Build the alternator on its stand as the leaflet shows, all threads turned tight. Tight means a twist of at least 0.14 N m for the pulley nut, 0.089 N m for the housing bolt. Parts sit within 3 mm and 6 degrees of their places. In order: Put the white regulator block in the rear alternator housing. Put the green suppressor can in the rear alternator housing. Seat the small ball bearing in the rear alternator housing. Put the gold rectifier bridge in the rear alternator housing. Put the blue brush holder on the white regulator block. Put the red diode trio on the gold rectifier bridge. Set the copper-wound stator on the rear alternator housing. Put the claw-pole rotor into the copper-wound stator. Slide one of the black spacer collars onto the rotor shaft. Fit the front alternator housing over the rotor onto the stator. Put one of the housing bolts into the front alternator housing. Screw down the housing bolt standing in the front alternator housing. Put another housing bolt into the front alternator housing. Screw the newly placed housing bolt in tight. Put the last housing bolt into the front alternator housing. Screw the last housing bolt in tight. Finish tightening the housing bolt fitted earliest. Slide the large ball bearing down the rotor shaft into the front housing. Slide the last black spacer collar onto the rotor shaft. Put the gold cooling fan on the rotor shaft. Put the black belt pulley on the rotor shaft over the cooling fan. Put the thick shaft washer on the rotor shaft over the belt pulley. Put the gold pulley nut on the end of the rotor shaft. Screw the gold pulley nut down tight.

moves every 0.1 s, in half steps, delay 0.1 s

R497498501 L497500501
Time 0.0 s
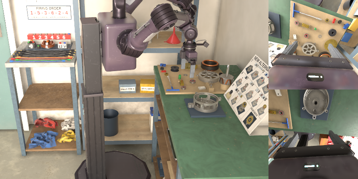C527 R572675640500600500522500403110e530586580 L585667730500600500478500597110e521586769

B500499498
B500498491
L497498501 B500495482
B499493473
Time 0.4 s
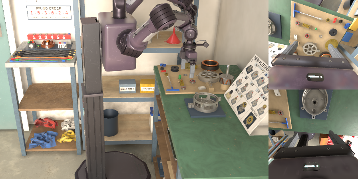C527 R572675638499600500521500402110e529586578 L586667728500600500479500598110e522586768

B499490466
B499488458
B498487451
B498485444
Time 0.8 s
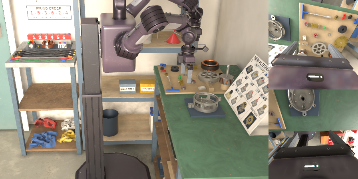C527 R567675621500600500509500400110e519586569 L592667709500600500491500600110e532586758

B498483438
B497482433
B497481428
B497480424
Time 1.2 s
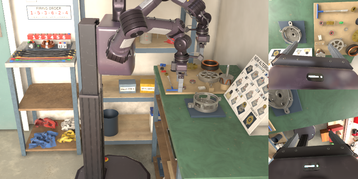C527 R554675595500600500489500401110e498586554 L596667676500600500510500599110e546586737

B497479422
B497478421
B497478421
B497479421
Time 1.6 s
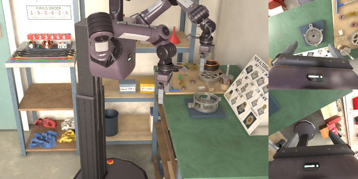C527 R532675567500600501466501406110e468586541 L592667636500600500534500594110e558586708

B497479422
B497480424
B497481427
B497481431
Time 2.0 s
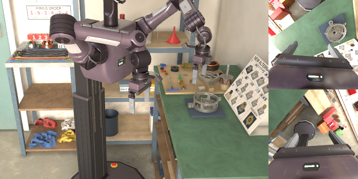C527 R504675546500600501444501417110e435586535 L579667598500600501556500583110e563586676

B497482436
B498484442
B498486448
B499488455
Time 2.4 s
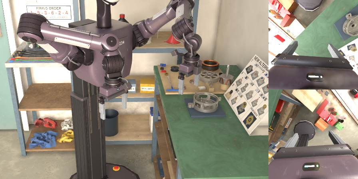C527 R478675534500600501429501429110e407586537 L561667571500600500571499571110e561586649

B499491463
B499493471
B499494479
B500496488
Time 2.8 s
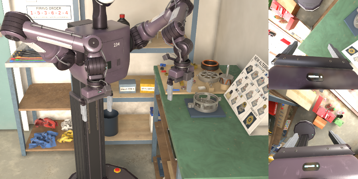C527 R463675530500600501422501437110e392586541 L550667558500600500578500563110e557586634

hold
hold
hold
hold
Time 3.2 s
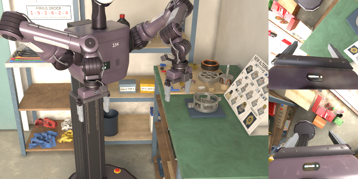C527 R461675529500600501421501438110e389586542 L548667556500600500579500562110e556586631

hold
hold
hold
hold
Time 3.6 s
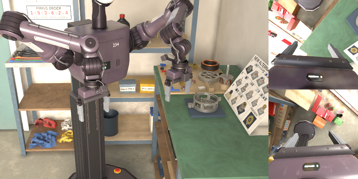C527 R461675529500600501421501438110e389586542 L548667556500600500579500562110e556586631

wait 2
L498502503499500502500
L494506506500502504500
L492512507499506509500
L489518507498508512500e524526502
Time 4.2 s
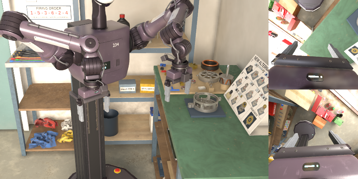C527 R461675529500600501421501438110e389586542 L548667556499600500579501561110e557587631

L485522510498508515500e534536505
L483526513498510520500e536542509
L482530515494512522500e539548516
L481530517492512526500e544556520
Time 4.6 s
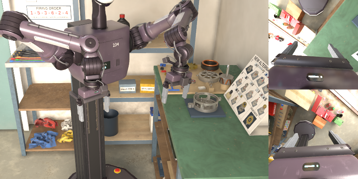C527 R461675529500600501421501438110e389586542 L545672558487599499582511556110e564594633

L482530520491512527500e545562526
L484530523489512528500e545570535
L488530525487510527500e542574543
L496528528484506528500e537576551
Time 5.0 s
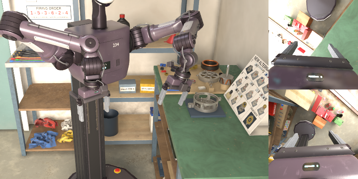C527 R461675529500600501421501438110e389586542 L541680561467594495583532546110e574607640

L503528532482504527500e533580563
L513530537481502521500e525580569
L522528542480500519500e517570579
L528528548479496516500e508564587
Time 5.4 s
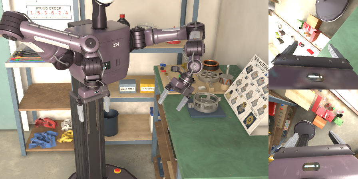C527 R461675529500600501421501438110e389586542 L542686568449585484576553538110e581625654

L537530556481494510500e496556592
L544532564484492504500e487544594
L549530572485490498500e478534598
L554528579488490493500e473514595
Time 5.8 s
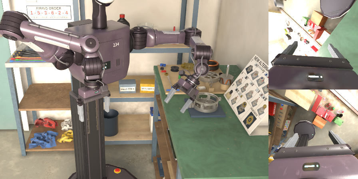C527 R461675530500600501421500438110e389586542 L550693580444577470570564532110e580637676

L554528586492492486500e467498590
L553526593497494482500e460488581
L553522597500494479500
L549514600502498476500
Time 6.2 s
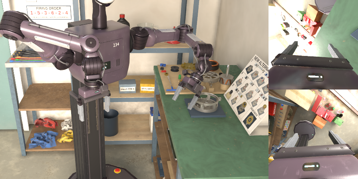C527 R461675530500600501421500438110e389586542 L562700599453579461574559532110e572637698

Re505498499 L543508598507502472500e457450556
L539502596511504472500e458438541
L536498594516508472500e462432531
L532492585518510473500e466434520
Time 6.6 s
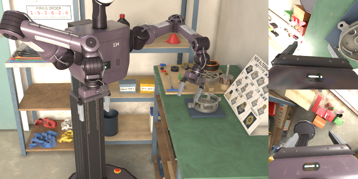C527 R461675530500600501421500438110e389586542 L573702621470589465584542534110e562625711

L525486577518514476500e471438511
L520484569517516478500e471436502
L516484560519516479500e475438495
L512482551518516480500e481446489
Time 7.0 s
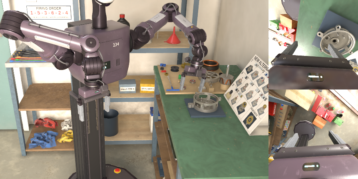C527 R461675530500600501421500438110e389586542 L580700638485597480593521529110e553610714

L511482541516514484500e485452487
L509484533514514487500e488456481
L506486526512512491500e491466483
L501488522511510493500e495476485
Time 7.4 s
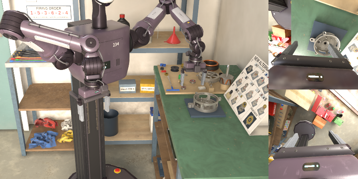C527 R461675530500600501421500438110e389586542 L583696648496600493598505520110e549598712

L501490514507508495500e497482489
L499494509504504498500
hold
hold
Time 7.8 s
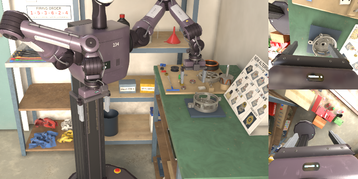C527 R461675530500600500421500438110e389585542 L583694651500600499599500514110e548594710

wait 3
L496498502
hold
hold
L497498501
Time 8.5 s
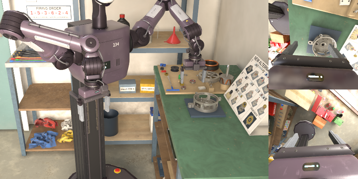C527 R461675530500600501421500438110e389586542 L583694651500600500599500514110e547594710

R497492501e503492499 L497490501e502492497
R497476501e503476499 L497474501e502476497
R497460501e503462499 L497460501e504464498
R497454501e503456499 L496454502e504458498
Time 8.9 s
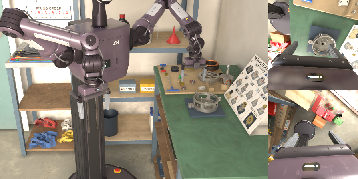C527 R461671530500600501421500438110e389583542 L583690651500600500599500514110e547591710

R497456501e503456499 L496456502e504458498
R497466501e504464498 L497466501e506466497
R497484501e504480498 L498482499e506482497
hold
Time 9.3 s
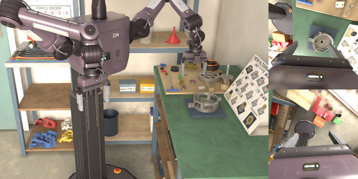C527 R461663530500600500421500438110e389574542 L583682651500600500599500514110e547582710

hold
hold
hold
L509514528501522498491
L522532554501544498477
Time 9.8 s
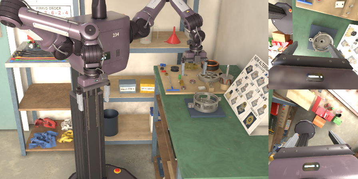C527 R461663530500600501421500438110e389573542 L583682651500600500599500514110e547582710

L530538564500552500500
L532540565500556500464
R499498502 L532542565500556500500
L535542564501556498475
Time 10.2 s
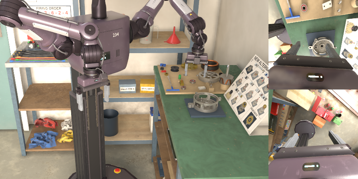C527 R461663530500600501421500438110e389574542 L590690664500600500597500476085e546580710

L536540562501558498500
L535540564501558498486
L535540564500556500500
L533542563500556500492
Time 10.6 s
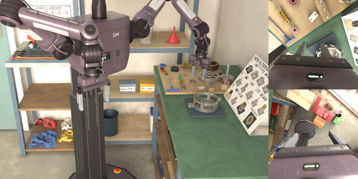C527 R461663530500600501421500438110e389573542 L598700678500600501578500437047e549581707

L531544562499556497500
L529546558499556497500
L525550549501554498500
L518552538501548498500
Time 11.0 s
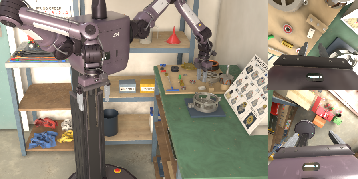C527 R462663530500600501421500438110e389573542 L606710692500600500545500411039e555585705

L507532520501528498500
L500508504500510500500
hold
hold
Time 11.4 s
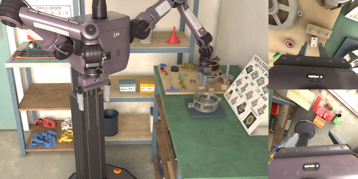C527 R462663530500600501421500438110e389573542 L609718697500600500523500403039e559589704

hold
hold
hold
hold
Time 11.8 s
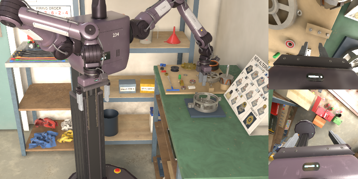C527 R461663530500600501421500438110e389573542 L608718697500600500523500403039e559589704

L466498503501504498500
L434498506500510500500
L426496508498512499500
L436496507498510499500
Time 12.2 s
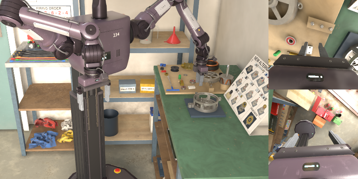C527 R462663530500600501421500438110e389573542 L602718697500600501519501402039e557586704

L461498503500506500500
hold
L497500501
hold
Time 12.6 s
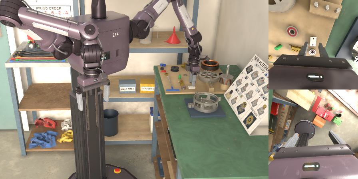C527 R461663530500600501421500438110e389573542 L593718698501600500514500401039e554583704

L497498501500494500503
L497498501500464500500
L497500501500434500507
L499500497498422499500
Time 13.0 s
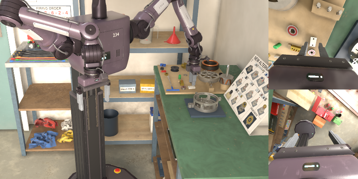C527 R461663530500600501421500438110e389573542 L593718698500600500526500403039e553583705

L499500497500418500500
L498500499500418500500
L497500498500420500500
L497500498500418500500
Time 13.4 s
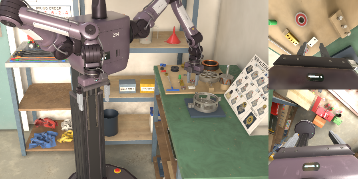C527 R462663530500600501421500438110e389573542 L593718698500600500577500436046e551586709

L498500499500418500500
L498500499500418500500
L498500499500424500500
L498500499500454500500
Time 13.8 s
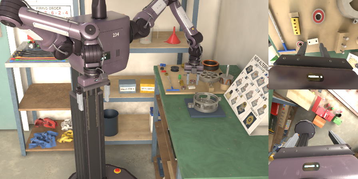C527 R461663530500600501421500438110e389573542 L593719697500600500600500494046e550589713

hold
L497498501500498500500
hold
L497500501
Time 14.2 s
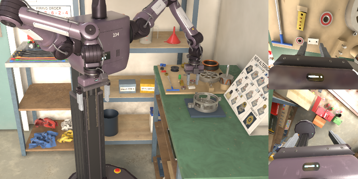C527 R462663530500600501421500438110e389573542 L593719697500600500599500515046e549590714

L497514501
L496526500
L496528500
L498522499
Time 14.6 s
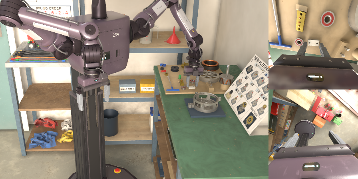C527 R461663530500600501421500438110e389573542 L593723697500600500599500515046e551592714

L497510501
hold
hold
L497498501500502500491
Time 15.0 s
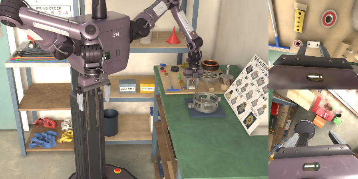C527 R462663530500600501421500438110e389573542 L593725697500600500599500515046e552594713

hold
hold
hold
hold
L497498501501500498493
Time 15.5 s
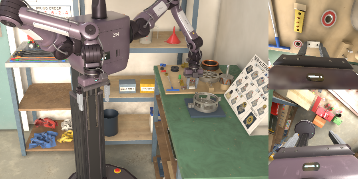C527 R461663530500600501421500438110e389573542 L593725697500600500599500514042e553594713

hold
hold
L498474499
L499448495
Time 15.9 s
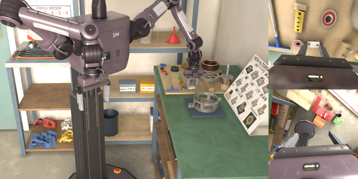C527 R462663530500600501421500438110e389573542 L593725697500600500599500514042e552594713

L502438473498502499500
L507440448498504499500
L511454425499506502500
L514468411501506503500
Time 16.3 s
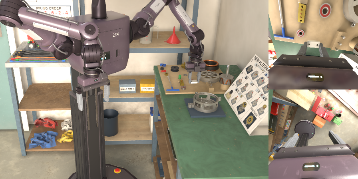C527 R461663530500600500421500438110e389573542 L595712689501600500599499512042e548588714

L516476408500504500500
L514478407500504500500
L513478406500506500500
L512478407500506500500
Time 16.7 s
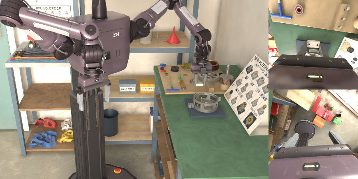C527 R462663530500600500421500438110e389573542 L599707668500600500600500508042e554593712

L511488412
L511502425500504500500
L505522455
L501534482498502499500
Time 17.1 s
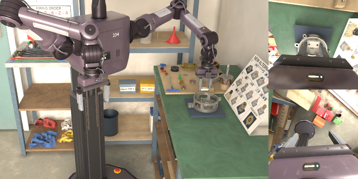C527 R461663530500600501421500438110e389573542 L602706650500600500600500505042e563606708

L498524496
hold
hold
hold
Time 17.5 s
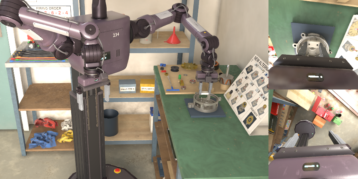C527 R461663530500600500421500438110e389573542 L602710649500600500600500504042e565611706

hold
hold
L497500501
L498504499
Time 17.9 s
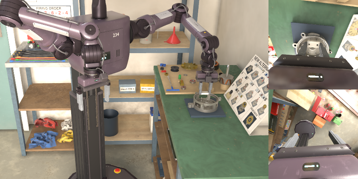C527 R462663530500600501421500438110e389573542 L602710649500600500600500504042e565611706

L498508499
L498508499
L497508501
L497508501
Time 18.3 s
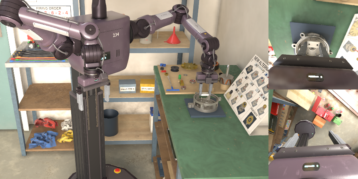C527 R461663530500600501421500438110e389573542 L602712649500600499600500504042e566612706

L497510501501498498500
L497510501
L497508501
L497508501
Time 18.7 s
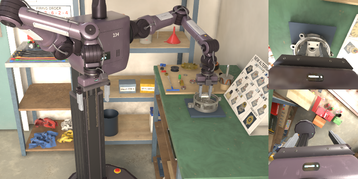C527 R461663530500600501421500438110e389573542 L602715649501600500600499505042e566614706

L497508501
L497508501
L496508502
L496508502
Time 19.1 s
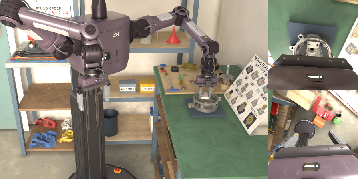C527 R462663530500600501421500438110e389573542 L602717649500600500600500505042e567615705

L497508501
L497508501
L497510501
L497510501
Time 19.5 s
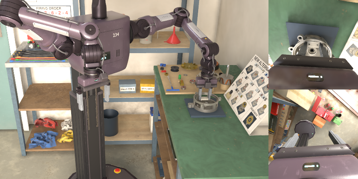C527 R461663530500600501421500438110e389573542 L602720649501600500600499505042e567616705

L497508501
L497508501
L497508501
L497508501
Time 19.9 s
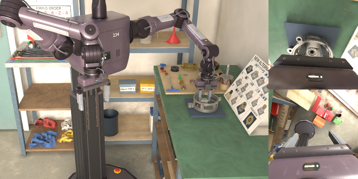C527 R461663530500600501421500438110e389573542 L602722649500600500600500505042e567618705

L497506501500500500500
hold
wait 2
L497498501
hold
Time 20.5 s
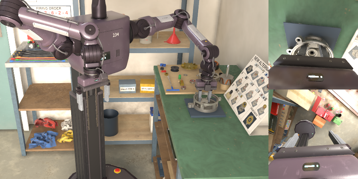C527 R461663530500600501421500438110e389573542 L602723649500600500600500505042e568619705

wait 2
L497498501500500500510
L497498501500500500504
L497484501
L497450501
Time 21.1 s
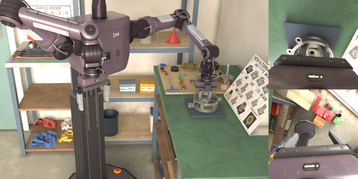C527 R462663530500600501421500438110e389573542 L602723649500600500600500505042e568619705

L496420507500506500500
L490406522500520500500
L484418544500532500496
L475458576500540500500
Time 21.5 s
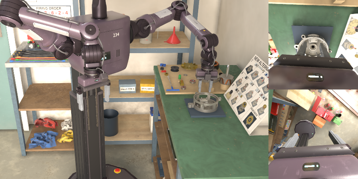C527 R462663530500600501421500438110e389573542 L601706652500600500600500495042e564607707

L469494598500544500500
L467510606500544500500
L469516607500544500495
L470516605500546500500
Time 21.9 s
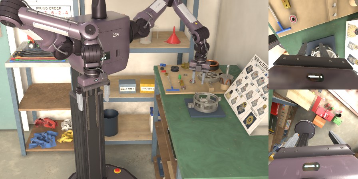C527 R461663530500600501421500438110e389573542 L595705673500600500593500462037e552588711

L470514605500546500500
L470514605500544500500
L471514608500544500495
L471514608500546500500
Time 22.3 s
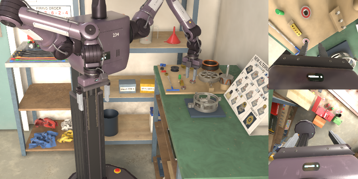C527 R461663530500600501421500438110e389573542 L589708697500600500574500433032e543580711

L472514606500546500500
L472514606501546498500
L472514601501544498500
L471512594500540500500
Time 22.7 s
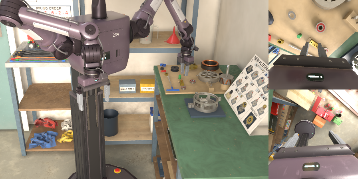C527 R461663530500600501421500438110e389573542 L583712721500600500547500412032e542577710

L476510574500532500500
L486504536
hold
hold
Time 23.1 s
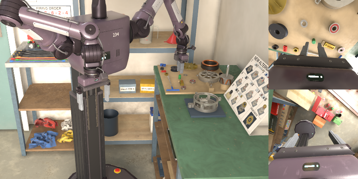C527 R462663530500600500421500438110e389573542 L579714733500600499530499405032e543579711

L498498499
hold
L497516501
L497538498
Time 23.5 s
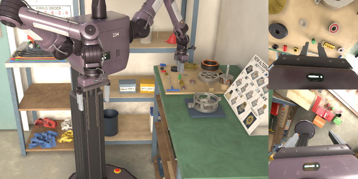C527 R461663530500600501421500438110e389573542 L579714733500600500530500405032e543579711

L498540499
L498532499
L498518499
hold
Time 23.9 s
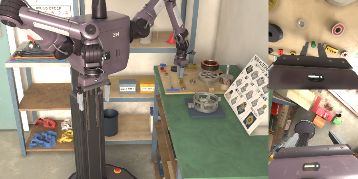C527 R462663530500600500421500438110e389573542 L579722732500600500530500405032e547585712

L497498501
L497498501500502500479
hold
hold
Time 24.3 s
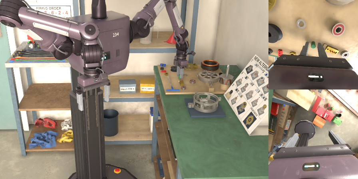C527 R461663530500600501421500438110e389573542 L579723732500600500529500404032e547586713

hold
hold
hold
hold
L497498501501500498495
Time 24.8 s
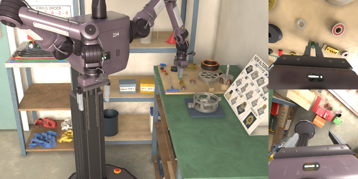C527 R461663530500600501421500438110e389573542 L579723733500600500529500404015e547586712

L497498501501500498504
hold
hold
L498472499e484482500
L500448493
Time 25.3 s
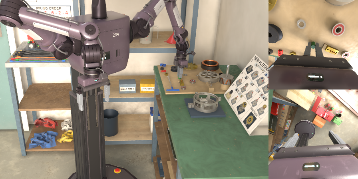C527 R461663530500600501421500438110e389573542 L579723733500600500529500404015e547585712

L502442469500504500500
L507448439499506502500
L514464418499506502500
L517480406500508500500
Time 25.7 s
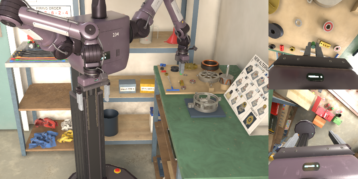C527 R461663530500600500421500438110e389573542 L580711726500600500527500404015e542576709

L515488402500508500500
L512488403500506500500
L510486402500506500500
L508486401498508499500
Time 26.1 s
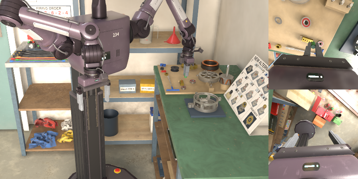C527 R462663530500600500421500438110e389573542 L584708704500600501522501402015e543574706

L507486400498508499500
L507486400500506500500
L510486402500506500500
L508488401499508502500
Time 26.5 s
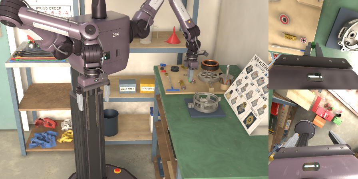C527 R461663530500600500421500438110e389573542 L587705682500600500516500401015e546575704

L508486401500508500500
L510486402498506499500
L510486402498506499500
L509490404500508500500
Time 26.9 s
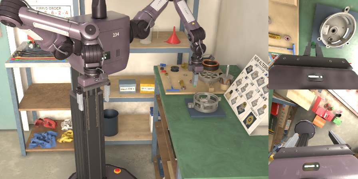C527 R462663530500600500421500438110e389573542 L589702660500600500511500401015e554580701

L507508416500508500500
L507528432498506499500
L503540463
L500542488498502499500
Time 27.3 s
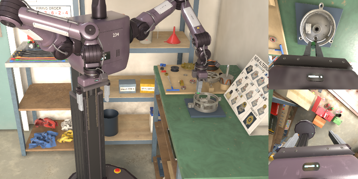C527 R461663529500600501421500438110e389573542 L592705641500600500505500400015e566591696

L498524499
L498506503
hold
hold
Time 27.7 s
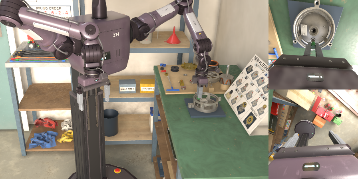C527 R461663530500600500421500438110e389573542 L592711639500600500504500400015e568596695

hold
hold
L497500501
L497504501
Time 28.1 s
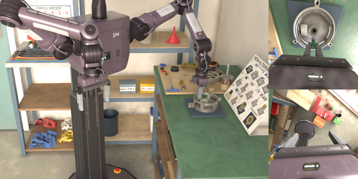C527 R461663530500600501421500438110e389573542 L592711639500600500504500400015e569596695

L496506502
L497508501
L497508501
L497508501502500501500e507500488
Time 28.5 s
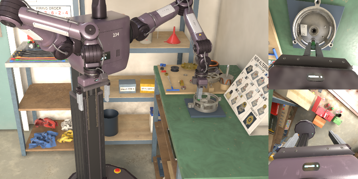C527 R461663530500600501421500438110e389573542 L592712639500600500504500400015e569598695

L499508502e507502488
L499508502
L497508501
L496508502
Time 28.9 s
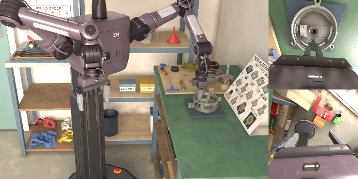C527 R461663530500600501421500438110e389573542 L592715639499600501504501400015e570599693

L496508502
L496506502
L497506501
L497508501
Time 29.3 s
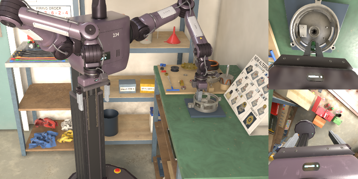C527 R461663530500600500421500438110e389573542 L592717640500600501504501400015e571600693

L497508501
L499508502
L500510500
L500512500
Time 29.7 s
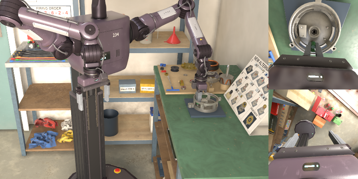C527 R461663530500600501421500438110e389573542 L592719640500600501504501400015e572601693

L500506500
hold
L499498502
hold
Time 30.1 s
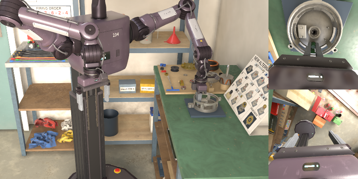C527 R461663530500600501421500438110e389573542 L592720639499600501505501400015e572602692

hold
hold
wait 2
L500498500500500500510
L500498500501500498506
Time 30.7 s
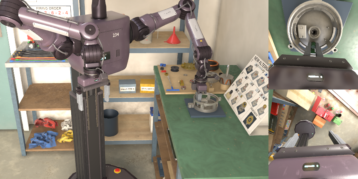C527 R461663530500600501421500438110e389573542 L592720639499600501504501400015e572602692

hold
hold
L497480501
L496446502
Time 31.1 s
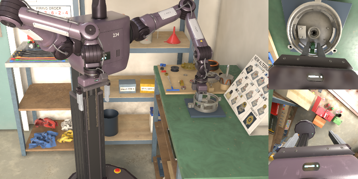C527 R462663530500600501421500438110e389573542 L592720639500600501504501400021e572602692

L495424513498492499505e470444515
L492418534500478500500e458430522
L489442560500470500510e450440531
L485486583500466500500e453458533
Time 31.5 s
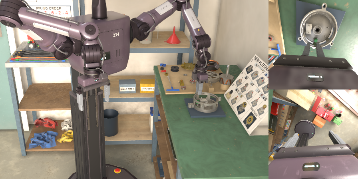C527 R461663530500600501421500438110e389573542 L591705644500600500515500401028e565591696

L482514596500464500506
L482524600500464500500
L480526599500466500505
L478526598500466500500
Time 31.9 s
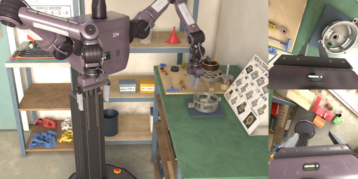C527 R461663530500600501421500438110e389573542 L588708665500600500541500409042e555583703

L477524597500466500504
L477524597500466500500
L476526590501466498500
L478530579501470498500
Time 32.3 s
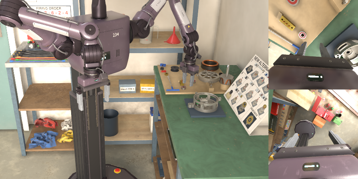C527 R461663530500600501421500438110e389573542 L583714686500600500564500423046e549579706

L484524556500478500500
L491510525
hold
hold
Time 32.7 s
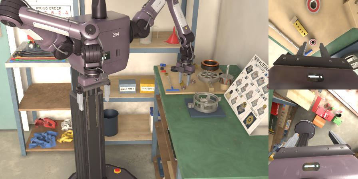C527 R462663530500600500421500438110e389573542 L580718696500600500573500432046e548580708

hold
hold
L497516501
L496532502
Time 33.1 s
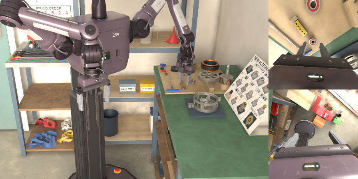C527 R461663530500600501421500438110e389573542 L580718696500600500573500432046e548580708

L497532501
L499524502
L497512501
hold
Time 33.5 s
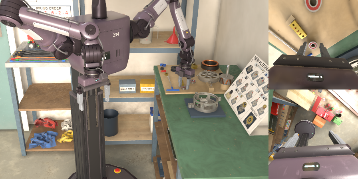C527 R462663530500600501421500438110e389573542 L580725696500600500573500432046e552585709

hold
L497498501500498500480
hold
hold
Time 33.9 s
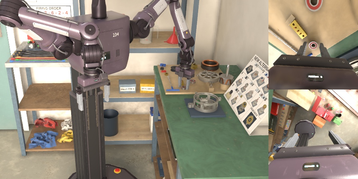C527 R461663530500600501421500438110e389573542 L580725696500600500574500432046e552586709

hold
hold
hold
hold
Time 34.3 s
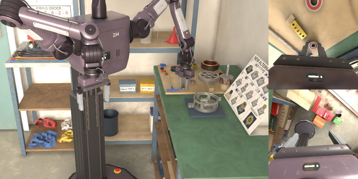C527 R461663530500600501421500438110e389573542 L580725696500600500574500433031e552586709

hold
L500470500500498500494
L508442498500492500500
L534438489500482500500
L561448477500476500500
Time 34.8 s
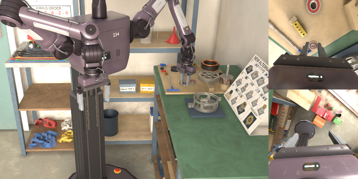C527 R462663530500600500421500438110e389573542 L582717696500600500577500436031e549581708

L583464464500474500500
L589478449500472500500
L583482435500470500500
L569482424500470500500
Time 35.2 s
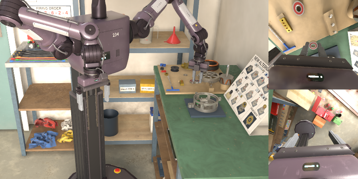C527 R462663530500600501421500438110e389573542 L601710686500600500589500454031e551584708

L551482411501472498500
L534480404501472498500
L515480398498470499500
L495482396498472499500
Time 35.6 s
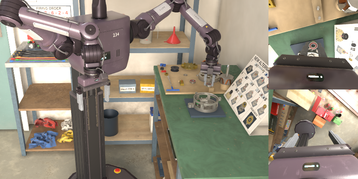C527 R461663530500600501421500438110e389573542 L612706666500600500597500475031e561595706

L473484402500472500500e531562486
L458486409500472500500e527548481
L458510432500476500500e524536479
L466538455498478499500e520522477
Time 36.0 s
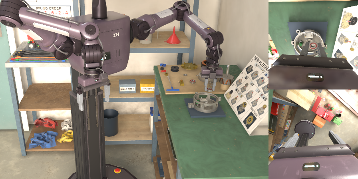C527 R462663530500600500421500438110e389574542 L606704645500600500600500496031e567607703

L477554475498484499500e518504473
L488554489e517496470
L495538497
L497514501
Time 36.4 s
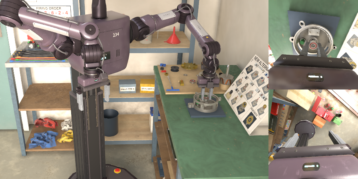C527 R462663530500600500421500438110e389573542 L602716640500600501600500506031e571609697

hold
hold
hold
hold
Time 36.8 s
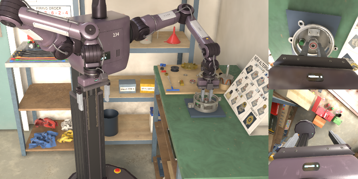C527 R461663530500600501421500438110e389573542 L602717640500600500600500505031e572610697

L498496503
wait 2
L496496502
L496498502
L496504502
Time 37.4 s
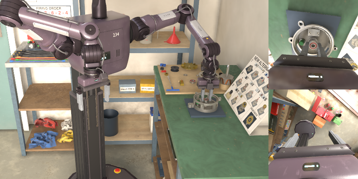C527 R461663530500600501421500438110e389573542 L602716640500600500600500505031e572610697

L496506502
L496506502
L496506502
L497506501
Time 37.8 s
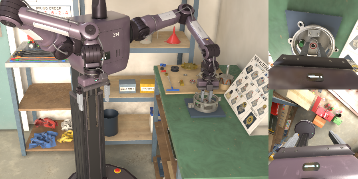C527 R462663530500600501421500438110e389573542 L602718640500600500600500505031e572610696

L497508501
L496508502
L496506502
L497506501
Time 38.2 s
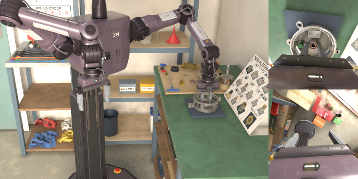C527 R461663530500600501421500438110e389573542 L602721640500600500600500505031e572610695

L496506502
hold
hold
L499498502
hold
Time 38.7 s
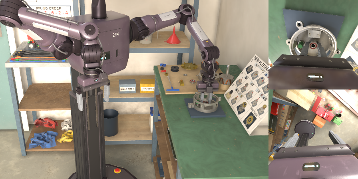C527 R461663530500600501421500438110e389573542 L602721640501600500600499505031e573610695

hold
hold
hold
L497498501
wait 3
L497498501500500500510
L497498501500500500506
hold
hold
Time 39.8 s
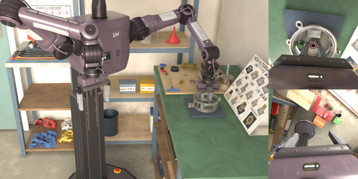C527 R461663530500600501421500438110e389573542 L602721640500600500600500505031e573610694

hold
hold
L496486502
L495456504
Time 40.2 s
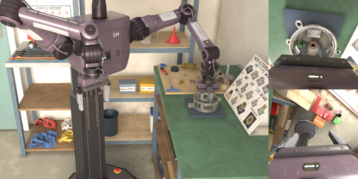C527 R462663530500600501421500438110e389573542 L602721640500600500600500505037e573610694

L498430508e483496530
L503426518500502500500e482466520
L509430528e481444510
L517446547e475442511
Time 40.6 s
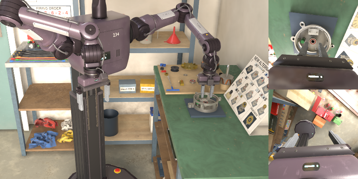C527 R461663530500600500421500438110e389573542 L603709642500600500600500505037e569607699

L524478574500502500500e473452515
L526502596500504500500e472460516
L518512605e471462514
L506514607500502500500
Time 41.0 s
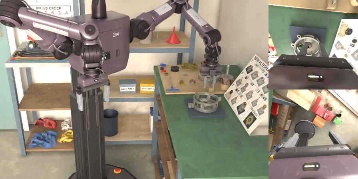C527 R461663529500600501421500438110e389573542 L608703656500600500600500503037e563595703

L494514607500504500500
L481514606
L466514603501502498500
L456514597
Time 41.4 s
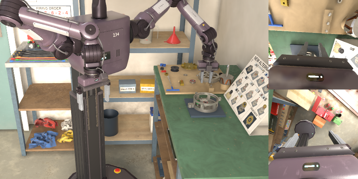C527 R462663530500600501421500438110e389573542 L608707680500600500600500501037e556587706

L445514593500504500500
L435514585
L426514577500502500500
L418514566500502500500
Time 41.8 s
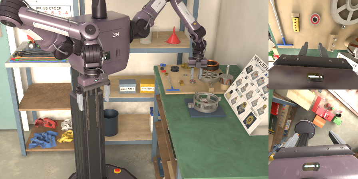C527 R461663530500600501421500438110e389573542 L596710701500600500600500498037e548581709

L421512554501502498500
L437508538
L467504518
hold
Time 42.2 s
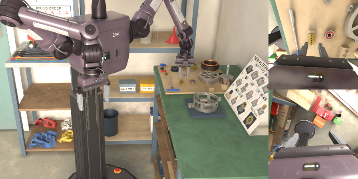C527 R461663530500600501421500438110e389573542 L580713713501600500600499497037e542577710

hold
hold
hold
L497498501500502500500
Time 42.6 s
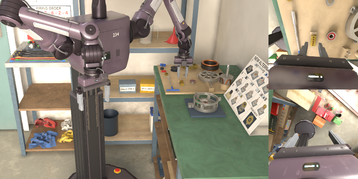C527 R462663530500600501421500438110e389573542 L580714713501600500600499497037e541577710

hold
L498500499
hold
hold
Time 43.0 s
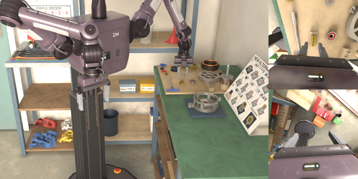C527 R461663530500600501421500438110e389573542 L580714713500600500600500496037e542577710

hold
L497516498500498500500
L497532498
L500538500
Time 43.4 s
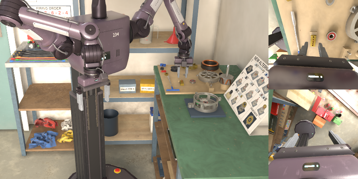C527 R461663530500600501421500438110e389573542 L579715713500600500600500497037e543579711

L499536502
L497528501
L497520501
L496510500
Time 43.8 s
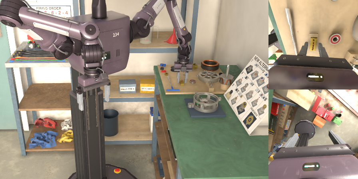C527 R462663530500600501421500438110e389573542 L580723713500600500600500497037e547584712

hold
hold
L497498501500500500479
hold
hold
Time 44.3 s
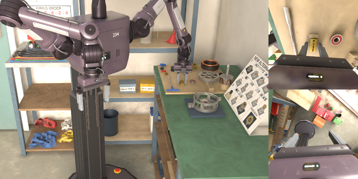C527 R461663530500600501421500438110e389573542 L580725713500600500600500497037e548586712

hold
hold
hold
hold
L497498501500500500493
L497498501500500500504
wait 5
L497498489
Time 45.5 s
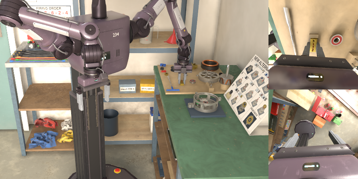C527 R461663530500600501421500438110e389573542 L580725713500600500600500497021e548586712

L499498478
L499498474
L497496477
L495498488
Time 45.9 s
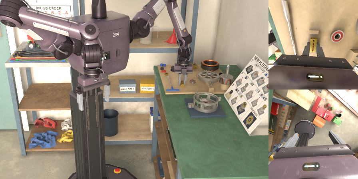C527 R461663530500600501421500438110e389573542 L580725709500600500600500497021e548586712

L498498496
hold
hold
L497498501500500500515
hold
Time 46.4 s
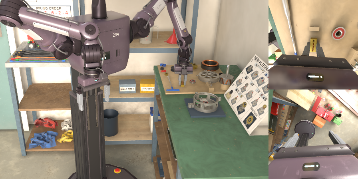C527 R461663530500600500421500438110e389573542 L580725707500600500600500497021e548586712

hold
hold
hold
hold
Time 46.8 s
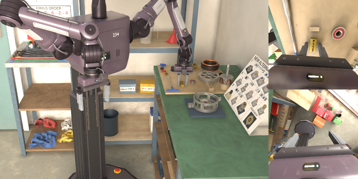C527 R461663530500600501421500438110e389573542 L579725707500600500600500497036e548586712

L498494499500500500515
L498478499
L497462501501496498505
L496466502501476498500
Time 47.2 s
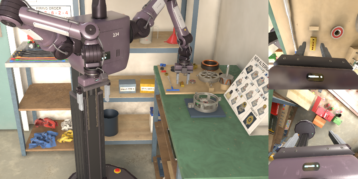C527 R462663530500600500421500438110e389573542 L580722707500600500600500498055e547584712

L496478500498456499500
L497488501499446502500
L497492501499442502505
L496494500500440500500
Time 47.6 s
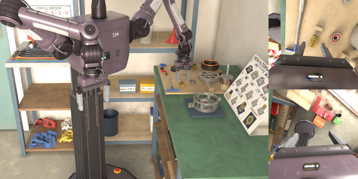C527 R461663530500600501421500438110e389573542 L579717707500600500595500531060e543581713

L493492500500442500500
L493492500500442500500
L493492500500442500504
L495494501500442500500
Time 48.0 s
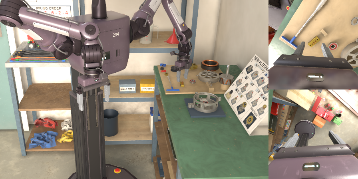C527 R461663530500600501421500438110e389573542 L579716707500600500572500570064e539582716

L496494500500442500500
L495492501500440500500
L493492500500440500500
L493492500500442500500
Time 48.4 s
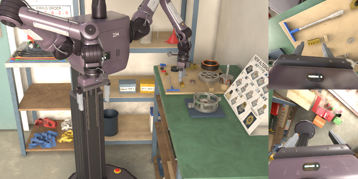C527 R462663530500600501421500438110e389573542 L578715708500600500533500594064e536583718

L494492499500446500503
L496496500500468500500
L497498501500490500500
hold
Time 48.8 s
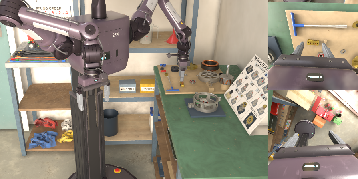C527 R461663530500600501421500438110e389573542 L577714707500600500503500600066e533584720

hold
hold
hold
L497516501
L497534501
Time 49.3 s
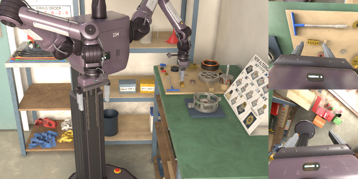C527 R461663530500600501421500438110e389573542 L577714707500600500502500600067e533584720

L499538502
L500534500
L497528501501500498500
L497520501
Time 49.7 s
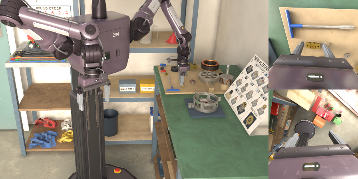C527 R462663530500600501421500438110e389573542 L577723708500600500503500600067e538589721

L496510500
hold
hold
L499498502500500500479
hold
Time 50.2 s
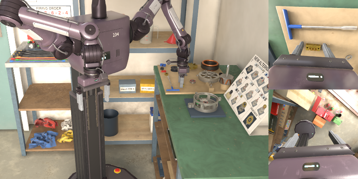C527 R461663530500600501421500438110e389573542 L577725707500600500503500600067e540591721

hold
hold
hold
hold
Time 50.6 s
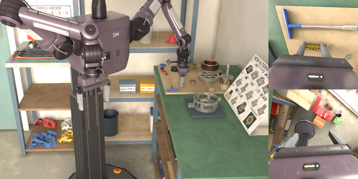C527 R462663530500600501421500438110e389573542 L577725708500600500503500600052e540591721

hold
L498498499500500500493
L498498499500500500504
L497498501
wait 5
L498472499498504499500
L504446500498510499500
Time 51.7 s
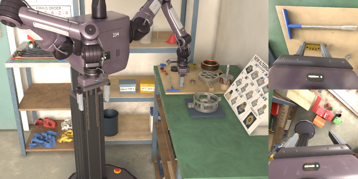C527 R462663530500600501421500438110e389573542 L577724708500600500503500600052e540591721

L529438498500520500500
L560442493500530500500
L582456485500536500500
L594472478500536500500
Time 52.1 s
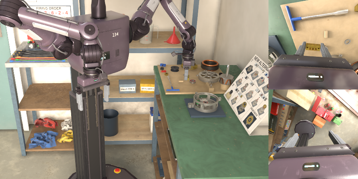C527 R461663530500600501421500438110e389573542 L587711707500600500521500598052e537585719

L595478467500536500500
L588478456501536498500
L578476444501538498500
L573476433501538498500
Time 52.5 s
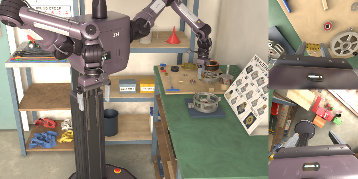C527 R462663530500600500421500438110e389573542 L608707698500600500548500588052e548589714

L563482423500536500500
L552488412500536500500
L539494405501536498500
L523494400501536498500
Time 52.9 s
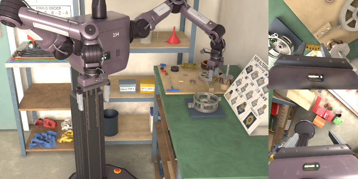C527 R461663530500600500421500438110e389573542 L622703680500600500571500571052e560597708

L506494402498536499500
L494494406498534499500
L487494430500524500500e520588493
L485494462500514500500
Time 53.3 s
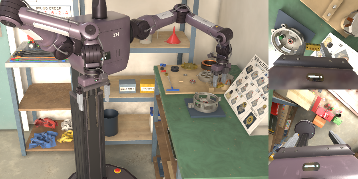C527 R461663530500600500421500438110e389573542 L623703659500600500587500550052e567611704

L488494477499510497500e504502493
L483496477499510497500e506458485
L480494470500512500500e509460480
L483494469497510501500e507464479
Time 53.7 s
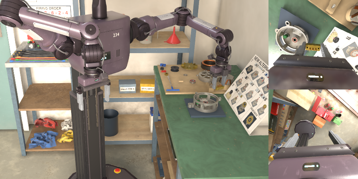C527 R462662530500600500421500438110e389574542 L621703653501600501591499542052e569615702

L480498470497510501500e506468481
L466496455500520500500
L443496435500530500500
L429504434500534500500
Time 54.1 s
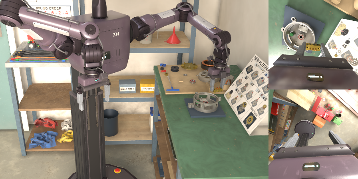C527 R462663530500600500421500438110e389573542 L615703643500600500595500530052e571607698

L431512444498534499500
L450528467498528499500
L476540489500518500500
L491530499499510502500
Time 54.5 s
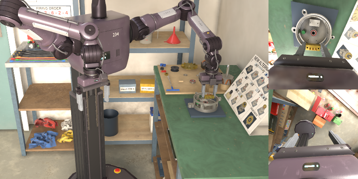C527 R461663529500600501421500438110e389573542 L602707633501600500600499507052e573604692

hold
L499498502
hold
hold
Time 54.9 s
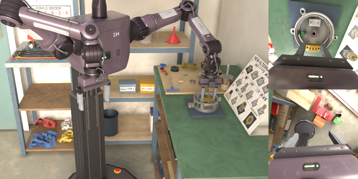C527 R462663530500600500421500438110e389573542 L602710632500600500600500505052e573604691

L499500502
L499506502
L499508502
L499508502
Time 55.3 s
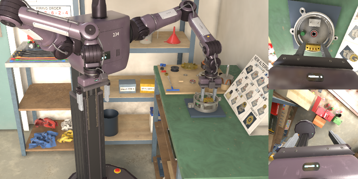C527 R461663530500600501421500438110e389573542 L603711632500600500600500505052e574604690

L496506502
L496506502
L497508501
L497508501
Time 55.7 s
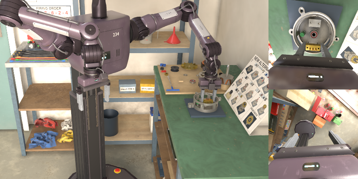C527 R461663530500600501421500438110e389573542 L603714633500600500600500505052e574604690

L497508501
L497508501
L497506501
L497506501501498498500
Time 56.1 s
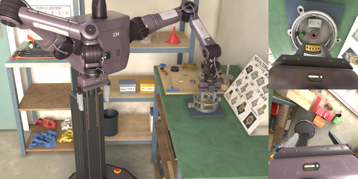C527 R461663530500600501421500438110e389573542 L603716633500600500600500505052e575605688

L497508501
L497508501
L499506502
L497508501
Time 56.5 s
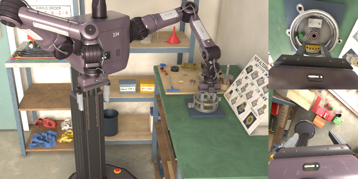C527 R461663530500600501421500438110e389573542 L603718632500600501600500506052e575605687

L497508501
L498508503
L496508502
L497506501
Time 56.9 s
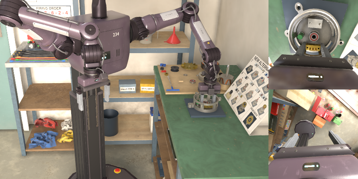C527 R461663530500600501421500438110e389573542 L603721632500600500600500505052e576605686

L497506501
L497508501
hold
L497498501
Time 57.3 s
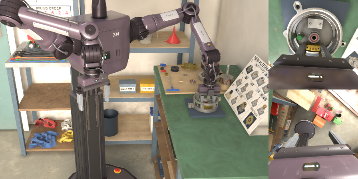C527 R461663530500600501421500438110e389573542 L603722632500600501600500505052e576606684

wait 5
L497498501500500500510
L497498501500500500504
L499496502
L499468502
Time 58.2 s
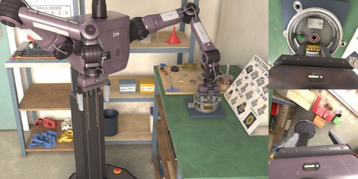C527 R461663530500600501421500438110e389573542 L602722632500600501600500505054e576606684

L497432501
L506406506498502499500
L516402516500504500500
L537420535500504500500
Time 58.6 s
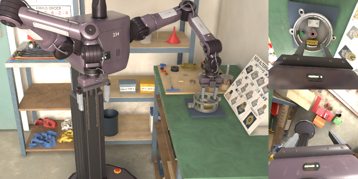C527 R461663530500600501421500438110e389573542 L604707633500600500600500504056e573604691

L560444555500504500500e486488520
L569462569502504501500e489474507
L568468578503504499500e489472503
L562470584501504498500e489482507
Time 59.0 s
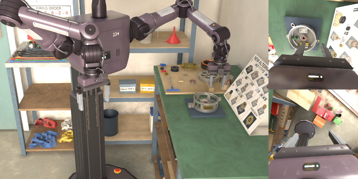C527 R462663530500600501421500438110e389573542 L617696646500600500600500501056e570601697

L554470586500504500500
L547470591500504500500
L540470595501504498500
L532472597501504498500
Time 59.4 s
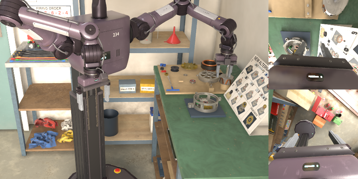C527 R461663530500600501421500438110e389573542 L630690665500600499600500498056e567598699

L526472600501504498500
L518474600501506498500
L513478602
L505486604500504500500
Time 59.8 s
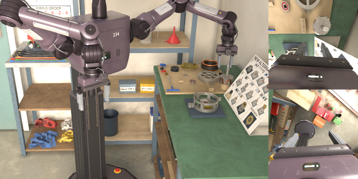C527 R462663530500600501421500438110e389573542 L636684688501600500600499494056e564595702

L499494606502504501500
L490504605502504501500
L484514604500504500500
L478520603501504498500
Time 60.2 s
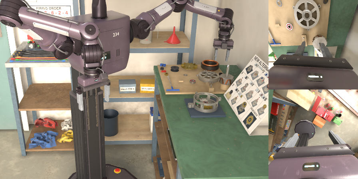C527 R462663530500600501421500438110e389573542 L636684711500600500600500491056e562595704

L470524600501506498500
L463526596
L459526596500504500500
L454526591502504501500
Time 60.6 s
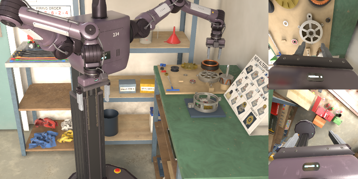C527 R461663530500600501421500438110e389573542 L629690733500600499599500488056e559597709

L448526590503504499500
L441524586501504498500
L434524582500504500500
L429526579500504500500
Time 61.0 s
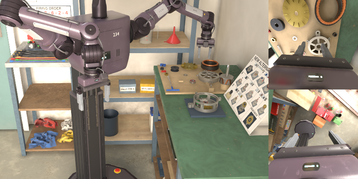C527 R462663530500600501421500438110e389573542 L618696753500600499599500484056e554599715

L427526576500504500500
L423526571502504501500
L418526566502504501500
L412526560500506500500
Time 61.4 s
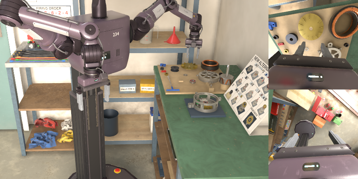C527 R461663530500600501421500438110e389573542 L602703769500600500598500481056e547600720

L410524557
L407524550501504498500
L404526542501504498500
L403526537502504501500
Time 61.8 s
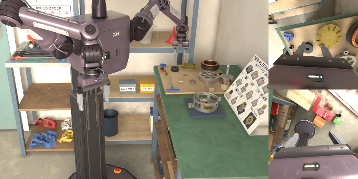C527 R461663530500600501421500438110e389573541 L582709781500600499597499477056e538601726

L401526531502504501500
L407524525500504500500
L416520519500504500500
L444512509
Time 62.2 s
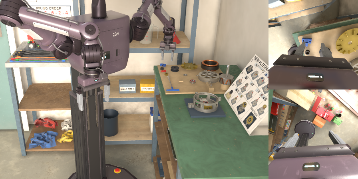C527 R461663530500600501421500438110e389573541 L561715787500600500597500474056e528601730

L477502503
hold
hold
hold
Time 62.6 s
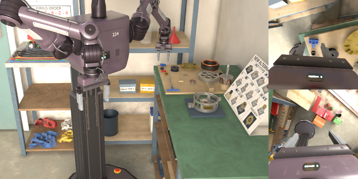C527 R461663530500600500421500438110e389573541 L556716788500600500596500474056e524601731

hold
L498520496
L497540494
L500542496
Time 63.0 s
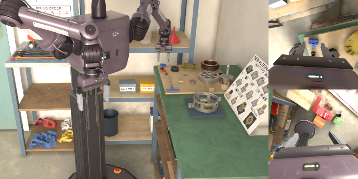C527 R461663530500600501421500438110e389573541 L556719788500600500596500474056e524602731

L500530500
L498516499
hold
hold
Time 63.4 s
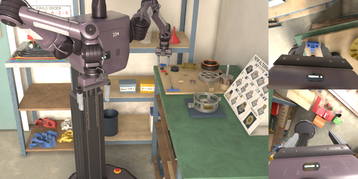C527 R462663530500600500421500438110e389573541 L557725787500600500596500474056e525607732

L496498500500500500479
L497498501
hold
hold
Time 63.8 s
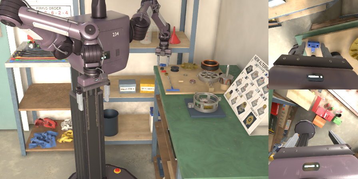C527 R461663530500600500421500438110e389573541 L556725788500600500596500474047e525607732

hold
hold
L498498499500500500493
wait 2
L498472499
L500448493
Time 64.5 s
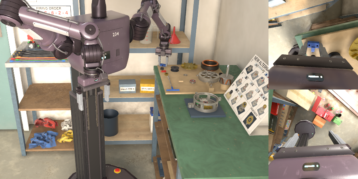C527 R461663530500600500421500438110e389573541 L557724787500600500596500474040e525607732

L512442468500496500500
L526452439498494499500
L533468418500494500500
L538484406500494500500
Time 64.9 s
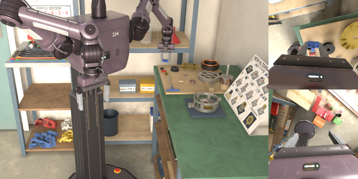C527 R461663530500600500421500438110e389573541 L561713778500600500597500477040e524596729

L535490403498494499500
L532492403498494499500
L529490401498494499500
L524490401500494500500
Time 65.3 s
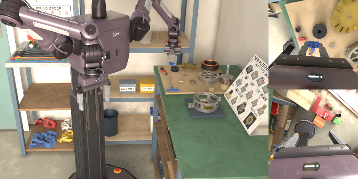C527 R462663530500600500421500438110e389573541 L569711757500600500598500481040e523588726

L523490400500494500500
L522490402500494500500e499496497
L520490401498494499500
L518492400497494501500
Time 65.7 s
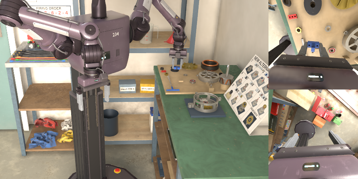C527 R462663530500600501421500438110e389573542 L575709734500600501599500486040e522585725

L516492399499494502500
L516490399500496500500
L516490399500494500500
L516490399498494499500
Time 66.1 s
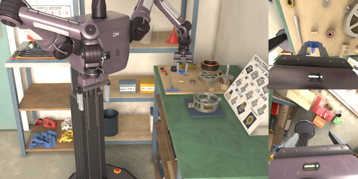C527 R462663530500600500421500438110e389573542 L579707712500600500599500490040e525585724

L520490401498494499500e537526500
L523490400500494500500e547532499
L527492400500494500500
L531492402500494500500
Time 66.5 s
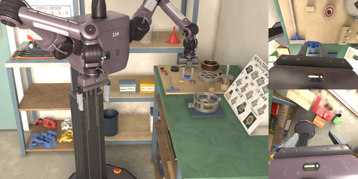C527 R461663530500600500421500438110e389573542 L584705689500600500600500495040e534590724

L534490404500494500500
L538490406498496499500
L539490407498496499500
L538492409500494500500
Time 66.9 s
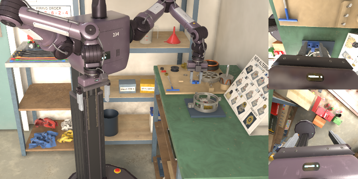C527 R462663530500600501421500438110e389573542 L593704668500600500600500499040e548599719

L537502415500494500500
L533516427500494500500
L519532455
L504540484501498498500
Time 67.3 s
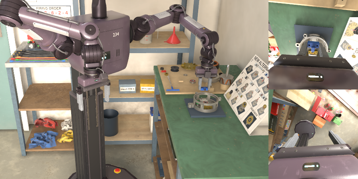C527 R462663530500600501421500438110e389573542 L601706650499600500600501503040e563613710

L498526499
hold
hold
hold
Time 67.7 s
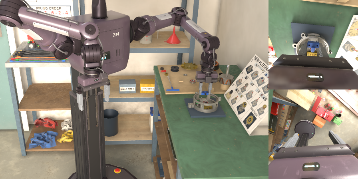C527 R461663530500600500421500438110e389573542 L602711649500600500600500504040e565616708

hold
L499504502
L499508502
L497508501
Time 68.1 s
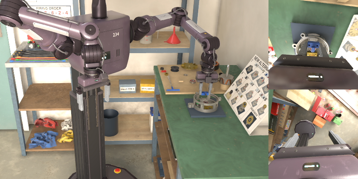C527 R462663530500600501421500438110e389573542 L602712649500600500600500504040e565616708

L497508501
L497508501498498499500
L497508501
L497508501
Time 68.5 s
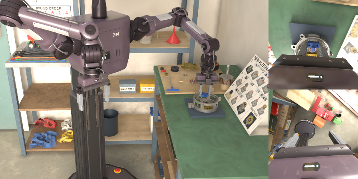C527 R461663530500600501421500438110e389573542 L602714649500600500600500505040e565617708

L497508501
L497510501
L497510501
L497508501
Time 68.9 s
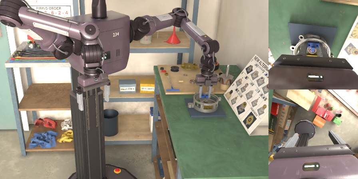C527 R462663530500600501421500438110e389573542 L602716649500600499600500505040e566617707

L497508501
L497508501
L498508499500500500500
L498508499
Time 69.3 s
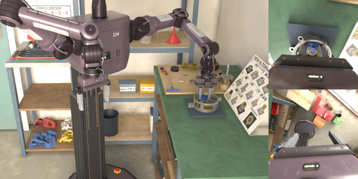C527 R461663530500600501421500438110e389573542 L602719649500600500600500505040e566618707

L497508501
hold
hold
L497502501500500500510
L497502501500500500505
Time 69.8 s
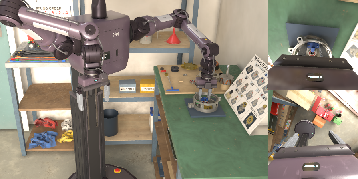C527 R461663530500600501421500438110e389573542 L602720649500600500600500505040e566619706

hold
hold
hold
hold
L495478501
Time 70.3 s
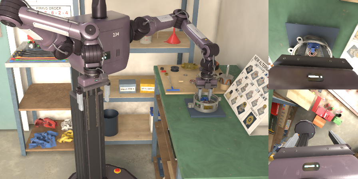C527 R462663530500600501421500438110e389573542 L602721649500600500600500505045e567619706

L495442501
L495418513
L489416535
L482440563e455450539
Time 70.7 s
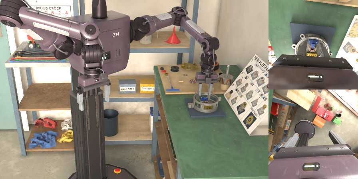C527 R462663530500600501421500438110e389573542 L602710650500600500600500505045e564615709

L475478587e445446540
L471504599e443448534
L468514604
L467514601500498500500
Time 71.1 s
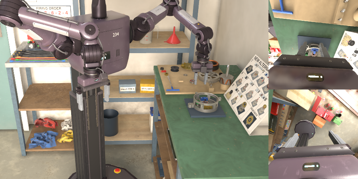C527 R461663530500600501421500438110e389573542 L597703668500600500600500505045e552602718

L466514603
L463514601
L463514601
L463512601
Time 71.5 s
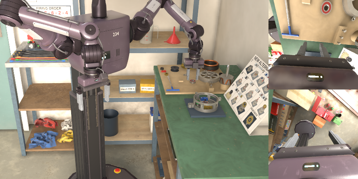C527 R461663530500600501421500438110e389573541 L590707691500600500600500506045e539592722

L461512600e457484510
L459514599
L458514598
L456512597
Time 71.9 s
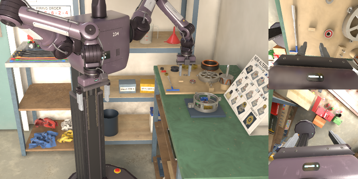C527 R461663530500600501421500438110e389573541 L582711713500600500600500506045e529588724

L454512596
L453514595
L451514594500498500500e477506508
L446512594e476510509
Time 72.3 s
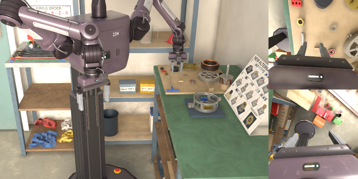C527 R461663530500600501421500438110e389573541 L572714734500600499600500506045e524586725

L443512592e484508507
L444512586e502502501
L447512576e505506503
L461508556
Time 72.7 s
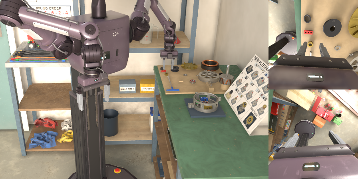C527 R461663530500600500421500438110e389573541 L560717755500600499600500506045e521588726

L482504524
L494500503
hold
hold
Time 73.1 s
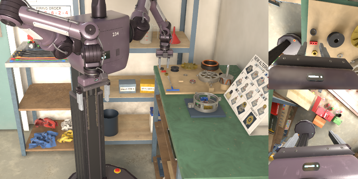C527 R461663530500600500421500438110e389573541 L555719762500600499600500506045e520589727

hold
hold
hold
hold
L501514498
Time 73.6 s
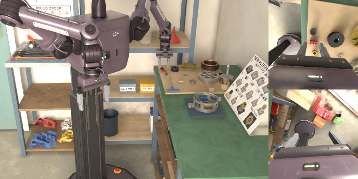C527 R461663530500600500421500438110e389573541 L555718762500600500600500507045e520589727

L502530497501498498500
L499530497
L497522501500498500500
L497512501
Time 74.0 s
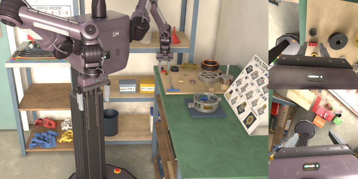C527 R462663530500600501421500438110e389573541 L556724761500600500600500508045e522592729

hold
hold
L497496501500500500482
L497498501
hold
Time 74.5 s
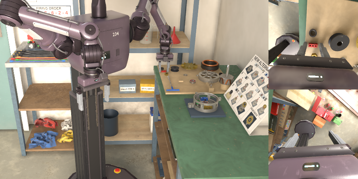C527 R461663530500600501421500438110e389573541 L556725761500600500600500508045e522594729

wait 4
L497498501500500500493
hold
hold
L498470496
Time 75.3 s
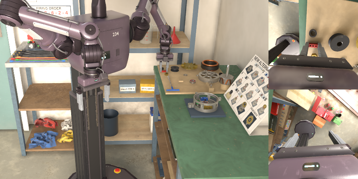C527 R461663530500600500421500438110e389573541 L556725761500600500600500508032e522594729

L500444488
L505442459e495444472
L511454425e515440462
L515470402e515450465
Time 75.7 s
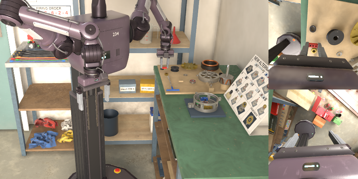C527 R461663530500600500421500438110e389573541 L556716757500600500600500508032e521586725

L515486393500502500500
L512492391
L506490393
L503490394
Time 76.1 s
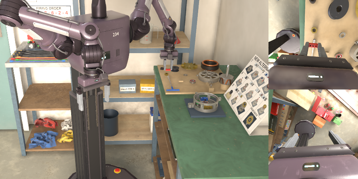C527 R462663530500600501421500438110e389573541 L560712734500600501600500507032e523577719

L500490392
L499490389
L501490390
L503492391e521512503
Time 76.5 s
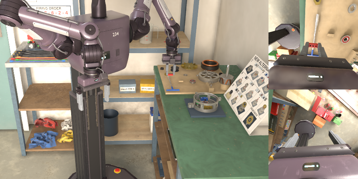C527 R461663530500600500421500438110e389573541 L561710710500600500600500507032e524574717

L506492393e531520506
L518490395498502499500e546528504
L533490399e560536500
L546492404e572546495
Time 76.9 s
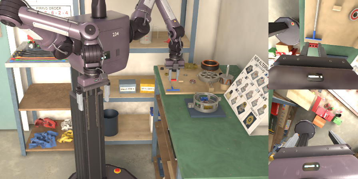C527 R461663530500600500421500438110e389573541 L563708686500600500600500506032e531578718

L556492410e577554491
L565490415e578562485
L568490417500502500500
L568490417
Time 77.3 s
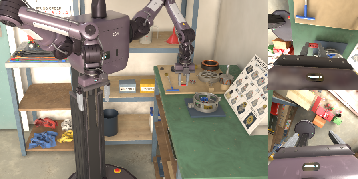C527 R462663530500600501421500438110e389573541 L576706665500600500600500506032e547590716

L568490417
L568490414
L560492419
L535496446
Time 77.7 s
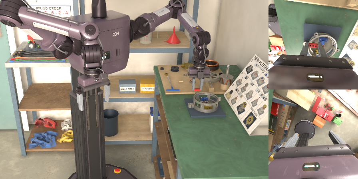C527 R461663530500600500421500438110e389573541 L592704646500600500600500505032e563609709

L514500476
L504500489
L502500489
L503502486e511524485
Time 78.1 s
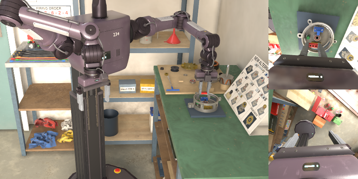C527 R462663530500600501421500438110e389573542 L598704638500600500600500505032e568621704

Re505496499 L508502486e513502482
L510500487e513496485
L510498487e512496484
Re502498501 L511498485e512496479
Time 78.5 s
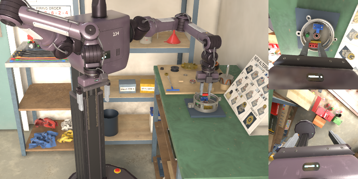C527 R462663530500600501421500438110e389572541 L599705635500600500600500505032e570623701

L511500485
L507500488
L504506489
L505522491
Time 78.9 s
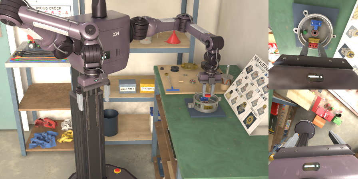C527 R461663530500600501421500438110e389572542 L601705632500600500600500505032e572623698

L503536495
L500526496
L498508499
hold
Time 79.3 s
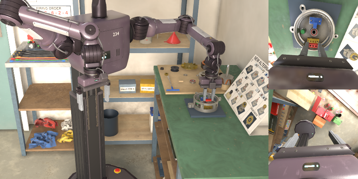C527 R462663530500600501421500438110e389572542 L603711630500600500600500505032e573624695

hold
hold
hold
L497500501
L497506501
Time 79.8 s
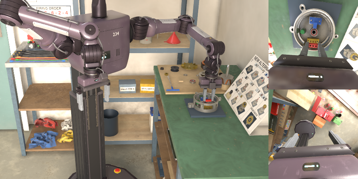C527 R461663530500600501421500438110e389572542 L603711631500600500600500505032e573624695

L497508501
L497508501
L497508501
L497508501
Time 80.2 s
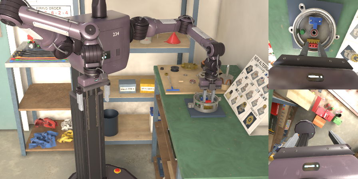C527 R461663530500600501421500438110e389572542 L603713631500600500600500505032e573625695

L497510501
L497510501
L497508501
L497508501
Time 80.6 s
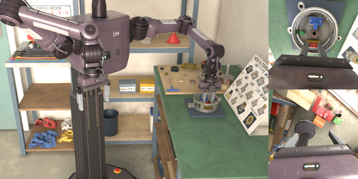C527 R461663530500600501421500438110e389572542 L602716631500600500600500505032e574625695

L497508501
L497508501
L497510501
L498510499
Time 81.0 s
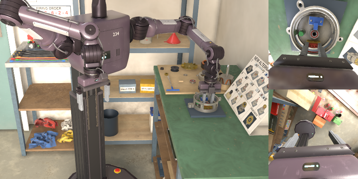C527 R461663530500600501421500438110e389572542 L602718631500600500600500505032e574626694

L497506501
hold
hold
L500500500
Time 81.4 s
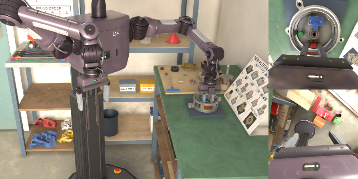C527 R461663530500600501421500438110e389572542 L602719631500600500600500505032e574626694

hold
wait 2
L497498501
hold
hold
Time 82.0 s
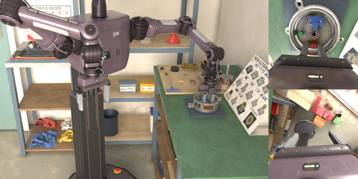C527 R461663530500600501421500438110e389572542 L603719631500600500600500505032e574626694

hold
L497498501500500500510
L497498501500500500505
hold
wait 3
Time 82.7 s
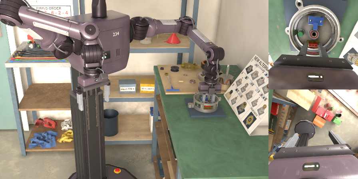C527 R461663530500600501421500438110e389572542 L603719631500600500600500505037e574626694

hold
L497486501
L497466501
L497448501
L497434501
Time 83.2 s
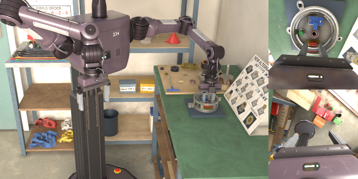C527 R462663530500600501421500438110e389572542 L603716631500600500600500505037e574625695

L496448502
L497476501
hold
hold
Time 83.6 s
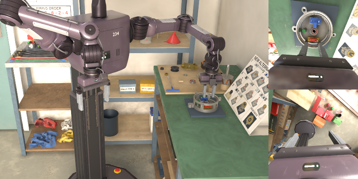C527 R461663530500600501421500438110e389572542 L602706631500600500600500505037e573624696

hold
B497501497
B491505490
B482509481
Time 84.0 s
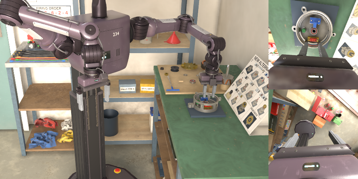C527 R461663530500600501421500438110e389572542 L603706631500600500600500505037e573624696

B473514471
B464519462
B457523455
B452526449
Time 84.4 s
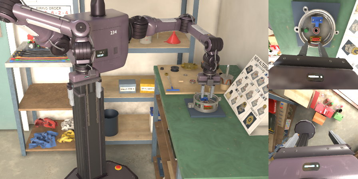C527 R449663542500600501416501445110e378572561 L599706630500600500600500497037e575623699

B448528444
B445531439
B443532437
B443532437
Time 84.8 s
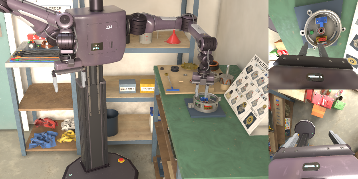C527 R429663570500600501408501461110e362572600 L592706631500600500598500479037e580624702

B444532438
B446531440
B449528444
B454525450
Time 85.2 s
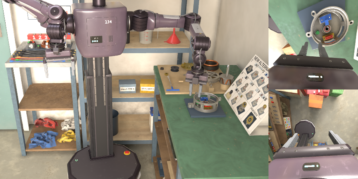C527 R413663604500600500402501479110e353572646 L584706633500600500592500461037e586624705

B460522456
B467518464
B474513472
B483508482
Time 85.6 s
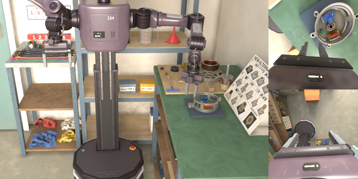C527 R406663631500600500400500493110e353572680 L579706636500600500586500449037e591624705

L496498500 B492504492
hold
hold
hold
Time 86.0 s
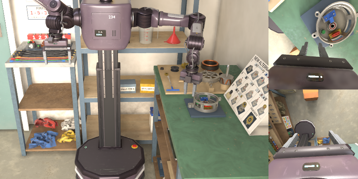C527 R404663637500600500400500496110e353572689 L578706636500600500584500446037e592624706

hold
hold
hold
hold
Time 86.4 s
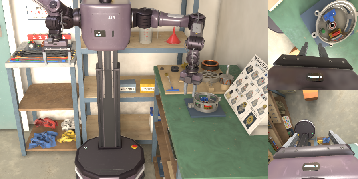C527 R404663637500600500400500496110e353572689 L578706636500600500584500446037e592624706

hold
hold
L507498536
L516500573
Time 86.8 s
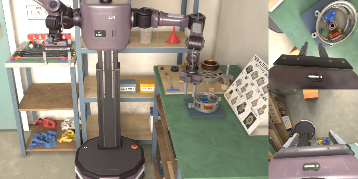C527 R404663637500600500400500496110e353572689 L578706636500600500584500446037e592624706

L521500595500498500500
L525500602
L526500600500498500500
L527502598
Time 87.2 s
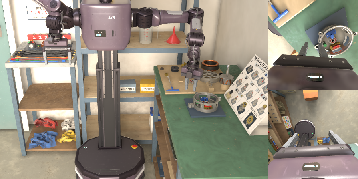C527 R404663637500600500400500496110e353572689 L583706655500600500584500446037e592618725

L528502599500498500500
L534500598500498500497
L541500597
L547500591500498500500
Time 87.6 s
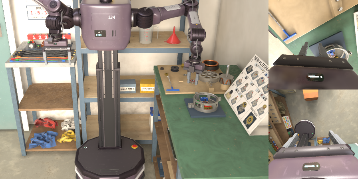C527 R404663637500600500400500496110e353572689 L590707677500600500585500448037e587610745

L553502588
L556502587500498500500
L561500583
L563500582
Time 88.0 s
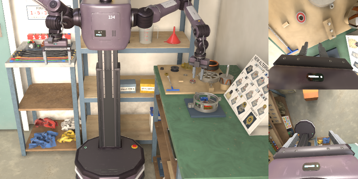C527 R404663637500600500400500496110e353572689 L601708696500600500586500449037e578603758

L562500584500498500500
L562500584e483492518
L562500581e488496514
L559502582501498498500e493498508
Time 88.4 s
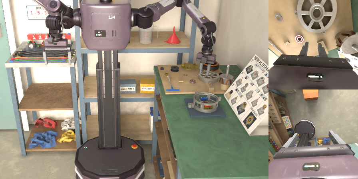C527 R404663637500600500400500496110e353572689 L616708715499600500586500450034e574600762

L560502585501496498500
L559500587
L556500587
L553500588500498500500
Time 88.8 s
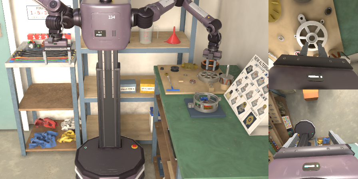C527 R404663637500600500400500496110e353572689 L630709733500600500587500451034e573599763

L551500589
L550502591
L546502593499498497500
L542500591
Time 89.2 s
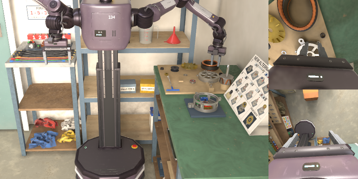C527 R404663637500600500400500496110e353572689 L641709753499600500588501452034e576601760

L538500586500498500500
L532500573
L519500543
L504498516
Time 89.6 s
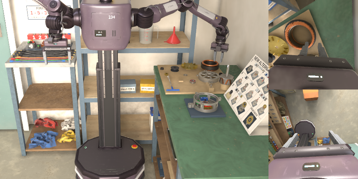C527 R404663637500600500400500496110e353572689 L650710772499600499588500453034e581608755

hold
hold
hold
hold
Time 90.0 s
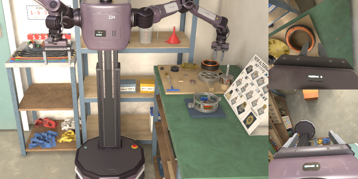C527 R404663637500600500400500496110e353572689 L651710773500600500588500453034e581609755

L499518497501500498500
L501536494
L500542496
L498538499
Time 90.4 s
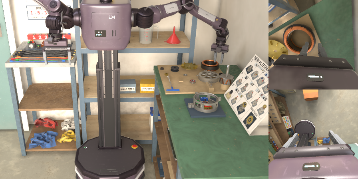C527 R404663637500600500400500496110e353572689 L651714773500600500588500453034e582611755

L496530502
L496522502
L498510503
L499502502
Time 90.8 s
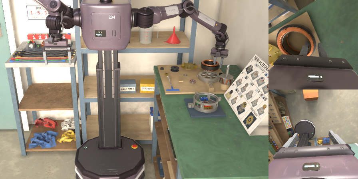C527 R404663637500600500400500496110e353572689 L651721773500600500588500453034e583616754

hold
L497498501500500500467
hold
hold
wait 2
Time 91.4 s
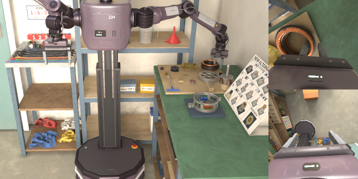C527 R404663637500600500400500496110e353572689 L651722773500600500588500453034e583617754

hold
hold
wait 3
L498470499
L499440495
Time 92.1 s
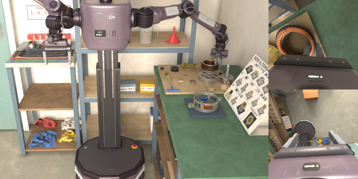C527 R404663637500600500400500496110e353572689 L651722773500600500588500453019e583617754

L490418481
L483404453
L479408433e486444501
L480420422e488456498
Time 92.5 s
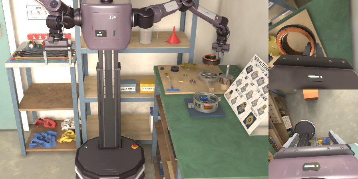C527 R405662637500600500400500496110e353573689 L651707767501600500588499453019e579604756

L481430416e491460492
L480430417e490460490
L478428418e491462488
L473428418e493466484
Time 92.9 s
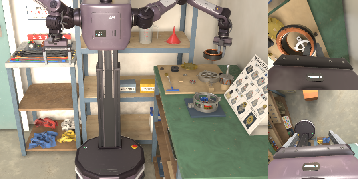C527 R405663637500600500400500496110e353572689 L647691748501600500588499453019e575594757

L470432416499498502500e496470484
L470440411
L470450407
L468462403e511482465
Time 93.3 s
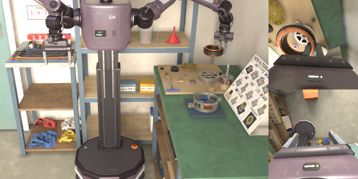C527 R404663637500600500400500496110e353572689 L642677729502600500589498454019e573587755

L467466400e513478457
L466464402e512474451
L463464403e512474447
L463468403e512476442
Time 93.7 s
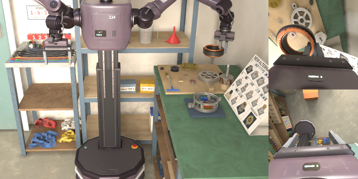C527 R405663637500600500400500496110e353572689 L636670706502600500589498454019e574583748

L464476401e515482437
L465486399e521494436
L467504400e521498431
L470520404e525508429
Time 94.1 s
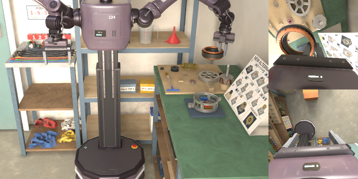C527 R404663637500600500400500496110e353572689 L629667683502600500589498454019e577579737

L469534409e530526432
L470542411e533538431
L470546416e530544427
L470548416e524544422
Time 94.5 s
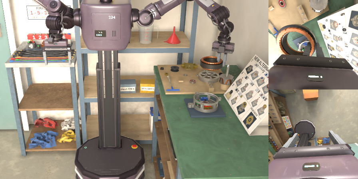C527 R405663637500600500400500496110e353572689 L623675661502600500589498454019e583584723

L471550421e516538419
L473550427e507532419
L476558438e501528422
L476564449
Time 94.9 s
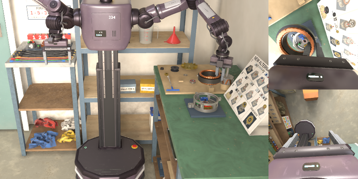C527 R405663637500600500400500496110e353573689 L618688643502600500589498454019e587593708

L482560467
L488546481
L492522493
L496500500
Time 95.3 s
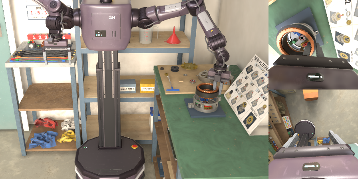C527 R405663637500600500400500496110e352573689 L615704634502600499589498454019e587599697

hold
hold
L495490504502500504500
hold
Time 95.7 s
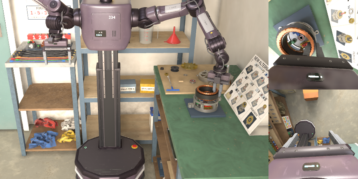C527 R404663637500600500400500496110e352573689 L614705633502600499589498454019e587599696

L497492505501500505500
L496496507503500506500
L494500506
L495500504504500505500
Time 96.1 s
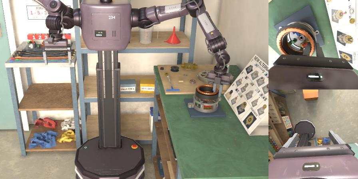C527 R405663637500600500400500496110e353572689 L615705633500600500589500454019e586599695

L495500504503500506500
L495500504
L494500506
L496500507
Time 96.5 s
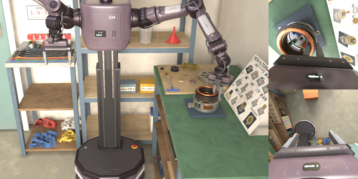C527 R404663637500600500400500496110e353572689 L614708633498600502589503454019e586600693

L495500504
L496500502
L495500504
L497500505
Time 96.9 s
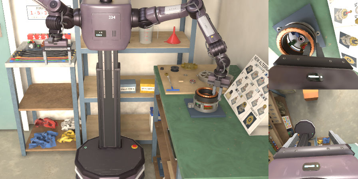C527 R404663637500600500400500496110e352572689 L614710633498600501589503454019e586601692

L495500504
L495500504
L495498504502500504500
hold
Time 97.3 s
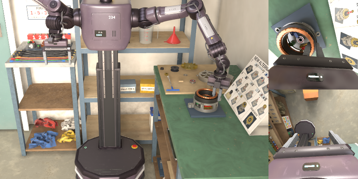C527 R404663637500600500400500496110e353572689 L614711634498600501589502454019e586602692

hold
hold
hold
L499492502
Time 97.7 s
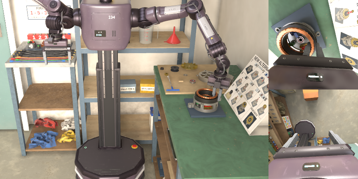C527 R404663637500600500400500496110e353572689 L614711634498600502589503454019e586602691

hold
hold
hold
L498492503501500503500
hold
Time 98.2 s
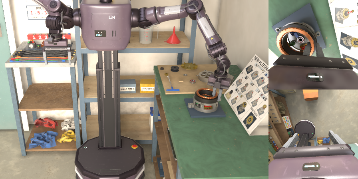C527 R404663637500600500400500496110e353572689 L614711634497600502589504454019e586602691

hold
hold
L496496502500500500510
L496496502500500500505
hold
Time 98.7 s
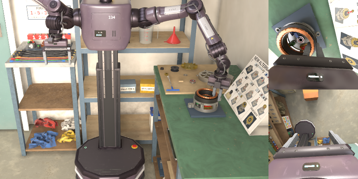C527 R404663637500600500400500496110e353572689 L614711634498600502589503454019e586602691

hold
L497494505502500501500
L497470505
L498440508498500499500
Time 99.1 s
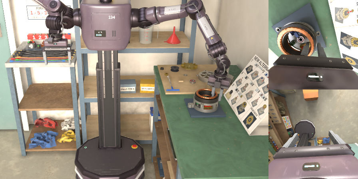C527 R404663637500600500400500496110e353572689 L614711633497600502589503454024e586602691

L505420524498502499500
L514416545500504500500
L524436567500506500500
L533462583501508498503e504482565
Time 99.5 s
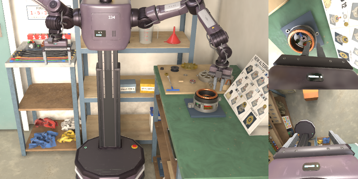C527 R404663637500600500400500496110e353572689 L616696638498600501588502452024e587596700

L537476593501508498500e498478564
L539478596501506498500e493474561
L539480596500506500500e488470553
L539478596500506500500
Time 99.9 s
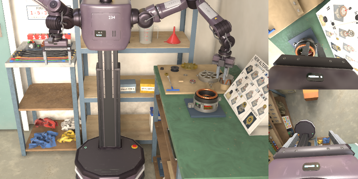C527 R405663637500600500400500496110e353573689 L624689657499600501585502447027e587591716

L542478596501506498500
L546480593499508497500
L547480591498508499500
L547480591500506500503
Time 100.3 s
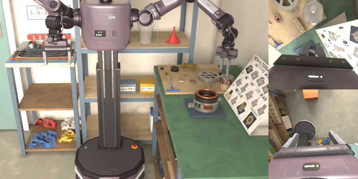C527 R404663637500600500400500496110e353572689 L634685678499600500582501443027e583585726

L544482588501506498500
L540486576501506498500
L523490548
L505496519
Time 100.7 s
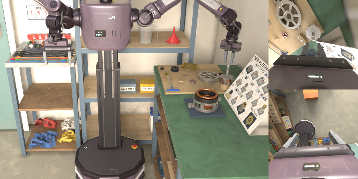C527 R404663637500600500400500496110e353572689 L644682696500600500579500439030e581582730

L498498503
hold
hold
hold
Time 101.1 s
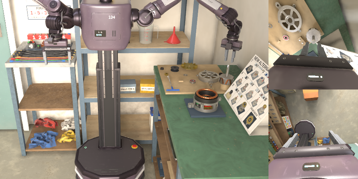C527 R404663637500600500400500496110e353572689 L645681698500600501579500439030e580582730

hold
hold
hold
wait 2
L499518502
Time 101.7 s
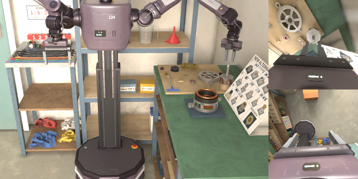C527 R404663637500600500400500496110e353572689 L645681698500600501579500439030e580582730

L499540502
L499554502
L499556502
L499552502
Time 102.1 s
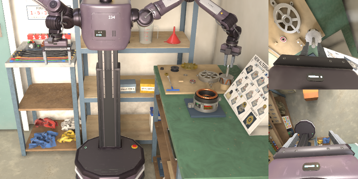C527 R404663637500600500400500496110e353572689 L645691699500600501579501439030e583586730

L498544503
L496534502
L497524501
L497512501
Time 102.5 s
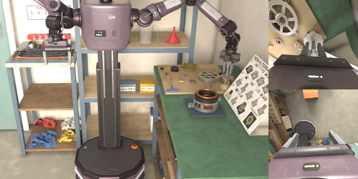C527 R404663637500600500400500496110e353572689 L645700699500600501579501439030e586591730

hold
hold
L498498503498500499471
hold
hold
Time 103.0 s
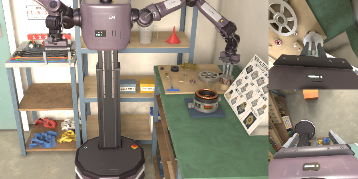C527 R404663637500600500400500496110e353572689 L645702698500600500579500439030e586592730

hold
hold
hold
hold
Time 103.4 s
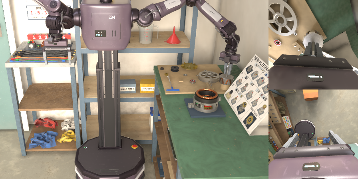C527 R404663637500600500400500496110e353572689 L646702698500600500579500439015e586592730

hold
L496470502
L496440502
L494404499
L483384490
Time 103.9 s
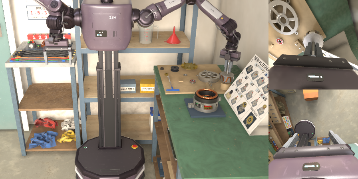C527 R405663637500600500400500496110e353573689 L646695698499600500579501439015e585589730

L455404470
L433438448
L419466435
L421474432
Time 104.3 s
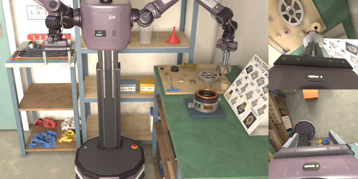C527 R404663637500600500400500496110e352573689 L635679690500600500579500439015e578579733

L421478429
L423476428
L425476425
L430476421
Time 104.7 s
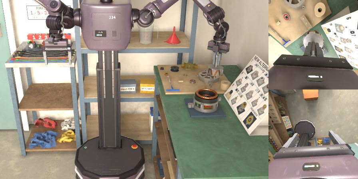C527 R405663637500600500400500496110e353572689 L618677674500600501579500439015e577578733

L439476414e514508451
L449476408e515510437
L458478404e515512426
L463486407e509510420
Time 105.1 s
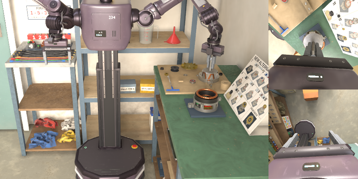C527 R404663637500600500400500496110e353573689 L606674654500600501579500439015e580580723

L474516430e509518432
L483546458e511528449
L492554486e511530465
L496540500e508522477
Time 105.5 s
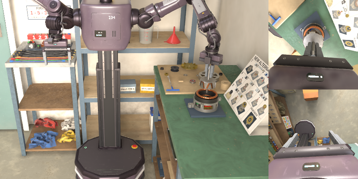C527 R404663637500600501400500496110e353573689 L602683640500600501579500439015e583585710

L497514505e503510486
L495494504e501502491
L495486501e499498490
Le498498492
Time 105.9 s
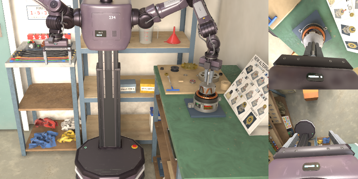C527 R405663637500600500400500496110e352573689 L602688640500600500579500439015e585588708

hold
hold
hold
L497484505
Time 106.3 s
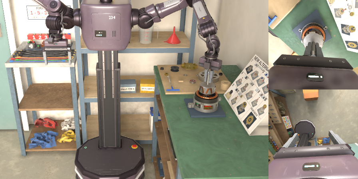C527 R405663637500600501400500496110e352573689 L602688640500600500579500439015e585588708

hold
hold
hold
hold
L498490503
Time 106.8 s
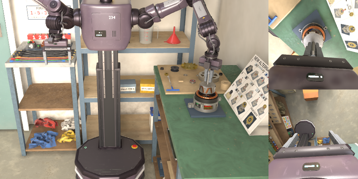C527 R404663637500600500400500496110e352573689 L602687640500600500579500439015e585588708

L499494502
L499498502499500502500
L496498502
L496498502497500501500
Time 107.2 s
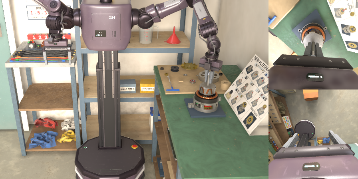C527 R405663637500600500400500496110e352573689 L603689640499600500579501439015e585589708

L495498504497500501500
L495498504
L497498505
L498498503
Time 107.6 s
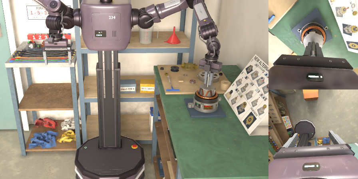C527 R405663637500600500400500496110e352573689 L602691640499600499579500439015e586590708

L498498503
L496498502
L495498504
L495498504
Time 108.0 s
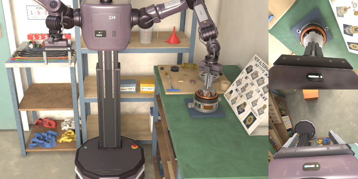C527 R405663637500600500400500496110e352573689 L602694640499600499579500439015e586591708

L496498502
L496498502
L496498502
L496498502
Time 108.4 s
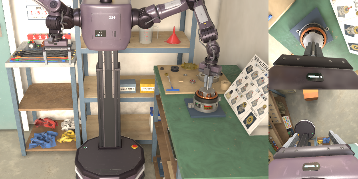C527 R405663637500600500400500496110e352573689 L602696640499600499579500439015e587593707

L496498502497500501500
L496498502
L496498502
L497498501
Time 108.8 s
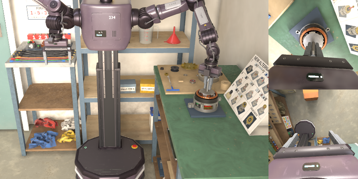C527 R405663637500600500400500496110e353573689 L603698640499600499579500439015e587594707

L496500500
L496498500
L496498500
L496498502
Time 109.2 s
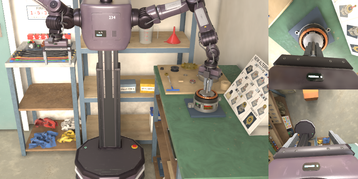C527 R405663637500600500400500496110e353573689 L603700640499600499579501439015e587595706

L496504502
L497508501
L497512501
L497516501
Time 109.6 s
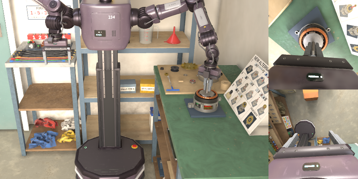C527 R404663637500600500400500496110e353572689 L602701640499600499579500439015e587595705

L498520503
L498522503
L498524503
L503492499500500500500
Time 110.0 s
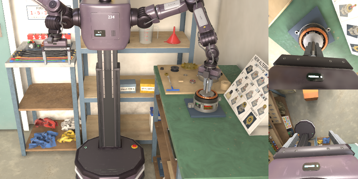C527 R404663637501600500400501496110e353572689 L602701640500600499579500438015e587595704

L499492502499500502500
hold
hold
hold
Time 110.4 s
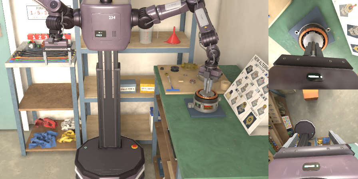C527 R405663637500600501400500496110e353572689 L603701640498600500579501438015e587595705

hold
L496488502
hold
L498488503500500500500
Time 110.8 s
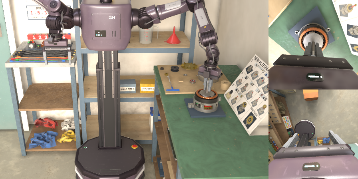C527 R405663637500600500400500496110e353573689 L602701640499600499579500438015e587595706

R495500504
hold
L496498502500500500510
L496498502500500500505
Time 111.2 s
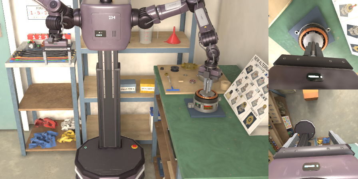C527 R404663637500600500400500496110e353573689 L602701640499600499579501438015e587595706

hold
hold
L499484506
L499452506499500502500
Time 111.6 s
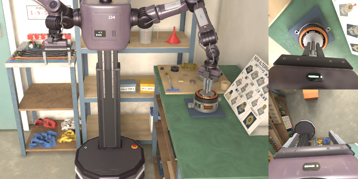C527 R404663637500600500400500496110e353572689 L602700640499600499579501438020e587595705

L498420508497500501500
L498402511
L505412528501500498503
L519450559
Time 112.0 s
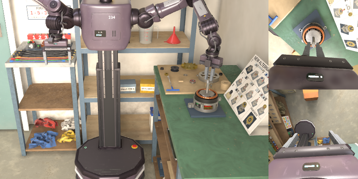C527 R404663637500600500400500496110e353572689 L603683641499600498579500438020e585589711

L530490584502502501504e491484560
L535518596e490486559
L537530597500502500500
L535534596
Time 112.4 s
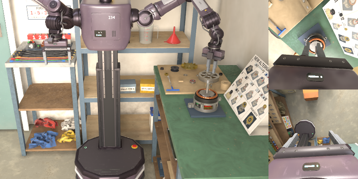C527 R404663637500600500400500496110e353573689 L610682659498600499578500437024e583584723

L536534594501502498504
L539534594
L539534594501502498500
L541534593500502500500
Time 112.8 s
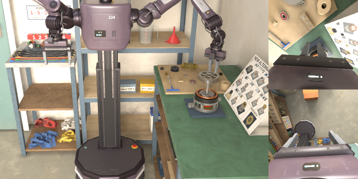C527 R404663637500600500400500496110e353572689 L618690680499600499577500436028e580582733

L544532592500502500504
L542532591
L542534591501502498500
L542534591
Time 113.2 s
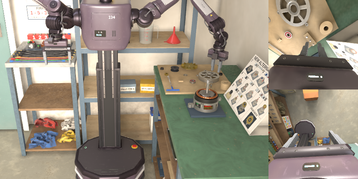C527 R404663637500600500400500496110e353572689 L628698700499600499576500435032e579582738

L542532591501502498503
L542532591
L542534591498502499500
L540534592
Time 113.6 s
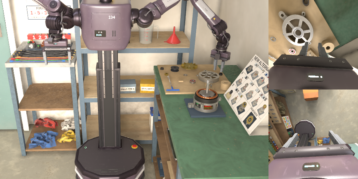C527 R404663637500600500400500496110e353572689 L638706720499600499575500434035e580586739

L540534592501502498503
L539534594501502498500
L534534589
L529536579501502498500
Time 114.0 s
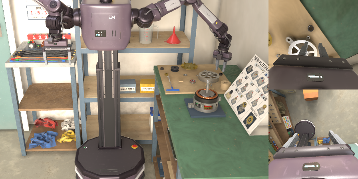C527 R404663637500600500400500496110e353572689 L647714741499600499574500433038e584594740

L520528558
L509512528
hold
hold
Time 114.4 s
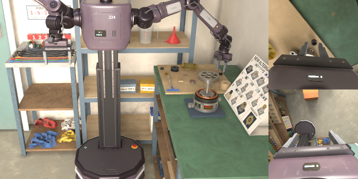C527 R405663637500600500400500496110e353572689 L651719751499600499574500432038e586602741

hold
hold
hold
L499502502
hold
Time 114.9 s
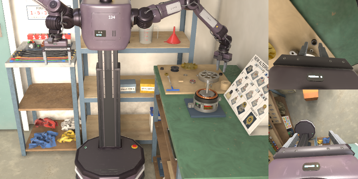C527 R404663637500600500400500496110e353572689 L651719751500600500574500432038e586602741

hold
hold
L500512500
L501526498
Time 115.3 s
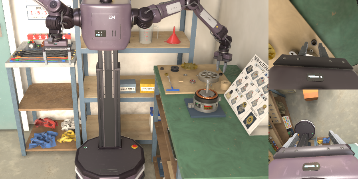C527 R404663637500600500400500496110e353572689 L651719750500600500574500432038e587603741

L501528498
L500520500501500498500
L499510502
hold
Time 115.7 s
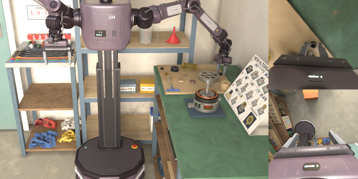C527 R405663637500600500400500496110e353572689 L652725750500600500574500432038e588607740

hold
L497496501500500500481
hold
hold
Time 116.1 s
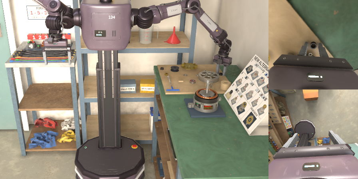C527 R404663637500600500400500496110e353572689 L652725750500600500574500432038e588607740

hold
hold
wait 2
L498498503500500500494
hold
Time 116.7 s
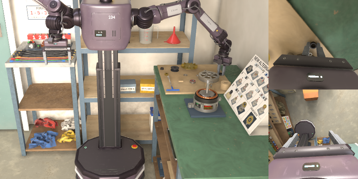C527 R404663637500600500400500496110e353572689 L652725750500600500574500432023e588607740

hold
L497498501
L497494501
L497472501
L496448495
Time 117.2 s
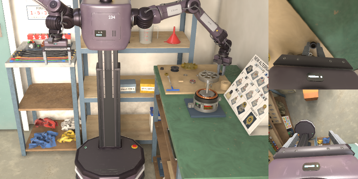C527 R404663637500600500400500496110e353572689 L652725750500600500574500432023e588607740

L485436473
L475438447
L467450428
L461464415
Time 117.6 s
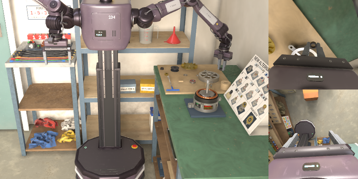C527 R404663637500600500400500496110e353572689 L649713744500600500574500432023e585595740

L458470412
L458468412
L455468414
L452468415
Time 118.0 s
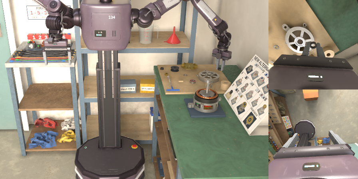C527 R404663637500600500400500496110e353572689 L641706724500600500574500432023e581586738

L452468415
L455468414
L455470414
L454468416
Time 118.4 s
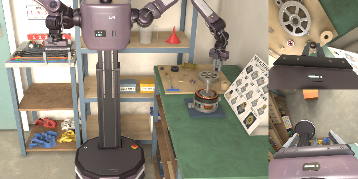C527 R404663637500600500400500496110e353572689 L630699704500600500574500432023e579582737

L452468415
L452468415
L452468415
L456468412
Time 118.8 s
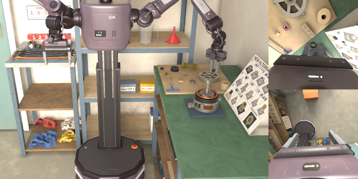C527 R404663637500600500400500496110e353572689 L620692685500600500574500432023e579580734

L457470413
L460470413
L458470412
L458472412
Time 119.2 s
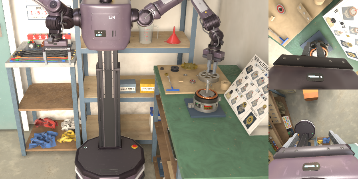C527 R404663637500600500400500496110e353572689 L611685665500600500574500432023e582583726

L462480414
L465490420e506512434
L471498435
L477502452
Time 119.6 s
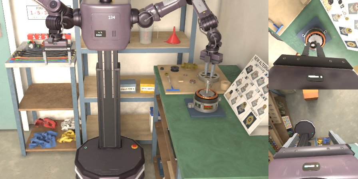C527 R404663637500600500400500496110e353572689 L603682645500600501574500432023e584587713

L486500476
L496498495
hold
hold
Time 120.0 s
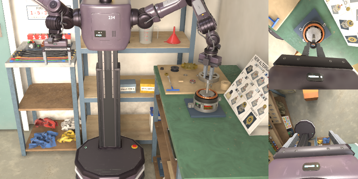C527 R404663637500600500400500496110e353573689 L601682638500600500574500432023e584587708

hold
L500500504
L503502506
L504504509
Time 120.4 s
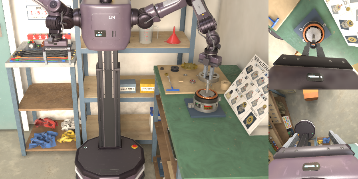C527 R404663637500600500400500496110e353573689 L601682639500600500574500432023e584587708

L504506509
L503506506
L500508504498498499500
L498508503
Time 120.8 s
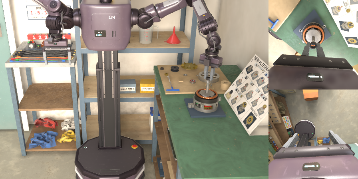C527 R404663637500600500400500496110e353573689 L602684640500600500574500432023e585588708

L498508503500500500500
L498508503
L498510503
L498510503
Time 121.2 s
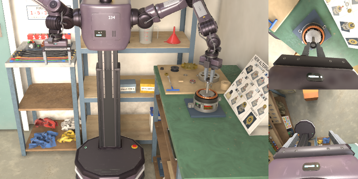C527 R404663637500600500400500496110e353573689 L602686640500600500574500433023e585589708

L499508502
L497508501
L496508502
L498508503
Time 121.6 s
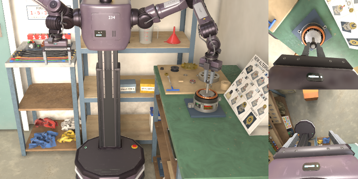C527 R404663637500600500400500496110e353573689 L602689640500600500574500433023e586591708

L498508503
L498508503
L496508502
L496508502
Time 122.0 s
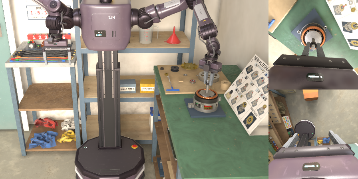C527 R404663637500600500400500496110e353573689 L602691640500600500574500433023e586592707

L498508503
L499508502
L499508502
L498508503
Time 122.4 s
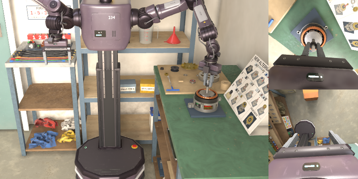C527 R404663637500600500400500496110e353573689 L602694640500600500574500433023e587593707

L498508503
L498510503
L498510503
L498508503
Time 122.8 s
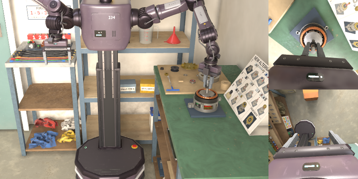C527 R404663637500600500400500496110e353573689 L602696640500600500574500433023e587594706

L497508501
L497508501
L498508503
L498508503
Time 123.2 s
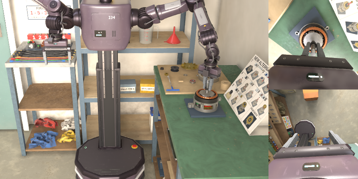C527 R404663637500600500400500496110e353573689 L602699640500600500574500433023e587595706

L498508503
L498508503
L498508503
L496508502
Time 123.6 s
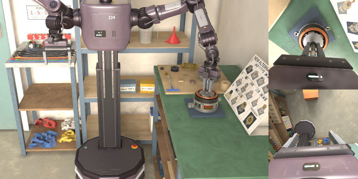C527 R404663637500600500400500496110e353573689 L602701640500600500574500433023e588596705

L496508502
L498508503
L499508502
hold
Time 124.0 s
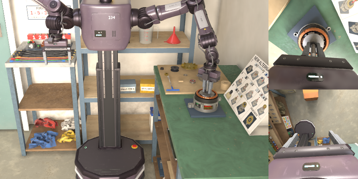C527 R404663637500600500400500496110e353573689 L602704640500600500574500433023e588597705

hold
hold
L499498502
hold
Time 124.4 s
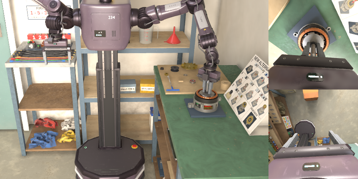C527 R404663637500600500400500496110e353572689 L602704640500600500574500433023e588598704

hold
hold
L498498503500500500510
L498498503500500500507
hold
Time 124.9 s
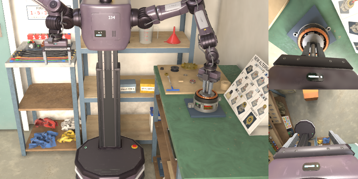C527 R404663637500600500400500496110e353573689 L602704640500600500574500433023e588598704

hold
L498496503
L496468502
L496432502
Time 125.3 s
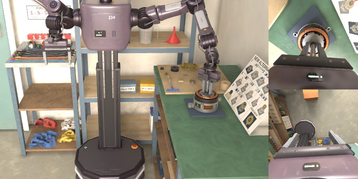C527 R404663637500600500400500496110e353573689 L602703640500600500574500433030e588598704

L496406502
L499396506500502500505
L507412532500504500500
L516438560500506500511e488468553
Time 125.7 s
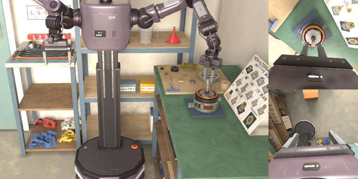C527 R404663637500600500400500496110e353573689 L603683640500600499573499432030e586590709

L524482583500506500500e490480561
L528520597500508500506e492490562
L527538601500508500500
L526540600501506498506
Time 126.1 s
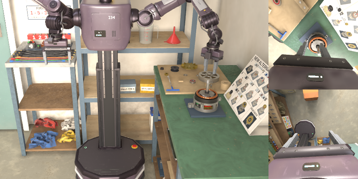C527 R404663637500600500400500496110e353573689 L608682659500600499569500428047e583585724

L524540599503506499500
L524538599502508501506
L525538602500508500500
L525540602500508500506
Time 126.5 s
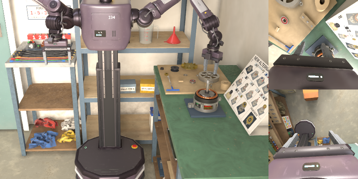C527 R404663637500600500400500496110e353572689 L614691681499600500565500424059e580582735

L523540601500508500500
L526538600501506498506
L526538600501506498500
L523538601500508500505
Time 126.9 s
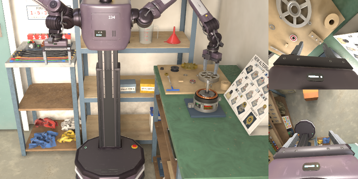C527 R404663637500600500400500496110e353572689 L620700703500600500561500421071e576581741

L521538600498508499500
L522538598499508497500
L521536595501506498500
L517532583500506500500
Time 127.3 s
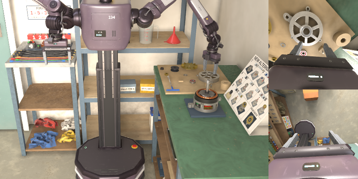C527 R404663637500600500400500496110e353572689 L625709725500600500556500417076e576582744

L510518552
L502504520
hold
hold
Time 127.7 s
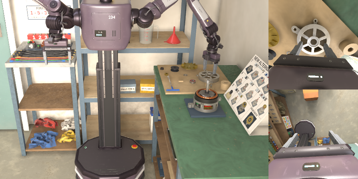C527 R404663637500600500400500496110e353572689 L627713734500600499554500416076e577585745

L499498502
hold
L499506502
L498524499
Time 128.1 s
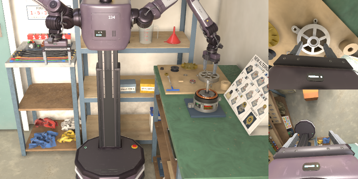C527 R404663637500600500400500496110e353572689 L627713734500600500554500416076e577585745

L498538499
L500536500
L499524502
L496510502
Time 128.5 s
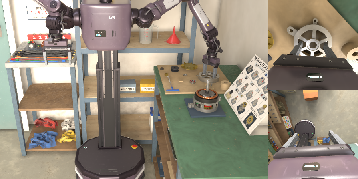C527 R404663637500600500400500496110e353572689 L628721734500600500554500416076e580590744

hold
hold
L499498502500500500471
hold
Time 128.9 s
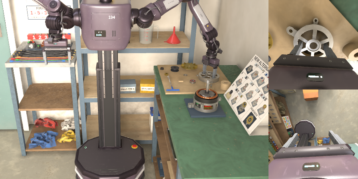C527 R404663637500600500400500496110e353572689 L627721734500600500554500416076e581590744

hold
hold
hold
hold
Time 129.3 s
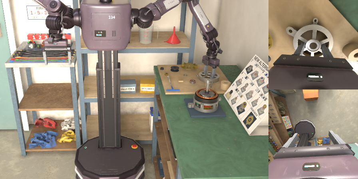C527 R404663637500600500400500496110e353572689 L628722734500600500554500416058e581591743

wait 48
L497494501
L497472501500496500500
L498446496501488498500
L492430474501476498500
L483428449500466500500
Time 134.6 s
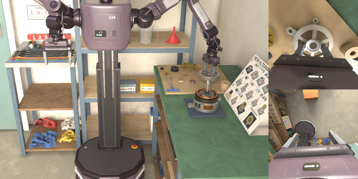C527 R405663637500600500400500496110e353572689 L628716733500600500558500418058e579587744

L479438428499462502500
L477450415499460502500
L476456410500460500500
L476454410500460500500
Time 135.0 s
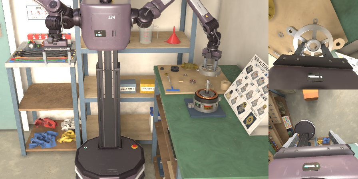C527 R404663637500600500400500496110e353572689 L624703718500600500579500438058e574581746

L475452412500460500500
L473454411498460499500
L473454411498460499500
L474454413499460502500
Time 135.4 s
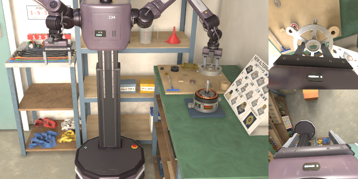C527 R404663637500600500400500496110e353572689 L618693698501600500594500465058e575581744

L474454413499460502500
L475454412500460500500
L475454412500460500500
L473456411500460500500e520506445
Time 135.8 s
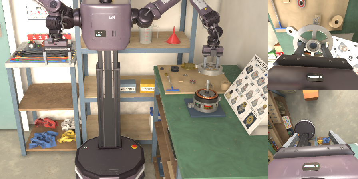C527 R404663637500600500400500496110e353572689 L613683678500600500600500496058e580585738

L472462408498460499500e510490430
L469468406498460499500e505486422
L467474405497460501500e501490418
L468486408497460501500e496488415
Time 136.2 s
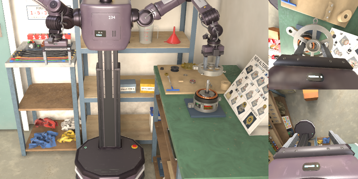C527 R404663637500600500400500496110e353572689 L608676657501600501596499527058e583584724

L475524431497466501500e502506428
L484562456498472499500
L492582482498484499500
L498580496e523554481
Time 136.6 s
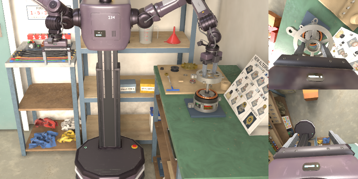C527 R404663637500600500400500496110e353572689 L602682641500600501586499552058e584586709

L498568503e517544487
L498550503e508526486
L498522503500500500500
L496502502
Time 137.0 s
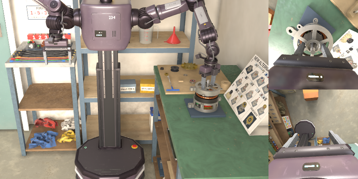C527 R405663637500600500400500496110e353573689 L602698640500600500585500553058e587595706

hold
L498496503
hold
hold
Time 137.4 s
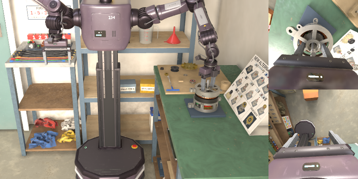C527 R404663637500600500400500496110e353573689 L602699640500600500584500554058e588595706

hold
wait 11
L498496503
L498500503
L500506504497500501500
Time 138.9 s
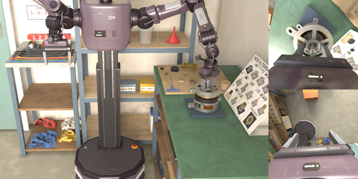C527 R404663637500600500400500496110e353573689 L602699640500600500584500554058e588595706

L500506504
L498506503
L498508503500498500500
L496506502
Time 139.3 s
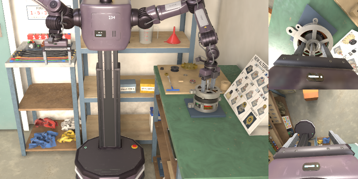C527 R404663637500600500400500496110e353573689 L603701640500600499584501554058e588597706

L496506502
L498506503
L498506503
L498504503
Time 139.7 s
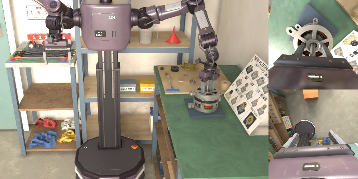C527 R404663637500600500400500496110e353573689 L603704640500600499584501554058e588598706

hold
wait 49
L498498503500500500500
hold
hold
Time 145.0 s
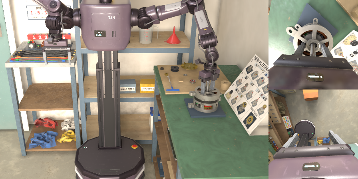C527 R404663637500600500400500496110e353573689 L603704640500600500584500554058e588598705

hold
L498498503500500500510
hold
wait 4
L499494502
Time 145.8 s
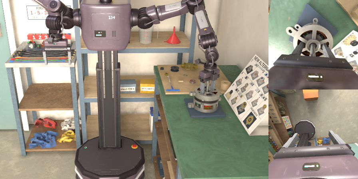C527 R404663637500600500400500496110e353573689 L603704640500600500584500554068e588598705

L498466503499500502500
L498434503
L497410505
L498400508500502500491
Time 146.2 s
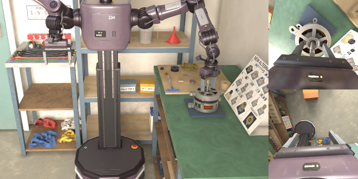C527 R404663637500600500400500496110e353573689 L603697640499600499584501554068e588596707

L506416526500510500500e484458528
L519444552501518498481e486464540
L526492570501522498500e493484549
L530534580500524500470e496496546
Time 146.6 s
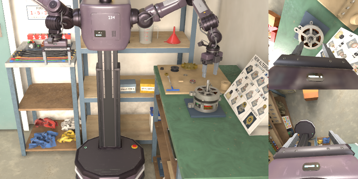C527 R404663637500600501400500496110e353572689 L605679645500600499588500548068e585587715

L531558582500524500500
L530562580501524498487
L526564579503524499500
L525564577500524500492
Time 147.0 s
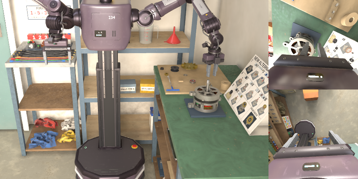C527 R405663637500600500400500496110e353573689 L612690663500600499595500531028e584586725

L525564577500522500500
L525562577501522498500
L524558571501522498500
L520552562500518500500
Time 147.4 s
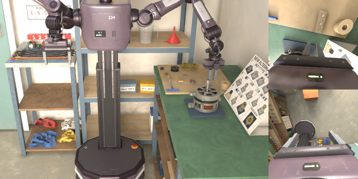C527 R404663637500600500400500496110e353573689 L618705680500600500599500513020e584587728

L510532538500510500500
L501508514
L498498503
hold
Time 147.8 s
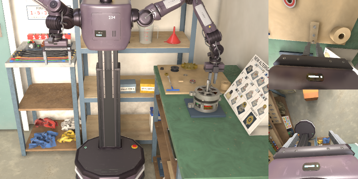C527 R405663637500600500400500496110e353573689 L621713688500600500600500504020e585589728

hold
hold
L497506501
L497516501
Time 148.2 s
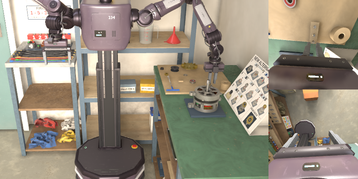C527 R404663637500600500400500496110e353573689 L621713688500600500600500505020e585589728

L497516501
L498512499
hold
L499500502
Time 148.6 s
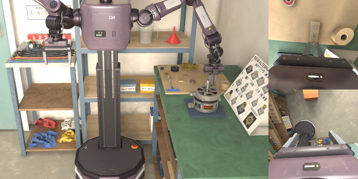C527 R404663637500600500400500496110e353573689 L621716688500600500600500505020e586591727

L498498503498500499481
hold
hold
hold
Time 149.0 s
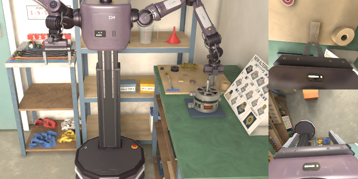C527 R404663637500600500400500496110e353573689 L621717688500600500600500505020e586591728

hold
hold
hold
hold
L499468502
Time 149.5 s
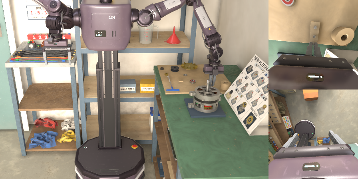C527 R404663637500600500400500496110e353573689 L621717688500600500600500505007e586591728

L498438499500502500500
L489418487500508500500
L479410472500514500500e472452500
L471414451500516500500
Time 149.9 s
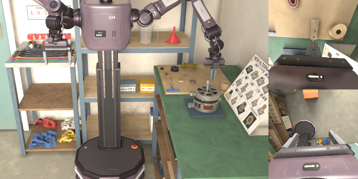C527 R404663637500600500400500496110e353573689 L620703685500600499600500500007e582584730

L464426433502516501500
L462432425502516501500
L461434423500516500500
L463432424500516500500
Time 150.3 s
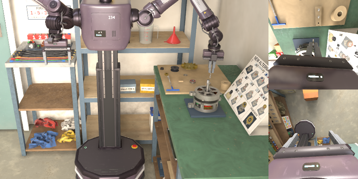C527 R404663637500600500400500496110e353572689 L612686670500600500599500488007e578577727

L463434424500516500500e488480456
L461446415499516502500e490484446
L460460408499516502500e494492434
L461478404500516500500e495498424
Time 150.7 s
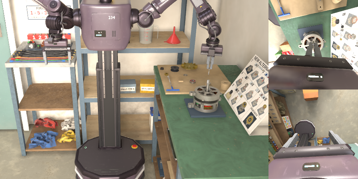C527 R404663637500600500400500496110e353573689 L604673651500600500597500476007e576573718

L461494399498516499500e492504417
L461516404498518499500e490514413
L464536415497518501500e491522414
L473560438497516501500
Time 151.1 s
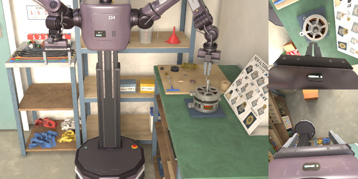C527 R404663637500600500400500496110e353573689 L596675629500600501593500463007e574574700

L484578463498514499500
L494574487498508499500
L500556500497504501500
L501528503
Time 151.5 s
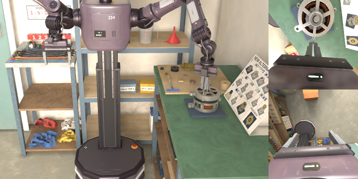C527 R404663637500600500400500496110e353573689 L593690622500600500589500455007e574581688

L500508504
L498498503
hold
hold
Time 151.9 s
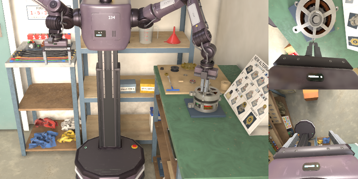C527 R404663637500600500400500496110e353573689 L593693622500600500589500455007e576583687

hold
L501500503
L501504503
L501508503497500501500
L501508503
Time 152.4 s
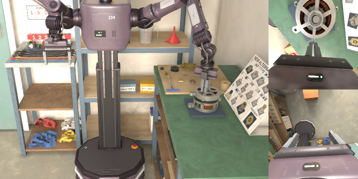C527 R404663637500600500400500496110e353573689 L593694622500600500589500455007e576584687

L498508503497502501500
L496508502
L499508502
L499508502
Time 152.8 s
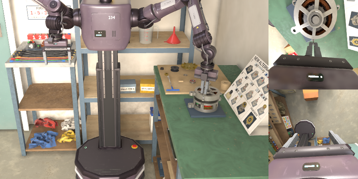C527 R404663637500600500400500496110e353573689 L593696622499600498589500454007e577585687

L498508503
L498508503
L499508502
L499508502
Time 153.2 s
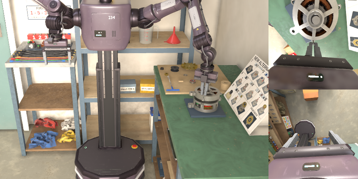C527 R404663637500600500400500496110e353573689 L594698622499600498589500454007e577586687

L498508503
L496508502
L497508501
L499508502
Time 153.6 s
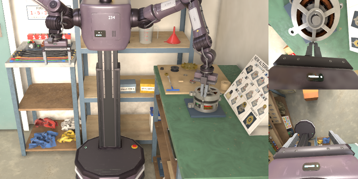C527 R404663637500600500400500496110e353573689 L593701622499600498589500454007e577587686

L498508503
L498508503
L499508502
L499508502
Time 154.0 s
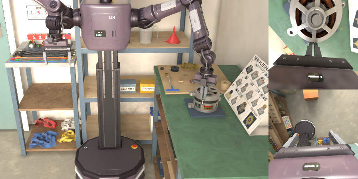C527 R404663637500600500400500496110e353573689 L593703622499600498589500454007e578589685

L499506502
hold
hold
hold
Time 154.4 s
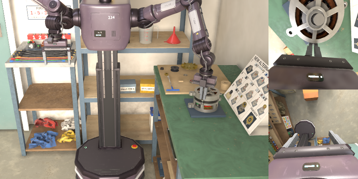C527 R404663637500600500400500496110e353573689 L593704622499600498589500454007e578589685

L501500503
hold
hold
hold
L501500503500500500510
L501500503500500500506
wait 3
L499498502
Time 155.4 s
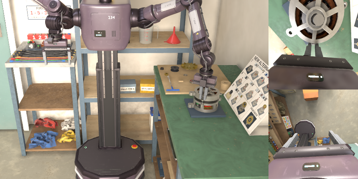C527 R404663637500600500400500496110e353573689 L593704622499600498589500454013e578589685

L496496495
L489498482
L487498474
L490498481501502498500
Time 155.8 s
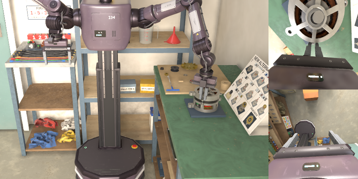C527 R404663637500600500400500496110e353573689 L592705621499600498589500454013e577590683

L495498493504504498487
L500496500
L503496502
L506498501
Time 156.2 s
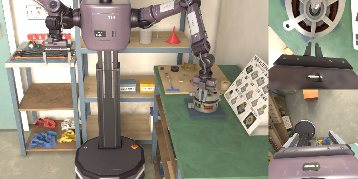C527 R404663637500600500400500496110e353573689 L592705617500600500588500452009e575590679

L504498500
L504498498
L505498503
L504498516
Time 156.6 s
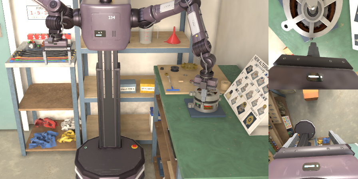C527 R404663637500600500400500496110e353573689 L593704617500600500588500453000e575590679

L501498526
L496498523
L491498520
L488498521
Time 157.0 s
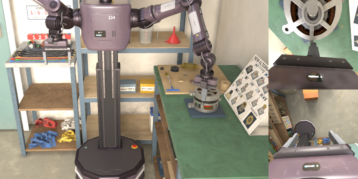C527 R404663637500600501400500496110e353573689 L593705619500600499588500452000e576590682

L485498522
L482498524
L487498523
L492498514
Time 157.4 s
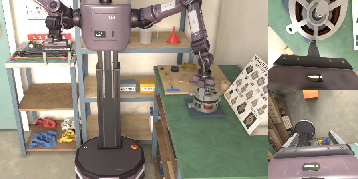C527 R404663637500600500400500496110e352573690 L590704621500600499588500452000e577589684

L492498509
L491500495
L498500480
L519500471
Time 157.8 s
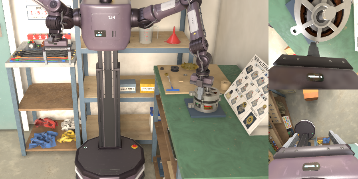C527 R405663637500600500400500496110e353573689 L589704622500600500588500453000e577589683

L533498482
L525496505
L508498523
L496498523
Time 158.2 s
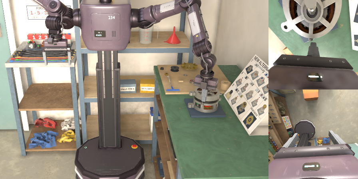C527 R404663636500600501400500496110e353573689 L594705618500600500588500453000e576590680

L489496519
L485496522
L485498522
L485500522
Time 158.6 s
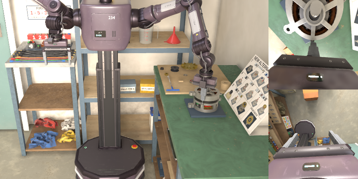C527 R404663637500600501400500496110e353573689 L592704619500600498588499452000e577589683

L488500521
L491500516
L491498508
L489498496
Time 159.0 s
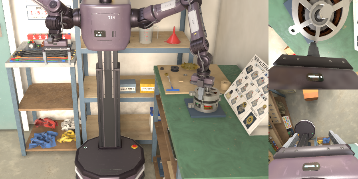C527 R404663637500600500400500496110e353573689 L590704621500600499588500452000e577589684

L496498484
L519498474
L533500482
L523498504
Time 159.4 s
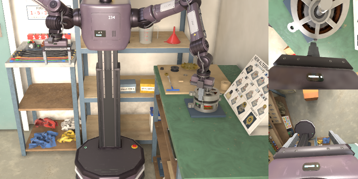C527 R404663637500600500400500496110e353573689 L591704619500600500588500453000e576590680

L508498523
L496496523
L491496520
L486496520
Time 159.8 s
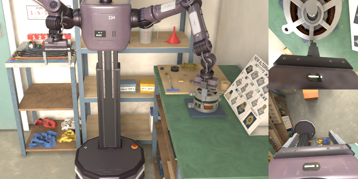C527 R404663637500600501400500496110e353573689 L593705619500600499588500452000e577590682

L485498522
L482498524
L485498522
L488500516
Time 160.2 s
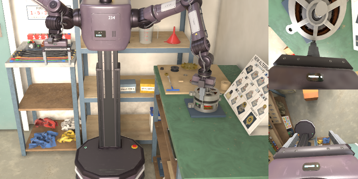C527 R404663637500600501400500496110e352573690 L591704620500600499588499452000e578589684

L491498508
L490498497
L498498480
L520500472
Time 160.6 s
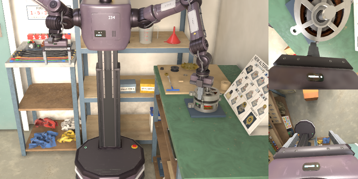C527 R404663637500600500400500496110e353573689 L589704622500600500588500453000e577589684

L533500482
L522498506
L508496523e502494508
L496496523
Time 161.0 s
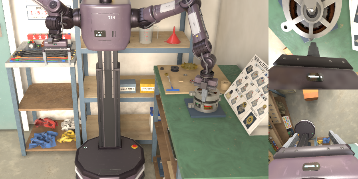C527 R404663636500600501400500496110e353573689 L594705618500600500588500453000e576591680

L491496520
L486496520
L485498522
L485498522
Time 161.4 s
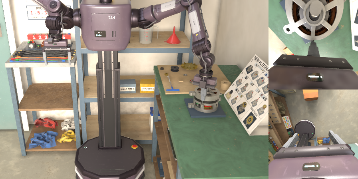C527 R404663637500600501400500496110e353573689 L592704619500600499588499452000e577589683

L488500521
L491500516
L491500508
L489500496
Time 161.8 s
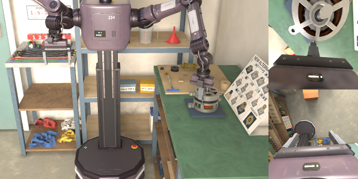C527 R404663637500600500400500496110e353573689 L590704621500600499588500452000e577589684

L496498484
L517498475
L528498479
L517498491
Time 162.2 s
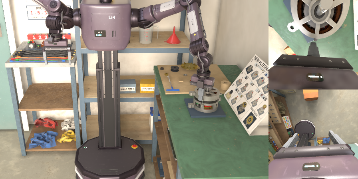C527 R404663637500600500400500496110e353572689 L590704618500600500588500453000e576590680

hold
hold
hold
hold
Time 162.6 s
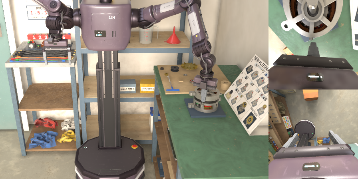C527 R404663637500600500400500496110e353573689 L593705617500600500588500452000e575590679

hold
L498498499
hold
hold
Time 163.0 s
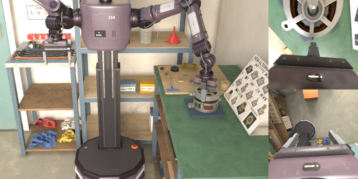C527 R404663637500600500400500496110e353573689 L593705617500600500588500453000e575591679

hold
L501496514
L504498525500502500500
L499498522
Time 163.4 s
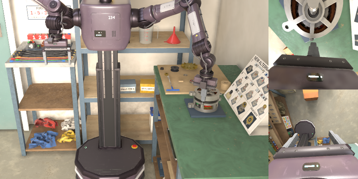C527 R404663637500600500400500496110e353573689 L593704618500600500588500452000e576590680

L491498516
L487498518
L485498519
L486498520
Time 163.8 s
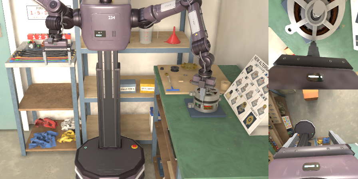C527 R404663637500600501400500496110e353573689 L591704620500600499587500451000e577589683

L488498516
L489498515
L489498507
L489498496
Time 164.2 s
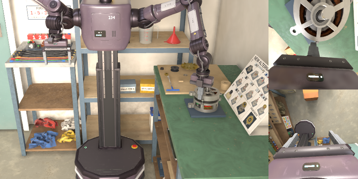C527 R404663637500600500400500496110e353573689 L589704622500600500588500452000e577589684

L490498481
L512498475
L534498478
L529498498
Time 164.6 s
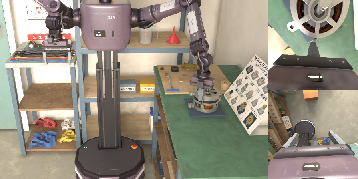C527 R404663637500600500400500496110e353572689 L590704618500600500588500452000e576590681

L512498519
L498498524
L490496517
L487498518
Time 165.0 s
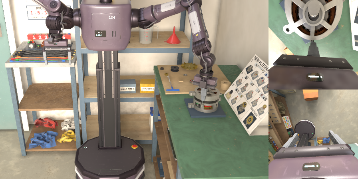C527 R405663637500600500400500496110e353573689 L593704619500600499587500451000e577590682

L484498521503500499500
L484498521
L485498519
L487498515
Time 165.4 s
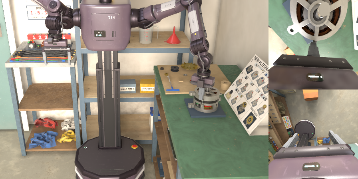C527 R404663637500600500400500496110e353573689 L590704621500600499587499451000e577589684

L489498507
L488498493
L490498481
L512498475
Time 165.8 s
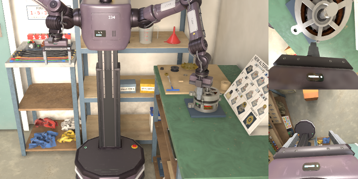C527 R404663637500600500400500496110e353573689 L588704621500600500587500451000e577589683

L534498478
L529498498
L513498521
L499496525
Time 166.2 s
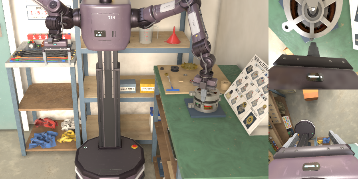C527 R404663637500600501400500496110e353573689 L593705618500600500587500451000e576591680

L490496517
L486498517e496494500
L482498520e495494497
L481498521
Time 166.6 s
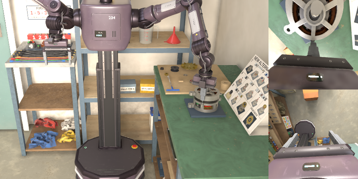C527 R405663636500600501400500496110e353573689 L592704620500600499587499451000e577589683

L486498520
L487498515
L488498509
L490498494
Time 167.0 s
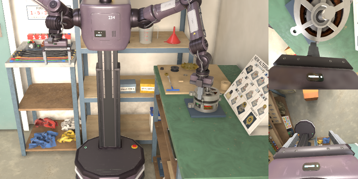C527 R404663637500600500400500496110e353573689 L589704623500600500587500451000e577588684

L493500480
L509498473
L526498478
L520498489
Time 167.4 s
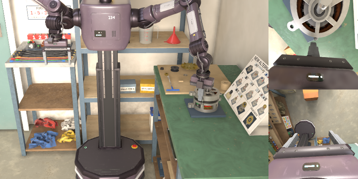C527 R404663637500600500400500496110e353573689 L590704618500600500587500451000e575589680

hold
L501496503
hold
L499492502
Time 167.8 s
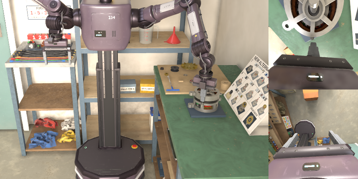C527 R404663637500600500400500496110e353573689 L592704617500600500587500451000e575590679

L497464501500502500500
L499432506500504500510
L505416524500508500506
L514416545500512500508
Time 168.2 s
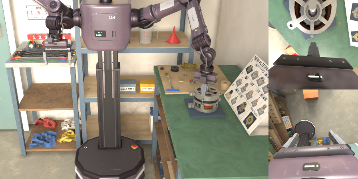C527 R404663637500600501400500496110e353573689 L592695617500600500586500449000e574586682

L523434568500514500500e502458561
L530456584500514500509e505466567
L532476592500514500500e506478570
L533490595500514500500
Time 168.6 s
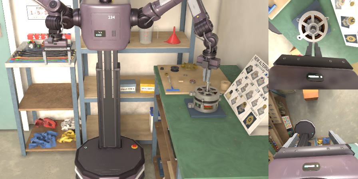C527 R404663637500600500400500496110e353572689 L598682633500600499580500441008e575577697

L532502597503516499500
L530510596503516499505
L528524592500514500500
L525538588500514500500e501498538
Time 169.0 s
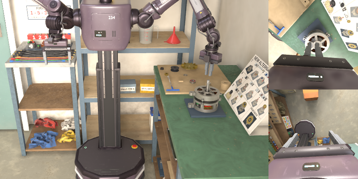C527 R404663637500600500400500496110e353573689 L605684654500600500573500431013e576574713

L525548586501514498500e503502523
L525554581501514498505e506508517
L524558578500514500500e508512514
L526556579500514500500
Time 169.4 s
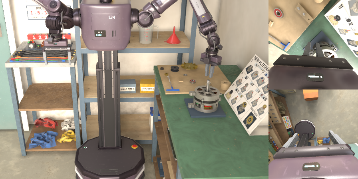C527 R404663637500600500400500496110e353572689 L611695672500600500565500424018e577575720

L528554580500514500500
L527554578501514498500
L524550571501512498500
L521542560498510499500
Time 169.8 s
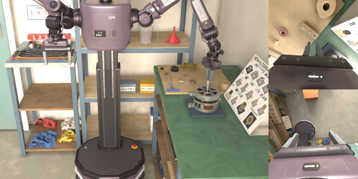C527 R404663637500600500400500496110e353573689 L617708689500600500556500417018e579578722

L511524536498506499500
hold
hold
hold
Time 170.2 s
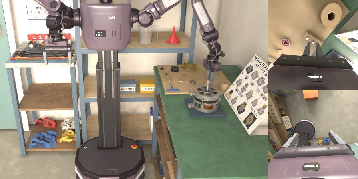C527 R404663637500600500400500496110e353573689 L620713696500600500553500415018e581581723

L497506501500498500500
L500516500500494500500
L500516500
L497512501500498500500
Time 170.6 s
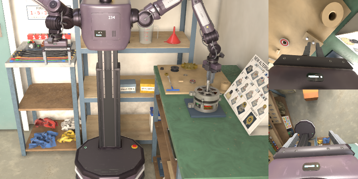C527 R404663637500600500400500496110e353573689 L620715695500600500555500417018e582583723

L496506502500498500500
hold
hold
L499498502500500500482
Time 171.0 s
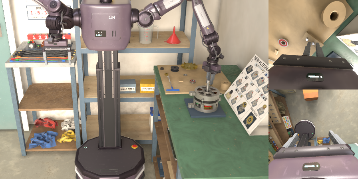C527 R404663637500600500400500496110e353573689 L620716695500600500556500417018e583584722

hold
L499498502
hold
hold
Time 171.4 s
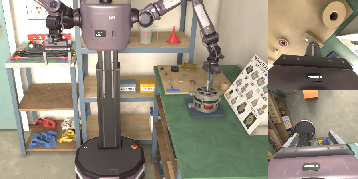C527 R404663637500600500400500496110e353573689 L620716695500600500556500417008e583584722

hold
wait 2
L499472502
L497446501500504500500
L492430493500522500500
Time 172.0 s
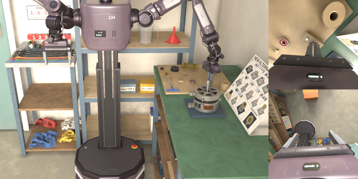C527 R405663637500600500400500496110e353573689 L620714695500600500556500417007e582583723

L488428484500542500500
L481436468500554500500
L474448453500558500500
L467456444500558500500
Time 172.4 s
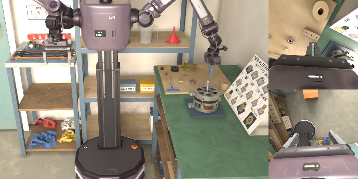C527 R404663637500600500400500496110e353573689 L618699691500600500531500405007e575572722

L464460442500558500500e482480487
L460462445500558500500e492494509
L457464446499558502500e502504520
L455468446499558502500e511512518
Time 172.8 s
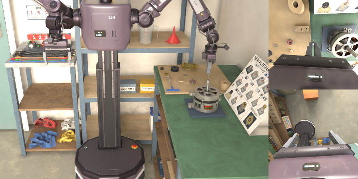C527 R404663637500600501400500496110e353573689 L610691678500600501486501401007e570568720

L453472445500558500500e518518513
L448476445500558500500e519522506
L447484447500558500500e511512488
L448504454500556500500e507506467
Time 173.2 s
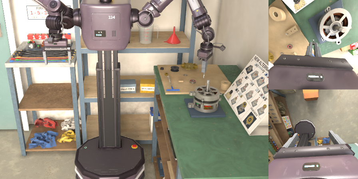C527 R404663637500600500400500496110e353573689 L600684665500600500444500417007e573571723

L456526463500552500500e509508459
L474540481497538501500e514516467
L490542497497520501500
L500526504
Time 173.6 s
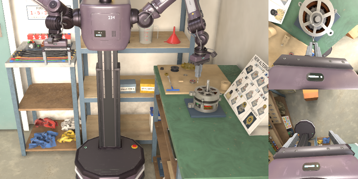C527 R404663637500600500400500496110e353573689 L591689657500600500417500444007e575573716

L500508504500502500500
hold
L497496501
hold
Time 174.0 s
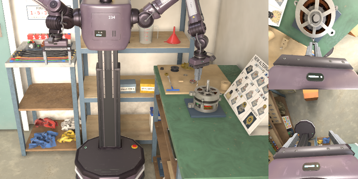C527 R404663637500600500400500496110e353572689 L591693657500600500415500447007e577574715

L500502500
L500508500
L500508500498500499500
L499508502
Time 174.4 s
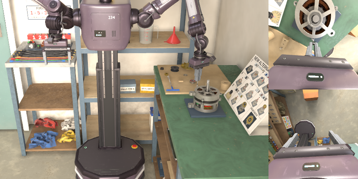C527 R404663637500600500400500496110e353572689 L591694657500600500415500447007e577575714

L498508503
L498508503
L499508502
L499510502
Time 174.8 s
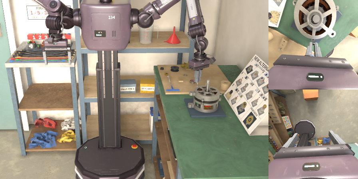C527 R404663637500600500400500496110e353572689 L591696657500600500415500447007e578576714

L499508502
L499508502
L499508502
L496508502
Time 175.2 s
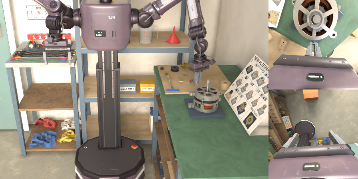C527 R404663637500600500400500496110e353572689 L592698657500600500415500447007e579578713

L496508502
L498510503
L499508502
L499508502
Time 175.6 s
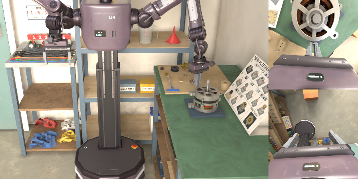C527 R404663637500600500400500496110e353572689 L591701657500600500415500447007e580579712

L499508502
L499508502
L499508502
L498508503
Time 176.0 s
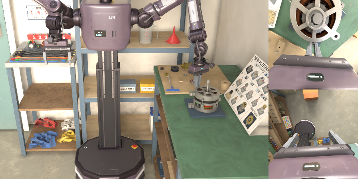C527 R404663637500600500400500496110e353572689 L592703657500600500415500447007e581581711

L496504502
hold
hold
L497500501500500500510
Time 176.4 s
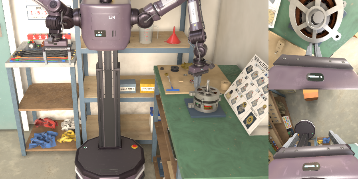C527 R404663637500600500400500496110e353572689 L592704657500600500415500447007e581581711

L497500501500500500506
hold
hold
L498498503
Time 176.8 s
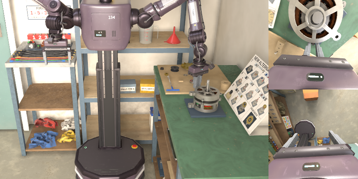C527 R404663637500600500400500496110e353572689 L591704657500600500415500447017e582582711

L490496517
L481496529
L484498523
L490498510500500500487
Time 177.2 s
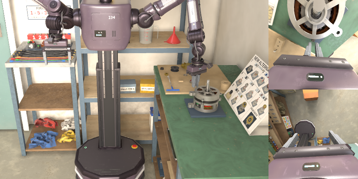C527 R404663637500600500400500496110e353572689 L589704660500600500415500447013e581580713

L493500500
L492500498
L492498498
L494498499
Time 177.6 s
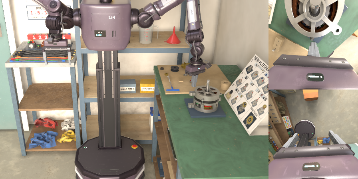C527 R404663637500600500400500496110e353572689 L588705660500600500415500447000e581580713

L493498500
L494498499
L505498491
L515498486
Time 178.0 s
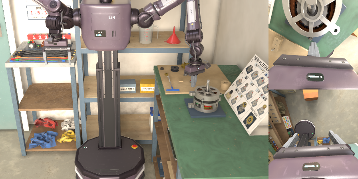C527 R404663637500600500400500496110e353572689 L587704659500600500415500447000e581581713

L516498493
L516498500
L519500504
L520500505
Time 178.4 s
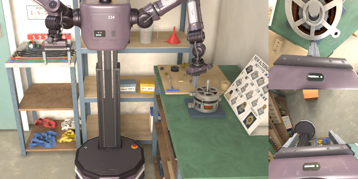C527 R404663637501600500400501496110e353572689 L589704658499600500415499447000e581581712

L525500505
L527500506
L521498503
L515498506
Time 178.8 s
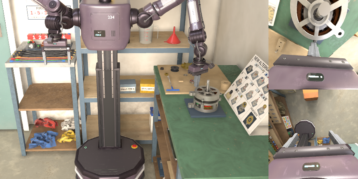C527 R404663637500600500400501496110e353572689 L592704660499600500415499447000e581581712

L503498511
L489498515
L468498503
L461498484
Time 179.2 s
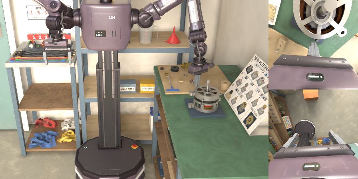C527 R405663637500600501400500496110e353572689 L591704662500600500415500447000e581580714

L480498479
L505498482
L516498493
L516500500
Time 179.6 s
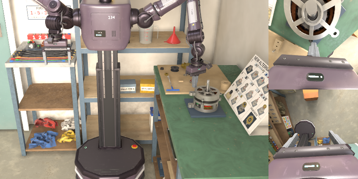C527 R404663637500600500400500496110e353572689 L588704658500600500415500447000e582582712

L520500505
L522500506
L524500507
L523498504
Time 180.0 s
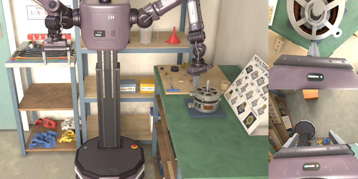C527 R404663637501600500400501496110e353572689 L590704659499600501415500447000e582582712

L520498502
L513498505
L502498513
L489498515
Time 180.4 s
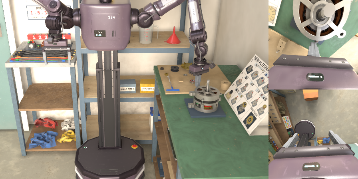C527 R404663637500600500400500496110e353572689 L593704660500600500415500447000e581581713

L470498504
L461496484e501502487
L480498479
L505498482
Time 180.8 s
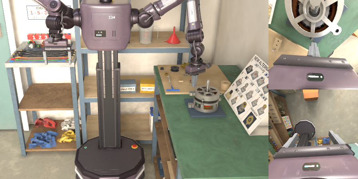C527 R404663637500600500400500496110e353572689 L587704659500600500415500447000e581580713

L517498491
L515500502
L520500505
L522500506
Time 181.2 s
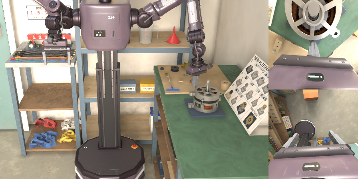C527 R404663637500600500400501496110e353572689 L589704658499600500415500447000e581581711

L523500504
L523498504
L520498502
L513498505
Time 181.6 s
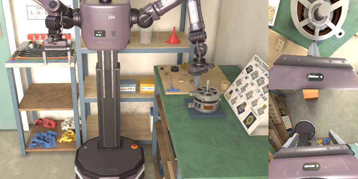C527 R404663637500600500400500496110e353572689 L592704660499600500415499447000e581581712

L502498513
L489498515
L470498504
L462496485
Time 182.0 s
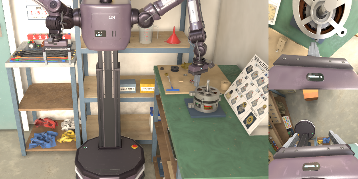C527 R405663637500600500400500496110e353572689 L591705662500600500415500447000e581580714

L480498479
L505498482
L515498490
L516500500
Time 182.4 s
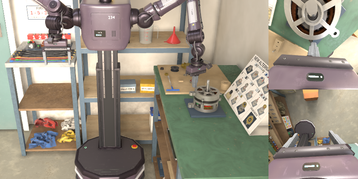C527 R404663637500600500400500496110e353572689 L588704658500600500415500447000e582581712

L520500505
L520500505
L525500505
L525498505
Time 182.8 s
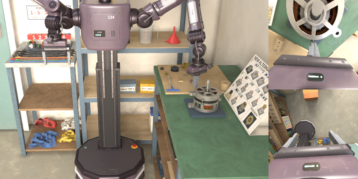C527 R404663637501600500400501496110e353572689 L590704659499600501415500447000e582582712

L520498502
L513498505
L502498513
L489498515
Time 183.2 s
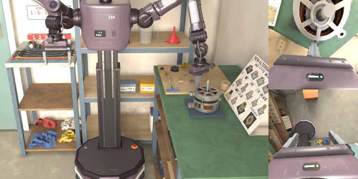C527 R404663637500600500400500496110e353572689 L593704660500600500415500447000e581581713

L472498505
L464496491
L473498491
L490498497
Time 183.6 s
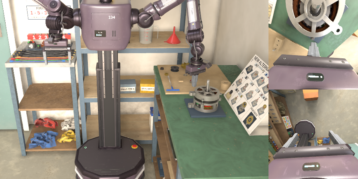C527 R404663637500600500400500496110e353572689 L587704660500600500415500447000e581580714

hold
hold
hold
hold
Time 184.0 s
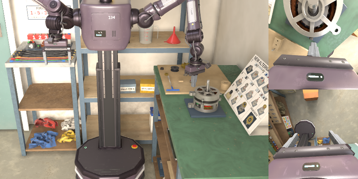C527 R404663637500600500400500496110e353572689 L587704660500600500415500447000e581581713

L505498491
L513498482
L513500489
L514500499
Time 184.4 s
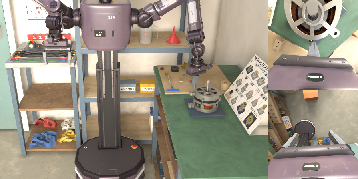C527 R404663637500600500400500496110e353572689 L588704658500600500415500447000e582582712

L520500502
L520500505
L524500507499498497500
L528500507
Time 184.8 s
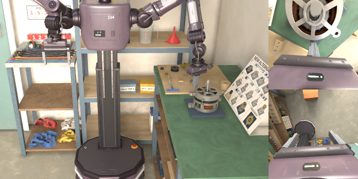C527 R403663637501600500400501496110e353572689 L589704659498600500415499447000e582582712

L525498505
L518498505
L505498512
L487498515
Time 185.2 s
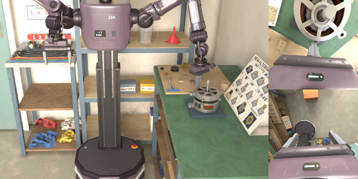C527 R404663637500600500400500496110e353572689 L594704660500600500416500446000e582581713

L467498504
L461496484
L480498479
L504498481
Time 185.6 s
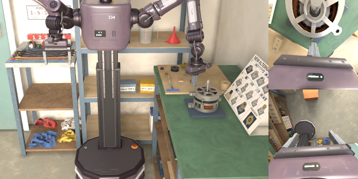C527 R404663637500600500400500496110e353572689 L587704659500600500416500446000e581581713

L516498493
L516498500
L520498505
L522498506
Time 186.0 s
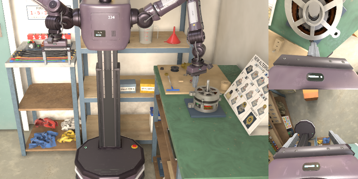C527 R404663637500600500400501496110e353572689 L589704658499600501416499446000e582582712

L525498505
L526498503
L520498502
L513498505
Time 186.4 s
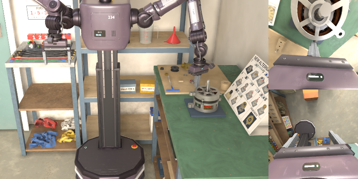C527 R404663637500600500400500496110e353572689 L592704660499600501416500446000e582582713

L503498511
L489498515
L470498504e496494495
L461496484
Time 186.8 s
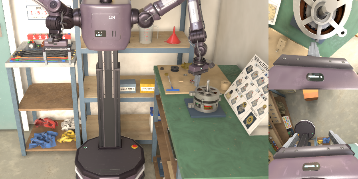C527 R405663637500600500400500496110e353572689 L591705661500600500416500446000e581581714

L480498479
L505498482
L516498493
L516500500
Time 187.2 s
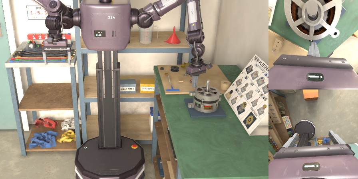C527 R404663637500600500400500496110e353572689 L588704658500600501416500446000e582582712

L520500505
L522500506
L525500505
L526498503
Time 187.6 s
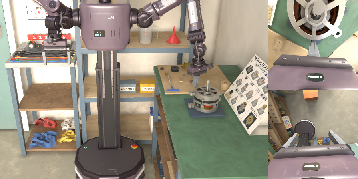C527 R404663637501600500400501496110e353572689 L590704659499600501416500446000e582582712

L520498502
L513498505
L503498511
L487498515
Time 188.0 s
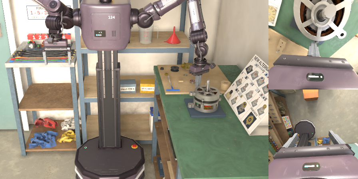C527 R404663637500600500400500496110e353572689 L593705660500600500416500446000e581581713

L468498503
L461496484
L480496479
L505498482
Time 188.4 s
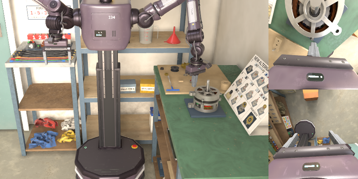C527 R404663637500600500400500496110e353572689 L587704659500600500416500446000e581581713

L516500493
L518500501
L520500505
L524500507
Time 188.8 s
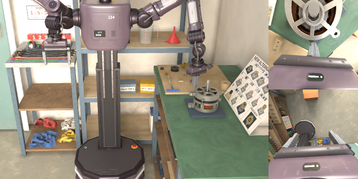C527 R404663637501600500400501496110e353572689 L589704658499600501416500446000e582582712

L525500505
L526498503
L520498502
L513498505
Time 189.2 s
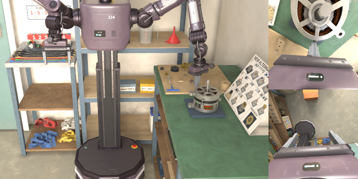C527 R404663637500600500400500496110e353572689 L592705660499600501416500446000e582582712

L503496511
L489498515
L470498504
L461496484
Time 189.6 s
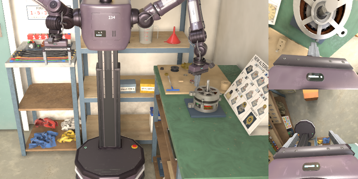C527 R405663637500600500400500496110e353572689 L591705662500600500416500446000e581581714

L480498479
L504500481
L516500493
L516498500
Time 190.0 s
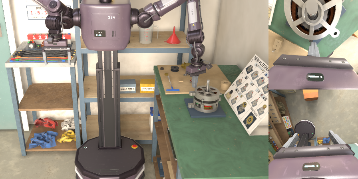C527 R404663637500600500400500496110e353572689 L588704658500600501416500446000e582582712

L523498504
L527498506
L527498506
L530498508
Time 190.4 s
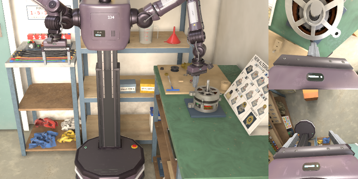C527 R403663637501600500400501496110e353572689 L589704658498600500415498447000e582583712

L531498511
L532498516
L526498524
L516498528
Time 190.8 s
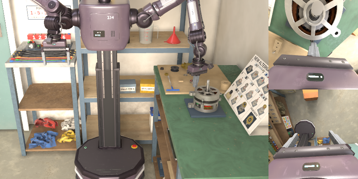C527 R403663637501600501400501496110e353572689 L590704659498600500415498447000e582582713

L480500507
L465498489
L470496488
hold
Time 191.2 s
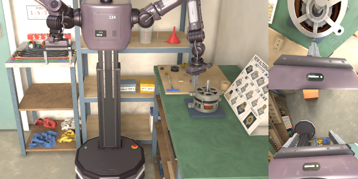C527 R405663637500600500400500496110e353572689 L588704660500600500416500446000e582581714

hold
hold
hold
hold
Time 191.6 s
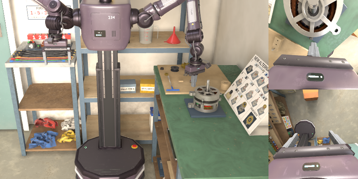C527 R404663637500600500400500496110e353572689 L587704660500600500416500446000e582581714

hold
L499500502
hold
L498498503
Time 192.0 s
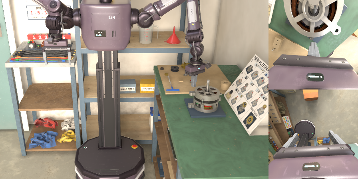C527 R404663637500600500400500496110e353572689 L587705660500600500416500446000e582581714

hold
hold
L499498502500500500513
hold
hold
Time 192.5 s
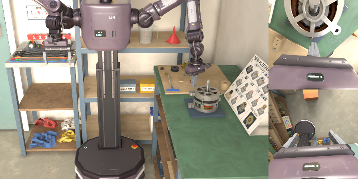C527 R404663637500600500400500496110e353572689 L587704660500600500416500446000e582581714

hold
hold
hold
L502498501500486500500
L507498500500462500500
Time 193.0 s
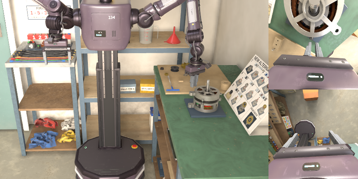C527 R404663637500600500400500496110e353572689 L587704660500600500416500446013e582581714

L508498498498444499500
L506498494500440500500
L504498493500454500500e507514495
L507498492500478500500
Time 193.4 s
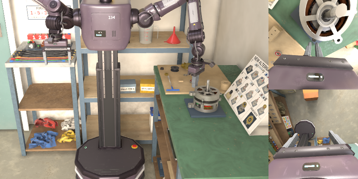C527 R404663637500600500400500496110e353572689 L589704659500600500441500419013e584585715

L505498496500494500487
L502498501
hold
L499498502
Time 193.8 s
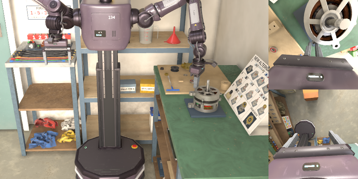C527 R404663637500600500400500496110e353572689 L590704657500600500450500414013e584585715

hold
hold
L500498504501512498500
L501498505501532498500
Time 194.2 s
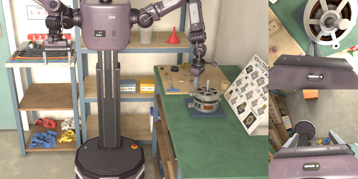C527 R404663637500600500400500496110e353572689 L590704657500600500449500414007e584586715

L501498505500546500500
L501498505500548500500
L501498505500550500500
L501498505500550500500
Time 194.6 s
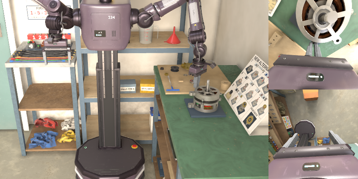C527 R404663637500600500400500496110e353572689 L591704658500600500426500432007e583583713

L501498505498550499500
L503498506499550497500
L503498506501550498500
L504498505500550500500
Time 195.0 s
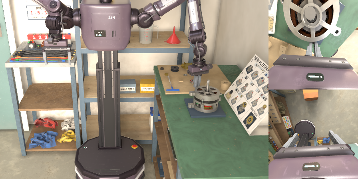C527 R404663637500600500400500496110e353572689 L591704658500600499407500464007e581581711

L502498504500538500500
L501498503501518498500
L501498503501504498510
L501498503500500500505
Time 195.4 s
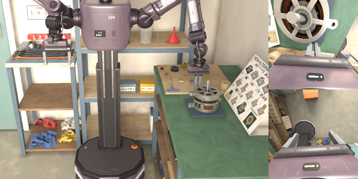C527 R404663637500600500400500496110e353572689 L592704658500600500400500490008e580579710

hold
hold
hold
hold
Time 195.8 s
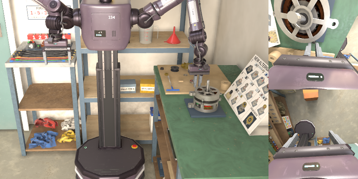C527 R404663637500600500400500496110e353572689 L592705658500600500400500491013e580579710

hold
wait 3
L496498502
hold
hold
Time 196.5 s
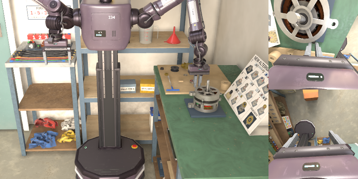C527 R404663637500600500400500496110e353572689 L592705658500600500400500490013e580579710

hold
L500460504
L505426512500502500503
L521440540e466456531
L539476569500502500504
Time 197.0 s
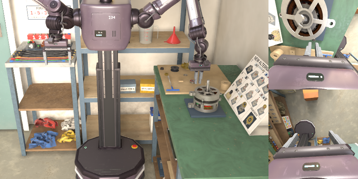C527 R405663637500600501400500496110e353572689 L593697659500600500400500491013e576574713

L550512582500502500500
L555536585500504500506
L557546586
L554544586500502500500
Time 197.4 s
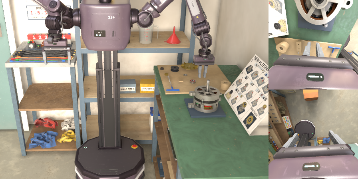C527 R404663637500600500400500496110e353573689 L603697676500600500400500493019e574571719

L551542589500502500500
L547542587500504500500
L544538580
L536532569
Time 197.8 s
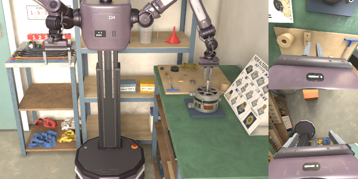C527 R404663637500600500400500496110e353573689 L615708695499600500400499495019e577576722

L520518541
L505504515
hold
L496498502501502498500
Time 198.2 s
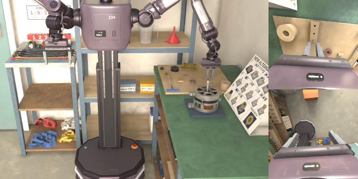C527 R405663637500600500400500496110e353573689 L620713704499600500400499496019e580579722

hold
hold
L500508500500498500500
L498516499500496500500
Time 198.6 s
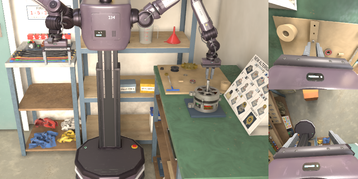C527 R404663637500600500400500496110e353573689 L620712704500600500400500497019e580579722

L498516499
L500512500
hold
hold
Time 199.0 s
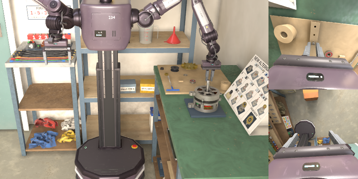C527 R404663637500600500400500496110e353573689 L620716704500600500400500495019e582582722

L496498502498500499482
L496498502
hold
hold
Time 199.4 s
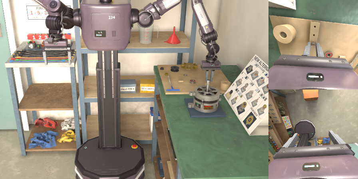C527 R404663637500600500400500496110e353573689 L620716704500600500400500495015e582582722

L499498502
hold
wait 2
L498474503
L499446502
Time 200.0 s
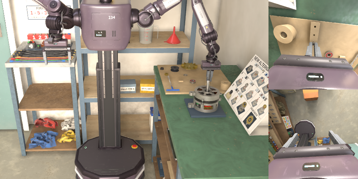C527 R404663637500600500400500496110e353573689 L620716704500600500400500495007e582582722

L497424501
L496410502
L496402502
L497402501
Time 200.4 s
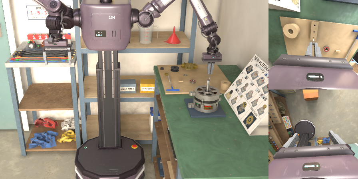C527 R404663637500600500400500496110e353573689 L620701704501600500400501495007e574571724

L499410502
L499418502e467480546
L500422500e485510595
L501422503e495530601
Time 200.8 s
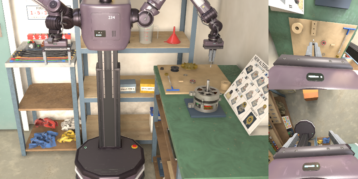C527 R404663637500600501400500496110e353572689 L620681704501600500400500495007e563562729

L499438506e500526564
L496470502e503512523
Le504504500
hold
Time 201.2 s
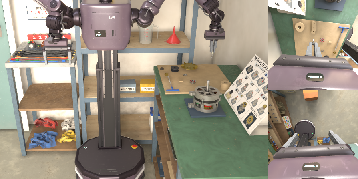C527 R404663637500600500400500496110e353572689 L620669704500600499400500495007e561566744

hold
hold
L499498506
L498498508
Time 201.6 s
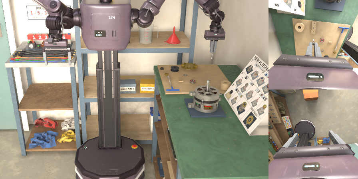C527 R404663637500600501400500496110e353572689 L620669704500600500400500495007e562567744

hold
hold
hold
B502499500
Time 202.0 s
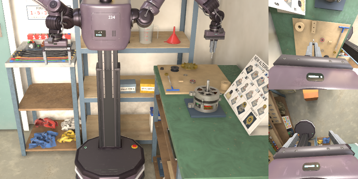C527 R404663637500600500400500496110e353572689 L620669704500600500400500495007e561566744

B507498501
B514495503
B522492505
B529490506
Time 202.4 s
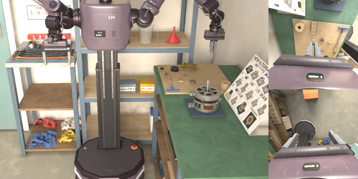C527 R404662635500600500400500496110e352572685 L620669703500600499400500494007e561566742

B536488507
B541486508
B546485509
B549484510
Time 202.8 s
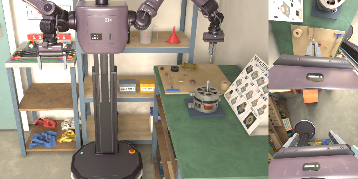C527 R401663617500600500400500494110e349572667 L615669690500600500400500492007e556566728

B552483511
B554482511
B555482511
B555482511
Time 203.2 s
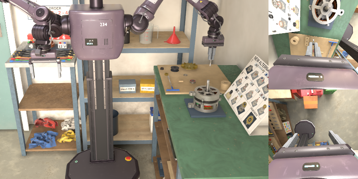C527 R399663592500600500400500490110e345572640 L610669672500600500401500489007e549566708

B553482511
B551483510
B548484510
B544485509
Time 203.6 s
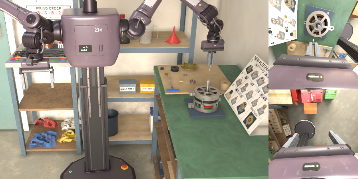C527 R396663565500600501401500487110e341572612 L605669652500600500401500486007e543566687

B539487508
B533489506
B526492505
B519494504
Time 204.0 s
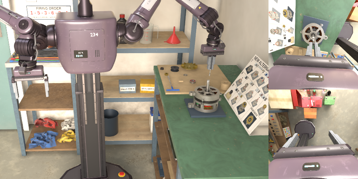C527 R395663545500600501401500484110e338572592 L602669637500600500401500483007e539566671

B511496503
B504498501
hold
hold
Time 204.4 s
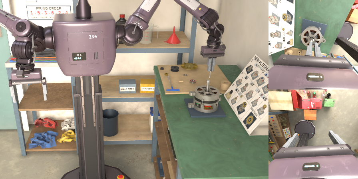C527 R395663539500600501401500484110e338573585 L601669633500600500402500482007e538566666

hold
hold
hold
hold
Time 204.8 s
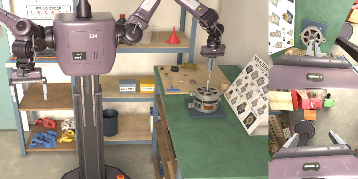C527 R396663540500600500401500484110e338572585 L601669634500600500402500482007e538566666

hold
hold
L515502506500526500500e516514504
L533504510500552500500e530530508
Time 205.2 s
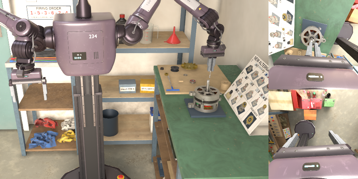C527 R395663540500600500401500484110e338572585 L601669633500600500402500482007e538566666

L540508511500560500500e534532505
L539508513500560500500e527518490
L536510514500560500500e521504475
L533512514501560498500e519498467
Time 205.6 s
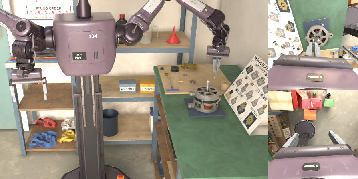C527 R396663540500600500401500484110e338572585 L610671636500600499403500525007e544572666

L530516515501560498500e518494464
L529520514501560498500
L524526514500560500500
L523530513498560499500e518506469
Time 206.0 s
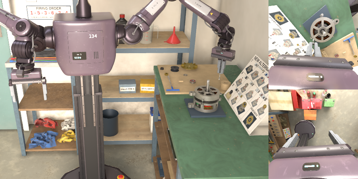C527 R395663539500600500401500484110e338572585 L617675638500600500425500566007e549571659

L517534510498560499500e513492441
L511536509501560498500e514486411
L506536506501560498500e520496401
L502538504498558499500e524514406
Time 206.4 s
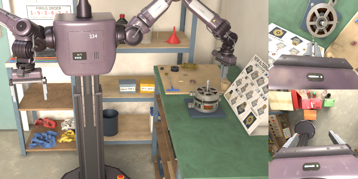C527 R396663540500600500401500484110e338572585 L622683641500600500462500593007e552571645

L501540503497542501500e524526433
L496538502497524501500e522528462
L498522503498512499500e513516482
L496506502
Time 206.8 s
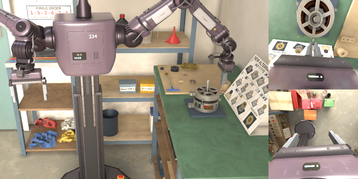C527 R396663539500600501401500484110e338572585 L623692641500600500494500600007e558575630

hold
hold
L498498499
hold
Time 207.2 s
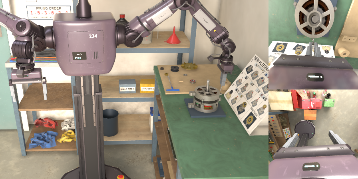C527 R395663540500600500401500484110e338572585 L622693641500600500496500600007e558575630

L500500500
L501498498
hold
hold
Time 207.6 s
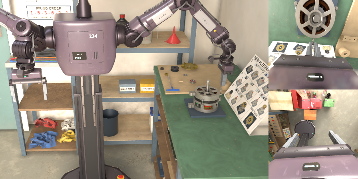C527 R396663540500600500401500484110e338572585 L623693640500600500496500600007e558576630

L497498501
L497502501
L496506502
L496508502e504508489
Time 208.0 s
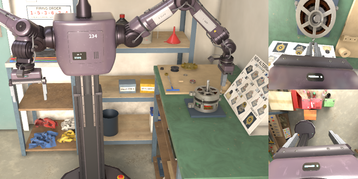C527 R395663540500600500401500484110e338572585 L623693640500600500496500600007e558576630

L496508502e504510484
L496508502e504510489
L496508502e507510492
L499508502498500499500e506510490
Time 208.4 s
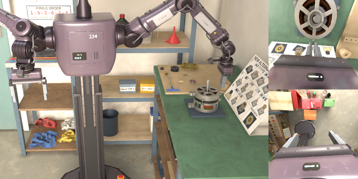C527 R396663540500600501401500484110e338573585 L622696640500600500496500600007e559578627

L499508502e506510490
L496508502e506510490
L497508501e506510490
L499508502e505510491
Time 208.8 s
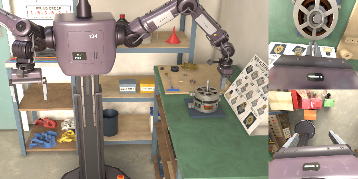C527 R396663540500600500401500484110e338572585 L622698641500600499496501600007e560580625

L497508501e505510491
L497508501e506512490
L496508502e506512490
L497508501e505512491
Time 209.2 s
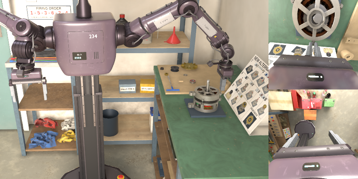C527 R396663540500600500401500484110e338572585 L622700640500600499496501600007e562582623

L499508502e505512491
L499508502e505512491
L499508502e505512491
L496508502e505512491
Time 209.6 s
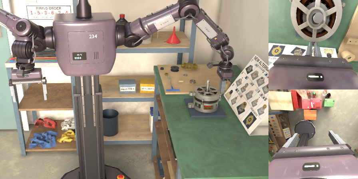C527 R396663540500600500401500484110e338573585 L623703640500600499496501600007e563585621

L496508502e505512491
L497506501
L497502501
hold
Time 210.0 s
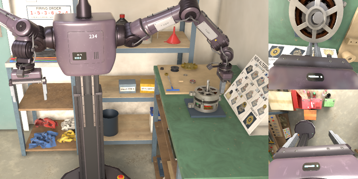C527 R395663540500600500401500484110e338573585 L622704641500600500496500600007e564587620

hold
L497500501500500500510
L497500501500500500506
hold
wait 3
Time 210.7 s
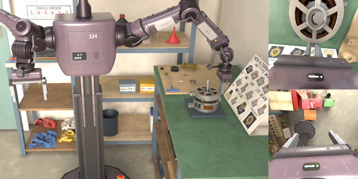C527 R396663540500600500401500484110e338573585 L622704640500600500496500600013e564587620

L501498503
L517498503
L529498503
L521498507500498500500
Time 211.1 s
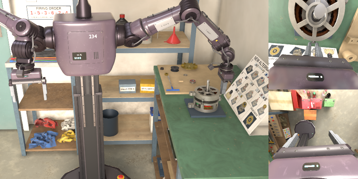C527 R395663540500600500401500484110e338573585 L625704641500600500496500600013e564588621

L508500509500498500487
L499498509
L495496509
L495496509
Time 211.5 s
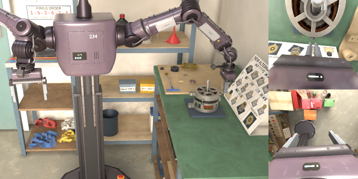C527 R396663540500600500401500484110e338573585 L627705642500600500495500600000e566590623

L498498508
L498500508
L496498507
L486498501
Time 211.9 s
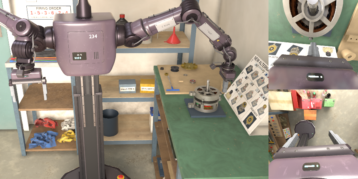C527 R396663540500600500401500484110e338573585 L627705644500600500495500600000e566590623

L476498493
L480498491
L488496489
L488496484
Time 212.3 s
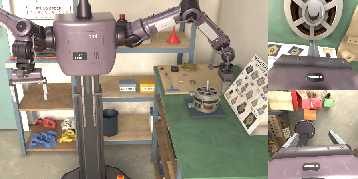C527 R396663540500600500401500484110e338573585 L625705643501600500495500600000e564588621

L489496482
L490496478499500502500
L490496473
L489498480
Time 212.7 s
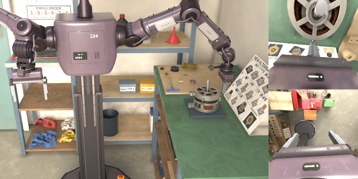C527 R396663540500600500401500484110e338573585 L625705640502600501495499600000e564587619

L494498490
L506498497
L517498510
L512500532
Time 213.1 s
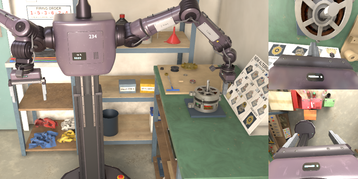C527 R395663539500600501401501484110e338573585 L626704637501600500495500600000e564588619

L500500544
L485498526
L476498502
L481496489
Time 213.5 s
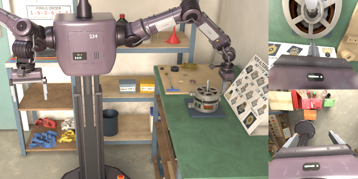C527 R396663540500600500401500484110e338573585 L625705644500600500495500600000e565589622

L490496485
L489496482
L489496482
L488498477
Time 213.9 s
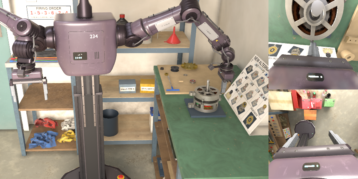C527 R396663540500600500401500483110e338573585 L625704642501600501494499600000e564587620

L489500475
L490500481
L496498486
L507498495
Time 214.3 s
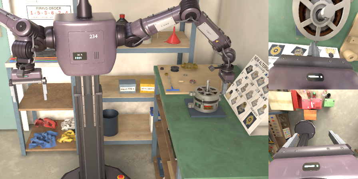C527 R396663539500600501401500484110e338573585 L625704638501600501495499600000e564587619

L517500510
L512500532
L500500544
L485498526
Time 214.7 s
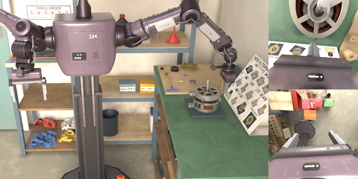C527 R396663540500600500401500484110e338573585 L627705641500600500495500600000e565589621

L476496502
L481496489
L487498486
L489498482
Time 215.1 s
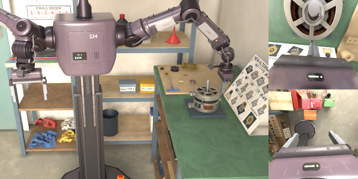C527 R396663540500600500401500484110e338573585 L625705643501600501494499600000e564588621

L490498481
L490498478
L490500478
L489500482
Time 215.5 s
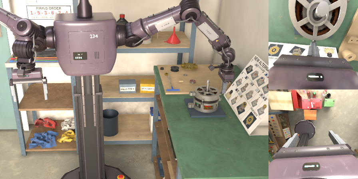C527 R396663540500600500401500484110e338573585 L625704640501600501495499600000e564587619

L496498486
L507498492
L517498507
L512500532
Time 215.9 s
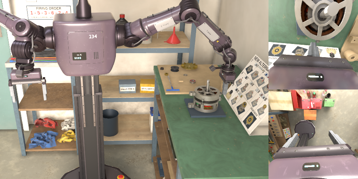C527 R395663539500600501401500484110e338573585 L626704637501600501495500600000e564588619

L500500544
L485498526
L476498502
L481496489
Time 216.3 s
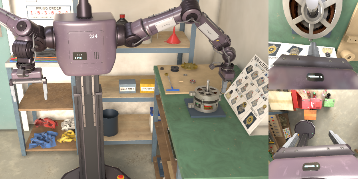C527 R396663540500600500401500484110e338573585 L625705643500600500495500600000e565589622

L489496487
L490498481
L491498479
L490498478
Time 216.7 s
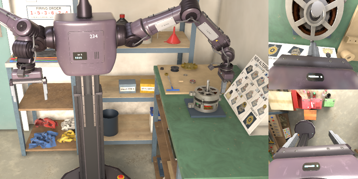C527 R396663540500600500401500483110e338573585 L625705642501600501494499600000e564588620

L490498478
L490498485
L495498488
L507498495
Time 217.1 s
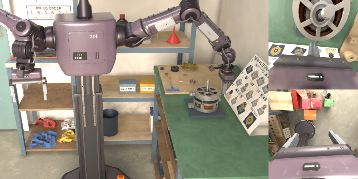C527 R396663539500600501401500484110e338573585 L625705638501600501495499600000e564587619

L518498508
L514500529
L505500540
L498498527
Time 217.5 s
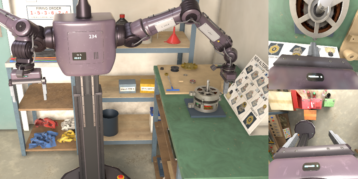C527 R395663539500600500401500484110e338573585 L627705641500600500495500600000e565589621

hold
hold
hold
hold
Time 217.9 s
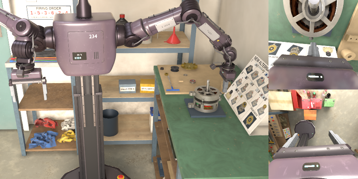C527 R395663540500600500401500484110e338573585 L627704643500600500495500600000e565590622

hold
L497498505
hold
hold
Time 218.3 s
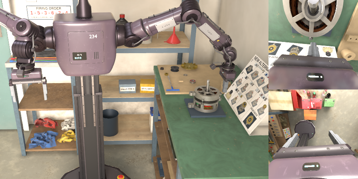C527 R396663540500600500401500484110e338573585 L627705643500600500495500600000e566590622

L496498502
R497500501 L486498501
L476498498
L481496494
L490496490
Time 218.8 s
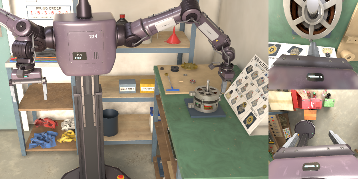C527 R396663539500600500401500484110e338573585 L625705643500600500495500600000e565588621

L491496483
L490496481
L491496476
L491498476
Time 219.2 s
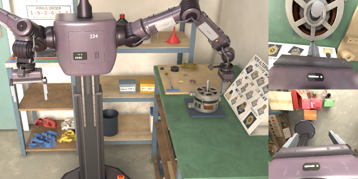C527 R396663540500600500401500483110e338573585 L625705642501600501494499600000e564587619

L490498481
L495498488
L506498494
L517498507
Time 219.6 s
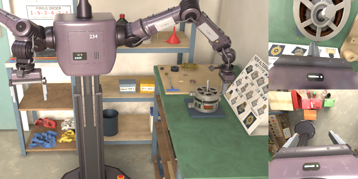C527 R395663539500600501401500484110e338573585 L624704637501600501495499600000e564587618

L514500529
L502500545
L486498529
L476496505
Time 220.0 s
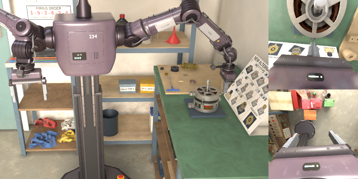C527 R396663540500600500401500484110e338573585 L627705643500600500495500600000e565590622

L480496491
L487498486
L492498482
L491498479
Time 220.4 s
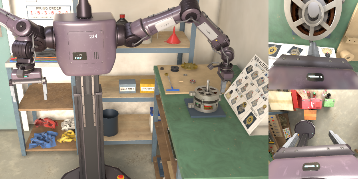C527 R396663540500600500401500484110e338573585 L624704643501600501494499600000e564588620

L491498479
L490498478
L490498485
L495498488
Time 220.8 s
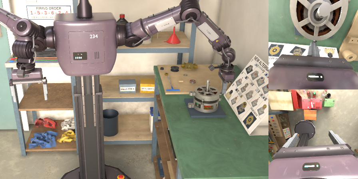C527 R396663539500600500401500484110e338573585 L625704639501600501495499600000e564587619

L506498494
L518498505
L514498529
L502500545
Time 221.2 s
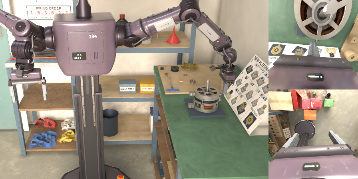C527 R395663539500600500401500484110e338573585 L626704638500600500495500600000e565589620

L486500529
L475498504
L480496491
L489496487
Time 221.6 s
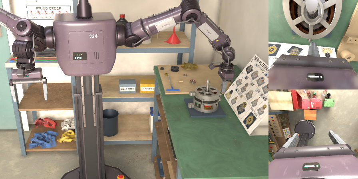C527 R396663540500600500401500484110e338573585 L625705643500600500495500600000e565588621

L492496482
L490496481
L490496478
L491496476
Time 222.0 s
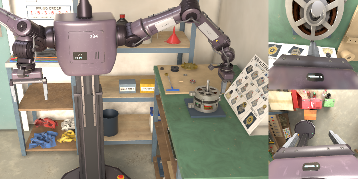C527 R396663540500600500401500483110e338573585 L625705642501600501494499600000e564587619

L491498476
L495498485
L506498490
L514498503
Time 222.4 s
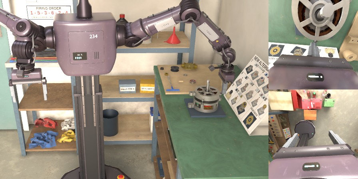C527 R396663539500600500401500484110e338573585 L625704638501600501495499600000e564587618

L512500528
L502500545
L488498530
L476498505
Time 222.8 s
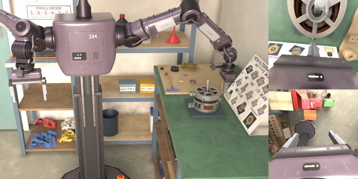C527 R396663539500600500401500484110e338573585 L627704642500600500495500600000e565590622

L480496491
L489496487
L490496481
L490496478
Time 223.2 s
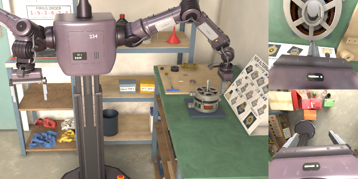C527 R396663540500600500401500484110e338573585 L625705643501600501494499600000e564588620

L491498476
L490498473
L494498471
L496498470
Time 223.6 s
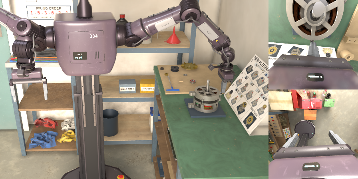C527 R396663540500600500401500483110e338573585 L625704642501600503494497600000e564587619

L503498486
L514498503
L513498530
L503500548
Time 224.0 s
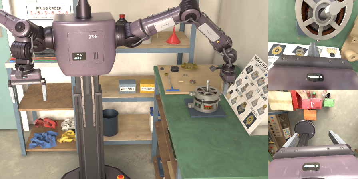C527 R395663539500600501401501484110e338573585 L626704637500600501495499600000e564589619

L487500531
L477498503
L481496489
L487496486
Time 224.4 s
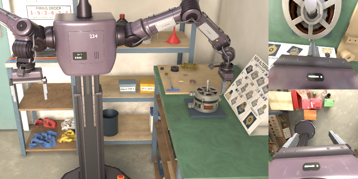C527 R396663540500600500401500484110e338573585 L625705643500600500495500600000e565588621

L490496481
L491496476
L491496476
L492498474496502502500
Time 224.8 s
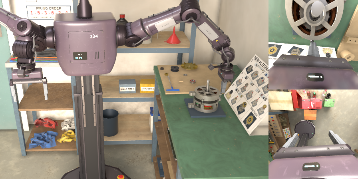C527 R396663540500600500401500483110e338573585 L625705642501600502494498600000e564587619

L494498471
L497498468
L503498474
L513496501
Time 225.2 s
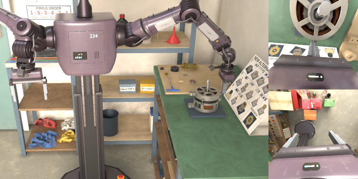C527 R396663540500600500401500484110e338573585 L625705638500600501495499600000e564588618

L514498529
L506500545
L500500532
hold
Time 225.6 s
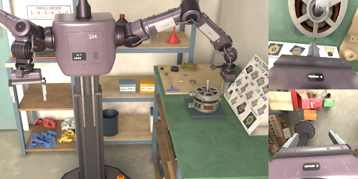C527 R395663539500600501401500484110e338573585 L627704642500600500495500600000e565590622

hold
hold
hold
hold
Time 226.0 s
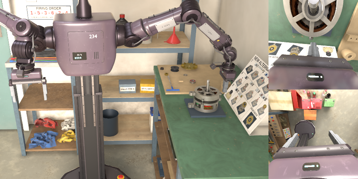C527 R395663539500600501401500484110e338573585 L627704643500600500495500600000e566590622

L498500503500500500513
L498498503
hold
hold
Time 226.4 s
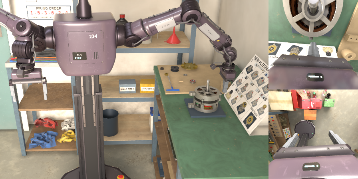C527 R396663540500600500401500484110e338573585 L627705643500600500495500600000e566590622

hold
hold
L496498500500486500500
L490498494500460500500
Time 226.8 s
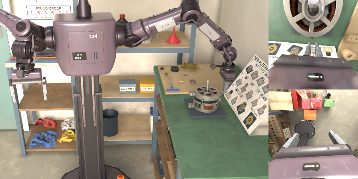C527 R396663539500600500401500484110e338573585 L627704643500600500495500600013e566590622

L485498494498444499500
L484498500498440499500
L486498501500452500500
L487498499500478500500
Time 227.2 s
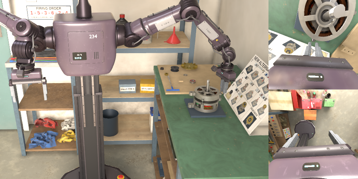C527 R396663539500600500401500484110e338573585 L625704642500600500459500591013e564587624

L490498497500496500487
L494498499
hold
hold
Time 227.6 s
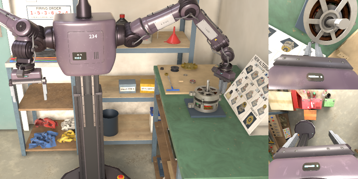C527 R396663539500600500401500484110e338573585 L623704642500600500450500587013e564585624

hold
hold
L499498502500510500500
L500498500500528500500
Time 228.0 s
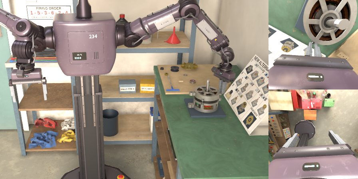C527 R396663539500600500401500484110e338573585 L623704642500600500450500587007e564585624

L500498500500540500500
L498498499500542500500
L498498499500542500500
L498498499500544500500
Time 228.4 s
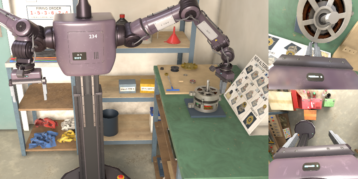C527 R396663539500600500401500484110e338573585 L623704641500600500474500597007e564587622

L498498499500544500500
L498498499500542500500e503516474
L498498499500532500500
L499498502500516500500
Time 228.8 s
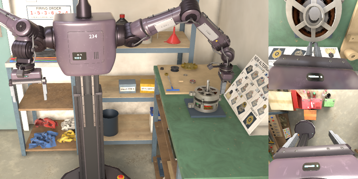C527 R396663539500600500401500484110e338572585 L623704640500600500507500600008e564589618

L499498502499504497510
L499498502499500497505
L499498502500500500500
hold
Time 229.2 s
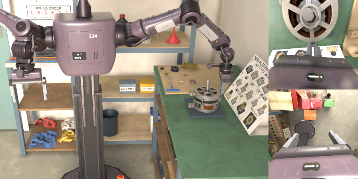C527 R395663539500600500401500484110e338572585 L623704640500600500514500599007e564590616

hold
L496498502
hold
hold
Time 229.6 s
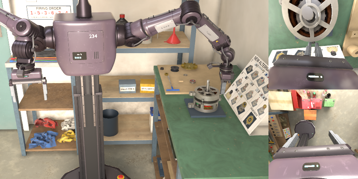C527 R396663540500600500401500484110e338572585 L624705640500600500514500599013e565590617

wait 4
L497498501
hold
hold
hold
L498496503500470500500
L497496505500446500488
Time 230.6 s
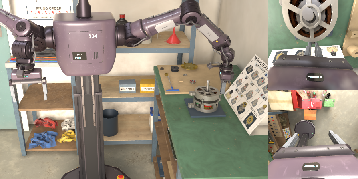C527 R396663539500600500401500484110e338572585 L623705640500600500514500599013e564590616

L496498507500462500500
hold
hold
hold
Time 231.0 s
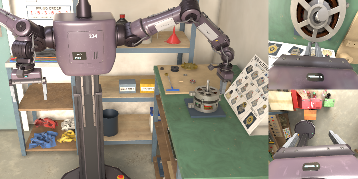C527 R395663540500600500401500484110e338572585 L623704641500600500488500599013e564588619

hold
L497498501500502500500
L497498501500520500500
L498498499500538500500
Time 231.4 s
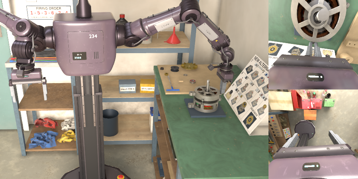C527 R396663539500600500401500484110e338572585 L623704641500600500489500599007e564588619

L497498498500544500500
L497498498500546500500e503522471
L497498498500548500500e502530464
L496498500500544500500e502538460
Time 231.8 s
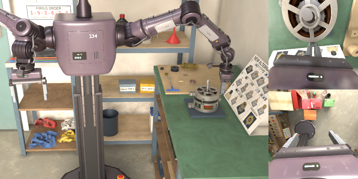C527 R396663540500600500401500484110e338572585 L623704640500600500520500598007e565591615

L497498501500526500500e504534470
L497498501500508500510
L496498502500502500505
L496498502500500500500
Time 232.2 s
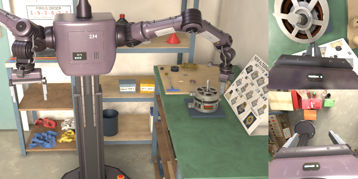C527 R396663539500600500401500484110e338572585 L623704640500600500540500592007e565597609

hold
hold
L499498502
hold
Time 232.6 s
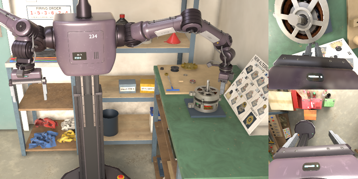C527 R395663539500600500401500484110e338573585 L623704640500600500540500591012e565597609

hold
hold
L509498496
L518498492500496500500
L515498502500474500500
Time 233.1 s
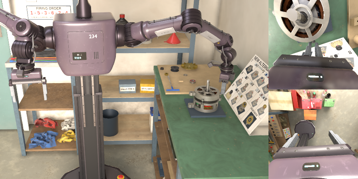C527 R395663539500600500401500484110e338572585 L625704639500600500540500592012e565597609

L507498511498450499500
L503498515498440499500
L500498516500444500488
L499496513501466498500
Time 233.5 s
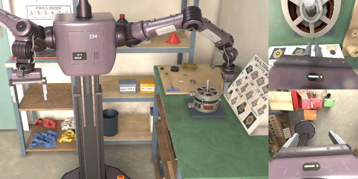C527 R396663540500600500401500484110e338573585 L627705641500600500504500600012e566596614

L497498510
L496498507
L498498508
L498498508
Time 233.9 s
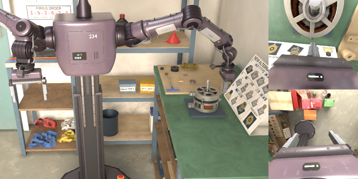C527 R396663539500600500401500484110e338572585 L627704643501600500495500600000e566595616

L496498507
L485498503
L475498495
L481496489500500500500
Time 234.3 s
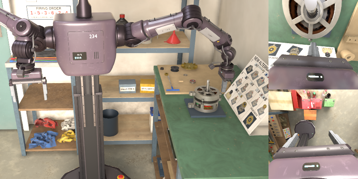C527 R396663540500600500401500484110e338572585 L625705644500600500495500600000e566594615

L489496487
L489498482
L491498476
L489498471
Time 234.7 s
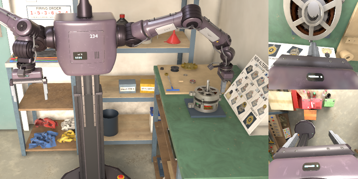C527 R396663540500600500401500483110e338573585 L625704643501600502494498600000e565593613

L490498469
L492498470
L496498467
L506498469
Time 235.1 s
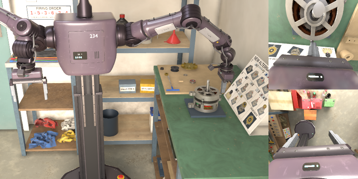C527 R396663540500600500401500483110e338573584 L625704642501600503494497600000e564593611

L514498476
L511498513
L500500544
L486500536
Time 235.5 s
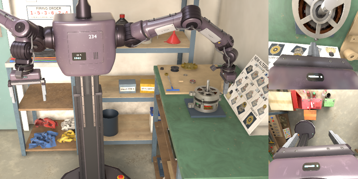C527 R395663538500600501401500484110e338573585 L627704640501600501495499600000e565594613

L477498512
L482496492
L488496484
L489496480
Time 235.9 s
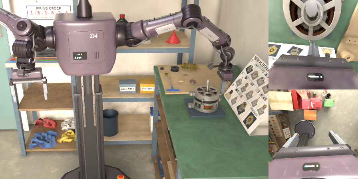C527 R396663540500600500401500484110e338573585 L625705644501600501494499600000e565593614

L489496475
L490496473
L490498473
L492498470
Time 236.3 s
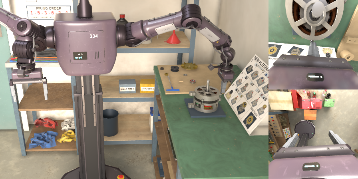C527 R396663540500600500401500483110e338573585 L625704642501600502494498600000e565593612

L496498467
L506498469
L515498474
L512496511
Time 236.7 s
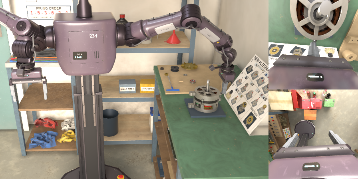C527 R395663540500600500401500484110e338573585 L626704638501600501495499600000e565593612

L502498540
L498500536
L500500516
hold
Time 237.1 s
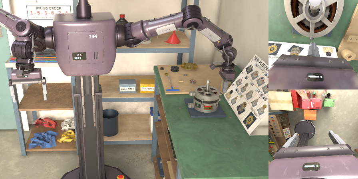C527 R395663540500600500401500484110e338572585 L627704643500600500495500600000e566595616

hold
L497496498
hold
L498498503500500500513
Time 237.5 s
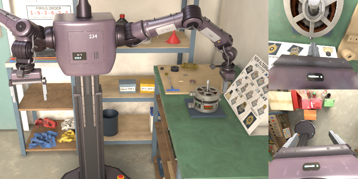C527 R395663539500600501401500484110e338573585 L627704643500600500495500600000e566595616

hold
hold
hold
hold
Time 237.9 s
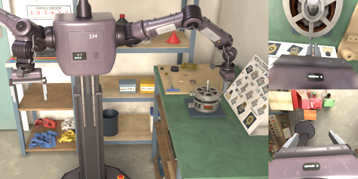C527 R396663540500600500401500484110e338572585 L627704643500600500495500600012e566595616

hold
L494498499500486500500
L490498494500460500500
L486498492500444500500
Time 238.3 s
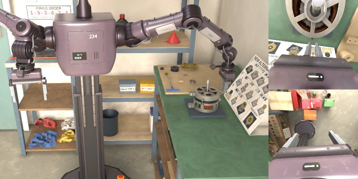C527 R396663539500600500401500484110e338573585 L627704643500600500486500599013e566594616

L486498497500440500500
L486496501500454500500
L486498501500478500500
L489498498498494499487
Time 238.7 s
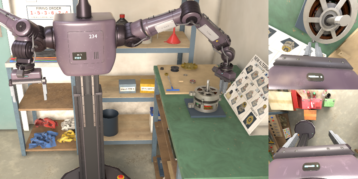C527 R395663539500600500401500484110e338572585 L624704642500600500450500587013e565590617

hold
L497498501500502500500
hold
hold
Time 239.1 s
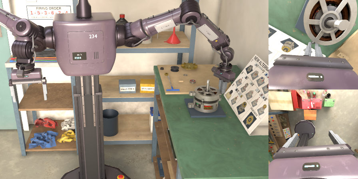C527 R396663539500600500401500484110e338572585 L623704641500600500450500586008e564589617

hold
L500498500500510500500
L498498499500530500500
L499498497500546500500
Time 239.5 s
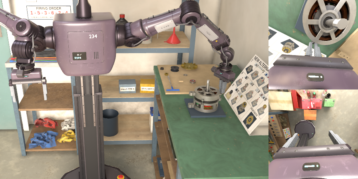C527 R395663540500600500401500484110e338572585 L623704641500600500455500590007e565590617

L499498497500550500500
L499498497498548499500
L499498497498548499500
L499498497500550500500
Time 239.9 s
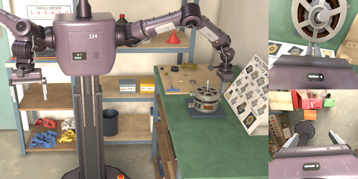C527 R396663539500600500401500484110e338572585 L623704641500600500491500600007e565592614

L499498497500550500500
L498498496498548499500
L498498496498548499500
L498498496500538500500e500516484
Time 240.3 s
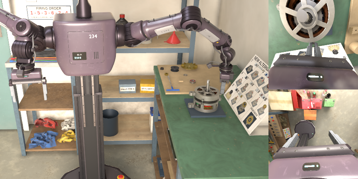C527 R396663540500600500401500484110e338572585 L623704640500600500528500596007e565595611

L498498499500518500500
L498498499498504499510
L498498499498500499505
hold
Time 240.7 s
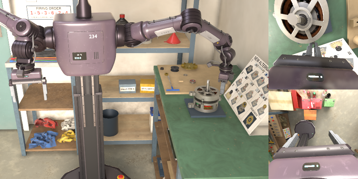C527 R396663539500600500401500484110e338573585 L623704640500600500541500591007e565597609

hold
hold
hold
hold
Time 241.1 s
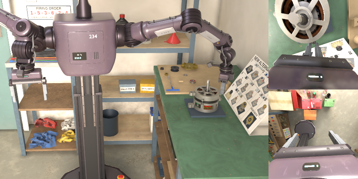C527 R396663539500600500401500484110e338573585 L623704639500600500541500591012e565597609

hold
hold
L499498506500474500500
L499498509500448500500
L498498508500440500500
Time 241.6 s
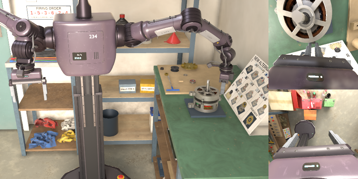C527 R396663539500600500401500484110e338573585 L623704640500600500528500596012e565596610

L496498507500438500500
L497498505500438500500
L497498505500440500500
L497498505501440498500
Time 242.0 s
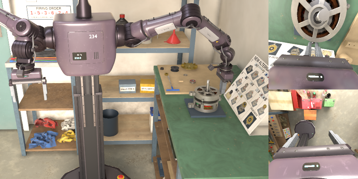C527 R396663540500600500401500484110e338573585 L623704641500600500481500598012e565593614

L497498505500444500488
L496496502500466500500
hold
hold
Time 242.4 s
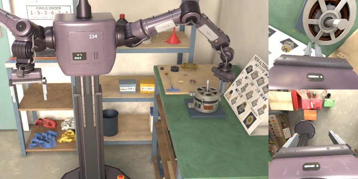C527 R396663540500600500401500484110e338573585 L623704642500600500450500586012e564590617

hold
hold
L498498503500504500500
L499498502500522500500
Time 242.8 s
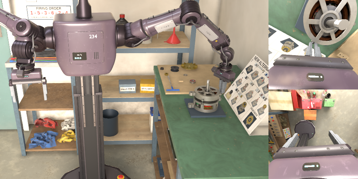C527 R396663539500600500401500484110e338573585 L623704642500600500450500587007e564590617

L498498499500544500500
L498498499500552500500
L498498499500554500500
L498498499500554500500
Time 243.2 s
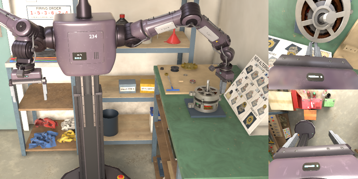C527 R396663539500600500401500484110e338573585 L623704641500600500479500598007e565591615

L498498499500554500500
L498498499500554500500
L497498498500550500500
L497498501500530500500
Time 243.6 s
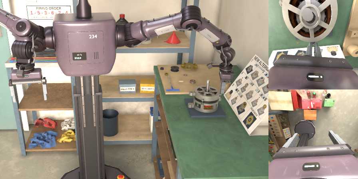C527 R396663539500600500401500484110e338573585 L623704640500600500520500598007e565594612

L497498501500510500510
L496498502500502500505
hold
hold
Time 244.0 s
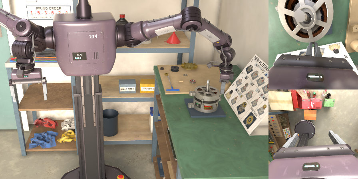C527 R396663539500600500401500484110e338573585 L623704640500600500528500596008e565595610

L499498502
hold
hold
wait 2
L498498503498478499500
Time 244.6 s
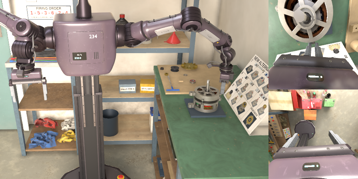C527 R396663539500600500401500484110e338573585 L623704640500600500528500596012e565595611

L497498505498456499500
L497498505500448500500
L498498503500448500500
L497498505500448500500
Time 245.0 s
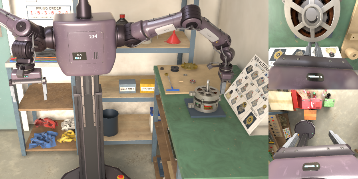C527 R396663540500600500401500484110e338573585 L623704641500600500502500600012e565593613

L497498505500448500500e499492506
L497498505500448500500
L497498505500452500488
L496498502500470500500
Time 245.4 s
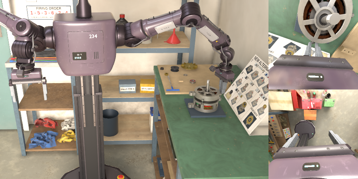C527 R396663539500600500401500484110e338572585 L623704641500600500462500593012e565591615

hold
hold
hold
hold
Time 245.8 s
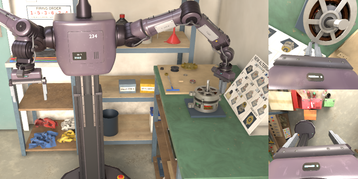C527 R396663540500600500401500484110e338572585 L623704641500600500450500587008e565590616

L498498503500504500500
L499498502500520500500
L499498502501538498500
L498498499501548498500
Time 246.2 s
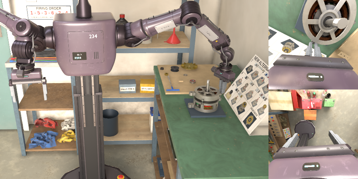C527 R396663539500600500401500484110e338572585 L623705641500600500456500590008e565591616

L498498499500550500500
L498498499500548500500
L498498499500544500500
L497498501500528500500
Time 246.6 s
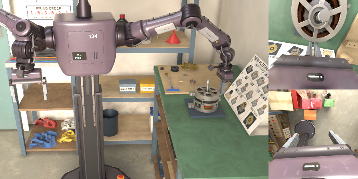C527 R396663539500600500401500484110e338572585 L623704641500600500491500600007e565593613

L497498501500510500510
L496498502500500500505
hold
hold
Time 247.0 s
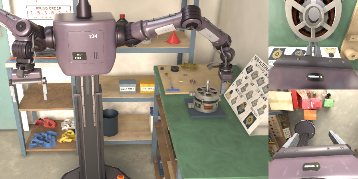C527 R396663539500600500401500484110e338572585 L623704641500600500504500600007e565594612

hold
hold
hold
hold
L499470502500488500500
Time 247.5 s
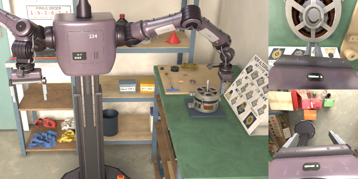C527 R395663539500600500401500484110e338572585 L623704641500600500503500600012e565594612

L498444499500474500500
L496446495500452500500
L496462491500434500503
L496476484500426500500
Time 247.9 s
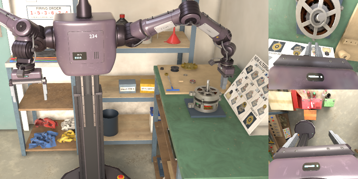C527 R396663539500600500401500484110e338572585 L623696640500600500482500598012e562588612

L494484478500424500500
L493490473500424500500
L488496472500426500494
L484498472498426499500
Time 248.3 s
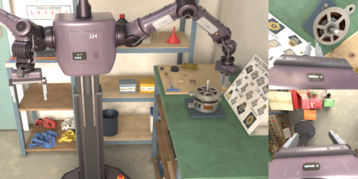C527 R396663540500600500401500484110e338572585 L622692635500600500431500573015e559581615

L482498476498424499500
L479498476500424500500
L478498478500424500500e486482504
L477498480500424500500
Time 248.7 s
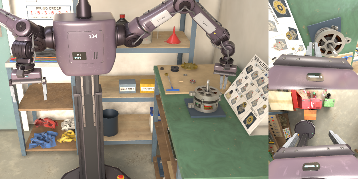C527 R395663539500600500401500484110e338572585 L619692629500600500403500523008e556575617

L474498481500424500500
L472500484500426500500
L472500484500426500503
L471498486500424500503
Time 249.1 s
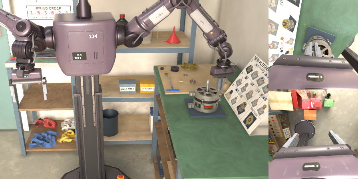C527 R396663539500600500401500484110e338572585 L614693624500600500406500465008e553571620

L470498488500424500493
L469498489500424500500
L468498488500424500500
L469500489500426500500e491490520
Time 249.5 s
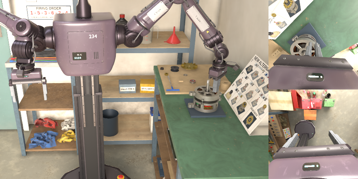C527 R396663539500600500401500484110e338572585 L608693621500600500441500419004e550568626

L468500491500426500500e494492519
L468498491500424500500e497494542
L469498494500424500500e499500557
L468502495500424500500e503508564
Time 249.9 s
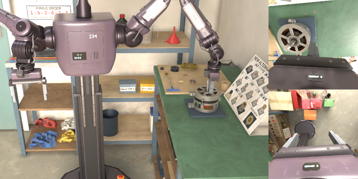C527 R396663539500600500401500484110e338572585 L601693619500600500496500400000e549565633

L469504494500424500500e504510553
L471508495500426500500
L474514497500426500500
L481522496500424500500
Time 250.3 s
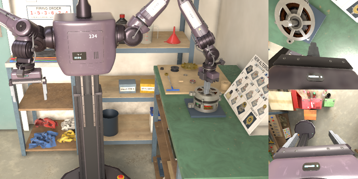C527 R396663540500600500401500484110e338572585 L595694617500600500551500414000e549567645

L487528499500428500500
L493536500500452500500
L496542502500478500500
L498526503
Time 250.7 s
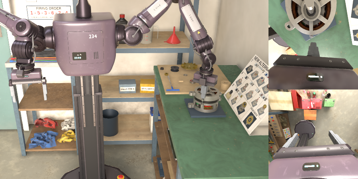C527 R395663539500600500401500484110e338572585 L592701616500600500586500449000e553573649

hold
L497498501
hold
L498498503
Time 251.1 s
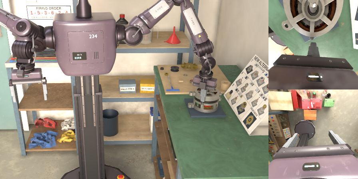C527 R396663539500600500401500484110e338572585 L592704617500600500587500451000e555575649

L504498514
L508498523
L501498522
L493498517
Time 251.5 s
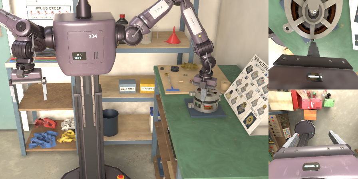C527 R396663539500600500401500484110e338572585 L593704619500600500587500451000e555575650

L486498517
L483498518502498501500
L485498519
L486498517
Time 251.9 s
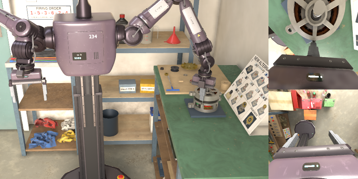C527 R395663539500600501401500484110e338572585 L591705620500600499587500451000e554574651

L488498514
L486498508
L487498495
L490498481
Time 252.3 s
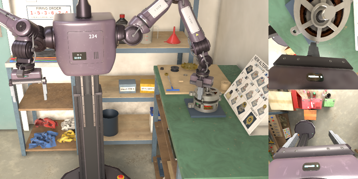C527 R396663540500600500401500484110e338572585 L588705622500600500588500452000e553573652

L512498475
L534498478
L529498498
L512498519
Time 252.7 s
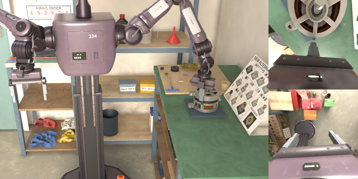C527 R395663539500600500401500484110e338572585 L591704617500600500588500452000e555575650

L497498521
L488498516
L484498516
L483498518
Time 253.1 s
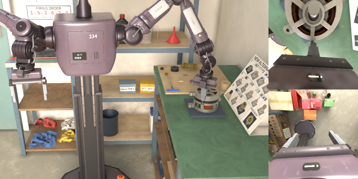C527 R396663539500600500401500484110e338572585 L593704619500600499587500451000e555575650

L485498519e494492494
L488498516
L488498514
L486498508
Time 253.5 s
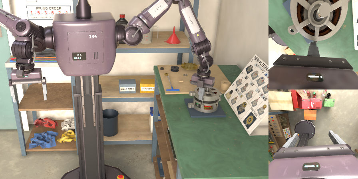C527 R395663539500600501401500484110e338573585 L590704621500600499587500451000e553573651

L485498498
L489496482
L509498475
L528500475
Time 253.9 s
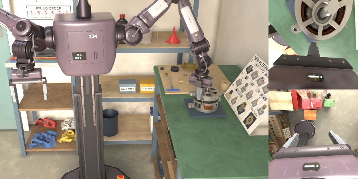C527 R396663540500600500401500484110e338573585 L588704620500600500588500452000e553573651

L522500485
hold
hold
hold
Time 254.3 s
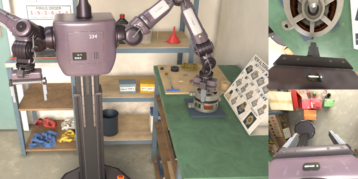C527 R396663539500600501401500484110e338572585 L592705617500600500588500452000e555575649

hold
hold
L497498501500500500513
hold
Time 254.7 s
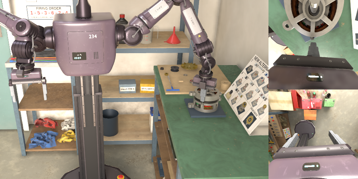C527 R395663540500600500401500484110e338573585 L592704617500600500588500452000e555575649

L499498502
hold
hold
hold
hold
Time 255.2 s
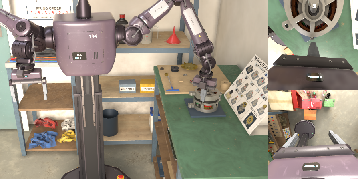C527 R395663540500600500401500484110e338573585 L592704617500600500588500452000e555575649

hold
hold
hold
L497498505498488499500
L497498514498470499500
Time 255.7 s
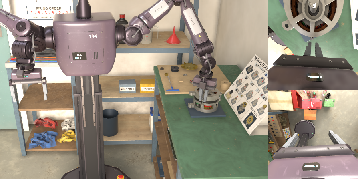C527 R396663539500600500401500484110e338573585 L592704617500600500588500452013e555575649

L500498516500456500500
L504498514500452500500
L503498511500462500500
L502498513
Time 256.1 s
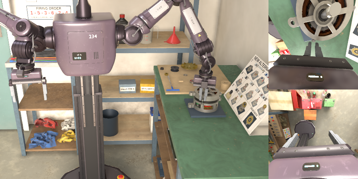C527 R395663540500600500401500484110e338573585 L592704619500600500598500479013e555576652

L500498512500496500487
hold
hold
hold
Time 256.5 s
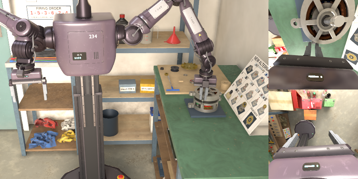C527 R396663539500600500401500484110e338573585 L593704621500600500599500487013e555576654

hold
hold
L496498502500514500500
L494498503500536500500
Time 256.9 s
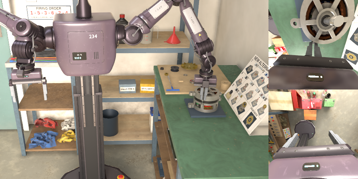C527 R396663539500600500401500484110e338573585 L593704621500600500599500487007e555576654

L494498503500548500500
L494498503501552498500
L494498503501554498500
L493498505500554500500
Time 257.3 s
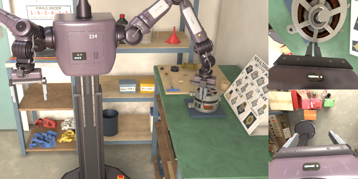C527 R396663539500600500401500484110e338573585 L592704621500600500590499456007e554574651

L493498505502554501500e498490476
L493498505502554501500e499490474
L494498503500542500500e501494482
L495498504500520500500
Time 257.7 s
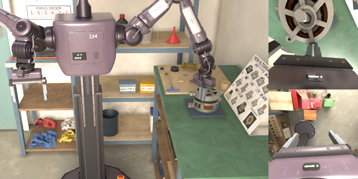C527 R396663539500600500401500484110e338572585 L592704622500600500565500424007e553572647

L496498502500506500510
L496498502500500500505
hold
hold
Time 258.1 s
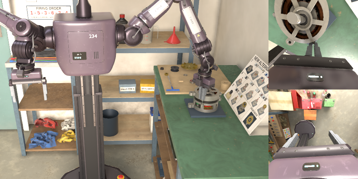C527 R396663539500600500401500484110e338572585 L591704622500600500558500418013e553572646

L499498502
hold
hold
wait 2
L497472501
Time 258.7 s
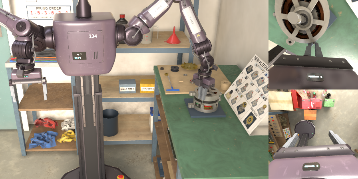C527 R396663539500600500401500484110e338572585 L591704622500600500558500419012e553572646

L497444501
L496422502e454464520
L496412502e451470541
L496412502e454478545
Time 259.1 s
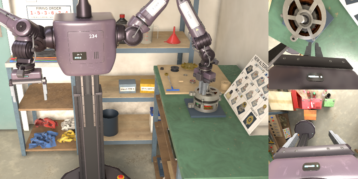C527 R396663539500600501401500484110e338572585 L591694622501600500558500419012e547566648

L498422503e467494553
L499454502e487506539
Le499506513
hold
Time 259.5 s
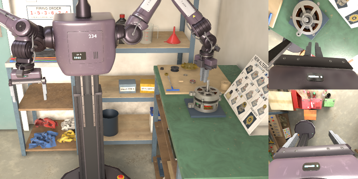C527 R395663540500600500401500484110e338572585 L591678622501600500558499419012e539563659

L500500500
hold
hold
B500501503
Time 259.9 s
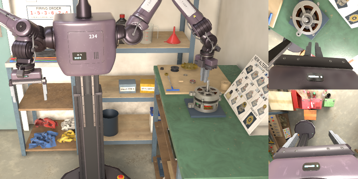C527 R396663539500600501401500484110e338572585 L592678622500600500558500419012e539564659

B501503511
B503506524
B505509537
B506512548
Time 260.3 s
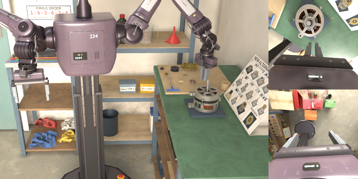C527 R400663538501600500402501480110e341572581 L593678627501600500561500421012e540564662

B507514557
B508516564
B508518569
B508518573
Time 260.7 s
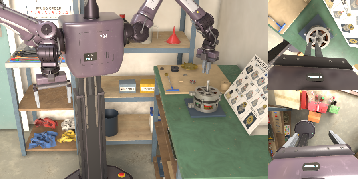C527 R425663530500600501407500464110e360572563 L600678651500600500574500432012e541564677

B508518574
B508518573
B508518570
B508517565
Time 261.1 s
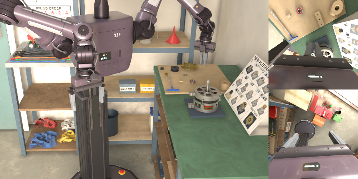C527 R459663528500600501417500444110e388572545 L602678686500600500587500451012e539564697

B507515558
B506512548
B504509538
B503506526
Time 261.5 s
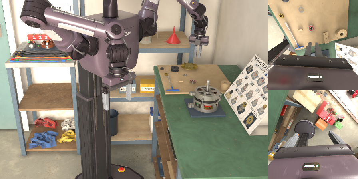C527 R487663532500600500429500429110e414572536 L599679713500600500595500467012e534564713

B502503514
hold
hold
hold
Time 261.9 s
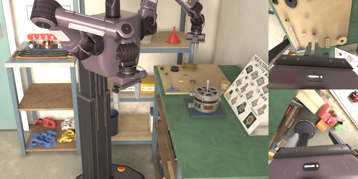C527 R494663534500600500433500426110e421573534 L597678720500600500596500472012e532564717

hold
hold
L499532502500504500511e514526524
L501566498500510500530e531544538
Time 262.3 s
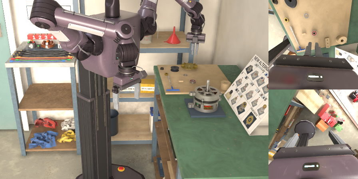C527 R494663534500600501433500426110e421572534 L597678720500600500596500472012e533564717

L504586498500514500500
L503594499500514500540
L501598498500514500539
L503594499498514499500
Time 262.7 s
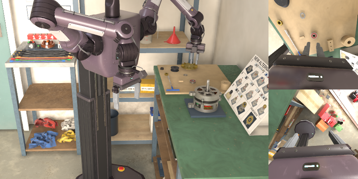C527 R494663534500600501433500426110e421572534 L598697720500600500593500464029e542574724

L501586498499514497500
L498572499501512498500
L497540501
L498510499
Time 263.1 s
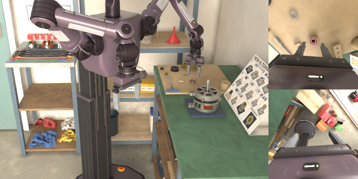C527 R494663534500600501433500426110e421573534 L598716719500600500589500454054e553586726

hold
hold
L497498501
hold
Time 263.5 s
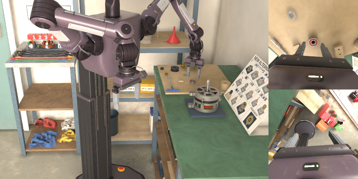C527 R494663534500600501433500426110e421573534 L598718719500600500589500454054e554587727

L497508501
L498522499500502500500
L497530498
L497528498
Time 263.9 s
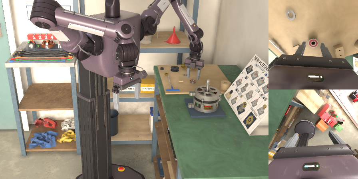C527 R494663534500600501433500426110e421572534 L599720719500600500588500453054e555589727

L497518501
hold
hold
L498498499500500500477
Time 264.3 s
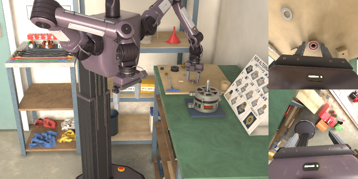C527 R494663534500600501433500426110e421573534 L598725719500600500588500453054e557592727

L498498499
hold
hold
hold
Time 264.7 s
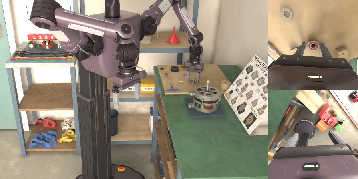C527 R494663534500600501433500426110e421572534 L598725719500600500588500453054e557592727

hold
hold
hold
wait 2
L498472499
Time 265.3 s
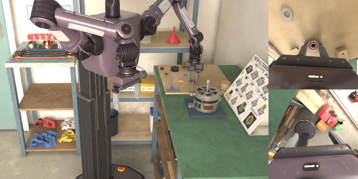C527 R494663534500600500433500426110e421572534 L598725719500600500588500453039e557592727

L499446495
L497432473
L497430450
L497436429
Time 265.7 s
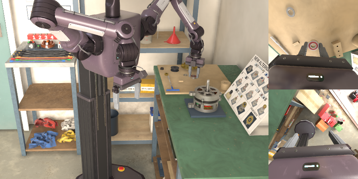C527 R494663534500600500433500426110e421573534 L598713715500600500588500453039e553585726

L498448416
L499454409
L498454411
L496452410
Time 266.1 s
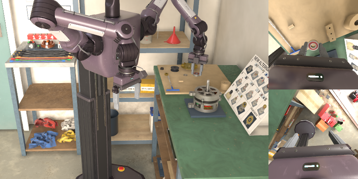C527 R494663534500600500433500426110e421572534 L599702696500600500588500453039e550581725

L494452409
L496452410
L498454411
L499454409
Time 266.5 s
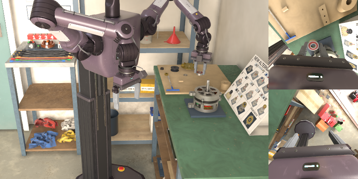C527 R494663534500600500433500426110e421572534 L599691676500600500588500453039e554583724

L501454410e548520472
L502458409e552508458
L503464407e551494444
L504476408e544478431
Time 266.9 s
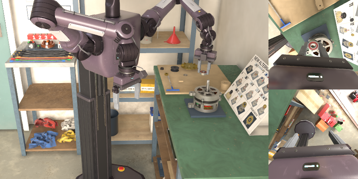C527 R494663534500600500433500426110e421572534 L599682656500600501588501453039e564587718

L502488411
L501496427
L499500446
L497500473
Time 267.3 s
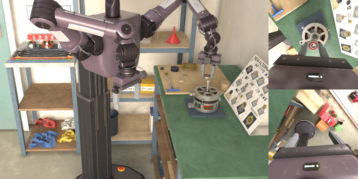C527 R494663534500600501433500426110e421572534 L600681639500600501588501453039e572582703

hold
L499498502
hold
hold
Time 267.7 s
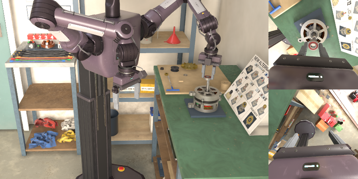C527 R494663534500600500433500426110e420573534 L600681637500600500588500453039e573581700

L501500503
L503502506
L504504509
L503502511
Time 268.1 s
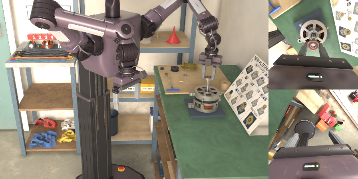C527 R494663534500600501433500426110e421573534 L601682637500600500588500453039e573581700

L503502511
L504504509
L502504508
L500504507
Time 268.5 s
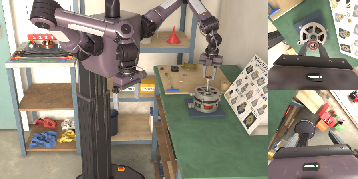C527 R494663534500600501433500426110e421573534 L602683639500600500588500453039e573582702

L501504505
L500508504
L497510501
L497508501
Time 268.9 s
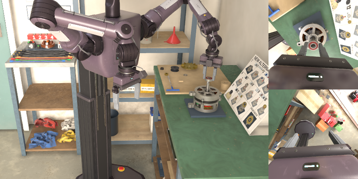C527 R494663534500600501433500426110e421573534 L603685640500600500588500453039e573583702

L497508501
L496508502
L497508501
L497510501
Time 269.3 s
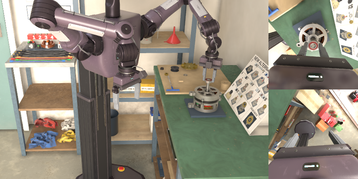C527 R494663534500600501433500426110e421573534 L603687640500600500588500453039e574584701

L499510502
L497508501
L497508501
L499512502
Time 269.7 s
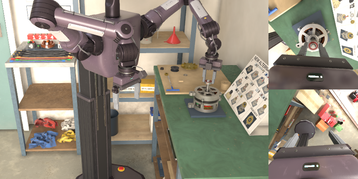C527 R494663534500600501433500426110e421572534 L602689640500600500588500453039e575584701

L499514502
L499498502
hold
hold
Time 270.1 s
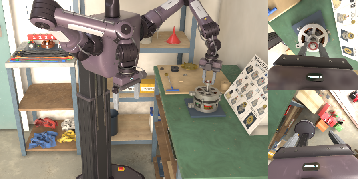C527 R494663534500600501433500426110e421573534 L603690640500600500588500453039e575585701

hold
hold
hold
L497498501
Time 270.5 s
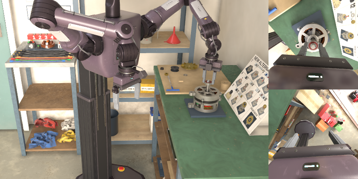C527 R494663534500600501433500426110e421573534 L603690640500600500588500453039e575585701

hold
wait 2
L497496501500500500510
L496494502501500498506
L496484502
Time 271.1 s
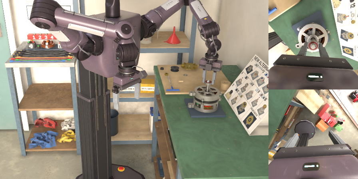C527 R494663534500600501433500426110e421573534 L603690640500600500588500453040e575585701

L495474501
L495476501
L495482501
L497490501
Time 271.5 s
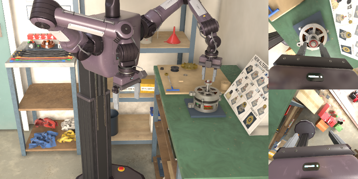C527 R494663534500600501433500426110e421572534 L602685640501600500588499453045e574583702

hold
hold
L497498501500500500473
hold
hold
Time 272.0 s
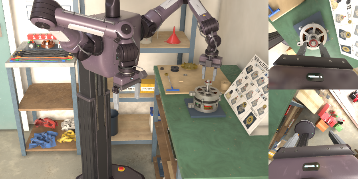C527 R494663534500600501433500426110e421572534 L602684640501600500588500453045e573583702

hold
hold
hold
L497502501
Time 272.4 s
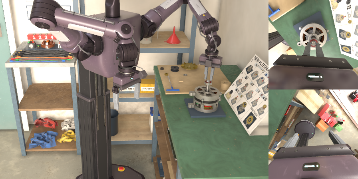C527 R494663534500600501433500426110e421573534 L602684640501600500588500453018e573583702

L497510501
L497520501
L499526502
L499526502
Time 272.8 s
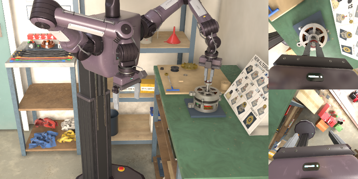C527 R494663534500600501433500426110e421573534 L602687640501600501588500453018e574583701

L496530502
L498538503
L500542504
L500540504
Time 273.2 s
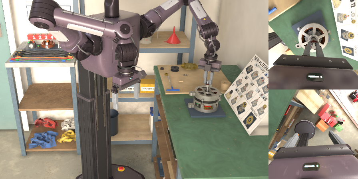C527 R493663534500600501433501426110e421572534 L602691640501600500588499453018e576585700

L498532503
L498522503
L498516503
L498514503
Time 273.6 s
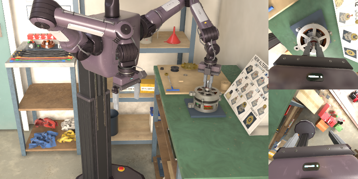C527 R494663534500600501433500426110e421572534 L602695640501600501588499453018e577586698

hold
hold
L497516505
L496522507
L496524507
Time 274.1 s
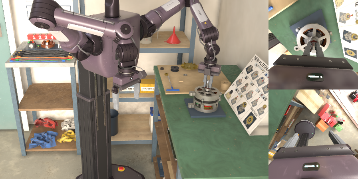C527 R494663534500600501433501426110e421572534 L602696640501600500588499453018e577587698

L496522507
L496522507
L497524505
L497522505
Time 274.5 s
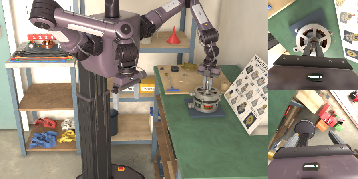C527 R494663534500600501433500426110e421572534 L602698640501600500588499453018e578587698

L499522506
hold
hold
hold
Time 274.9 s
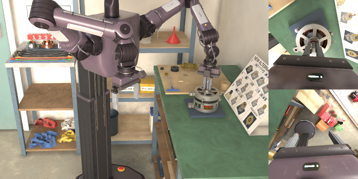C527 R493663534500600501433501426110e421572534 L602698640501600500588499453018e578588698

L496486507
L496448507
L497408505
L493396512498500499503
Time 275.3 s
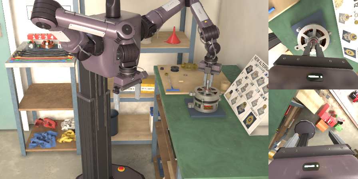C527 R495663534500600501433500426110e421573534 L602691640500600501588500453018e576586700

L494422543500500500503
L498458575e461504560
L499496594500500500500e454502561
L497520602e449500556
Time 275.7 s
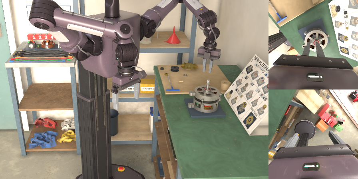C527 R493663534500600501433501426110e420573534 L601677652501600500588499453021e567584712

L490530605e446500550
L486530605503500499504e443492539
L483530603e443480527
L479530601
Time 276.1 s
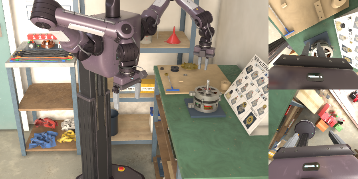C527 R494663534500600501433500426110e421573534 L600684675501600500588499453025e554583723

L477530600
L475530601500500500503
L472530601
L471528599
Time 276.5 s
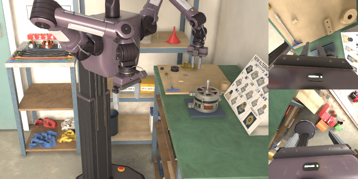C527 R494663534500600501433500426110e421573534 L595691697501600500588499453028e542578727

L468528597
L463530596500498500504
L461530595
L458528593
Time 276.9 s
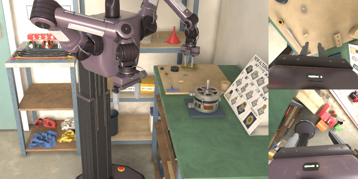C527 R494663534500600501433500426110e421573534 L588698719501600499588499453032e534575728

L456528592
L453530590503500499503
L448530590
L446528587500500500500
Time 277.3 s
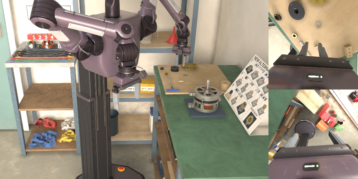C527 R494663534500600501433500426110e421573534 L578705739501600500588500453035e531576729

L443528583
L441530584500500500503
L437530582
L435528578
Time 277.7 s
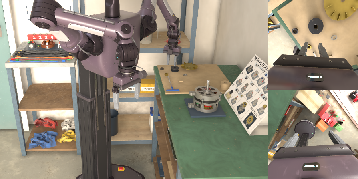C527 R494663534500600501433500426110e421573534 L566712758500600500588499453038e529579732

L437526570
L446522559
L468512532
L488502509
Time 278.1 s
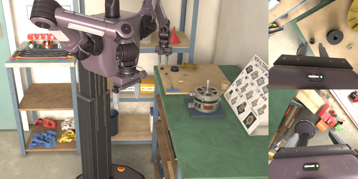C527 R494663534500600501433500426110e421573534 L554717772500600500588499453038e528584735

hold
hold
hold
hold
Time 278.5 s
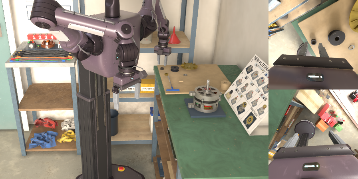C527 R494663534500600501433500426110e421573534 L553717773500600500588500453038e528584735

L499518497e499516509
L500536496
L501538498
L500528500
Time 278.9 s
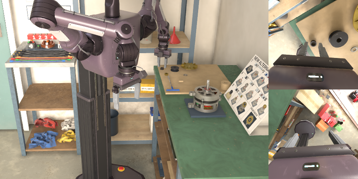C527 R494663534500600501433500426110e421572534 L554723772500600500588500453038e528588737

L498514499
L497502498
hold
L496498500500500500480
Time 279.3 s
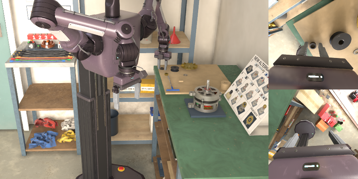C527 R494663534500600501433500426110e421573534 L554725772500600500588500453038e529591738

hold
hold
hold
hold
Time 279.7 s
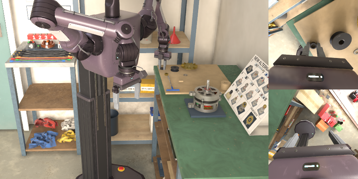C527 R494663534500600500433500426110e421572534 L554725772500600500588500453024e529591738

hold
L498498499500500500493
L498498499500500500504
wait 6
L498470499
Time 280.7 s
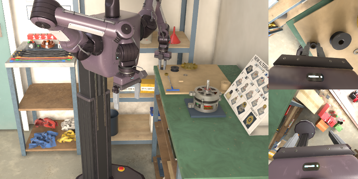C527 R494663534500600500433500426110e421572534 L554725772500600500588500453023e530591738

L504442493
L523434472
L544442447
L559456430
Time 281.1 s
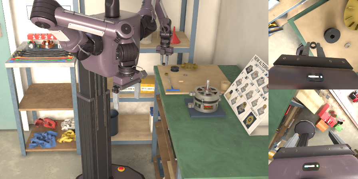C527 R494663534500600500433500426110e421573534 L558714768500600500588500453023e528583735

L564468421
L562472416e505484487
L560472412
L553472411
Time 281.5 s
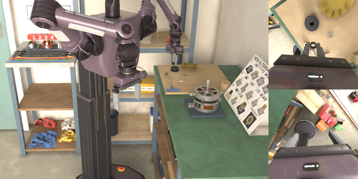C527 R494663534500600500433500426110e421572534 L572707750500600500588500453023e529577730

L550472409
L549472406
L546472404
L541472401
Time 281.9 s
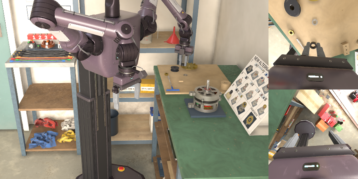C527 R494663534500600500433500426110e421573534 L584701729500600500588500453023e532574728

L536472401
L533472402
L532472401
L526472398
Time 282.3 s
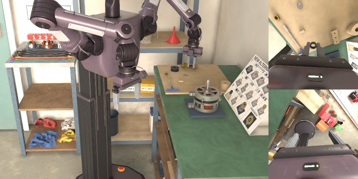C527 R494663534500600500433500426110e421573534 L593695707500600500588500453023e537575727

L525472397
L521472395
L517472394
L514472395
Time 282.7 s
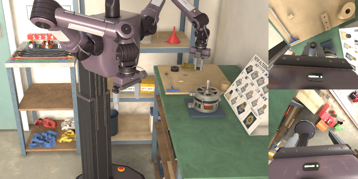C527 R494663534500600500433500426110e421573534 L598689684500600500588500453023e547580725

L512472394
L509474397
L506474402
L503480403
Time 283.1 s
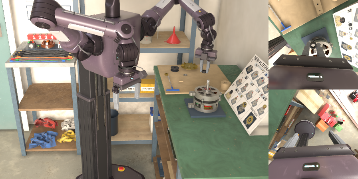C527 R494663534500600500433500426110e421573534 L601683661500600500589500453023e562588721

L499486401
L494496414
L492502433498500499500
L494502462
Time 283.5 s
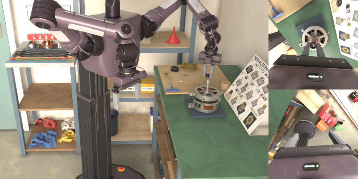C527 R494663534500600500433500426110e421573534 L601682641500600501589500454023e572585706

hold
L499498502
hold
hold
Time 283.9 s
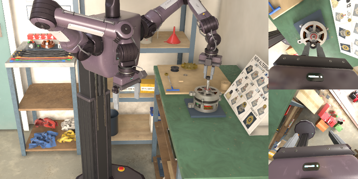C527 R494663534500600500433500426110e420573534 L601682638500600500589500454023e574583702

hold
hold
L500502504
L502504508
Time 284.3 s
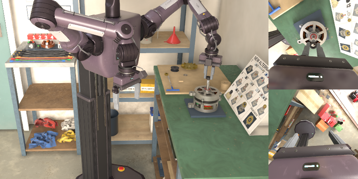C527 R494663534500600501433500426110e421573534 L601682638500600500589500454023e574583702

L502504508
L502506508
L501508505
L499508502
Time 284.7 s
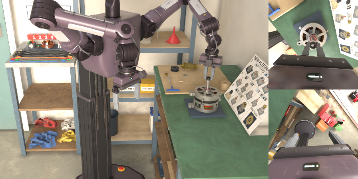C527 R494663534500600501433500426110e421573534 L602684640500600500589500454023e574584703

L497508501
L497508501
L498508503
L498508503
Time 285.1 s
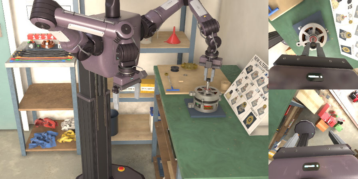C527 R494663534500600501433500426110e421573534 L602686640500600500589500454023e574585702

L497510501
L497510501
L497508501
L497508501
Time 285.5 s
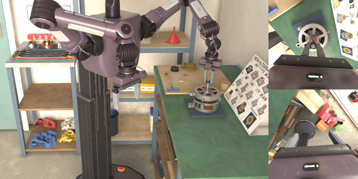C527 R494663534500600501433500426110e421573534 L602688640500600500589500454023e575586702

L497508501
L499508502
L499508502
L497508501
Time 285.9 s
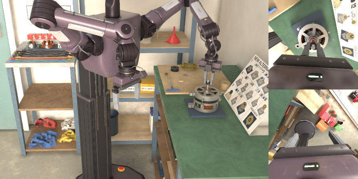C527 R494663534500600501433500426110e421573534 L602691640500600500589500454023e576587701

L497510501
L497510501
L497508501
L499508502
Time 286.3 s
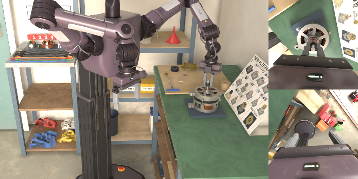C527 R494663534500600501433500426110e421573534 L602693640500600500589500454023e577587701

L499508502
L497508501
L497508501
L497508501
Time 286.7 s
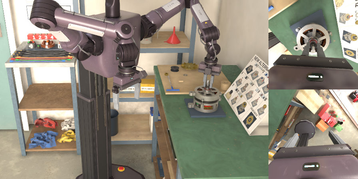C527 R494663534500600501433500426110e421573534 L602695640500600500589500454023e577588700

L497508501
L497510501
L499510502
L499506502
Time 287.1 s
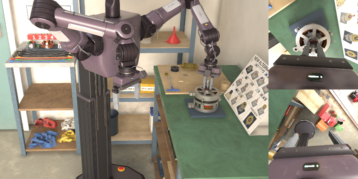C527 R494663534500600501433500426110e421573534 L602698640500600500589500454023e578589699

L497504501
hold
hold
L499500502
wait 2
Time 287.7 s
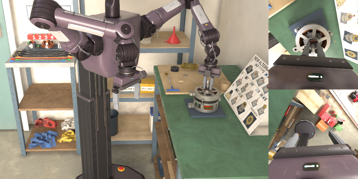C527 R494663534500600501433500426110e421573534 L603698640500600500589500454023e578589699

hold
L499498502
hold
L497498501
hold
L497498501500500500510
L497498501500500500506
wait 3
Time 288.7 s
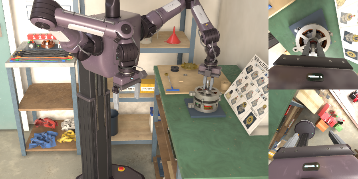C527 R494663534500600501433500426110e421573534 L602698640500600500589500454026e578589699

hold
L499494502
L497466501
L496434502
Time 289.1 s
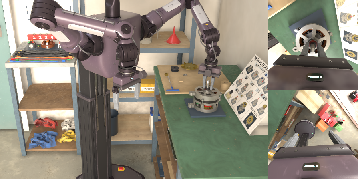C527 R494663534500600501433500426110e421573534 L603697640500600500589500454029e578589699

L496410511
L495404525502500501497
L493440556e461488547
L492486590e456504565
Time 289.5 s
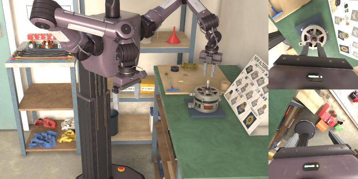C527 R494663534500600501433500426110e421573534 L602678644500600500589500454029e572584706

L492516606500500500500e452518572
L494528607500502500497e450514563
L494532607e445498547
L494532607e444480530
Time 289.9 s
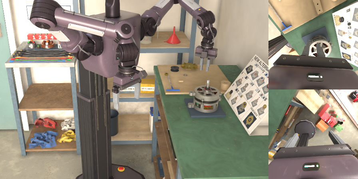C527 R494663534500600501433500426110e421573534 L601682666500600499588500453023e560587721

L495532605
L498530605501500498497
L499530606
L501532607
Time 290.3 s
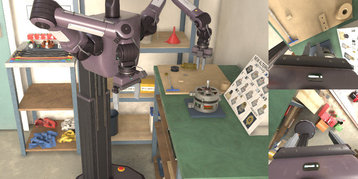C527 R494663534500600501433500426110e421573534 L601689690500600500588500453020e548582727

L503532608
L502530605500500500496
L500530604
L498530605
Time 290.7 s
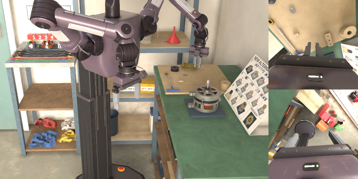C527 R494663534500600501433500426110e421573534 L602697713500600499588500453016e543580728

L496530604
L493530604503500499497
L491530603
L490530605501500498500
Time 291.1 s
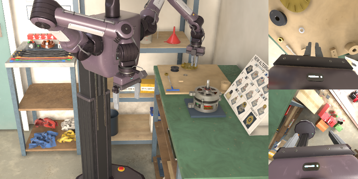C527 R494663534500600501433500426110e421573534 L601704737500600500588500453013e544582729

L487530603
L484530601
L481528593
L482522584500500500503
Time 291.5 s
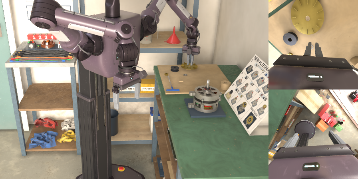C527 R494663534500600501433500426110e421573534 L598711760500600500588500453013e547588731

L487512550
L496502516
L497498501
L497498498503500499497
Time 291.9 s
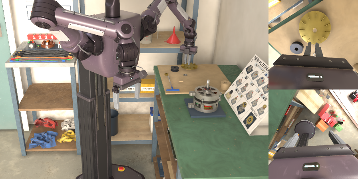C527 R494663534500600500433500426110e421573534 L597714769500600499588500452016e549593732

hold
L497498501
hold
hold
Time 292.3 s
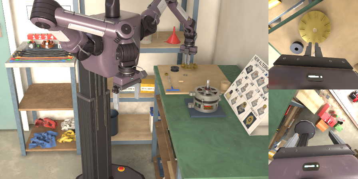C527 R494663534500600501433500426110e421573534 L597714769500600501588500452011e549593732

hold
L499516497
L500534496
L499536497500498500500
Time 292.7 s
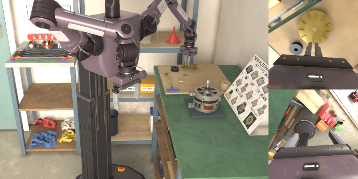C527 R494663534500600501433500426110e421573534 L597717768500600500588500452011e550594732

L498526499
L497512501
hold
hold
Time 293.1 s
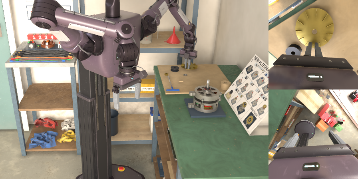C527 R494663534500600501433500426110e421573534 L597722768500600500588500453011e552598733

L498498499498500499489
hold
L498500499500500500500
hold
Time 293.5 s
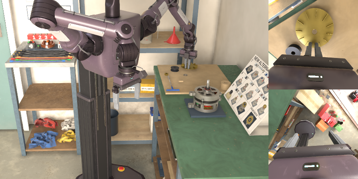C527 R494663534500600501433500426110e421573534 L597722768500600500588500453003e552598733

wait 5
L497500498
hold
hold
L497472498
L498444492
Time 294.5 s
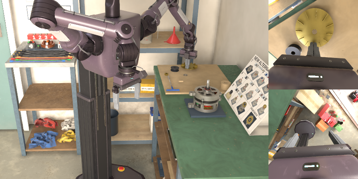C527 R494663534500600501433500426110e421573534 L597721768500600500588500453001e552598733

L504432470
L510434439
L513446417
L514460404
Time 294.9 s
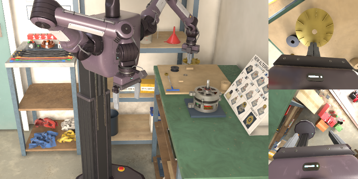C527 R494663534500600500433500426110e421573534 L599708759500600500588500453001e547588731

L514468400
L510468402
L504468401
L500466399
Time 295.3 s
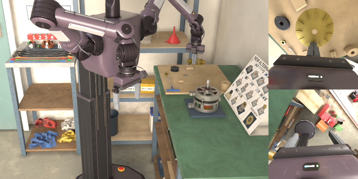C527 R494663534500600500433500426110e421573534 L602701736500600500588500453001e544581728

L499466398
L499466398
L496468399
L493468399e506504501
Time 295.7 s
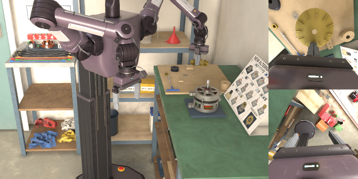C527 R494663534500600500433500426110e421573534 L602694713500600500588500453001e543578726

L490466400
L489466399
L487468398
L489468399
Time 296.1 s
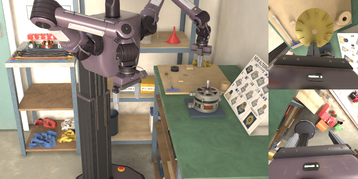C527 R494663534500600500433500426110e421572534 L601687691500600500588500453001e545579726

L489472399
L488476396
L488482396e565526471
L491490396e570522455
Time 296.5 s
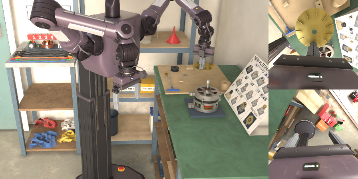C527 R494663534500600500433500426110e421572534 L599681668500600500588500453001e554583724

L494496398e567508439
L494496398e557488424
L493496399e544472415
L492498405498500499500
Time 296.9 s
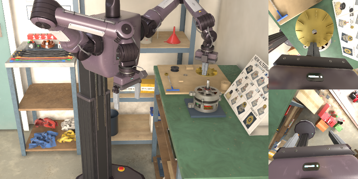C527 R494663534500600500433500426110e421573534 L598681645500600501589500454001e568584711

L492502422
L494504441
L497502468
hold
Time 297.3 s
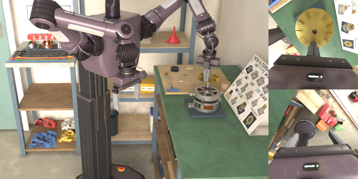C527 R494663534500600501433500426110e421573534 L597682630500600500589500454001e574580695

L499496502
hold
hold
hold
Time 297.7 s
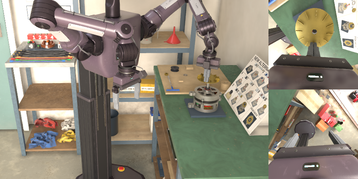C527 R494663534500600500433500426110e420573534 L597682629500600500589500454001e574579694

hold
hold
hold
L500498504
L500504504503500499500
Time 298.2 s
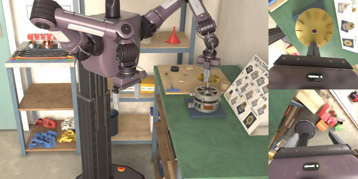C527 R494663534500600501433500426110e421573534 L597682629500600500589500454001e574579694

L501508503
L499508502
L497508501
L497508501
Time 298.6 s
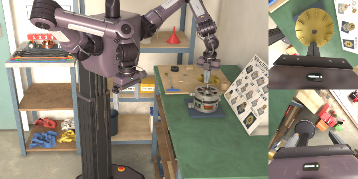C527 R494663534500600501433500426110e421573534 L597684630500600501589500454001e575580693

L499508502
L498508503
L496508502502500501500
L497508501
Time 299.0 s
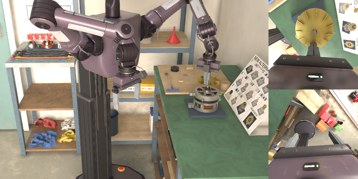C527 R494663534500600501433500426110e420573534 L597687630500600501589500454001e576581692

L500506500
L497508501
L496508502
L498508503
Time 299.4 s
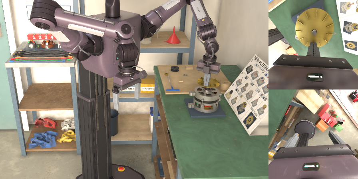C527 R494663534500600501433500426110e421573534 L597689630499600501589501454001e577581691

L499510502
L499512502
L499510502
L499508502
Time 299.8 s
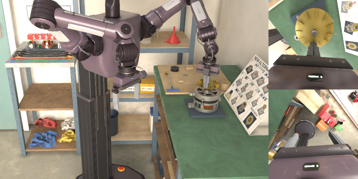C527 R494663534500600501433500426110e421573534 L597691630499600501589501454001e578582690

L497506501
L496508502
L498508503
L499510502
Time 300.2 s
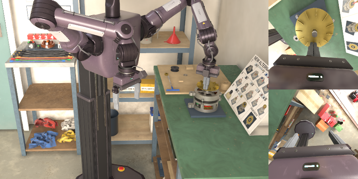C527 R494663534500600501433500426110e420573534 L597694630499600501589501454001e578583690

L499508502
L499498502
hold
hold
hold
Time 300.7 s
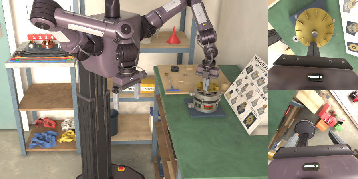C527 R494663534500600501433500426110e421573534 L597695630499600501589501454001e579583689

hold
hold
L499498502500500500510
L499498502498500499509
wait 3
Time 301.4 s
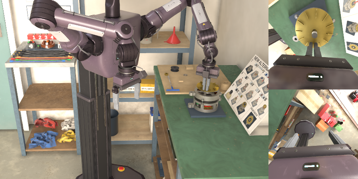C527 R494663534500600501433500426110e421573534 L597695630500600501589500454009e579584690

L497476501
L496440502500500500503
L496418516
L495416536500500500509
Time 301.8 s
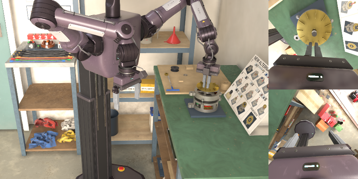C527 R494663534500600501433500426110e421573534 L597689630500600501589500454009e577581692

L498446564
L499492590500500500514
L499520603
L496528604
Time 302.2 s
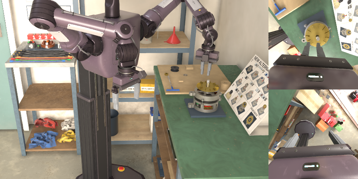C527 R494663534500600501433501426110e420573534 L597678643500600500589500454023e569582708

L491530601503500499506e456524565
L487530599e441482542
L488528601501500498505e433464528
L488528601
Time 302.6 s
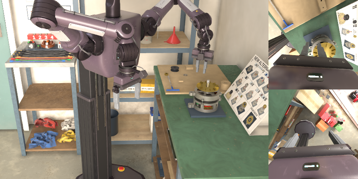C527 R494663534500600501433500426110e421573534 L596685665500600500589500453029e558587723

L489528604500500500506
L490530605
L490530605502500501505
L489530604
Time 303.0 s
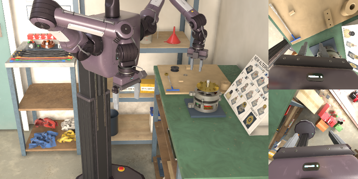C527 R494663534500600501433500426110e421573534 L594691688500600500588500453040e545580727

L487528603501500498506
L487528603
L485528602500500500506
L482528600
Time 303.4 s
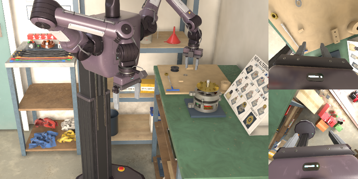C527 R494663534500600501433500426110e421573534 L592698711500600500588500453051e538577728

L479530601500500500505
L477530600
L476528599501500498506
L471528599
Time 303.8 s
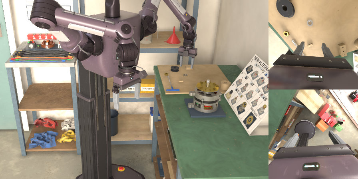C527 R494663534500600501433500426110e421573534 L588705733500600500588500453062e537578729

L469528598501500498504
L465528597
L463526592500500500500
L464524583
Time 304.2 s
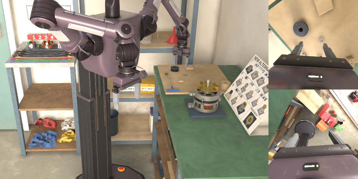C527 R494663534500600501433500426110e421573534 L581712755500600500588500453072e538582732

L471518562
L486508529
L494500506
hold
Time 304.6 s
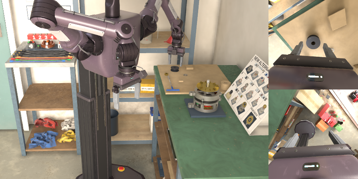C527 R494663534500600500433500426110e421573534 L576716769500600499588500453072e539587734

hold
hold
L498516499
L498532496
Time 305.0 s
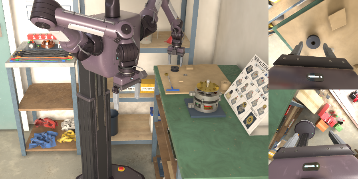C527 R494663534500600501433500426110e421573534 L576716769500600500588500453072e539587734

L498534496
L497524498
L498512499
hold
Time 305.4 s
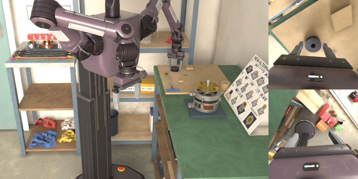C527 R494663534500600500433500426110e421573534 L576723768500600499588500453072e541591735

hold
L497498498500498500470
hold
hold
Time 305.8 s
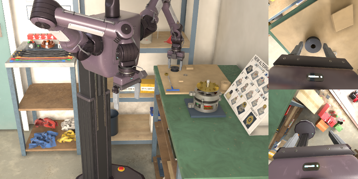C527 R494663534500600501433500426110e421573534 L575723768500600500589500453072e542592735

hold
L497498501
hold
hold
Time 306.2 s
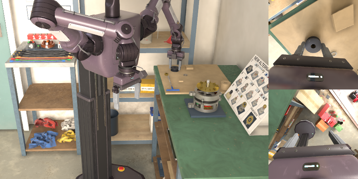C527 R494663534500600500433500426110e421573534 L575723768500600500589500454058e542592735

hold
L498472499
L501444494
L508434470
L518436441
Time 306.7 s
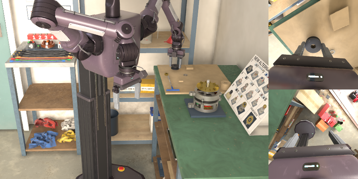C527 R494663534500600500433500426110e421573534 L576718768500600500589500454057e540588734

L527450421e482464483
L531464409
L530470404
L524470406
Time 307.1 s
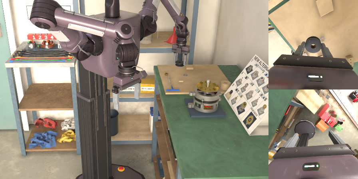C527 R494663534500600501433500426110e421573534 L582707751500600500589500454057e536579730

L521470404
L519470403
L515470401
L514470400
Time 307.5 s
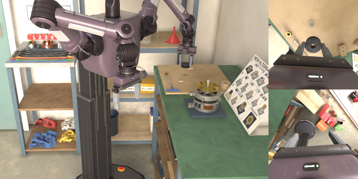C527 R494663534500600500433500426110e421573534 L588701730500600500589500454057e535575727

L511470400
L510470402
L510470402
L509470399
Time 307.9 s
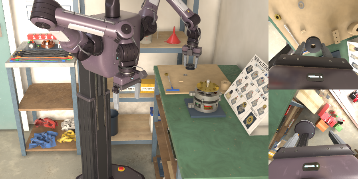C527 R494663534500600500433500426110e421573534 L591695707500600500589500454057e537574726

L507470400
L507470400
L509470399
L511470400
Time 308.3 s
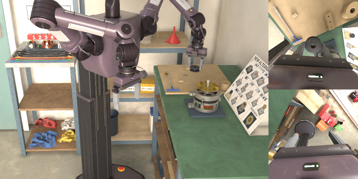C527 R494663534500600500433500426110e421573534 L593688685500600500589500454057e544577725

L511468400
L509468399
L509472399e570514450
L511474400499500497500e560492431
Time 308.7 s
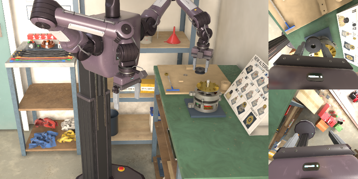C527 R494663534500600500433500426110e421573534 L596682663500600500589500454057e558583720

L508482401
L504488408
L503492423
L501494443
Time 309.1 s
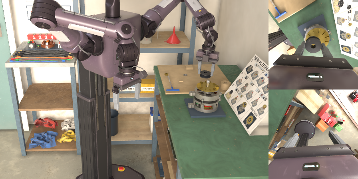C527 R494663534500600500433500426110e421573534 L599679642500600501589500454057e569580705

L499496469
hold
hold
hold
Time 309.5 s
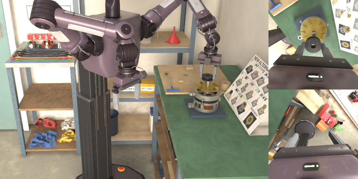C527 R494663534500600501433500426110e420573534 L599679634501600500589499454057e572578698

hold
hold
L499498502
L500500507
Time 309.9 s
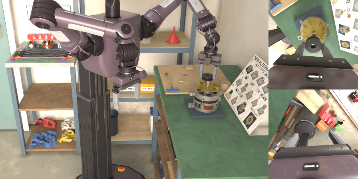C527 R494663534500600501433500426110e421573534 L599679634501600500589499454057e572578698

L501500510
L503500511
L503500511500500500500
L502502508
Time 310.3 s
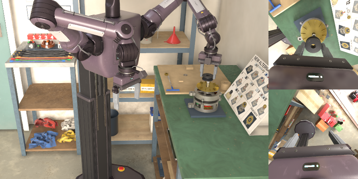C527 R494663534500600501433500426110e421573534 L600679635501600500589499454057e572579699

L502502508
L503502511502500501500
L503500511
L501500510
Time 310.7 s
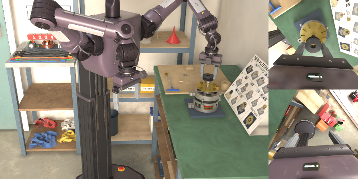C527 R494663534500600501433500426110e421573534 L601680637500600500589500454057e572579700

L502502508
L502502508
L502502508
L500504507
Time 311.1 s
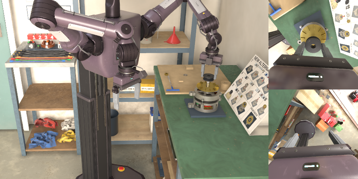C527 R494663534500600501433500426110e421573534 L602681639500600501589500454057e572580700

L498506503
L497508501
L497508501
L497506501
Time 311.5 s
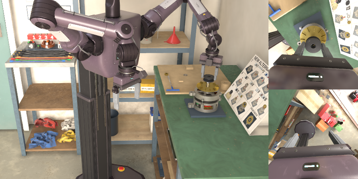C527 R494663534500600501433500426110e421573534 L602683640500600501589500454057e572581700

L497506501
L497508501
L497508501
L497508501
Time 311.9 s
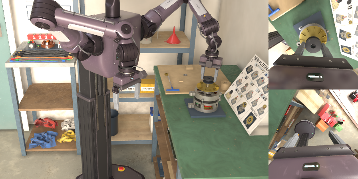C527 R494663534500600501433500426110e421573534 L602686640500600501589500454057e573581700

L497508501
L497506501
L497506501
L497508501
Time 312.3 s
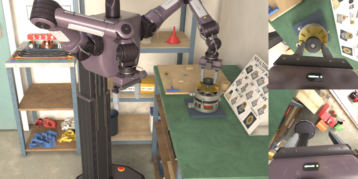C527 R494663534500600501433500426110e421573534 L602688640500600501589500454057e574582699

L497508501
L497506501
L497506501
L497508501
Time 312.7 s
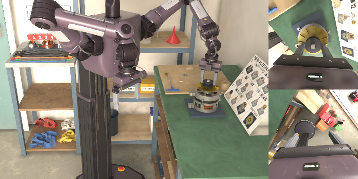C527 R494663534500600501433500426110e421573534 L602690640500600501589500454057e575583699

L497508501
L497506501
L499504502
hold
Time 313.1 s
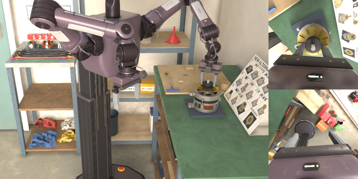C527 R494663534500600501433500426110e421573534 L602692640500600501589500454057e576584698

L497502501499500502500
hold
hold
L499498502500500500500
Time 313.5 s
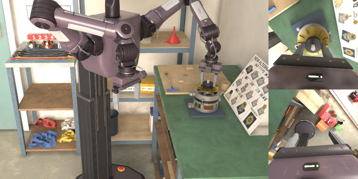C527 R494663534500600501433500426110e421573534 L602692640500600500589500454057e576584698

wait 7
L497498501500500500510
L497498501500500500506
hold
hold
hold
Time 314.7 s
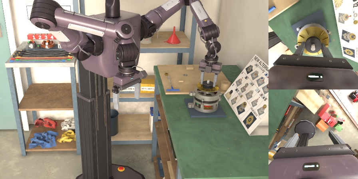C527 R494663534500600501433500426110e421573534 L602692640500600500589500454061e576584699

hold
hold
hold
L499492502
L499464502
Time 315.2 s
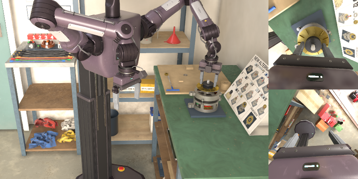C527 R494663534500600501433500426110e421573534 L602692640499600500589501454063e576584699

L496436507
L495428529
L494442554500500500496
L497482577
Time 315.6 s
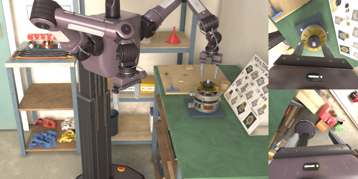C527 R494663534500600501433500426110e421573534 L602679644500600500589500454063e571581704

L498522591500500500494
L495538596e466524555
L495540596503500499494e459504543
L494538595e459494532
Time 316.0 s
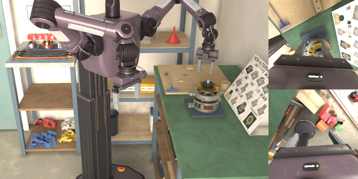C527 R494663534500600501433500426110e421573534 L602684664499600499589500454055e563586719

L490538594e459484523
L490538594
L489538595500500500496
L491538596
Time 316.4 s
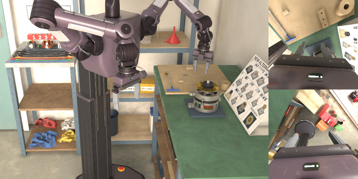C527 R494663534500600501433500426110e421573534 L601693684500600500589500454051e553583724

L492538595501500498497
L490538594
L489536595
L486536593
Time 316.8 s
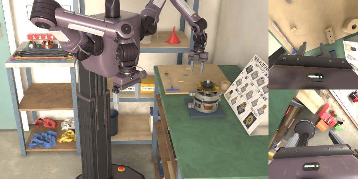C527 R494663534500600501433500426110e421573534 L599702705500600500589500454048e547581726

L486538593500500500496
L484538592
L482538591
L481536590
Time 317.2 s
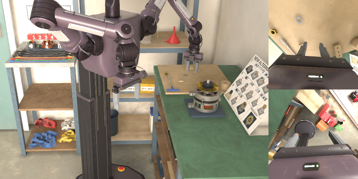C527 R494663534500600501433500426110e421573534 L596711726500600500589500454044e547582727

L479536589
L477532581
L480526567
L486514536
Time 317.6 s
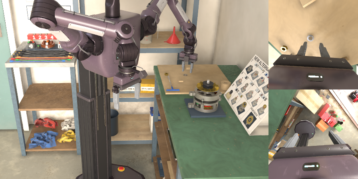C527 R494663534500600501433500426110e421573534 L592719745500600500589500454044e549586729

L494502510
hold
hold
hold
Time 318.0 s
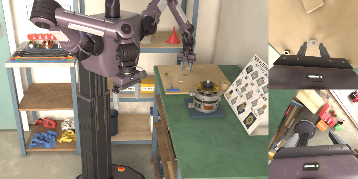C527 R494663534500600501433500426110e421573534 L591720748500600500589500454044e549588730

L497502501
L498514499
L499528497
L498528496
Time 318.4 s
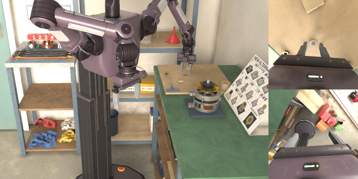C527 R494663534500600501433500426110e421573534 L591722748500600500589500454044e550589730

L497522498
hold
L497502501
L498502499500500500475
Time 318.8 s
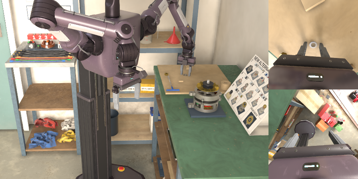C527 R494663534500600501433500426110e421573534 L591726748500600500589500454044e552592730

hold
hold
hold
hold
hold
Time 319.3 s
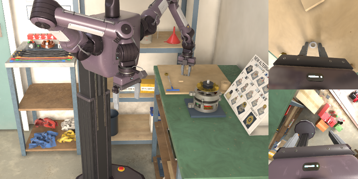C527 R494663534500600501433500426110e421573534 L591726748500600500589500454028e552592730

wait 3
L496502500500502500490
hold
L497502501500500500500
hold
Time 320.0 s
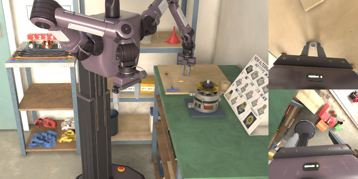C527 R494663534500600501433500426110e421573534 L591726748500600500588500453027e552592730

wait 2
L496476500
L497450494
L500434472
L502432444
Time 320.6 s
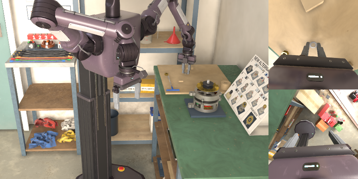C527 R494663534500600500433500426110e421573534 L591721747500600500588500453027e550588730

L504444421
L504458408
L505466404
L501466402
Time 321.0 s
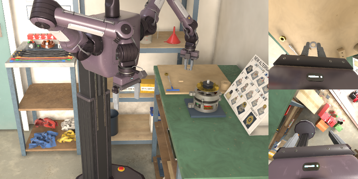C527 R494663534500600501433500426110e421573534 L593709731500600500588500453027e545579726

L498466402
L497464401
L496464403
L497466404
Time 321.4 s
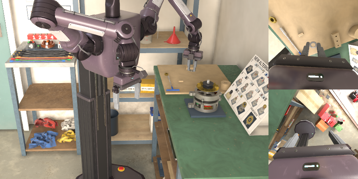C527 R494663534500600500433500426110e421573534 L593701709500600500588500453027e543576725

L498466402
L501466402
L503466403
L505466404
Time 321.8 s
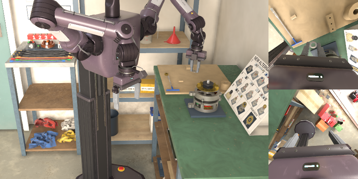C527 R494663534500600500433500426110e421573534 L594694687500600500588500453027e547577724

L507466403
L512464403
L515466402e563522462
L516470403e560504444
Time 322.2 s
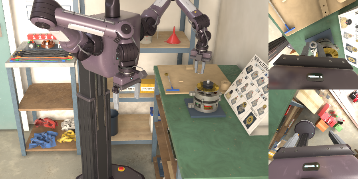C527 R494663534500600500433500426110e421573534 L596686666500600501588500453027e558583721

L517478406e553490431
L514486411e544480424
L510496427
L506504446
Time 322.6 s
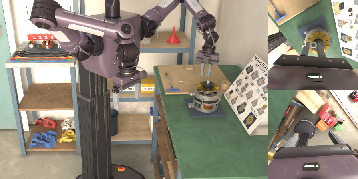C527 R494663534500600500433500426110e421573534 L600682645500600501589501454027e570582707

L503502471
L500500493
hold
hold
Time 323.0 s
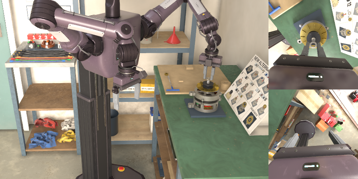C527 R494663534500600501433500426110e420573534 L601682637500600500588500453027e573580700

hold
hold
L499498502
L501500505
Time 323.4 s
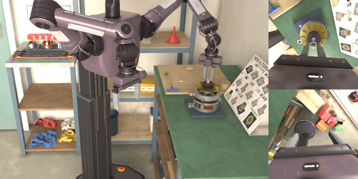C527 R494663534500600501433500426110e421573534 L601682638500600500588500453027e573580700

L502502508
L503504511
L503504511
L502506508
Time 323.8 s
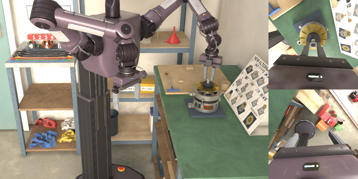C527 R494663534500600501433500426110e421573534 L602683639500600500588500453027e573581700

L500506504
L499508502
L497508501
L497508501
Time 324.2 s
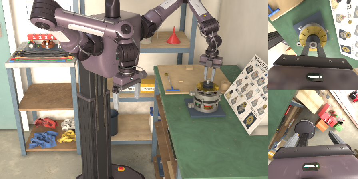C527 R494663534500600501433500426110e421573534 L603685640500600500588500453027e573582701

L496508502
L497508501
L497510501
L499508502
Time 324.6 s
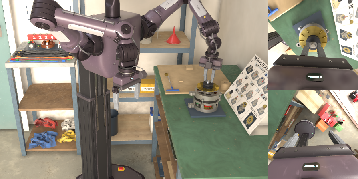C527 R494663534500600501433500426110e421573534 L602687640500600500588500453027e574582700

L499508502
L497508501
L497506501
hold
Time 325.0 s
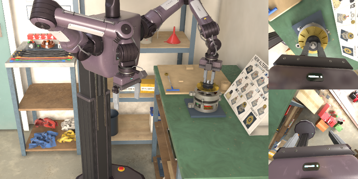C527 R494663534500600501433500426110e421573534 L602689640500600500588500453027e575583700

hold
hold
L499500502
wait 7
L499498502500500500510
L499498502500500500507
hold
hold
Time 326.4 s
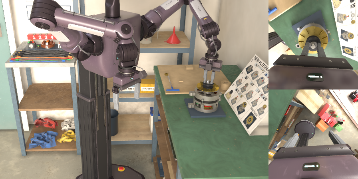C527 R494663534500600501433500426110e421573534 L602689640500600500588500453027e575583700

hold
hold
hold
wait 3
L497492501
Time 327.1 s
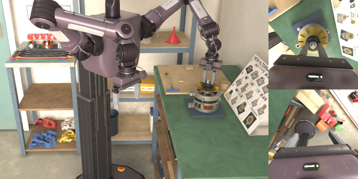C527 R494663534500600501433500426110e421573534 L603689640500600500588500453034e575583700

L496460502
L498436512500498500500
L498444547500496500500
L498470580500494500500
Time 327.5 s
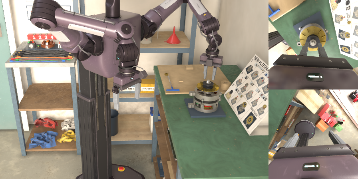C527 R494663534500600501433500426110e421573534 L603682641500600500589500454034e572581702

L499504598500494500500
L496528604500494500500e462528566
L490538602501494498500e454510552
L486536600503494499503e448490539
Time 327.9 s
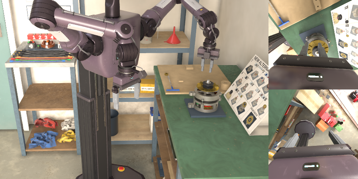C527 R494663534500600501433500426110e421573534 L603681661500600499591500458034e563586719

L479534601502494501500e446480526
L475534601
L470536600501494498500
L467536598
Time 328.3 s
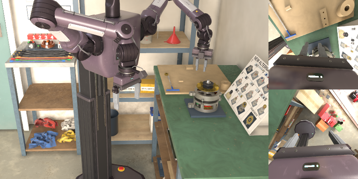C527 R494663534500600501433500426110e421573534 L599689683500600500592500461034e550582726

L463536596500494500500
L460536594500494500500
L455534594502494501500
L450534591502494501500
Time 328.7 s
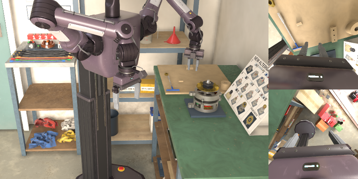C527 R494663534500600501433500426110e421573534 L591698704500600499594500466037e540578728

L448534588500494500500
L444534586501494498500
L441534584501494498500
L435536581500494500500
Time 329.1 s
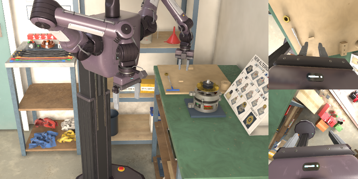C527 R494663534500600501433500426110e421573534 L580706724500600500595500470037e534576729

L432536579500494500500
L430534573500494500500
L435530564
L444526553502496501500
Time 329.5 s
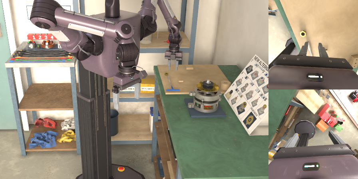C527 R494663534500600501433500426110e421573534 L566714741500600499597500474037e531578731

L467514529
hold
hold
L497498498
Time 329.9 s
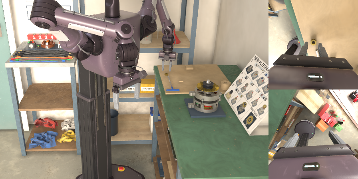C527 R494663534500600500433500426110e421573534 L559718749500600500597500476037e530580732

L496502500
L497518501
L499534497
L499534497
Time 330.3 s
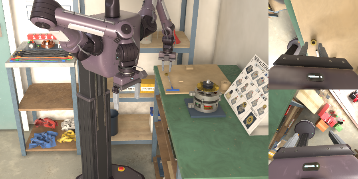C527 R494663534500600501433500426110e421573534 L558720748500600500597500476037e531581733

L498526499
L497512501
hold
hold
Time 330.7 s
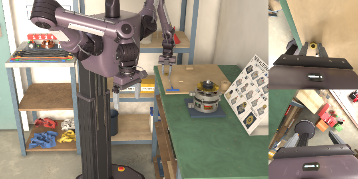C527 R494663534500600500433500426110e421573534 L559726748500600500597500476037e534585735

L498498499501500498482
hold
hold
hold
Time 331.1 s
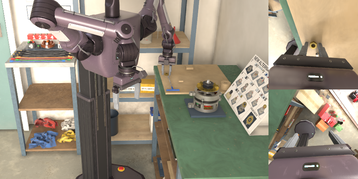C527 R494663534500600501433500426110e421573534 L559726748500600501597500476037e534585735

hold
hold
L497498501500500500493
L497498501500500500504
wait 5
L498472499498496499500e480482495
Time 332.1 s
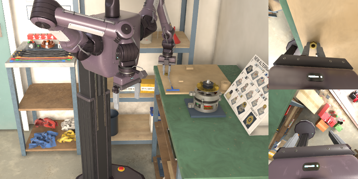C527 R494663534500600501433500426110e421573534 L559726748500600501597500476024e534585735

L506444494498494499500e468462484
L527434481500490500500e477460480
L552438465500486500500
L571452453500482500500
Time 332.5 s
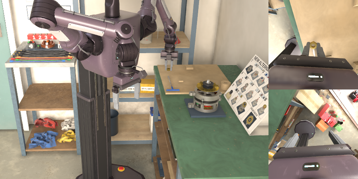C527 R494663534500600500433500426110e421573534 L563714745501600500598499482024e529579732

L578466444499482502500
L579470435499482502500
L575470430500482500500
L568470426501484498500
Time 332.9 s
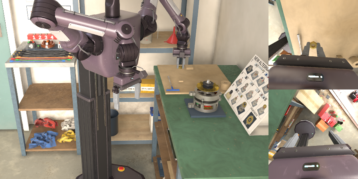C527 R494663534500600500433500426110e421572534 L581706732500600500600500496024e532577730

L562470420498484499500
L558468415498482499500
L554468413500482500500
L547470410500482500500
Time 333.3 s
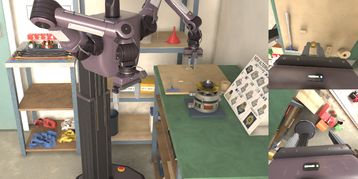C527 R494663534500600500433500426110e421572534 L595700714500600500600500509024e539580730

L540470406500482500500
L535468403500482500500
L529468401500482500500
L521470399498482499500
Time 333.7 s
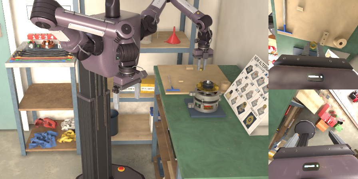C527 R494663534500600500433500426110e421572534 L605693693500600500597500523024e549587729

L515470401498484499500e557546484
L510468402500484500500e559528469
L504470405500484500500e555504456
L496472406498484499500e544474442
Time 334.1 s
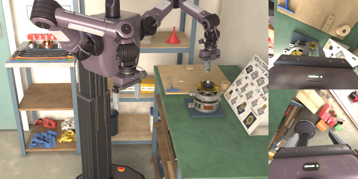C527 R494663534500600500433500426110e421573534 L608687671500600500593500536024e561594725

L491470403498484499500e537454431
L487476402498484499500e535456428
L481484404498486499500
L480492417498488499500
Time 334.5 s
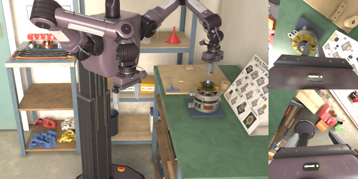C527 R494663534500600500433500426110e421573534 L607682650500600501588500548024e570587711

L480500433498490499500
L486502460497494501500
L494500487
hold
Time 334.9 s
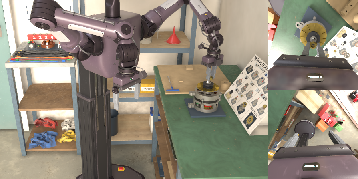C527 R494663534500600501433500426110e421573534 L604682637500600500585500553024e574583701

hold
hold
hold
L497500501
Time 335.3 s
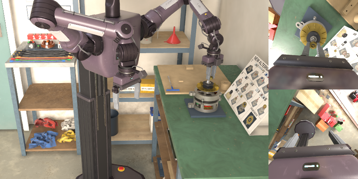C527 R494663534500600501433500426110e421573534 L604682638500600500585500553024e574583701

L495502504
L493502508
L492502509501498498500
L493504508
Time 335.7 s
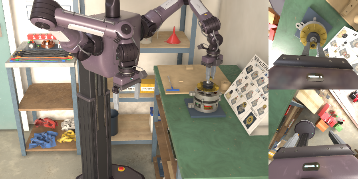C527 R494663534500600501433500426110e421573534 L603683638500600500585500553024e574584701

L494504506
L495506504
L496506502
L496508502
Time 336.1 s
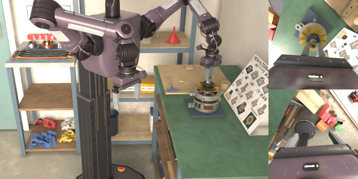C527 R494663534500600501433500426110e421573534 L602684639500600500584499554024e574584702

L496508502
L496508502
L497508501
L497508501
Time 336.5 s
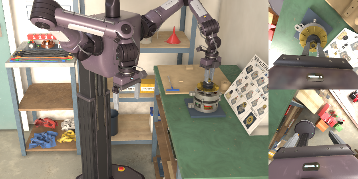C527 R494663534500600501433500426110e421573534 L602686640501600500584499554024e575585702

hold
hold
L497498501
hold
hold
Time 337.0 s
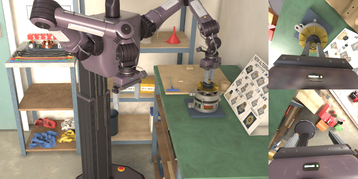C527 R494663534500600501433500426110e421573534 L602687640500600500584499554024e575585702

hold
L497500501500500500510
L496502502500500500507
L488506516
L479508532
L474508538
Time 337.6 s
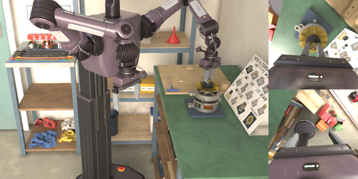C527 R494663533500600501433500426110e421573534 L602687640501600499585499553024e575586703

L479502529
L490498517
L496498507
L497500501
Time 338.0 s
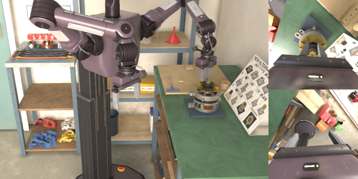C527 R494663534500600500433500426110e420573534 L598688647500600500584500554031e572589710

hold
L497498501
L496496502500500500470
hold
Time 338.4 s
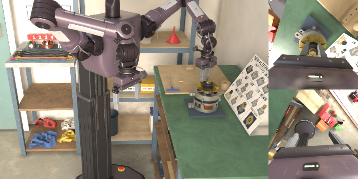C527 R494663534500600501433500426110e421573534 L598688646500600500584500554031e572589710

hold
hold
hold
hold
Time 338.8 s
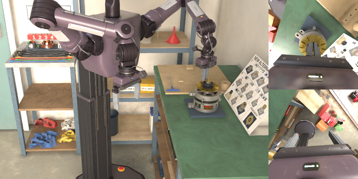C527 R494663534500600501433500426110e421573534 L598688646500600500584500554000e572589710

L500498500
L504498493
L509498484
L517500491
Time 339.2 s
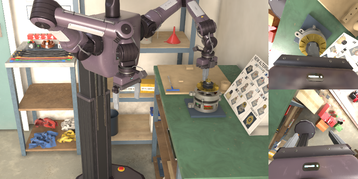C527 R494663534500600500433500426110e421573534 L599688645500600500584500554000e573588708

L523498500
L531498495
L530498487
L525498477
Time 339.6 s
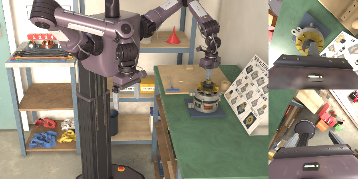C527 R494663534500600500433500426110e421572534 L604688645499600501584500554000e574587705

L514498471
L504496470
L494496471
L484496472
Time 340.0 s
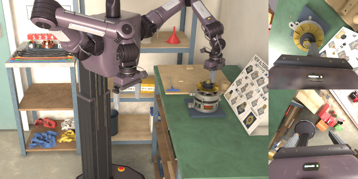C527 R494663534500600501433500426110e421573534 L608688640500600501584499554000e576585699

L473496475
L464496482
L463496493
L466496503
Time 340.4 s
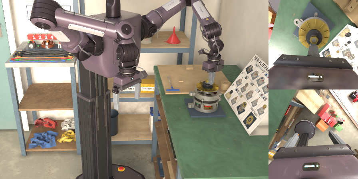C527 R494663534500600501433500426110e420573534 L604688634501600501585499553000e577585696

L469498514499500502500
L473498526
L481498533
L491498536
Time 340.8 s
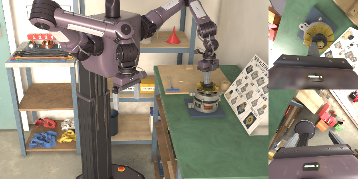C527 R494663534500600501433501426110e420573534 L598688636500600499585500553000e576586700

L502498533
L511500534
L523500532
L534498522
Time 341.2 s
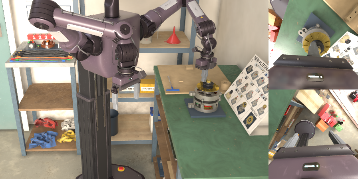C527 R493663534500600501433501426110e421573534 L597688643499600500585501553000e574588706

L536498509
L531498499
L529498486
L524498474
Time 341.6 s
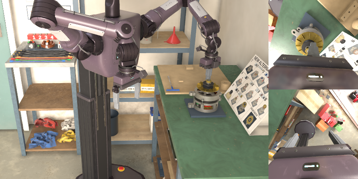C527 R494663534500600500433500426110e421572534 L604688646499600501584500554000e574588706

L516498468
L505496468
L495496472
L482496471
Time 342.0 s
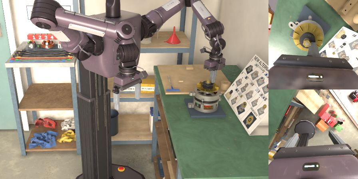C527 R494663534500600501433500426110e421573534 L608688639500600501584499554000e576586700

L472496477
L465496485
L465496494
L466496503
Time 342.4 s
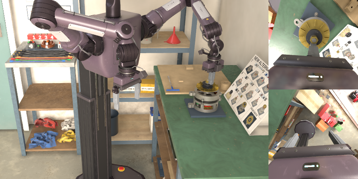C527 R494663534500600501433500426110e420573534 L604688634501600500585499553000e577585697

L469498514
L473498526
L478498534
L491498536
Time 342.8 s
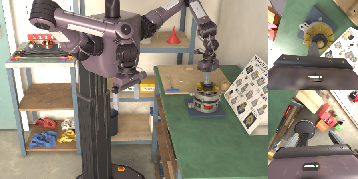C527 R494663533500600501433501426110e420573534 L598688636500600499585500553000e576586701

L502498533
L512500532
L522500526
L531500518
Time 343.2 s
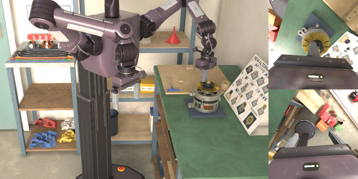C527 R493663534500600501433501426110e421573534 L597688643499600500585501553000e574588707

L536498509
L533498498
L533498487
L537498468
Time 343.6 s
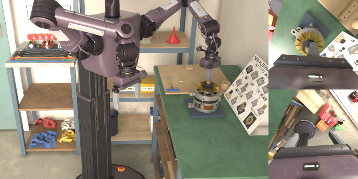C527 R494663534500600500433500426110e421572534 L604688645499600501584500554000e574588706

L533498454
L505498452
L476496454498500499534
L474496473
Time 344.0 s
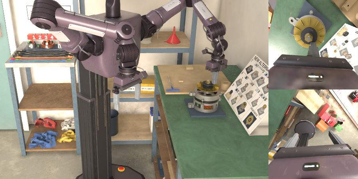C527 R494663533500600501433500426110e421573534 L609688635500600500585500553000e578586697

hold
hold
hold
hold
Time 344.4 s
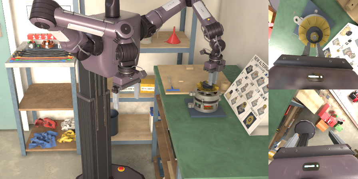C527 R494663534500600500433500426110e420573534 L606688633500600500585500553028e578585695

hold
hold
L495498504
L486498520
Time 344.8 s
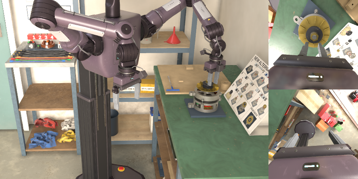C527 R494663534500600501433500426110e421573534 L606688633500600500585500553034e578585695

L478498534
L479498532
L484498523
L491498511
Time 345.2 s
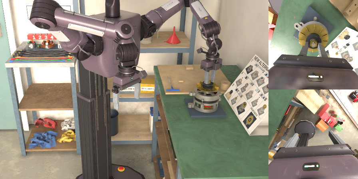C527 R494663534500600501433500426110e421573534 L603688639500600499585500553034e576587701

hold
L497500501
hold
hold
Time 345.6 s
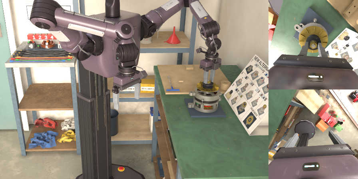C527 R494663534500600501433500426110e421573534 L602688639500600500585500553034e576587702

hold
L498498503
L496498502
hold
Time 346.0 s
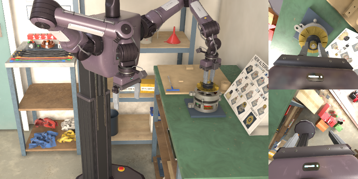C527 R494663534500600501433500426110e421573534 L602688640500600500585500553034e576587703

hold
hold
L499498502500510500500
L499498502501516498478
L497498501501512498500
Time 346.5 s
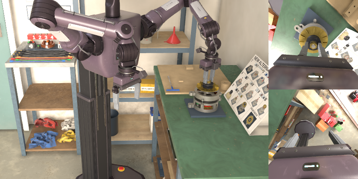C527 R494663534500600501433500426110e421573534 L602688640500600500586500551034e576587703

hold
hold
hold
hold
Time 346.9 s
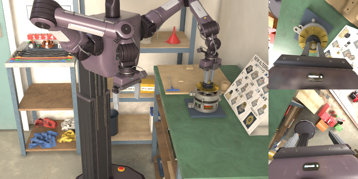C527 R494663534500600501433500426110e421573534 L602688640501600500589499546024e575587702

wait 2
L497498501500520500500
L497498501500542500500
L497498501500550500500
L497498501500550500500
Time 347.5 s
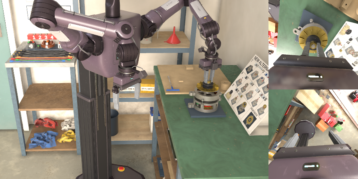C527 R494663534500600501433500426110e421573534 L602688640500600500595500532023e575586702

L497498501500548500500
L497498501500548500500
L497498501500550500500
L496498502500550500500
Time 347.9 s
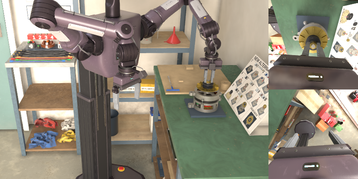C527 R494663534500600501433500426110e421573534 L602688640500600500600500494023e574584701

L496498502500548500500
L497498501500548500500
L497498501500548500500
L497498501500550500500
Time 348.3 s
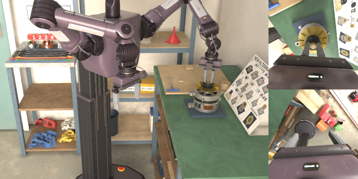C527 R494663534500600501433500426110e421573534 L602688640500600500591500458023e574582700

L497498501500550500500
L496498502500548500500
L496498502501548498500
L497498501501550498500
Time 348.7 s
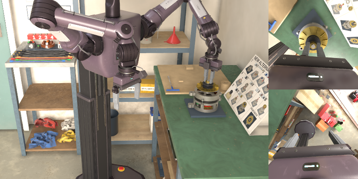C527 R494663534500600501433500426110e421573534 L602688640500600500568500427023e573579698

L497498501500550500500
L496498502500548500500
L496498502500548500500
L497498501500550500500
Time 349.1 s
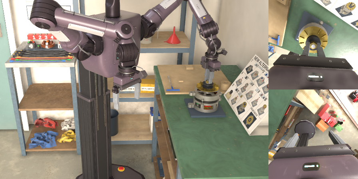C527 R494663534500600501433500426110e421573534 L602688640500600500536500407023e572577696

L497498501500550500500e501498494
L496498502500550500500e504504500
L496498502498550499500
L496498502498546499500
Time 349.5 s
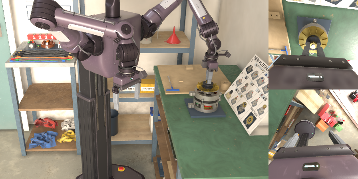C527 R494663534500600501433500426110e421573534 L602688640499600501499501400023e572576695

L496498502498536499500
L496498502498524499500e503506502
L497498501500500500500e503500495
hold
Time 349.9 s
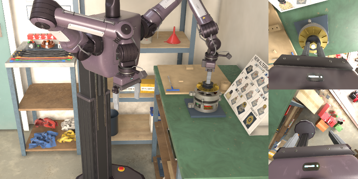C527 R494663534500600501433500426110e420572534 L602688640500600500474500403024e571576695

hold
hold
hold
L497498501500502500500
L497498501500520500500e507512504
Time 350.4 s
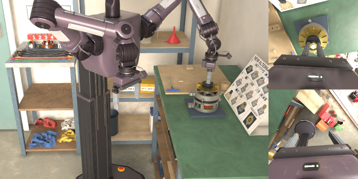C527 R494663534500600501433500426110e421572534 L602688640500600500477500403024e571575694

L497498501500542500500
L497498501500494500500e501494491
Le501494491
hold
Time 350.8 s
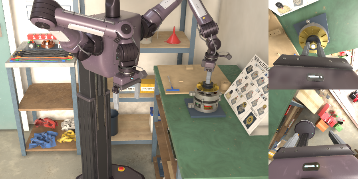C527 R494663534500600501433500426110e421572534 L602688640500600500472500404024e572576695

hold
hold
L497498501500474500500
L497498501500450500513
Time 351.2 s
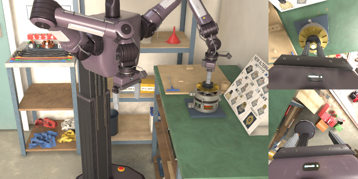C527 R494663534500600501433500426110e421572534 L602688640500600500478500402023e571576695

L499498502500462500500
hold
hold
hold
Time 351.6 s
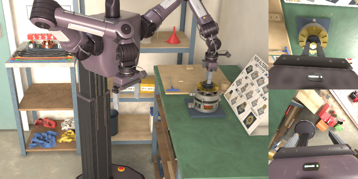C527 R494663534500600501433500426110e421572534 L602688640499600500500500400026e572577696

hold
L497492501500500500505
L495460501
L485430505498500499512
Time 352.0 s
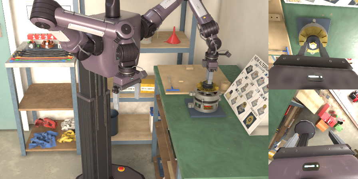C527 R494663534500600501433500426110e421572534 L602687640499600500500500400041e572577696

L453426517
L423438530500500500511
L411452534
L413464535502500501506e451496550
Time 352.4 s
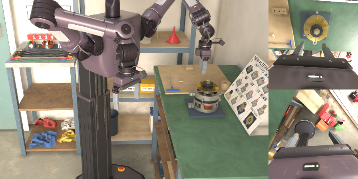C527 R494663534500600501433500426110e421572534 L591672644500600499500499400064e562573706

L428474530
L446480522
L471490511
L489496503
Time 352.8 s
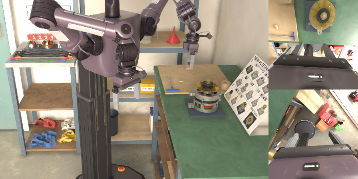C527 R494663534500600501433500426110e421572534 L577666649500600500500500400071e552574717

hold
hold
L498500503
hold
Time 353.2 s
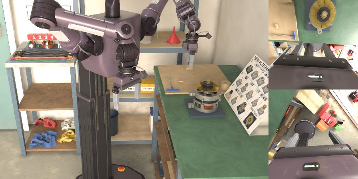C527 R494663534500600501433500426110e421572534 L577666649499600500500500400071e552574717

hold
hold
hold
hold
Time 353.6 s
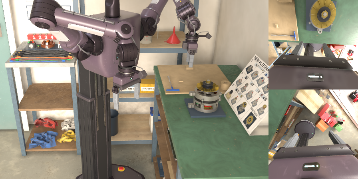C527 R494663534500600501433500426110e421572534 L576666649499600500500500400071e552574717

L497498501
hold
hold
hold
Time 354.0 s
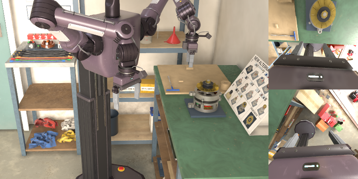C527 R494663534500600501433500426110e421572534 L576666649499600500500500400071e552574717

done
